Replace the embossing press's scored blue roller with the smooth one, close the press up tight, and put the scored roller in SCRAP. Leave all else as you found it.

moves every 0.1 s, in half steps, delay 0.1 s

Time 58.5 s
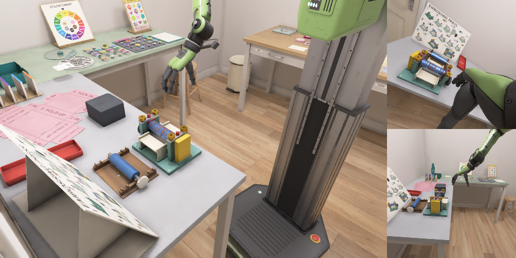C536 R488615482500600500420500440096t515488623i521606624m504606625r487607622e511515550

hold
Rm500498500
Ri498500500m500481499r500489501
Ri496500500m500456485r500458494
Ri495500500m502444462r502436467
Rm502458456r503448447
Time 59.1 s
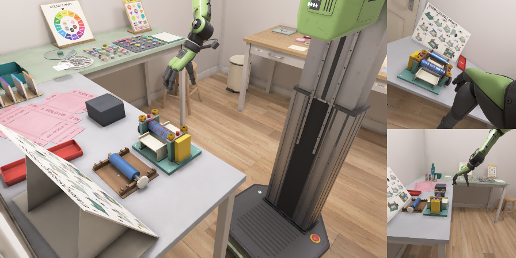C536 R488615482500600500420500441087t515488623i518605624m504574618r487579621e511515550

Ri498500500m502481468r502476456
Rr501496478
Rm500499493r500499493
Rm500500495r500500495
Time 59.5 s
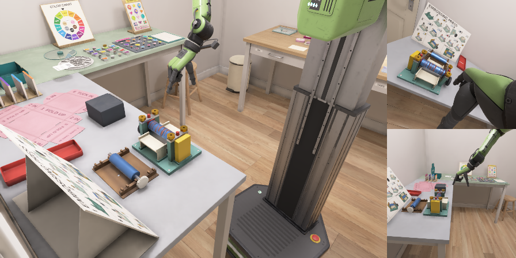C536 R488615482500600500420500441072t515488623i516605624m506543579r490540571e511515550

R500494500r500501496
R500480500e500480500
R500466500e500466500
R502460501e502462501
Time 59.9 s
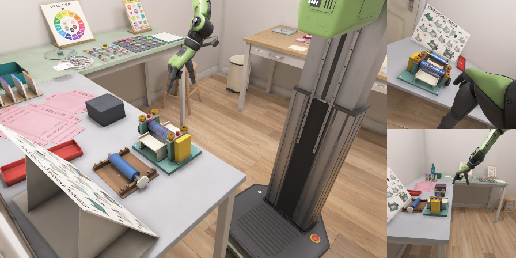C536 R488612482500600500420500441072t515488623i516605624m506544574r490540566e511513550

R502466501e501468502
R500482500e502482501
hold
hold
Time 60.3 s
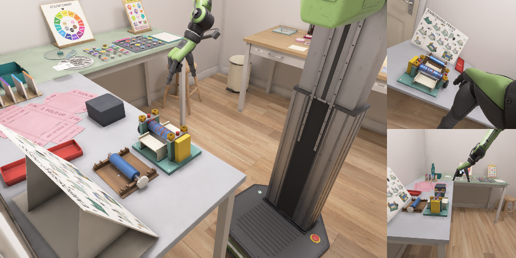C536 R488606482500600500420500441072t515488623i516605624m506544574r490540566e512506550

hold
hold
hold
B495500500
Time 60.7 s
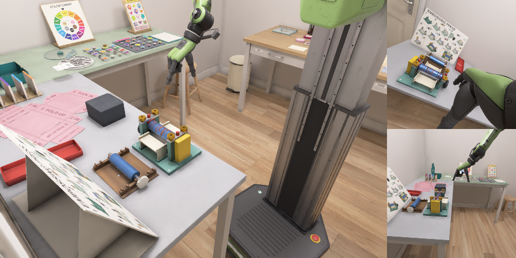C536 R488606482500600500420500441072t515488623i516605624m506544574r490540566e511506550

B483500500
B468500500
B455500500
B447500500
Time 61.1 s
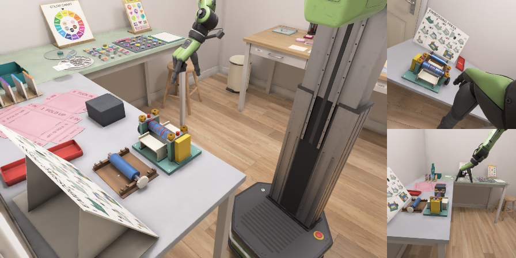C536 R495607487501600500420501440072t515488623i516605624m506544574r490540566e517506554

R507496504 B443500500
B444500500
B449500500
B458500500
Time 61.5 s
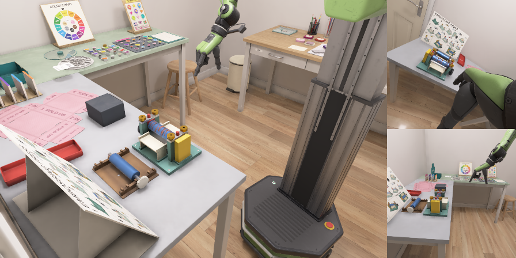C536 R516606503500600500420500441072t515488623i516605624m506544574r490540566e537506568

B471500500
B486500500
B497500505
B501500517
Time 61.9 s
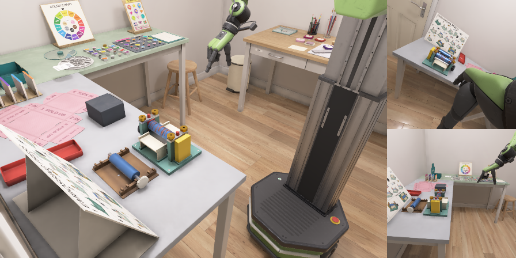C536 R525606510499600499420499441072t515488623i516605624m506544574r490540566e548506577

B501500533
R501498498 B500500547
B500500557
B500500565
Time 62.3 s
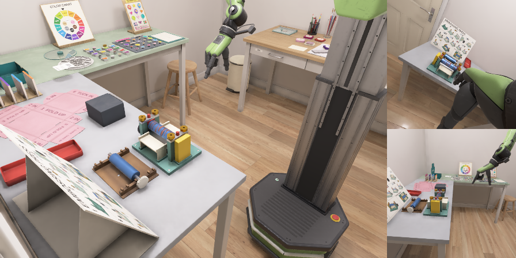C536 R523606495500600500427500432072t515488623i516605624m506544574r490540566e540506567

R501500498 B500500570
R499500498 B500500572
B500500568
B500500563
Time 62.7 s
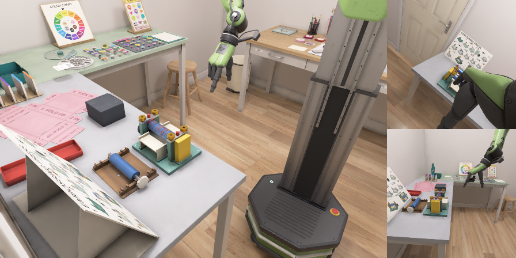C536 R525606468500600500443500418072t515488623i516605624m506544574r490540566e527506543

B500500554
B500500543
B500500529
R499500502 B500500514
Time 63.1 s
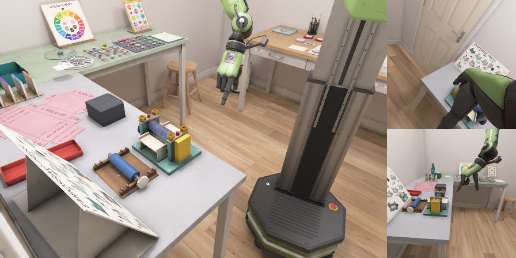C536 R531606450500600500456500410072t515488623i516605624m506544574r490540566e521506521

R501500504
hold
hold
hold
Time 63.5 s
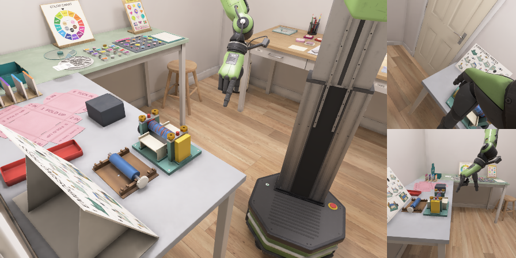C536 R532606449500600500457500410072t515488623i516605624m506544574r490540566e520506519

hold
R466488489496504513500t500505501i499495501
R429476485492508527500t500512501i499489501
R414472486491512531500i500488501
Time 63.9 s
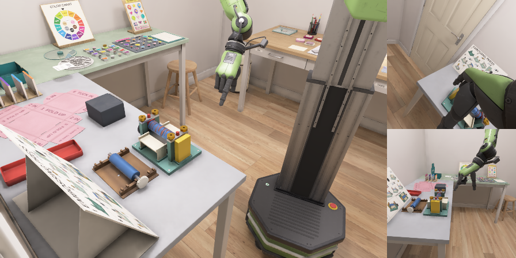C536 R526605447493600498456495411068t515490624i515602625m506544574r490540566e521507520

R414470488491514531500t500509501i500493501
R416470493493516531500t500517501i501483501m500500499r500500499
R418470496495518530500t500504500i500496500m501500500r500499500
R421472499498518529500t501515500i501486500m500500499r500500499
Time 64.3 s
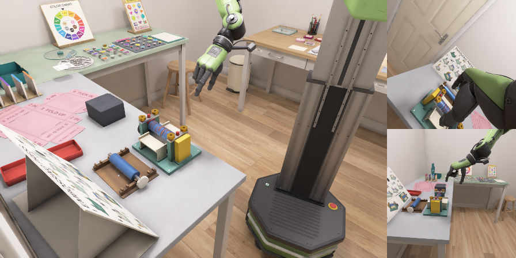C536 R506598445470595494449479417043t515507625i515586626m506544574r490540566e524516530

R426476502501520525500t502536492i503466492m500500497r500500497
R436482505502522521500t500497499i500504499m500500501r500500501
R443488503503522518500t499486500i499515500r500500501
R453494498507520512500m500500502r500500502
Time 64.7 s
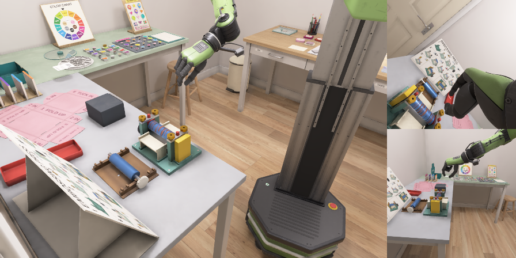C536 R490593446454589500441470425020t516523623i516572625m506543573r490540565e530531535

R462496495508518509500
R469500493509518505500
R479504487508516500500
R490510478509512497500
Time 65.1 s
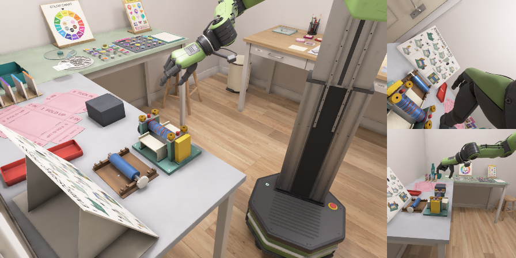C536 R483594445451586512432471432046t515505625i515588625m506544574r490540566e537550530

R498512472511508493500
R507514463512506489500
R516512455510502486500
R526510443511498485500
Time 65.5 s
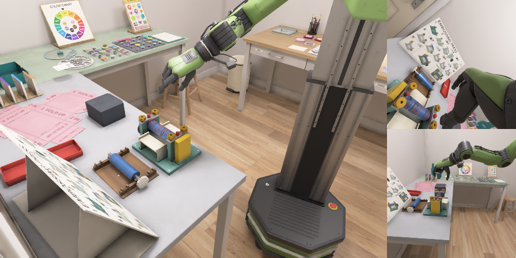C536 R483597439458588522427481435046t515505625i515588625m506544574r490540566e543565517

R534508437512494483500
R541504427510490480500
R544500426508486481500
R530498451505490489500
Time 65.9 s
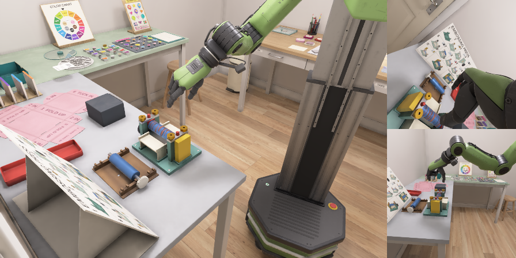C536 R492598424469591528429497430046t515505625i515588625m506544574r490540566e549574497

hold
R500498500
R499500502
hold
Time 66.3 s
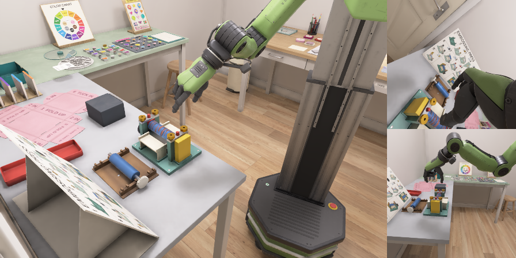C536 R494598420471591528431500427046t515505625i515588625m506544574r490540566e551575489

R501508498e500508500
R502522499e500522500
R502536501e500536500
R500548500e502544501
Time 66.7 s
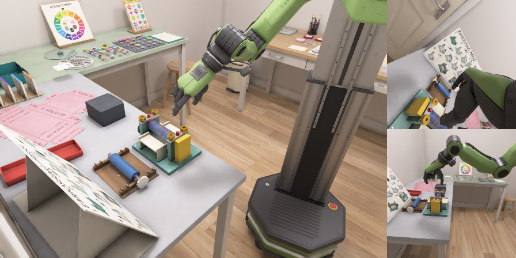C536 R494602420471591528431500427046t515505625i515588625m506544574r490540566e551578490

R500556500e503546503
R501552498e501546502
R501546498e500544500
R501542498e500544500
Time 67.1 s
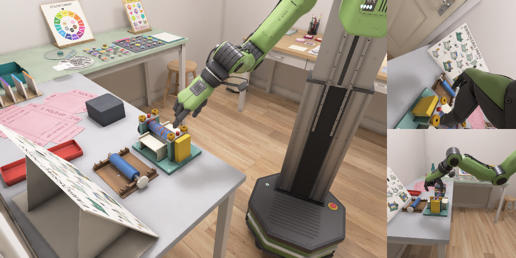C536 R494613420471591528431500427046t515505625i515588625m506544574r490540566e552588490

R500542500e500544500
R500544500e500544500
R500542500e500542500
R502532499e499540498
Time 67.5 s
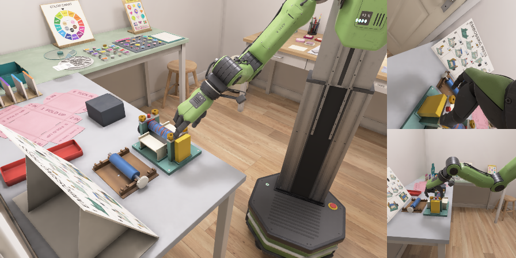C536 R494623420471591528431500427046t515505625i515588625m506544574r490540566e552598490

R502516499e499526498
hold
R500500500
hold
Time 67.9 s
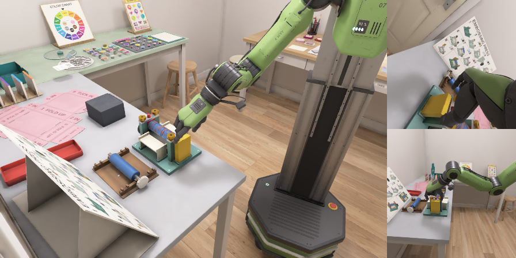C536 R494626420471591528431500427046t515505625i515588625m506544574r490540566e551604489

hold
hold
R494518506
R490536512
R490536512
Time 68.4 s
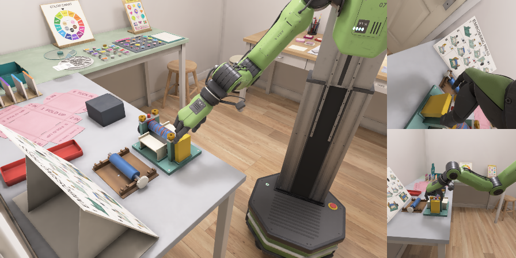C536 R494628421470591528431500427046t515505625i515588625m506544574r490540566e551603490

R491524508
R496512505
hold
hold
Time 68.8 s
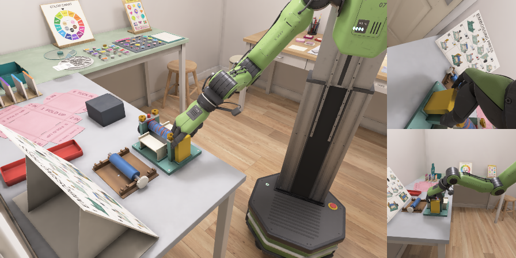C536 R492633423471591528431500428046t515505625i515588625m506544574r490540566e552604493

R500500500
Rt500504500i500496500
Ri500495500
Rt500504500i500495500
Rt500504500i500495500
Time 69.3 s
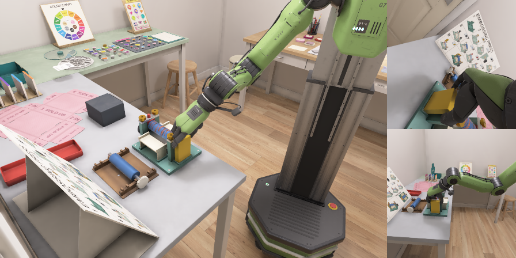C536 R492633423470591528431500428041t515508625i515584625m506544574r490540566e552604493

Ri500495500
Rt500503500i500495500
Rt500503500i500495500
Rt500499500i500499500
Rt500505500i500495500m500500499r500500499
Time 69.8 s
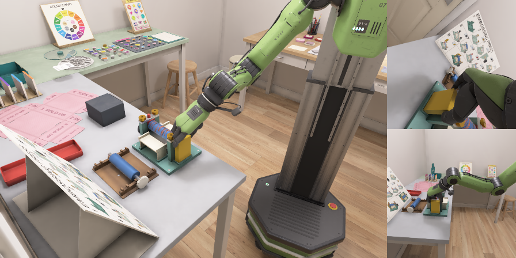C536 R492633423470591528431500428036t515511625i515580625m506544574r490540566e552604493

Rt501511499i501489499m500500497r500500497
R500498500t501515498i501486498
R501492498m500500497r500500497
R501484498499500502500t501516498i502484497m500500497r500500497
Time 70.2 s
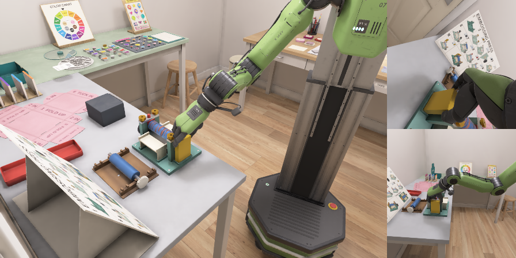C536 R492633423470591528431500428034t515512624i515578626m506544572r490540563e552604493

R502478499m500500497
R505476497m500500497r500500497
R512480489500498500500i501485498m500500497r500501497
R518486483500492500500
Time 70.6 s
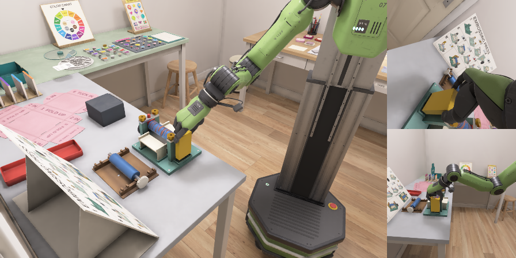C536 R493628422469591528431499427034t515512624i516578625m506544568r490540560e551603492

R524490478501490498500m500500497r500501498
R524494478501490498500
R515498486m500500497r500501498
hold
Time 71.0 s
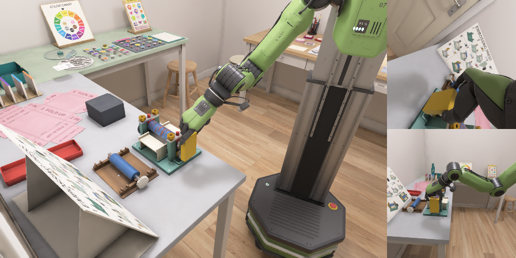C536 R497627417468591526436500423034t515512624i515578625m506544565r490541557e553605489

hold
Rm500501499r500501499
R499500496
R491500476500496500500
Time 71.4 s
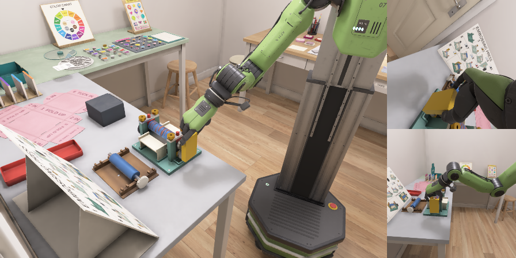C536 R497627417469591526436500423034t515512624i515578625m506544563r490543556e553605489

R478502456500492500500
R466502433500488500500
R458502420500486500500
R456504413498486499500
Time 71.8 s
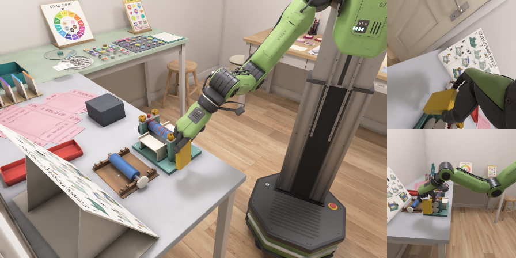C536 R492627406467591524442501419034t515512624i515578625m506545562r490543555e553603479

R456508413498486499500
R457512416500484500500
R458518418500484500500
R468528436498488499500
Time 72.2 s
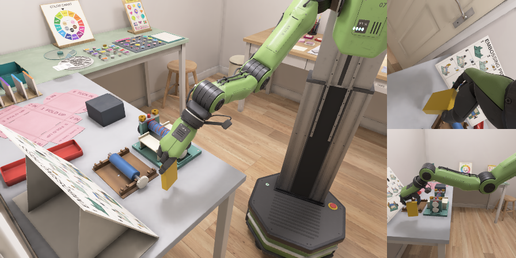C536 R482630387466592520451501413034t515512624i515578625m506545562r490543555e551594460

R478536458498492499500
R490534478498494501500
R498524493
R500512500
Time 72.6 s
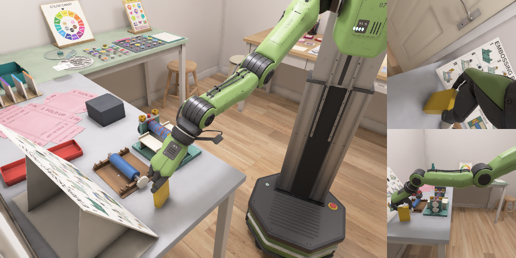C536 R478637379465592518456501410034t515512624i515578625m506545562r490543555e550583449

R500504500500500500500
hold
hold
Rt501512499i501488498
Rt500505500i500495500
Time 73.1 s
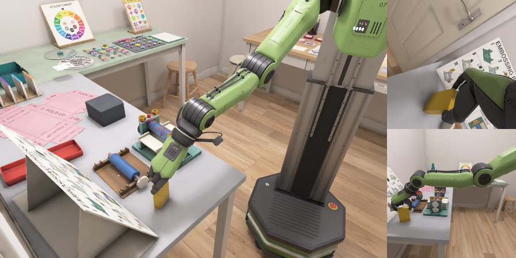C536 R478637379465592517456500410034t515512624i515578625m506545562r490543555e550583449

Rt500499500i500501500
Rt500498500i500502500
Rt500497500i500503500
Rt500496500i500504500
Rt500495500i500506500m500499505r500498504
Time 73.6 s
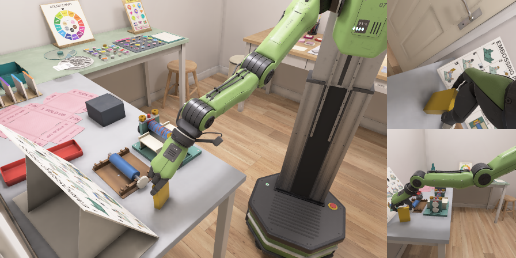C536 R478638379465592518456501410039t514509624i515581625m506545562r490543555e550583449

Rt501498500m500498507r500497506
Rt501500500m500498508r500497507
Rm500500506r500499506
R500498500m500501505r500500505
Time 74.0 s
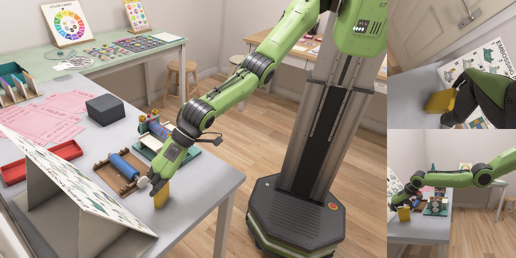C536 R478638379465592518456501410043t515507624i515586625m506543570r490540562e550583449

R500486500
R500472500
R500462500500502500500
R500460500
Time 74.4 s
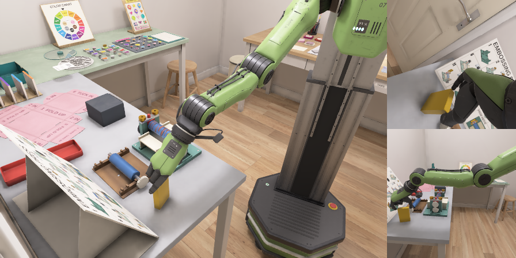C536 R478634379465592518456501410043t515507624i515586625m506544574r490540566e550584449

R500474500
R500490500
R500498500500500500500
hold
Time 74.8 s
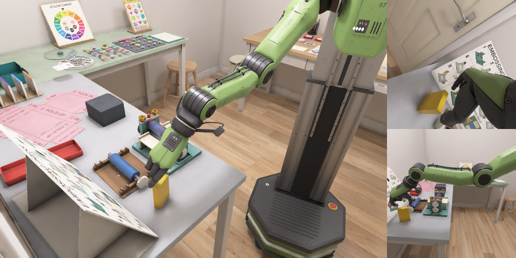C536 R478629379465592518455501411043t515507624i515586625m506544574r490540566e549584450

hold
R504492516497510497500t500504500i500496500
R509482532493518496500t500512500i500488500
R510482541492524493500
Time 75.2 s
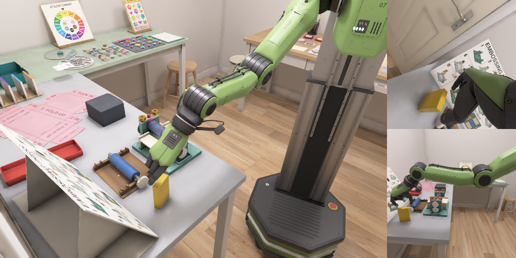C536 R478628381467593518451500413040t515509624i515584625m506544574r490540566e549585451

R512486543490526493500t500510500i500489500
R511488545492526493500t500507500
R511490545492526493500t500501500
R509490547492528493500t500502500
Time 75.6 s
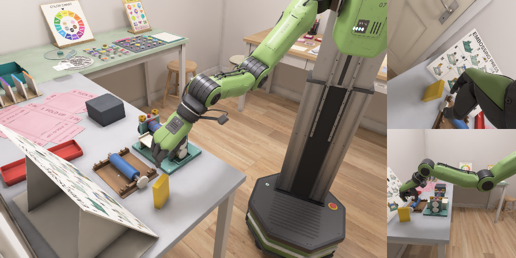C536 R481625391475595517435497424022t515521624i515572626m506544574r490540566e549591460

R511490547492528493500i500495499
R511490545492528493500t500507499i501491498m500500498r500500498
R511492545492528493500t500502500i500497500m500500501r500501500
R511492547492530493500i500503501m500500501r500500501
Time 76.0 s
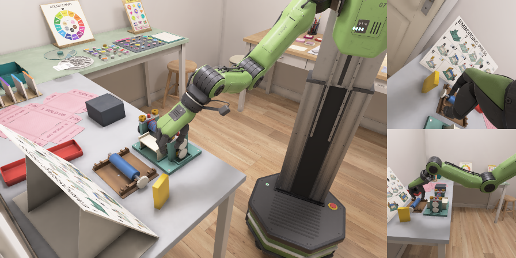C536 R484623401484598514420495440016t515524624i516566624m506544573r490540565e548595469

R511494547492532493500t500498500r500500501
R511494547491532495500
R511494547491532495500t500499500
R513494548493532496500
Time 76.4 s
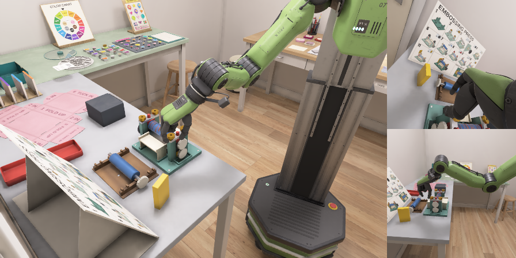C536 R486621411491599510408495461019t515523624i515570626m506544574r490540566e547598477

R513496546493534496500
R513498546493536496500
R511498547493536496500
R513500548492536498500
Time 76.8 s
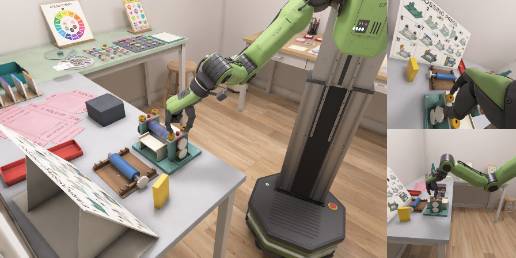C536 R489621421496600505401497486019t515523624i515570626m506544574r490540566e546598485

R513502548492538498500
R512510543495536496500
R509518538495532496500
R506528523496518499500
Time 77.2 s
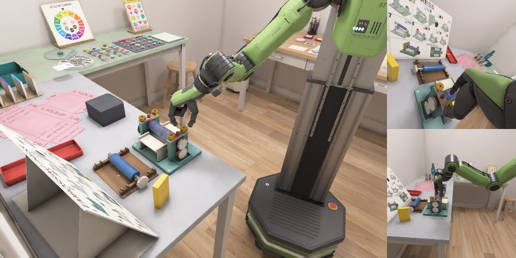C536 R492622431499600500401499514019t515523624i515570626m506544574r490540566e545599491

R502532507
R502522501
R501506498500500500500
hold
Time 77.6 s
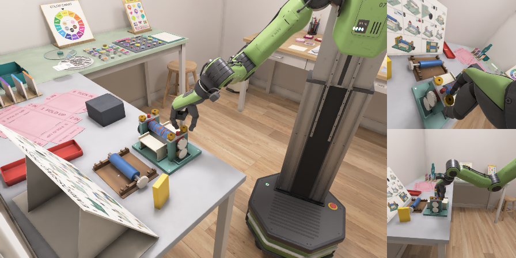C536 R492627433499600499402500519019t515523624i515570626m506544574r490540566e547600494

R500500500
R501500502i500499500
R503500511502500501500t500505499i500494499m500500499
R508498521503502503500t500502500i500499500m499500500
R520498517502500501500t500505499i500495499m500500499
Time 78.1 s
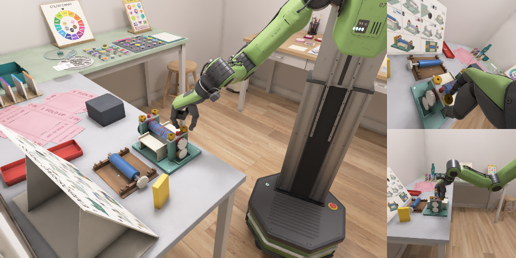C536 R493627434499600500402499519016t515525624i515567625m506544574r490540566e547600495

R529498501499498498500t500499500i500502500m500500501
R516500469495498494500
R491500447492496491500t500498501
R461500457497498497500i501496500
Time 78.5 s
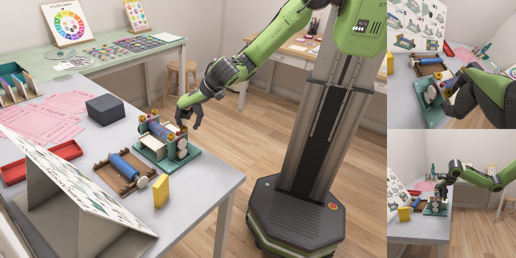C536 R496627433501600498402501519020t515525624i513576626m506544575r490540566e548601496

R445502489501500502500i501491499
R465498531506502508500
R503498557508504509500i500499500
R539500543503502503500
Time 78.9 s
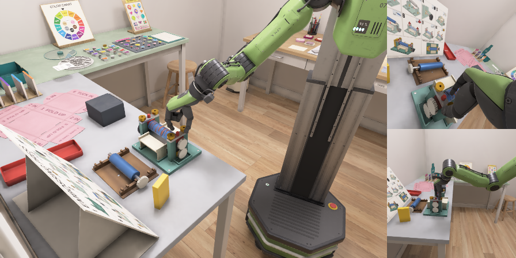C536 R489627432499600500402499519022t523520625i515568625m506543575r490540566e545599492

R556500509499498498500t494508499
R533500466494496494500t497505499
R499502443492496491500t499501500
R461502457497498497500
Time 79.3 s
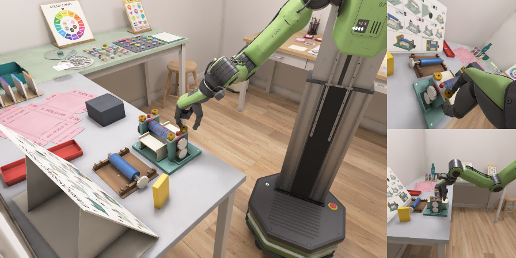C536 R496627433501600498402501519020t516525624i513576626m506544575r490540566e548601496

R442500493503500503500i502491499
R466498544508504509500
R508498576509506511500i500499500
R545500558506502506500t494506499
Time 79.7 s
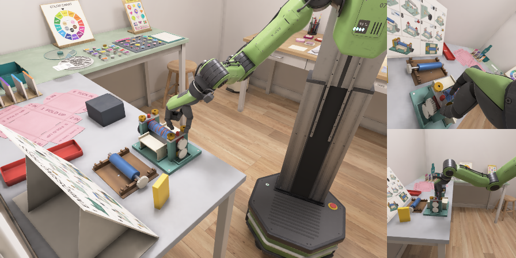C536 R488627433498600500402498520024t525517626i516568625m506544575r490540566e545599492

R562502511497498497500t491512498
R537502455491496489500t498504499
R496502424491494489500t499500500
R456500447497496495500t500499500
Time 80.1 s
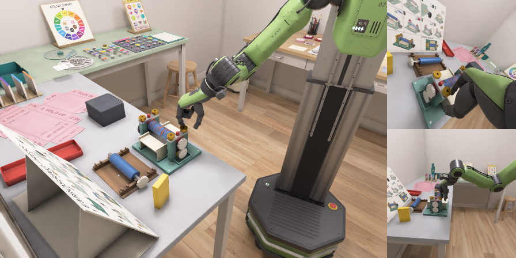C536 R497627434501600499402501520018t515526624i514575626m506544575r490540566e548601497

R438500489501500502500i502490499
R464498543508504509500
R506498575509504511500i500499499
R545502558
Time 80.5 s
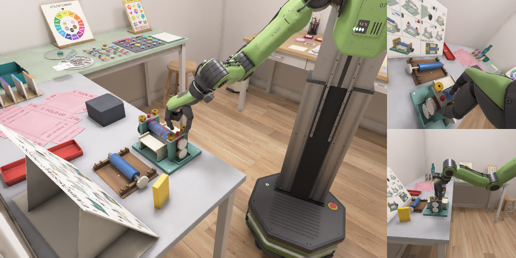C536 R489627433498600500402498520024t524517625i515568625m506544575r490540566e545599492

R560502514499498498500t494511499i500501500
R536502457493496489500t498504500
R496500424491496489500t500501500
R456500445
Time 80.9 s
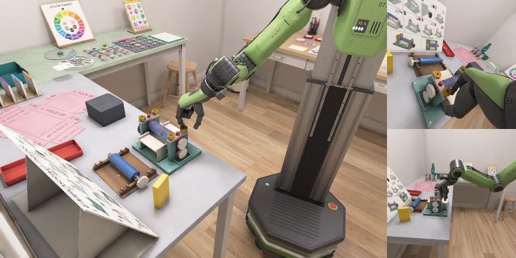C536 R497627434501600499402501519019t515526624i514575626m506544575r490540566e548601497

R438502489501500502500t500499500i502490499
R463500545508504509500
R506498577511504512500i500498500
R545500558506502506500i499500500
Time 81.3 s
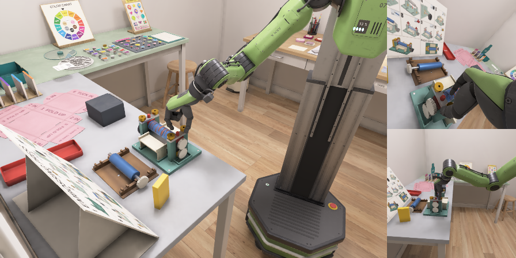C536 R488627433498600500402498520025t524517625i515568625m506544575r490540566e545599492

R563500513497498497500t493511499
R538502457490496491500t498504499
R496502424491494489500t499501500
R454500446497498495500
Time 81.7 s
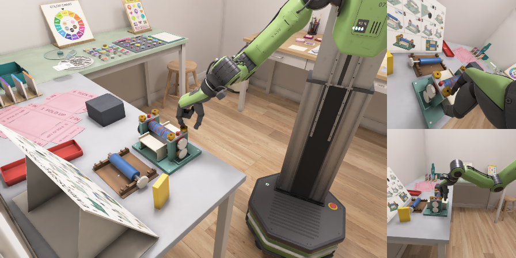C536 R497627434501600498402501519019t515525624i514575626m506544575r490540566e548601497

R438500489503500503500i502490499
R465500546508504509500
R506498575509506511500i500499500
R545500558506502506500t494506499
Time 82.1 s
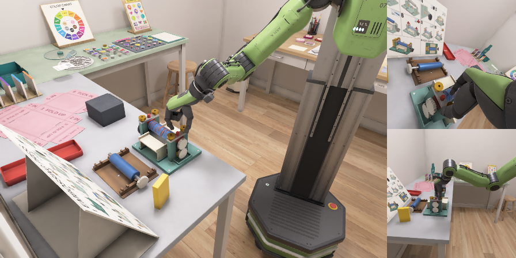C536 R489627433498600500402498520025t523516626i515569625m506543575r490540566e545599492

R561500512499498498500t494511498
R537502455492496491500t498504499
R496502424491494489500t500501500
R456500447495498494500t500499500
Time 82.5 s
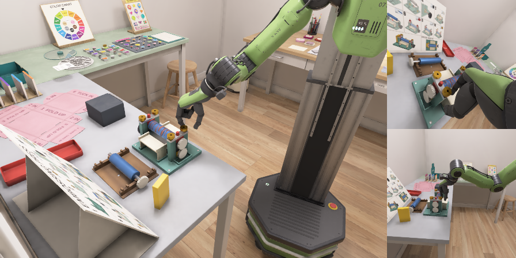C536 R497627434501600498402501519019t515526624i513575626m506543575r490540566e548601497

R438502489501500502500i502490499
R463500545508502509500
R506498575511504512500i500499500
R545500558506504506500
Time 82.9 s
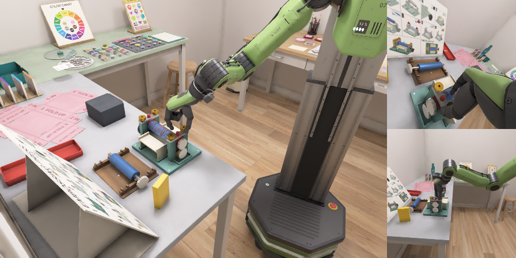C536 R488627433498600500402498519025t524516625i515569625m506543575r490540566e545599492

R563500513497500497500t491512499
R536502457490496491500t498504500
R496502424491494489500t500501500
R456500447497496495500
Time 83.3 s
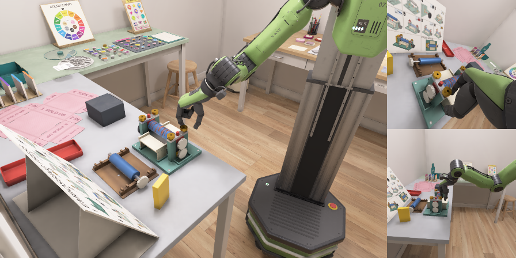C536 R497627434500600498402501519019t514526624i514575626m506544575r490540566e548601497

R438502489503500503500i502490499
R463500545508504509500
R506498575509506511500i500499500
R545500558506502506500
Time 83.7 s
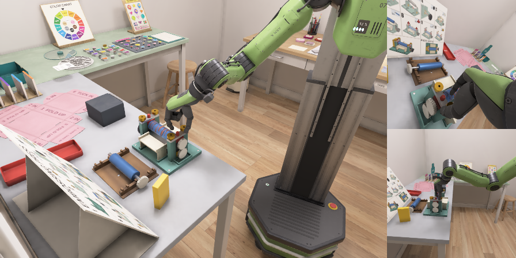C536 R488627433498600500402498520024t524517625i515568625m506543575r490540566e545599492

R562500515499498498500t491512499
R536502457492496491500t497504500
R496502424491494489500t499501500
R456500447495498494500t500499500
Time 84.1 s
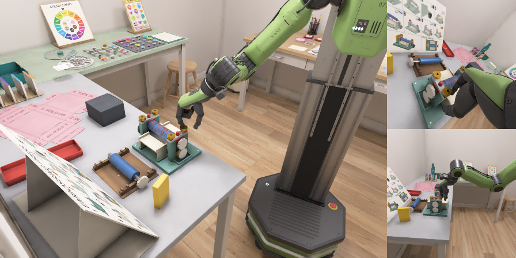C536 R497627434501600498402501519018t514526624i514575626m506544575r490540566e548601497

R438502489501500502500t501499500i502490499
R465500546508504509500
R504498575509504511500i500499500
R525500549
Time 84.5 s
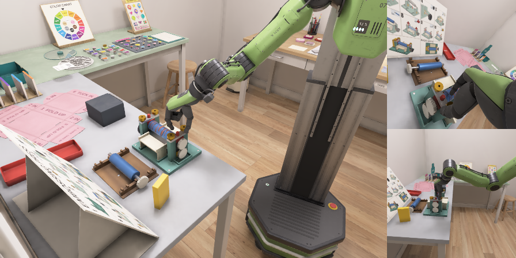C536 R489627433498600500402498520024t524517625i515568625m506543575r490540566e545599492

R527500502499500498500t491512498
R515500471495498494500t497505499
R502498465497498495500t500501500
R498496479499498498500
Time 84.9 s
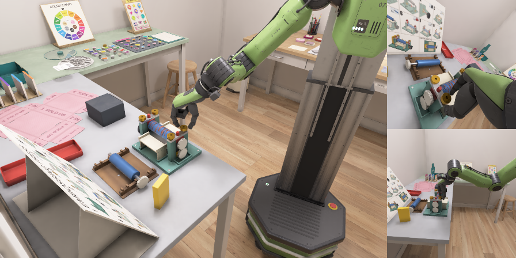C536 R492627434499600499402499519015t514526624i515569626m506543575r490540566e546600496

hold
hold
hold
R505502512501502502500
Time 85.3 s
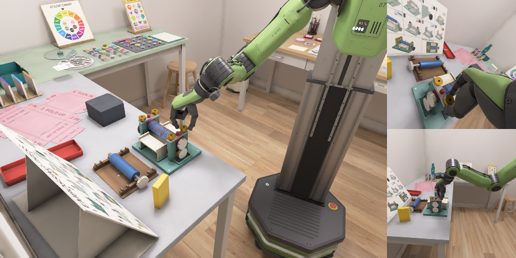C536 R492627433500600499402500519016t515525624i515569626m506543575r490540566e546600494

R509504524503502503500
R525502529
R535500517
R517500472494498494500
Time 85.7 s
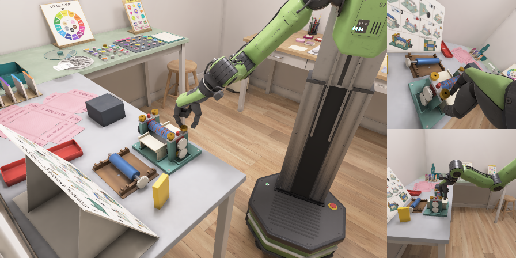C536 R496627437498600500402498520016t515525624i515569626m506543575r490540566e547600498

R490500432490496491500
R454500446495498496500
R438502485503500503500i502489499
R464500543510502509500i501496499
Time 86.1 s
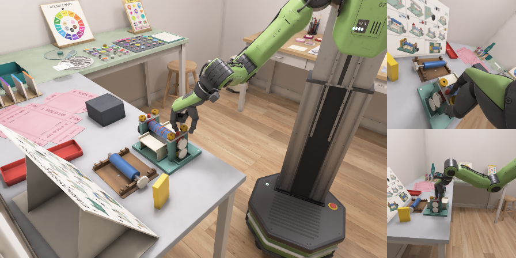C536 R491627428501600497402502519017t515525624i515570626m506543575r490540566e547600491

R506498577511504512500i500499500
R545500558505502506500
R561500512497498497500t491511498
R536502457492496491500t497504499
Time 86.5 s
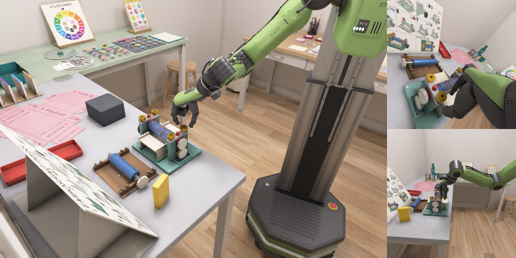C536 R494627439496600501402496520018t516523625i515569626m506543575r490540566e546599500

R496502424491496489500t499501500
R456500445495498494500
R439500488501500502500
R463500545508504509500i501496499
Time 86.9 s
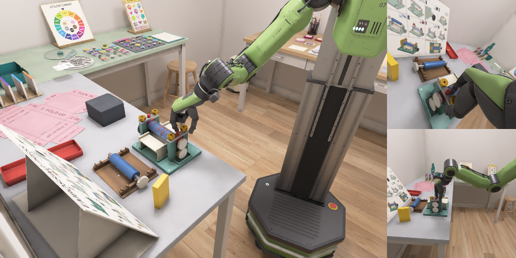C536 R491627428501600497402502519017t514525624i515570626m506543575r490540566e547600491

R506498575511504512500i500499500
R545500558506502506500
R561502512499498498500t494511498
R536502457493496489500t498504499
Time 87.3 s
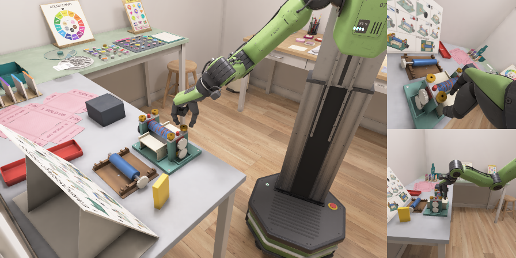C536 R494627439496600501402496520018t515524625i515569626m506543575r490540566e546599500

R496502424491496489500t500501500
R458500447t499499500
R443502489501500502500i502490498
R464498535506502508500
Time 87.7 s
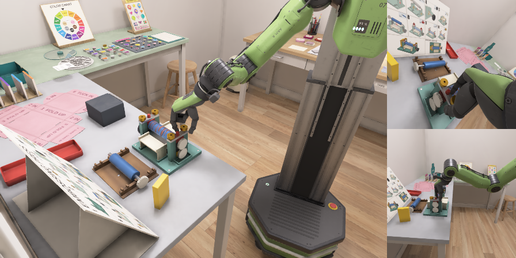C536 R491627428502600497402502519017t515525624i515570626m506544575r490540566e547600490

R503498557508502509500i500499499
R540500541505502504500
R556502509499500498500t494509499
R533502466494496492500t498504500i500501501
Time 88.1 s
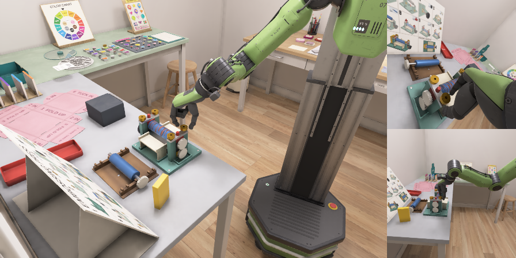C536 R494627436498600500402498520018t516523624i515568625m506544575r490540566e546599497

R498500445494496492500
R462500459497498497500t499500500i501495500
R446502492501500502500t500499500i501491499
R467498534506502508500
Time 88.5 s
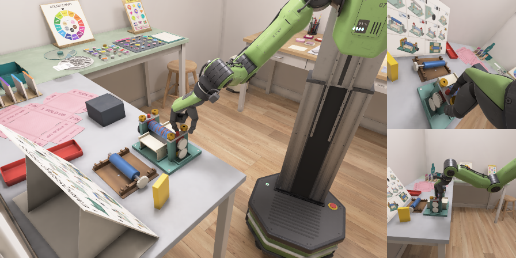C536 R491627429502600498402502519016t515525624i515570626m506544575r490540566e547600491

R503498557508504509500i500499500
R538500541503502503500
R555500506497498497500t494510499i500501500
R536502465494496492500
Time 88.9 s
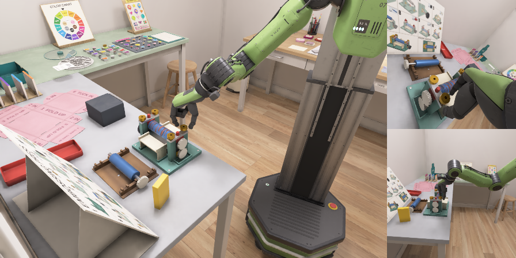C536 R494627436498600500402498520018t515523625i515569626m506544575r490540566e546599497

R499502443492496491500t500501500
R462500459497498497500i501495499
R447502496503502503500i502490499
R467498534506502508500i500496500
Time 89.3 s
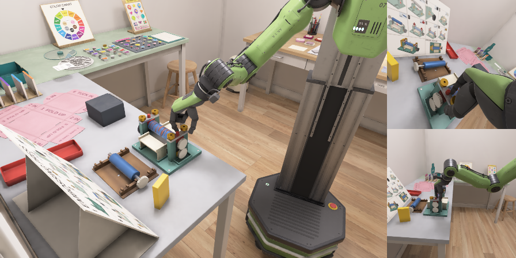C536 R491627429501600497402502518017t515525625i515570625m506543575r490540566e547600491

R501498557508504509500i500499500
R538500541503502503500
R555502506497498497500t494510498i500501500
R534502464494496492500t498504499
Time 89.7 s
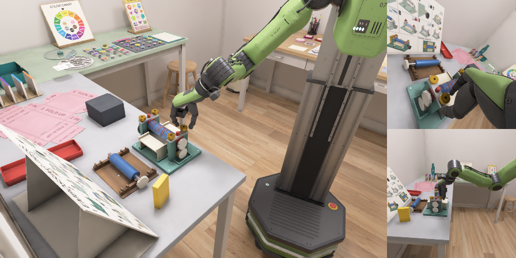C536 R494627436498600500402498520018t515523625i515568625m506544575r490540566e546599497

R499500443494496492500t500501500
R464500460497498497500
R447502496503502503500i501491499
R466498536506504508500i500497500
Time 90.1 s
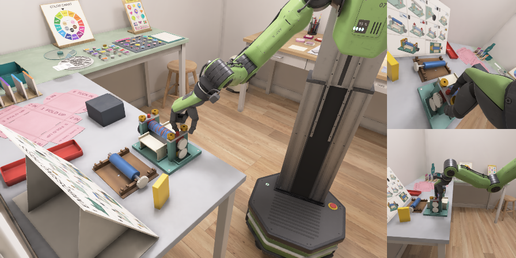C536 R491627429501600497402502518017t515525624i515570626m506544575r490540566e547600491

R499498556508504509500i500499500
R523500541t495503499
R527502513500500500500t494510499i500501500
R515500484497498497500t498506499
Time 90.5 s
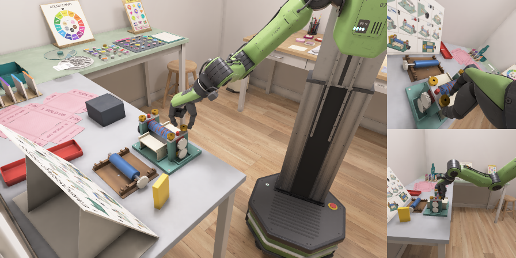C536 R491627436497600501402497520018t516523625i515568626m506544575r490540566e546599497

R502496471497498495500t499502500
R498496480t499500500
Rt500499500
hold
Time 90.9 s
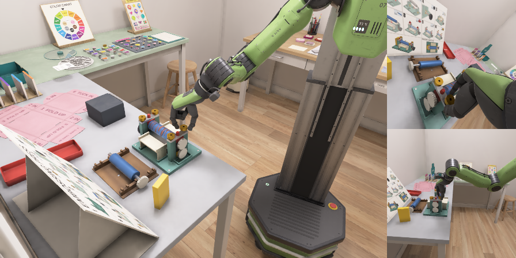C536 R492627432500600499402500519016t515526624i515569626m506544575r490540566e546600494

hold
R501500498t501504500i500495500
Rt501505500
Ri500494500
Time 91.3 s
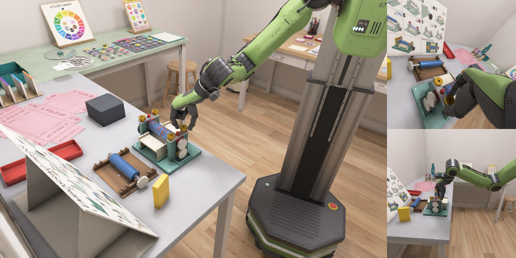C536 R492627432500600499402500519014t515527624i515567626m506544575r490540566e546600494

Rt500499500i500494500
Rt500503499i500496499m500500499
Rt501509498i501491497m500500497r500500498
Rt501516496i502488496r500500497
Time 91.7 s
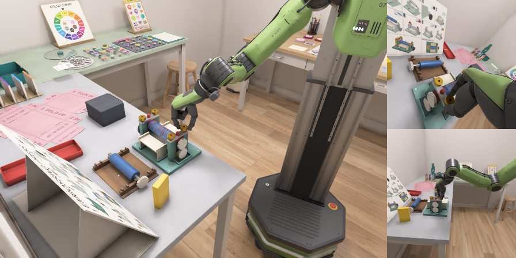C536 R492627432500600499402500519011t515527624i515563626m506544574r490540566e546600494

Ri502487496m500500497
Rt501516496i502487496m500500497r500500497
R502498501m500500497r500500497
R500496500m500500497
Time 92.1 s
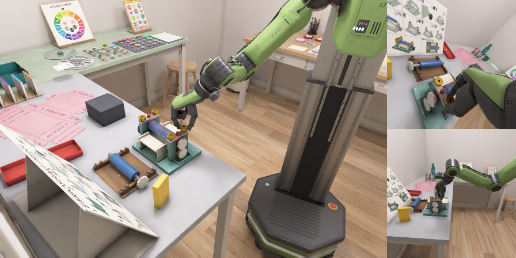C536 R492627432500600499402500519009t515529624i516563625m506544570r490540562e546600494

R500496500i502486496m500500497r500500497
R501496498
R501494498m500500497r500501497
R501494498
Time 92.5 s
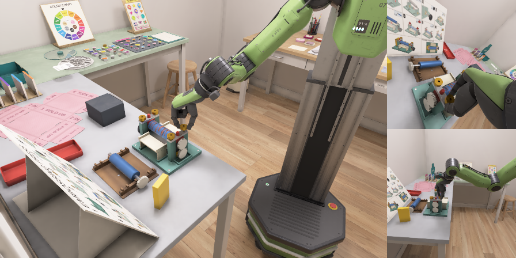C536 R492626432500600499402500519009t515530624i515563626m507544567r490540559e546600493

R500490500m500500497r500501498
R502488501
R502488501
R501490498500500500500i502485495m500501498r500501499
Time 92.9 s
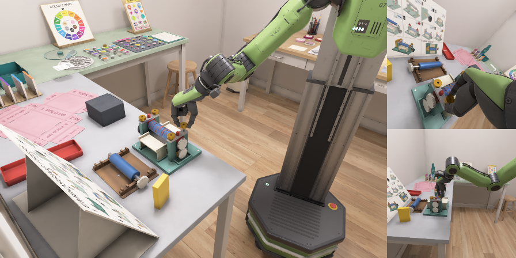C536 R492624432499600499402499519009t515530624i515563626m507544564r490541557e546599493

R501492498
hold
hold
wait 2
R514492490500490500500
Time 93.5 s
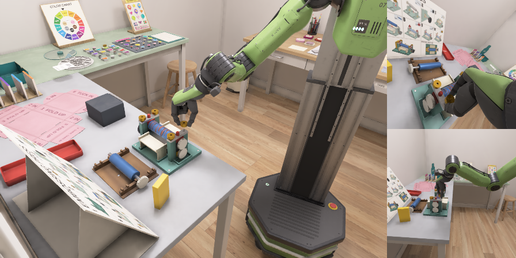C536 R492623432499600499402499519010t515529624i515563626m507545562r490542556e545599493

R528486477500480500500
R539496468500474500500
R545512462498468499500
R546526460498466499500
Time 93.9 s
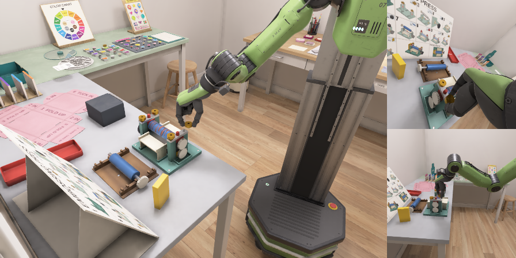C536 R498621428499600499400499507010t515529624i515563626m507545562r490542556e547601492

R543532461499466498500
R541538462499466498500
R540544464500466500500
R535548469500468500500
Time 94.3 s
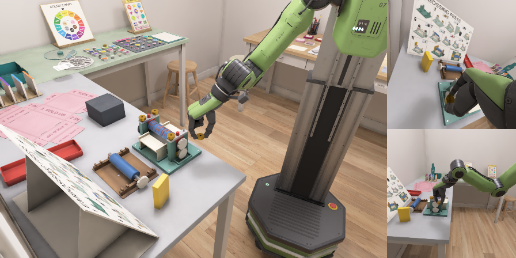C536 R507628420501600498402500481010t515529624i515563626m507545562r490542556e555606491

R532554472500470500500
R529560475499472502500
R523568480499474502500
R515566486500482500500
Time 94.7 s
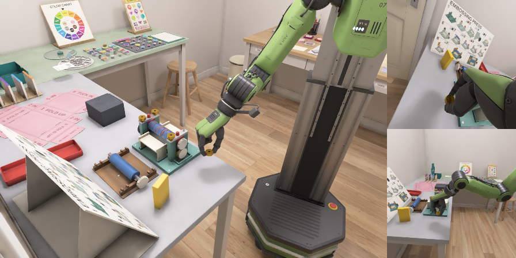C536 R514640414500600499409500458010t515529624i515563626m507545562r490542556e562611492

R509560492498488499500
R503544497498494499500
R502526501
R502510501
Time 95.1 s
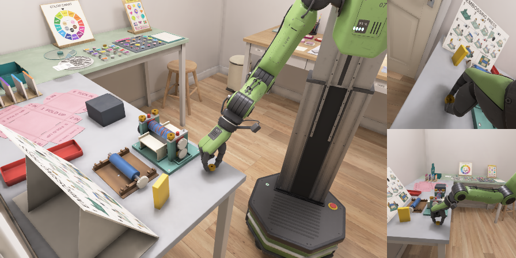C536 R516653412501600499414500449010t515529624i515563626m507545562r490542556e567613492

R500504500500500500500
R500500500
hold
Rt501511497i502489497r500501500
Rt500504499i500496499r500501500
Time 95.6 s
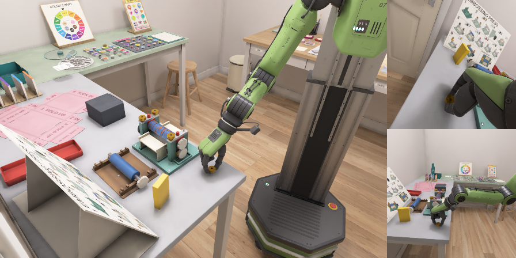C536 R516654412501600499414500449010t515529624i515563626m507545562r490542556e567613493

R500498500t500499500i500501500r500499500
R500496500t500498500i500502500r500499500
R500494500t500497500i500503500
R500480500t500496500i500504500
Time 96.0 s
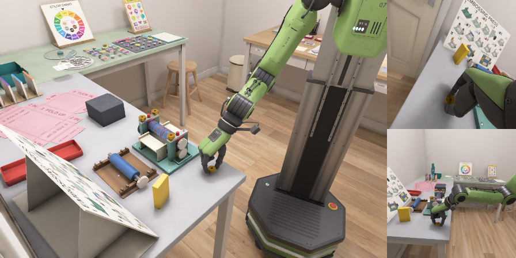C536 R516654412501600499414500449013t515527625i515565626m507545562r490542556e567613493

R498462501500504500500t500495500i500506500m500499505r500499504
R486444504498514499500t501497500i500504500m500498507r500499505
R474432509496524499500m500499509r500499505
R463430512496530499500r500499506
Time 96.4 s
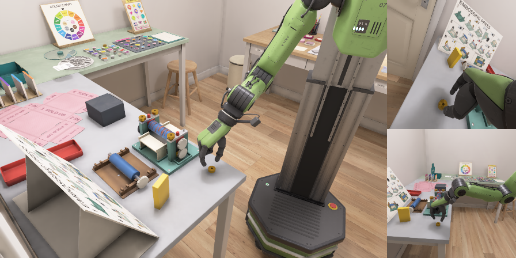C536 R514644412500600498410499456019t515523625i515571626m507543568r490541560e565612492

R456436514496532499500m500500505r500499505
R449438516496534501500
R447442517496536501500r500500502
R444446518496536501500
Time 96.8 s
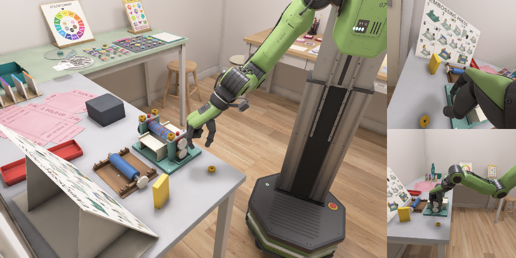C536 R504630415500600494402498479020t515523625i515571626m507543574r490540565e556607490

R441450522496534501500
R439458523498534501500
R437468522496534499500
R441498522496530499500
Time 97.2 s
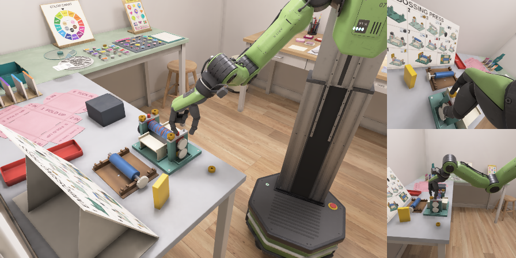C536 R491620419498600491400498506020t515523625i515571626m507543574r490540566e547600486

R450526518496522499500
R471538512496512501500
R492536506498502501500
R501522502
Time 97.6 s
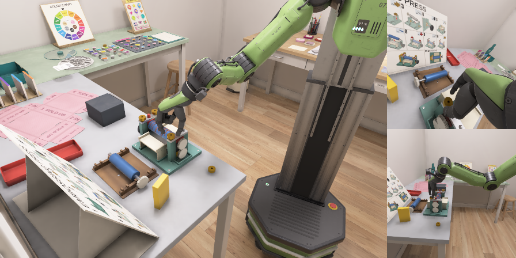C536 R482625422497599488402500520020t515523625i515571626m507543574r490540566e544597485

hold
R500502500500500500500
hold
R501500502t500501500i500498500
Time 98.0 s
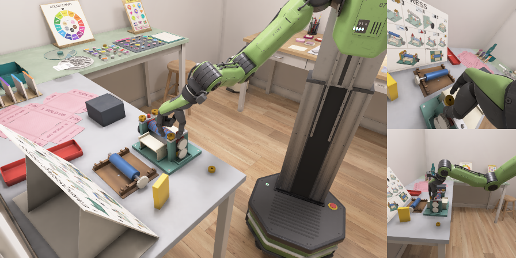C536 R482627422497599488402500519020t515523625i515571626m507543574r490540566e545598486

R505498512501500502500t500506499i501493499m500501499r500500499
R510498522503502503500t500501500i500498500m499501500r500500501
R522500517t500501500r500500501
R529500501498498499500
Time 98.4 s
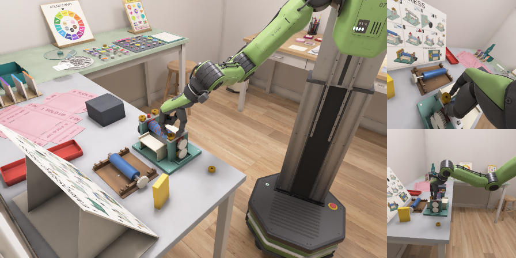C536 R484627425496599489402498520015t515526624i516567625m506544573r490540566e545598489

R516500469495496494500m500500501
R491500447494496492500r500500499
R461500457495498496500
R445502489501500502500i502490499
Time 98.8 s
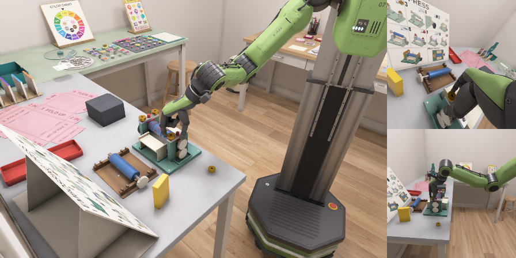C536 R484627420500599486402502518019t515525624i514574626m506544574r490540566e546599485

R467498532506502506500i501496499
R501496557506504508500i500499499
R538500541t495503499
R556500509499498498500t493508499i499501500
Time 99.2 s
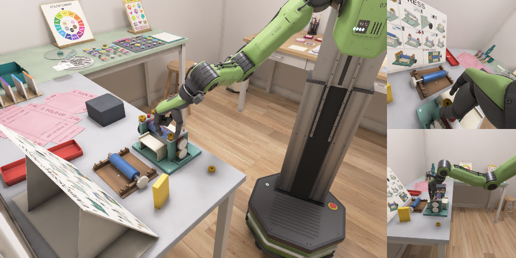C536 R480627425495599490402497520023t520518625i516568625m506544574r490540566e544597487

R535502467496496493500t497505499
R497502441494496492500t499501500
R458500445
R441500475500498500500t500499500i502491499
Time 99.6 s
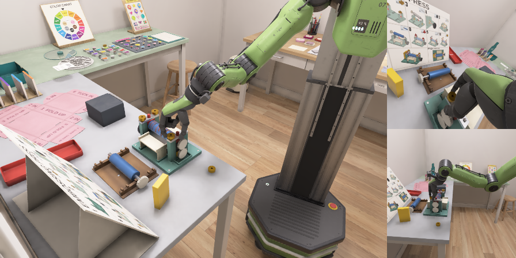C536 R484627419500599486402502518018t515525624i514574626m506544574r490540566e546599485

R463498531505502506500i500497500
R504498570507506511500i500499500
R546500556505504506500
R564502516501500498500t490506499
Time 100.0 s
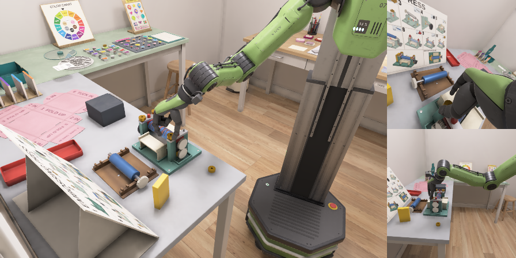C536 R480627424495599489402497520024t523518625i515569625m506544574r490540566e544597486

R537500455492494491500t496505499
R494502423491494489500t499502500
R456500438495496494500
R441500486501498502500i501491499
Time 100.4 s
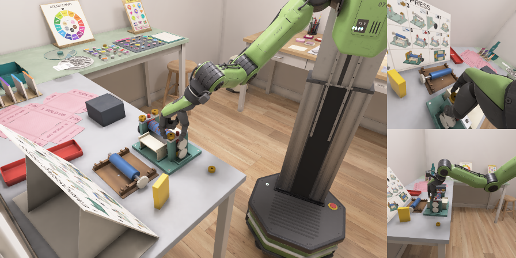C536 R484627417501599485402504518018t515525624i515572626m506544574r490540566e546598483

R465498546506504508500i500498500
R505498579509506511500t500499500
R544498555505504506500t498500500
R564500511501500498500
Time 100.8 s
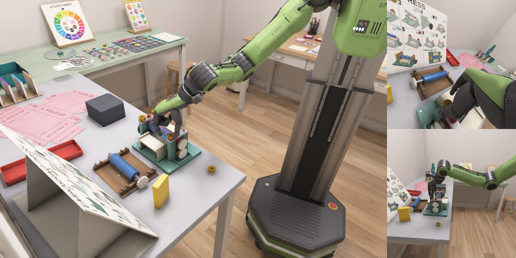C536 R480627425495599490402497520024t522518625i515569625m506544574r490540566e544597486

R537502455492494491500t496505499
R494502423491494489500t499501500
R456500438495496494500
R441502486501498502500i502490499
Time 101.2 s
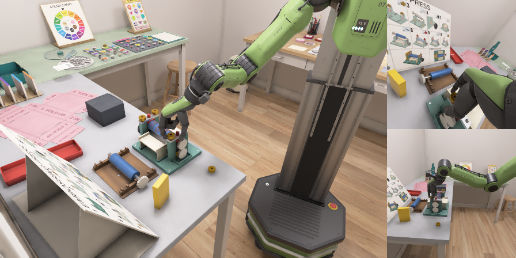C536 R484627417501599485402504518018t514525624i515572626m506544574r490540566e546598483

R463498545506504508500i500498500
R505496579509506511500t501500500
R546498556505504506500
R564500511499500498500t494507499
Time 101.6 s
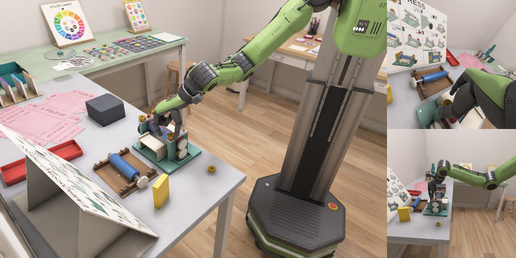C536 R480627425495599490402497520024t521517626i515569626m506544574r490540566e544597486

R537502453492494491500t496505499
R494502423493492489500t498502500
R456500438t498501500
R440500486501500502500i502490498
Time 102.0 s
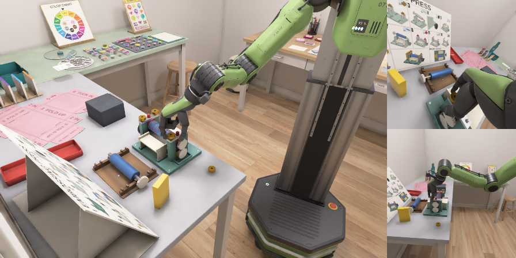C536 R484627417501599485402504517018t515525625i514573626m506544574r490540566e546598483

R463498545506504508500i500498499
R505498579509506511500
R544498553505504506500
R564502511499500498500
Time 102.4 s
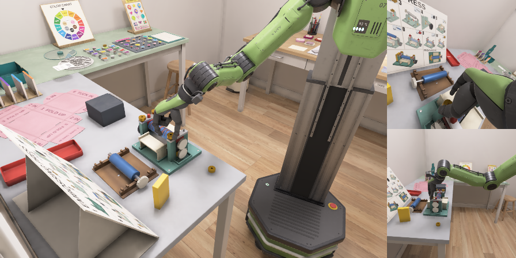C536 R480627425495599490402497520024t523518626i515568625m506544574r490540566e544597486

R537502455492494491500t496505499
R494502425493494489500t499501499
R456500438
R440500486501500502500t500499500i502490499
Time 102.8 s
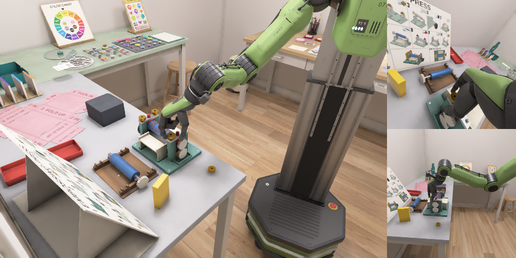C536 R484627417501599485402504517018t515525624i514573625m506544574r490540566e546598483

R465496546506504508500i500497500
R506496577509506511500i500499500
R544500553505504506500
R564502511499500498500t494507499
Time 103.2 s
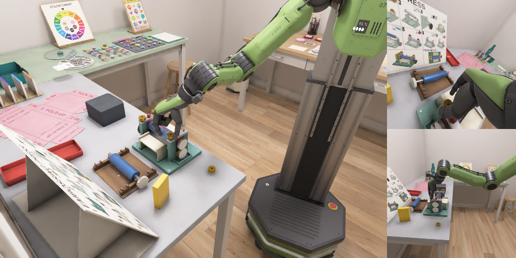C536 R480627425495599490402498520024t521518625i515568625m506544574r490540566e544597486

R537500455492494491500t497505499
R494502425493492489500t499502500
R456500438
R441500486501500502500i502491499
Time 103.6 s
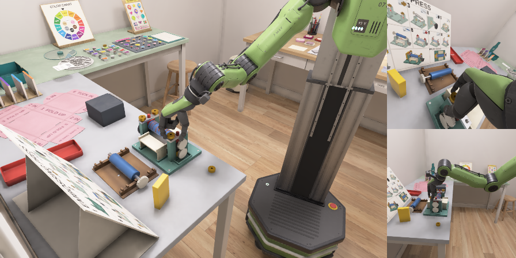C536 R484627417501599485402504517018t515525624i515572626m506544574r490540566e546598483

R463498545506504508500i500498500
R503498578507506511500
R544498553505504506500t498500500
R564500511501500498500
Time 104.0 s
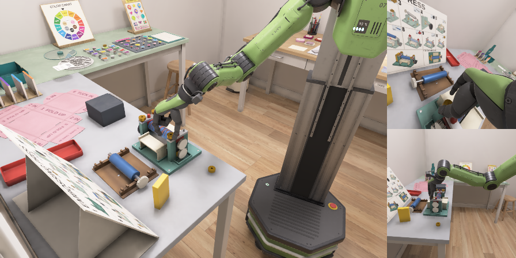C536 R480627425495599489402497520024t523518625i515569625m506544574r490540566e544597486

R537502455492494491500t495505499
R496502424491494489500t499501500
R456500438495496494500
R440502486501500502500i502490499
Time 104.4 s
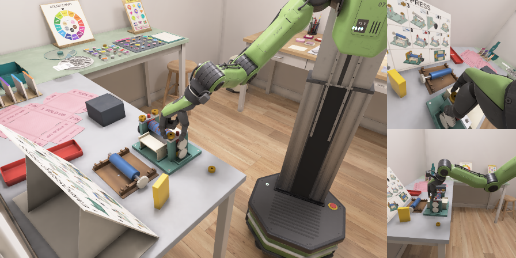C536 R484627417501599485402504517018t514525625i514572626m506544574r490540566e546598483

R463498545506504508500i500498500
R503496578509506511500
R527498554
R533500516502500501500t490508499
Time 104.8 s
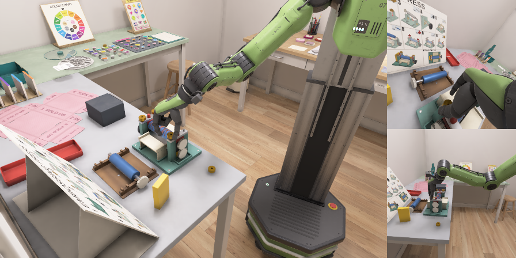C536 R480627425495599490402497520025t523516626i515569626m506544574r490540566e544597486

R518498483497498497500t495508498
R502500471497498495500
R498498479t499501500
Rt501499501
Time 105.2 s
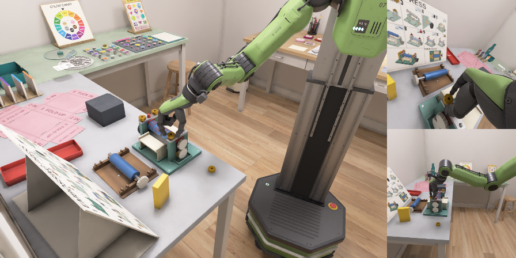C536 R482627422497599488402500519015t514526624i515569626m506544574r490540566e545598487

hold
Rt501499500
R499500502
R503502511501500502500
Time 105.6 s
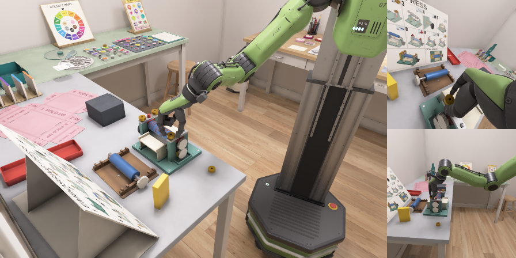C536 R483627422498599488402500519016t515525625i515569626m506544574r490540566e545598486

R508504521503502503500
R522502517
R532500499498500499500
R517500459494496494500
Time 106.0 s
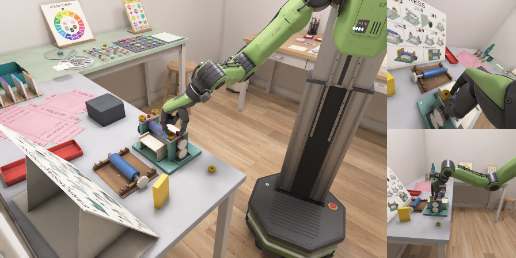C536 R486627425496599489402499520017t515525624i515569626m506544574r490540566e545599490

R487500427492494491500
R455500442i502492499
R441502488501500502500i502490498
R463498545508504509500i500498499
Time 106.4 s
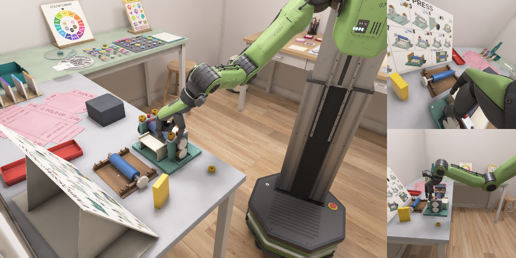C536 R481627415501599486402503517017t515525624i515570626m506544574r490540566e545597480

R503496578509506511500
R546498554505504506500
R564502511499500498500i500501501
R537502455492494491500t496505499
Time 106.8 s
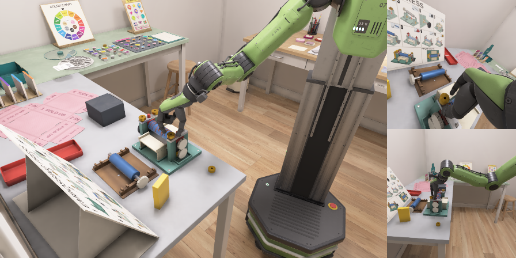C536 R484627426495599489402498520019t517523625i515568625m506544574r490540566e544598490

R494502423493492489500
R456500438t500501500i502494499
R441500486502500501500i501490499
R465498546506504508500i500497499
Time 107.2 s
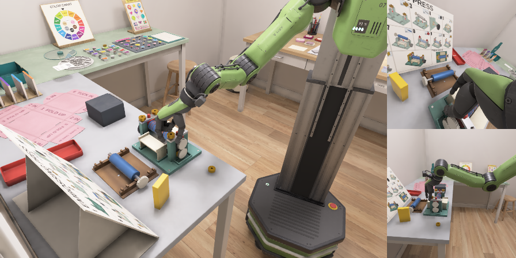C536 R481628416501599486402503517017t515525624i515570626m506544574r490540566e545597480

R504498576507506511500i499500500
R544498553
R564500511501500498500i500501500
R537502455492494491500t495504499
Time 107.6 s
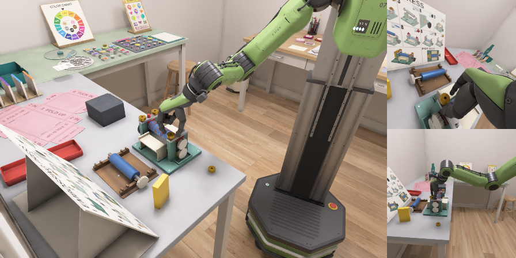C536 R484627426495599489402498520018t517523625i515569625m506544574r490540566e544598489

R496502425491494489500t499501500
R461500450495496496500
R447502503503500503500i502490499
R467498546506504508500i500497500
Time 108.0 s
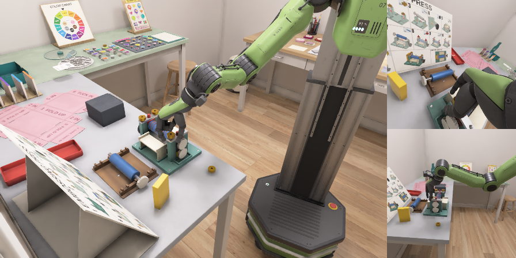C536 R481628417500599486402502518017t515525625i515570625m506544574r490540566e546597482

R502496561506504508500
R537500543i499501500
R555500506499500498500t494509498
R534500464494496492500t498504499
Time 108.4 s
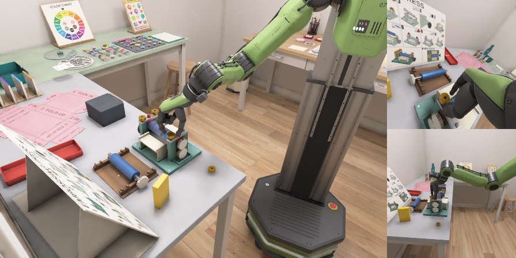C536 R484627426495599489402498520018t516523625i515569625m506544574r490540566e544598490

R499500443494496492500
R463500457t499499500i501496500
R446502492501500502500t500499500i502491499
R467500534506502506500
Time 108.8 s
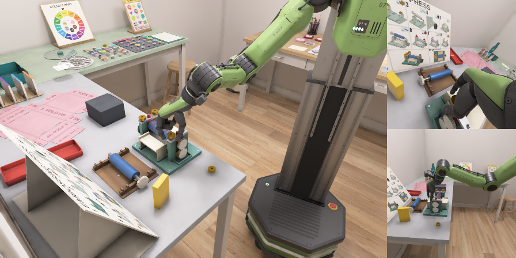C536 R481627418499599487402502518017t515525624i515570625m506544574r490540566e545598483

R502498555506504508500i500499500
R538498541
R555500506499498498500t495509499
R536502465496496493500t499504500
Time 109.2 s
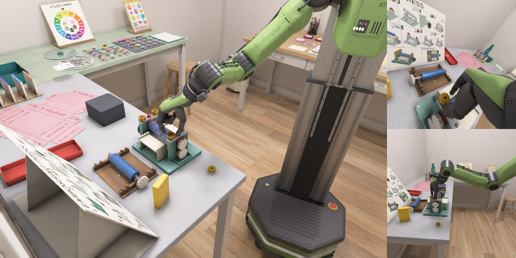C536 R484627426495599489402498520018t515523624i515569625m506544574r490540566e544598489

R499502443494496492500t500501500
R463500457
R447502496501500502500i501491499
R466498536504504507500
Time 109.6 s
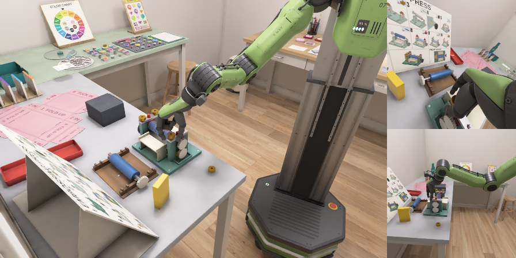C536 R481627418499599487402502518017t515525624i515570626m506544574r490540566e545598483

R499498556506506508500i500499500
R521500542
R526500510500500500500t495510499
R516498482499498498500t498506499
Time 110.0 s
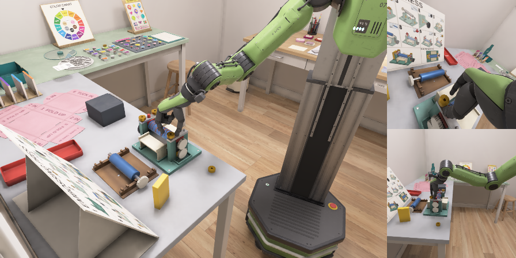C536 R481627426495599489402497520018t516523625i515569626m506544574r490540566e544597489

R504498472499496496500
R500496481499498498500t499500500
R500498494t501498500
hold
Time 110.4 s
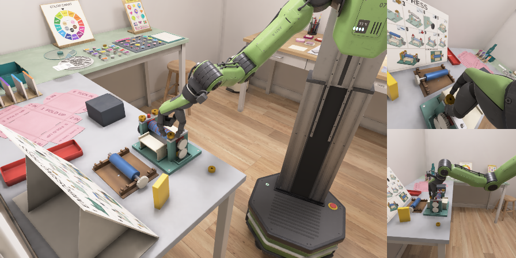C536 R483627422497599488402500519015t514527624i515569626m506544574r490540566e545598486

hold
Rt500504500i500495500
hold
Ri500494500
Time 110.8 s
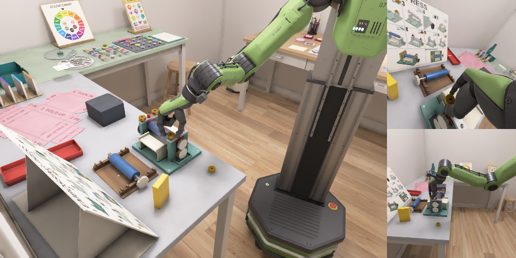C536 R482627422497599488402500519014t515527624i515567626m506544574r490540566e545598486

Rt500504500i500494500
Rt500503500i500495499
Rt501508498i501491497m500500497r500500498
Rt501513496i502486495r500500497
Rt501514496m500500497
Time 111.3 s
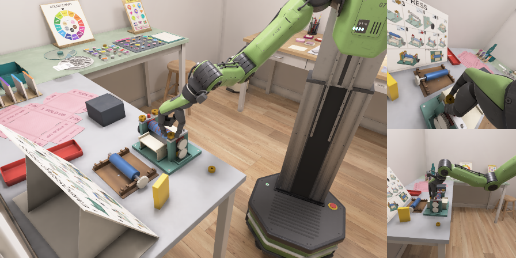C536 R482627422497599488402500519011t515528625i515564626m506544574r490540565e545598486

Rt501515496i502485496m500500497r500500497
R500498500m500500497r500500497
R500496500m500500497
R500494500m500500497r500501497
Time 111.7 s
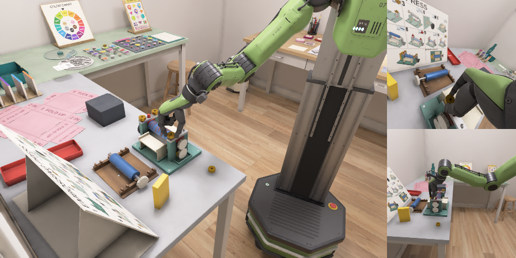C536 R482627422497599488402500519010t515529624i515563626m506544569r490540561e545598486

hold
R501494498m500500497r500501497
R501492498
R500490500m500500497r500501498
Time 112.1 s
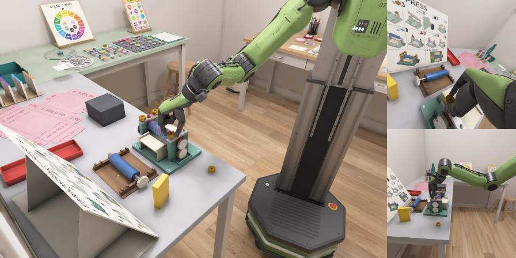C536 R482625422497599488402500519010t515529624i515563626m506544566r490541558e545597486

R502490501
R502488501500500500500m500501497r500501499
R501488498
R501492498
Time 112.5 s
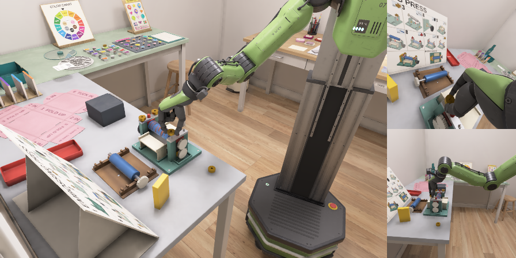C536 R483623422497599488402499519010t515529624i515563626m506545563r490542556e544597486

hold
hold
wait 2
R501496482500492500500
R502498461500482500500
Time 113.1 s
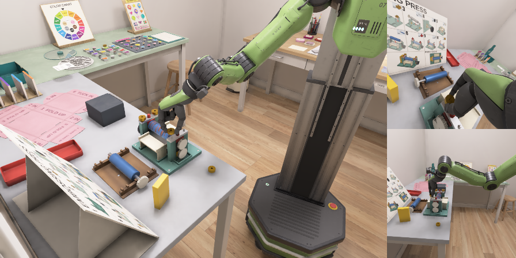C536 R483623421497599488402499518010t515529624i515563626m506545562r490543556e544597485

R505518443498474499500
R506542433498468499500
R506560433500466500500
R504566439500468500500
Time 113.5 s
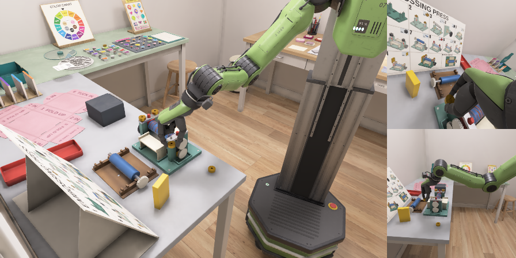C536 R484629409500599488400500497010t515529624i515563626m506545562r490543556e547598478

R506576447499470502500
R505578458499474502500
R502574473499482502500
R502564486498488499500
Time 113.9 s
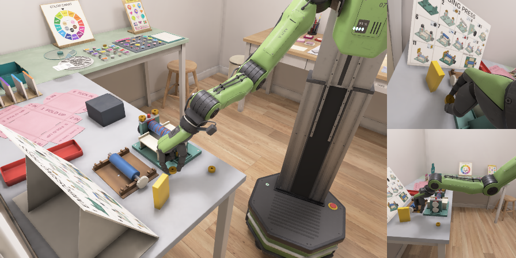C536 R485645398503599489403500477010t515529624i515563626m506545562r490543556e551599471

R501544496
R500526500
R499512502
hold
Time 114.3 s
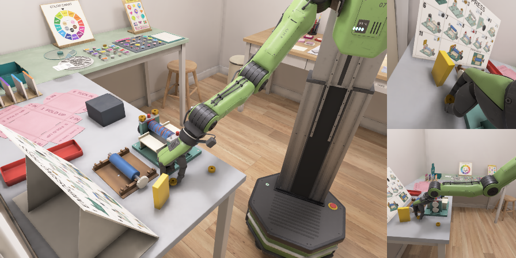C536 R485654397503599488404500473010t515529624i515563626m506545562r490543556e553599468

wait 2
Rt500507498i501492498
R500498500t500499500i500499500
R500496500t500498500i500501500
R500494500t500498500i500503500
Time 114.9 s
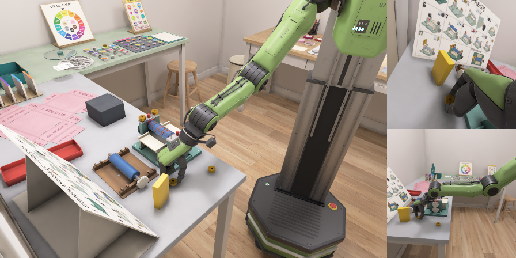C536 R485654397503599488404500473011t515528624i515563626m506545562r490543556e553599468

R500480500t500497500i500504500
R499462502502502501500t501494500i500508499m500500502r500499502
R495438509502508501500t501496500i500506499m500497504r500499505
R490420518502516499500t500498500i500503499m500500507r500498506
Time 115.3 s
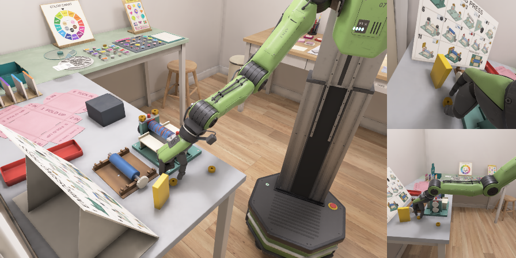C536 R485649397503599489403500474017t515524624i515568626m506545563r490542556e552599469

R481418534502522499500m500500506r500498506
R472426550502528499500m500500506r500499505
R466438563505532497500m500500502
R460448567507532498500m500500502r500500502
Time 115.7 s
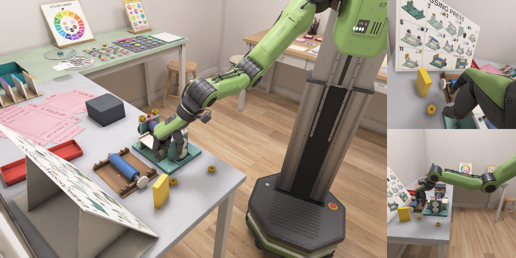C536 R480632405501599490401500490021t515522624i515571625m506544570r490540564e547596473

R456458574506534500500m500500502r500500501
R455466578506534500500m500500503
R456474581506534500500
R456480583506534500500
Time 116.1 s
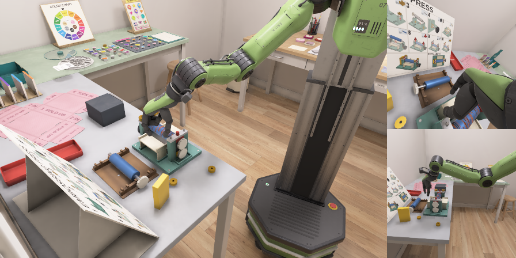C536 R471623420500600494401501516020t515522624i515571625m506544573r490540566e540591478

R453488584506534500500
R453496584506534500500
R457510579504532499500
R464524569504526499500
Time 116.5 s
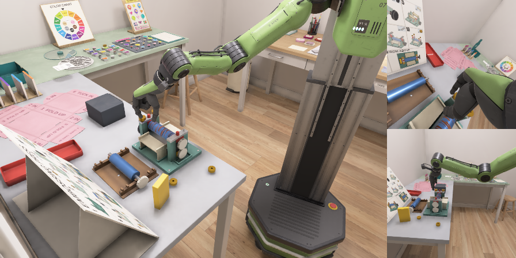C536 R461620438499600498409500541020t515522624i515571625m506544574r490540566e534585483

R479532542502514499500
R493532515
R502520501
hold
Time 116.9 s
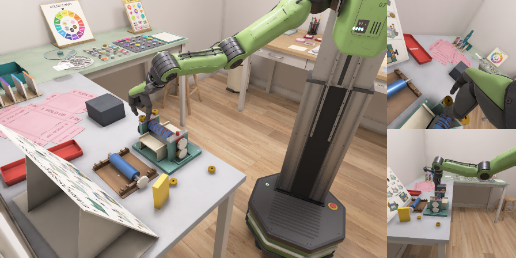C536 R455626448500600500414500552020t515522624i515571625m506544574r490540566e533584484

hold
hold
R507500511504498501500t500503500i500498500
R515500519508498502500t500505499i500497499
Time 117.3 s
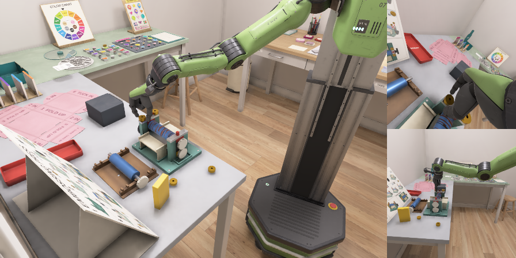C536 R456627448500600500414500551020t515522624i515571625m506544574r490540566e533584485

R525498508t500502500i500498500
R526498489500500500500t500504500i500497500
R504500466492498498500t500499501i500500501
R475500453489494495500t500503499i500497499
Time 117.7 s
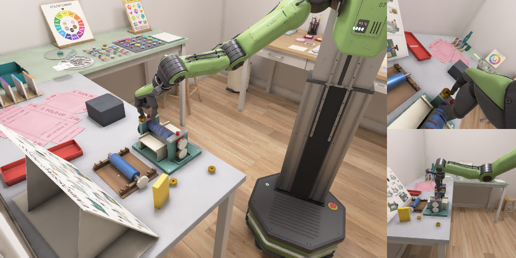C536 R460627449499600502414498551016t515526624i515571625m506544574r490540566e534587488

R451500475490494497500t500498500i501495500
R447500509i502491499
R479498542508502502500i500498500
R519498554513506504500
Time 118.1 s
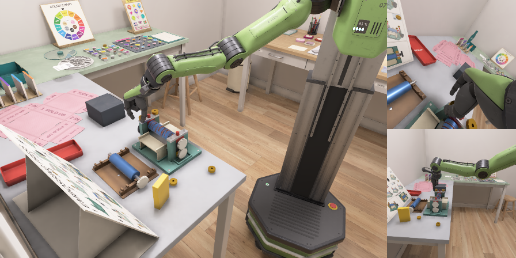C536 R451627446501600498413502549018t516524625i515568625m507544574r490540566e532581481

R548500527i500501500
R554500489502500501500t494508499i500501500
R521500458492496498500t498504499
R481502446487494496500
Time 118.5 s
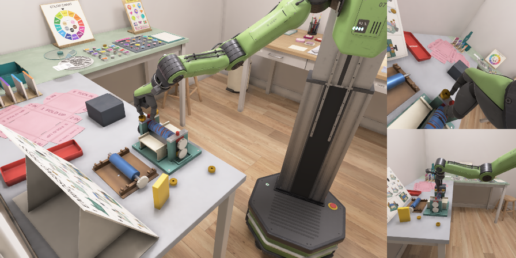C536 R460627449499600502414498550017t515525624i515570625m507544574r490540566e534586488

R444500464487494496500t499500500
R435502501t500499500i501492499
R476500543505502504500i500497500
R527498563517506507500i500499500
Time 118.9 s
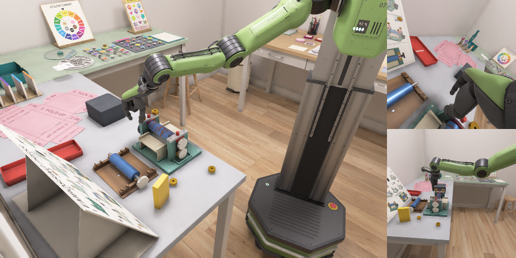C536 R449627445502600496413503549017t515525624i515569625m507544574r490540566e531580479

R560498535513506504500t497500500
R565500493504502499500t490505500
R520500448490496497500t496504500
R471502430483492493500
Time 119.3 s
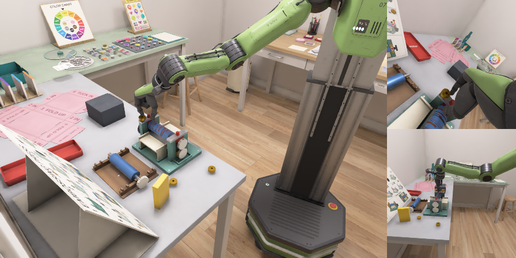C536 R460627449499600502414498551018t515524624i515570625m507544574r490540566e534586488

R440502458487492496500
R441502509i501491499
R479498554509504505500i500498500
R528496571517508505500
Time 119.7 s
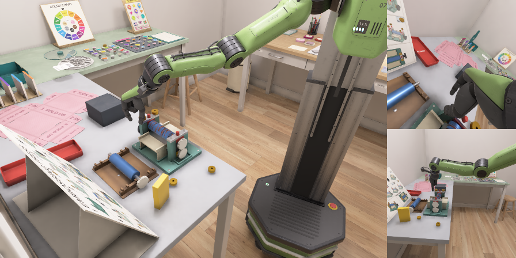C536 R449627445502600496412503548016t515525625i515568625m507544574r490540566e531580479

R560498535513506504500i500501500
R564502490504502501500t490505499
R520502448490496497500t496504499
R471502432483492493500t500501499
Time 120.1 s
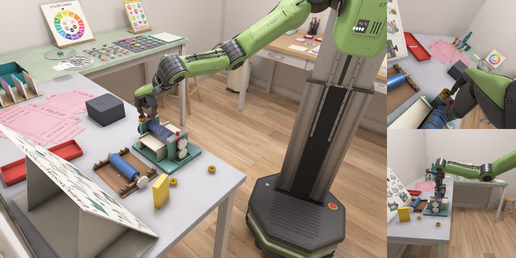C536 R460627449499600502414498551018t515524625i515571625m507544574r490540566e534586488

R440500458487492496500
R441502509i501491499
R479498554510504503500i500498500
R529496570517508505500
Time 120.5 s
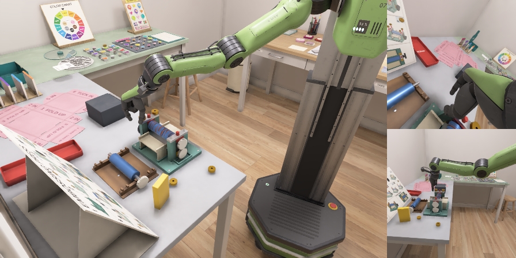C536 R449627445502600496412503548016t515525624i515568625m507544574r490540566e531580479

R558498535513506504500t497500500
R564502490504502501500
R520500448490496497500t495504500
R471502432483492493500t499501500
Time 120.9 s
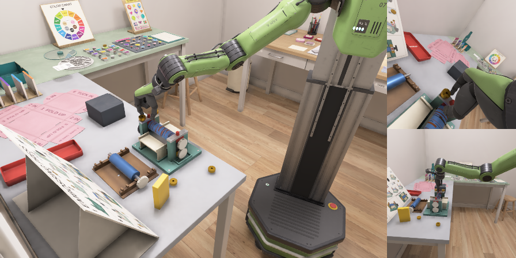C536 R460627449499600502414498551018t515524624i514571626m507544574r490540566e534586488

R440500458487492496500
R441502507496496501500i502492499
R479498554509504505500i500498500
R528498571517508505500
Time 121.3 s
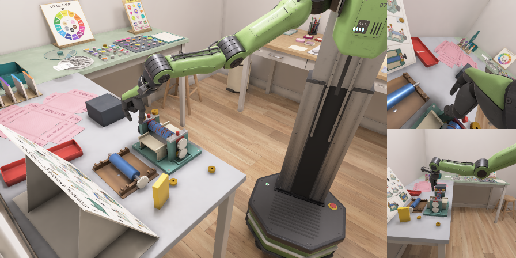C536 R449627445501600496412503548017t514525624i515569625m507544574r490540566e532580479

R558498535514506502500
R564500490504502499500
R520500448490496497500t496504500
R471502432483492495500t499501500
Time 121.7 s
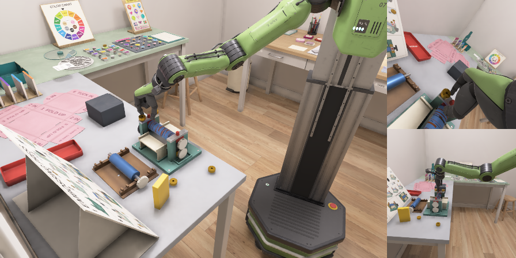C536 R460627449499600502414498551019t515524624i514571626m507544574r490540566e534586488

R440502458487492496500t500501500
R441502509496496499500t501500500i502492499
R480498552509504505500i501498499
R529496570517508505500
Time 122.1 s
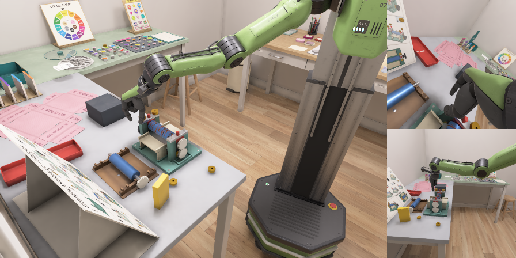C536 R449627445502600496412503548016t515525624i515568626m507544574r490540566e531580479

R558500535513506504500i499501500
R564502490504502499500t490506499
R520500448490496497500t495504499
R471500432483492493500t499501500
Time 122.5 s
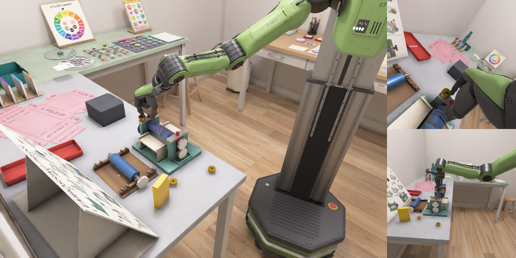C536 R460627449499600502414498551018t516524624i514571626m507544574r490540566e534586488

R440500458487492496500
R441502507496496501500i502491499
R479500554509504505500i501498500
R528498571517508505500
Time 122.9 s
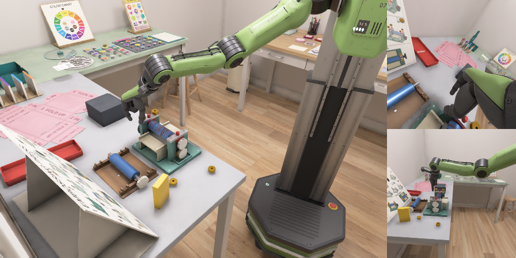C536 R449627445501600496412503548017t515525625i515568625m507544574r490540566e532580479

R558498535514506502500
R564500490504502499500t490506499
R521500446490496497500t496504499
R471502432483492495500t499501500
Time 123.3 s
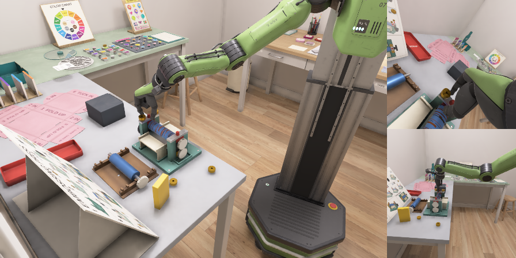C536 R460627449499600502414498551019t515524625i515571626m507544574r490540566e534586488

R439502460487492496500
R441502509496496499500i501492499
R480498552509504505500i500498500
R524496570517508505500
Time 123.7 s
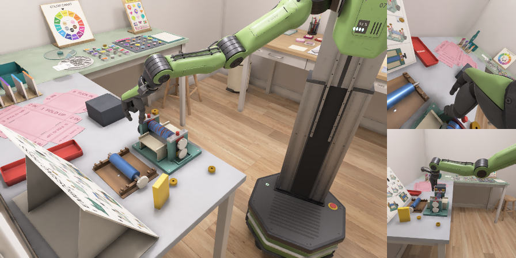C536 R449627445502600496412503548017t515525625i515569625m506544574r490540566e532580479

R541500542514506502500
R536502507506502500500t493506499
R512498481496498499500t495507499
R493496475494498498500t499502499
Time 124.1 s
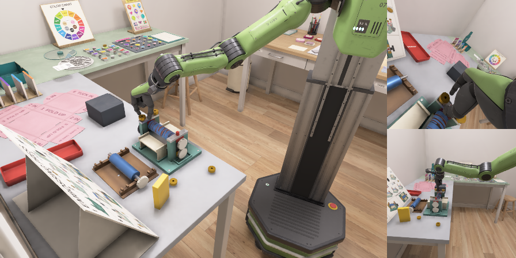C536 R457627451499600503414498551018t516524625i515569626m506544574r490540566e533585488

R491496481
hold
R500500500500500500500
hold
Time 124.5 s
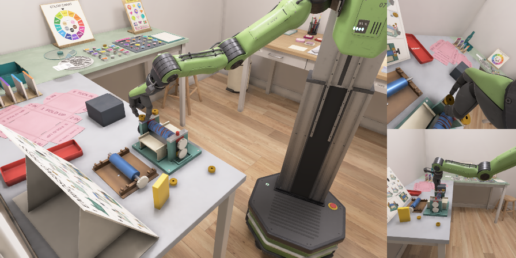C536 R455626448500600501413500550016t515525624i515569626m506544574r490540566e533584485

R501500502
R507502511504500501500
R516504517506502502500
R527502508
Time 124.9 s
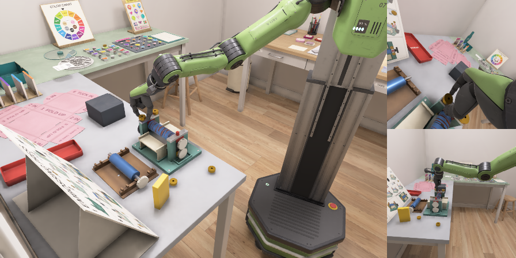C536 R456627449500600502414499550016t515525624i515569626m506544574r490540566e533584486

R531500489500500500500
R501500456490496497500
R465500437483494495500
R439498460486494498500
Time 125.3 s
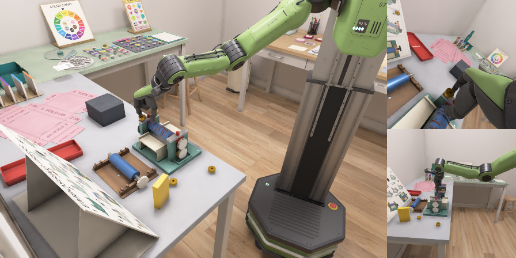C536 R458627446501600499413501550021t515525624i513577626m507544574r490540566e534586486

R441502509i501491498
R479498554510502503500i500498499
R526498571517508505500
R558498535513506504500i500501500
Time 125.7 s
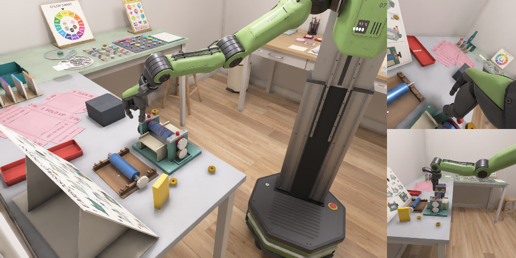C536 R451627448500600499413501549018t522523624i515567625m507544574r490540566e531580481

R564500490504500501500t493505500
R520500450490496497500t496504500
R471502432483494493500
R440502456487492496500t498500500i501495500
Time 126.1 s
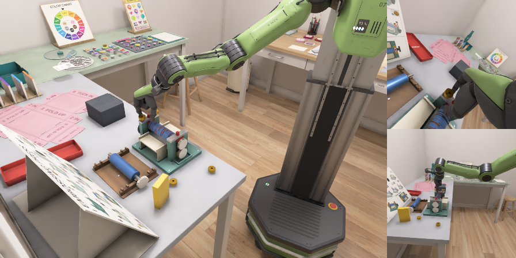C536 R458627446500600499414501550021t516525625i514576626m507544574r490540566e534586486

R441502507i501492500
R481498555509504505500i500498500
R528496571517508505500
R558500535513506504500i500501500
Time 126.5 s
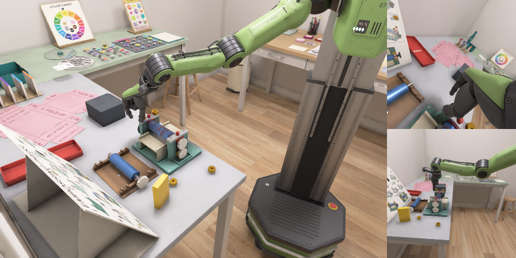C536 R451627448500600499413500549019t522522625i515568625m507544574r490540566e531581481

R562502490504502501500t494506499
R521500446490496497500t497505499
R473500433483492493500t499502500
R447500467
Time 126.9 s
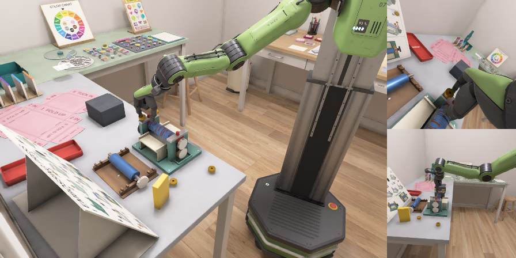C536 R458627446500600499413501550021t516525624i513577626m507544574r490540566e534586486

R452502521500498500500i501491499
R483498555510504503500i500498500
R522498557513506504500
R548500527511504504500t495503499
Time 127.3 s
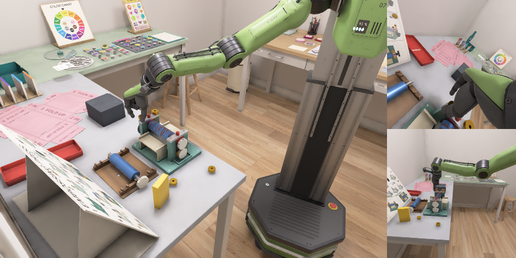C536 R452627449500600500413500550022t522520625i515568626m507544574r490540566e532581482

R554500489502500501500t493507499
R522500456492498498500t498503499
R482502449487496496500
R452500473490494497500i501496499
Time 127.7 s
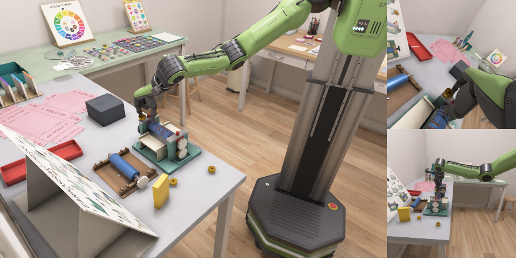C536 R458627447500600500414500551020t515525624i514575626m507544574r490540566e534586487

R447502509i502492498
R479500542508502502500i500497499
R520498552513506504500
R548498527i500501501
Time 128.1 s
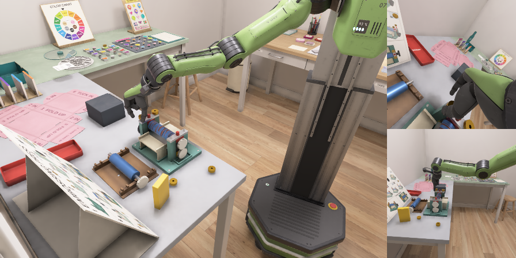C536 R452627448500600500413500549021t521520625i515568625m507544574r490540566e532582483

R554500489501502502500t494508499
R522502456492496498500t499503500
R480502448489494495500
R452500473490496497500t501499500
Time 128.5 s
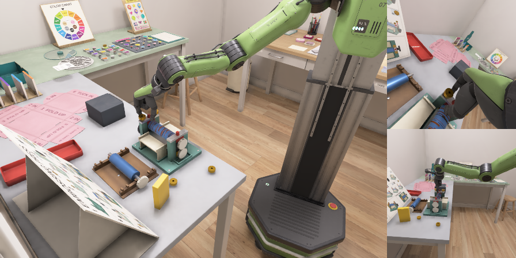C536 R458627447500600500413500550020t514525624i514576626m507544574r490540566e534586487

R449502516i501492499
R480498546508502502500i500497499
R518496551513504504500i500499499
R532500531510504503500t495505500
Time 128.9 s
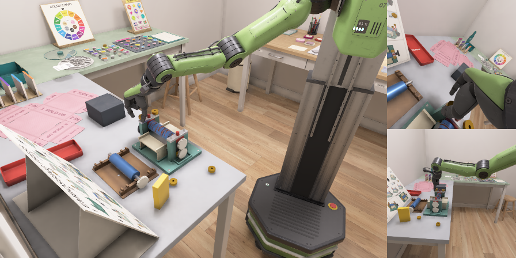C536 R452627449500600501413500550023t520518625i516568625m506544574r490540566e532582483

R527500502t495510499
R510498480496500499500
R496496474494498498500t500501500
R493496481t501499500
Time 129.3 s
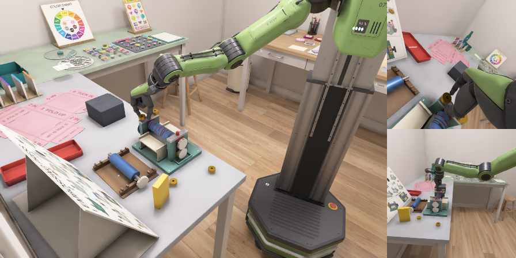C536 R456627449500600502414499551015t514526624i516568625m506544574r490540566e533585487

hold
hold
hold
Rt500504500i499498501
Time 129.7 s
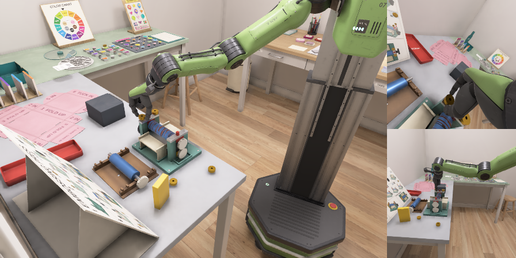C536 R455626448500600500413500550016t515525624i516568625m506544574r490540566e533584485

Rt500505500
Rt500505500i500496500
Rt500499500i501494500
Rt500499500i500496500
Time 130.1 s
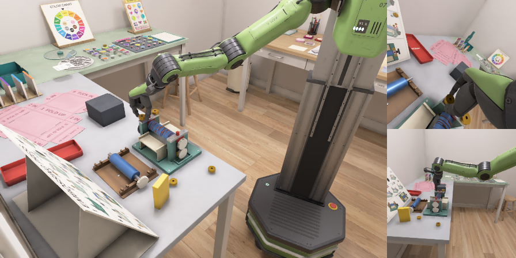C536 R455626448500600500413500550013t515528625i515566626m506544574r490540566e533584485

Rt501506498i501494498
Rt501514497i501491497m500500497r500500497
Rt502518495i502487495
Rt502516496i502487496m500500497r500500497
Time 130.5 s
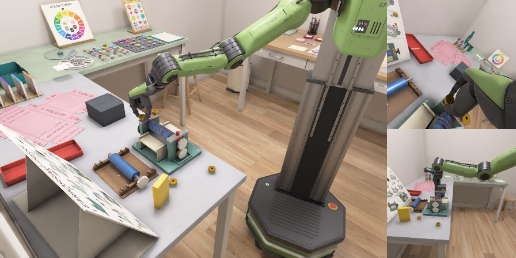C536 R455627448500600501413500550011t515528624i515564625m507544573r490540564e533584485

R500498500m500500497r500500497
R500496500m500500497
Rm500500497r500500497
R500494500t502510498i501491498m500500497r500501497
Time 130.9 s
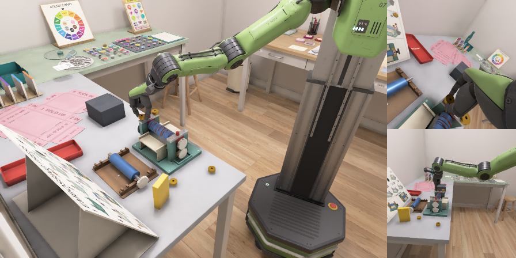C536 R455626448500600501413500550010t515529624i516564625m507544569r490540561e533584485

R500494500t501507499i500495499m500500497
R501494498m500500497r500501498
R501490498r500501499
R501488498t501507498
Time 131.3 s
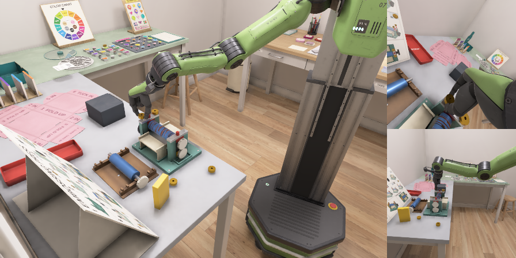C536 R455625448500600501413500550011t515529625i515565626m507544565r490541558e533584485

R500488500
R500488500
Ri501493498
Rt501508498i501492498r500501500
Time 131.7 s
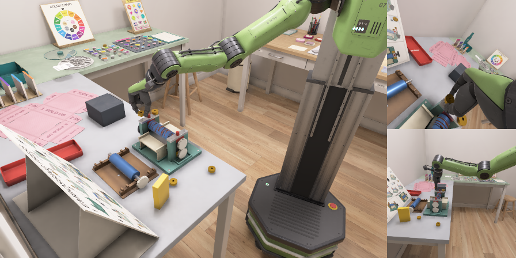C536 R455623448500600501413500550011t515529624i515565626m507544565r490542557e532583485

Rm500500499
Rr500501499
Ri501492498
Rt501509498m500501499
R511494491500496500500t502509498i502491498r500500499
R529486475502488501500t502510498
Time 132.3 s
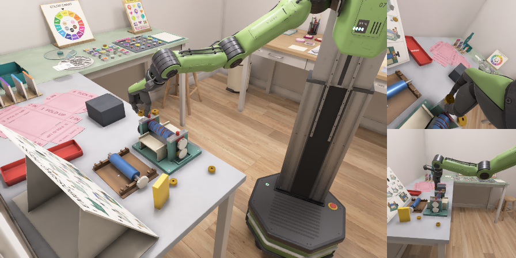C536 R455623448500600501413500550011t515529624i515565625m507545564r490543557e532583485

R545482462502480501500
R555482450502474501500t501510497i501490497
R559484443500470500500
R562488442500468500500
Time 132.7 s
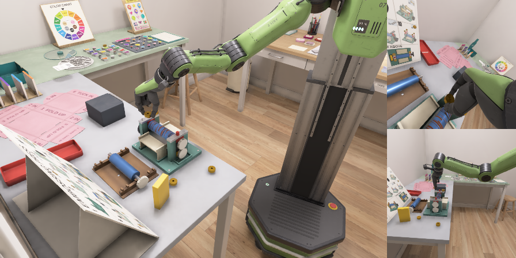C536 R464619440499600502407498538011t515529624i516565626m507545563r490543556e535587486

R562494442501468498500
R560500441499468498500t502511497
R562508442498466499500
R562516442498464499500
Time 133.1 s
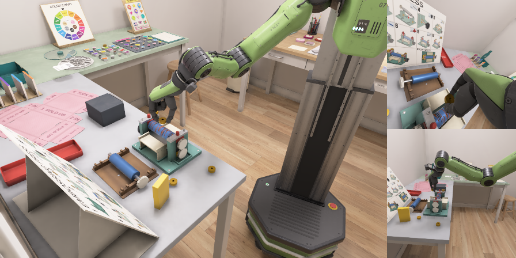C536 R477618428499600502401498514011t515529624i515564625m507545563r490543556e540592484

R557526442499464498500i501490497
R554538446499464498500
R548550452498466499500
R541562460500468500500
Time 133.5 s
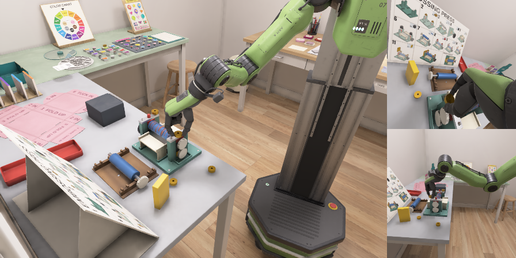C536 R490623416499600501401499487011t516529624i515565625m507545563r490543556e547599482

R533576468500470500500
R526588477500474500500
R517588484498480499500t501513497i502488497
R509578492498488499500t501514496i502486496
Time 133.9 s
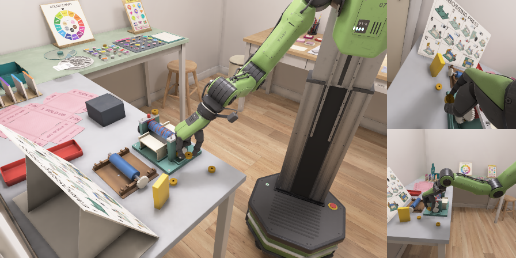C536 R497640409499600501407499464011t516529624i515565625m507545563r490543556e555605482

R505558497498492499500
R502536499
R501518498t502512497i502488497
R500506500500500500500t501507498i501493498
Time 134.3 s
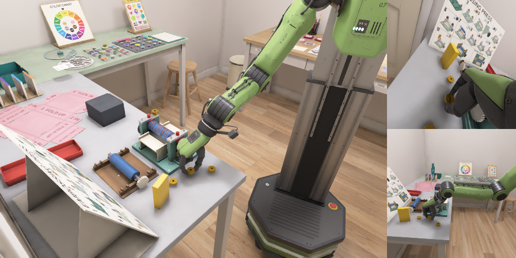C536 R499653408499600500409500458010t515530624i515564625m507545563r490543556e559608483

R500500500t501506499i501494499r500500501
Rm500499501
hold
Rt500503499i500497499m500500501
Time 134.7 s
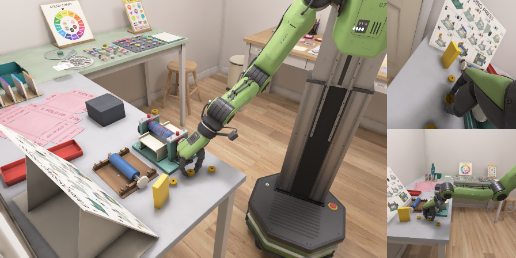C536 R499654408500600500409500458011t515529624i515565626m507545563r490543557e559608483

Rt500500499i500499500m500501499r500500499
R501496498t500498500i500501500m500501499
Rt500497500i500503500
R500486500t500497500i500504499
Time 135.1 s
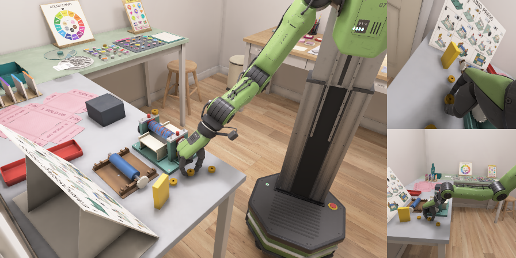C536 R499653408500600500409500458014t515527624i515566626m507545563r490543556e559608483

R502470501500502500500t500496500i500504500m500499503r500499503
R499444504502506501500m500499506r500499505
R495418509502512501500r500499505
R489406515504518499500m499500506r500499506
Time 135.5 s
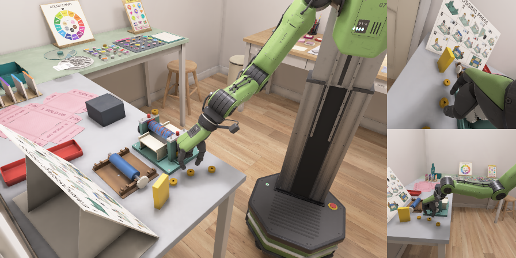C536 R498644408499600501408499461019t515524624i515571626m507544567r490542559e557607483

R482408524505524497500m499500505r500499505
R475416534507528498500m500500502r500499504
R469428545507530498500m500500502
R462442555509534499500m500500502
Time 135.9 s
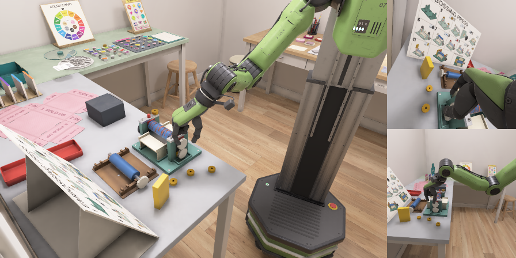C536 R494625415501600505402501479019t515523624i515571626m506544572r490541565e550601481

R457454564508536500500r500500501
R454466569508536500500
R452478573510536501500m500500501
R449488576510538501500
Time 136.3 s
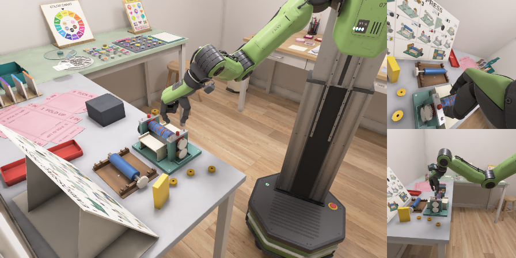C536 R485616429503599510400502506019t515523624i515571626m506544574r490540566e542594483

R449496576510536501500
R449506576510536501500
R451516577508536500500
R454526574508534500500
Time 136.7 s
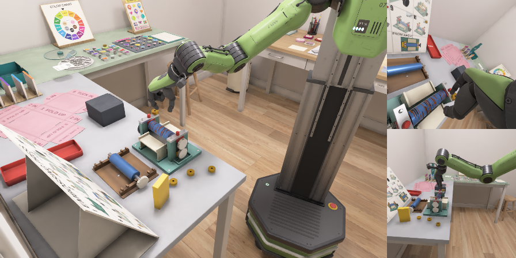C536 R473616445506599515406501534019t515523624i515571626m506544574r490541566e536588488

R456536568506530500500
R468542549502520499500
R487542523
R498532506
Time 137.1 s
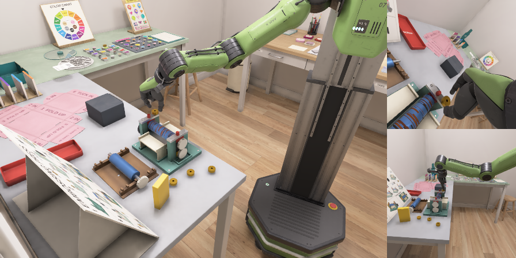C536 R465624458510598517414500551019t515523624i515571626m506544574r490541566e533585490

R502514501500500500500
hold
hold
R507498511504500501500i500498499
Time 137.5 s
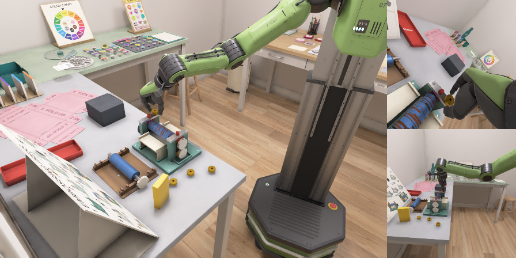C536 R465627458511598517414500551019t515523624i515571626m506544574r490541566e534586490

R517498520506502502500t500505500i500494499m500500499r500500499
R526498510t500502500i500498500m500500501r500499500
R528500490t500504499i500496499m500500499r500500499
R504500466492498498500t500499500i500502500m500500501r500500501
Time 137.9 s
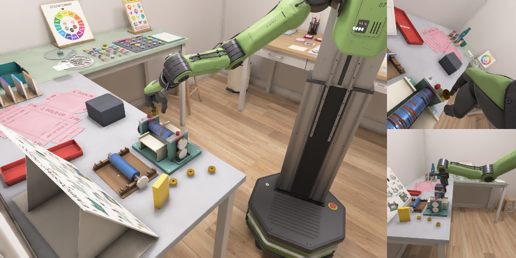C536 R469627460510598520415498552015t515526624i515568625m506544574r490540566e535588493

R474500454487496496500
R449500474i501496500
R447500509498498501500i502491499
R479498542507502504500i500496500
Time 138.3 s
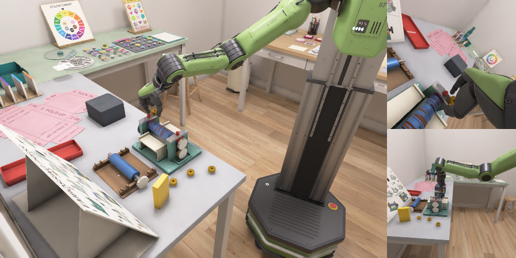C536 R463627455512598514414503551017t515525624i515570626m506544574r490540567e534586487

R520498552513504504500i500499500
R549500525
R554502487502500501500t494508499
R521502458492496498500t498504500
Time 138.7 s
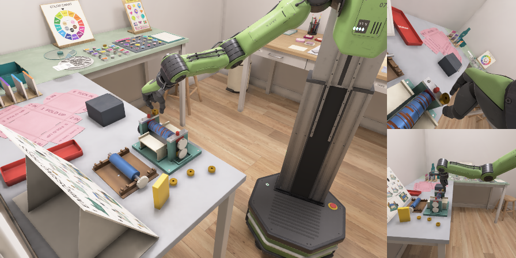C536 R468627461509598520415498552018t516523624i515569625m506544575r490540567e534587493

R480500450487496494500t499501500
R449498474490496497500
R444500512498498499500t500499500i502492499
R482500553510502503500
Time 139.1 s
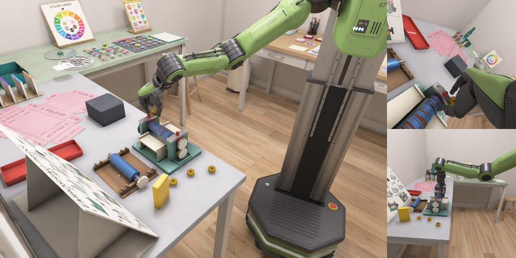C536 R462627455511598514414503551017t515525624i515570626m506544575r490540567e534585487

R530498566519506506500i500499500
R562502538t494505499
R562500490501500502500t493510499i499501500
R521500446489496496500t498503500
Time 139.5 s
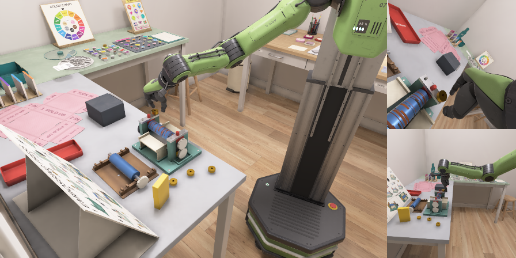C536 R469627463509597522415496553018t515523625i515569625m506544575r490540567e534587495

R471500432483494493500t500501500
R439500467487496496500
R440502511496498501500i502490499
R481500555511502504500i501496500
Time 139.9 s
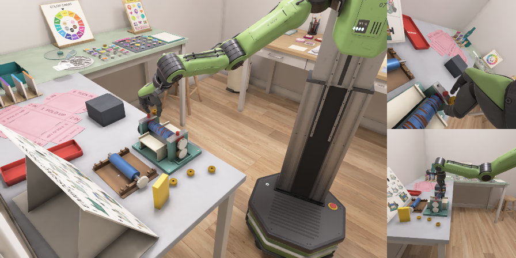C536 R462627455511598514414503551017t515525624i515571625m506544575r490540567e534586487

R529498568519506506500
R560500537
R561500492502500501500t494510499
R520502448489496496500t498503500
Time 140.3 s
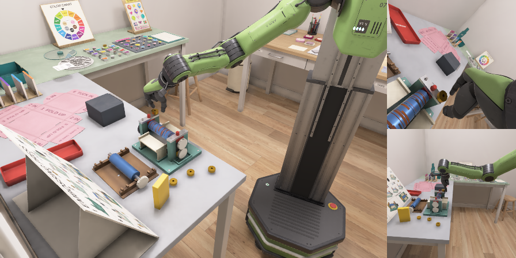C536 R469627463509597522415496553017t515524625i515568626m506544575r490540567e534587495

R473502433483494495500
R441498467489496496500t500499500i500499500
R440500511i502491499
R480500552511502504500
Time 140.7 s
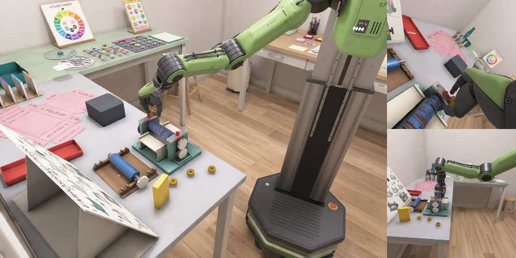C536 R463627455511598514414503551017t515525625i515570626m506544575r490540567e534586487

R529500568519504506500
R561500540i499500500
R561500492502500501500t494510499
R520500448489498496500t499503499
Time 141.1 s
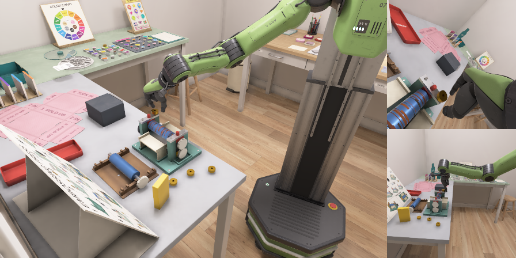C536 R469627463509597522415496552018t516523625i515569626m506544575r490540567e534587495

R473502431483496495500
R441500467487496496500i501499500
R440502513498498499500t500499500i502490498
R481500555511502504500i501496499
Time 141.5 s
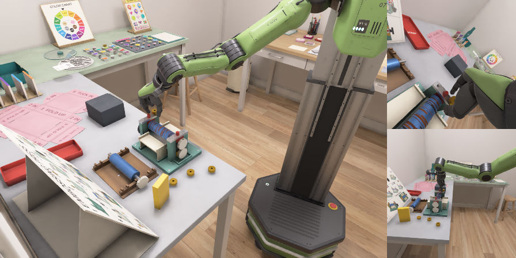C536 R462627455511598514414503551017t515525624i515570626m506544575r490540567e534586487

R530498566519504506500i500499500
R560500537t494505500
R561500492502500501500t494510499
R522500448489498496500t498503500
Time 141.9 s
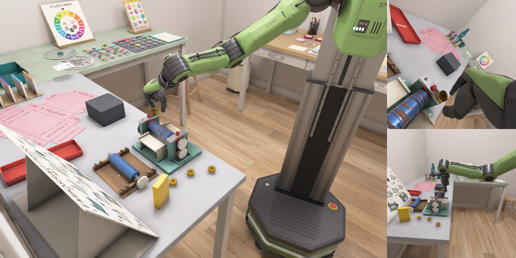C536 R469627463509597522415496552018t516523625i515569626m506544575r490540567e534587495

R473500433483496495500
R439500467487496496500t500499500
R438502510496498499500i502491499
R482500553511502504500
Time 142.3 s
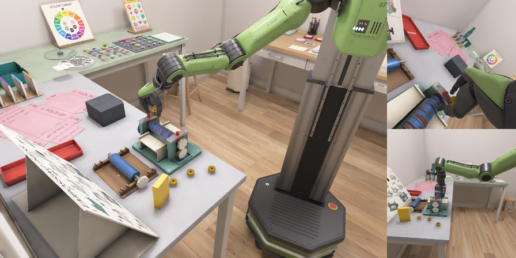C536 R462627455511598514414503551017t515525624i515570626m506544575r490540567e534586487

R531498568519504506500i500499500
R561500540515504505500t495505499
R561500492502500501500t494510499
R520500448489498496500t499503500
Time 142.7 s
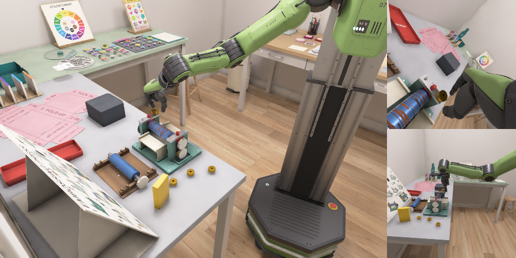C536 R469627463508597522415496552018t516524624i515569626m506544575r490540567e534587495

R471502430483496495500
R439500467487496496500t500499500
R440502511498498499500i502491499
R481500555511502504500
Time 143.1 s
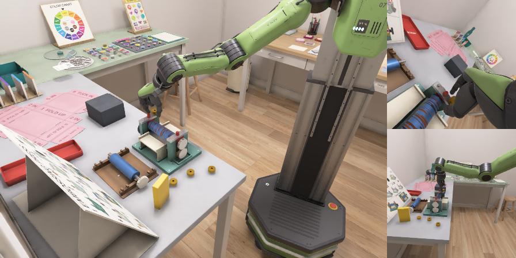C536 R462627455511598514414503551017t515525625i515570626m506544575r490540567e534586487

R529498568519504506500
R560500537
R562500490502500501500t494510499
R522500448489498496500t498503500
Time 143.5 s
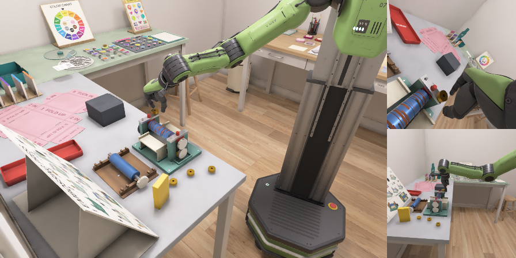C536 R469627463509597522415496552018t516523625i515569626m506544575r490540567e534587495

R473500433483496495500t500501500
R439500467487496496500i500499500
R438502510498496499500i502491499
R481500555511502504500
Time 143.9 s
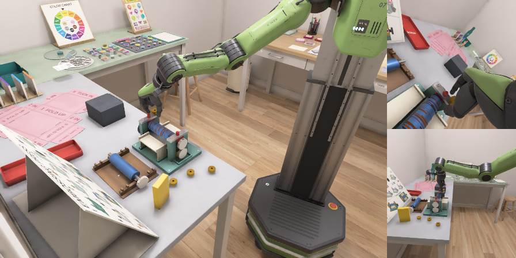C536 R463627455511598514414503551017t515525625i515570626m506544575r490540567e534586487

R527498569519506506500
R538500539
R523500492500500500500t494510499
R506498468492498498500t498504499
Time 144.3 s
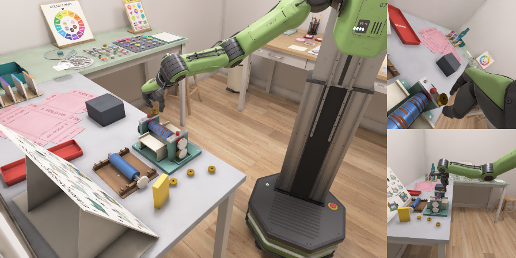C536 R466627463509597521415497553018t516523625i515569625m506544575r490540567e534586494

R491496468492498498500t499501500
R493496481
R499498496t500499500
hold
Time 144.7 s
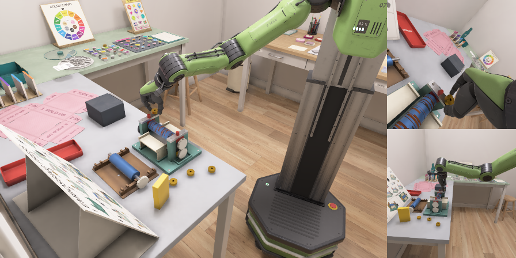C536 R465626458510598517414500552016t515525625i515569625m506544575r490540567e534586490

hold
R507502511504500501500
R517504520508502502500
R533504516508502502500
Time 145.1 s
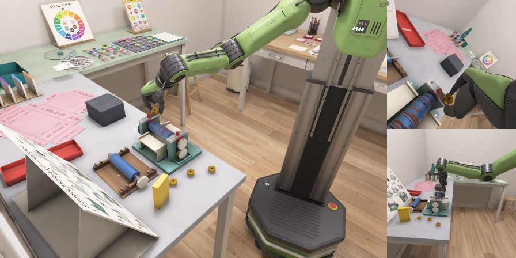C536 R466627460510598519415498552016t515525624i515569625m506544575r490540567e534586491

R539502502
R508500467492498498500
R466498441483496495500
R437498468i500499500
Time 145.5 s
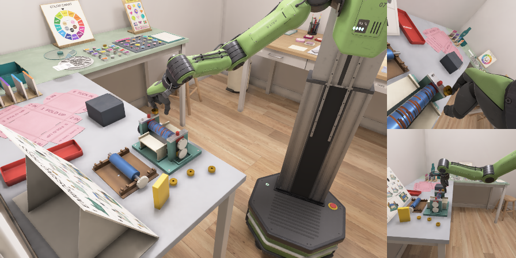C536 R470627458510598517415500552019t515525624i514575626m506544575r490540567e536589493

R438502510i502490499
R480500552511502504500
R529498568519504506500i500499500
R562500538
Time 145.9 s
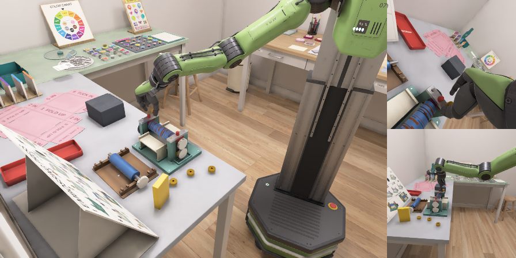C536 R462627460510598518414499552023t523518625i515568625m506544575r490540567e533584489

R562500490501500502500t494510499
R520500448489498496500t498503500
R471500432483496493500
R439500467489496496500t500499500
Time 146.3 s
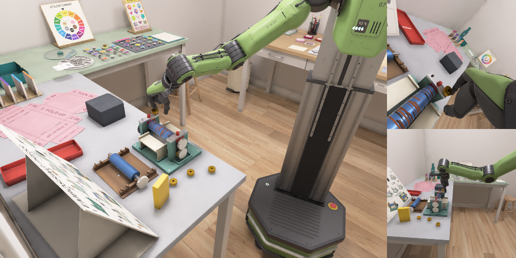C536 R469627458510598517415500553019t515525624i514575626m506544575r490540567e536589493

R440502513i502491499
R482500553511502504500
R530498566519504506500i500499500
R560500537t494505499
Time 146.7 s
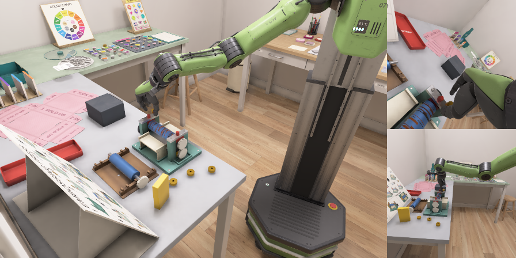C536 R462627460510598518414499552024t523517625i515569625m506544575r490540567e533584489

R562500490502500501500t494510499
R520500448489498496500t498503500
R471502432483496495500t500501500
R442500465489496496500t500499500
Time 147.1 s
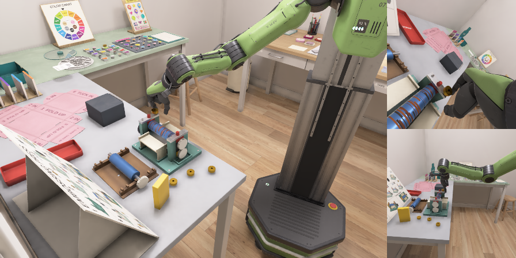C536 R469627458510598517415500552019t515525624i514575626m506544575r490540567e536589493

R443500510i502491499
R478500545508502502500
R522498551513504504500i500499500
R549500525511502504500
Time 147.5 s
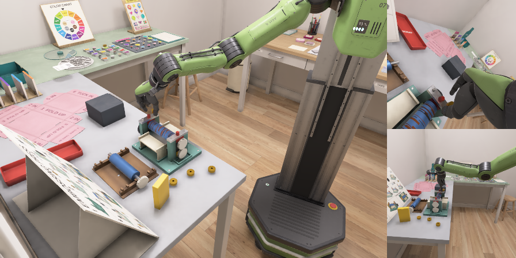C536 R462627459510598517414500552022t521520625i515569626m506544575r490540567e533584488

R554502489502500501500t494508499
R523502459492498498500t498504500
R482500450487496496500t500501500
R451500475i501496499
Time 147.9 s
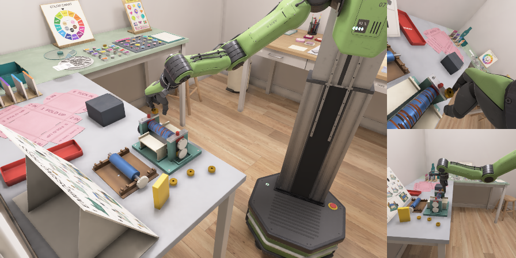C536 R468627457510598516415500552019t515525624i513575626m506544575r490540567e535588492

R446500511498498499500i502491499
R479498542508502502500i500497499
R520498550513504504500i500499500
R549500525i500501500
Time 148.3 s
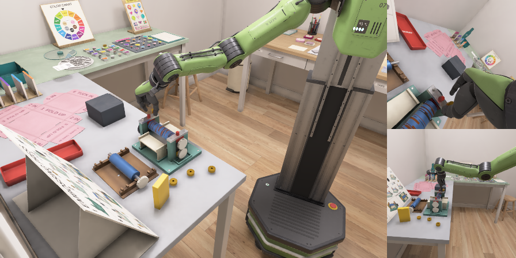C536 R462627459510598517414500552021t522520625i515568625m506544575r490540567e533584488

R554502489502500501500t494508499
R521502458492496498500t498504499
R480500450487496496500t499501500
R453500475i501495499
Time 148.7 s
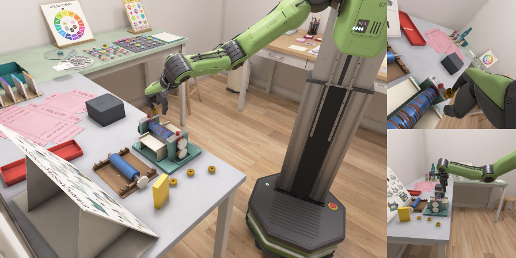C536 R468627457510598516414500551019t515526624i514576626m506544575r490540567e535588492

R450502514t500499500i501492499
R480498544508502502500i500497500
R520498550513504504500i499500500
R549500525
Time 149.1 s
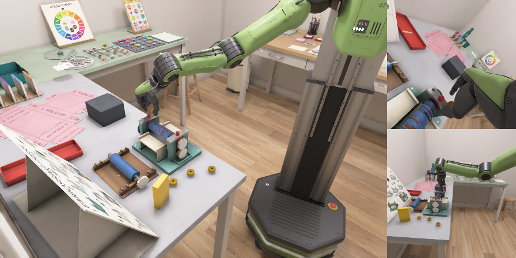C536 R462627459510598517414500552023t520519625i515568625m506544575r490540567e533584488

R552500487502500501500t496509499
R522502456492496498500t499503500
R482500450487496496500t500501500
R453500477i501495500
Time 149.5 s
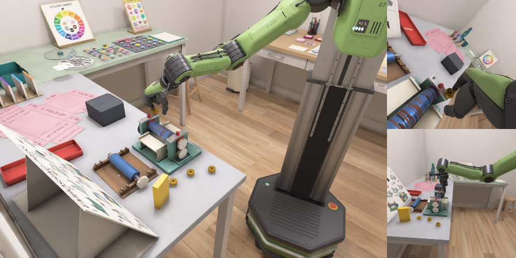C536 R468627457510598516414500551020t515525624i513576626m506544575r490540567e535588492

R448502513i502491499
R478500544508502502500i501497500
R518498551513504504500
R534500531
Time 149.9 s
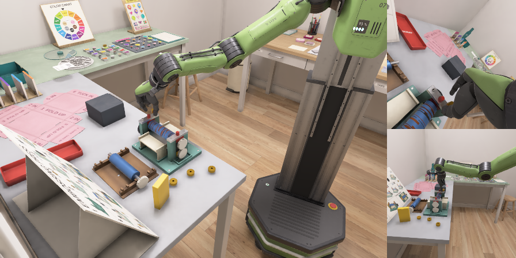C536 R462627459510598517414500552022t521519625i515568625m506544575r490540567e533584488

R529502502t494509499
R510498482496498499500
R495496475494498498500t500501500
R493496481
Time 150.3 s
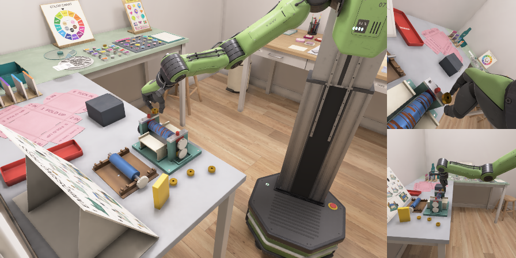C536 R466627460510598518415499552016t514525624i515569626m506544575r490540567e534587492

hold
hold
hold
Rt500504500i500495500
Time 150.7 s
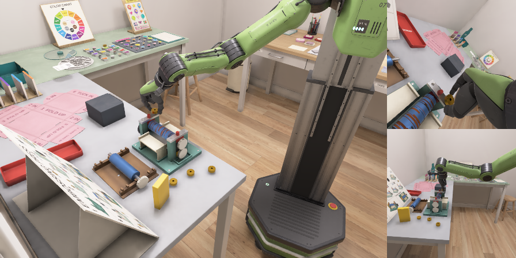C536 R465626458510598517414500552016t515525624i515569626m506544575r490540567e534586490

Rt500505500
Rt500505500i500494500
Rt500502500i500499500
Rt501505498i501494498m500500499r500500499
Rt501510497i501489496m500500497r500500497
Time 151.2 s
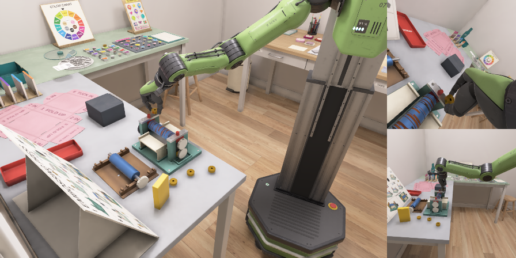C536 R465626458510598517414500552011t515528625i515565626m506544575r490540567e534586490

Rt501514496i502485495
R500498500t501514496m500500497r500500497
R500496500m500500497r500500497
Rm500500497r500500497
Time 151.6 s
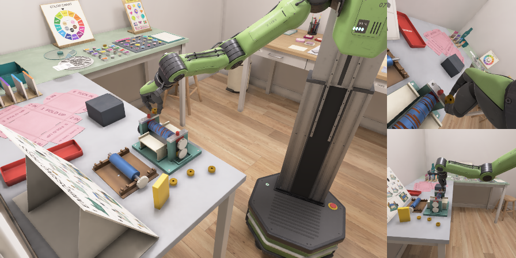C536 R465626458510598517414500552010t515529624i515563625m507544572r490540564e534586490

R501496498m500500497r500500497
R501494498
R500492500m500500497r500501497
R500490500
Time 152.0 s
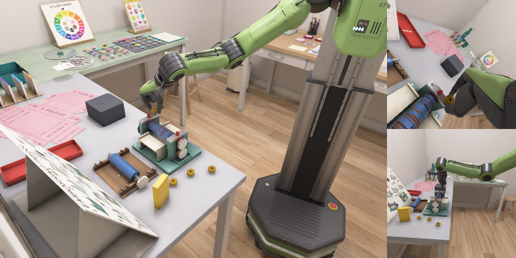C536 R465626458510598517414500552009t515529624i516563625m507544568r490540560e534586490

R501488498
R501488498m500500497r500501498
R500488500
hold
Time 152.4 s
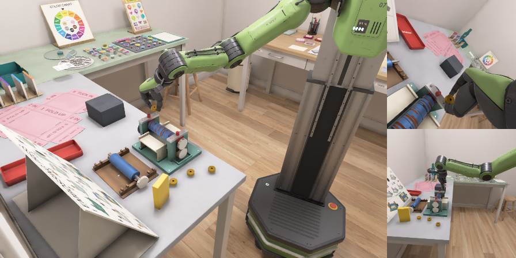C536 R465623458510598517414500552009t515529624i516563625m507544566r490542558e533585490

Rm500501498r500501499
hold
hold
hold
R519486485502490501500
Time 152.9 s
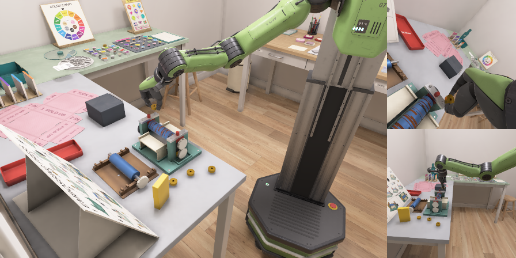C536 R465622458510598517414500552010t515529624i515563625m507545562r490543556e533585490

R538474472504478501500
R549474463504472501500
R553480458502468501500
R553486456500466500500
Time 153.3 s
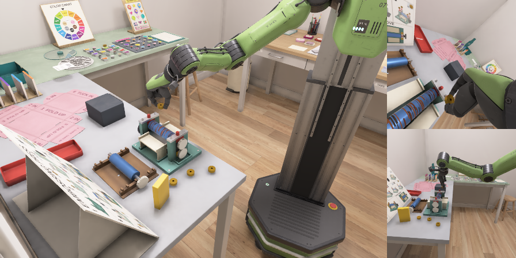C536 R473618452506598520407498537010t515529624i515563625m507545562r490543556e535587492

R551490455500466500500
R554496454499464498500
R555500452499462498500
R555504452499462498500
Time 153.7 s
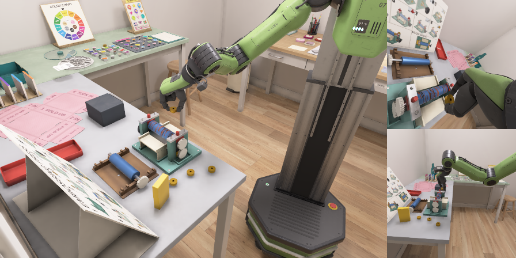C536 R485616442500598521401498510010t515529624i515563625m507545562r490543556e539592493

R554512454499462498500
R553520456499462498500
R551526457499462498500
R546534460498462499500
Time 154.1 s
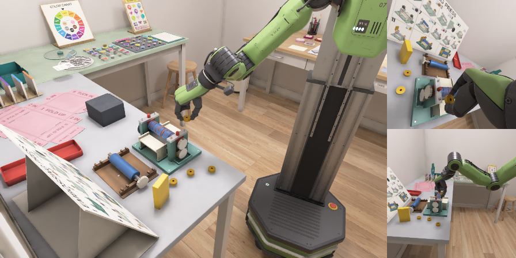C536 R496619433495598520402499481010t515529624i515563625m507545562r490543556e545598493

R543542463498464499500
R539550468498466499500
R534558473500466500500
R528572477500466500500
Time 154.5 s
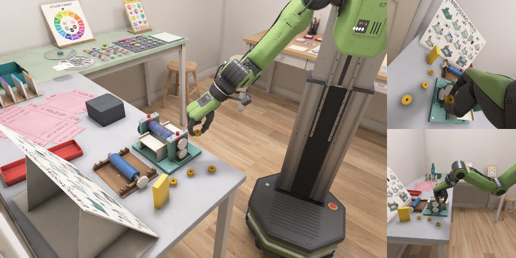C536 R505629425490598518411499455010t515529624i515563625m507545562r490543556e553605495

R525584480500470500500
R516588488498476499500
R508582494498484499500
R503558497499492498500
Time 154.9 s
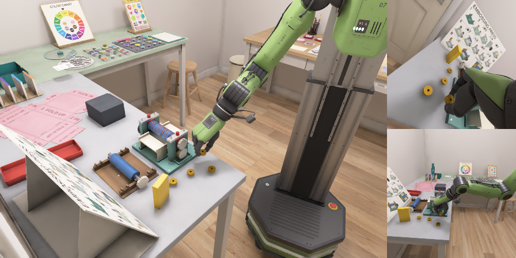C536 R509647422487598515422499437010t515529624i515563625m507545562r490543556e561610498

R502534499
R502514501
hold
R500498500
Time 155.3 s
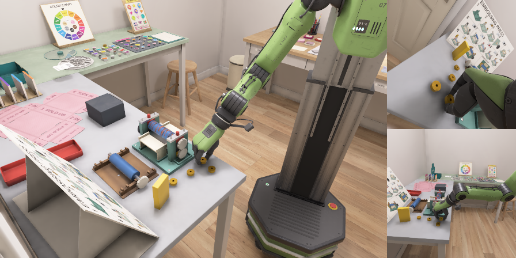C536 R509654422488598515424500435010t515529624i515563625m507545562r490543556e563611499

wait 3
Rt501507498i501494498
R501498498t499500500i500499500
R501496498t500498500i500501500
R500494500t500497500i500502500
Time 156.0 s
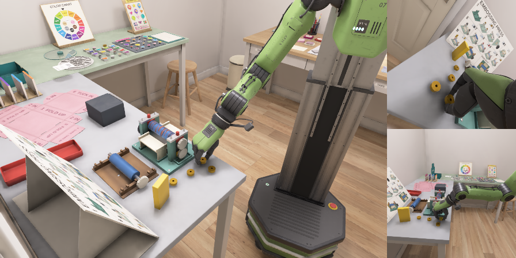C536 R509654422488598515424500436012t515528624i515564625m507545562r490543556e563611498

R502478501t500497500i500504500
R507458498501500502500t500493500i500508500m500499503r500499502
R523434486501492504500t501485500i500516500m500499506r500498506
R544418474503484505500t501478500i500522500r500497507
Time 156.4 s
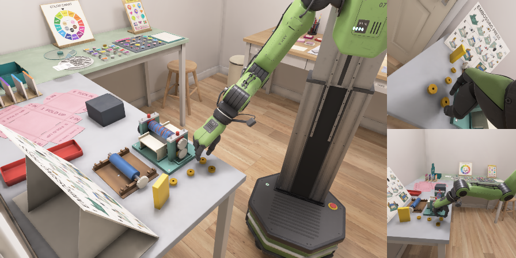C536 R510647421486598515424499435020t515523624i515570625m507544564r490542557e562611498

R556416467503478503500t500475500i500525500m500500506r500498506
R562418463503476503500m499500506r500499505
R566420462502474501500r500500503
R567424460502472501500m500500503
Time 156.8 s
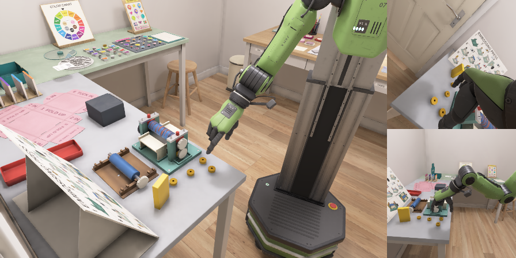C536 R522628414481597513436498423059t515497624i515597625m506544572r490540565e565612492

R557438465502474499500m500500502
R544454474502480499500
R523474486
R507492496
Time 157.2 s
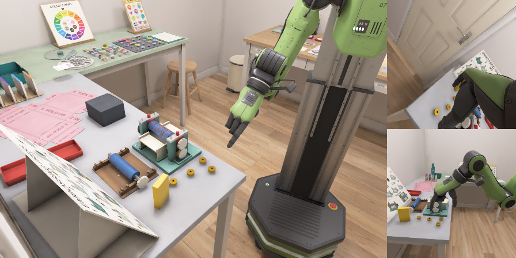C536 R533616408479597511450499413061t515495624i515598625m506544574r490540566e570613480

hold
R500502500500500500500
hold
B500500496
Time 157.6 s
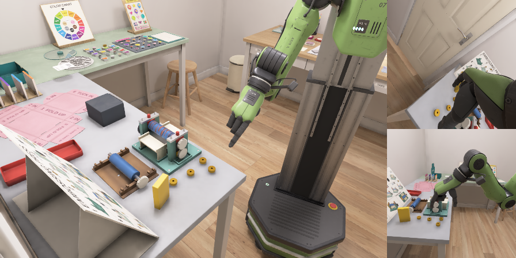C536 R534616408479597512450499413061t515495624i515598625m506544574r490540566e570613479

B500500489
B500500481
B500500473
B500500466
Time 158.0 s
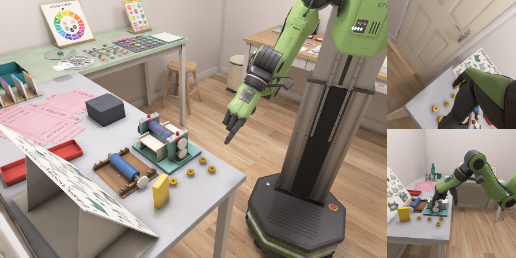C536 R530616412479597512447500415061t515495624i515598625m506544574r490540566e570613482

B500500459
B500500453
R499498502 B500500446
B500500441
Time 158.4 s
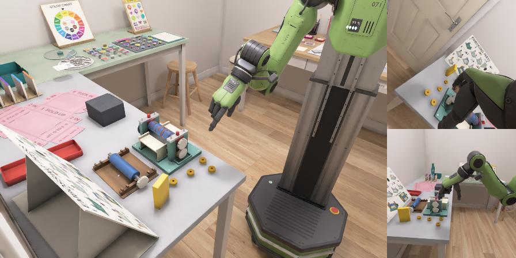C536 R521616428481597515436500423061t515495624i515598625m506544574r490540566e569613491

B500500436
B500500431
B500500427
R499500502 B500500424
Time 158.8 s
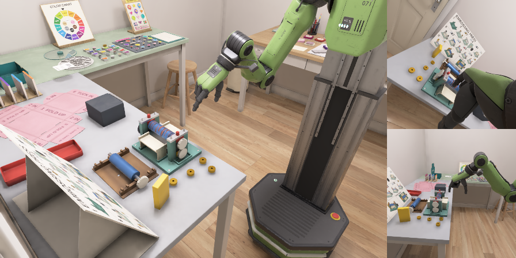C536 R510616456485597519422500438061t515495624i515598625m506544574r490540566e570613507

B500500421
B500500419
B500500418
B500500418
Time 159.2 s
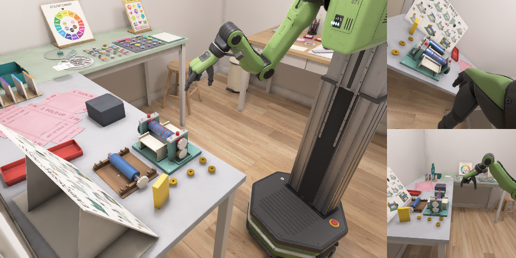C536 R505616490489597522409499458061t515495624i515598625m506544574r490540566e575613525

B500500418
B500500419
B500500421
B500500423
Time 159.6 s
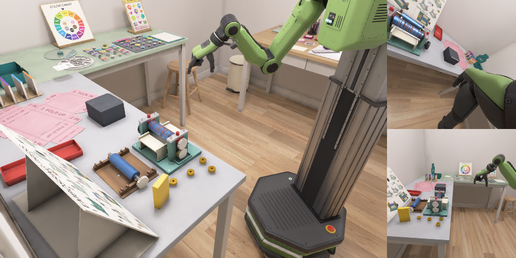C536 R508616526495597524402499482061t515495624i515598625m506544574r490540566e585613542

B500500426
B500500430
B500500435
B500500440
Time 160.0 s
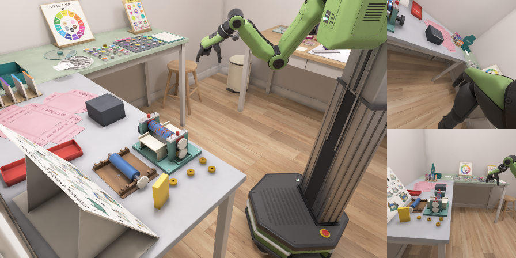C536 R519616556501597524400499504061t515495624i515598625m506544574r490540566e598613555

B500500446
R501500498 B500500452
B500500459
B500500466
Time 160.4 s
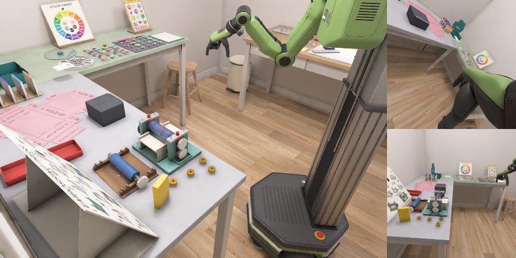C536 R531616576504597524402499520061t515495624i515598625m506544574r490540566e609613563

R498500499 B500500472
B500500480
B500500488
hold
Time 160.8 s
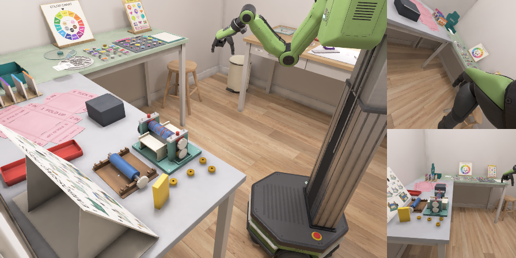C536 R537616584506597523404499528061t515495624i515598625m506544574r490540566e615613566

B507500499
B520500500
R494502500 B534500500
B545500501
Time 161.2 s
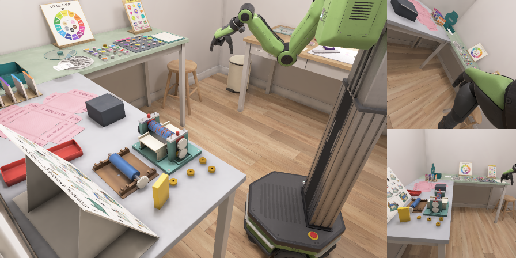C536 R533615586506597523404499528061t515495624i515598625m506544574r490540566e612613567

B553500501
B559500500
B561500500
R500500500 B559500500
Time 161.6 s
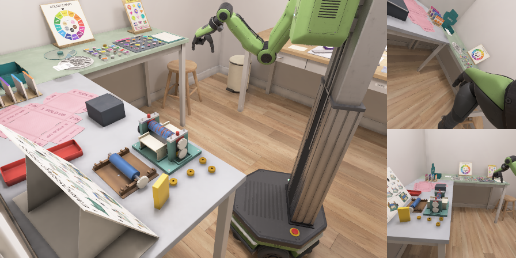C536 R509616591506597523404499528061t515495624i515598625m506544574r490540566e590613571

B553500500
B546500500
B535500500
B523500500
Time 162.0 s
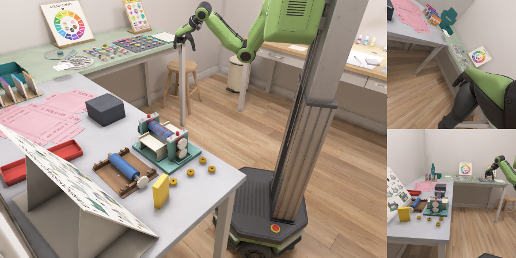C536 R486616596507597523404500528061t515495624i515598625m506544574r490540566e567613576

hold
B501500504
B499500512
B499500523
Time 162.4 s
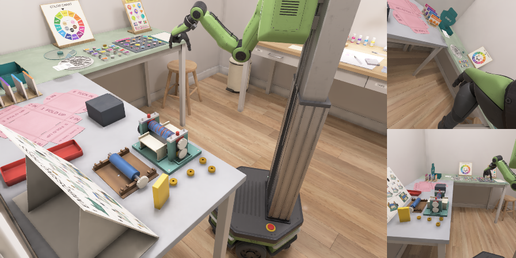C536 R482616595506597523404499527061t515495624i515598625m506544574r490540566e561613577

B500500532
B500500540
R499500498 B500500548
B500500555
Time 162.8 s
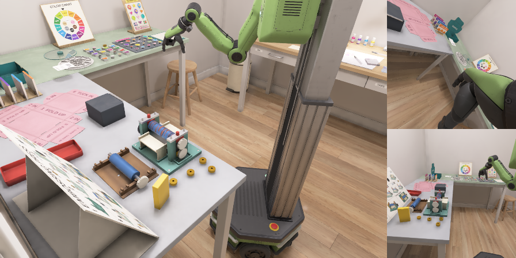C536 R473616583504597524401500517061t515495624i515598625m506544574r490540566e555613574

B500500561
R499500498500498500500 B500500566
B500500571
B500500575
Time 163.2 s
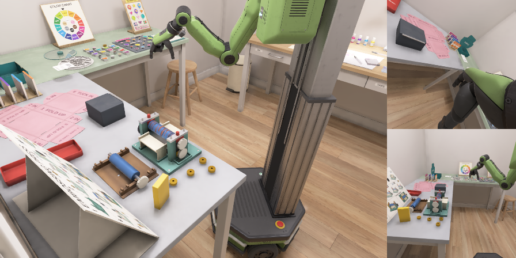C536 R460616558499597524400499497061t515495624i515598625m506544574r490540566e543613565

B500500578
B500500580
B500500581
B500500581
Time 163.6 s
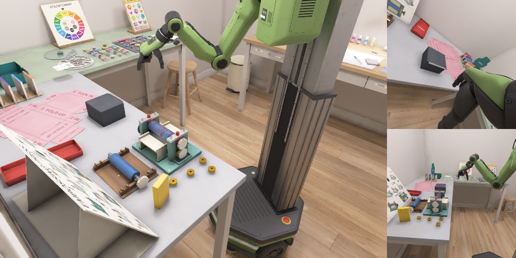C536 R452616525493597523404499473061t515495624i515598625m506544574r490540566e530613551

B500500579
B500500577
B500500573
B500500569
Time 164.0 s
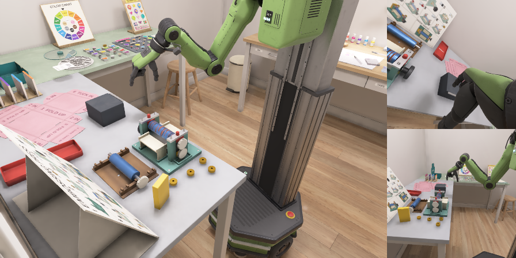C536 R451616490488597521413500451061t515495624i515598625m506544574r490540566e521613535

B500500563
B500500556
B500500549
B500500542
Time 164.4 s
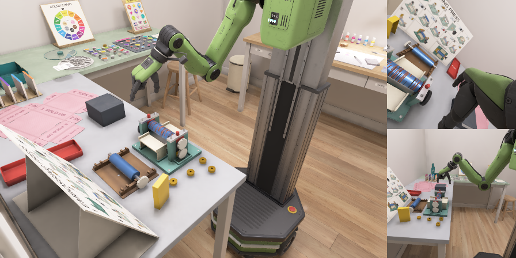C536 R456616464484597518424500436061t515495624i515598625m506544574r490540566e516613520

B500500534
R499500502500500500500 B500500525
B500500516
R499500502 B500500508
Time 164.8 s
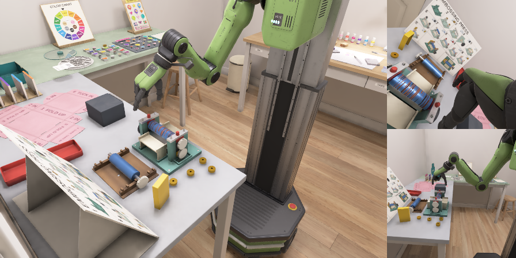C536 R461616451482597517430500429061t515495624i515598625m506544574r490540566e515613512

hold
hold
R499522504500500500500
R497544510
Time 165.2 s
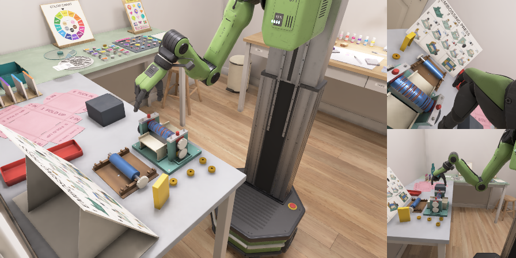C536 R461616450482597516431499428061t515495624i515598625m506544574r490540566e515613511

R498554512
R499554510
R498546506
R499532502
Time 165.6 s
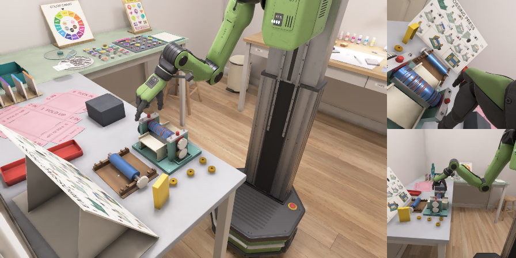C536 R460628453482597517430500428061t515495624i515598625m506544574r490540566e519615517

R500516500
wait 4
R501500498t501505500i500495500
hold
Rt500505500i500495500
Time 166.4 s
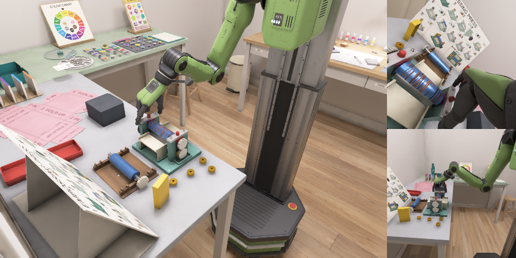C536 R460631453482597516431500428059t515496624i515597625m506544574r490540566e520615519

Rt500505500i500495500
Rt500502500i500498500
Rt500508501i500493501m500500499r500500499
Rt500514501i500487501m500500497r500500497
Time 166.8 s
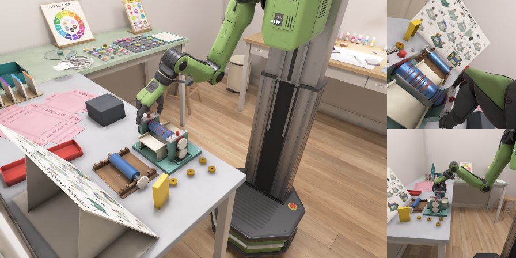C536 R460631453482597516431500428053t515500624i515592625m506544574r490540566e520615518

Rt500518501i500483501
R502498501i501483500m500500497r500500497
R502488501i501483500m500500497r500500497
R500476500t501516500m500500497
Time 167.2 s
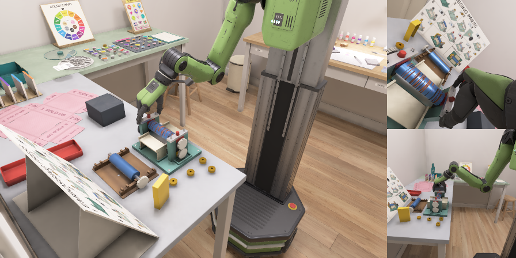C536 R460631453482597516431500428051t515502625i515592626m506544571r490540563e520615518

R501470498t501517500m500500497r500500497
R501472498
R500482500m500500497r500501497
hold
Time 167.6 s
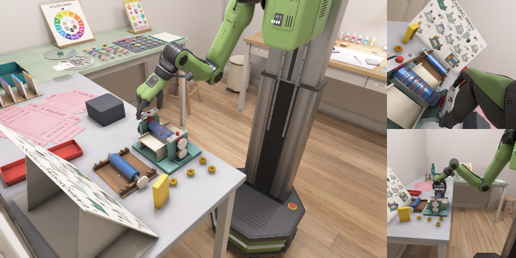C536 R461625452482597517430499428051t515501625i515591626m506544568r490540559e518615516

R500498500500500500500m500500497r500501498
hold
R497498503500502500500t500517500m500501498r500501499
R486492517500510500500
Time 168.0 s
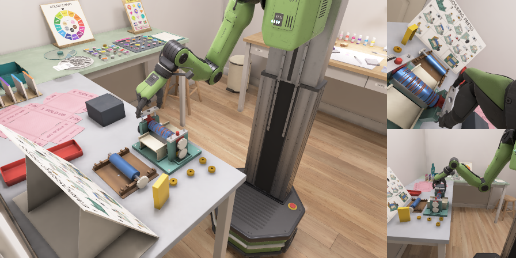C536 R460624453482597517430499428051t515501625i515591626m506544565r490541557e518614516

R473490534501518502500
R457512552501524502500
R447542563501528502500
R444560566499528502500
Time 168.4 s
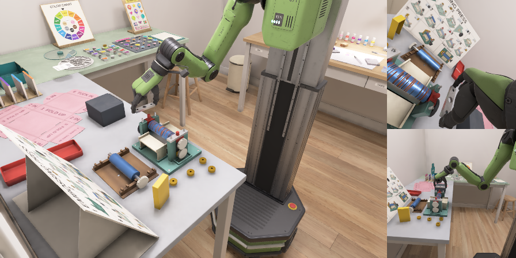C536 R455624459483597520422499437052t515501625i515591626m506545564r490542556e513612522

R446566565499528502500
R447572563500524500500
R451574558500522500500
R463572545498516499500
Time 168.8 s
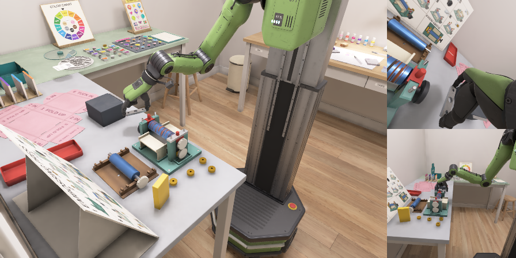C536 R443639473487596523411499455052t515501625i515591626m506545564r490542556e510609534

R475566532499510498500
R486548517
R496528505500500500500
R500512500500498500500
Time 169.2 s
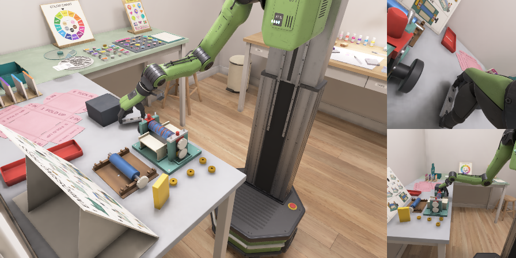C536 R437653481491597523407500462052t515501625i515591626m506545564r490542556e510609537

hold
hold
Rt500508501i500492501
R500500500t500500501i500499500
Rt500498500i500502500
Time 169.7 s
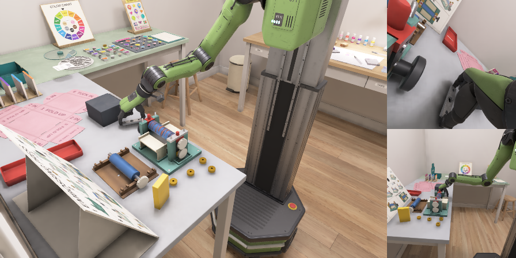C536 R437654481490597523408500462052t515501625i515591625m506545564r490542556e510609537

R500494500t500498500i500503500
R500478500499502502500t500497500i500504500
R503458497499504502500t500496500i500503500
R515436484499504502500t500498500i500503500m500499504r500499504
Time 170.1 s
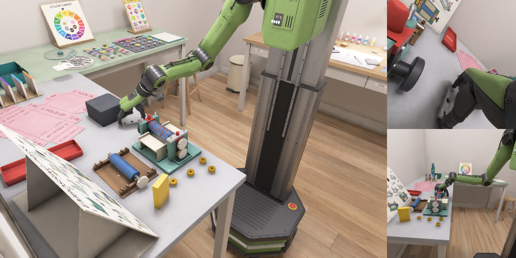C536 R437652481490597523407499462057t515498625i514595625m506545564r490542556e510608538

R528418471496502501500t500499500m500499507r500499505
R541420456494498500500m500498508r500499505
R553430443493494496500m500500506r500499506
R559440437492490493500m500500504
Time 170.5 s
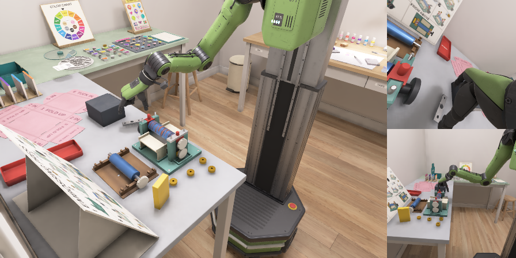C536 R442637475489597520407497463060t515496625i514598625m506543570r490541561e509608535

R560450433490488493500r500500504
R564456430488484490500
R567460426488482490500r500500501
R569468425488480490500
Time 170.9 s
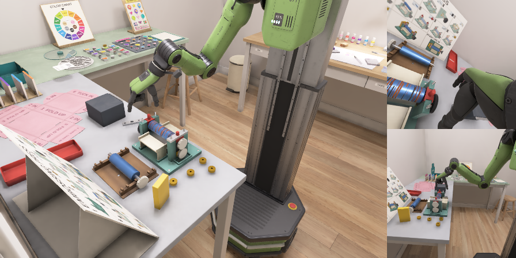C536 R456625460493599512411499455060t515495625i514598625m506543574r490540566e513612523

R569472425488478490500
R570478423486476490500
R572486424486476490500
R572500424486476490500
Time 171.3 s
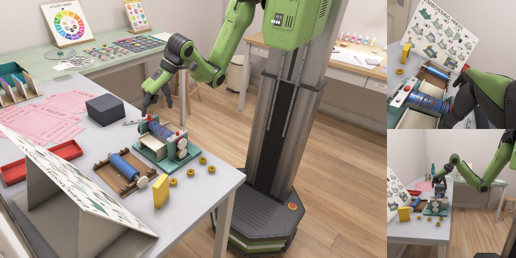C536 R471619444499600502419501441060t515495625i514598625m506543574r490540566e521615507

R567512426486478490500
R551528444490484493500
R531538466494490494500
R515526486
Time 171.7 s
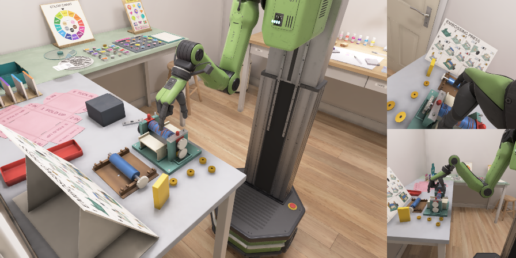C536 R485621429507600493430500429060t515495625i514598625m506543574r490540566e534616496

R505508497
hold
hold
R502518501
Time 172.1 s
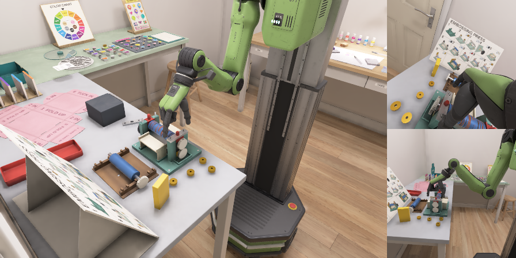C536 R487624427508599492431500428060t515495625i514598625m506543574r490540566e537617496

R502532501
R502532501
R500522500
R500512500
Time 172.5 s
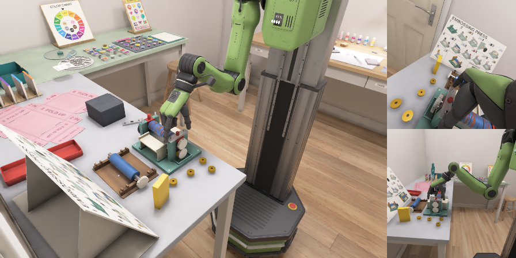C536 R487630427508599493431500428060t515495625i514598625m506543574r490540566e539617498

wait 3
Rt500503500i500496500
hold
Ri500496500
Rt500502500i500496500
Rt500503500i500496500
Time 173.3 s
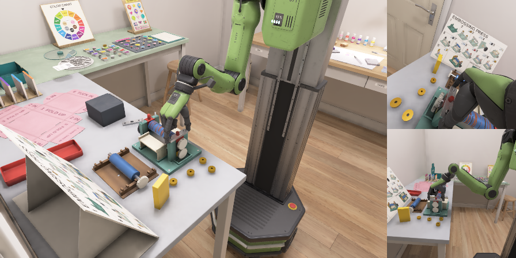C536 R487631427508599492431500428055t515498625i514593625m506543574r490540566e540618499

Ri500501500
Rt501500500i501498500
Rt500506501i501491501m500500499r500500498
Rt500512501i501484501m500500497r500500497
Rt500515501i501483501
R500492500t500515501i501484500m500500497r500500497
R499482502m500500497r500500497
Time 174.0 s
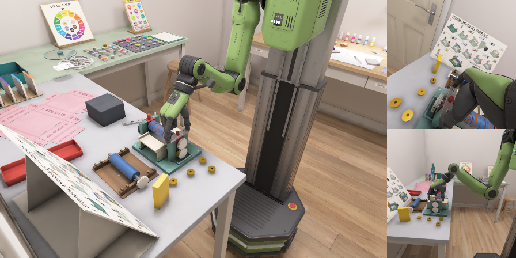C536 R487631427508599492431500428052t515501625i515590626m506543571r490540563e540618499

R500472500m500500497
R502470501t501515501m500500497r500500497
R502476501
R500488500m500500497r500501497
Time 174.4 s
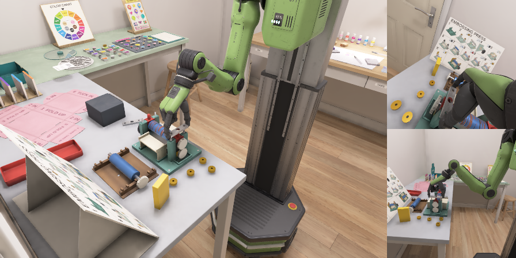C536 R487625427508599492431500428052t515500625i515590626m506543567r490540560e538617497

hold
Rm500500497r500501498
hold
R492496506500504500500
R474490517500512500500i500485500m500501499r500501499
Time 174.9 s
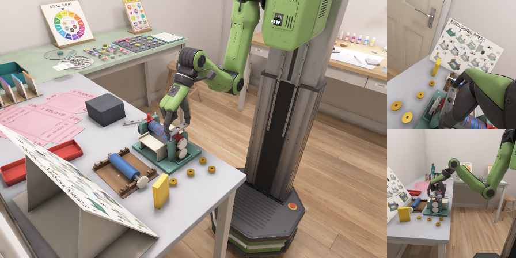C536 R487624427508599492431500428052t515500625i515590626m506544564r490542557e538617496

R455486532501522502500
R438484544501528502500
R432484550501534502500
R428484551501536502500
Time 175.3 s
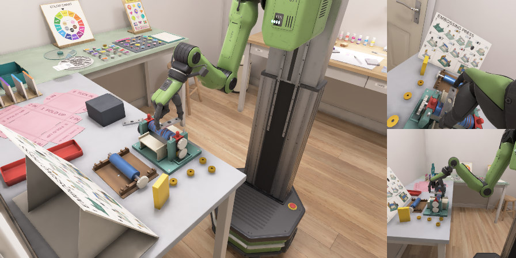C536 R478622433506599492421500439052t515500625i514590626m506544563r490542556e529616501

R428488551503534503500
R425492552503534503500
R425500554503534503500
R427504555503534503500
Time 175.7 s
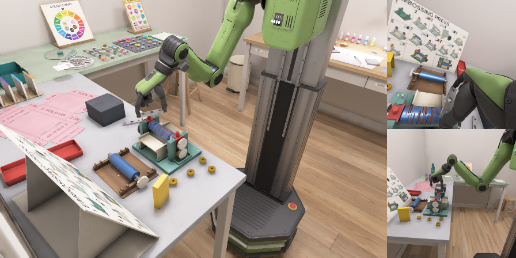C536 R462619444502600492408499462052t515500625i514590626m506544563r490542556e516613510

R427512553501532502500
R428520551501530504500
R432532550501528502500
R437542548499526502500
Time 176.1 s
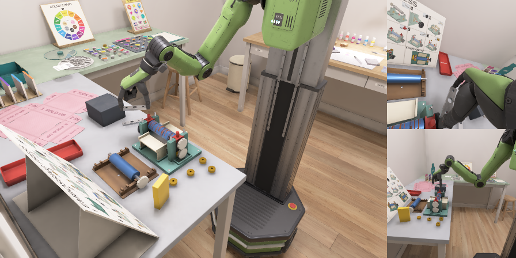C536 R446622455499600493401498485052t515500625i514590626m506544563r490542556e506609518

R445554542498522501500
R453566536496518501500
R465576527496512499500
R475582520497508497500
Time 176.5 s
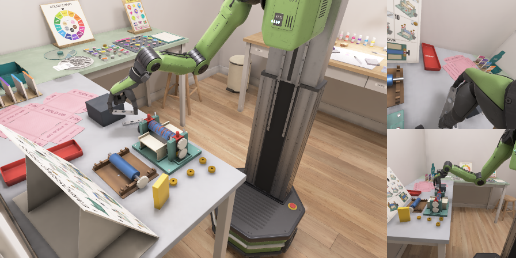C536 R433634464497600492400497503052t515500625i514590626m506544563r490542556e504607525

R486576512496502499500
R496564507496498499500
R499546502
R500528500498498499500
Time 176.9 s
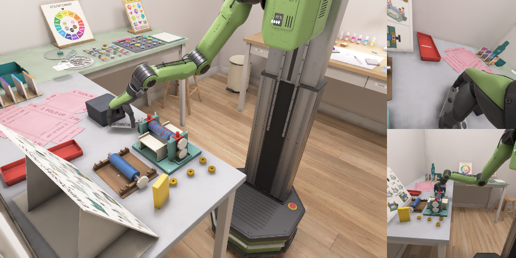C536 R430651467499599489400500505052t515500625i514590626m506544563r490542556e506608526

R500514500
hold
hold
Rt501507501i501493501
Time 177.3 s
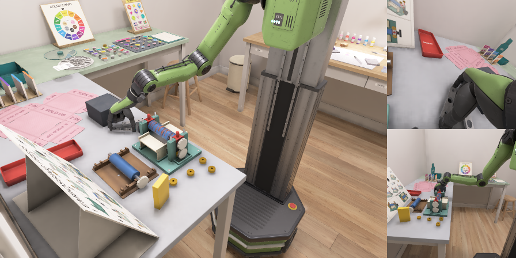C536 R430654467499599488400500504052t515500625i514590626m506544563r490542556e507609525

R499500502t501500500i500499500
R499498502t500498500i500501500
R499494502t500497500i500502500
R500474500502502501500t500497500i500503500
R502458501502504501500
R500468500i500505500m500499505r500499504
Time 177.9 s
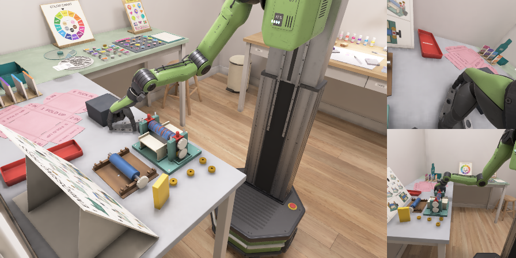C536 R430652467499599489400500505057t515497625i514593626m506544563r490542556e506608526

Rm500499507r500499505
R500498500m500499508r500499505
Ri501501500m500500506r500499506
R500496500t500502500i501497500m500500505r500499505
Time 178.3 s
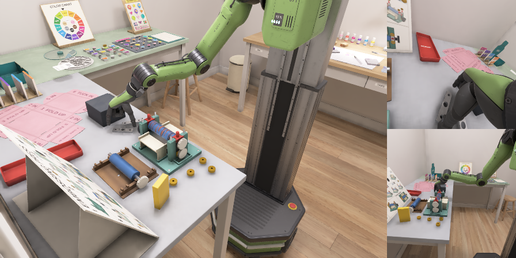C536 R430648467499599490400499506060t515495625i514598626m506543570r490541561e505608526

R502480499500500500500t500510500i501489500r500499504
R506460495501500502500i500489500
R511442491503496503500t500509499i500490499
R519430485507490504500t500508499i500490499
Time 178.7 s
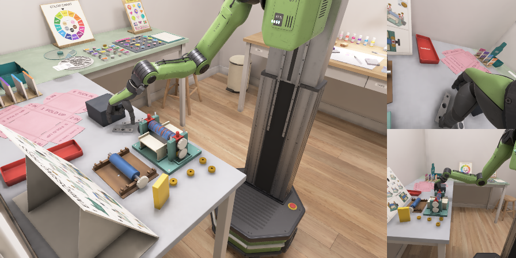C536 R430644467498599490400498507048t515503625i515589626m506543574r490540566e505607526

R530432478508484502500t500509500i500489500
R538438472506480502500t500511500i500487500
R546448466506478502500t500511500i500489500
R552456461504476499500t500509500i500490500
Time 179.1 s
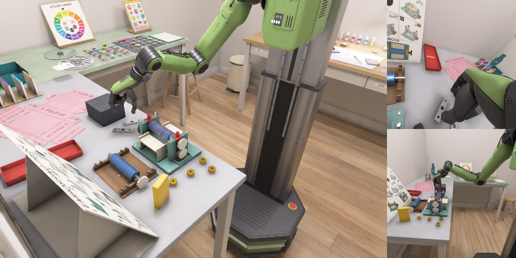C536 R436629462496600494400496495031t515514625i515576625m506543574r490540566e504607524

R555464458504474499500t500509500i500496500
R559470458504470499500t500508500i500496500
R562476456502470499500t500503499i500496499m500500499
R562480454502468499500t500502500i500498500m500501500
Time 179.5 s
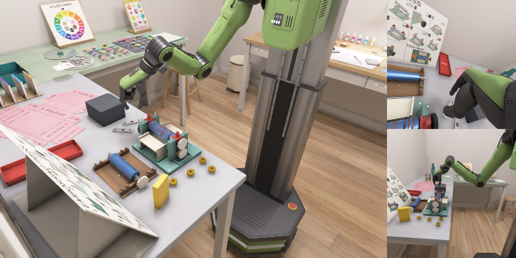C536 R448621454497600497403496475016t515525625i515568625m506543574r490540566e508609517

R563486452502466499500t500503499i500497499
R563492452501468498500t500509498i501493498m500500498r500501498
R565496453501466498500t500501500i500499500m500499500r500501500
R567498454501466498500t500505499i500496499m500500499r500500499
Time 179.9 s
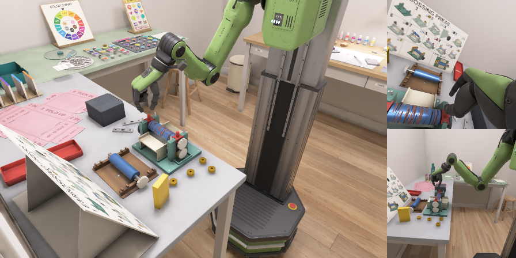C536 R462617445498600498412497452009t516529624i516563624m506544574r490540566e515613509

R565502453501466498500t500498501i499503501m500500501r500499501
R565506453502464499500t500498501i499503501
R565512453502464499500m500500501r500500501
R562518456501466498500
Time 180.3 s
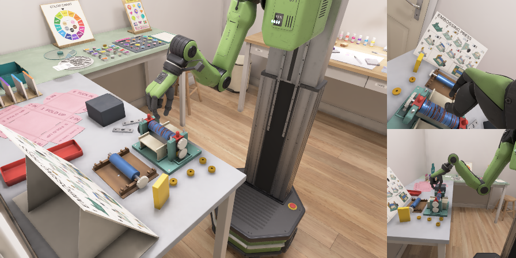C536 R476618435499600499428499430008t515531624i515563625m506543573r490540566e526615500

R549522465501474498500
R535524475501482498500
R519516487500490500500
hold
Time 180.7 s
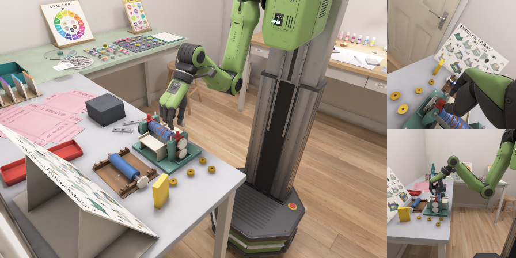C536 R487622428500600500444500417010t515529624i515565625m506543574r490540566e536616494

hold
hold
R500516500
R499530502
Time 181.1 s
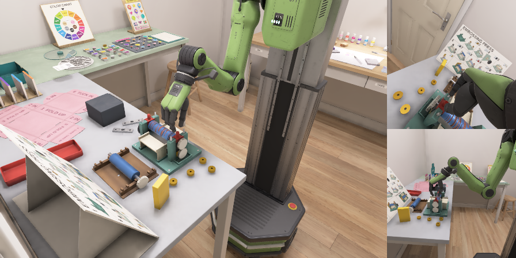C536 R487623427500600500445499416010t515529624i515565625m506543574r490540566e537616494

R499528502500502500500
R499520502
hold
R500504500t500499500
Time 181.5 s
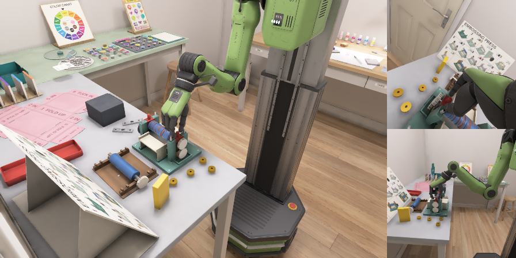C536 R487629427500600500444500417010t515529624i515565625m506543574r490540566e539617497

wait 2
Rt500504500i500497500
Ri500496500
Rt500504500i500495500
Rt500504500i501495500
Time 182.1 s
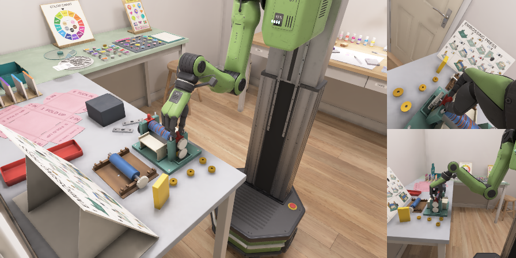C536 R487629427500600500444500417005t515532624i515562625m506543574r490540566e539617497

Rt500504500i501495500
Rt500504500i501495500
Rt500502499i500497499
Rt501507497i501492497m500500498r500500498
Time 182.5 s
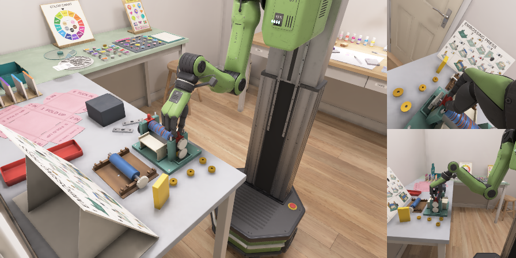C536 R487629427500600500444500417001t515535625i516559626m506543574r490540566e539617497

Rt501513495i502487495m500500497r500500497
Rt501514495i502487495
R500498500i502487495m500500497r500500497
R500488500m500500497r500500497
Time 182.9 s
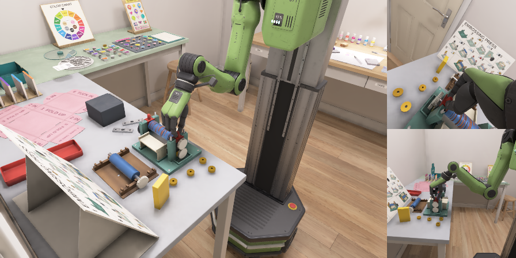C536 R487629427500600500444500417000t515536624i516557625m506543571r490540563e539617497

R500478500m500500497
R502472501m500500497r500500497
R502472501
R500482500m500500497r500501497
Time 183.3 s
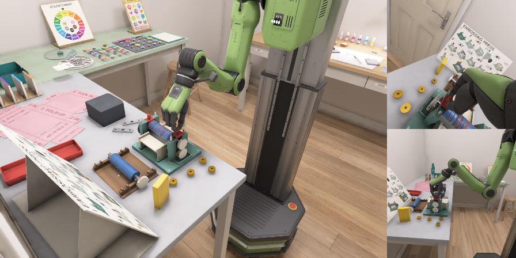C536 R487624427500600500444500417000t515536624i516557625m506544568r490540560e538617495

hold
Rm500500497r500501498
hold
R498498501
R478490504502508501500m500501498r500501499
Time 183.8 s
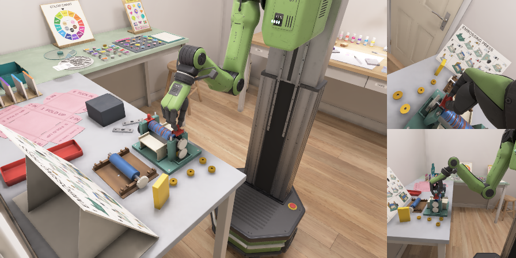C536 R487623427500600500444500417000t515536624i516557625m507544564r490542557e537616494

R455482511502518501500
R430488518501526502500
R409500524501532502500
R401512528501534502500
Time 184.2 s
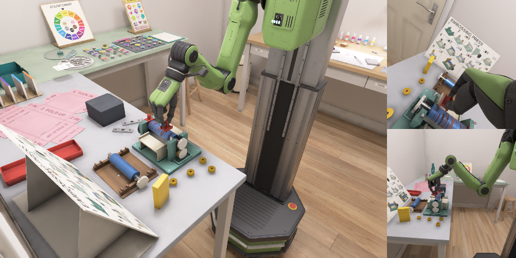C536 R476621430499600501433500426000t515536624i516557625m507545563r490542556e529615496

R401518528501534502500
R404524527501532502500
R404530527499530502500
R406540528499528502500
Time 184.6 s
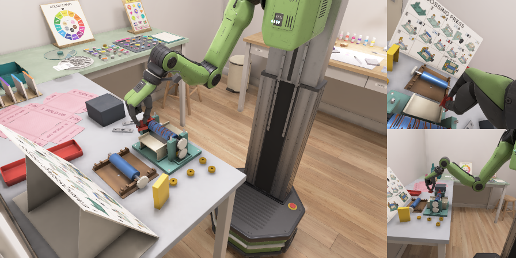C536 R454625436499600502416500445000t515536624i516557625m507545563r490542556e515611501

R412546527499524502500
R421560524498520501500
R433570521498518499500
R455572516498512499500
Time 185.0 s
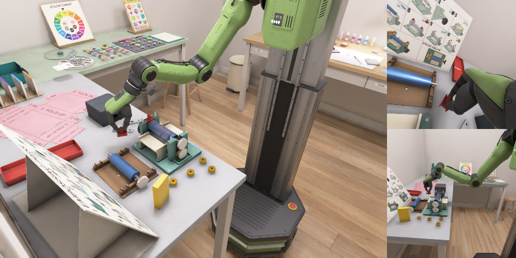C536 R436637441499600501408500461000t515536624i516557625m507545563r490542556e506607504

R477566508498504499500
R493550504
R499530502
hold
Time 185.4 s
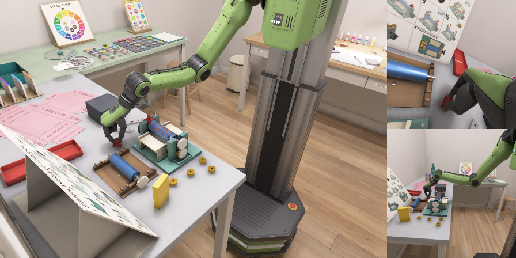C536 R431649442500600500407501464000t515536624i516557625m507545563r490542556e505606504

R500504500
hold
hold
R500498500t502510497i502490497
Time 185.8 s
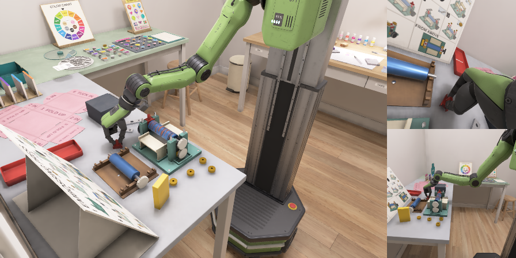C536 R431650442500600500407500464000t515536624i516557625m507545563r490542556e505606504

Rt500503499i500497499
R500496500t500499500i500501500
R502494499t500498500i500502500
R501482498t500497500i500503500
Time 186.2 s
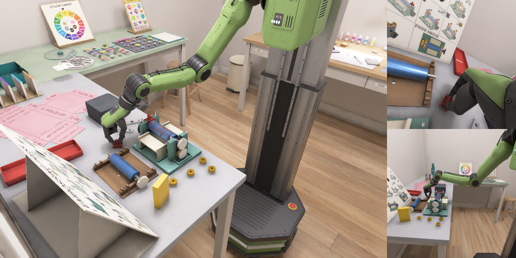C536 R431650442500600500407500464003t515534624i516559625m507545563r490542556e505606504

R502466501500502500500t500496500i499504500
R511442504499504502500t500495500i499505500m500499505r500499504
R525424508t500497500m500499504r500498506
R540420514502500501500m500499508r500498508
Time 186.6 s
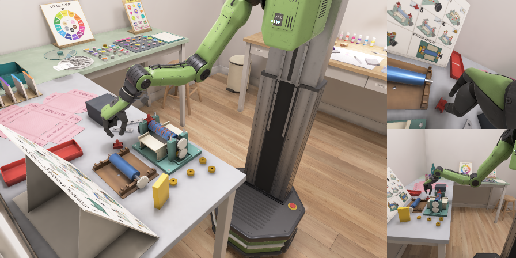C536 R432640443499600500406499466009t515530624i515564625m507544565r490542558e504606505

R553424518502500501500t500499500i500501500m500500505
R564434522r500500504
R571444526502498499500m500500502
R577456528501496498500m499500502
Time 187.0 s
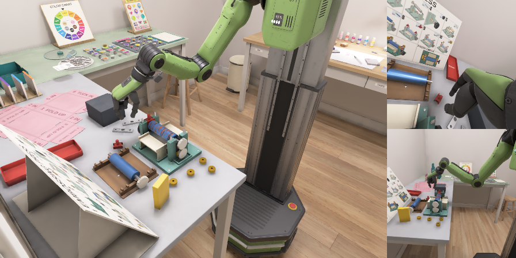C536 R444624447498600500406499466011t515529624i515565625m507544571r490540565e506608510

R580472527501496498500
R562502521501494498500m500500502
R538524512501494498500m500500502
R518522503
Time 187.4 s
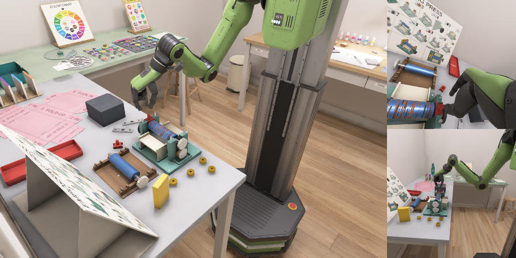C536 R459621453499600501407499462011t515528624i515565626m506543573r490540566e512612516

R506508500
hold
hold
R501516498
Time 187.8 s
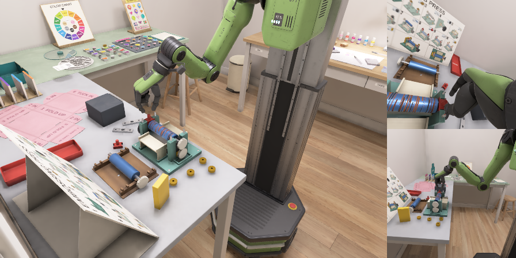C536 R460623453499600501408500461011t515528624i515565626m506543574r490540566e515613517

R499532496498498499500
R501532496
R501520498
R500510500500500500500
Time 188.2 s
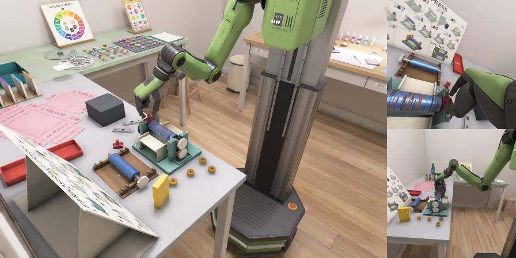C536 R460628453500600500408500460011t515528624i515565626m506543574r490540566e517614519

hold
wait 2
Rt500504501i500495500
hold
Rt500504500i500494500
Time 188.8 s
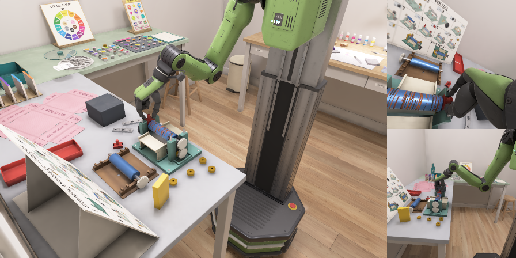C536 R460629453500600500408500460010t515529624i515565626m506543574r490540566e517614519

Rt500506500i501494500
Ri501494500
Rt500505500i501494500
Rt500503498i500495498
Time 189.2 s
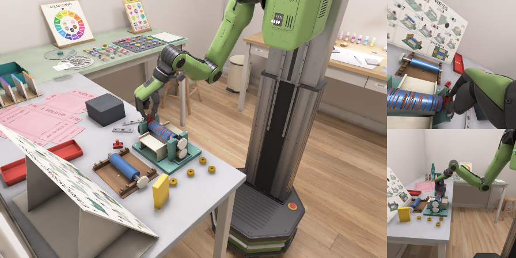C536 R460629453500600500408500460002t515534625i516558626m506543574r490540566e517614519

Rt501509497i502490496m500500498r500500498
Rt502514495i503486494m500500497r500500497
Rm500500497
R502494501t502515495i502486495m500500497r500500497
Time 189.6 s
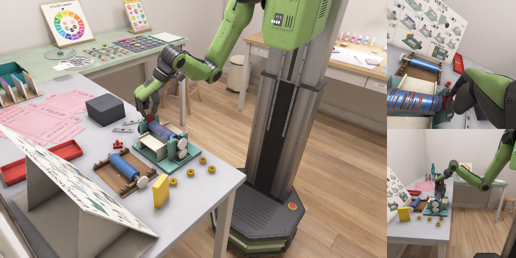C536 R460629453500600500408500460000t515534624i517556625m506543572r490541564e517614519

R502484501t501515495m500500497r500500497
R500474500m500500497
R500472500500502500500m500500497r500500497
R501476498
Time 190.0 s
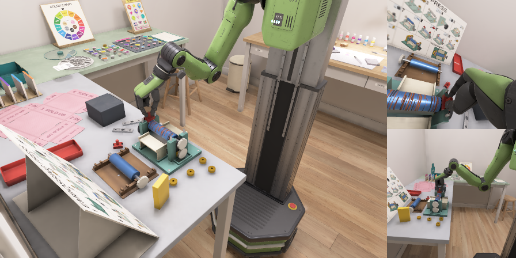C536 R460626453500600500408500461000t515535624i517557626m506544569r490541561e516614518

Rt502514495m500500497r500501497
hold
Rm500500497r500501498
hold
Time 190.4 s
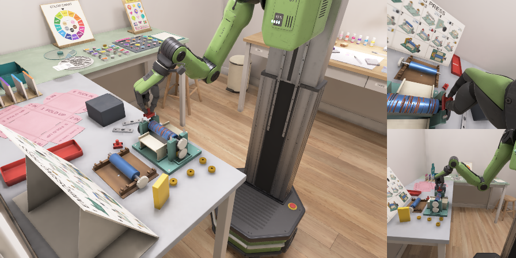C536 R460623453500600500408499461000t515536624i517557626m506544565r490541557e515613517

R493490502502502501500
R479472502502506501500m500501499r499501499
R456480501501510502500
R430516502502514501500
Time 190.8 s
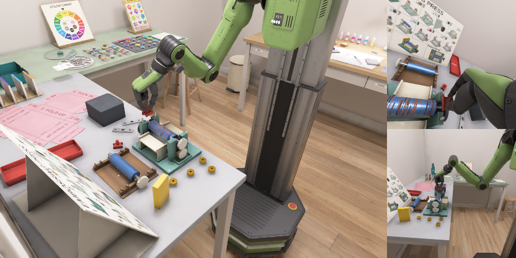C536 R458620453499600501407499463000t515536624i517557626m506544564r490542556e513612516

R419548504502516501500
R419564504499512502500t503514495
R425572504498510501500
R432578504498508499500
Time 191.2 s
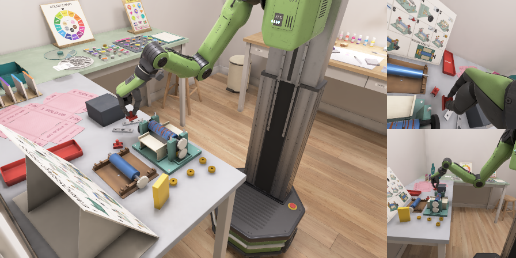C536 R442629453499600502404500473000t515536624i517557626m506545563r489543556e506609515

R444578504498506499500
R459572504
R476558503498500501500
R493538502
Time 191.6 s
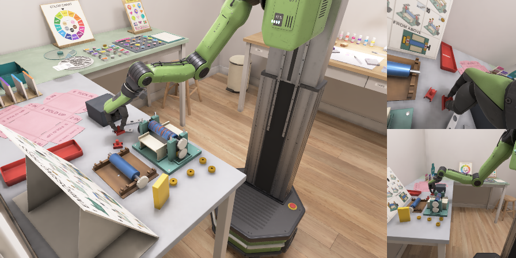C536 R430645454500600501403500477000t516536624i517557626m506545563r489543556e504607513

R499520502
R502508501500500500500
hold
R500502500
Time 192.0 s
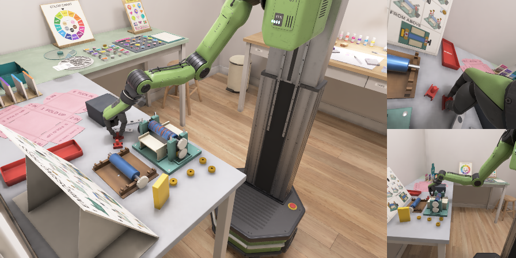C536 R429650454500600500403500477000t516536624i517557626m506545563r489543556e504607513

hold
R500500500t501507498i500492497
Rt500501500i500500501
R500498500t500499500i500502500
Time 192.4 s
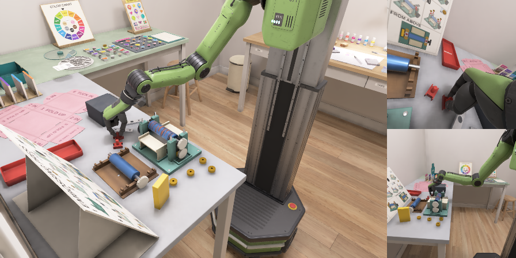C536 R429651454500600500403500477000t516535624i517557626m506545563r489543556e504607513

Rt500498500i500503500
R500486500t500496500i500503499
R500466500500502500500t500493500i499507499m500500502r500499502
R500448500500504500500t500495500m500499505r500499505
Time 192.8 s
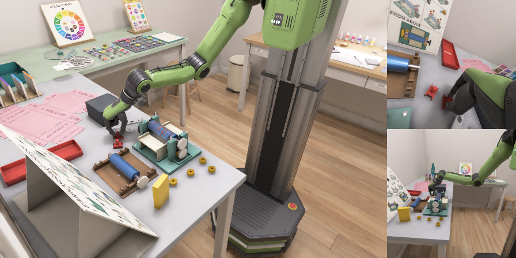C536 R429649454500600500403500477005t515533624i517560626m506545563r489543556e504607513

R501438498502504501500t500498500i499504500m500499504r501499505
R500448500m500499507r501499505
R500476500500502500500m500500504r500499505
Rm500501504r500499505
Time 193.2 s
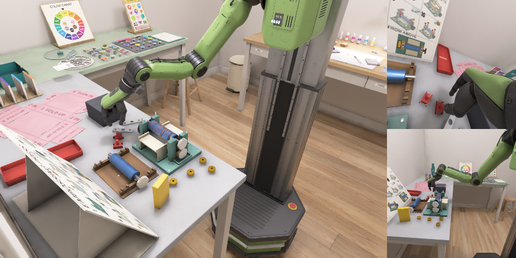C536 R429638454499600501402499480012t515528624i516566626m506543568r490541561e502606513

R500500500500500500500m500500502
Rm500500502
Rt500499500i499502500m500500502
Rt499490502i500512502m499501513
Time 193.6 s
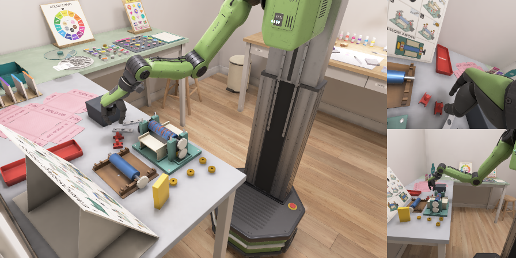C536 R429637454499600501402499480011t515529624i516566626m506543572r490540566e502605513

Rt499476502i501524502m498510533
Rt500466500i504530500m498538548
Rt501469497i508528497m500559539
Rm502548518
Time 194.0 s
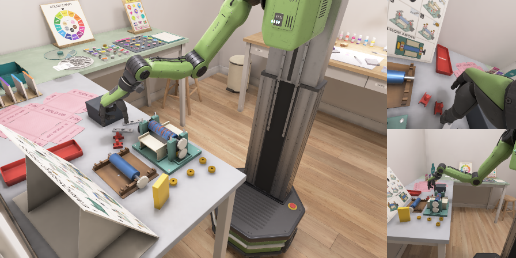C536 R429637454499600501402499480063t515501626i518594627m504563616r490540566e502605513

Rm502530503
Rt500497499
Rm500506500
R502488499t500508501i500492500m500488500
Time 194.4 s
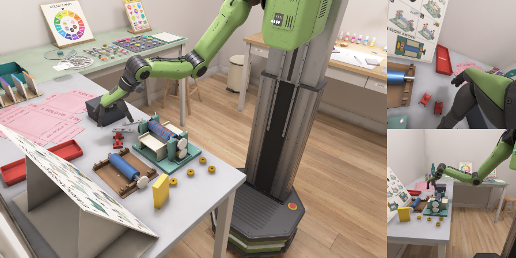C536 R429637454499600501402499480096t515488623i523604625m506605625r490540566e502605513

R507466496501498502500t500516501i500489500m500488500
R526448491503492503500t500515501i500489500m500488500
R551442482505482504500t499512500i501490500m500488500
R575454475504474501500t499511500i501488500m500488500
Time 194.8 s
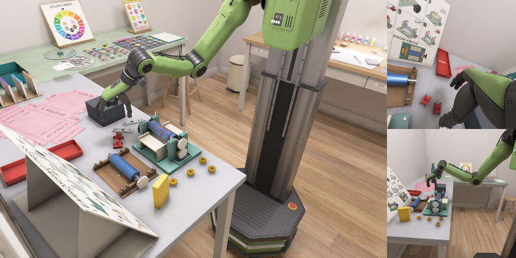C536 R433629453498600502403498476074t516503624i523592625m506593625r490540566e501605512

R587472470504470501500t500507500m500490500
R594490468502466499500t500505500i500496500
R594502466502466499500t500501500m500499500
R594510466501464498500t500506500i499497500m500497500r500500499
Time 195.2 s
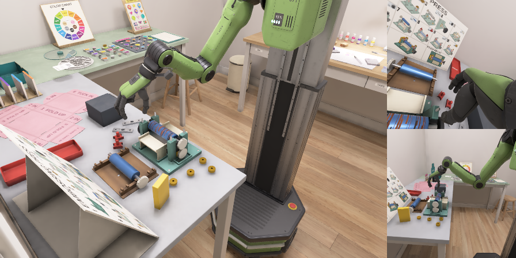C536 R452624447496600504411498453055t515511624i524582625m506581625r490540566e509610511

R594514466501464498500t500501500i500499500m500499500r500500501
R585516470501466498500t500506499i500496499m500496499r500500499
R568516475501472498500t500499500i501500500m500501500r500500501
R545512483501482498500i500501500
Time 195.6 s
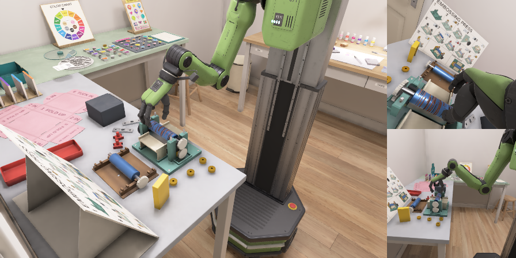C536 R470627441495600504427499432048t515516624i524579625m506579625r490540566e524616508

Ri500501500
hold
hold
R502524501
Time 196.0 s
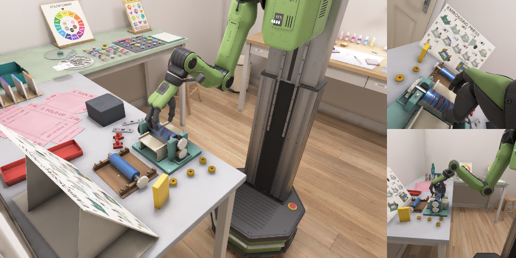C536 R474628439496600503430499428052t515514624i524580625m506581625r490540566e529617507

R502546501
R500544500500498500500
R500532500
R500518500
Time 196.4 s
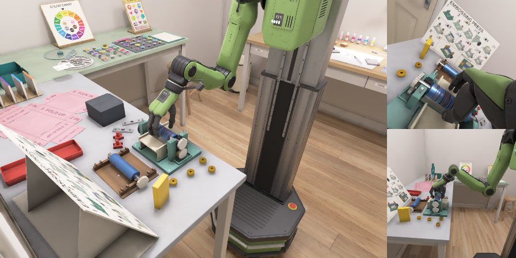C536 R474636439496600504431500428052t515514624i524580625m506581625r490540566e531618509

R500506500
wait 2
Rt500505500i500495500m500495500
hold
Rt500505500i500495500m500495500
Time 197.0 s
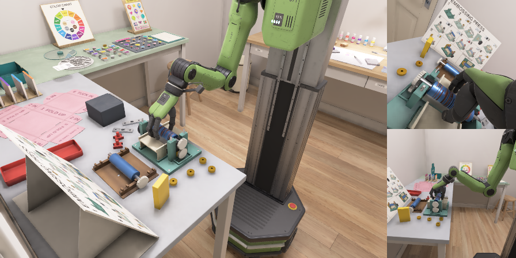C536 R474637439496600504431500428050t515514624i524579625m506580625r490540566e532618510

Rt500504500i500496500m500495500
Rt500504500i500496500m500495500
Rt500504500i500496500m500495500
Rt500504500i500496500m500495500
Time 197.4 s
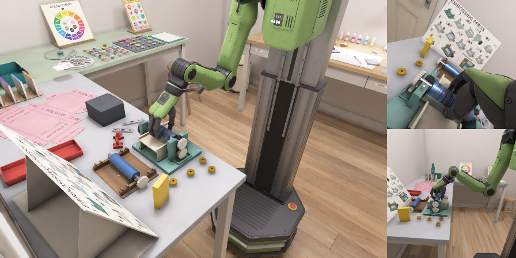C536 R474637439496600504431500428038t515520625i524573625m506573625r490540566e532618510

Rt500505500i500496500m500495500
Rt500500499i500496501m500499500
Rt501510498i499497499m500495498r500500499
Rt502521494i499492498m500490496r500500497
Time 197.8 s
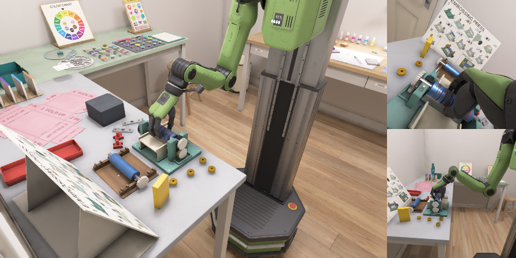C536 R474637439496600503431500428033t515522624i524569626m506570626r490540566e532618510

Rt503530491i498488496m500486494
R500494500r500500497
R500482500i498486496m499485494r500500497
R500470500
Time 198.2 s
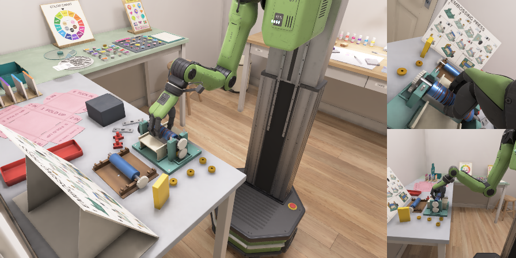C536 R474637439496600504431500428030t515524624i523569625m507569625r490540563e532618510

R500466500t502528491r500500497
R500464500
R501464498500502500500m500486495r500501497
R500474500
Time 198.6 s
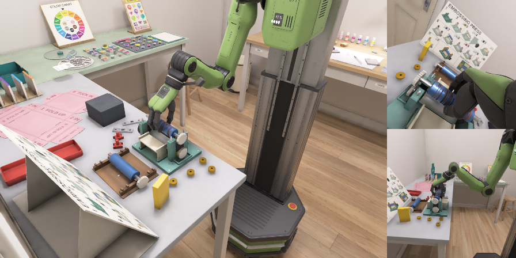C536 R474630439496600504431500428030t515524624i523569625m506569625r490540560e530618508

R500486500500500500500
Rr500501498
hold
hold
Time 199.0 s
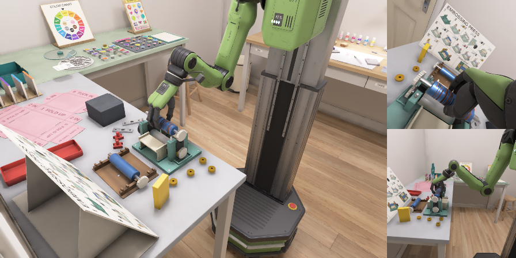C536 R474628439496600504430500428030t515524624i523569625m506569625r490542557e529617507

R491472501499504502500
R478448504497508503500
R448446507498516508500
R419460513497522510500
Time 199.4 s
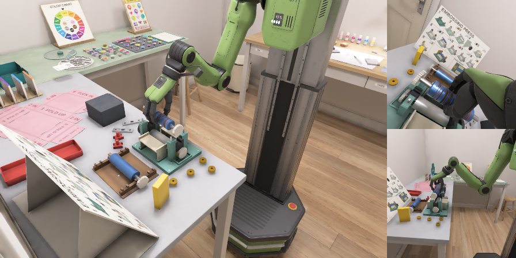C536 R470621440494600503427497431030t515524624i523569625m506569625r490542556e525616505

R401480516497526510500
R397498516495524509500
R399512517495522509500
R400522518495520509500
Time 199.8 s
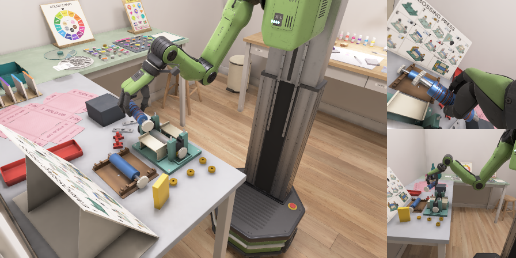C536 R449619443488599502416491446030t515524624i523569625m506569625r490542556e511611508

R403530516493516508500
R405538517493514508500
R407548515493512508500
R412556515493510508500
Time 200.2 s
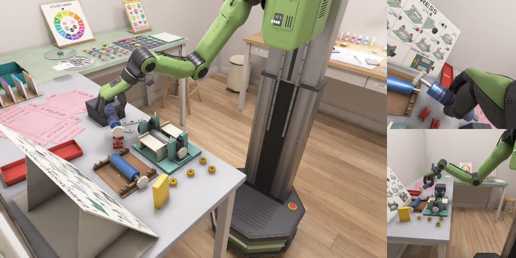C536 R427626446483598500411484457030t515524624i523569625m506569625r490542556e503606511

R423566514492506506500
R435574514494504506500
R460578509494500505500
R482572505
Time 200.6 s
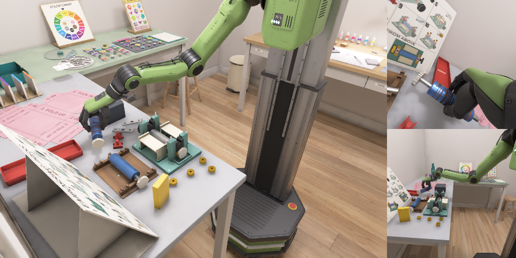C536 R411642448479598496410479462030t515524624i523569625m506569625r490542556e498603510

R497552503498496501500
R502528501
R502510501
hold
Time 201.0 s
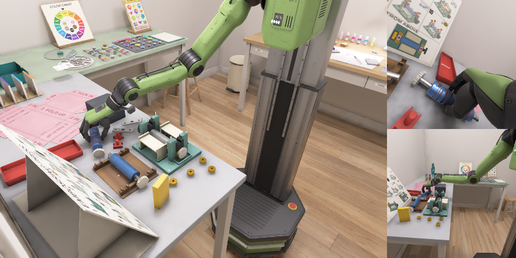C536 R409652448478597494411478461030t515524624i523569625m506569625r490542556e498602508

hold
R500500500t500515497i500493499m500493498
Rt501500500i500499500m500499500
R502498499t500498500i500502500m500501500
R502494499t500498500i499503500m500503500
R502478501500502500500t500497500i500504500m500504500
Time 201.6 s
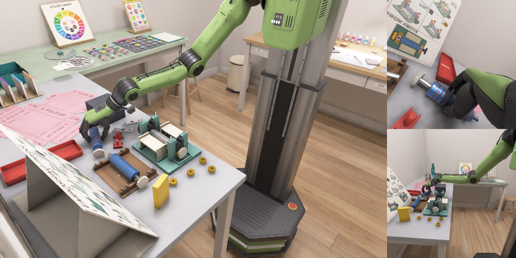C536 R409652448478597494411478461034t515521625i524570625m506570626r490542556e498602508

R505460497502502499500t500493500i500508500m500508500r500499502
R525450472505496497500t500492500i500508500m500509500r500499505
R549452444506488494500i500506500r500499505
R563466423507482492500r500499506
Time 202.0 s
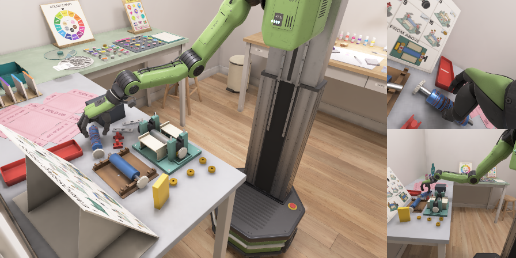C536 R413643444480598496411480459049t515515625i523578625m506579626r490541560e498603508

R570480417507478490500r500499505
R573490414508476488500
R573494414508476488500r500500502
R575498414508474488500
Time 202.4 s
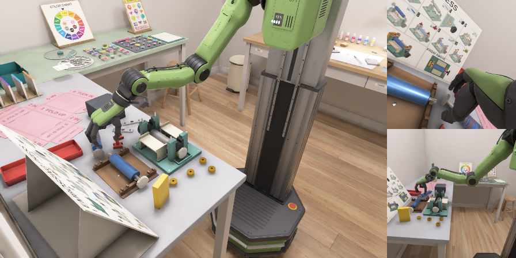C536 R429639427488599499418489444053t515513625i523580625m506581626r490540565e503603497

R571502417507474490500
R560508428505478491500
R544512446504484493500t500501500
R524508470504490495500
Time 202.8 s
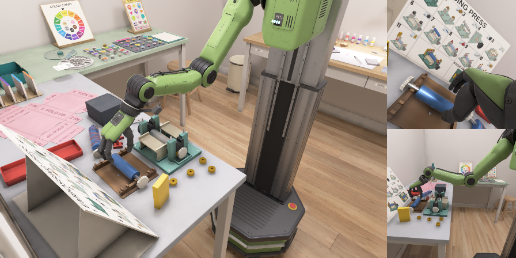C536 R443640411495600502429498430053t515513625i523580625m506581626r490540566e508601484

R509504490
hold
hold
R502522501
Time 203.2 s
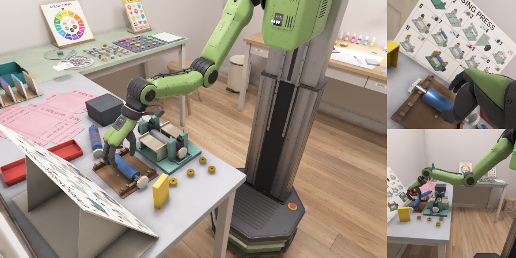C536 R445641408497600504431500428052t515513625i523580625m506581626r490540566e509600481

R501544502
R499546502
R498532499
R500518500
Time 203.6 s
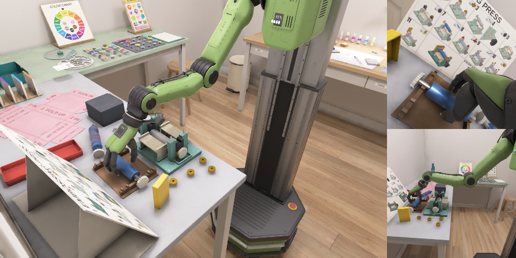C536 R445649409497600503431500428052t515513625i523580625m506581626r490540566e510601481

hold
hold
hold
Rt500505500i500495500m500494500
hold
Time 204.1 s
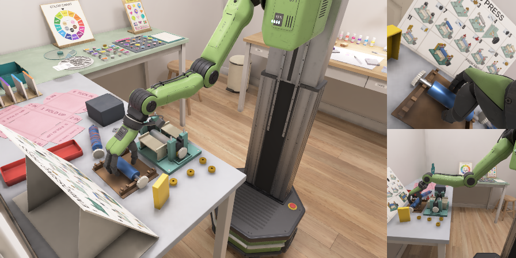C536 R445650409497600503431500428052t515513625i523580625m506581626r490540566e510601481

Rt500505500i500495500
Rt500505500i500495500m500494500
Ri500495500m500494500
Rt500505500i500495500m500494500
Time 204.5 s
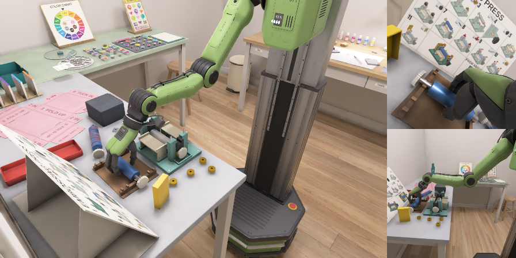C536 R445650409497600503431500428038t515520625i523573626m506573626r490540566e510601481

Rt500505500i500495500m500494500
Rt500505500i500497500m500499500
Rt500506498i500497499m500496498
Rt501517495i499492497m499491496r500500498
Rt502526491i499487496m499486494r500500497
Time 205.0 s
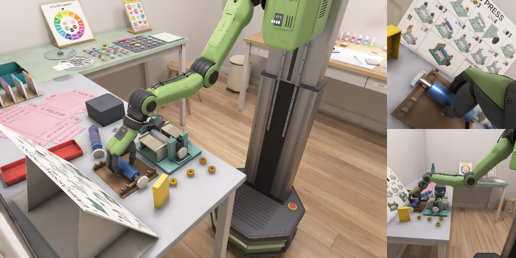C536 R445650409497600503431500428032t515523625i524570626m507570626r490540566e510601481

Rt502528491i498486496m499485495
R500488500r500500497
R500474500r500500497
R501458498
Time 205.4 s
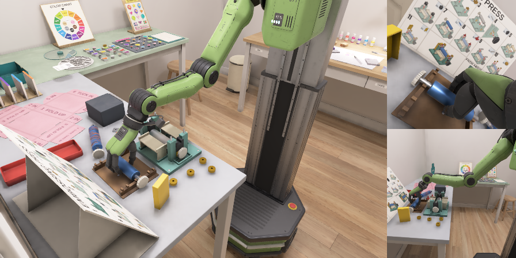C536 R445650409497600504431501428030t515524624i523569625m506569625r490540563e510601481

R501448498m500486494r500500497
R500454500
R500476500
Rr500501498
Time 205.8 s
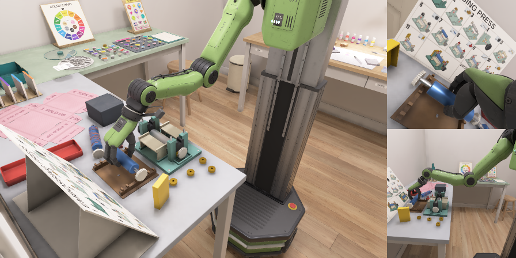C536 R445641409497600504431500428030t515524624i523569625m506568625r490540559e510600481

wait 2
Rr500501499
hold
R502494499
Rr500501499
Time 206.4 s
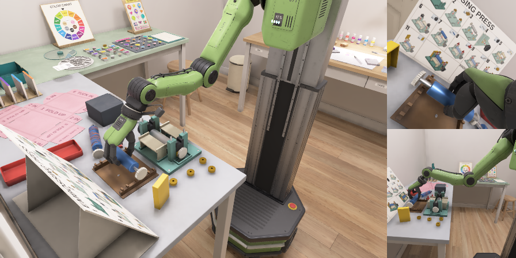C536 R445641409497600504431500428030t515524624i523569625m507568625r490542557e509600481

hold
hold
R510478509498500501500
R523458522497500503500
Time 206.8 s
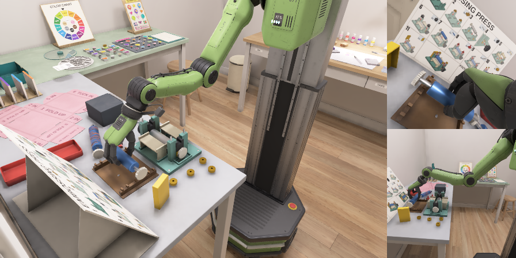C536 R445640409497600503431500428030t515524624i523569625m507568625r490543556e510600481

R536446538497500503500
R549444551497500503500
R558448557497500503500
R561454561497500503500
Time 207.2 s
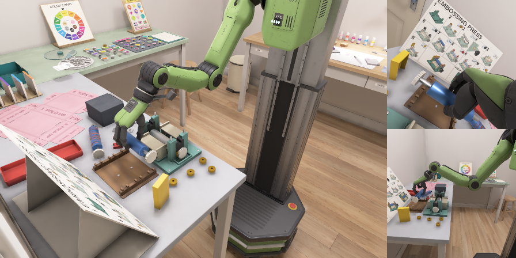C536 R454629418493600501431496428030t515524624i523569625m507568625r490543556e514607488

R564460564497500503500
R566470564497500503500
R566488564497498503500
R561506561497498503500
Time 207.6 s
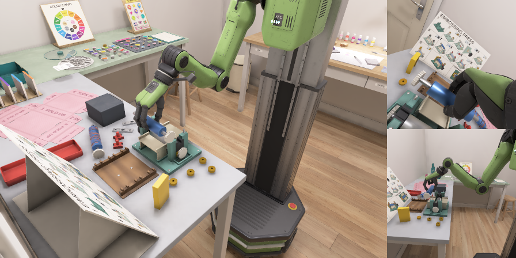C536 R467622431490599497431491428030t515524624i523569625m507568625r490543556e523614499

R541526542
R521538521499498502500
R506528506
hold
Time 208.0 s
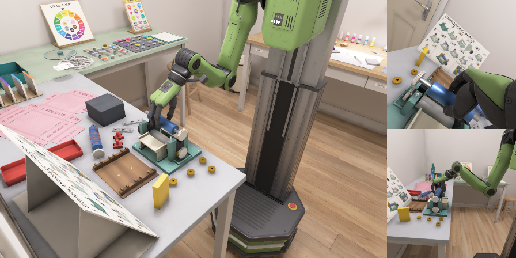C536 R475628440488599496432489427030t515524624i523568625m507568625r490543556e532618511

R502498499
hold
hold
hold
R501498498501500498500
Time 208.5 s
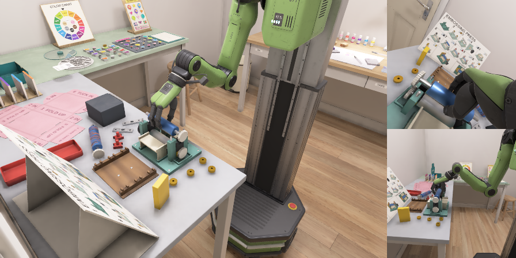C536 R475629439488599496432489427030t515524624i523568625m507568625r490543556e533619512

R498500499501502496500
R498504499
R500506500
R502506501
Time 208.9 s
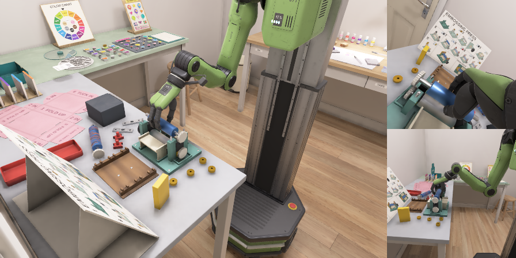C536 R474630439490599497431491428030t515524624i523568625m507568625r490543556e532618512

R502506501
R500508500
R500508500
R502508501
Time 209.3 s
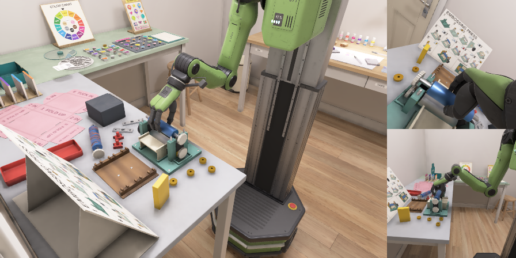C536 R474632439490599497431491428030t515524624i523568625m507568625r490543556e533619512

R502508501
R502508501
R500508500502500499500
R501508498
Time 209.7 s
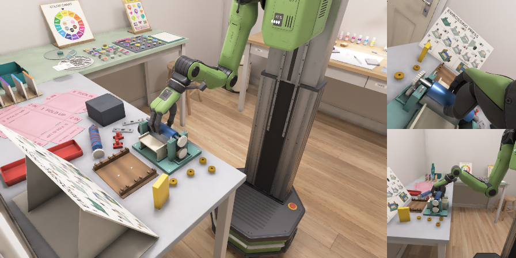C536 R474634439490599497432491428030t515524624i523568625m507568625r490543556e534619513

R501508498500500500500
R502508501
R502506501
R502504501
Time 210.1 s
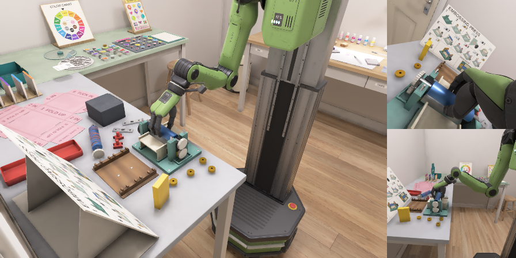C536 R474637439491600498432492428030t515524624i523568625m507568625r490543556e534619513

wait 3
Rt501516496i500493498m499492497
Rt500502500i500499500m500499500
R500496500t500499500i500501500m500501500
R500494500t500498500i500503500m500502500
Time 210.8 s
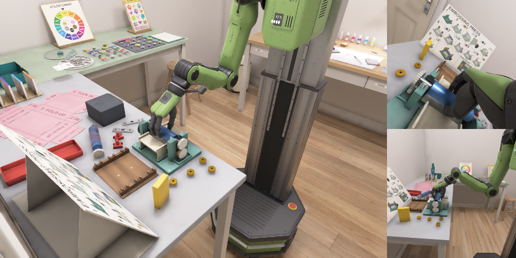C536 R474637439491600497432492428031t515523624i523569625m506569625r490543556e534619514

R500484500t500497500i500504500m500504500
R500472500t500493500i500507500m500507500r500499502
R500460500t500494500i500505500r500499505
R500458500t500497500r500497506
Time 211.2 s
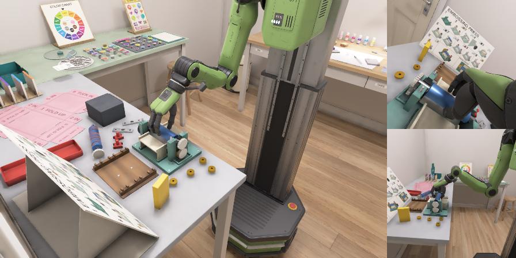C536 R474634439490599497432491428040t515519625i523574625m506573626r490543556e533619513

R500474500r500498506
Rr500499505
Rr500500504
R502500501
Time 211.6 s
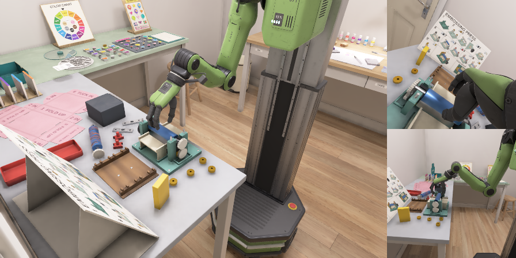C536 R474628439490599498431491428046t515516625i523577625m506577626r490540563e531618511

Ri500501501
Rt500497500i500505501m500496498
Rt500489501i497514502m499482488
Rt500479500i494522500m499469469
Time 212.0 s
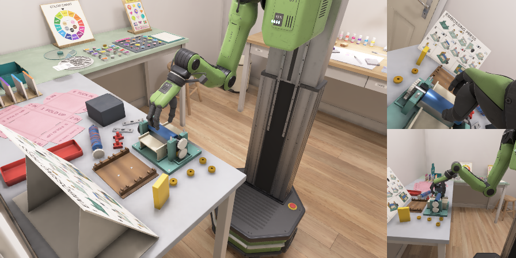C536 R475628439490599498431492428048t515515625i523580626m506575624r490540566e531618511

Rt500476498i494523497m500474460
Rt500482497i494514496m501485462
Ri497506498m501497479
Rm500499491
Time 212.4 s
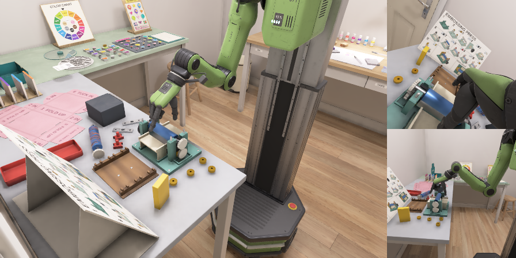C536 R475628439490599498431492428068t515490623i516601625m506544579r490540566e531618511

hold
Rm500499499
R498500499t500504501i500498500
R483488501501506498500t500516502i500490501
R461472503501514498500t500518502i500488501
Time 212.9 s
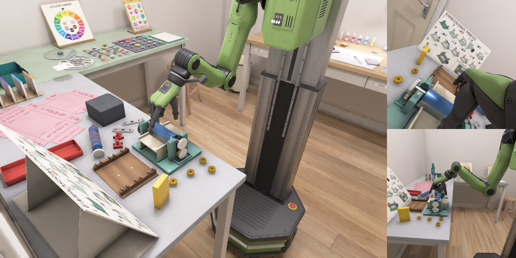C536 R474628439490599498431492428070t515488623i515604624m506543575r490540566e531618511

R434466503501522498500t500515501i500490500
R410468506501530496500t500512500i500490500
R395478508501534496500t500512500i500489500
R391490508501532496500t500513500i500489500
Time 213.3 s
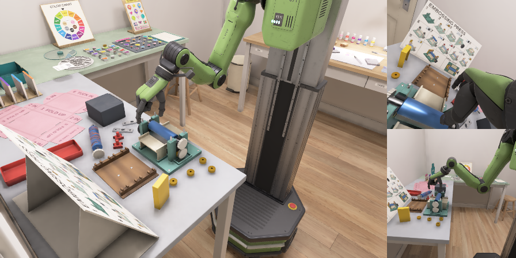C536 R461622440492600500421494440044t515507625i515590626m506543575r490540566e518614507

R397514508501528496500t500511500i500490500
R403540508499526496500t500509500i500488500
R422566509497520495500t500508500i500488500
R443586508497514495500t500500499i500497499
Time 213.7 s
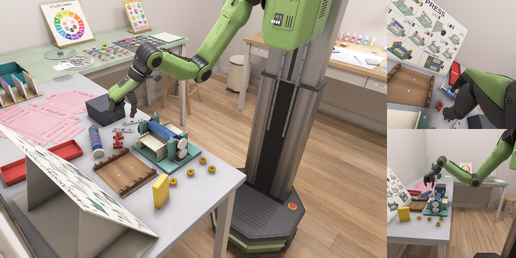C536 R439625441497600502409498459023t515521625i515576626m506543574r490540566e504606504

R467588506497508497500t501510498i501489498m500500498r500500499
R486576504t500503500i499496500m500501500r500500501
R499548502498500499500t501508499i501492499m500500499r500500499
R502520501t499497501i499502501m500500501r500500501
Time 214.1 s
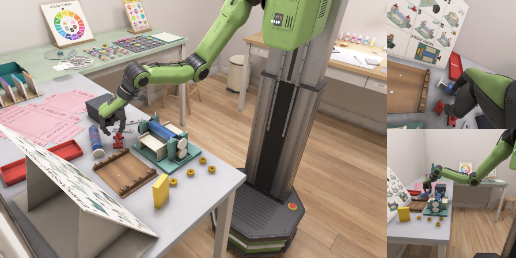C536 R430642442500600500406500466010t515529624i516565625m506543573r490540565e503605504

Rt500504499i500495499
Rt499498501i499502501
hold
R502510501502496501500
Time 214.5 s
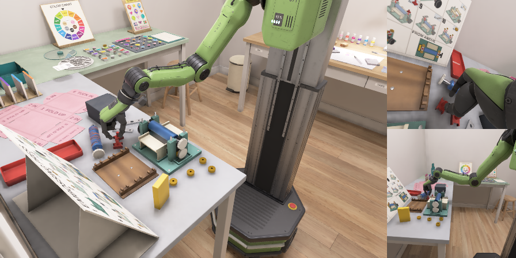C536 R430645442500600500406500466008t515531624i516563625m506543574r490540566e504606504

R504524499504492501500t500499500
R504528499502492501500
R502522499502494501500
R500514500
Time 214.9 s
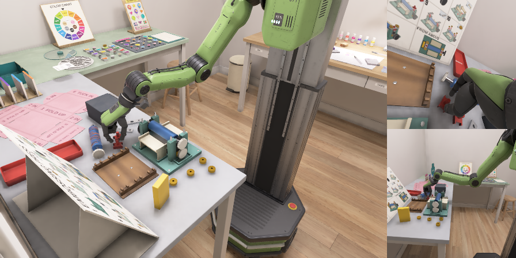C536 R431649442499600502408500462011t515528624i515565626m506543574r490540566e505606504

hold
R500500500
hold
Rt500502500i500497500
Rt500505500i500494500
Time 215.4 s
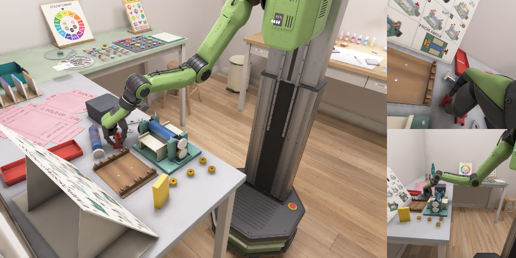C536 R431650442499600502408500461011t515528624i515565626m506543574r490540566e505606504

Rt500505500
Rt500505500i501493500
Rt500505500i501494500
Ri501494500
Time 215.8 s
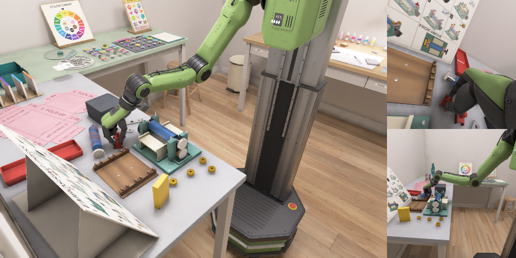C536 R431650442499600502408500461003t515533625i516559626m506543574r490540566e505606504

Rt501503499i501495498
Rt501509497i502490496m500500498r500500498
Rt501514495i502486494m500500497r500500497
R500494500t501515495m500500497
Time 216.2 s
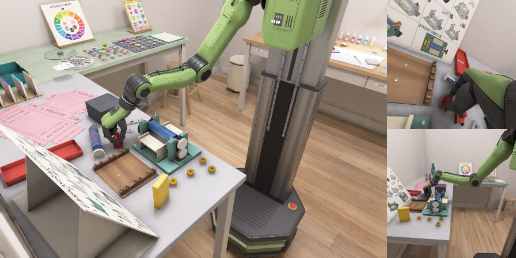C536 R431650442499600502408500461001t515534625i517556626m506543573r490540565e505606504

R500484500t502515495i502485495m500500497r500500497
R500474500m500500497r500500497
R500470500500502500500m500500497
R500478500i503485494m500500497r500500497
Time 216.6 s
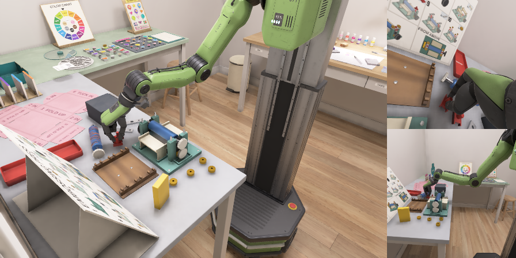C536 R431647442499600503408500461000t515535624i516556626m506544569r490540561e505606504

R501490498500500500500
Rm500500497r500501497
hold
R500500500m500500497r500501498
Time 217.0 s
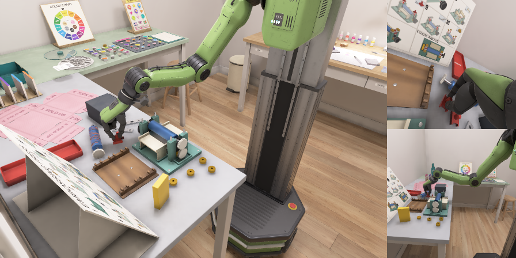C536 R431645442499600503408500462000t515535624i517556626m506544566r490541558e504606504

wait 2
Rm500501498r500501499
R499500502
hold
R500500500
hold
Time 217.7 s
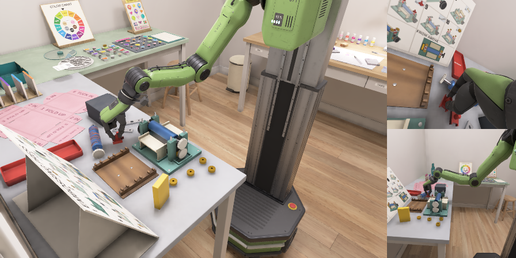C536 R431645442499600503408500462001t515535624i517556626m506545562r490542556e504606504

R502492499
R511470497499498502500
R525448493499494502500
R548438486499490502500t503515495r500501500
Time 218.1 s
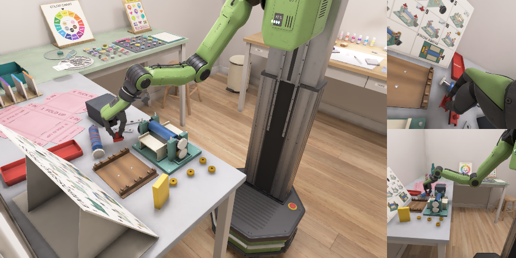C536 R432640442498600502408499461001t515535624i517556626m506545562r490542556e504606504

R571438480500484500500
R582444477500480500500
R589452475498478499500
R594460474497476497500
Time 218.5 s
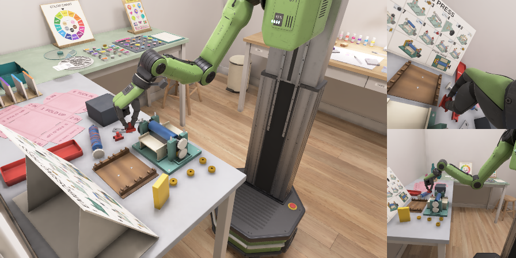C536 R448627438496600502414498449001t515535624i517556626m506545562r490543556e509609504

R595466471497474497500
R597474471497472497500
R599482472497470497500
R599492472495470496500
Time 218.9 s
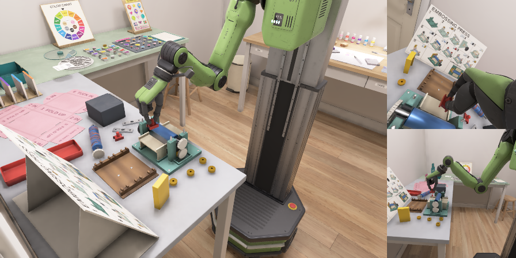C536 R468620432498600498426497433001t515535624i517556626m506545562r490543556e521613500

R590504473495472496500
R567522481497478497500
R540530487499488498500t504515495
R517520493
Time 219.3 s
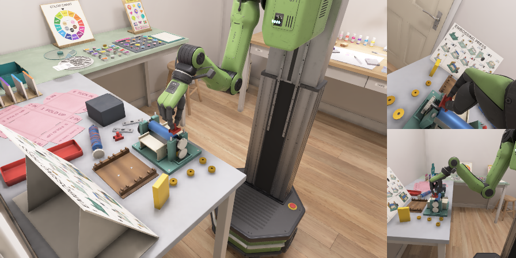C536 R485623428500600496439496421001t515535624i517556626m506545562r490543556e535616496

hold
R502500499500500500500
hold
R502500501502498501500
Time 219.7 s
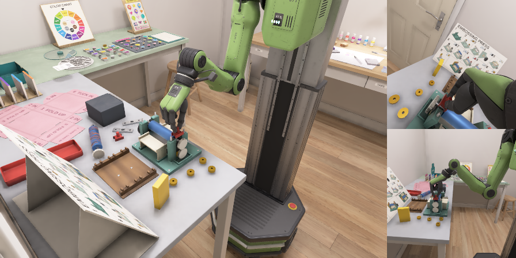C536 R487624427500600495440497420001t517535624i517556626m506545562r490543556e538617497

R502502499506492502500
R503502497507488504500
R502504499
R502506501
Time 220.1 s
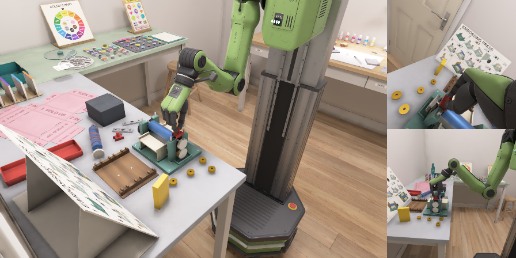C536 R487625427499600499445498417001t517535624i517556626m506545562r490543556e538617496

R500508500
R500510500
R500510500
R500510500
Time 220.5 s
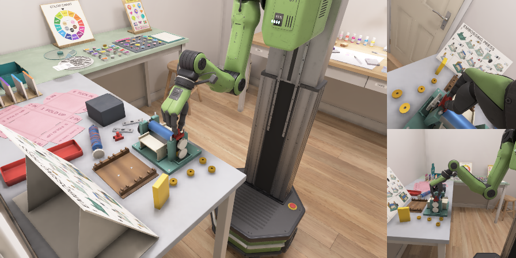C536 R487627427499600499445498417001t517535624i517556626m506545562r490543556e539617496

R500512500
R500512500
hold
R502502501
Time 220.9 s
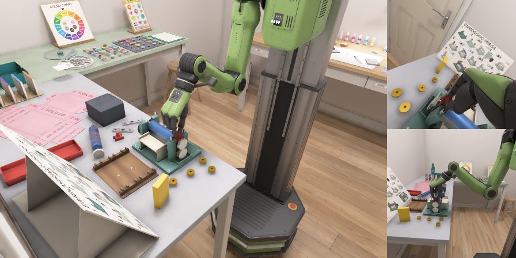C536 R487629427499600499445498417001t517535624i517556626m506545562r490543556e540617497

hold
hold
Rt501510497i501489496
R500498500t500503499i500497499
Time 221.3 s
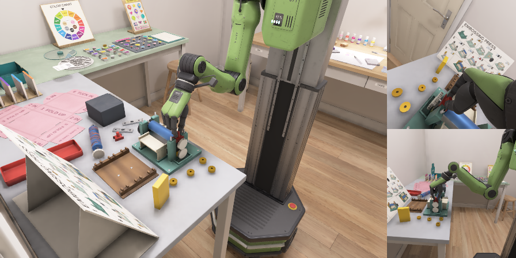C536 R487629427499600499445498417001t517535624i517556626m506545562r490543556e540617497

R500496500t500499500i500501500
R500494500t500498500i500502500
R500482500t500497500i500503500
R495470503t501496500i500505500m500500501
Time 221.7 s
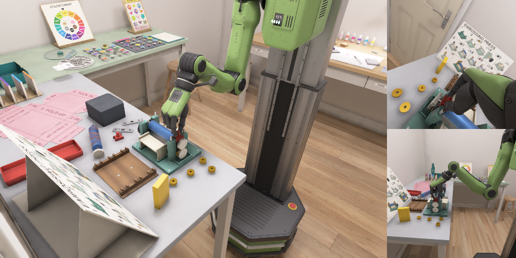C536 R487628427499600499445498417004t517533624i517559626m506545562r490543556e540617497

R471464514502512501500t500494500i499507500m500500502r500498504
R442466526502526501500t499497500i499505499m500499507r500497506
R424476535502532501500m500499504r500497507
R417488539501534502500i499501500m500499507r500499506
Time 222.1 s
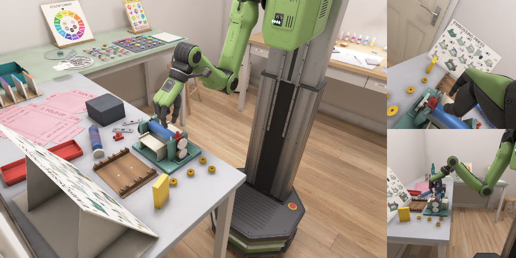C536 R479621431498600500435499424012t516528624i516565626m506544567r490541561e532616497

R414494542501536502500t499500500i499500500m500500505
R416500543501536502500m500500505
R416506541501534502500r500500501
R414512541501532502500m500500502
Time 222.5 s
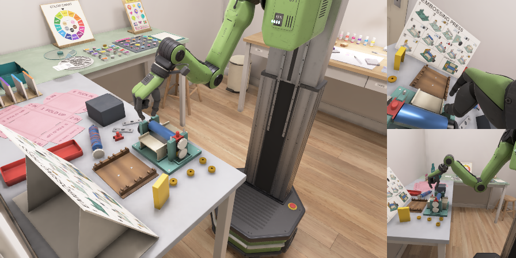C536 R460620440497600501417499444012t515528624i515565625m506543573r490540565e517613503

R416520543501530502500
R418528542501530502500
R423538539500528500500
R428548536498524499500
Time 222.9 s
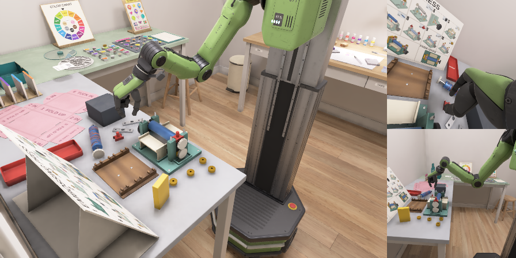C536 R442625448497600503406498465012t515528624i515565625m507543574r490540566e507608510

R440562532498520499500
R454568526496516499500
R473564515496508499500
R487550509498502499500
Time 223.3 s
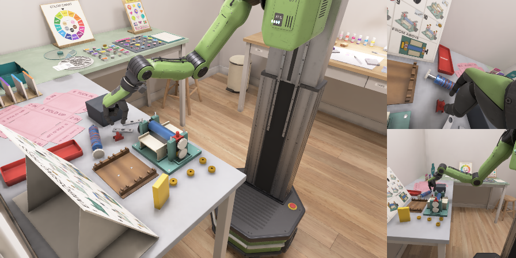C536 R430639454499600501402499479012t515528624i515565625m507543574r490540566e503606513

R497528503
R501508502500500500500
hold
R500500500
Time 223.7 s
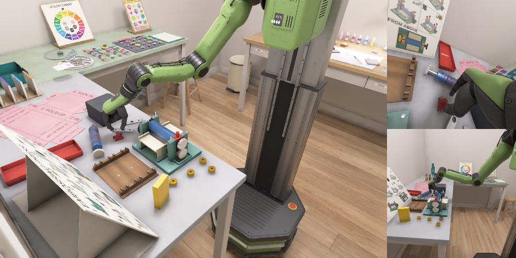C536 R429644455500600501402500479012t515528624i515565625m507543574r490540566e503607514

hold
R501502498
R499514498498500499500
R499528498
R499528498498502499500
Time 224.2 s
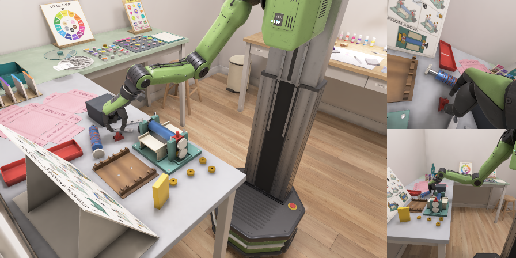C536 R429647454500600500402500479012t515528624i515565625m507543574r490540566e503607513

R500520500498502499500
R500510500
hold
hold
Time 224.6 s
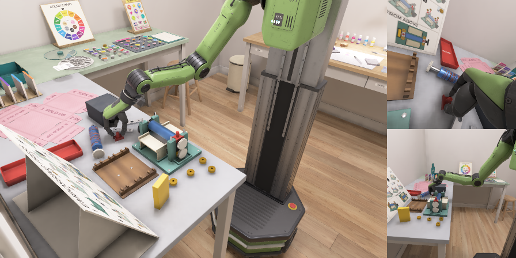C536 R428651454501600499402500480012t515528624i515565625m507543574r490540566e504607513

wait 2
Rt500504500i500496500
Rt500505500i500495500
Rt500505500
Rt500505500i501495500
Rt500504500i501495500
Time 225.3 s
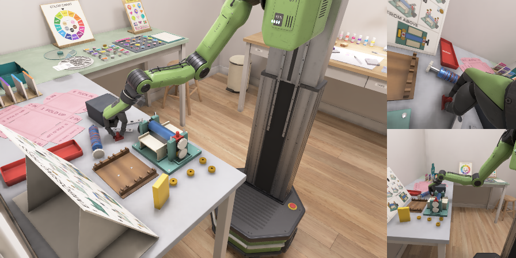C536 R428650454500600499402500480005t515532624i515561625m507543574r490540566e504607513

Rt500504500i501495500
Rt500502499i500497499
R500500500500500500500t500508497i501493497m500500498r500500499
Rt501513495i502488495m500500497r500500497
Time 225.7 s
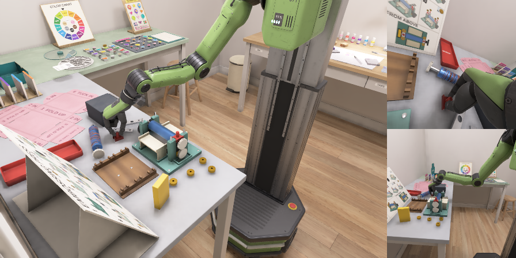C536 R428650454500600499402500480002t515534625i516558626m507543574r490540566e504607513

Rt501515495i502487495
Ri502487495m500500497r500500497
R502490501t502513496m500500497r500500497
R501480498500502500500m500500497
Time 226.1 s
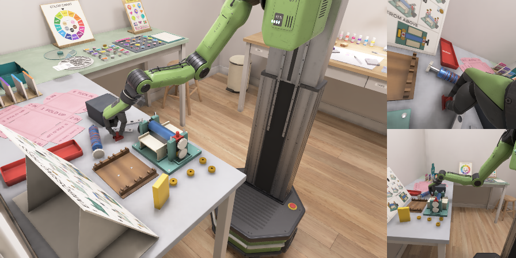C536 R428650454500600499402500480000t515536624i516557625m507544571r490540563e504607513

R500474500m500500497r500500497
R500472500
R500480500500502500500m500500497r500501497
R500492500500500500500
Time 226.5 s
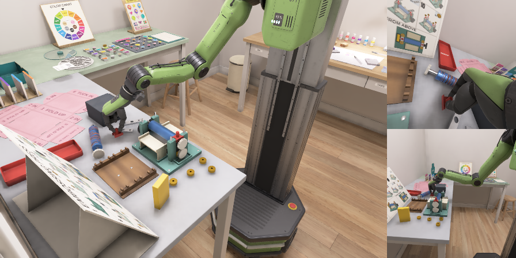C536 R429645454500600499402500481000t515536624i516557625m507544567r490540559e503607513

Rm500500497r500501498
hold
R502496501
R513476500m500501498r500501499
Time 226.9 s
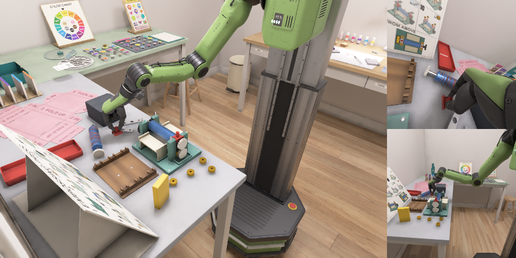C536 R428644454500600499402500481000t515536624i516557625m507544564r490541557e503607513

R525452499499500502500
R544434499499496502500
R564426497499494502500
R575428496500492500500
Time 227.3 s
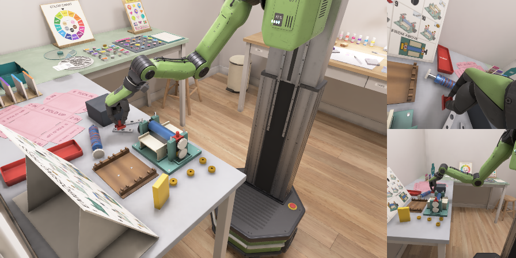C536 R434635454499600499402498480000t515536624i516557625m507545563r490542556e504607515

R581434496500490500500
R587448495498488499500
R589468496497486497500
R566504495497488497500
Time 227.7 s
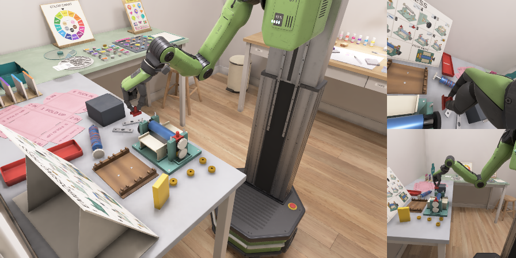C536 R451621454498600497404497473000t515536624i516557625m507545563r490542556e509610517

R537534497499490498500
R516530496
hold
R501502498
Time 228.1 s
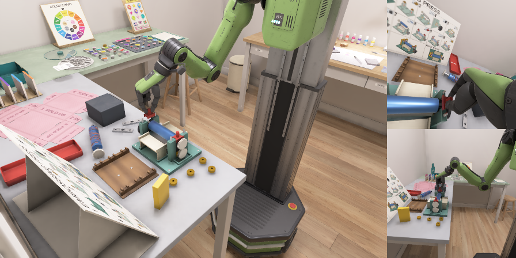C536 R461624454500600496406498466000t515536624i516557625m507545563r490542556e516614520

R501500498500500500500
hold
hold
R498502499
R497504497
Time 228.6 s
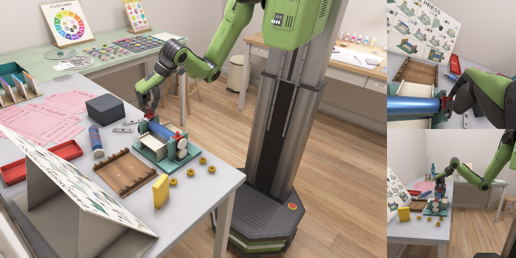C536 R461624453500600496406498466000t515536624i516557625m507545563r490542556e516614519

R497504497
R499504498500498500500
R500506500
R502510501
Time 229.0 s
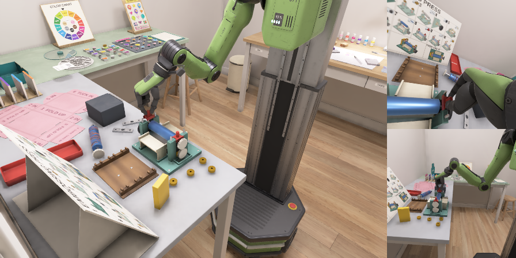C536 R460625453500600496406498466000t515536624i516557625m507545563r490542556e516614519

R500512500
R500510500
R500510500
R500512500
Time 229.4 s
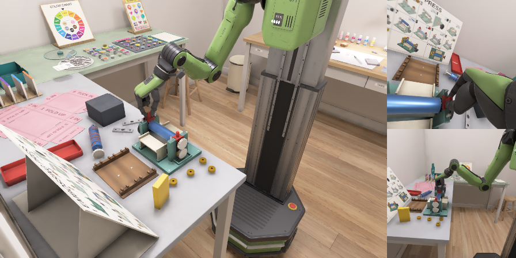C536 R460627453500600496406498465000t515536624i516557625m507545563r490542556e517614520

R502510501
hold
R500500500
R500500500500500500500
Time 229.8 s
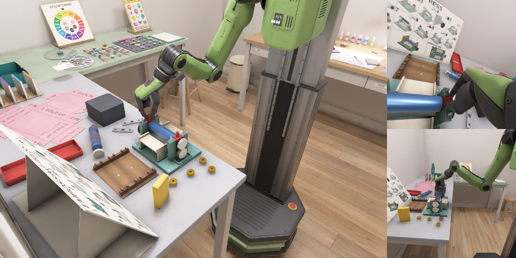C536 R460629453500600495406498465000t515536624i516557625m507545563r490542556e518614521

hold
Rt502508498i501493498
R500498500t500501500i500499500
Rt500499500i500501500
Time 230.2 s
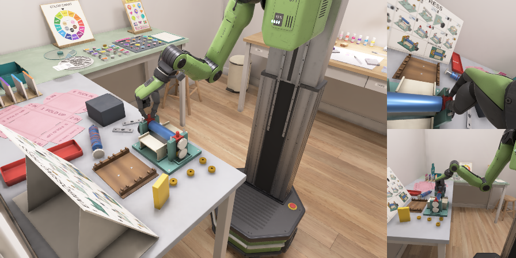C536 R460629453500600495406498465001t515536624i516557625m507545563r490542556e518614521

R501496498t500497500i500502500
R501490498t500496500i500503500
R500476500500502500500t500493500i499507500m500500502r500499502
R491472510503504503500t500485500i499515500m500499505r500499505
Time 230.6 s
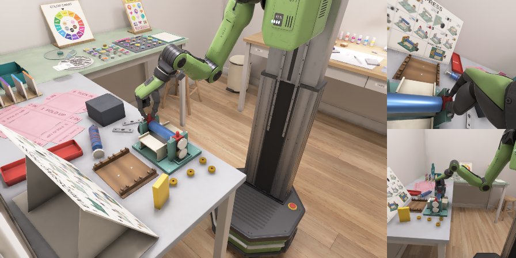C536 R460628453500600496406498465005t515533624i516560625m507545563r490542556e517614520

R474484532511504505500t500479500i499522500m500497506r500498506
R460508548515504507500t500474500i500526500m499499507r500499506
R453534557517504505500t500476500i500524500m499500506r500499505
R451552558517502505500m500501505r500500504
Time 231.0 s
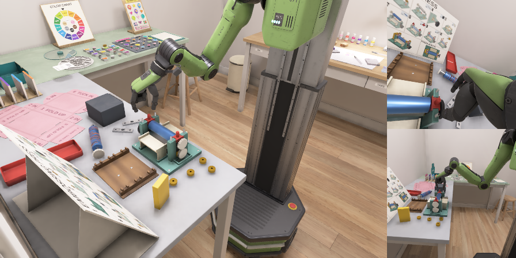C536 R455625459496600502405497468036t515512625i515582626m507543569r490540562e512612523

R451558556517498505500
R454560553517496505500i500502500
R457560552515496505500t500499500m500500501
R462556549513496504500
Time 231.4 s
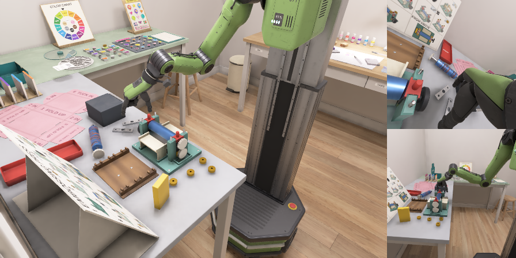C536 R444638471493599515406498467060t515496625i515598626m507543574r490540566e510609533

R469546539510496503500
R480530525508496502500
R490512512
hold
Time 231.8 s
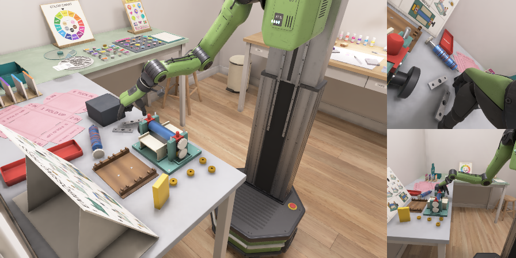C536 R437648480490597523407499464061t515495625i515598626m506543574r490540566e509608537

hold
hold
hold
R500518500
R499534502499498498500
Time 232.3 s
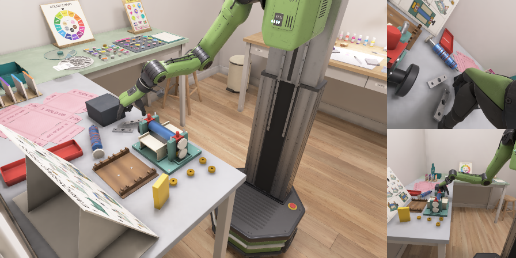C536 R437649481490597523407499464061t515495625i515598626m506543574r490540566e509608538

R501534502
R500524500499498498500
R500514500
R500504500
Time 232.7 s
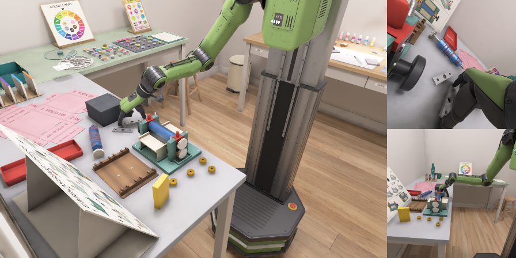C536 R437655481491597522407500462061t515495624i514598626m506543574r490540566e510609537

Rt501504501i501497501
Rt501510502i501491502m500500497r500500498
Rt501515502i501486502r500500497
Rt501513502i501488502m500500497
R499504502t501509501m500500497r500500497
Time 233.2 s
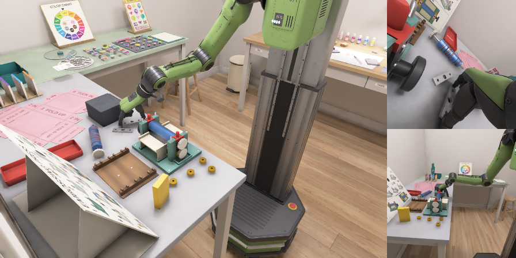C536 R437655481491597522407500462055t514499625i514594627m506543572r490540564e510609537

R499496502500502500500t501505501i501495501m500500497r500500497
R499482502502502501500m500500497
R499470502501502502500t501505500m500500497r500500497
R500466500501502502500m500500497
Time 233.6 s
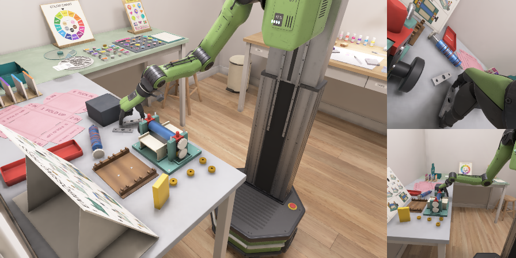C536 R437653481491597523407500463052t514501626i515593627m506544569r490540561e510609537

R502478499t500505500m500500497r500501497
R501492498500502500500m500500497
Rr500501498
Rm500501498r500501499
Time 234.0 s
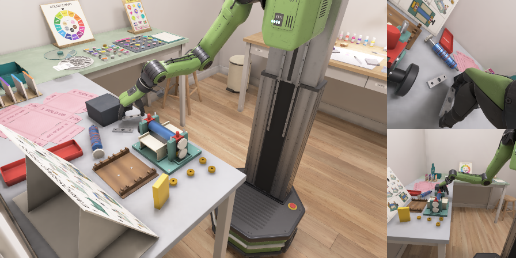C536 R437648481490597523407499464052t515501625i515593627m506544565r490541558e509608538

R502496499r500501499
R512476487499494502500m500501499r500501499
R523454472501488502500r500501499
R536438457501482502500
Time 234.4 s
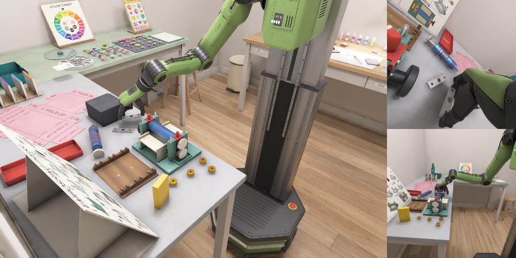C536 R438646480489597523407498463053t515501625i515593627m506545563r490542556e509608538

R547430443501476502500
R553430437502474501500
R554432433500472500500
R557438432500470500500
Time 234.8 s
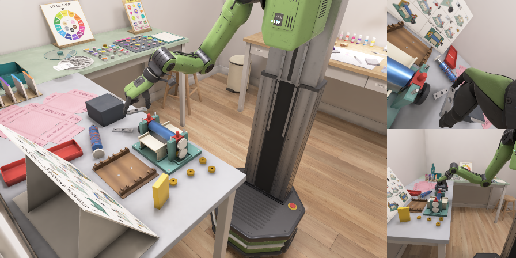C536 R447632469484596522415497448053t515501625i515593627m506545563r490543556e511610531

R557450432501468498500
R546482445499474498500
R533510462499482498500
R516516482501490498500
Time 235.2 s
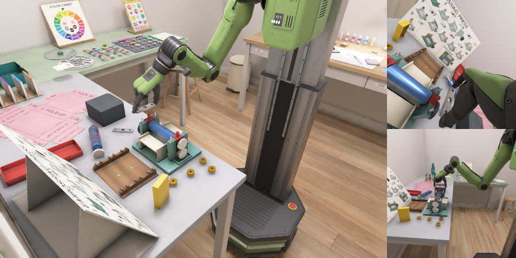C536 R458622455480596517428498431053t515501625i515593627m506545563r490543556e516613518

hold
R501502498
hold
hold
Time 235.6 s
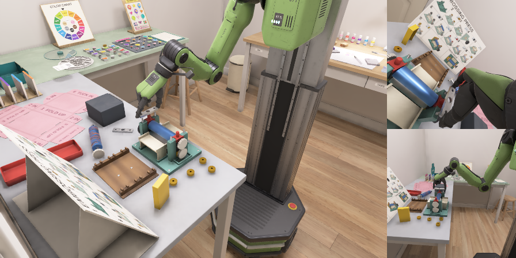C536 R460624453480597517431498427053t515501625i515593627m506545563r490543556e518614517

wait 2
R500502500
R500504500
R502506501500500500500
R502508501
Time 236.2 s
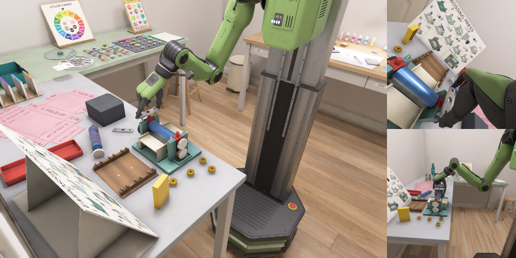C536 R460625453480597516431498427053t515501625i515593627m506545563r490543556e518615517

R500510500
R500512500498500499500
R500512500
R500512500
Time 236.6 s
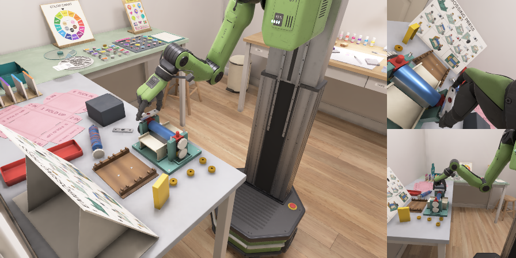C536 R460627453480597516431498427053t515501625i515593627m506545563r490543556e519615518

R500510500
R500510500
R500510500
R500510500
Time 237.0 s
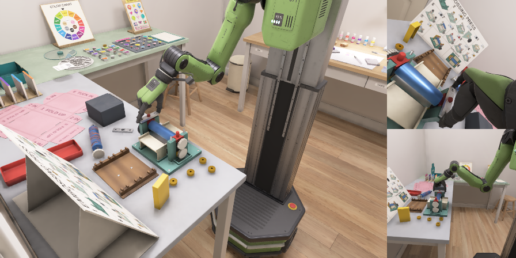C536 R460629453481597516431498427053t515501625i515593627m506545563r490543556e520615519

hold
Rt500506500
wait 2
Rt500503500i500497500
R501498498t500501500i500499500
Rt500499500i500501500
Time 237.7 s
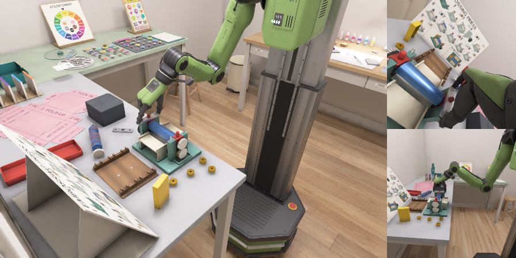C536 R460630453481597515431498427053t515501625i515593627m506545563r490543556e520615519

R500492500t500497501i500502500
R500474500500502500500t500497501i500503500
R500460500t500496500i500503499m500500501r500500501
R500470500500502500500t500495499i500504499m500499505r500499505
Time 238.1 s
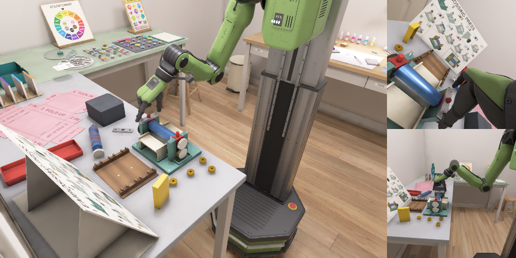C536 R460626452481597516431498428058t514497626i515596627m506545563r490543556e520615518

R500490500t500495499i500505499m500498507
Ri500507498m500498508r500499505
Rt500497499m500500506r500499505
R498498501500502500500t500503500i500498500m500501505r500498506
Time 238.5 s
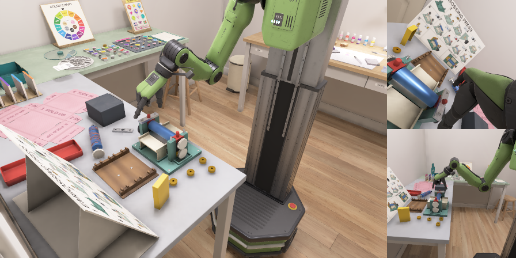C536 R460624453481597516430498428064t514493624i515601625m506543571r490542561e518614517

R486494506496512499500t500504501i500495501m500501502r500499504
R471492514492522498500t500503500i500497500m500500501
R461500519490528497500t500503501i500496501
R456512522489532496500t500500499i500501500
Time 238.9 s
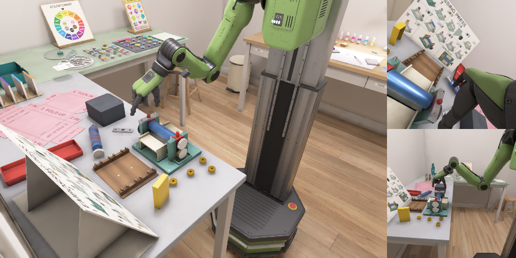C536 R456623454484598514422496437060t515496625i515597626m506543574r490540566e515613518

R455520524489532496500
R457524524489532496500
R458528522489532496500
R458528522489530496500
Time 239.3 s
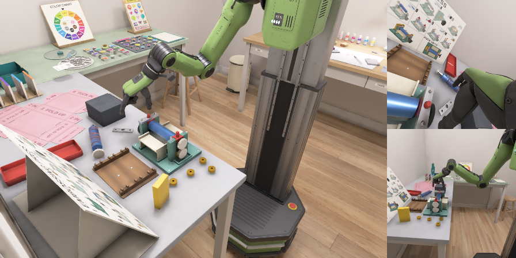C536 R447628459490599509409494458060t515496624i515598626m506543574r490540566e510611522

R460530521489530496500
R463532520487530496500
R464534520487528496500
R464536520489528496500
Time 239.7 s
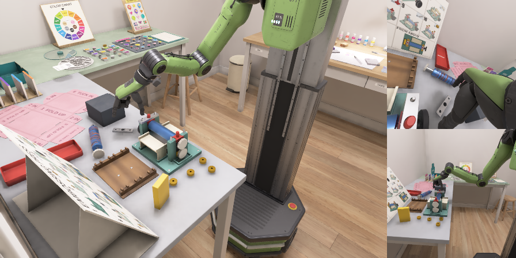C536 R438635463495600501402495481060t515496624i515598626m506543574r490540566e507609525

R467538519489528496500
R470540516487526496500
R479542512489522496500
R487540509491516495500
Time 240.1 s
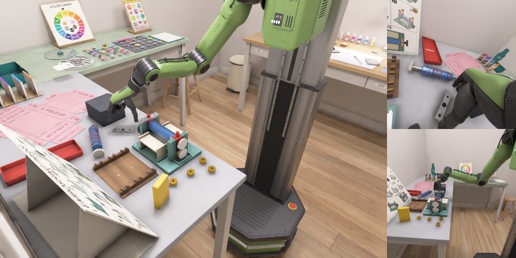C536 R431644466498600492400498501060t515496624i515598626m506543574r490540566e505608526

R494526505
hold
R499500502
hold
hold
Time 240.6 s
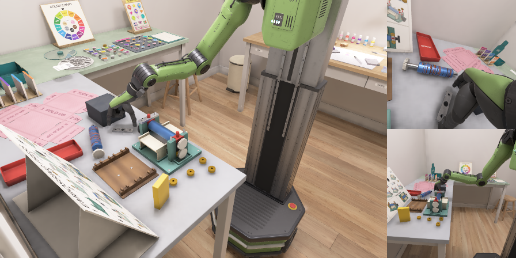C536 R430648467499599490400500506060t515496624i515598626m506543574r490540566e505608526

hold
R500516500
R502534501498498499500
R502534501498498499500
R500524500498498499500
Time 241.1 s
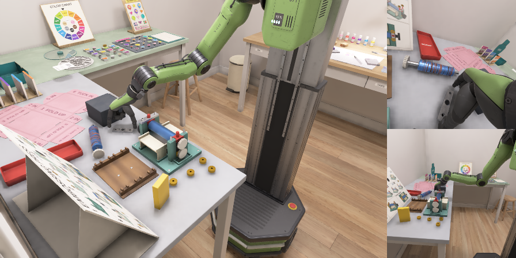C536 R430652467499599489400500506060t515496624i515598626m506543574r490540566e506608526

R500512500
hold
hold
Rt501500501
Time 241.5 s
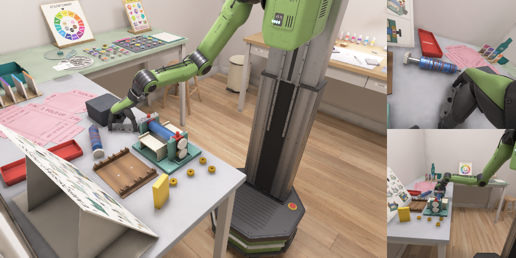C536 R430655467499599488400500505061t514495624i515598626m506543574r490540566e507609526

Rt501506501i501497500
Ri500496499
Rt500504500i500496500
Rt501505500i500495500
Ri500493500
Rt500506500i500494500
Rt500506500i500494500
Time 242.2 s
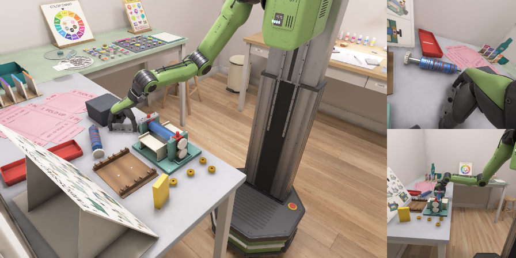C536 R430655467500599488400500505055t515499624i515594625m506543574r490540566e507609525

Rt500503501i500496501
Rt500507501i500492501m500500499r500500499
Rt501512501i501487501m500500497r500500497
hold
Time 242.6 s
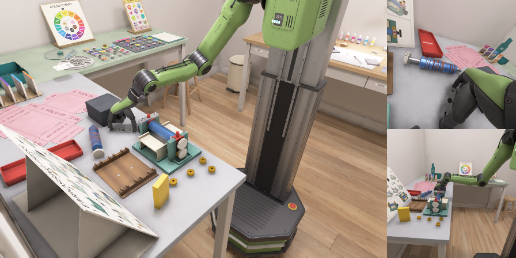C536 R430655467499599488400500505053t515500624i515592625m506543574r490540566e507609525

R499494502m500500497r500500497
R499482502502502501500m500500497r500500497
R500468500
R500466500500504500500t500511501m500500497r500500497
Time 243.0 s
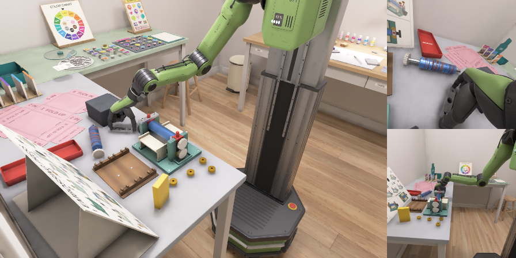C536 R430653467499599489400500505052t515500624i515591625m506543570r490541562e507609526

R500478500500502500500
Rm500500497r500501497
R500500500500500500500
Rm500500497r500501498
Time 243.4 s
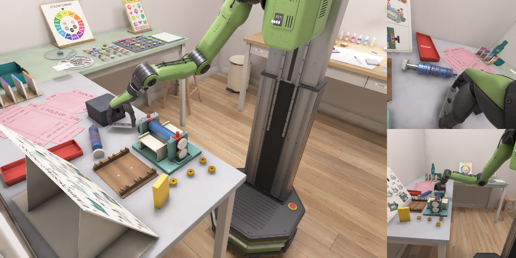C536 R430648467499599489400499507052t515500625i515591625m507543567r490541559e506608526

R502496499
R503476497m500501498r500501498
R506456495501500502500
R512434489503496503500
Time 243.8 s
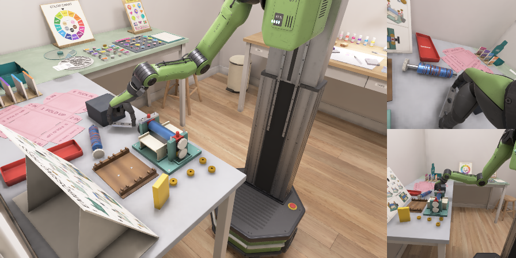C536 R430646467498599489400499507052t515500625i515591625m507544564r490542557e505608526

R522424482505492504500
R535424475506486502500
R546432466504482501500
R555440458502478501500
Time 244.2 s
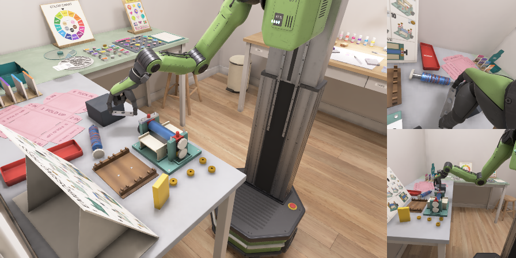C536 R435631464497600492400497501052t515500625i515591625m507544563r490542556e504607525

R562450454501476498500
R565460451501472498500
R568468448501470498500
R571476446499468498500
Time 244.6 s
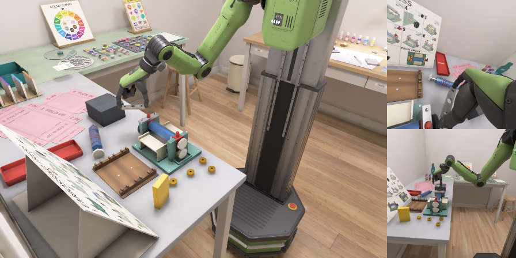C536 R448620454498600493402497482052t515500625i515591625m507544563r490542556e507609518

R571482446499468498500
R573490445499466498500
R574496443497464497500
R573502445497466497500
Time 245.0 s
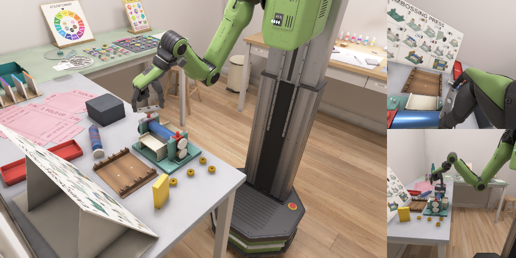C536 R464615443501600492409498458052t515500625i515591625m507544563r490542556e516613507

R573508445497466497500
R573518447497464497500
R567528452498468499500
R546534466498478499500
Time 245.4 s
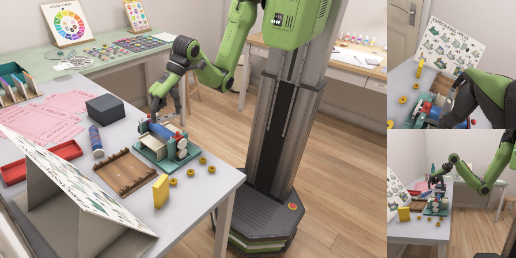C536 R480617432505599491423498436052t515500625i515591625m507544563r490542556e529616498

R527536481500486500500
R513524491
hold
hold
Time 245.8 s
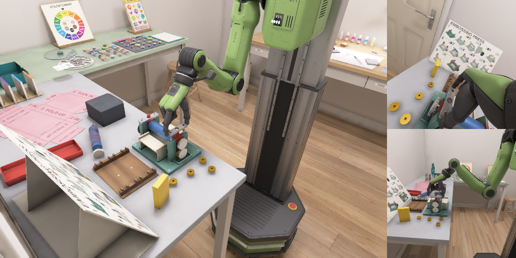C536 R487624427507599491432498427052t515500625i515591625m507544563r490542556e538617497

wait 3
R500502500
R500504500501500498500
R502504501
R499506502
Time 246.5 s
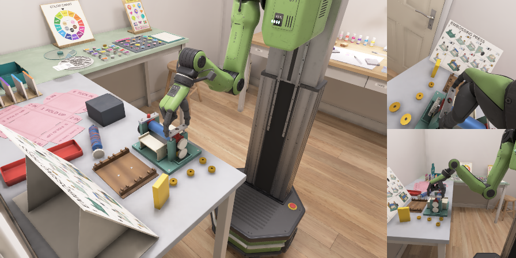C536 R487625427507599491432499427052t515500625i515591625m507544563r490542556e538617497

R499508502500500500500
R500510500
R500512500
R500512500
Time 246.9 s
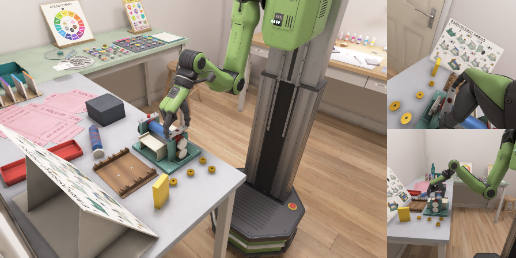C536 R487626427507599492431499427052t515500625i515591625m507544563r490542556e538617497

R500512500
R500510500
R500510500
R500510500
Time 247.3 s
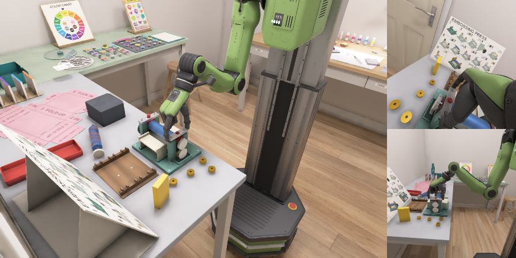C536 R487629427507599492431499427052t515500625i515590625m507544563r490542556e539617498

R500508500
hold
hold
R500500500t500510500i500490500r500501500
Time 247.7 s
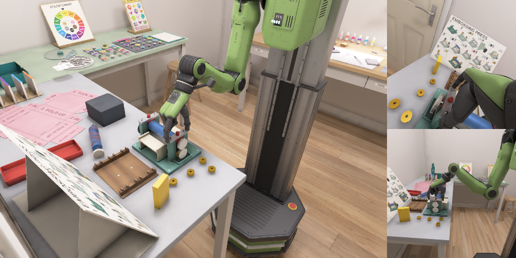C536 R487630427507599492431499427052t515500625i515590625m507544563r490543556e540618499

R500498500t500504500i500496500
Rt500499500i500501500r500499500
R500494500t500498500i500502500r500499500
R499478502500502500500t500497500i500503500
R492462506500504500500t500496500i500504500
R468460524502516501500t500498500i500505500m500499504r500499503
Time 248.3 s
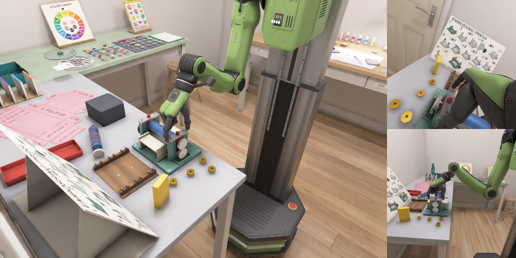C536 R487628427507599492431499428056t515498624i515593625m507544563r490542556e539617498

R443468541502528499500i500504500m500500506r500499505
R432478550502534499500m500500506r500498506
R429484554504536499500m500500506r500499506
R427486553504536499500m500499505r500499505
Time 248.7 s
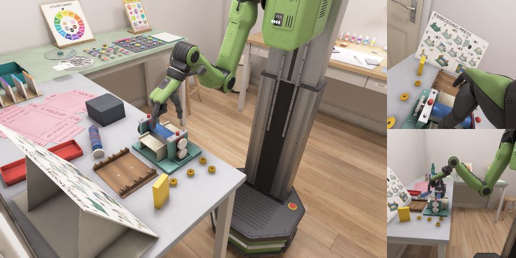C536 R477621434506599492419500441060t515496624i515598625m507544569r490541560e528616502

R427488553504538501500r500500504
R429492554504536501500m500500502
R427492553504536499500
R427492553504538499500
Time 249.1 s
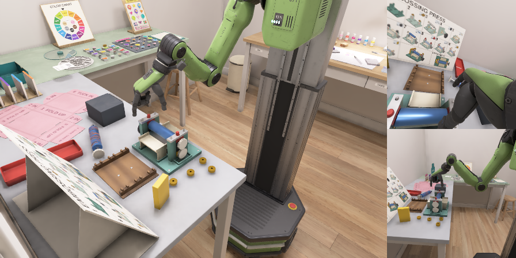C536 R461619446504600493406502466060t515496624i515598625m506543574r490540566e514612509

R429492555504538501500
R429494555504536501500
R429494555504536499500
R427494553504536499500
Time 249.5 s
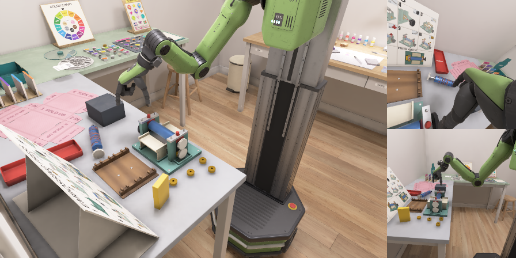C536 R445617457503600495400502494060t515496624i515598625m506543574r490540566e503606515

R429494554504534501500
R437496550504530501500
R450496541502524501500
R471498525502514501500
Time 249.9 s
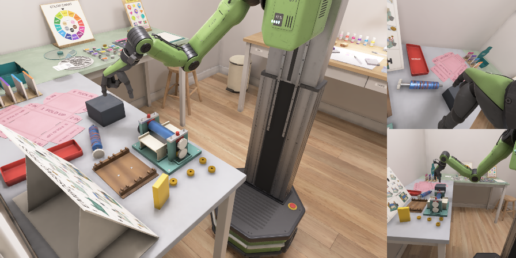C536 R430616468502600497402503520060t515496624i515598625m506543574r490540566e494600518

hold
hold
hold
R499500502
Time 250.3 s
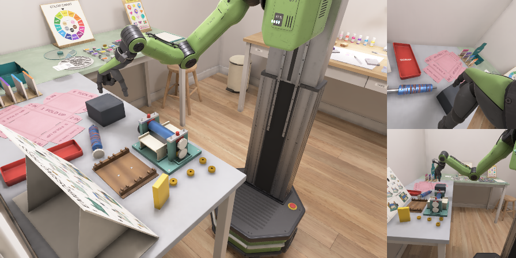C536 R426616471502600497404503526060t515496624i515598625m506543574r490540566e492598519

B500500496
B500500488
B500500477
B500500468
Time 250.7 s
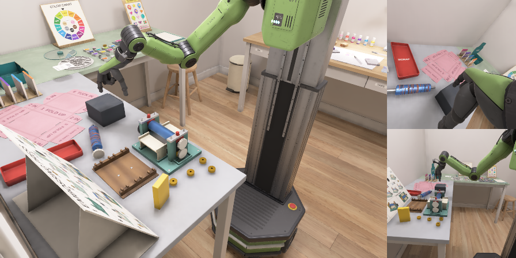C536 R425616474502600498404502528060t515496624i515598625m506543574r490540566e492598520

R501498502 B500500459
B500500451
B500500444
R500500500 B500500439
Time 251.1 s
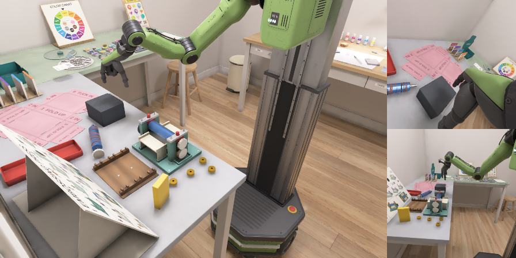C536 R423616494501600498408502539060t515496624i515598625m506543574r490540566e495598533

B500500434
B500500428
R501500502 B500500424
B500500422
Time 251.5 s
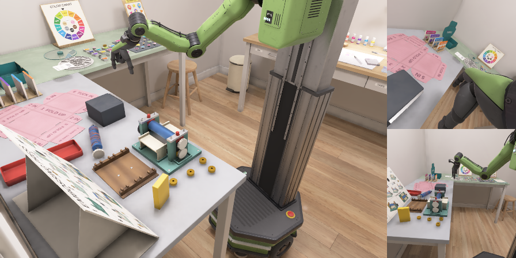C536 R424616529501600497418502557060t515496624i515598625m506543574r490540566e502598552

B500500420
B500500420
B500500420
B500500422
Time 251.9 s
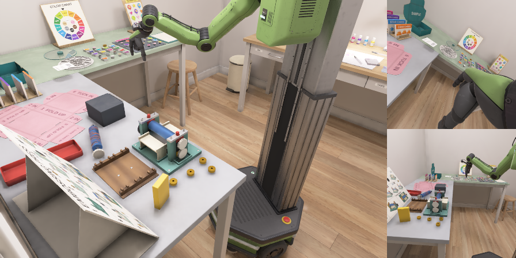C536 R435616569500600497434502575060t515496624i515598625m506543574r490540566e516598573

B500500425
B500500429
B500500433
B500500439
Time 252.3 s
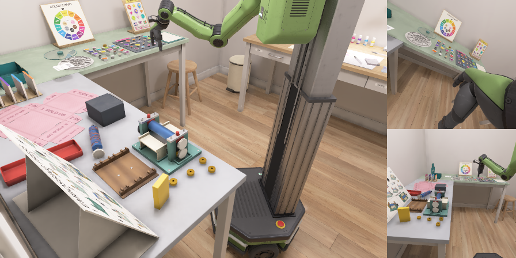C536 R454616604500600497453502588060t515496624i515598625m506543574r490540566e534598589

R500498500 B500500446
B500500454
B500500462
R499500498 B500500470
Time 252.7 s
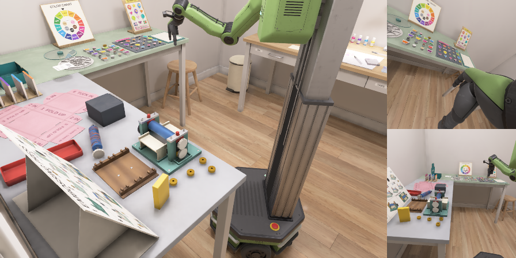C536 R473616626499600497468502595060t515496624i515598625m506543574r490540566e549598598

B500500479
B500500488
B498500496
B490500500
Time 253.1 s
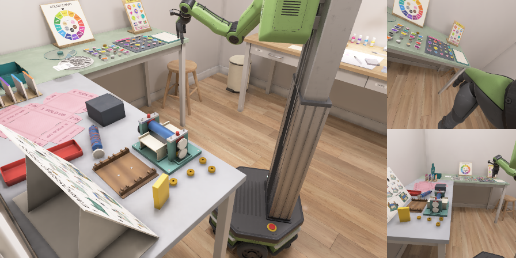C536 R481616634499600497475502597060t515496624i515598625m506543574r490540566e555598600

B476500501
B463500501
B452500500
B445500500
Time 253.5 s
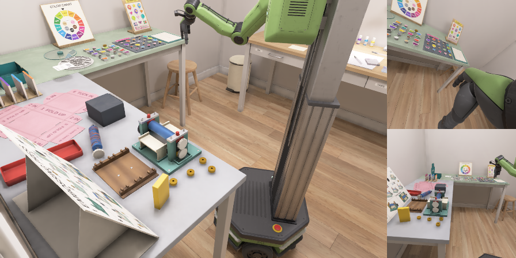C536 R490616633499600497475503597060t515496624i515598625m506543574r490540566e564598599

R501498498 B440500500
B439500500
B442500500
B448500500
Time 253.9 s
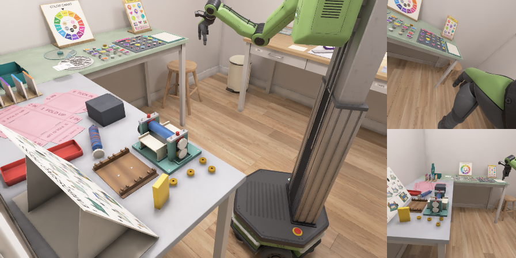C536 R516616628499600497475502597060t515496624i515598625m506543574r490540566e590598594

B457500500
B469500500
B482500501
hold
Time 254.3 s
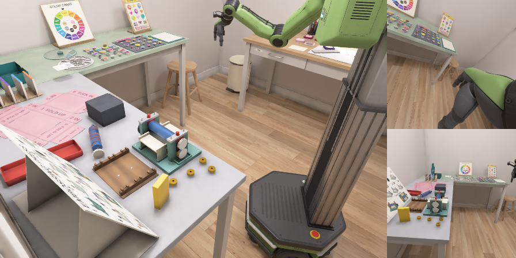C536 R535615624498600497475502597060t515496624i515598625m506543574r490540566e609598591

B500500506
B501500513
B500500522
B500500530
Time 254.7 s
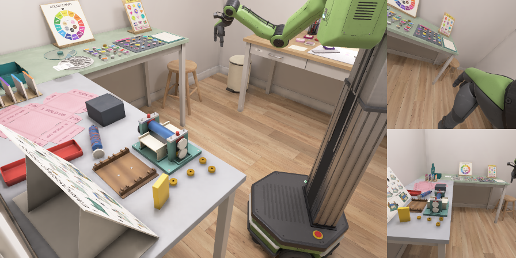C536 R533616622499600497473503596060t515496624i515598625m506543574r490540566e608598590

R501498498 B500500538
B500500544
B500500550
R499500498 B500500557
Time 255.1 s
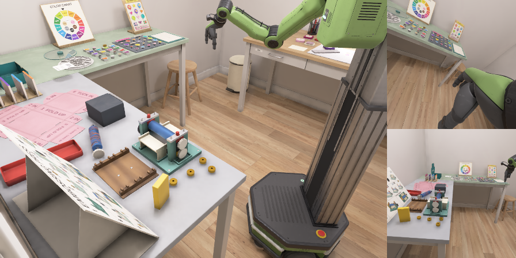C536 R520616609499600497463503593060t515496624i515598625m506543574r490540566e598598585

B500500562
B500500567
B500500571
B500500575
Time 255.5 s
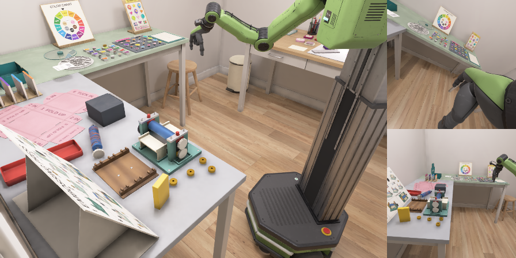C536 R501616582500600497446503584060t515496624i515598625m506543574r490540566e582598573

B500500578
R501500498 B500500580
B500500582
R501500498500498500500 B500500582
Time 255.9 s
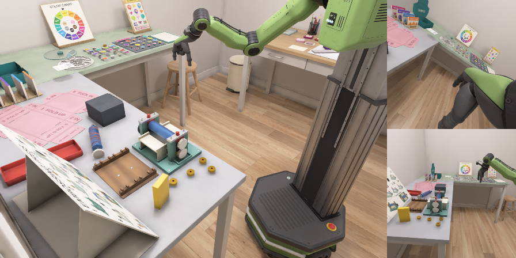C536 R485616545501600497428503569060t515496624i515598625m506543574r490540566e566598556

B500500582
B500500581
B500500580
B500500577
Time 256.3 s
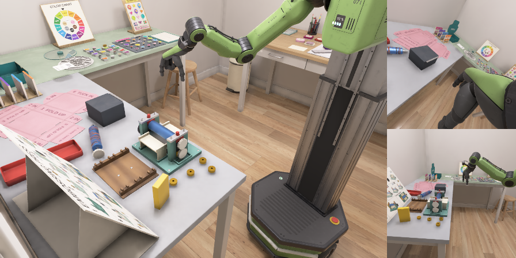C536 R478616503501600497412503548060t515496624i515598625m506543574r490540566e553598533

B500500574
B500500570
B500500566
B500500560
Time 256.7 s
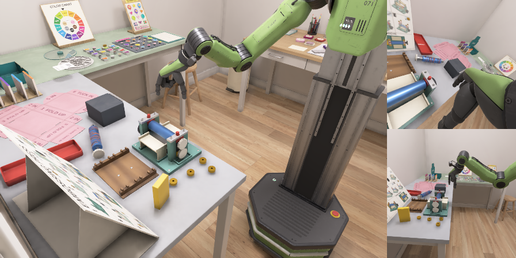C536 R480616464502600498404503527060t515496624i515598625m506543574r490540566e547598510

B500500554
B500500548
R499500502500502500500 B500500541
B500500534
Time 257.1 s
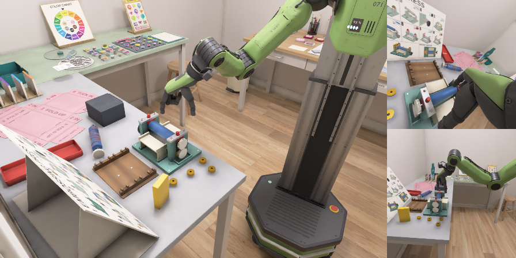C536 R488616436502600498401503510060t515496624i515598625m506543574r490540566e546598493

B500500526
B500500519
B500500511
R499500502
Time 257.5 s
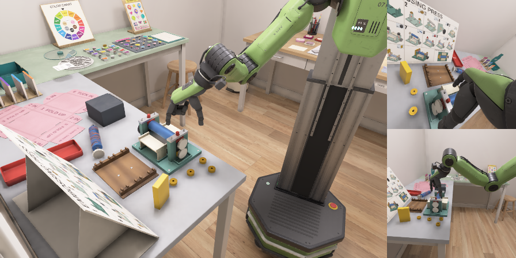C536 R494616422503600498400503502060t515496624i515598625m506543574r490540566e546598484

hold
hold
hold
hold
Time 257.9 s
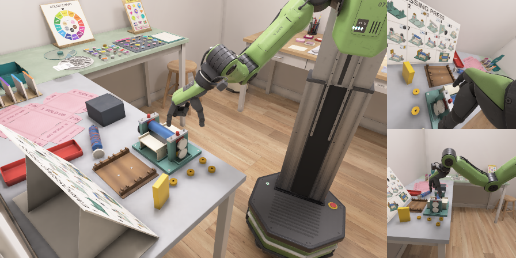C536 R494616422503600498400503502060t515496624i515598625m506543574r490540566e546598484

R516510501504488501500t500507500i500494500
R531522501507474504500t500513500i500487500
R535530500509468505500t500512500i500488500
R534534500509468505500t500512500i500488500
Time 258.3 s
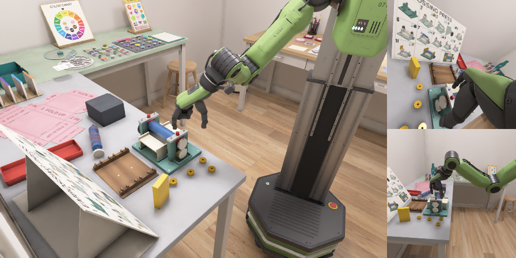C536 R498619422500600502401501489047t515505624i515589625m506543574r490540566e548600486

R530538497509468505500t500512500i500488500
R528540496509468505500t500511500i500488500
R526542497509468505500t500509500i500495500
R523546499509468505500t500502500i500495500
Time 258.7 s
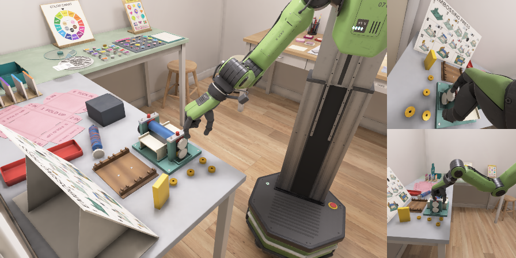C536 R504628422496600509406499465026t515518624i515575625m507543574r490540566e554605492

R521560498509468505500t500502500
R519572500507468504500t500499500i500498500
R515572500506476502500t501506499i501494499m500500499r500500499
R509562499502486499500t500501500i500498500m499500500r500500501
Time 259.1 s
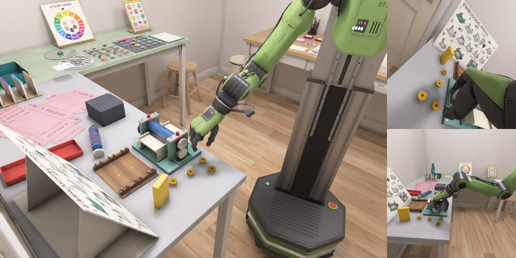C536 R508641422490599513417499444023t515520624i515572625m507543574r490540566e560609497

R504536499500494500500t500505499i500494499m500500499r500500499
Rt500499500i500502500m500500501r500500501
Ri500502500
hold
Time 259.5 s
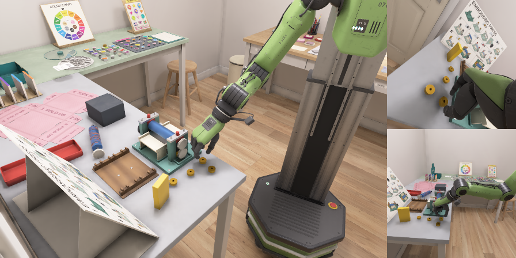C536 R509648422489599513420499440018t515523624i515569625m506543574r490540566e563611499

R501500498500500500500
hold
R501508498
R501522498500498500500
R501528496501496498500
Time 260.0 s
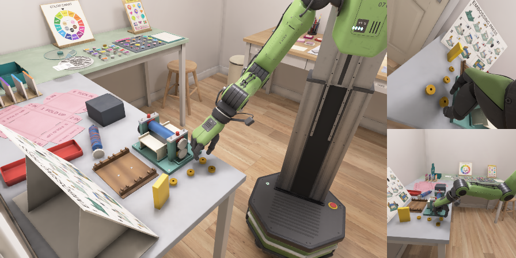C536 R509649422490599513420499440020t515522624i515571625m506543574r490540566e563611498

R501524498
R500514500
R500508500
hold
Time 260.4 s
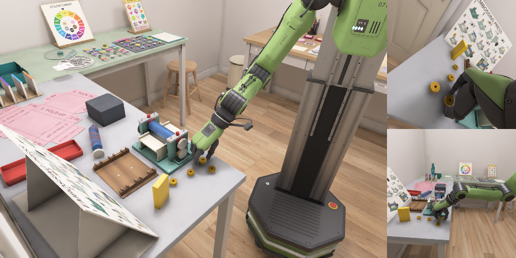C536 R509654422490599513421500438020t515522624i515571625m506543574r490540566e564611498

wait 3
Rt500503500i500497500
Rt500504500i500496500
hold
Rt500503500i500496500
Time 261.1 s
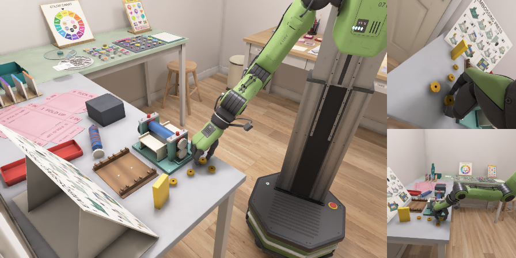C536 R509654422490599513421500438016t515525624i515568625m506543574r490540566e564611498

Rt500503500i500496500
hold
Rt500503500i500496500
Rt500499500i499500500
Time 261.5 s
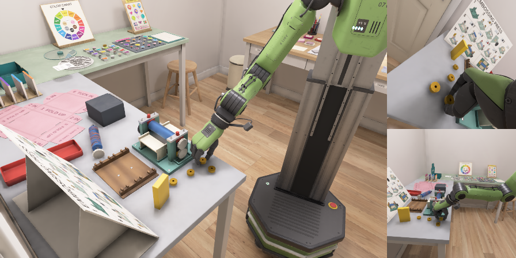C536 R509654422490599513421500438012t516527624i516565625m506543574r490540566e564611498

Rt500505499i500495499m500500499r500500499
Rt500510498i501490497m500500497r500500497
R502498501t501514497i502487496
R502490501m500500497r500500497
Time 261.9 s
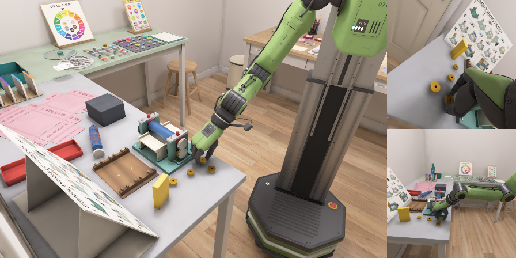C536 R509654422490599513421500438010t515529624i515563625m506543572r490540565e564611498

R500480500499502502500t501514496i502486496m500500497r500500497
R500472500m500500497r500500497
R500472500499502502500m500500497r500500497
R501482498m500500497r500500497
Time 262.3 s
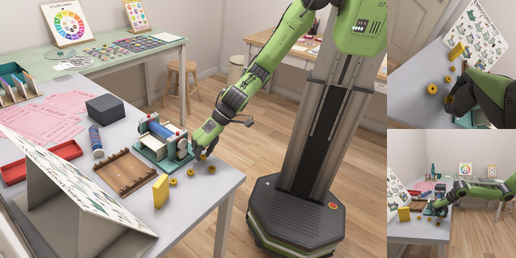C536 R509649422489599513421499439009t515529624i515563625m507544569r490540561e563611498

hold
Rm500500497r500501497
hold
Rm500500497
Rm500501498r500501499
hold
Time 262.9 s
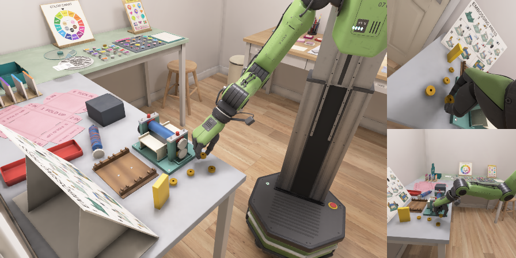C536 R509648422489599513420499440009t516529624i515563625m507544564r490541557e563611498

hold
Rm500501499r500501499
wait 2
R500470500500504500500
R497438503502510501500
R489418507502518501500
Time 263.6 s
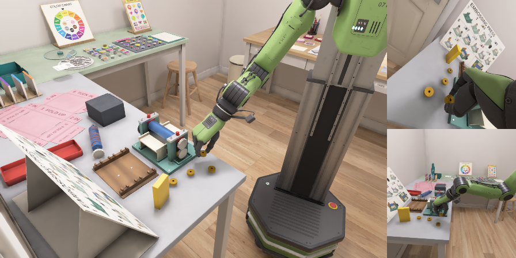C536 R509643422489599513419499441010t516529624i515563625m507545562r490543555e562610498

R483412514500526500500
R475420520500530500500
R470434524500532500500
R463444531500536500500
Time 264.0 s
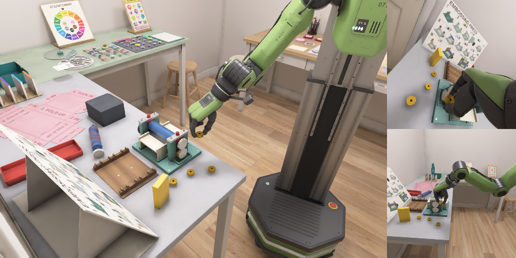C536 R505626425492599515409499458010t516530624i515563625m507545562r490543555e555606494

R458450535500538500500
R452460540502538501500
R447470544502538501500
R444478546501538502500
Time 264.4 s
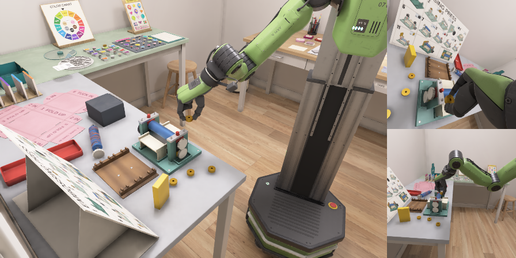C536 R495616433497599516401499486010t516530624i515563625m507545562r490543555e546599492

R444486547501538502500
R443494549502538501500
R443500549502536501500
R445508550501534502500
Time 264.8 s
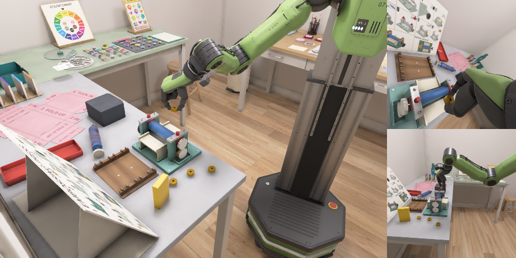C536 R483614443501598518401499515010t516530624i515563625m507545562r490543555e540593493

R445512550499534502500
R445520548500534500500
R449526545498532499500t500513496
R459534538498526499500
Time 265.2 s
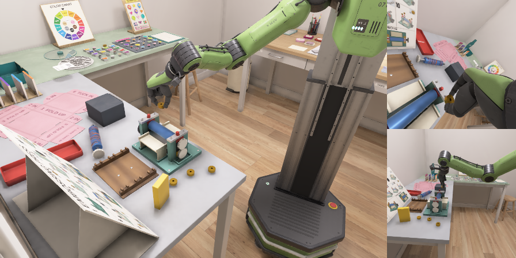C536 R471618453506598517408499540010t516530624i515563625m507545562r490543555e535588493

R471534527498520499500
R487522515
R496506505499502502500
R502500501499500502500
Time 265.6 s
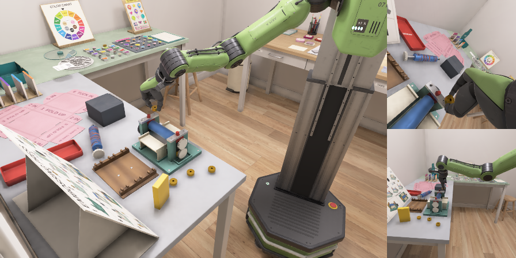C536 R465624458509599514414500551010t515529624i515563625m507545562r490543555e534586492

hold
hold
R499500498
R499502498
R501504498
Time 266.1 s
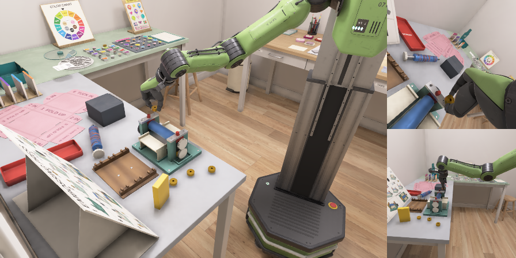C536 R465624458508599514414500551010t515529624i515563625m507545562r490543555e534586492

R501506498
R500508500500500500500
R500510500
hold
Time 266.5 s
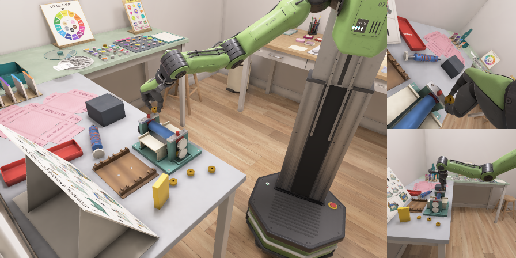C536 R465625458508599514414500551010t515529624i515563625m507545562r490543555e535586492

hold
R502500499
hold
Rt501511497i502487496
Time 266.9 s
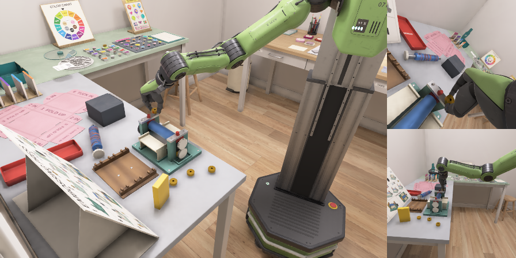C536 R465626458508599514414500551010t515530624i515563625m507545562r490543555e535586492

Rt500505499i501494498
Rt500499500i500501500
Rt500498500i500502500
Rt500497500i500502500
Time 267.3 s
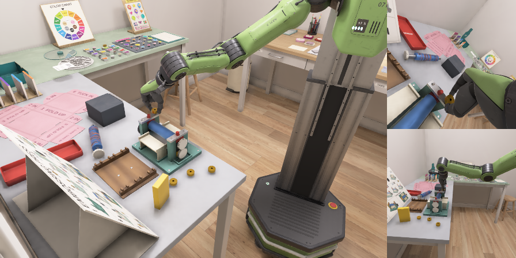C536 R465626458508599514414500551011t515529624i515565625m507545562r490543555e535587492

Rt500497500i500502500
Rt500498500
hold
R500500500i500501500m500499504r500499504
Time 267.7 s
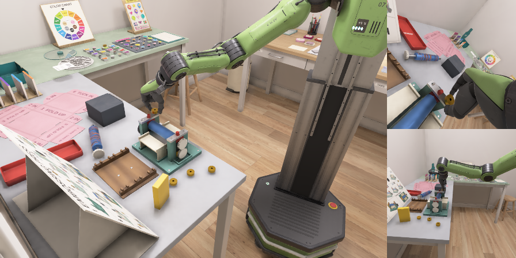C536 R465626458508599514414500551016t515526624i515568626m507545562r490543555e535587492

R506502508502502501500m500499506r500499505
R512506521506502502500t500499501r500499505
R505506533508502502500m499501504r500499506
R490502541508502502500m499501504r500499505
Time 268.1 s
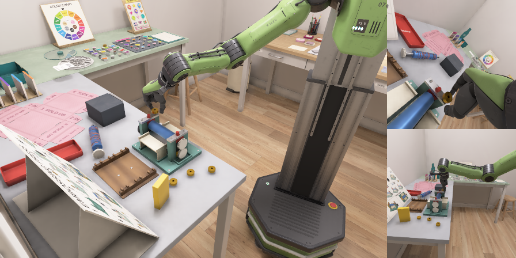C536 R467627461507598516414498552016t514525624i515569626m507544568r490542560e535587494

R470498508498500499500m500500502r500499504
R457500455485496495500m500500502r500499502
R487500433482494497500m500500502
R532496437t512507500r500500501
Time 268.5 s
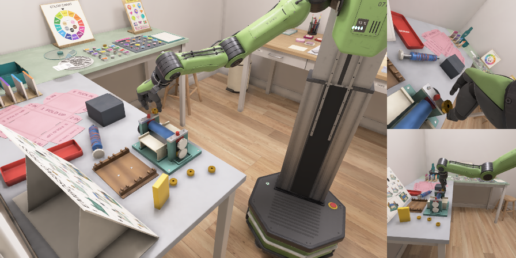C536 R461627459509599512414502551026t504516625i515569626m506545571r490540565e534585491

R558500489504502501500t509508499m500500502
R559500545515504505500t502502500
R521500574518506503500m500499502
R475500561510506501500i499487498
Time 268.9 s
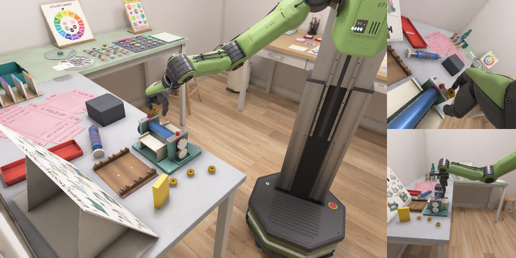C536 R470628459506598517414497551020t516525625i515575626m506545573r490540566e536589495

R443496510497502497500i500496499
R442502451485496495500i500499500
R483502432485494495500
R533496439490496499500
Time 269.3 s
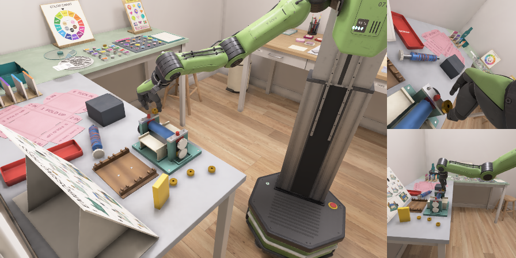C536 R461627459509599512414502551025t504516625i515568625m506544574r490540566e534585491

R559500491503502503500t508508499
R559500545515504507500t502502499
R522502572518506503500t500500499
R474500559510506501500i499487498
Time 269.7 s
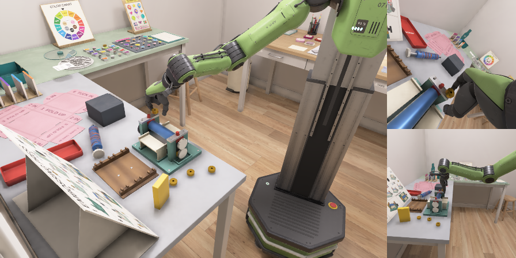C536 R470627459506598517414497551019t516526624i515575626m506544574r490540566e536589495

R443496510497502497500t499499500i500496499
R441502453485496493500i499500500
R483502434485494495500
R534496437489496501500t512507501i500501500
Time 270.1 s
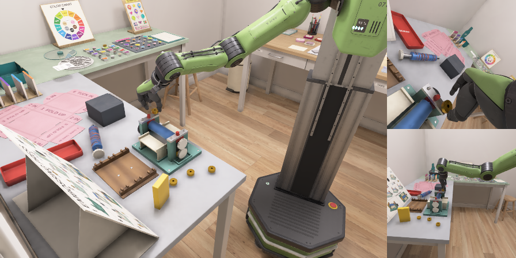C536 R461627459510599513414502551026t504516624i515569625m506544574r490540566e534585491

R560500489503502503500t508508500
R559500545515504505500t501502500
R519502573518506503500
R473500561510506501500i499486499
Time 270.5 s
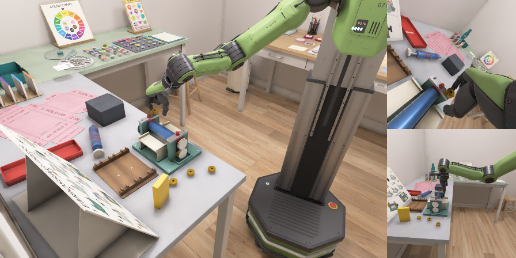C536 R470627459507598517414497551019t516525624i516575626m506544574r490540566e536589495

R445496510497502497500i499496500
R441500453485496495500
R481502431485494495500i500501500
R534496437489496501500t512506501
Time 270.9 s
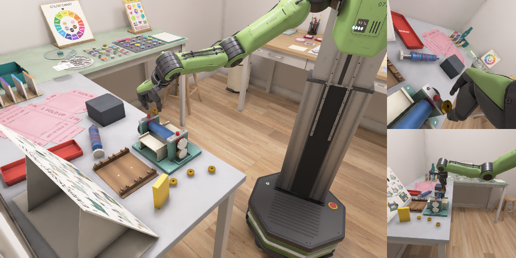C536 R461627459509599513414502551026t503516624i515568626m506544574r490540566e534585491

R560498489503502503500t509508500
R559500545515504505500t502502500
R519502573518506503500
R475500561510506501500t499500500i499486499
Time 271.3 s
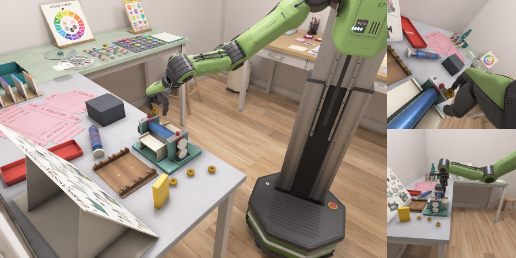C536 R470627459507598517414497551020t516525625i516576626m506544574r490540566e536589495

R445496510497500497500i499496499
R441502453483496495500i499499500
R481502433483496495500
R532496437490496499500t512506500
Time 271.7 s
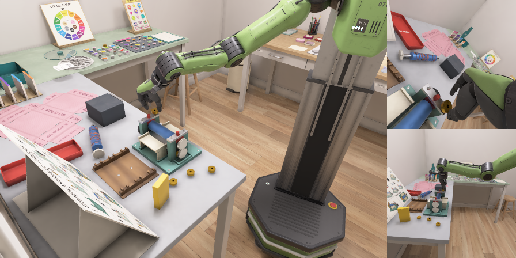C536 R461627459509599512414502551025t504516624i515568625m506544574r490540566e534585491

R560500489503500503500t508508499
R561502546515504507500t502502500
R521502574518508503500t499500500
R473500561510506501500t499499500i499486498
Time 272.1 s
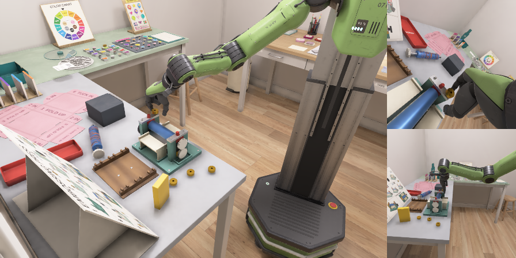C536 R470628459506598517414497551019t516525624i515575626m506544574r490540566e536589495

R443496510497500497500i500496499
R441500453485494495500i500499500
R483502434485494495500i500501500
R534496437490498499500t512507500
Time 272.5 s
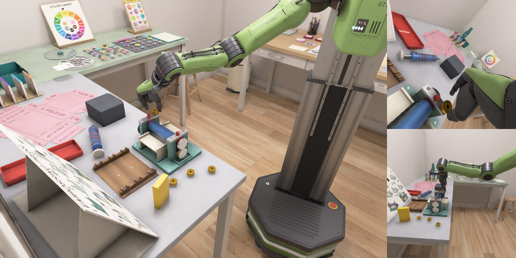C536 R461627459509599513414501551026t504515624i515568625m506544574r490540566e534585492

R560498489504502501500t509509500
R559500545515504507500t502502500
R522502572518506503500
R475500561510506501500t498499500i499486499
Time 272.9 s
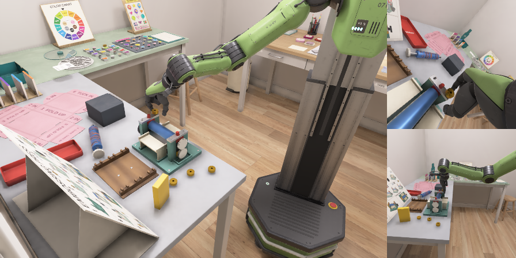C536 R470628459506598517414497551019t517526624i515575626m506544574r490540566e536589495

R442496511496502499500i500496500
R439502452483496495500i500499500
R481502431485494495500
R534496437490496499500t514506501
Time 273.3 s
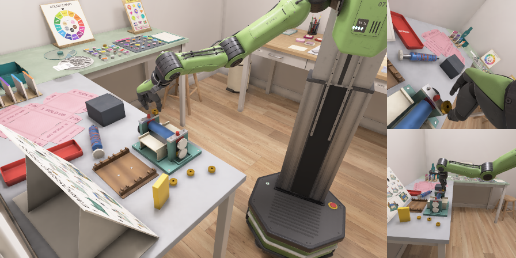C536 R461627459509599512414502551025t502516624i515568625m506544574r490540566e534585491

R560498489504502501500t511509500
R559500545515504507500t503502500
R522502572518506503500t499500500
R475500561510506501500i499487499
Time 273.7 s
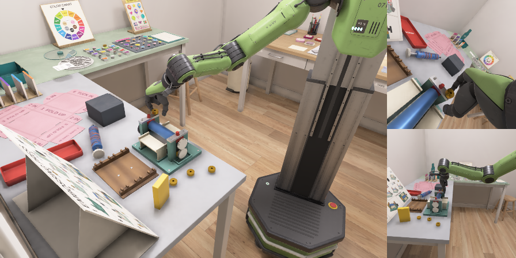C536 R470627459506598517414497551019t517526625i515575626m506544574r490540566e536589495

R443496510496500499500
R441502453485496495500i499499500
R483502434485494495500i500501500
R534498437490496499500t513506500
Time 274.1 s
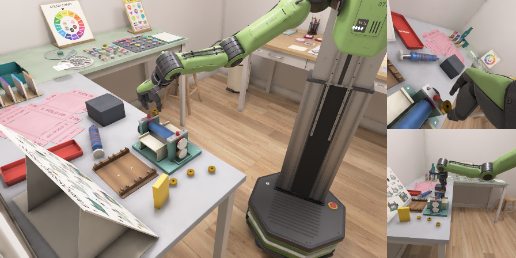C536 R461627459509599513414501551025t503516624i515568626m506544574r490540566e534585492

R558498489504502501500t510508499
R559500545515504505500t502502500
R528502559515506505500t499500500
R489500528504504501500i499486498
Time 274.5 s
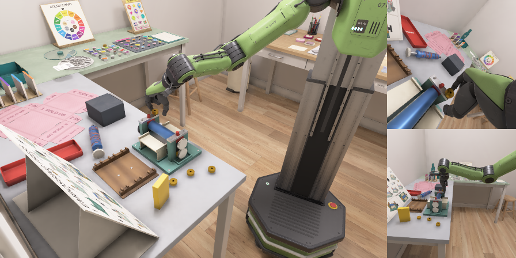C536 R471628459507598517414497551020t517525624i516576626m506544574r490540566e536589495

R468496496497500497500i499496499
R472500477495498496500
R485502481494498498500
R495500494i500501500
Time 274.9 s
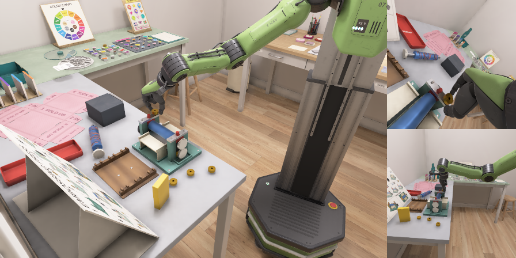C536 R465627458508599514414500551016t515525624i515568625m506544574r490540566e535587493

hold
hold
R508500509504502501500
R512500522508502502500
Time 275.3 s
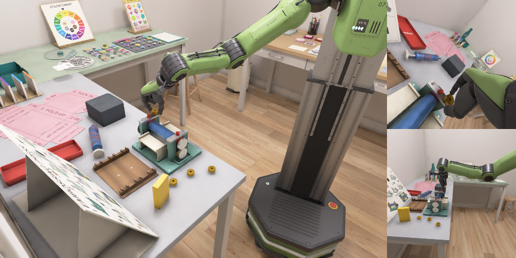C536 R465627458508599514414500551017t515525624i515569625m506544574r490540566e535587492

R501500536508502502500
R485498535506502502500
R465500491494498498500
R460500446483496495500
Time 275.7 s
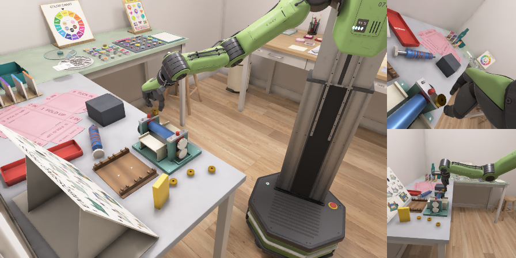C536 R464627464507598518415496552017t515525624i515569625m506544574r490540566e535587496

R500498431484496497500
R544496445t515507501
R561502504508502502500t508506500
R549500557517504505500t502502500
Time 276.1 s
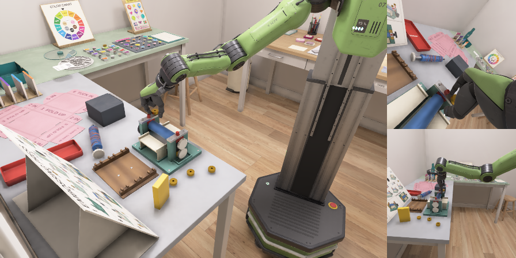C536 R467627453508599510413501550019t515524624i516571625m506544574r490540566e535587489

R508502576518508501500t499500500i499493500
R462496549i499488499
R440496492492500498500i500497500
R449504442483494495500i499500500
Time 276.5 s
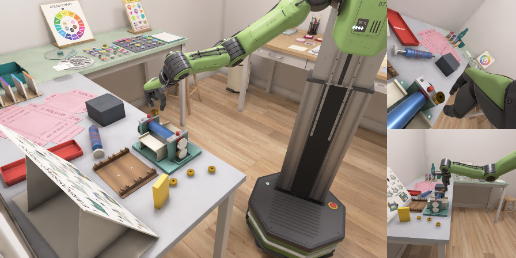C536 R465626465506598518415496552016t515525624i515568625m506544574r490540566e535587497

R498502432485494495500
R544496446t515508501
R563500507507504504500
R549500557517506507500t501502500
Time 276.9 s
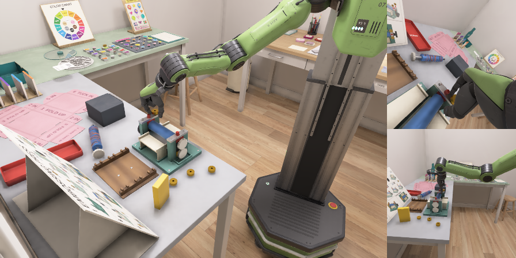C536 R467627453508599510413502550019t515524625i515572626m506544574r490540566e535587489

R509504574518508501500t499500500i499492499
R461498546i500489499
R438498491492498498500i500497500
R449502442483494495500i499500500
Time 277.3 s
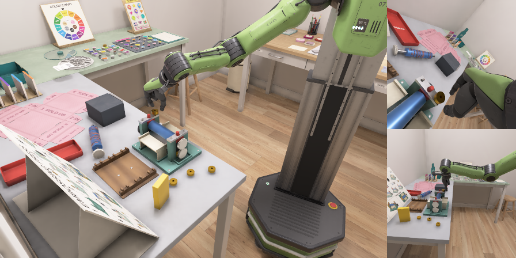C536 R465627465506598518415496553016t515525625i515568626m506544574r490540566e535587497

R497500434485496495500
R541494450t515508500
R554500500505502504500
R540500541511502505500t501502500
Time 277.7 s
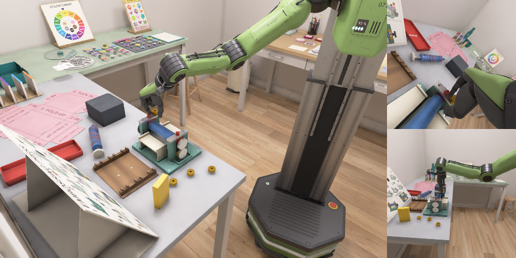C536 R467627453508599510414502550018t515524624i515571626m506544574r490540566e535586489

R501502557512504502500t499500500i499494499
R464500541506504500500i500489498
R450498499495500496500i500497499
R460500459487496496500
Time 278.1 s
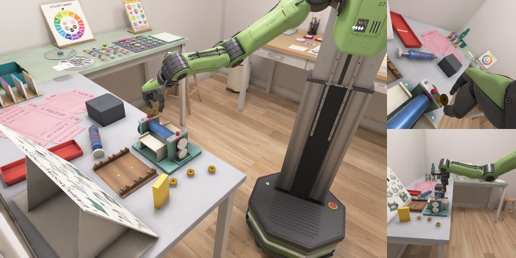C536 R464627463507598516415498552018t514523624i515568625m506544574r490540566e535587495

R502498446488496498500i500501500
R540498458t511510500
R554502502506502502500
R538498541511504504500t501501500
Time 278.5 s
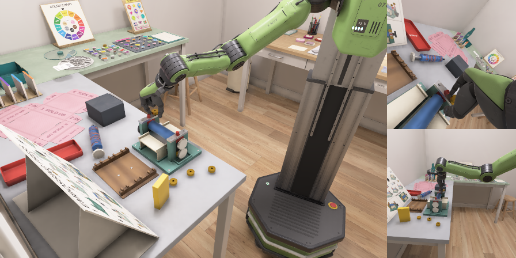C536 R467627453508599510413502550018t516525624i516570625m506544574r490540566e535587489

R501500557512506502500t499500500
R467500546506504500500i498488499
R451496502494500498500i499495500
R462502459487496496500i500499500
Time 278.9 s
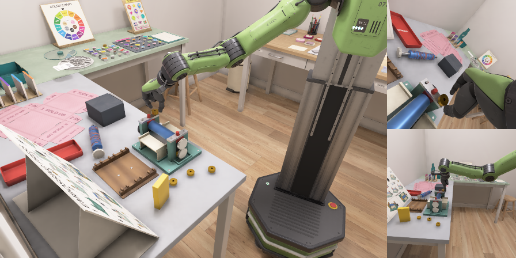C536 R464627463507598516415498552019t514522625i515569625m506544574r490540566e535587495

R500502446
R538498459496498501500t510510500i500501500
R554500502506502502500t503504500
R542496540511504504500t501501500
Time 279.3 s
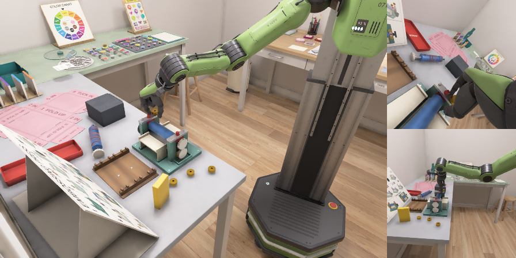C536 R466627453508599510413502550017t516525625i516570626m506544574r490540566e535587489

R514502550512506502500t499499500i498496499
R491500531i499488499
R479496500499500498500i499493499
R479500481495498496500i500498500
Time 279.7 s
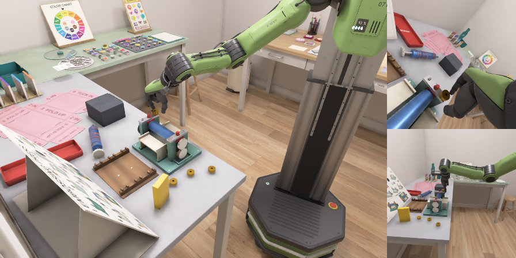C536 R467627461506599515414497552017t515525625i516569626m506544574r490540566e536588495

R488502484i499501500
R497500495
hold
hold
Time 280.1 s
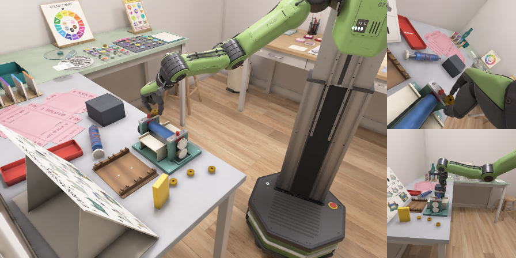C536 R465627458508599513414500551017t515525625i515569626m506544574r490540566e535587492

R500480500t500498500i500503500
R501462496
R515450478499490502500i500502500
R532450458499480502500
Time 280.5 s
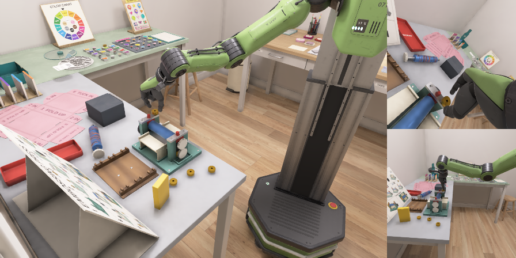C536 R466622457507599514414499550020t515523625i515571626m506544574r490540566e534586492

R540464443498472501500
R543480434496468501500
R545492430494466498500
R545500428494466498500
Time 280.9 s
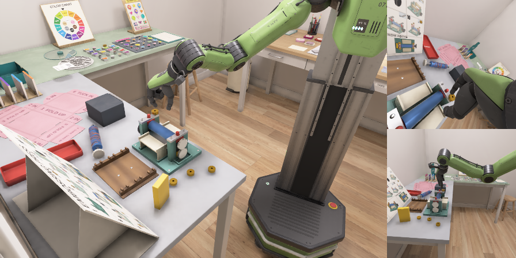C536 R475615444503599512405499530020t515523625i515571626m506544574r490540566e536588491

R545506428492466498500
R546512431492466498500
R544520432494464500500
R543528434494464500500
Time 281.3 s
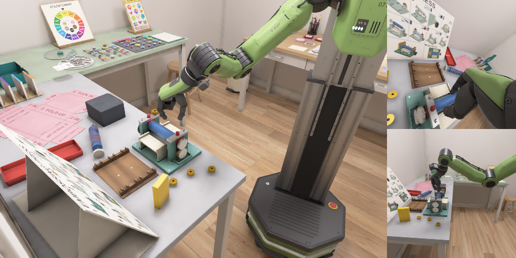C536 R485617429502600508400501504020t515523625i515571626m506544574r490540566e541593486

R541538435494466498500
R540546439494468498500
R535554446494470500500
R531564453493470502500
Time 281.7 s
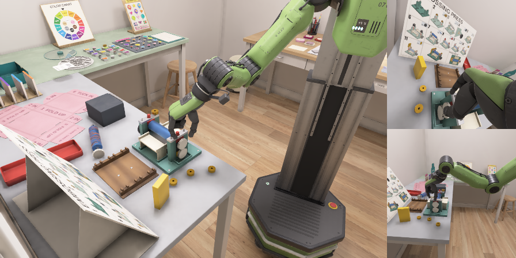C536 R493625416501600505402502478020t515523625i515571626m506544574r490540566e549599482

R524574463495472503500
R519580472498478501500
R512572483498484499500
R507558492498490499500
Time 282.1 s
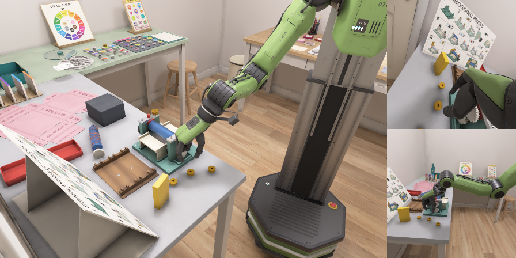C536 R498642408499600502408500460020t515523625i515571626m506544574r490540566e556605482

R503532497
hold
hold
R500514500498500499500
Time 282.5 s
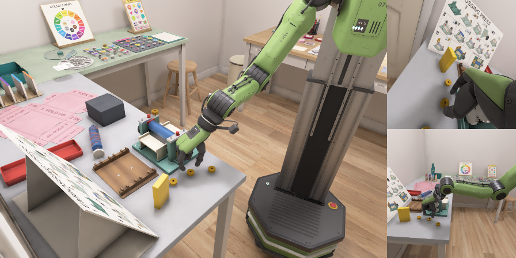C536 R498648408499600501410500457020t515523625i515571626m506544574r490540566e558606482

R500530500
R502530501498500499500
R500520500498500499500
hold
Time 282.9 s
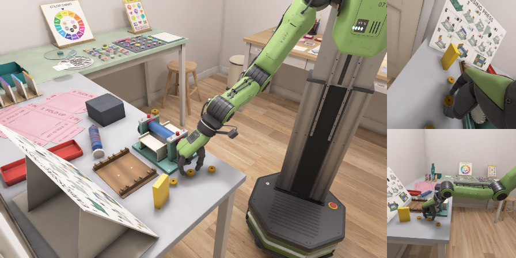C536 R499653408500600500410500457020t515523625i515571626m506544574r490540566e559607482

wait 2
R500500500
Rt500505500i500495500
Rt500506500
Rt500506500i500494500
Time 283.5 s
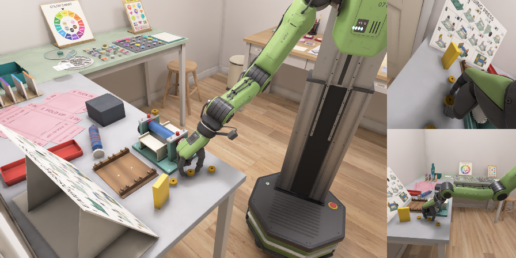C536 R498654408500600500410500457019t515523625i515570626m506544574r490540566e559607482

Rt500505500i500494500
Rt500505500i500494500
Rt500503499i500496499
Rt501508497i501492497m500500498r500500498
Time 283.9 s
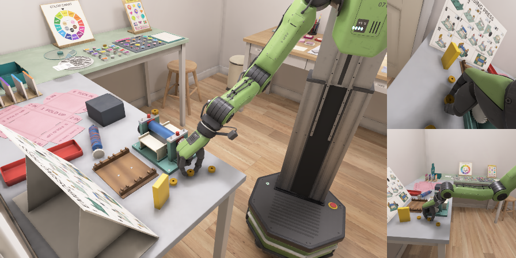C536 R498653408500600500410500457011t515529625i515565626m506544574r490540566e559607482

Rt501514495i502487495m500500497r500500497
R500498500t501515496i502487496
R500490500i502487496m500500497r500500497
R500480500500502500500m500500497r500500497
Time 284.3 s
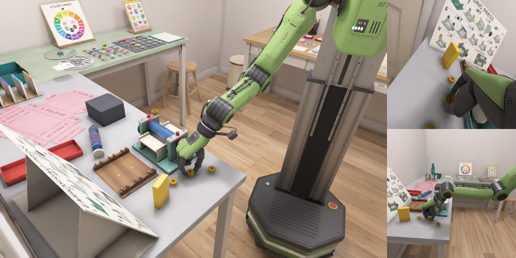C536 R498653408500600500410500457009t515529624i515564625m506544572r490540564e559607482

R500472500t502514496m500500497
R500470500500502500500m500500497r500500497
R500480500
R502494499500500500500m500500497r500501497
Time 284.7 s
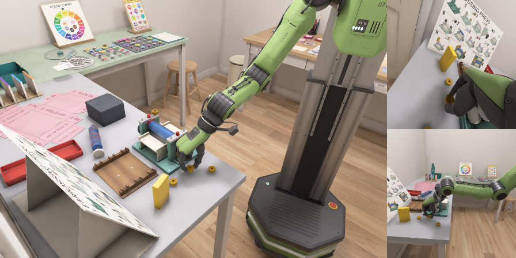C536 R498648408500600500409500458009t515530624i515564625m506544568r490540560e558606482

hold
R500500500m500500497r500501498
R500496500
R499474502500502500500
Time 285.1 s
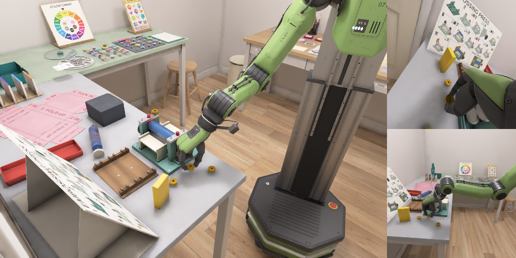C536 R499648408500600500409500459009t515530624i515564625m507544565r490541557e558606482

R497448503500506500500m500501498r500501499
R491426508500512500500
R485414514500518500500
R474414523500524500500
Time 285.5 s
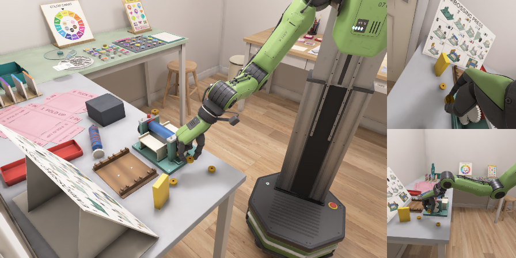C536 R498637409499600500407499463010t515530624i515564625m507545563r490542556e556605482

R467422532501530498500
R456434541500532500500
R449444549502534501500
R443460556502536501500
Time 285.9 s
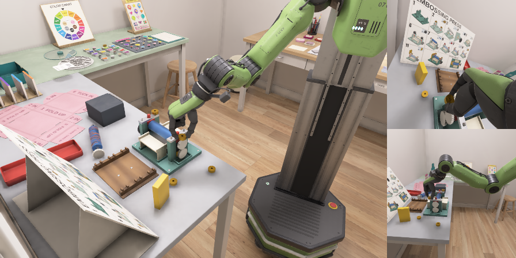C536 R490620415499600500401499484010t515530624i515564625m507545563r490543556e548598481

R438472558502536501500
R435484562502534501500
R434494564501534502500
R436504564501534502500
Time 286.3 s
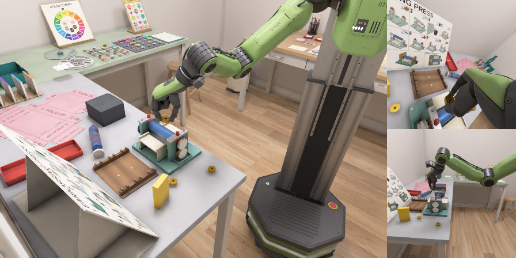C536 R477614427499600501401499511010t515530624i515564625m507545563r490543556e540591483

R437512562500532500500
R438522560500530500500
R441530557500526500500
R457534545498520501500
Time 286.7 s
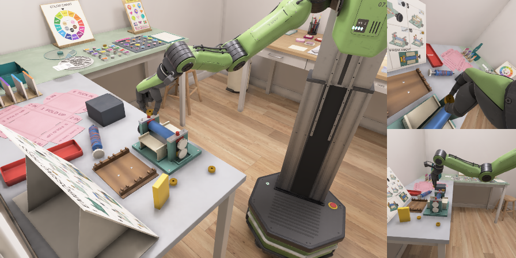C536 R463617441499600502406499535010t515530624i515564625m507545563r490543556e535585486

R474534530498514501500
R489522515
hold
hold
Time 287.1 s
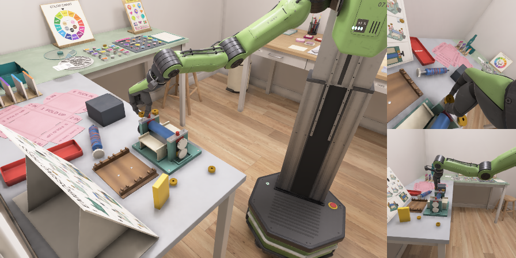C536 R455623447500600500411500545010t515530624i515564625m507545563r490543556e533583486

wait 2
R500500500
hold
R500502500
R500506500
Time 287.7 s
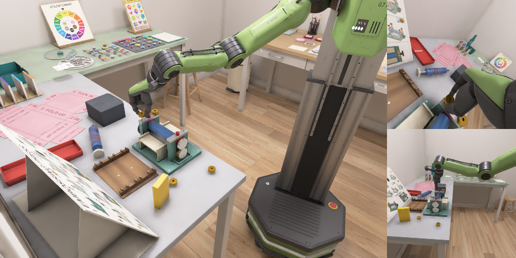C536 R455624448499600500411499545010t515530624i515564625m507545563r490543556e533584486

R501510498
R501510498
R500508500500500500500
hold
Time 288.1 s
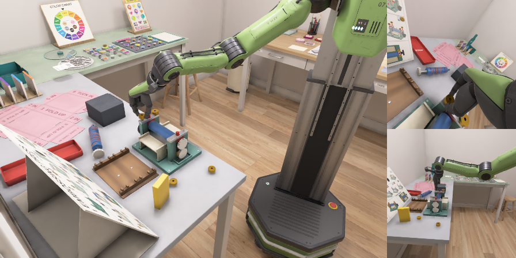C536 R455625448500600500411500545010t515530624i515564625m507545563r490543556e534584486

hold
Rt502513497i502488497
Rt501506499i501495499
Rt500499500i500501500
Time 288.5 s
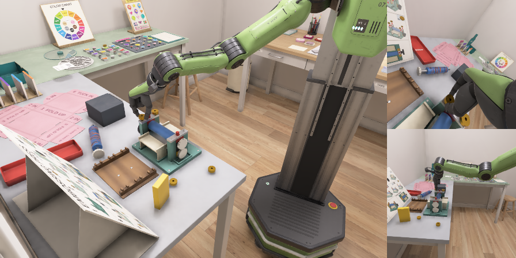C536 R455626448500600500411500545010t515530624i515564625m507545563r490543556e534584486

Rt500498500i500501500
Rt500497500i500503500
Rt500497500
hold
Rm500499504r500499504
Ri500501500m500498507r500499505
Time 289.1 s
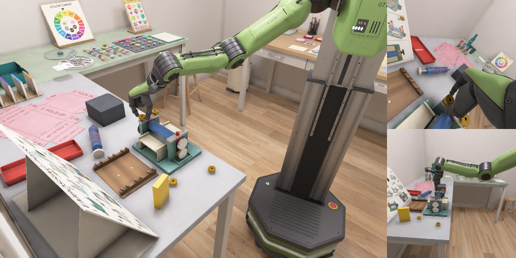C536 R455626448500600500411500545016t515526625i515568626m507545563r490543556e534584486

R506502508502502501500m500499508r500499506
R511506520506502502500m500500506r500499505
R498506527506502502500m500500505r500499505
R478502525m500500502
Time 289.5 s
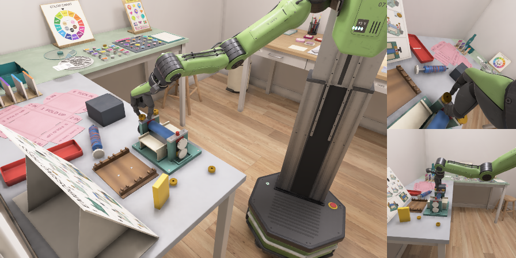C536 R456627451499600502411498546016t515525624i515569626m507544571r490541563e534585488

R463500491494498498500m500500502
R458500447485492495500
R488500431484494497500t506507500
R533498441492498500500t514514500
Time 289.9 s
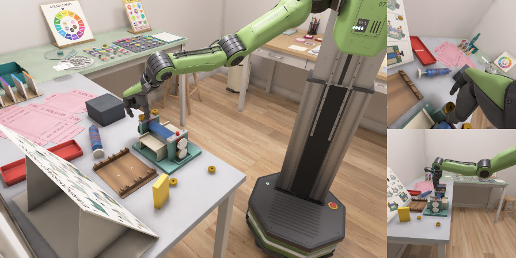C536 R450627446501600496410503543026t508515625i515569626m507543574r490540566e532581483

R560502495506502502500t505507499
R557498551515506507500t501501500
R515498567513508504500t499499500
R467502565511508499500t498498500
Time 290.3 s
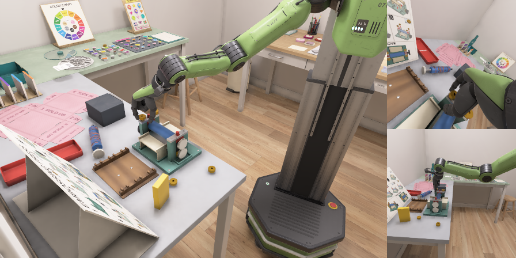C536 R459627447498600501410498544020t516526624i517579627m507543574r490540566e535587487

R443494508494498498500i499493499
R446500450485492495500i499498500
R486500431485494495500
R533498441t513513500i500501500
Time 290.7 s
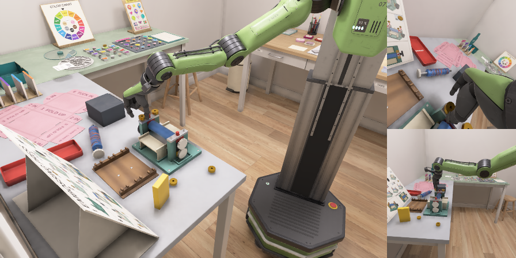C536 R450627446501600496410503543026t508515625i515568626m507543574r490540566e532581483

R560502495506502502500
R557498553515506507500t501502500
R512496569515508507500t499500500
R466502569t499499500i496492498
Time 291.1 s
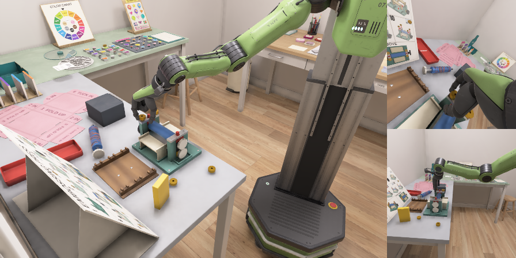C536 R459627446498600501410498544021t516526624i518579627m507543574r490540566e535587487

R445496510494500498500i499492499
R448498453485492495500i500498500
R486500431485492495500
R533498439t514513500i500501500
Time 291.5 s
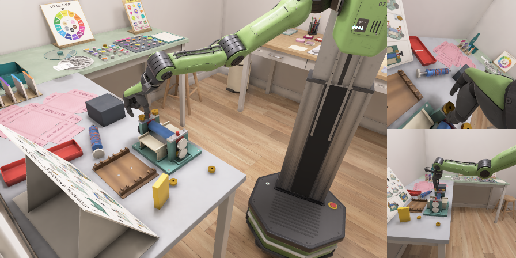C536 R450627446501600496410503543026t507515624i515568625m507543574r490540566e532581483

R561502494506504502500t505507500
R557498553515508507500t501502500
R512496571515508505500t499499500
R466502571i496494499
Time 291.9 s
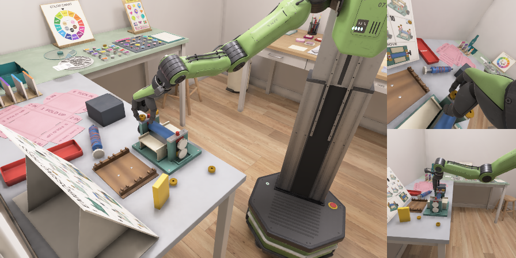C536 R459627445498600500410498544021t516526624i519580627m507543574r490540566e535587487

R446496513496500499500i498491499
R447498454484492497500i500498500
R486500431484492497500t504505500
R533498439492498498500t513513500
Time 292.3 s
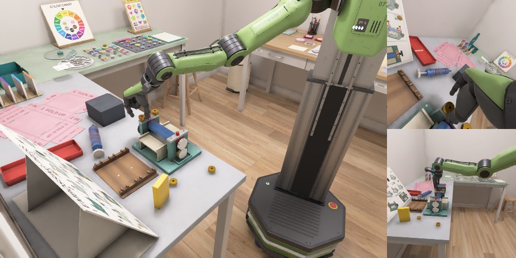C536 R450627446501600496410503543027t507514624i515568626m507543574r490540566e532581483

R559502493506504502500
R557496553515506507500t501501500
R514496569515506505500
R466502571t499499500
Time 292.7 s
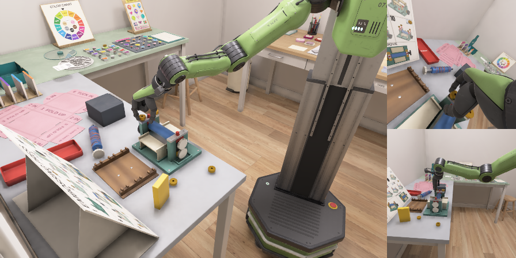C536 R459627446498600500410498544021t516526624i519580627m507543574r490540566e535587487

R446496513494500498500i498492498
R447498454482494497500i499498499
R484500430484494497500
R533498439t514512500i500501500
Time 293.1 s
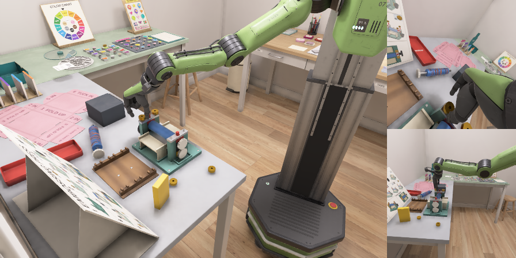C536 R450627446501600496410503543026t507515624i515568625m507543574r490540566e532581483

R561502494506502502500t505507500
R557498553515506505500t501502500
R512496569515508505500t499500500
R466502571t499499500i496493499
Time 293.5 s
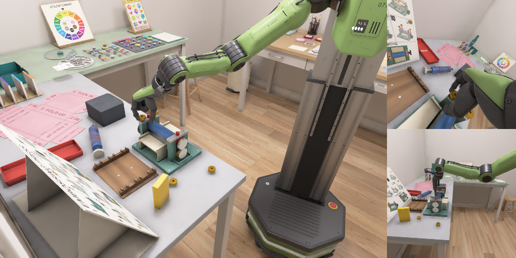C536 R459627446498600501410498544021t516526624i518580626m507543574r490540566e535587487

R446494513494500498500i498492499
R447498454483494495500i500498500
R484500430484494497500
R533498439492496500500t514513500
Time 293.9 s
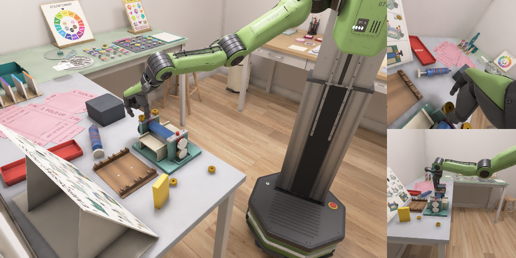C536 R450627446501600496410503543027t507515624i515568625m507543574r490540566e532581483

R561502494506502502500
R557496553515506505500t501502500
R514496569515508505500t499499500
R466502569
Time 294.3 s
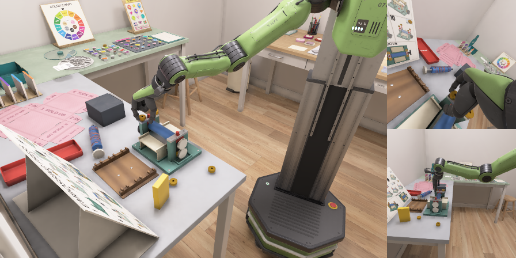C536 R459627446498600501410498544021t516526624i518579627m507543574r490540566e535587487

R444496512494500498500i498492499
R447498454485494495500i500498500
R486500431484494497500t504505500i500499500
R533498439t513513500i500501500
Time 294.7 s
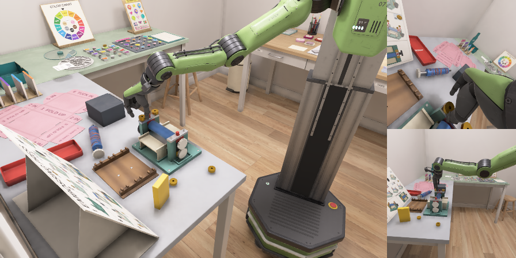C536 R450627446501600496410503543026t508515624i515568625m507543574r490540566e532581483

R560502495506502502500t505507500
R557496553515506505500t501501500
R512496569515508505500t499499500
R464502569i497491498
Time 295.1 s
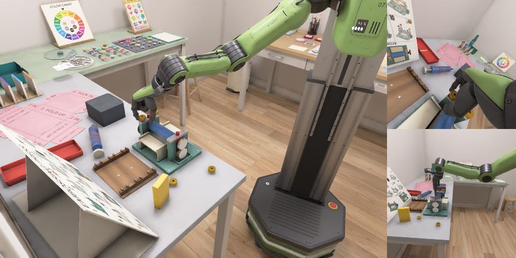C536 R459627446498600501410498544021t516526624i517580627m507543574r490540566e535587487

R445494510494500498500i499492499
R448498453485492495500i500498500
R486500431484492497500
R533498441492498500500t513513500i500501500
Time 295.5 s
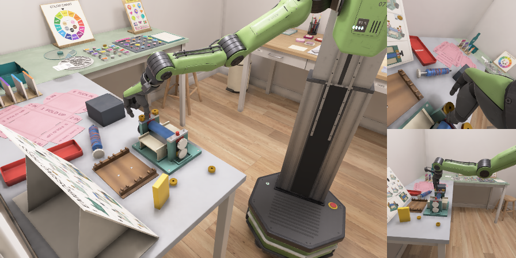C536 R450627446501600496410503543026t508515625i515568625m507543574r490540566e532581483

R560502495506504502500
R557496553515506507500t501502500
R523496561513506504500
R491502550t499499500i496491498
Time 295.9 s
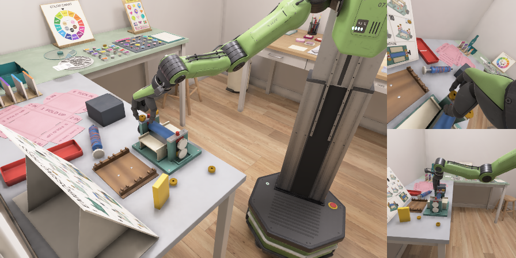C536 R459627446498600501410498544021t516526624i518580627m507543574r490540566e535587487

R480496511i499489499
R479498485496498499500i500497500
R485502481496498499500i500500501
Ri500501500
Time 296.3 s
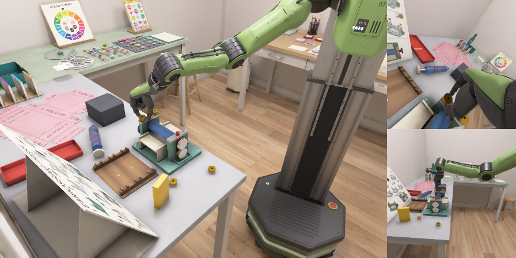C536 R456627448500600500411500545016t515525624i515567625m507543574r490540566e534585487

R500498500i500501500
hold
R502500501
R504500507502502501500
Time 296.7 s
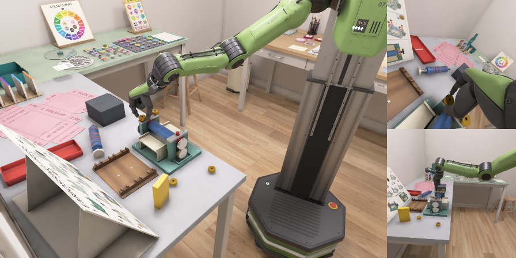C536 R455627448500600500411500545016t515525624i515569626m507543574r490540566e534584486

R509500519506502502500
R500500527506502502500
R482498526
R463500491494498498500
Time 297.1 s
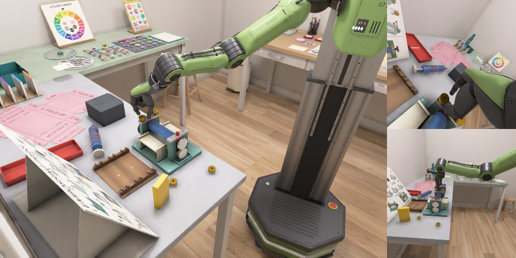C536 R455627452499600503411497546016t515525624i515569626m507543574r490540566e534585489

R456500447483492495500
R488500429484492497500t506506500
R535498442492498500500t513514500
R560504495506504502500t504506500
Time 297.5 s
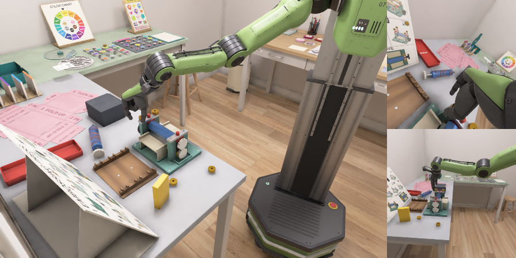C536 R452627442501600495410504543019t514522625i515569626m507543574r490540566e532580480

R555498552515506507500t500501500
R513496567515506505500
R467500565i497491498
R445496508494500498500i499493499
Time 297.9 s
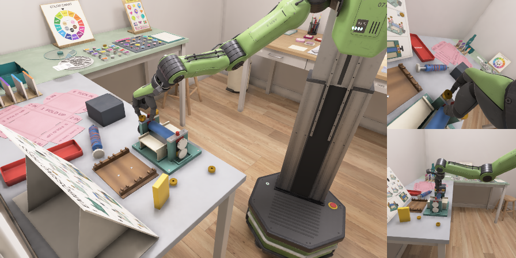C536 R457627451499600503411497545017t515525624i515571626m507543574r490540566e535587490

R446500452483494495500i500498500
R486500431484494497500i499500500
R533498439492496500500t514513500i500501500
R560504495506502502500t505507499
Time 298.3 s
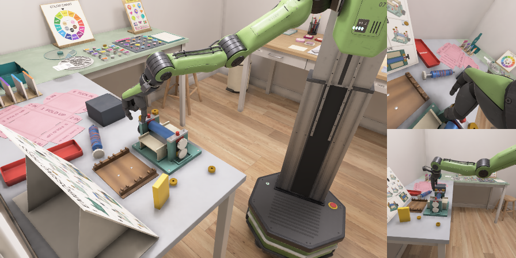C536 R452627442501600494410504543019t513522625i515568625m507543574r490540566e532580480

R557496553515508507500t501502500
R514496569515508505500t499499500
R467502567i497491498
R443496510494498498500i499492499
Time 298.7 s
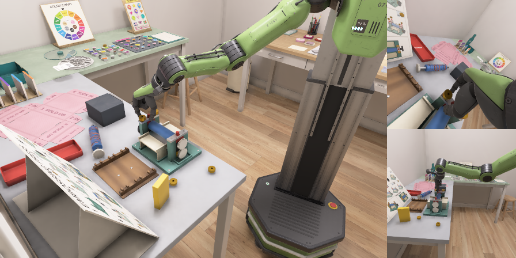C536 R457627450499600503411498546017t516525624i515572626m507543574r490540566e535587489

R445498454485492495500i499498500
R488500438486494498500t504505500
R539498455496500501500t513514500i500501500
R561502504508504502500t504507500
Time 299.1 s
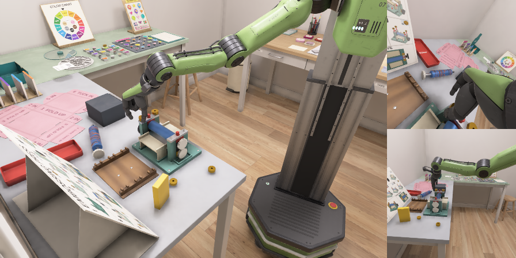C536 R452627443501600496410503543019t513522625i515568625m507543574r490540566e532580481

R551496545511506505500t501502500
R510498557511506504500t499499500
R469500547506504500500i499489499
R450498508497500497500
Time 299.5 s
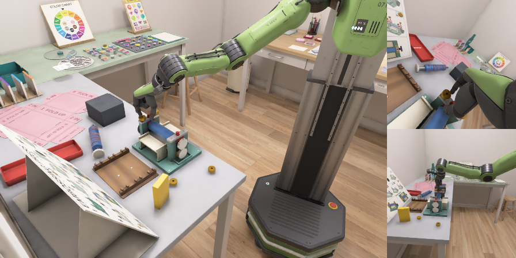C536 R458627451498600503411497546017t515525624i515571625m507543574r490540566e535587490

R455500463489496495500i500499500
R493500448489494496500
R534498452t513509500
R550500492503502503500
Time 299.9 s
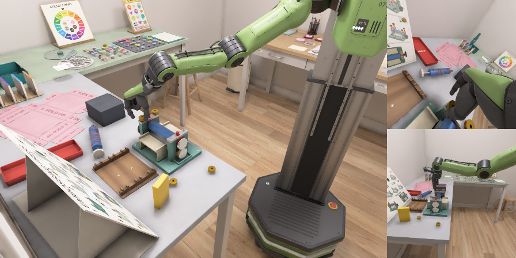C536 R453627444501600497410502544019t512522625i515569625m507543574r490540566e533581482

R546500535511506505500t502502500
R510500557511506504500t499500500
R470502551i499489498
R451496510497500497500i500495499
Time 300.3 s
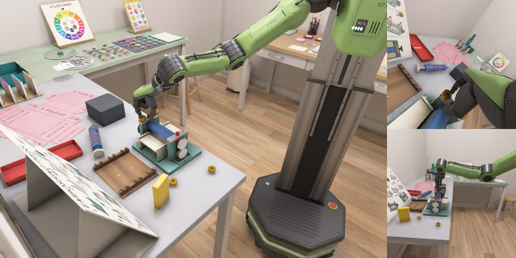C536 R457627451498600503411497546017t516525624i515571626m507543574r490540566e535587490

R457500464489496495500i500499500
R492500445489494496500
R535498448t515506501
R552500489503502503500t513508500
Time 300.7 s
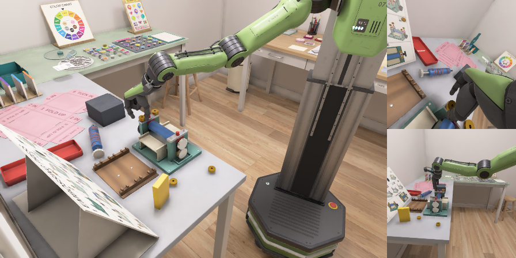C536 R453627445501600497410502543020t511521624i515569625m507543574r490540566e533581483

R546500535511506505500t503502500
R508498557511508504500t499500500
R470502562
R455496524499502498500i497491498
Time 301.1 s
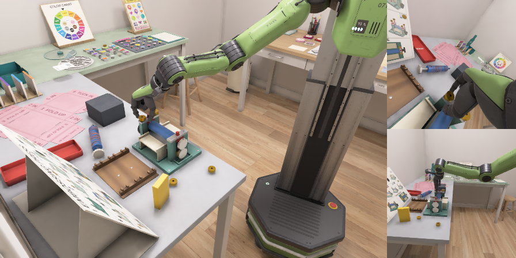C536 R457627449498600503411497545017t516525624i516572626m507543574r490540566e535586489

R458496473489496496500i499498500
R484502451490496497500
R510500459t511508500i500501500
R522498488501500502500t514511500
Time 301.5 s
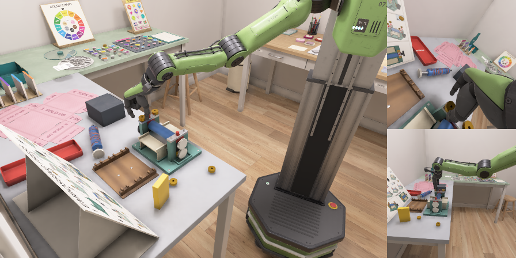C536 R452627446501600497410502544022t510519625i515568626m507543574r490540566e533581483

R522500515506502502500t504504500
R514496521504504501500t500501500
R505498510502502501500t498499500
R499500502
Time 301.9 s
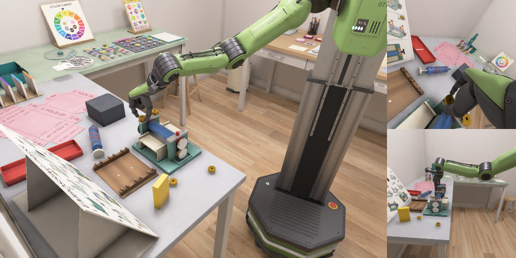C536 R455626448500600499411500545015t516526624i515568625m507543574r490540566e534584486

Rt499499500
hold
hold
hold
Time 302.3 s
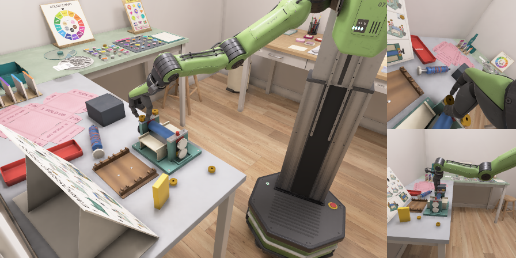C536 R455627448500600500411500545016t515525624i515568625m507543574r490540566e534584486

R500500500
hold
hold
R500478500500502500500t500498500i500502500
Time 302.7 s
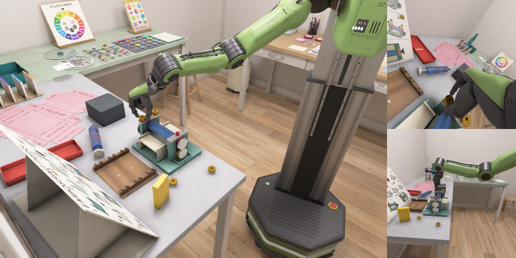C536 R455627448500600500411500545016t515525624i515568625m507543574r490540566e534584486

R504460495502500501500t500497500i500503500
R518456470499490502500
R535466442498480501500
R547484422494474500500
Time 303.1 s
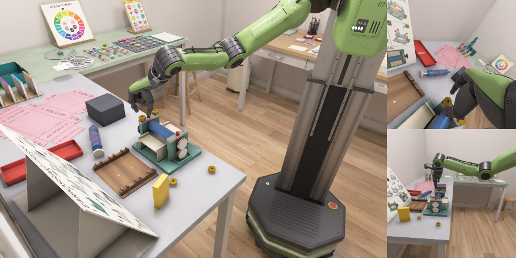C536 R458619443499600500409499541020t515523624i515571625m507543574r490540566e533583486

R549502415494470500500
R547518414492468500500
R547526414492468500500
R547534414492468500500
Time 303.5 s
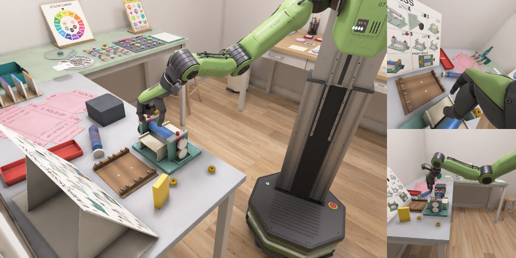C536 R468620425499600494402501519020t515522624i515571625m507543574r490540566e538588481

R546540418492468500500
R545548422492468500500
R541556427492470500500
R537566434493472502500
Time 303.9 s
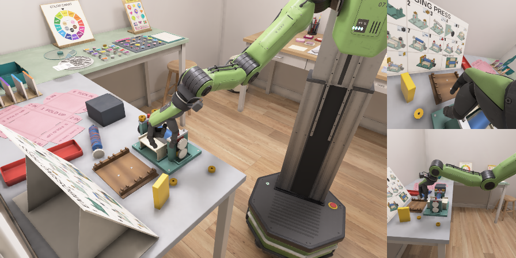C536 R478630408502599489400501495020t515522624i515571625m507543574r490540566e545594475

R532572445493474502500
R521568465496482501500
R510556482498488501500
R502530492
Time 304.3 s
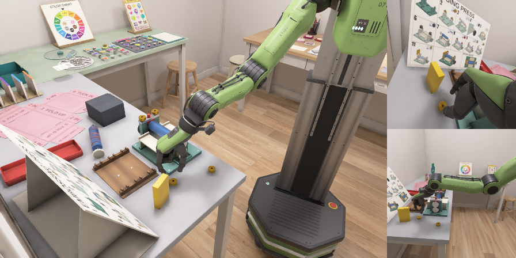C536 R484645398503599486402500478020t515522624i515571625m507543574r490540566e551598470

R502510499
hold
hold
hold
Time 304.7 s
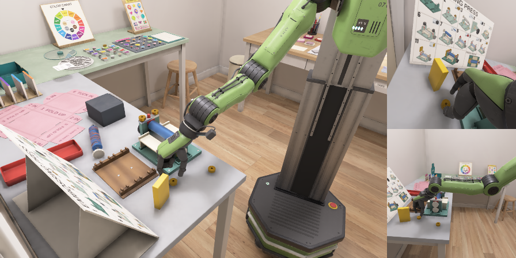C536 R485647397503599485403500477020t515522624i515571625m507543574r490540566e552598470

hold
R498500499
hold
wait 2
R502514499500500500500
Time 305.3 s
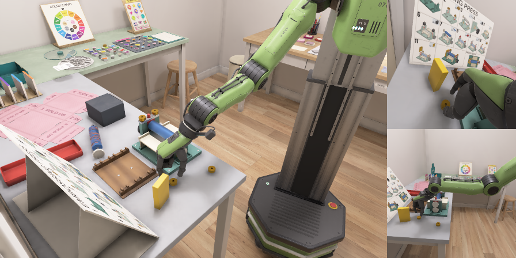C536 R484647397503599485403500477020t515522624i515571625m507543574r490540566e552598470

R506528500498498499500
R506530500
R502522501500498500500
R501510498
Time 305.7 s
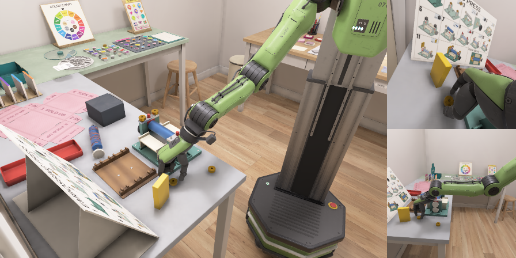C536 R485653397504599485403500475020t515522624i515571625m507543574r490540566e553599469

hold
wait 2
Rt500506500i500496500
hold
hold
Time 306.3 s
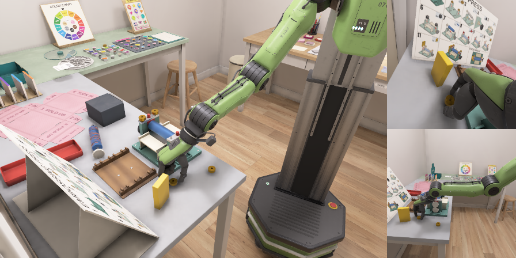C536 R485653397504599485403500475019t515523624i515571625m507543574r490540566e553599469

Rt500504500i500496500
Rt500504500i500496500
Rt500504500i500496500
Rt500501500i500499500
Rt501506498i501494498m500500499r500500499
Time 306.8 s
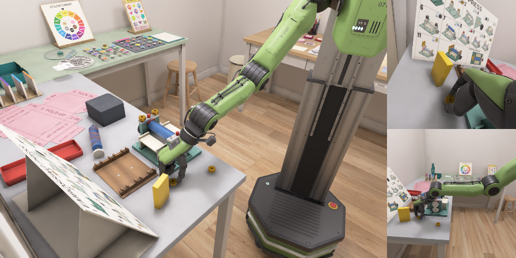C536 R485653397504599485403500475010t515529625i515566625m507543574r490540566e553599469

Rt501511497i502489497m500500497r500500497
Rt501514496i502487496
R500494500m500500497r500500497
R500486500t501514496i502487496m500500497r500500497
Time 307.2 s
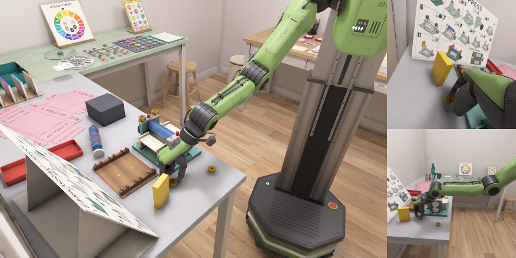C536 R485653397504599485403500475009t515531624i516565625m507544571r490540563e553599469

R500478500500502500500m500500497
R500472500m500500497r500500497
R500474500500502500500
Ri501487496m500500497r500501497
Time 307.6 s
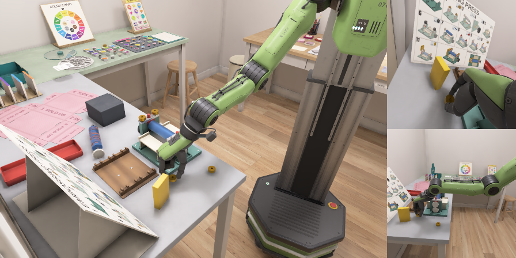C536 R485648397503599485403500476009t515531624i516565625m507544568r490541560e553598470

hold
Rm500500497r500501498
hold
Rm500501498r500501499
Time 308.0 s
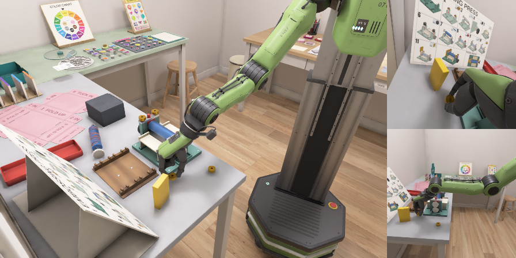C536 R485647397503599485403500477009t515531624i515565625m507544564r490542557e553598470

R502494501
R501476504500504500500
R498456512500508500500
R498440529500516500500
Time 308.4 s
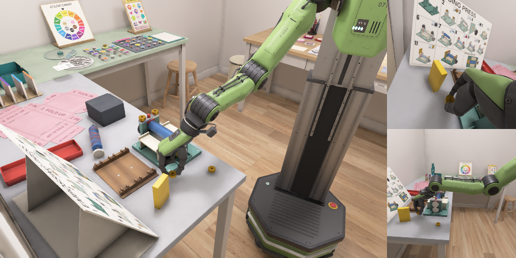C536 R485644398503599485402500479009t515531624i515565625m507545563r490542556e552598470

R497432543498524499500
R494430553500528500500
R494436559501530498500
R495442563502532501500
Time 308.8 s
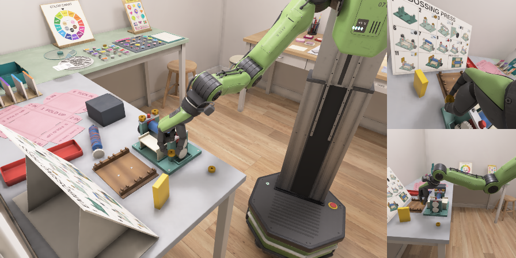C536 R484629408500599484400500496009t515531624i515565625m507545563r490542556e549598477

R495452565502530501500
R496478555502524501500
R496504539500516500500
R498510520501508498500
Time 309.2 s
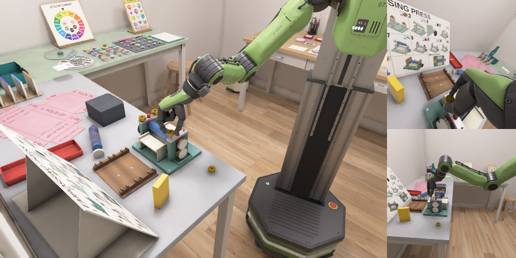C536 R483622420497599484401499517009t515531624i515565625m507545563r490542556e545597485

hold
R500500500500500500500
R500500500500500500500
hold
R500502500
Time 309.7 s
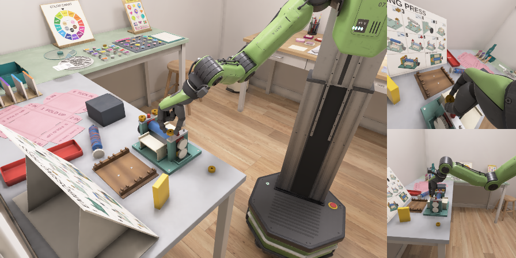C536 R482623422496599485402499519009t515531624i515565625m507545563r490542556e545597487

R502506499
R502508499
R502508501
R502508501500500500500
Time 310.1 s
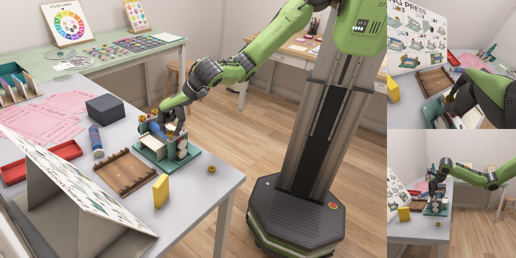C536 R483624422497599485402500519009t515531624i515565625m507545563r490542556e545597487

R500510500
hold
R500502500
hold
hold
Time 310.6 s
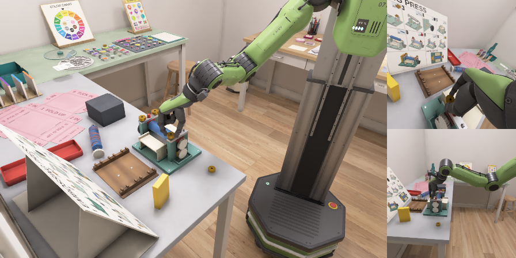C536 R483626422497599484402500519009t515531624i515564625m507545563r490542556e546598487

R500502500500500500500t501509498i501492498
Rt500502500i500498500
Rt500499500i500501500
Rt500498500i500502500
Rt500497500i500503500
R500500500
Ri500501500
Rt500498500m500499505r500499504
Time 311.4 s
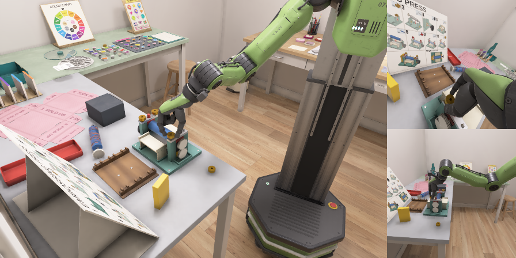C536 R483626422497599484402500519015t515527625i515568625m507545563r490542556e546598487

R501500502m500499506r500499505
R504504516501502502500m499500507r500499505
R498506527503502503500t500499500i500501500m499500503r500499505
R482504526503502503500m500500502r500499505
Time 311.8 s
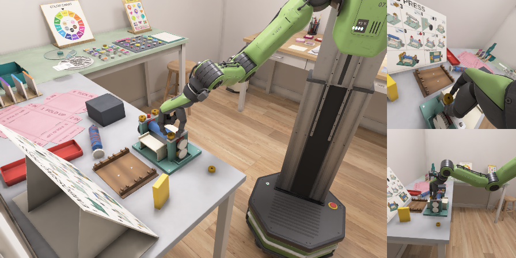C536 R483627424496599485402499520016t515526625i515568625m506544569r490541561e546598489

R470500503m500500502
R469500459495496496500m500500502
R486500429492494491500m500500502
R527500439490494491500t510510499m500500502
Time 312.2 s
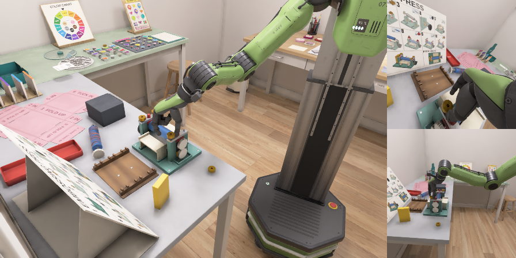C536 R478627421497599484402500518027t506514625i515569625m506543571r490540566e544596486

R554502481t507511499m500500502
R552500541503502505500t502503499m500500502
R521496574508506509500t500499500
R473502561510508507500
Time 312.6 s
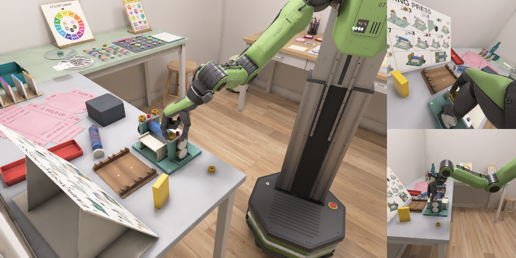C536 R486627420497598483401500517019t516527624i517578626m506543574r490540566e548599486

R444500518t499499501i499489499
R450498459497498497500i500497500
R480500429492494491500i500499500
R525500441492494493500t508510500
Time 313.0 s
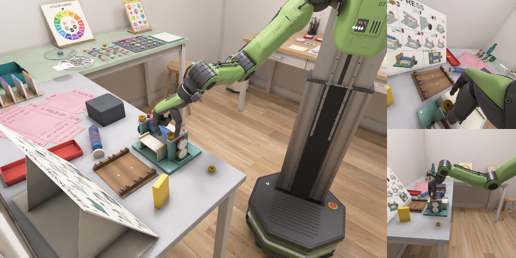C536 R478627421497599484402500519026t508515625i515568625m506543574r490540566e544597486

R555502485t505509499
R552498543501502502500t501502499
R522496572506506508500
R473502561510508507500
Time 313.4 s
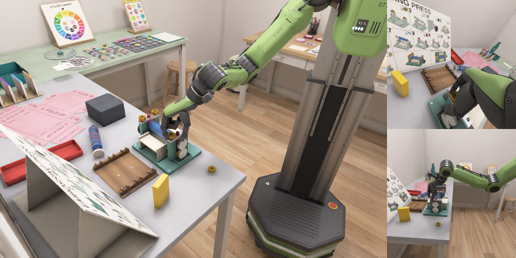C536 R486627420497598483402500517020t516526624i517578627m506543574r490540566e548599486

R445498521t500499500i499490498
R449498461497498497500i500497500
R478502428492494491500t499502500i500499500
R525500439492494493500t508509500
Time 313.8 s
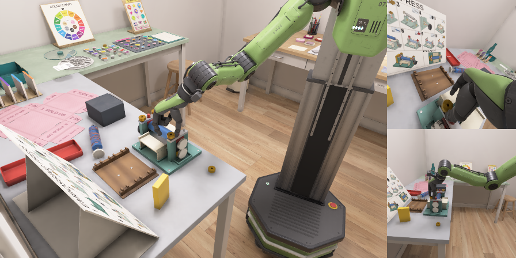C536 R478627421497599484402500519026t508515624i515568625m506543574r490540566e545597486

R555500484t505509500
R552498543503502503500t501502500
R521496574508506509500i500501500
R473502561510508507500
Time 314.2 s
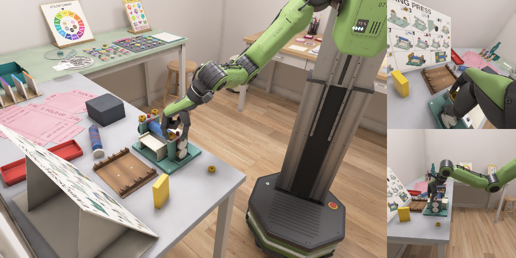C536 R486627420497598483401500517020t516526624i517578627m506543574r490540566e548599486

R446500519i499490499
R449498461497498497500i500497500
R480500429492494491500
R525500439490494493500t508509500
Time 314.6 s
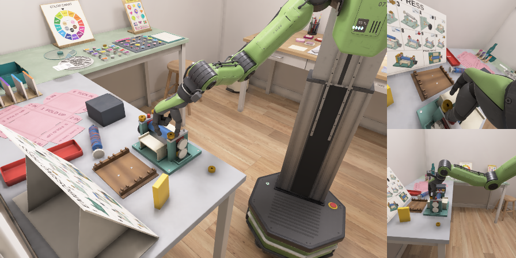C536 R478627421498599485402500518026t507515625i515569626m506543574r490540566e544596486

R553502483t505509499
R552498543503502503500t501502500
R521496574508506509500
R471502560510508507500
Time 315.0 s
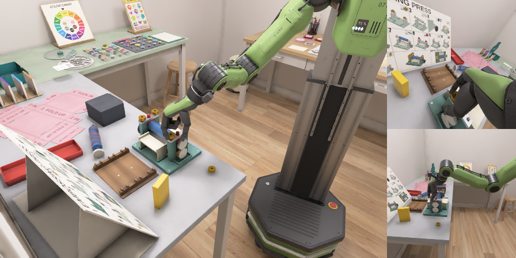C536 R486627420497598483401500517020t515526624i517578627m506543574r490540566e548599486

R445500521i499489498
R449498461497498497500i500497499
R480500429492494491500i499500500
R525500441492494493500t509510499
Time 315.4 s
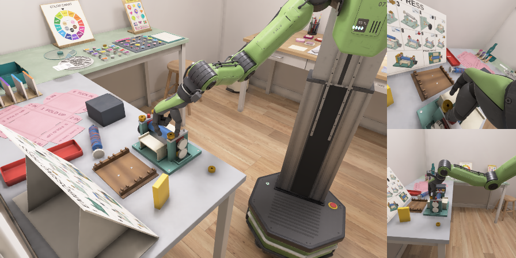C536 R478627421498599484402501519026t507515625i516568625m506543574r490540566e544596486

R555502484495498496500
R552498541501502504500t501502500
R521496574508506509500
R472502563510508507500t499499500i499496499
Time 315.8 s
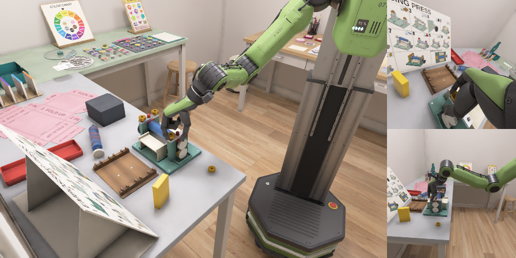C536 R486627420497598482401500517020t516526624i516578627m506543574r490540566e548599486

R444498518i500489498
R450498459497498497500i500497500
R480502429492494491500
R525500441492494493500t509510500i500501500
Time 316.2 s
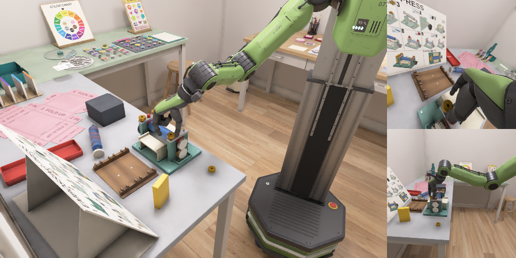C536 R479627421497599484402500519026t507515624i515568625m506543574r490540566e545597486

R555500485
R551498545503502503500t501502500
R521496574508506509500
R473502561510508507500
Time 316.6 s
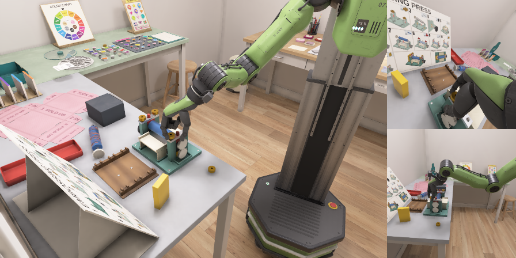C536 R486627421497598483401500517020t515526624i517578626m506543574r490540566e547599486

R444500518t500499500i499490499
R450498459497498497500i500497500
R480502429492494491500i500499500
R525500441492494493500t508510500
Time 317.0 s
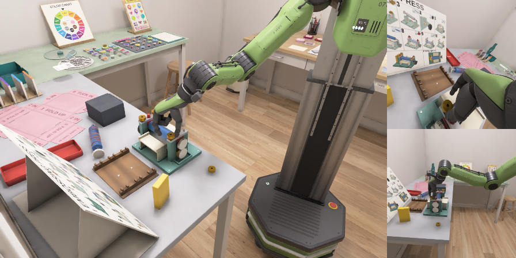C536 R479627421497599484402500519026t508515625i515568625m506543574r490540566e545597486

R555500484t505509499
R552498543501502502500t501502500
R522496572506506508500
R471502560510508507500
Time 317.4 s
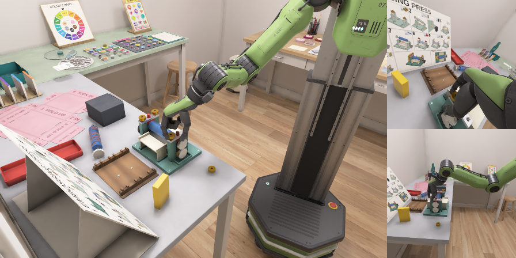C536 R486627420497598483401500517020t516526624i517578627m506543574r490540566e548599486

R444500520i499489498
R449498461497498497500i500497500
R480500429492494491500
R525500439492494493500t508510499i500501500
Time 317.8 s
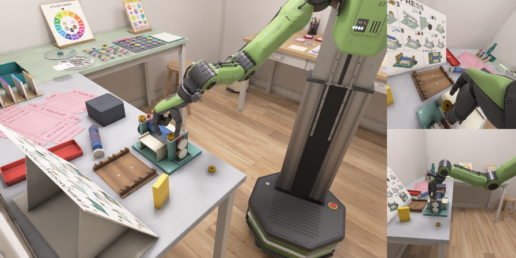C536 R478627421497599484402500519026t507515625i515568625m506543574r490540566e545597486

R555502484t505509499
R552498543501502502500t501502500
R526496571506506508500
R492502554509506505500
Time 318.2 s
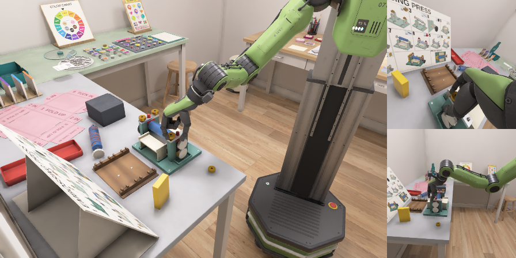C536 R487627420497598482401500517020t515526624i517578626m506543574r490540566e548599486

R478500518t500499500i499488499
R477496487500500500500
R487500475499498498500i500499500
R495500484
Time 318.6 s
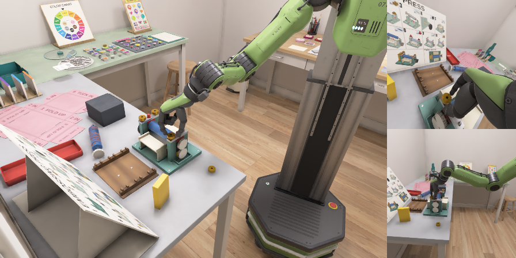C536 R483627423496599485402499519016t515525624i515568625m506543574r490540566e546598489

R501500498498500499500
R501498502
hold
R501500502
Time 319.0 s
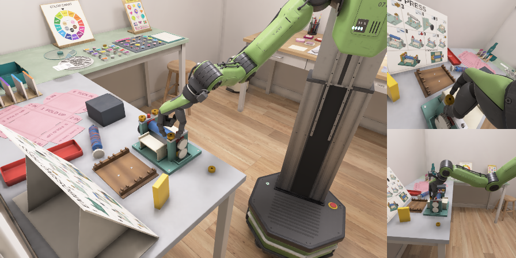C536 R483627422497599484402500519016t515525624i515569625m506543574r490540566e546598488

R504500516501502502500
R501500525503502503500
R482500524503502503500
R468500503
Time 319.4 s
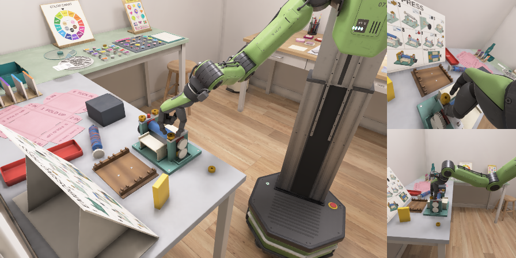C536 R482627426495599486402498520017t516525624i515568625m506543574r490540566e546598490

R469500459495498494500
R486500429492494491500t500506499
R525500439492494493500t508511499
R555502484t505510499
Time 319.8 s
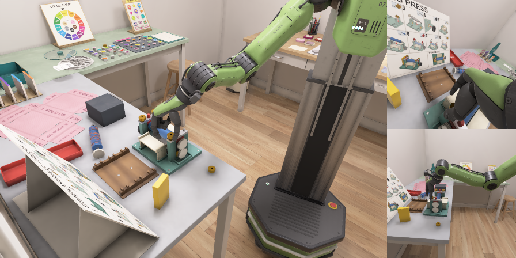C536 R479627417499598482402502517020t513521624i515569625m506543574r490540566e545596482

R554498542503502503500t501502500
R522496572508506509500
R471502560510506507500t499498500
R444500518i499489499
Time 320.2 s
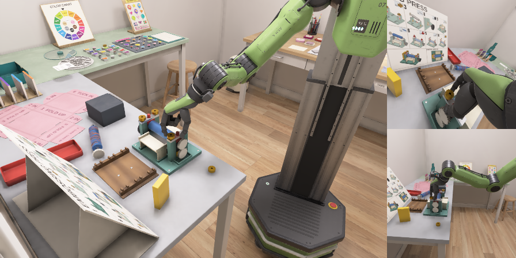C536 R485627425496599485402499519018t515526624i516573626m506543574r490540566e547599490

R450498459497498497500i500497500
R480500429492496491500i500499500
R525500441490496493500t508510500i500501500
R555502484t505509500
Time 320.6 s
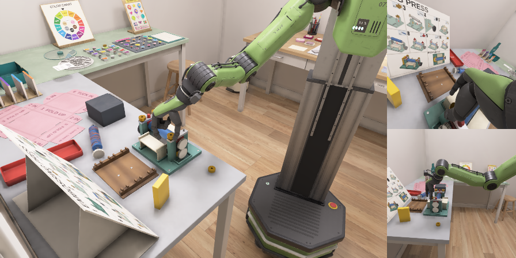C536 R479627417499598482402502517020t513521624i515568625m506543574r490540566e545596482

R552498543503502503500t501502500
R521496574508506509500
R471502560510506507500
R444498518i499489498
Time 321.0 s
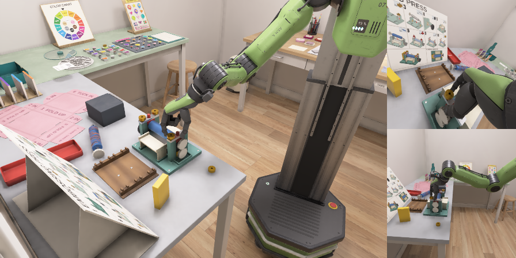C536 R485627425496599485402499519018t515525624i516574626m506543574r490540566e547599490

R450498459497498497500i499497499
R479502433492496491500
R525500453492496493500t508510500i500501501
R554500500t505510500
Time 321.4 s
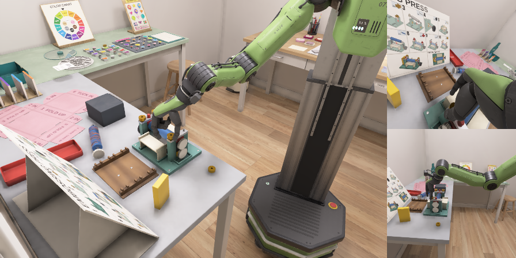C536 R479627417499598483402502518020t513521624i515568625m506543574r490540566e545596482

R550498542503502505500t501502500
R518496558506504508500
R476502545507506504500i499492498
R448500511503504503500i500491498
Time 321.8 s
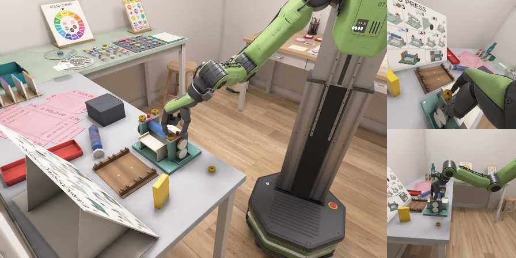C536 R485627425495599485402498519017t515526624i515572626m506543574r490540566e547599491

R455500469499498498500i500498499
R484502449495496494500
R524500455494496494500t506507500
R548500486497498497500t508511499
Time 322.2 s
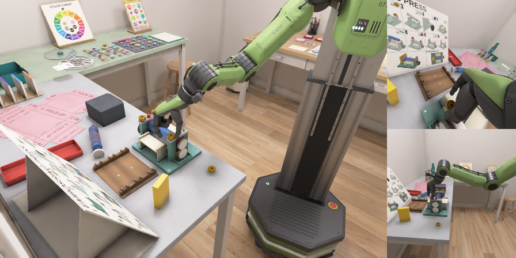C536 R480627419498599483402501518020t512520625i515568625m506543574r490540566e545597485

R546502529501502502500t502503500
R515498553504504507500
R476500549508506507500t499499500
R452496519t499499500i499491499
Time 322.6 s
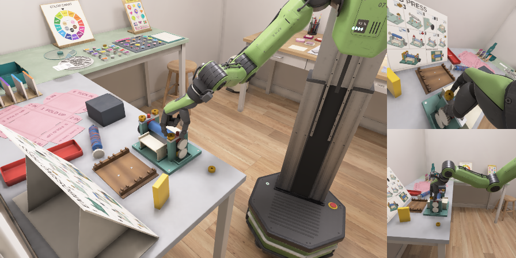C536 R485628425495599485402498519017t516526624i515572625m506543574r490540566e547599490

R456498472499500498500i499498500
R483504447496496493500
R524502455494496494500t505507499i500501500
R549498484495498496500t508510499
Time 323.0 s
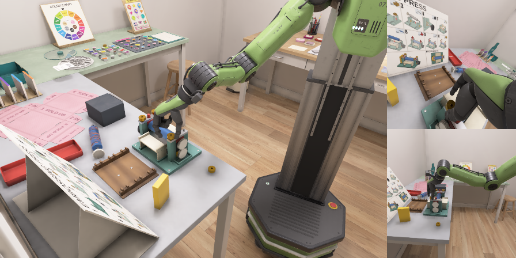C536 R480627419498599484402501518021t512520625i515568625m506543574r490540566e545597484

R546500529501500502500t502503500
R515498553506504508500t501500500
R475502547506506506500i499491499
R449498516t500499500i500491499
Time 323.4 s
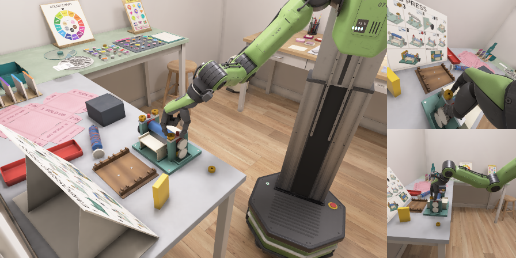C536 R485627425496599485402499519017t515526624i515572625m506543574r490540566e547599490

R456498472499498498500i500497500
R485502447496496493500t499502500i500500501
R524500455494496494500t505508500i500501500
R548500486t507510500
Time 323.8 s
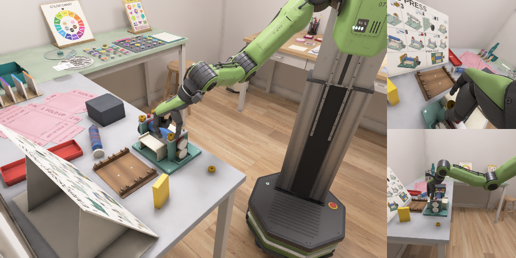C536 R480627419498599483402501518020t513521625i515569626m506543574r490540566e545597484

R545500531501502502500t502503500
R515496553504504507500t501500500
R475502547506506506500t499498500i499492499
R451498516i500491499
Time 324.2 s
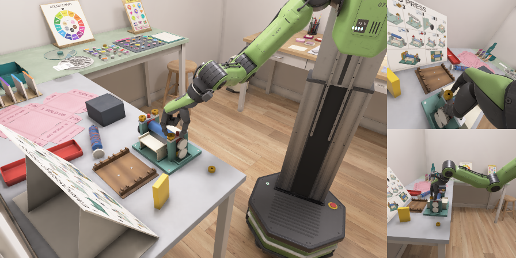C536 R485627425495599485402498519017t516526624i515572626m506543574r490540566e547599490

R457498470499498498500i500497500
R485502447496496493500i499500500
R524500455494496494500t506508499i500501500
R548500487t507510499i500501500
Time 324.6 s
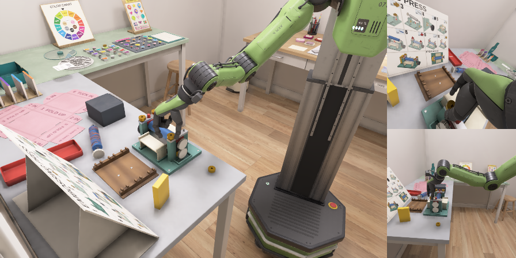C536 R480627419498599483402501518020t512520625i515568625m506543574r490540566e545597484

R545500531501500502500t502503500
R517498553505504506500
R476502545506506506500t499499500i499492499
R450498514t499499500i499491499
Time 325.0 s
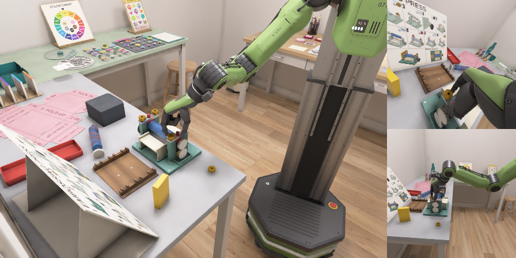C536 R485627425496599485402499519017t516526624i515572626m506543574r490540566e547599490

R457498470499498498500i500498500
R480502450496496493500
R505500462t505507500
R520498489t509511500
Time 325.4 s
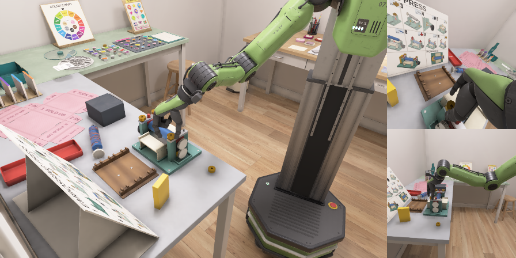C536 R479627419498599484402501518022t511519625i515568625m506543574r490540566e545596484

R521500515
R514500523501502502500t501501500
R506498514t499499500
hold
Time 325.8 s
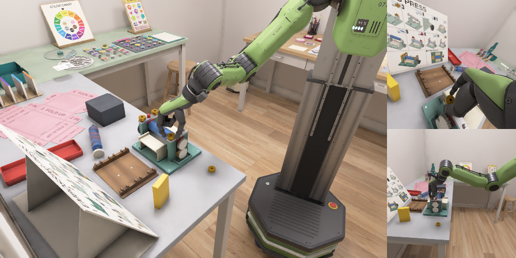C536 R483627422497599484402500519015t516526625i515568626m506543574r490540566e546598487

hold
hold
R502480501500500500500t500497500i500503500
R506462500502500501500
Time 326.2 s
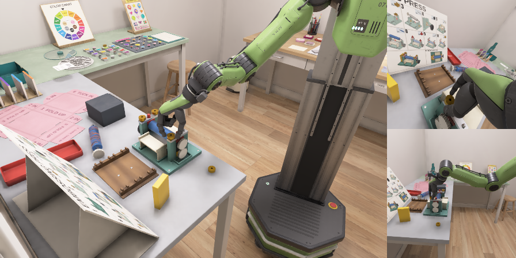C536 R483627422497599484402500519016t515525625i515568626m506543574r490540566e546598487

R526462491504490501500
R551476482506476502500
R567500479506468502500
R570520477504466499500
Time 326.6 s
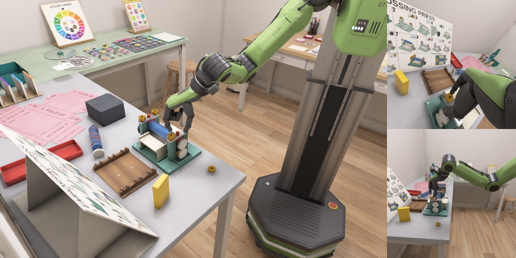C536 R490620420497599487400498508020t515522625i515571626m506543574r490540566e546598487

R568536477504466499500
R563544478504466499500
R559552478504466499500
R557556478504466499500
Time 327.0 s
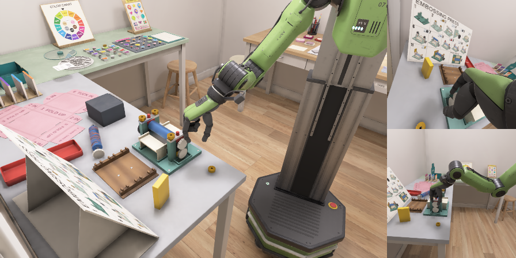C536 R504628416500600490402498481020t515522625i515571626m506543574r490540566e554605490

R550560480506466500500
R543564484506470500500
R530564490504478499500
R517556493502484501500
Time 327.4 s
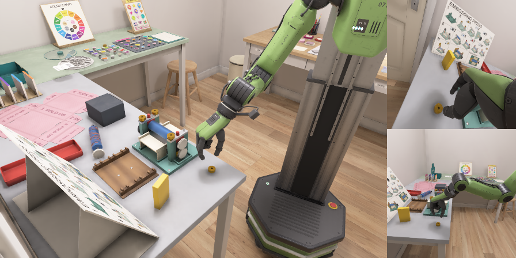C536 R515642412502600495409500459020t515522625i515571626m506543574r490540566e563611492

R507534496
hold
hold
R502498501500500500500
R502502501
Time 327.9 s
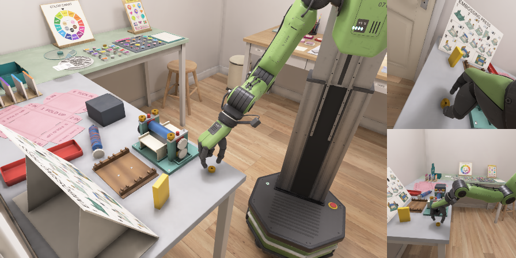C536 R516648412502600496411500454020t515522625i515571626m506543574r490540566e567612493

R500516500
R500528500500498500500
R500528500500498500500
R500520500
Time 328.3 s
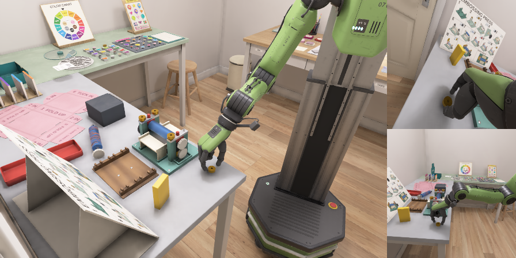C536 R516652412502600496412500453020t515522625i515571626m506543574r490540566e567613493

R502510501
R502502501500500500500
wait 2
Rt500507500i500495500
hold
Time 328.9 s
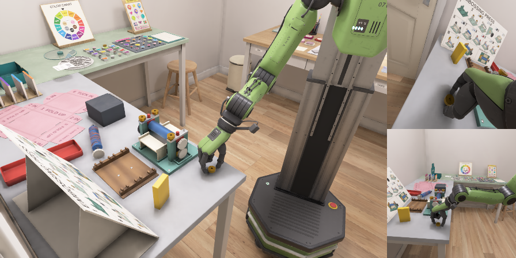C536 R516654412503600496412500453020t515522625i515571626m506543574r490540566e568613493

Ri500494500
Rt500505500i500494500
Rt500505500i500494500
Rt500502499i500497499
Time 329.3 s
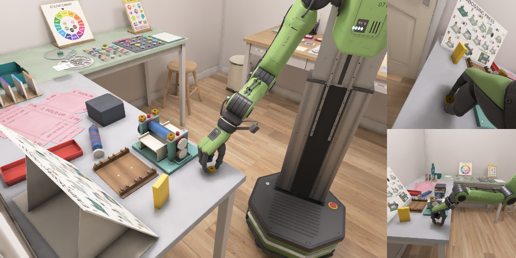C536 R516654412503600496412500453011t515529625i515566626m506543574r490540566e568613493

Rt500508497i501492497m500500499r500500499
Rt501513496i502487496m500500497r500500497
R500496500t501515496i502486496
R500486500t501515496m500500497r500500497
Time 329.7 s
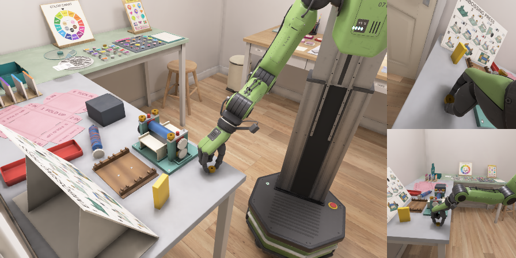C536 R516654412503600496412500453009t515530624i515564625m507543573r490540565e568613493

R501476498499502502500m500500497r500500497
R501470498m500500497
R500476500m500500497r500500497
R500488500
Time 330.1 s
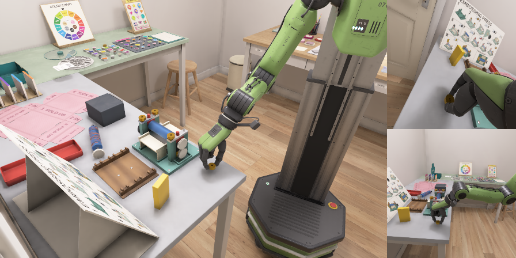C536 R516649412502600495412499453009t515530624i515564625m507544569r490540561e567613493

Rm500500497r500501497
hold
hold
Rm500500497r500501498
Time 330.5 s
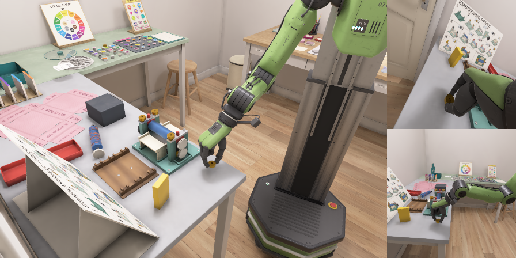C536 R516648412502600495411499453009t515530624i515564625m507544566r490541557e567613493

hold
R502500501
Rm500501499r499501500
hold
hold
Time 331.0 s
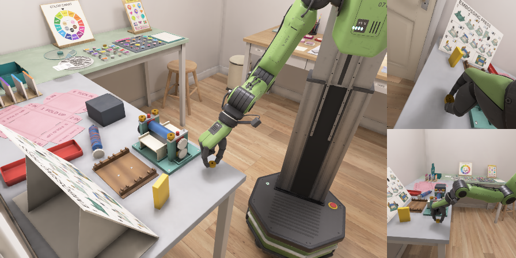C536 R516648412502600495412499453009t515530624i515564625m507544563r490543556e567613493

R497474503500506500500
R491448510501514498500
R480436517501522498500
R472438523498528499500
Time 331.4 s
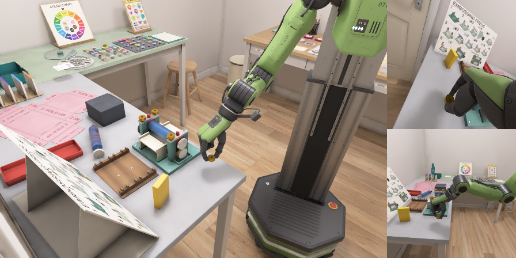C536 R515641413502600495408500460009t515530624i515564625m507545563r489543556e565612493

R465442531498532499500
R460446536500534500500
R457452539502536501500
R454458540502536501500
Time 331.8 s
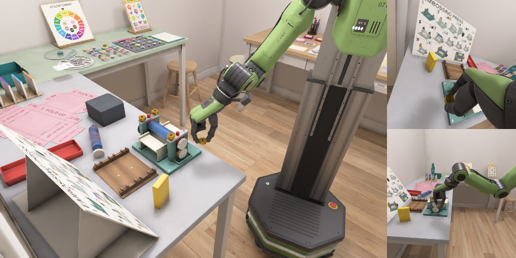C536 R507628420501600494401500484009t515530624i515564625m507545563r489543556e557607493

R451464544502536501500
R450472545502536501500
R457494539502530501500
R467512532500524500500
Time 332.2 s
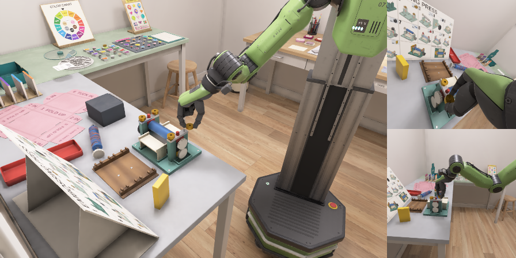C536 R496621429499600495401499511009t515530624i515564625m507545563r489543556e549601493

R482512517
hold
hold
R501498502500500500500
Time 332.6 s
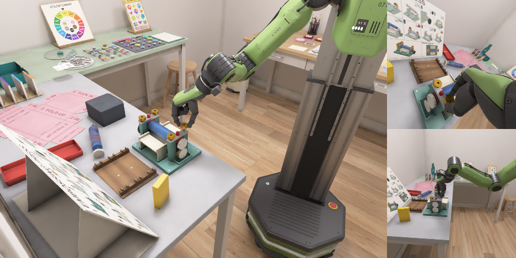C536 R493624432498600495402499519009t515530624i515564625m507545563r489543556e547600495

hold
R499500502
R498502501502500501500
R498504501
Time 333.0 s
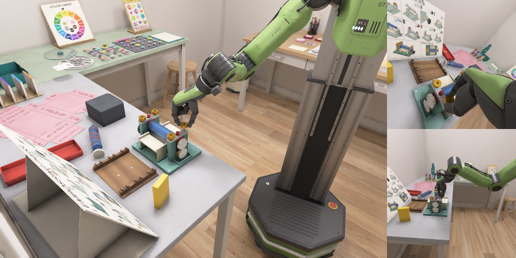C536 R493624432498600495402499519009t515530624i515564625m507545563r489543556e547600495

R500506500
R502508501500500500500
R502510501
R500508500
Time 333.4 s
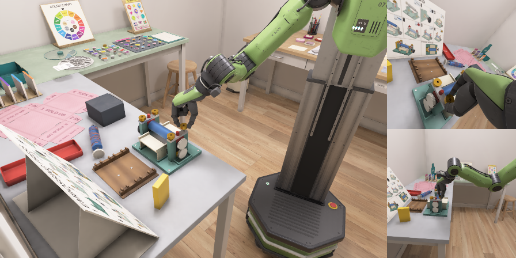C536 R493625433498600496402499519009t515530624i515564625m507545563r489543556e547600495

R501504498500500500500
hold
hold
Rt501513496i502487496
Rt500506499i501494499
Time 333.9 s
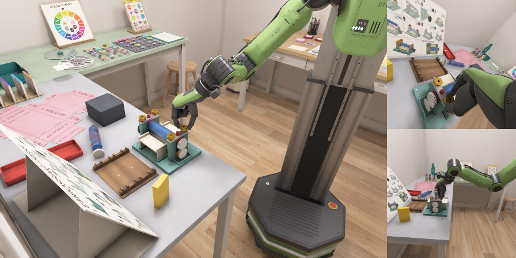C536 R493626433499600495402500519011t515529625i515565626m507545563r489543556e547600495

Rt500499500i500501500
Rt500498500i500502500
Rt500497500i500503500
Rt500496500i500503500
Rt500497500
Rm500499505r500498504
Rm500498507r501497506
R501502509502500501500m500498508r501497507
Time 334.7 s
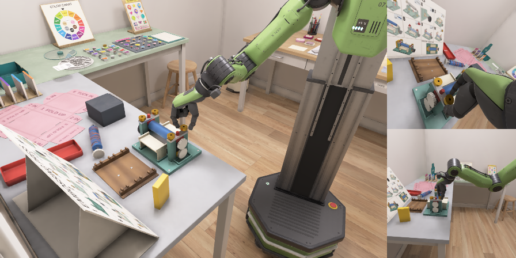C536 R493626433499600495402500519017t515525625i515569626m507544564r489543557e547600495

R503506524503502503500m499500506r500499506
R492504533505502506500r500500504
R477502533506502506500m500500502
R472500496500500500500m500501502
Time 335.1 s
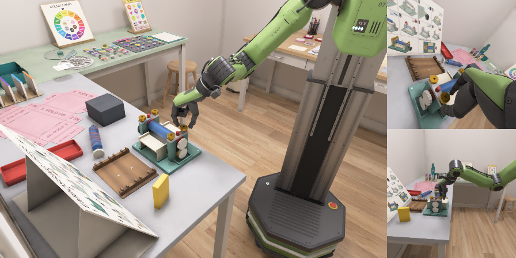C536 R492627437496600498402497520016t515525625i515569626m506543572r490540565e547600499

R476500442494498492500
R509500431491496489500
R551498451490494493500
R556498507498500499500t512508500
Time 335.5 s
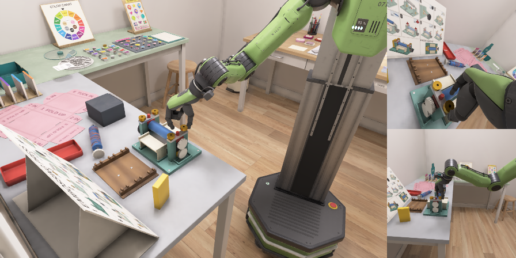C536 R490627431501600495402501518023t507518625i515569626m506544574r490540566e547599492

R539500564506504508500t502502499
R499500573510506509500t500501500i500492499
R455498543508506509500i500488498
R441500486502502501500i500497499
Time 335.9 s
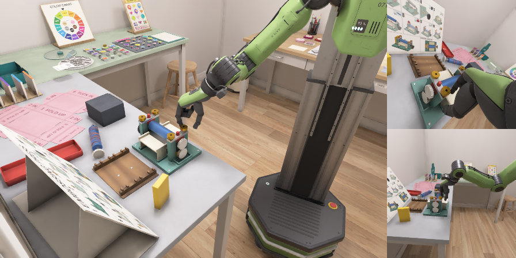C536 R496627438497600497402497519017t516525624i515571626m506544574r490540566e548601501

R460502433494496492500t499500500i499500500
R507500431491494489500
R551496455490494493500t514503501i500501500
R555498511498500499500t513508500
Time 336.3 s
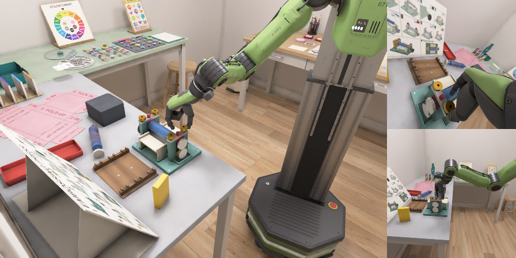C536 R490627430501600495402501518023t505518624i515568625m506544574r490540566e547599492

R539502562506504508500t503502500
R499502573510506509500t499500500
R457498545508506509500i499489499
R443498489502502501500i500497500
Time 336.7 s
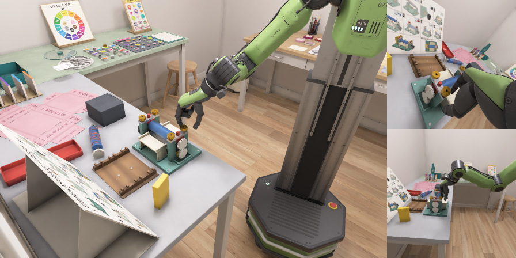C536 R496627438497600497402497519017t516525625i515571625m506544574r490540566e548601501

R460502433494496492500i500499500
R505502430491494489500i500501500
R551498455490496493500t513504501
R557498511498500499500t513508500
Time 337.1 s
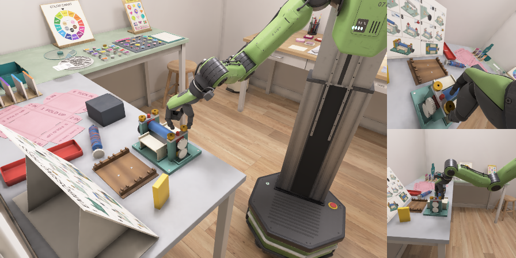C536 R490627430500600495402501518023t506518624i515568625m506544574r490540566e547599492

R539500562506504508500t503503500i500498500
R497502572512506510500t500501500i500493499
R455500545508504509500t498500500i500488499
R443500487502502501500i500497500
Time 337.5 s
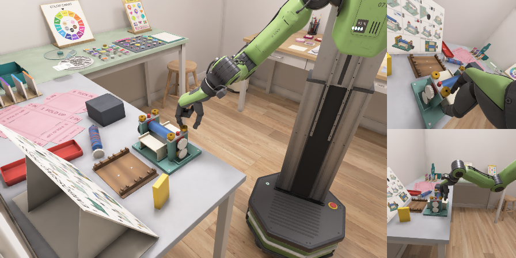C536 R496627438497600497402497519017t517525625i515571626m506544574r490540566e548601501

R460502433494496492500t499499500
R507500431491494489500i500501500
R551496455490496493500t514503501
R555498511498500499500t514508500
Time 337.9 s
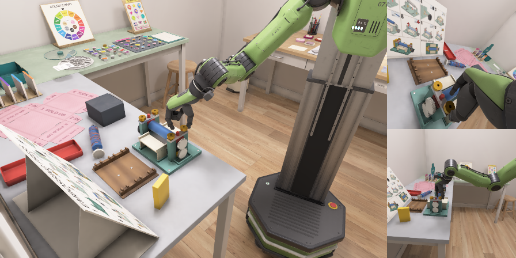C536 R490627430501600495402501518023t505518624i515568626m506544574r490540566e547599492

R539500562506504508500t503503500
R499502573510506509500t499500500i499494499
R457500545508506509500i500489498
R443500489502502501500i500497500
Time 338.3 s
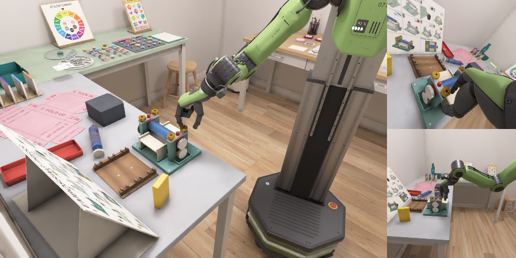C536 R496627438497600497402497519017t516525625i515571626m506544574r490540566e548601501

R460502433494496492500
R507500431491494489500i500501500
R551496455490496493500t514504501
R555498511498500499500t513508500
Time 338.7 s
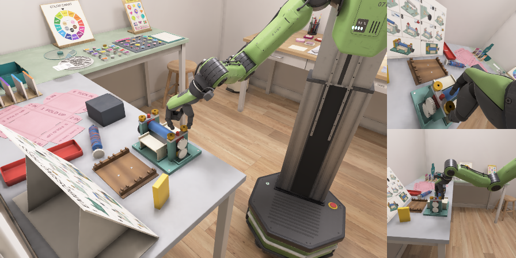C536 R490627430500600495402501518023t506518624i515568626m506544574r490540566e547599492

R539500564506504508500t503503500i500498500
R499502573512506510500t499500500
R457500543508504509500i500489499
R443500487502502501500i500497500
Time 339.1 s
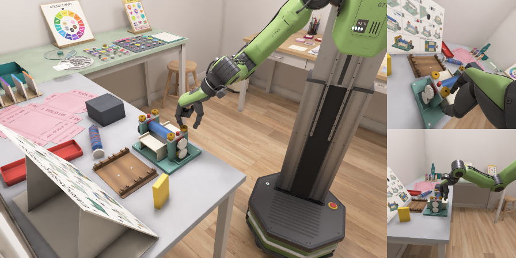C536 R496627438497600498402497519017t517525625i515571626m506544574r490540566e548601501

R459502435494496492500i500499500
R507502431491494489500
R551498455490496493500t513504501
R555498511498500499500t513508500
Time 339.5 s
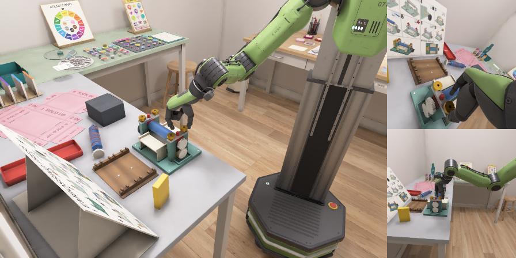C536 R490627430501600495402501518023t506518624i515568626m506544574r490540566e547599492

R539500562506504508500t503503500
R499502573510506509500t500501500
R457498545508506509500i500489498
R443498489502502501500i500497499
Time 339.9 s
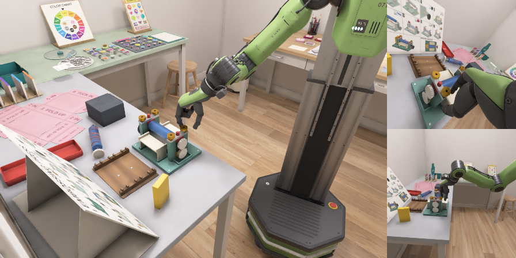C536 R496627438497600497402497519017t517525625i515571626m506544574r490540566e548601501

R460502433494496492500t499499500i499500500
R507502431491494489500
R551496455490494493500t513503501
R555498511498500499500t513508500
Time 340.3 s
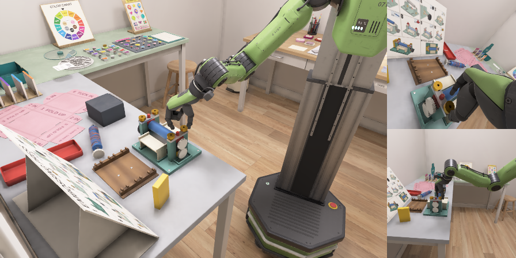C536 R490627430501600495402501518023t506518624i515569625m506544574r490540566e547599492

R537500564506504508500t503503500
R498502575510506509500t500501500i500494499
R457500545508506509500i501489499
R443500487502502501500i500497500
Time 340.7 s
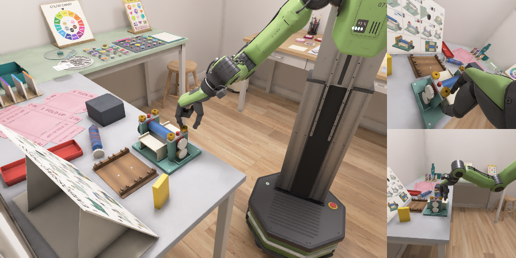C536 R496627438497600497402497519017t517525625i515571626m506544574r490540566e548601501

R460502433494496492500t499499500i500499500
R507500431491494489500
R551496455490496493500t514503501i500501500
R555498511498500499500t513508500
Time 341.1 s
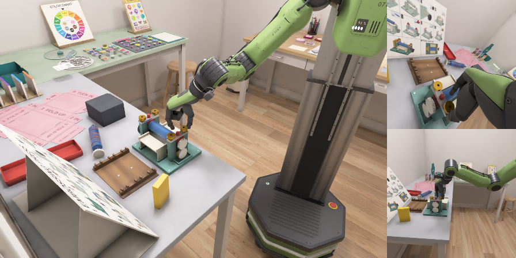C536 R490627430500600495402501518023t506518624i515568626m506544574r490540566e547599492

R539502562506504508500t503503500
R508502563508506507500t499501500i499494499
R481500521i500488498
R472498483500500500500i500496499
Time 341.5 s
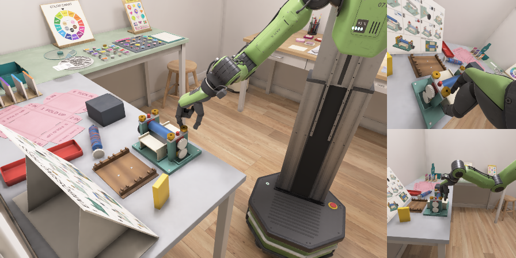C536 R497627437497600497402498519017t517525625i515571626m506544574r490540566e548601500

R481502467499498498500i500499500
R491502476499498498500
Ri500501500
Rt500499500
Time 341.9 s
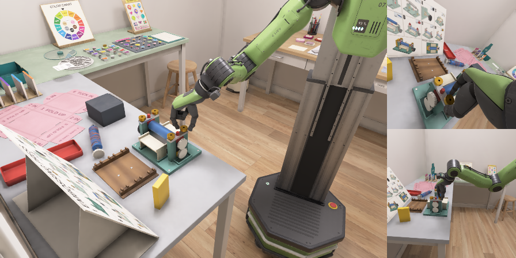C536 R492627432499600496402500519016t515525625i515568625m506544574r490540566e547600495

hold
hold
hold
R504498514501502502500
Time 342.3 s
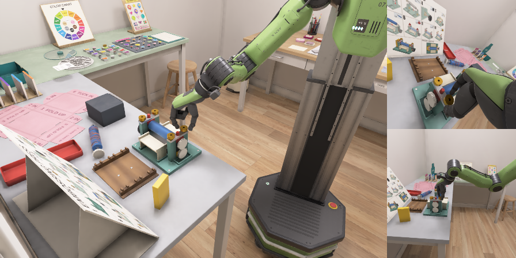C536 R492627433499600496402500519017t515525625i516569625m506544574r490540566e547600495

R504498526503502505500
R490500532505502506500
R475500526505502506500
R470500480499500498500
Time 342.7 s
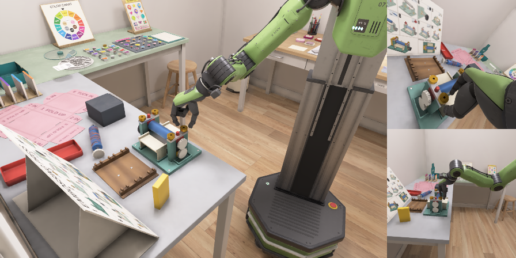C536 R492627437496600498402496520017t515524625i516569625m506544574r490540566e547600500

R482502436493496489500
R524500436490494491500
R557496463491496495500t515504501
R553500525501502502500t509506499
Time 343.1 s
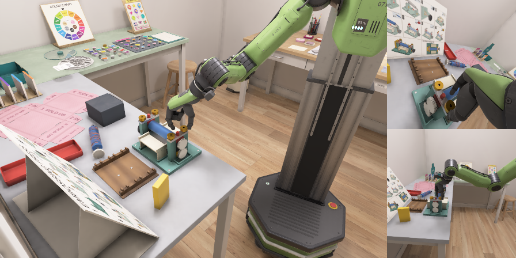C536 R491627430500600494402501518022t509520625i516569625m506544574r490540566e547600492

R529500570508504509500t502502500i500499500
R485502571512506510500t499500500
R449498530506506506500i499491499
R445500468499502498500i500498500
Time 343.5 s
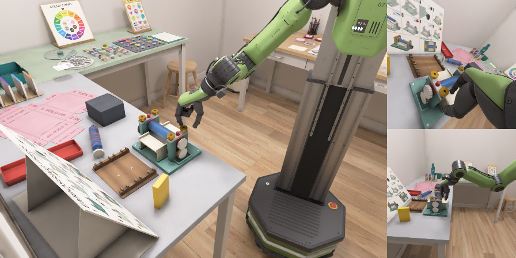C536 R495627439496600497402496519017t516525624i515570625m506544574r490540566e548600502

R470502426492496491500
R519500437490494491500
R556496469491496495500t516506501
R554500529501500502500t508506500
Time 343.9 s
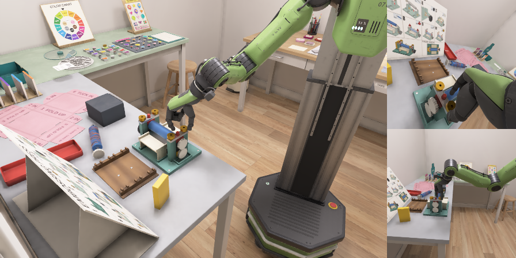C536 R490627429500600494402502518021t510520624i515569625m506544574r490540566e547600492

R529500570508504509500t502502500
R485502569512508508500t499500500i499491499
R449498530506504506500i499491499
R446500471499500498500i500498500
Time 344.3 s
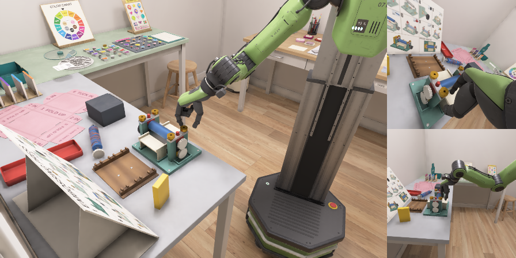C536 R495627439496600498402497520017t516525624i515570626m506544574r490540566e548600502

R470502428492496491500
R519500439490494491500i500501500
R554498468491496495500t516506501
R549500519500500500500t508506500
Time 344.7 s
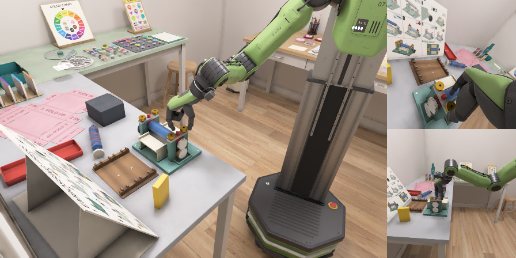C536 R490627429500600494402501518022t510520624i515568626m506544574r490540566e547600492

R524500551505504506500t501502500
R484502552508506507500
R454498526506504506500i499490498
R453498481500500500500i500497499
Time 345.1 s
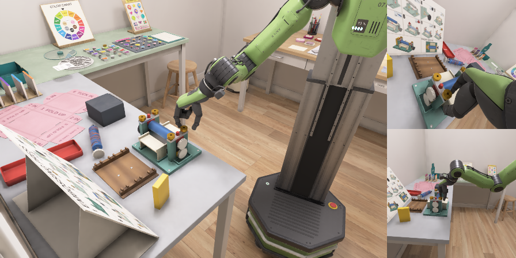C536 R494627436497600496402498519017t516525624i515571626m506544574r490540566e548601499

R476502449496496493500i500499500
R517500451492496491500i500501501
R548498473493498496500t514508500
R547500519500500500500
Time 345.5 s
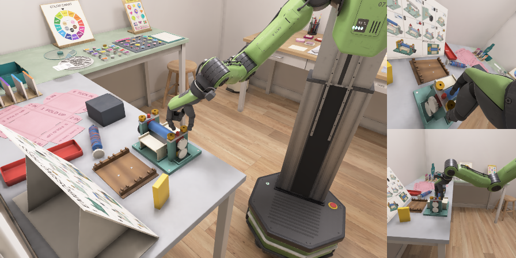C536 R491627429501600494402502518021t511521625i515569625m506544574r490540566e547600492

R524498551504502507500t501501500i500498499
R484502552508506507500t499500500
R454500526506504506500i500490498
R454498480500500500500i500497500
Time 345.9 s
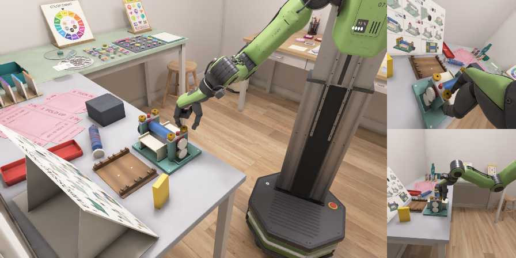C536 R494627436497600497402498519017t516525624i515571625m506544574r490540566e548601499

R477500447494498494500i500499500
R517500451492496493500i500501500
R547498477494496494500t511510500
R547500523500500500500
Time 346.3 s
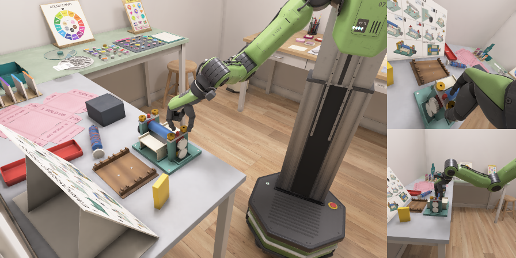C536 R491627429500600494402501518020t513522624i515568625m506544574r490540566e547600492

R524500551505504506500t500501500
R485502550508506507500i499493499
R453498523506504506500i500490499
R452500479501500498500i500497500
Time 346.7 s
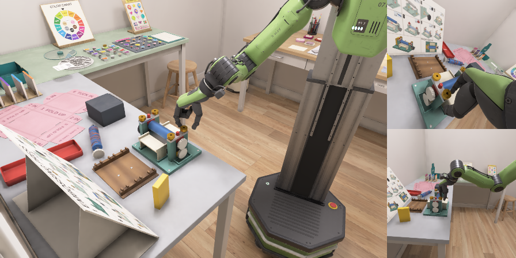C536 R494627436497600496402498519017t516526624i515571625m506544574r490540566e548601499

R477502447494496492500
R517500451492496493500i500501500
R547498475493498496500t512510500
R549500519500500500500t504505500
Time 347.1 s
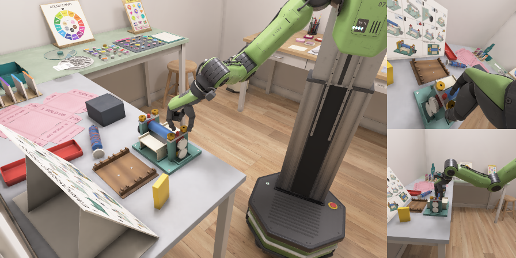C536 R491627429500600494402501518020t512521625i515568625m506544574r490540566e547600492

R526498550505502506500t501501500
R499502546506504506500t499499500
R481500519i499490499
R480498492
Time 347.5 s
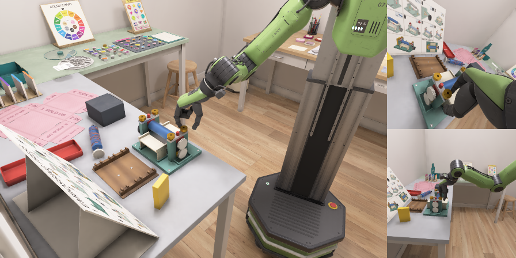C536 R495627435498600496402499519017t516525624i515571625m506544574r490540566e548601499

R487500475499500498500i500499500
R493500481499500498500
Ri500501500
hold
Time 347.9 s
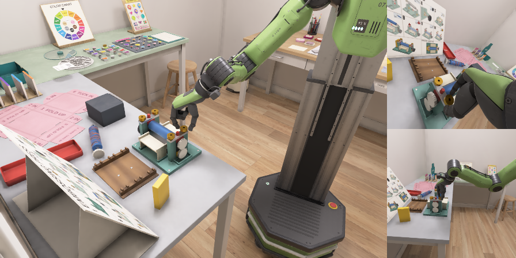C536 R492627432499600495402500519016t515525624i515568625m506544574r490540566e547600495

hold
R501484498t500496500i500505500
R499466496502498501500t500487500i500513500
R495466482504484501500t500481500i500519500
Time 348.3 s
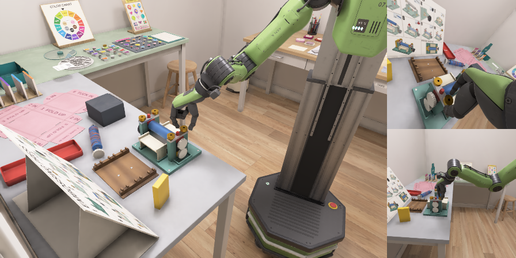C536 R492625433499600496402500519018t515524624i515569625m506544574r490540566e547600495

R494478465506470502500
R493490456508464502500
R489496453508462502500
R490500451508464502500
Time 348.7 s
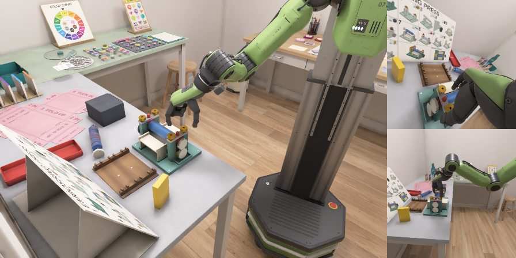C536 R491620426498600500400498501045t515506624i515588625m506544574r490540566e546599490

R492500451507464504500
R492502451507464504500
R492504451509466505500
R492506451509466505500
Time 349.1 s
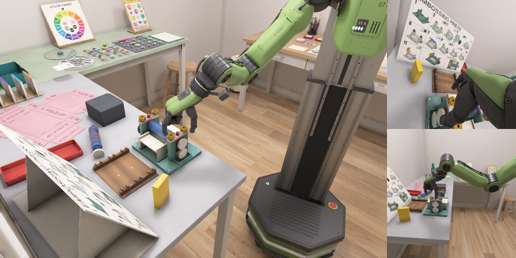C536 R489620416494600505404496473046t515505624i515588625m506544574r490540566e547598483

R492508451508466507500
R492508451508468507500
R492506451508470507500
R494508452508470507500
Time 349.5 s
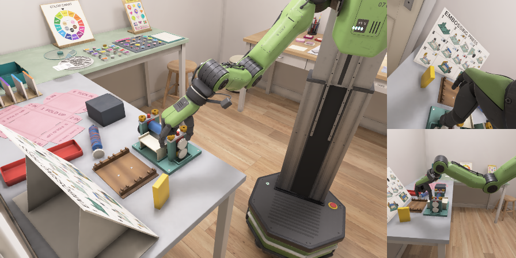C536 R487622406488599510414495449046t515505624i515588625m506544574r490540566e549597474

R493508454508470507500
R493508454508472507500
R491510453508472507500
R492512451508472507500
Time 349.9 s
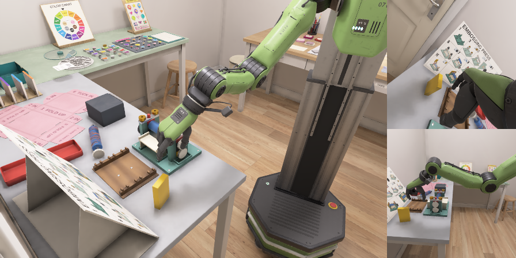C536 R485624395481597514428495431046t515505624i515588625m506544574r490540566e550594466

R493510454508474507500
R493512454508474507500
R493514454510474507500
R494516458508474507500
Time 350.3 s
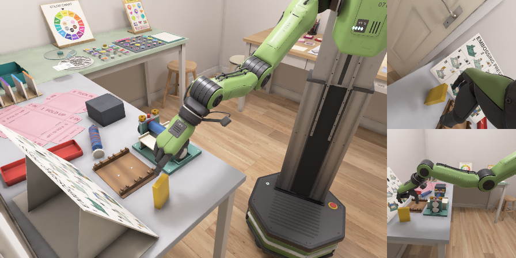C536 R482626385473595516444498417046t515505624i515588625m506544574r490540566e551589457

R494518465508478509500
R496512478
hold
R502500501500500500500
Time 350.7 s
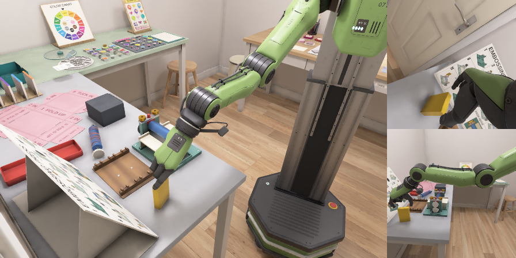C536 R481630378466592517457500410046t515505624i515588625m506544574r490540566e551584450

R502500501
hold
R498502499
R493518502
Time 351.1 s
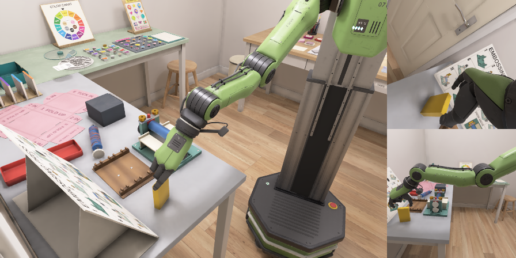C536 R481629378466592516457500410046t515505624i515588625m506544574r490540566e551583450

R488532505
R488534505500502500500
R490524505
R495512503
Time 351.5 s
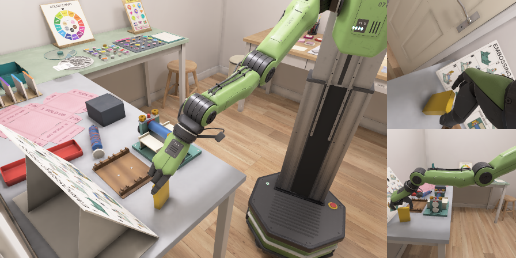C536 R479635378466593517457500410046t515505624i515588625m506544574r490540566e550582449

hold
hold
hold
Rt500504500i500495500
Rt500505500i500494500
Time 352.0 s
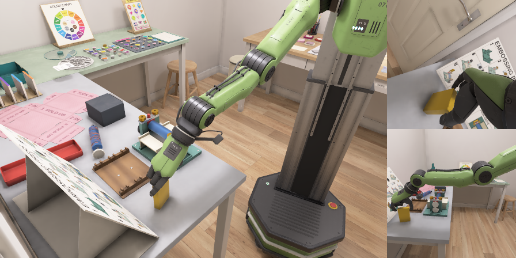C536 R478637379466593517456500410046t515505624i515588625m506544574r490540566e550581449

Ri500494500
Rt500504500i500495500
Rt500504500i500495500
Ri500495500
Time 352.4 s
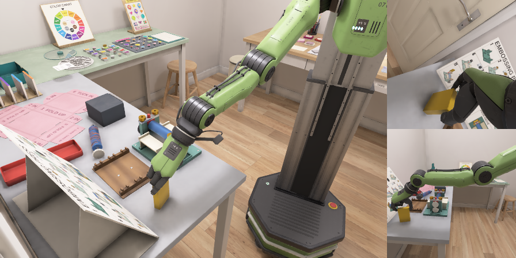C536 R478637379466593517456500410038t515510624i515582625m506544574r490540566e550581449

Rt500499500i500499500
Rt500505500i500495500m500500499
Rt500511499i501490499m500500497r500500497
Rt501515498i501486498
R500498500m500500497r500500497
R500488500t501516499i502484498m500500497r500500497
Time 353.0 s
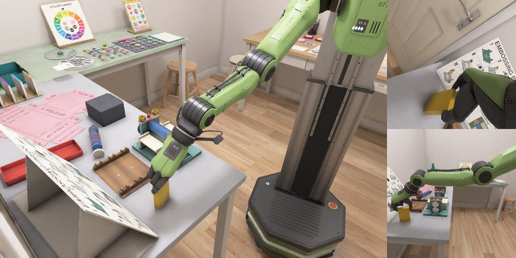C536 R478637379466593517457500410034t515512624i515578625m506544572r490540563e550581449

R500474500m500500497
R500466500500502500500m500500497r500500497
R500464500t501516498i501485498m500500497r500501497
R500478500
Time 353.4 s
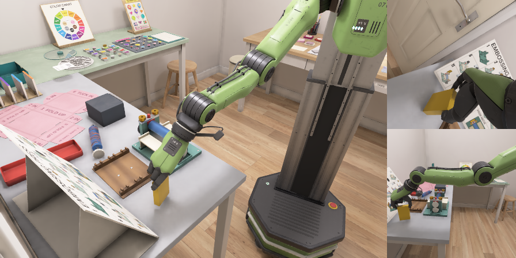C536 R478632379466592517456500410034t515512625i516578626m506544568r490540560e550582449

R500492500m500500497r500501498
hold
Rt501515498m500500497r500501498
R501498502
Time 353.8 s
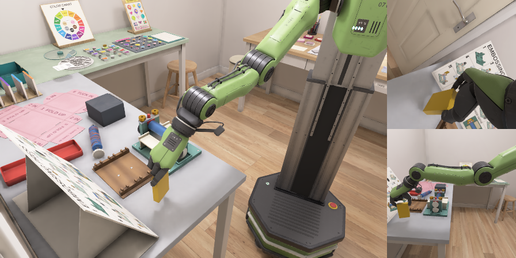C536 R478629379466592517456500410034t515513625i515578626m506544565r490541558e550582450

R510494522500506500500
R522492544498510499500
R533490569498514499500
R539486583501518498500
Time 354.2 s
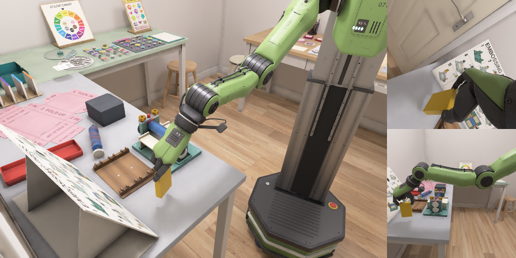C536 R481628383467593518452500412034t515513625i515578626m506544563r490542556e551588455

R544488587501520498500
R544490587501520498500
R542496588501520498500
R541502586501520498500
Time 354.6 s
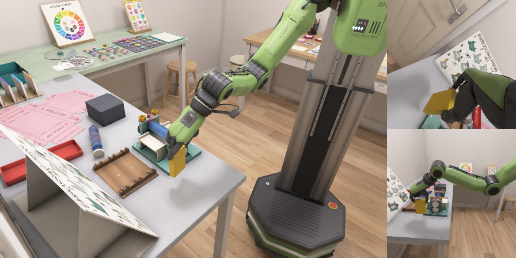C536 R490626402470593522441500420034t515513625i515578626m506544563r490542556e553600473

R530514566501516498500
R519524541501510496500
R509520517
R503506505
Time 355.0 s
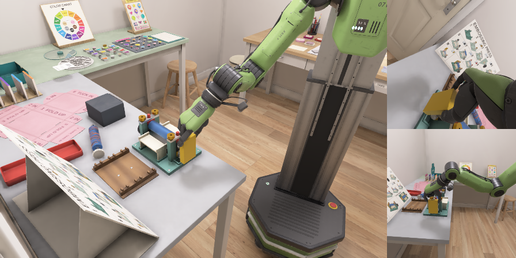C536 R497628417474593525432500427034t515513625i515578626m506544563r490542556e554604487

hold
R500500500
hold
R498502501500502500500
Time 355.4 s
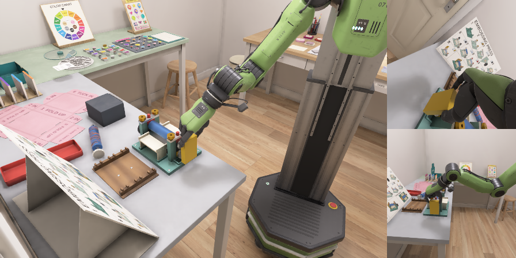C536 R497629418475593525431501427034t515513625i515578626m506544563r490542556e554605488

R495502503
R494502506
R493500508501500502500
R493498508
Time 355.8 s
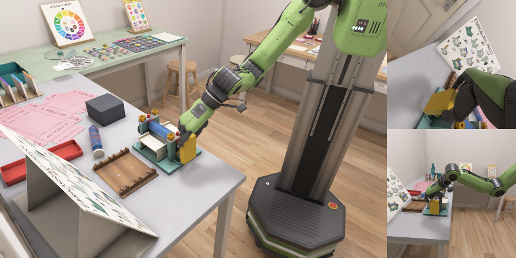C536 R496630418475593526431501428034t515513625i515578626m506544563r490542556e554604488

R494498506499500502500
R492500506499502502500
R491500508
R493500508501500502500
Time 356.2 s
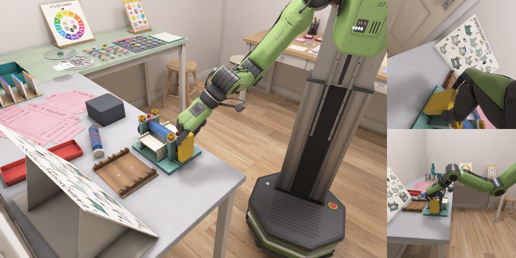C536 R494630420473593526430500428034t515513625i515578626m506544563r490542556e553604490

R493500508501500502500
R493500508
R494502506502502501500
R496504505
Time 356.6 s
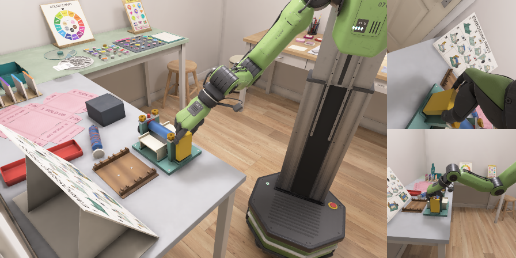C536 R493630422472592527430499429034t515513625i515578626m506544563r490542556e552604491

R498506501
R499510502
R500512500
R500512500
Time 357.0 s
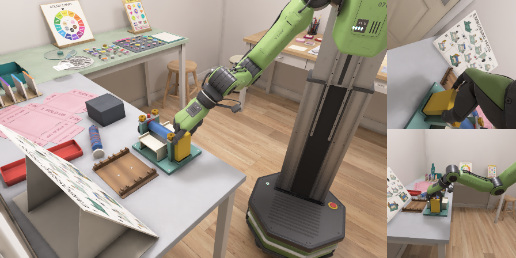C536 R492631422472592527430500429034t515513625i515578626m506544563r490542556e552604492

R500510500500500500500
R500506500
R500502500
hold
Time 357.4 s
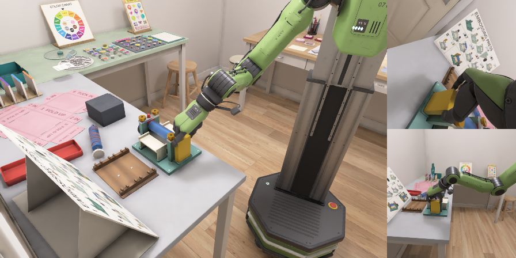C536 R492633422473592527430500429034t515513625i515578626m506544563r490542556e553604492

hold
Rt501508499i501491499m500501500r500501500
Rt500501500i500499500m500501500r500501500
Rt500499500i500501500m500499500r500499500
Rt500498500i500503500m500499500r500499500
Rt500497500i500504500
Rt500495500i500507500m500500502r500500502
R500500500t500496500i500505500m500500506r500499505
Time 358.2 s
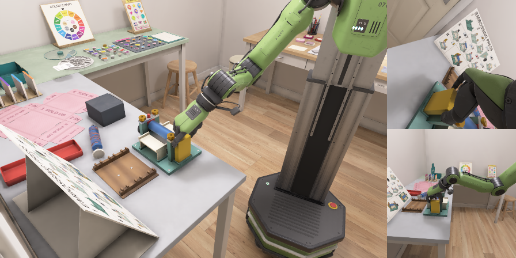C536 R492633423473592527430500429039t515509624i515582626m506544563r490542556e553604492

Rt500498500m500499507r500499507
R502494499m500499507r500498506
R506484495t500501500m500500506r500499505
R509474492r500500503
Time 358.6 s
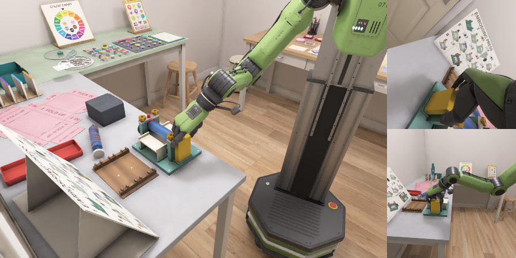C536 R492633422473592527430500429043t515506624i515586626m506543571r490540563e553604492

R510468488
R509472490500500500500
R506484495
hold
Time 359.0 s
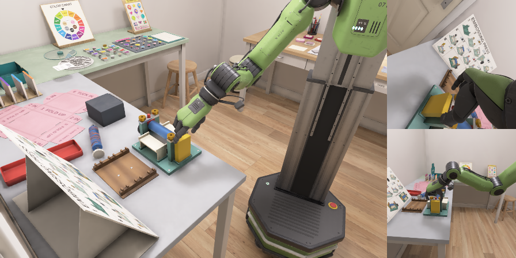C536 R494627420473592527430500429043t515507624i515586626m506543574r490540566e552603490

hold
hold
R498484501496508499500t500504500i500496500
R494470506492518498500
R491470510490524497500i500496500
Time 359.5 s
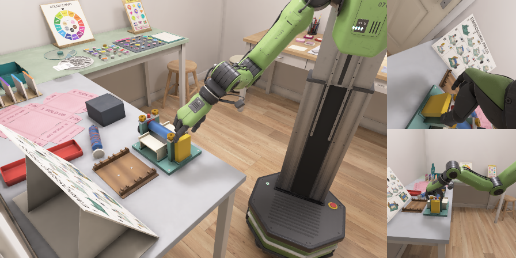C536 R494625421474593527428499431042t515508624i515586626m506543574r490540566e551603489

R490476514489526496500t499500500i500499500
R486480517489528496500t500504500i500495500
R483482520489530496500t500502500i500498500
R483486522489532496500t500503500i500496500
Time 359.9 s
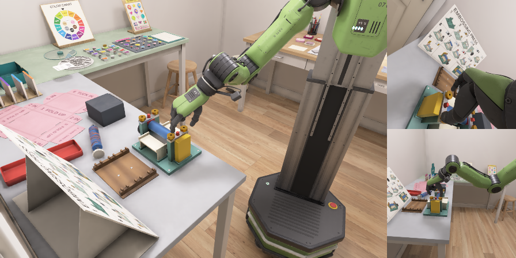C536 R492620423481595523416496446037t515511625i515582626m506543574r490540566e548600489

R483490522488532498500i500501500
R482494524488532498500
R482494524488534498500
R480496523488534498500
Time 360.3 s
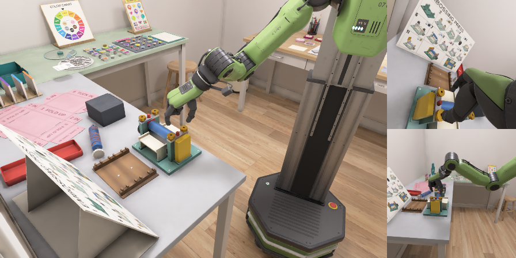C536 R488618428488598518405494468033t515514624i515580626m506543574r490540566e545598491

R480496523488534498500
R482498524490534499500t500499500
R482500524490534499500
R482502524490534499500
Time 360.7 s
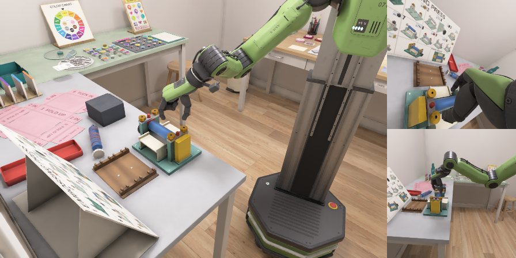C536 R484617433494599511400494495033t515514624i515580626m506543574r490540566e542595492

R483502522490532499500
R491500514494520500500
hold
hold
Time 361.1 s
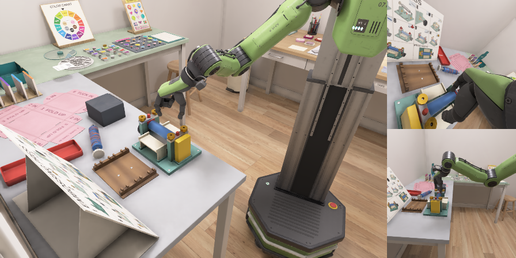C536 R481617436496600505402495517034t515513624i515580626m506543574r490540566e541594493

hold
hold
Rt500497500i501504500m500500504
R500500500t500490501i503509501m499504522
Rt501485500i505519500m498527543
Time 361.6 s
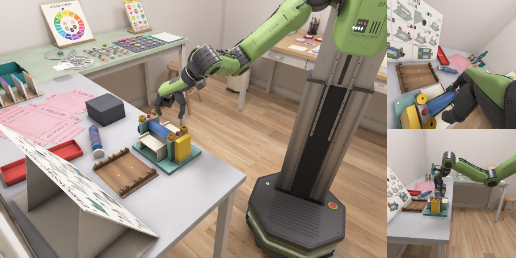C536 R481617437496600505402495517036t515512625i516582626m506543576r490540566e541594493

Rt501483499i505519499m500552545
Rt500484498i506513499m501553529
Ri504506499m502537509
Rt500494499i502503499m501519500
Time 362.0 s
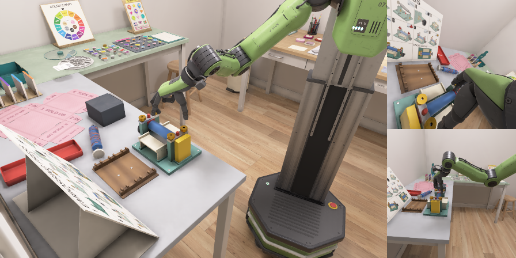C536 R481617437496600505402495517092t515491624i522603625m506594626r490540566e541594493

hold
hold
B500500502
B500500508
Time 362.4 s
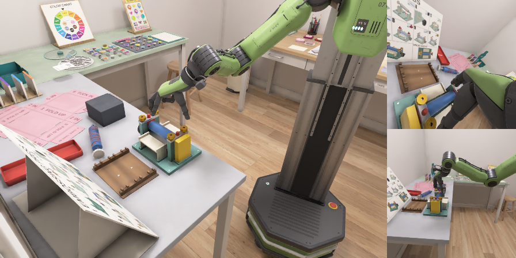C536 R481617437496600505402495517096t515488623i523603625m506606625r490540566e541594493

R500500500 B500500516
B500500523
B500500530
B500500537
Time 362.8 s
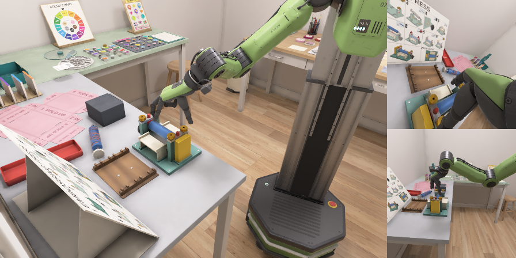C536 R484617428496600505401495512096t515488623i523603625m506606625r490540566e541594488

R501498498 B500500543
B500500549
R502500499 B500500555
B500500561
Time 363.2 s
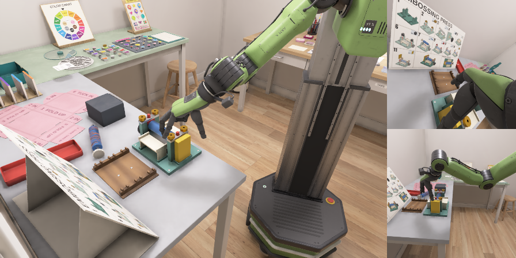C536 R495617405495600504400495498096t515488623i523603625m506606625r490540566e543594474

B500500565
B500500569
B500500573
B500500576
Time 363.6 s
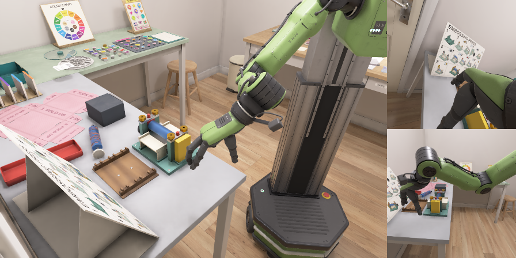C536 R517617376495600503403495477096t515488623i523603625m506606625r490540566e549594454

R502500499 B500500579
B500500581
B500500582
R500498500500500500500 B500500583
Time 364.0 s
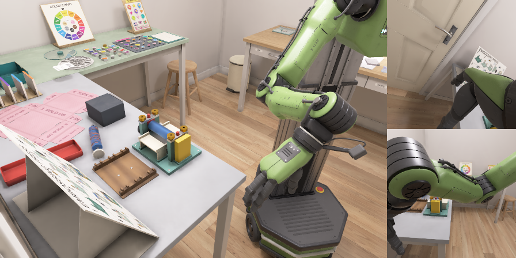C536 R550617347494600501411495454096t515488623i523603625m506606625r490540566e562594431

B500500583
B500500582
R502500501 B500500580
B500500578
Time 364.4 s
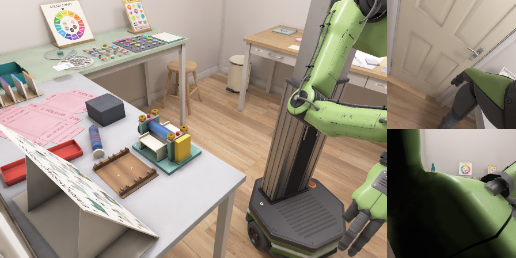C536 R590617327494600500425496434096t515488623i523603625m506606625r490540566e581594411

B500500576
B500500572
B500500568
B500500563
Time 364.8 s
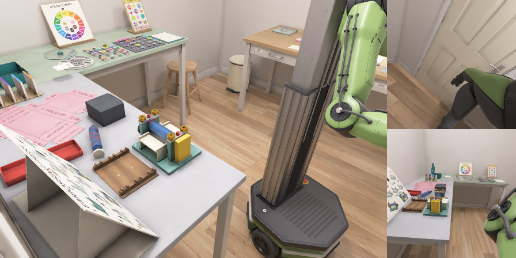C536 R630617319494600499442496418096t515488623i523603625m506606625r490540566e602594398

B500500558
B500500552
B500500547
R498500499 B500500540
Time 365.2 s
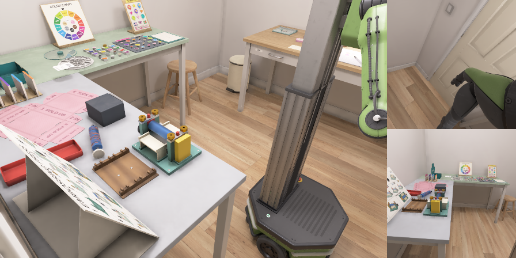C536 R660617318494600498457495410096t515488623i523603625m506606625r490540566e620594391

B500500534
B500500526
B500500519
B500500511
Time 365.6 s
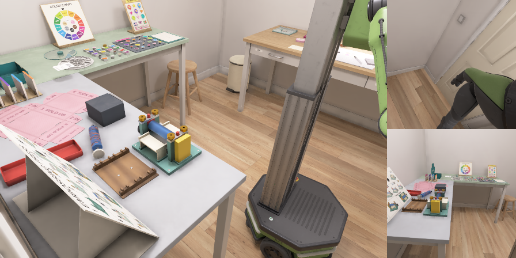C536 R677617320494600497466495406096t515488623i523603625m506606625r490540566e631594389

R498500501500500500500 B500500505
B497500501
B490500499
B481500499
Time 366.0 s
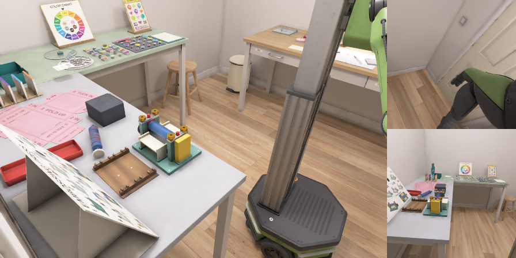C536 R679618321494600497468495405096t515488623i523603625m506606625r490540566e633594389

R497496503 B473500499
B467500499
B460500499
B454500500
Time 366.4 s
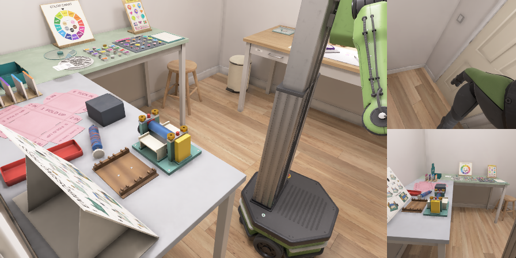C536 R668617328494600497467495406096t515488623i523603625m506606625r490540566e624594395

B449500500
B444500500
B439500500
B435500500
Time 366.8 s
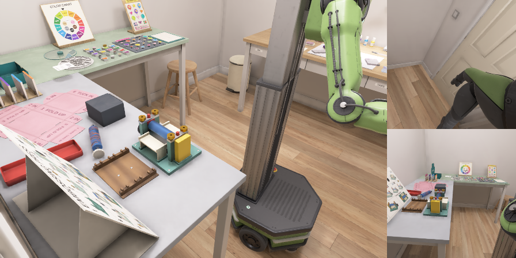C536 R649617341494600497467495406096t515488623i523603625m506606625r490540566e606594408

B433500499
B431500499
B430500499
B429500500
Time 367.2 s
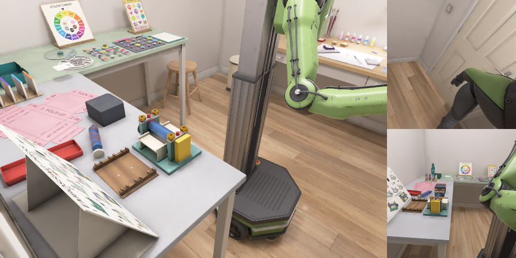C536 R624617359494600497467495406096t515488623i523603625m506606625r490540566e582594425

B430500500
B431500500
B434500499
B436500499
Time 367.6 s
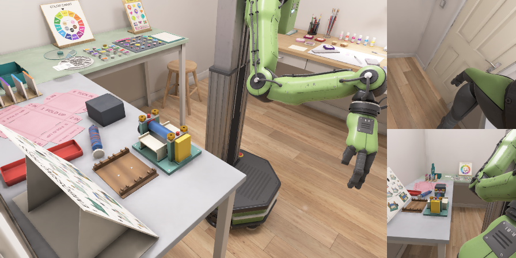C536 R599617377494600497467495406096t515488623i523603625m506606625r490540566e556594443

B441500500
B445500500
B450500500
B457500500
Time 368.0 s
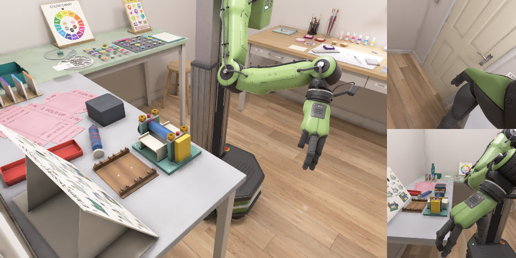C536 R577617391494600497467495406096t515488623i523603625m506606625r490540566e534594458

B463500500
B469500500
B476500500
B484500500
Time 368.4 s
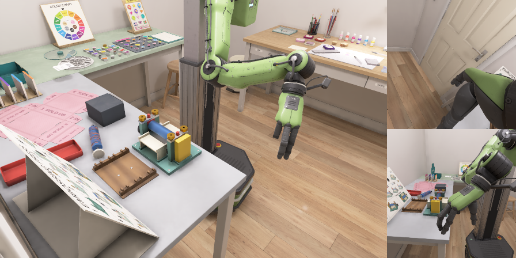C536 R565617400494600497467495406096t515488623i523603625m506606625r490540566e520594468

B492500500
B498500497
B501500491
B501500481
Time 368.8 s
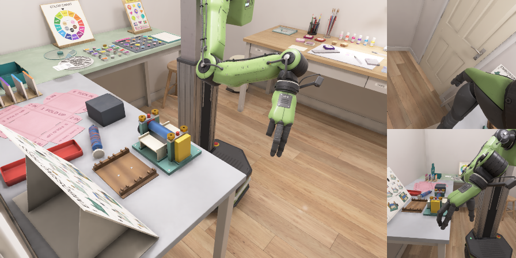C536 R561617402494600497467495406096t515488623i523603625m506606625r490540566e517594470

B500500470
R496498501 B499500460
B500500452
R498500499 B500500444
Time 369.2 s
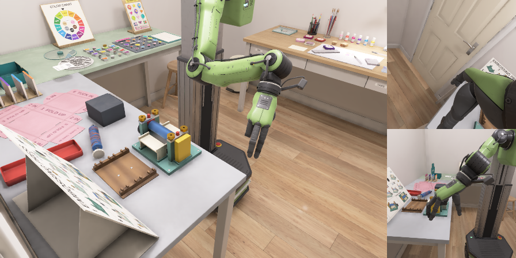C536 R543617400494600497457495410096t515488623i523603625m506606625r490540566e508594472

R500502500500502500500 B500500438
B500500432
B500500427
B500500423
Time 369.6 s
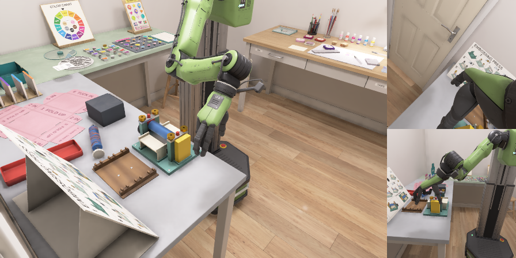C536 R508617401494600499440495420096t515488623i523603625m506606625r490540566e488594478

R500498500 B500500422
B500500421
B500500421
R499500502 B500500423
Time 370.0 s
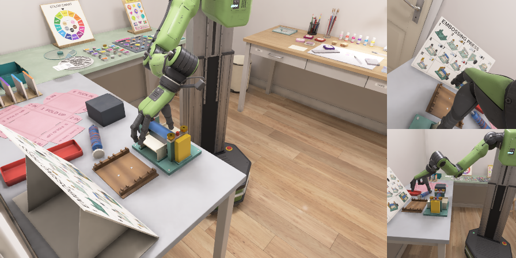C536 R467617412494600500422495437096t515488623i523603625m506606625r490540566e466594492

B500500427
B500500431
B500500436
B500500443
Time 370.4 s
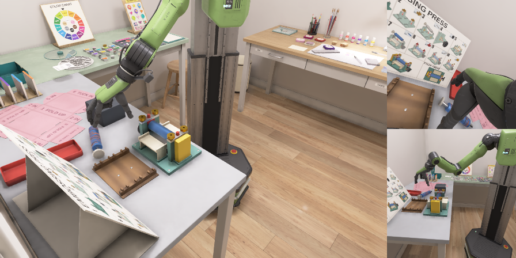C536 R432617430494600502410495456096t515488623i523603625m506606625r490540566e449594509

B500500451
R502498501 B500500460
R502498499 B500500469
B500500479
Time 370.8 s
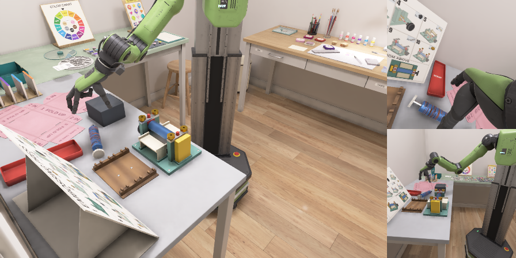C536 R412617446494600502405495469096t515488623i523603625m506606625r490540566e439594523

B500500489
R502500499500498500500
hold
hold
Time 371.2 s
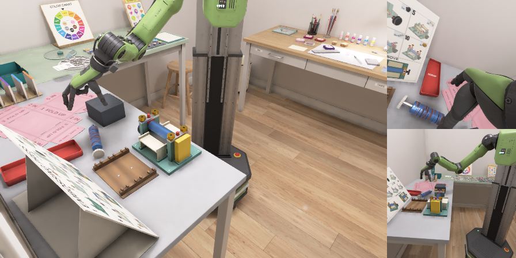C536 R409617449494600503404495471096t515488623i523603625m506606625r490540566e437594526

hold
hold
R501526498500498500500t500508501i500493500m500491500
R501556498499496498500t500511501i500490500m500488500
R501582496499494496500t500513501i500490500m500488500
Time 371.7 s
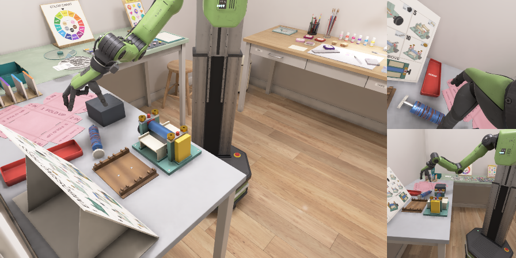C536 R409619449494600503405495470096t515490624i523602626m506605625r490540566e438594527

R499594496497492495500t500512500i501491499m500488500
R501586498497492495500t500512500i501489500m500488500
R501564498499494498500t500511500i500489500m500488500
R501534498499496498500t500505500i500498500m500498500
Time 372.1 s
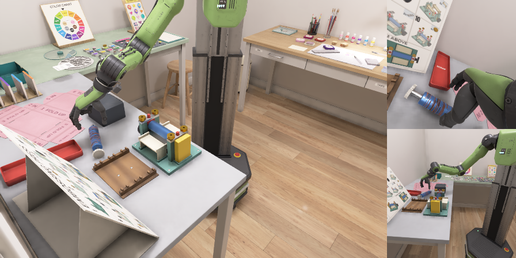C536 R409638448498600501406498465067t515506624i524587625m506588625r490540566e441599531

Ri500498500m500498500
Rt500501500i500498500m500498500
Rt500507500i500494500m500494500r500500498
Rt500501500i500499500m500499500r500500501
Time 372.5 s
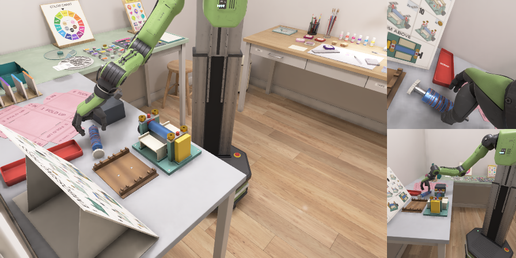C536 R409643448499600501407499464056t515511624i524582625m506583625r490540566e442600531

Rt500507500i500497500m500497500r500500499
Rt500498500i500501500m500501500r500500501
Ri500501500
Rm500501500r500500501
hold
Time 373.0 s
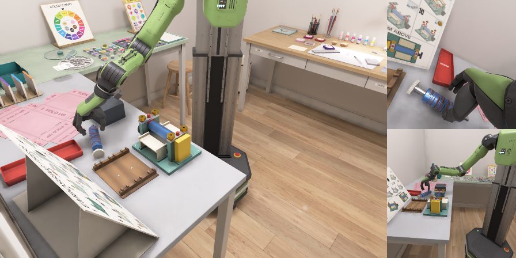C536 R409643448499600501407499464050t515515625i524579625m506580625r490540565e442600531

hold
R500522500500498500500
R500544500499496498500
R500548500499496498500
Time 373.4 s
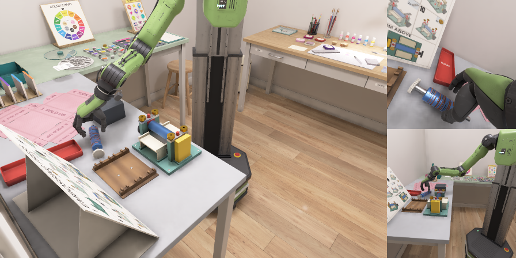C536 R409646448499600501407500463052t515513625i524580625m506580625r490540566e442600531

R500534500499496498500
R500518500
hold
hold
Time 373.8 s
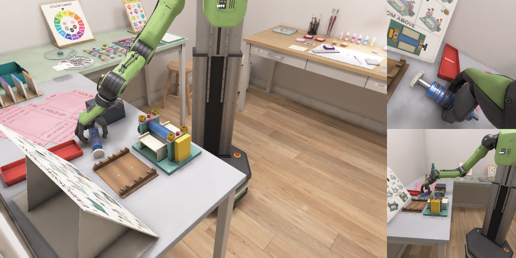C536 R409652448501600500408501461052t515513625i524580625m506580625r490540566e444602532

hold
Rt500506500i500495500m500495500
hold
Ri500495500m500495500
Rt500504500i500495500m500495500
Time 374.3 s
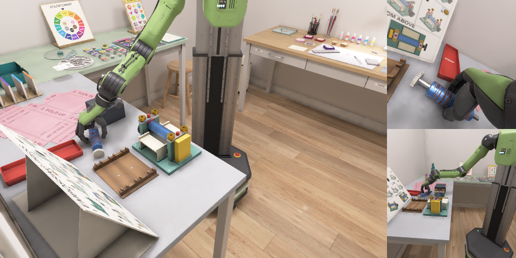C536 R409652448501600500408501461043t515518625i524576625m506576625r490540566e444602532

Rt500504500i500495500m500495500
Rt500504500i500495500m500495500
Rt500504500i500495500m500495500
Rt500501500i500495500m500495500
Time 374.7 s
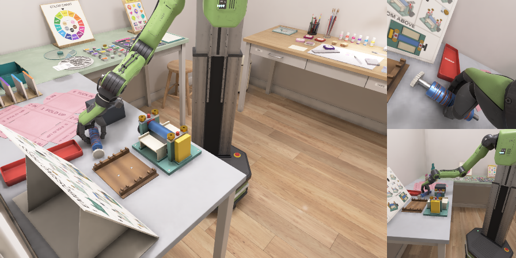C536 R409652448500600500408500461035t515521625i524571626m506571625r490540566e444602532

Rt500505499i500498499m500498499
Rt501516496i499493498m500494497r500500498
Rt502527492i498489497m500490496r500500497
Rt502529490i498487496m500487495
R502490501t502529491i498486496r500500497
R502474501501502502500t502528491i498485496m499486495r500500497
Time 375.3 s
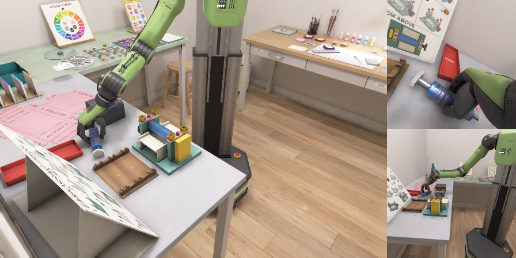C536 R409652448501600500408501461030t515524624i523569625m507569625r490540563e444602532

R501458498501504502500
R502448499501504502500r500500497
R502456499499502502500
R502478499499502502500
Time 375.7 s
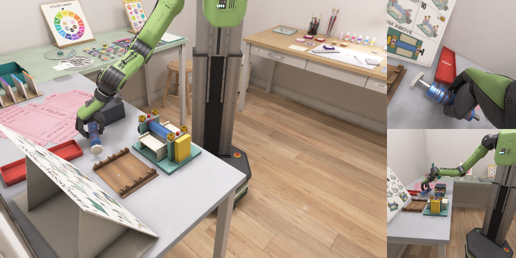C536 R409645448499600501407500463030t515524624i523569625m506569625r490540560e442600531

R500494500r500501498
R500498500500500500500
hold
R512488493499504498500r500501498
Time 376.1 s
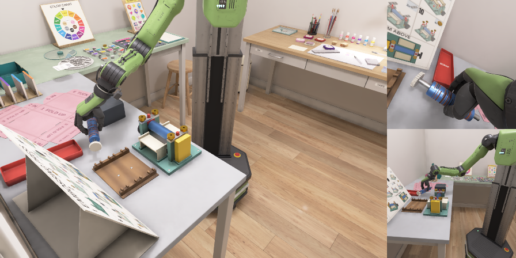C536 R409643448498600501407499464030t515524624i523569625m506569625r490541558e442600531

R530472484496510493500
R548456473493518488500
R561444464493524483500
R569438460491526481500
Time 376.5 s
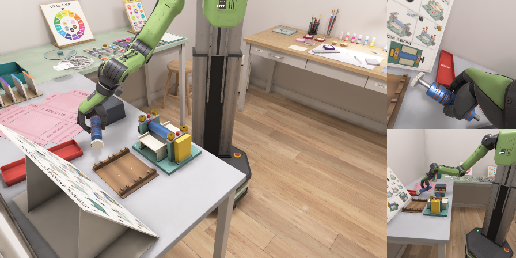C536 R414638445504600498404503471030t515524624i523569625m506569625r490542556e444600527

R571438461490526478500
R571438461490526478500
R569438460490524478500
R569438460490524478500
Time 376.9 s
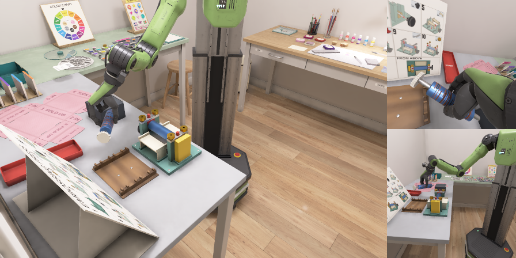C536 R430625436519598489402517490030t515524624i523569625m506569625r490542556e451597515

R571438461490524478500
R563446465491522481500
R550456474494518486500
R534470483497512491500
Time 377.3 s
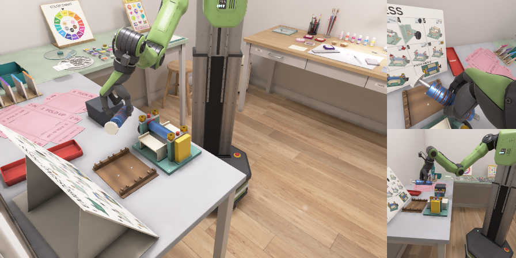C536 R445612427530593478405532505030t515524624i523569625m506569625r490542556e460593504

hold
hold
R500496500500500500500
hold
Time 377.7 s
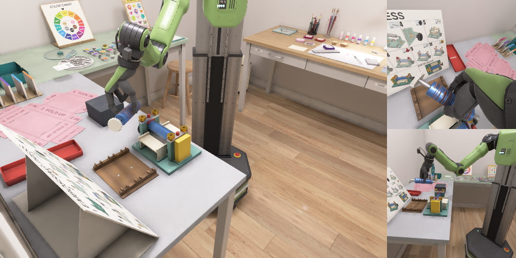C536 R449609425533591475407537510030t515524624i523569625m506569625r490542556e462591501

R502496499 B500500496
B500500484
B500500468
R497496503 B500500453
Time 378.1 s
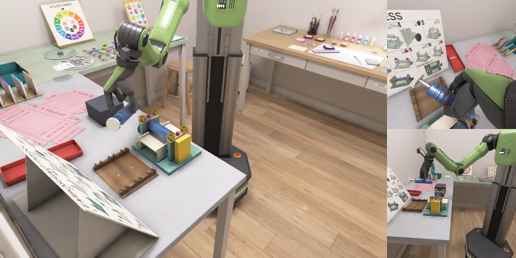C536 R447608426533591474408537512030t515524624i523569625m506569625r490542556e461591502

R496496505 B500500442
B500500434
B500500431
R502496501 B500500433
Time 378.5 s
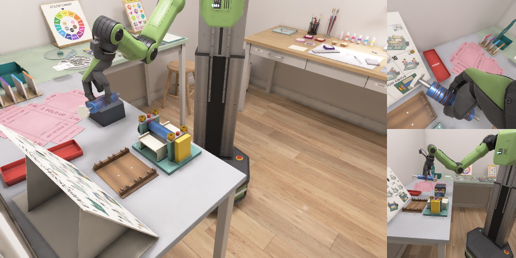C536 R422608443528591469411537527030t515524624i523569625m506569625r490542556e449591515

B500500440
B500500450
B500500463
R502498499 B500500478
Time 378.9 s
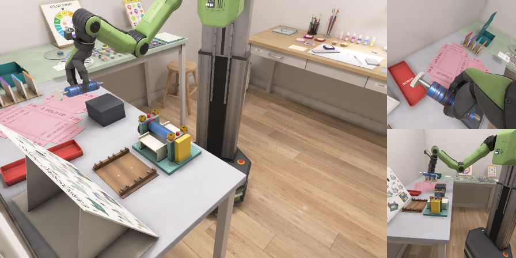C536 R399608466522591464418537543030t515524624i523569625m506569625r490542556e439591531

B502500492
R503496497 B511500500
B524500502
B537500501
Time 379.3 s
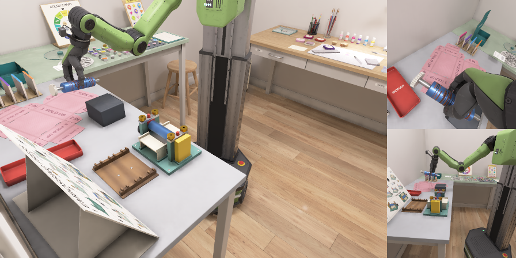C536 R395608470520591463419537546030t515524624i523569625m506569625r490542556e437591533

B548500500
B556500500
B559500500
B560500500
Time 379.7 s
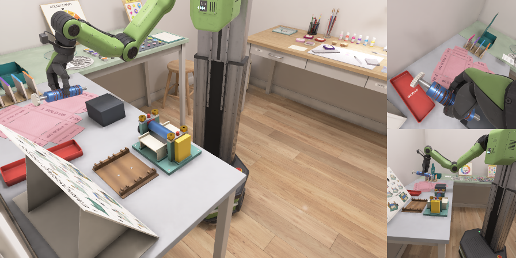C536 R387608451520591463419537546030t515524624i523569625m506569625r490542556e429591515

B557500499
B550500499
B540500500
B528500500
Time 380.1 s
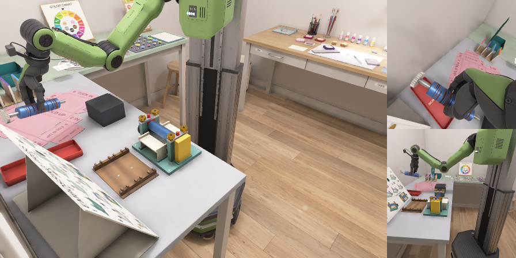C536 R377609428521591464419537546030t515524624i523569625m506569625r490542556e419591492

B514500500
hold
R504492507498500501500
hold
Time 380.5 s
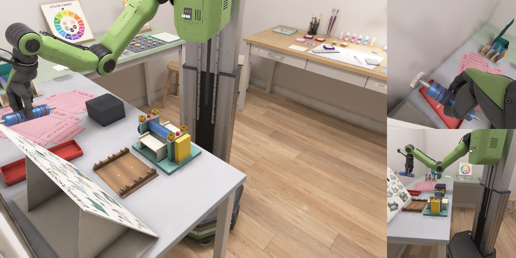C536 R374609421521591464419537546030t515524624i523569625m506569625r490542556e416591485

hold
R501500496
hold
hold
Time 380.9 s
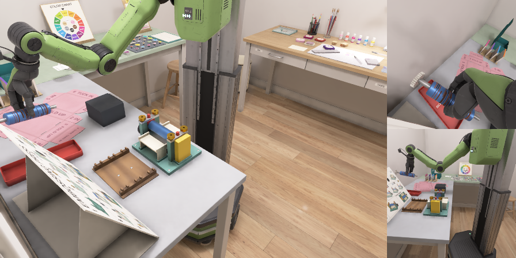C536 R374609421520591463419537546030t515524624i523569625m506569625r490542556e417591485

R501500502
R504522499501506496500
R507546496503512490500
R512570493504518489500
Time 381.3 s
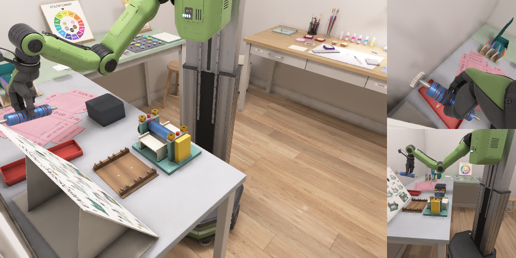C536 R375611421520591463420537548030t515524624i523569625m506569625r490542556e417591485

R512584493506522487500
R514592494507524485500
R514588494506524487500
R512572495505520489500
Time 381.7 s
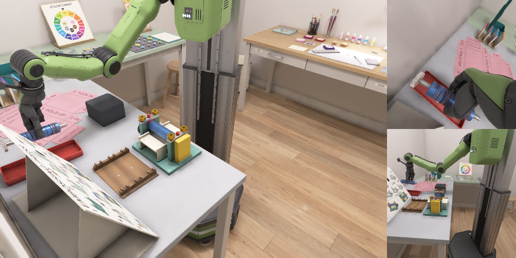C536 R377629420524590463433542561030t515524624i523569625m506569625r490542556e421593484

R507548496504514493500
R504522499
R501504502500502500500
hold
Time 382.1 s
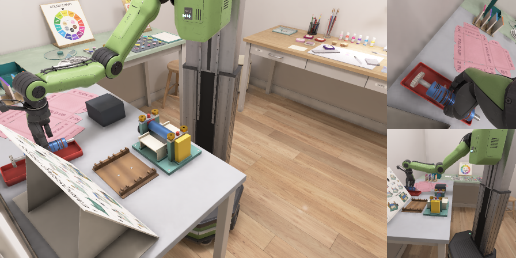C536 R379641419525590464443544569030t515524624i523569625m506569625r490542556e423593481

hold
hold
hold
R502496499
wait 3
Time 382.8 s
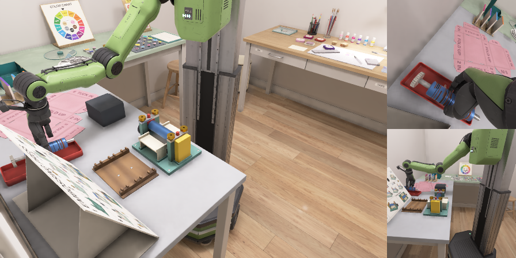C536 R379641419525590464443544569030t515524624i523569625m506569625r490542556e423593481

R500512500
R498528499
R500536500
R500532500500500500500
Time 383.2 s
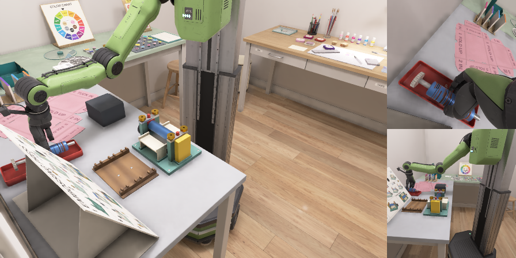C536 R379646419525590464443544569030t515524624i523569625m506569625r490542556e423593481

R500524500
R500514500
R502506501500502500500
R502504501
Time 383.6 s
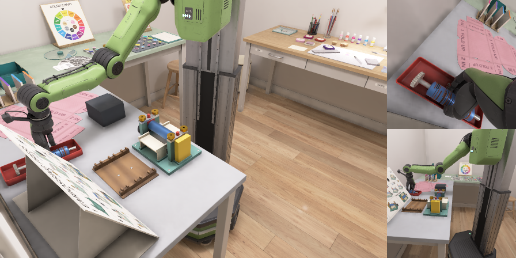C536 R379650419525590463443544569030t515524624i523569625m506569625r490542556e423593480

hold
hold
Rt501514497i500492498m500493498
Rt499500500i500499500m500499500
Rt500499500i500502500m500501500
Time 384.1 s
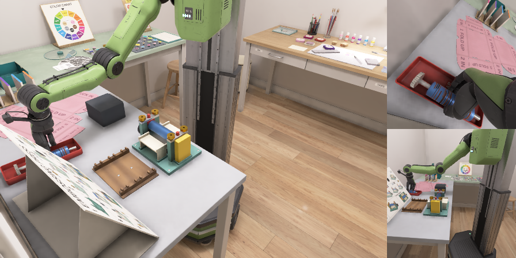C536 R379651419525590464444544570031t515523624i523569625m506569625r490542556e423593481

R501498496t500498500i499503500m500503500
R502494494t501497500i500504500m500504500
R501490496t500495500i500505500m500505500r500499503
R503480497t500497500m500504500r500499505
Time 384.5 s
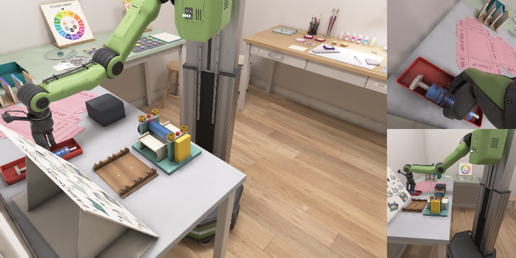C536 R379650419525590463444544570038t515520624i523573626m506573626r490542556e423593481

R502472501r500499506
R503464503499498502500r500499506
R504458507501498502500r500499505
R506456514m500499500
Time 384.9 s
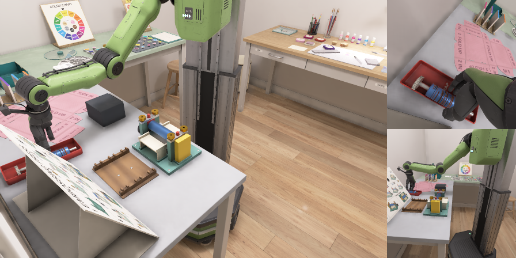C536 R380643419524590464443544569043t515518624i523576625m506576626r490541563e423593481

R507456519504500501500r500500502
R510456522
R511458524501498504500
R511462526497490510500
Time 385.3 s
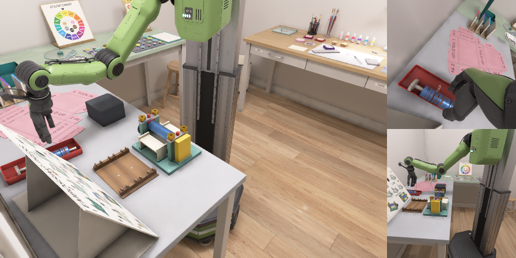C536 R381633424523591465442542570043t515518624i523576625m506575626r490540566e422595484

R512464529491482514500
R511466531488478517500
R513466533488478519500
R515466532490480520500
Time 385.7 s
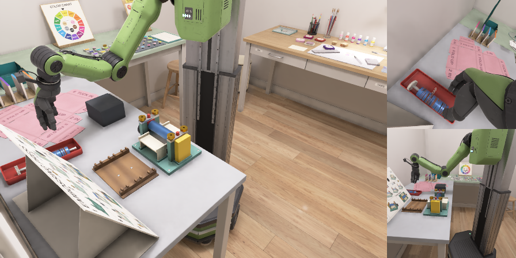C536 R383625430517591462428538559043t515518624i523576625m506575626r490540566e423601494

R515468532490482518500
R513472527493486515500
R510478522495492511500
R507488511496496507500
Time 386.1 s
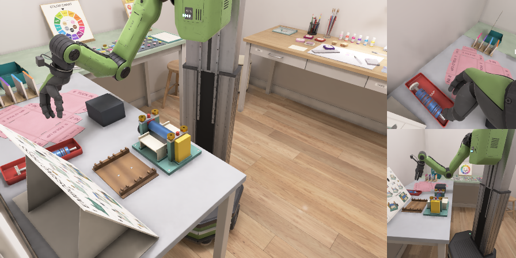C536 R386619437510590457418532547043t515518624i523576625m506575626r490540566e423606505

R503498503
hold
hold
R501500498
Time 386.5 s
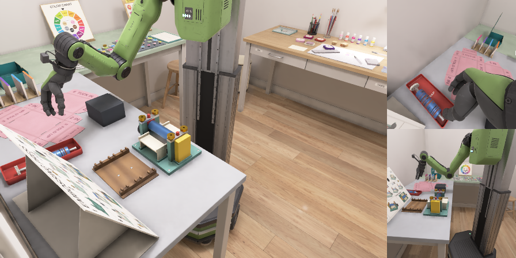C536 R386618438509589456416531545043t515518624i523576625m506575626r490540566e423607507

hold
hold
hold
hold
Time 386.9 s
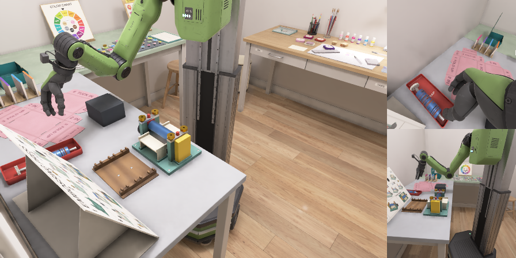C536 R386618438509589456416531545043t515518624i523576625m506575626r490540566e423607507

hold
hold
hold
hold
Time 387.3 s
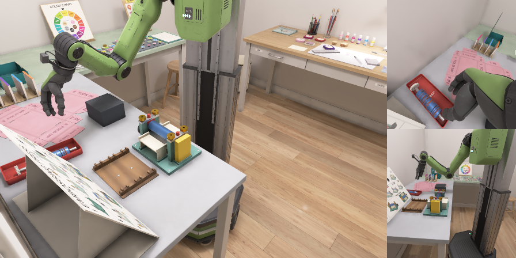C536 R386618438509589456416531545043t515518624i523576625m506575626r490540566e423607507

done
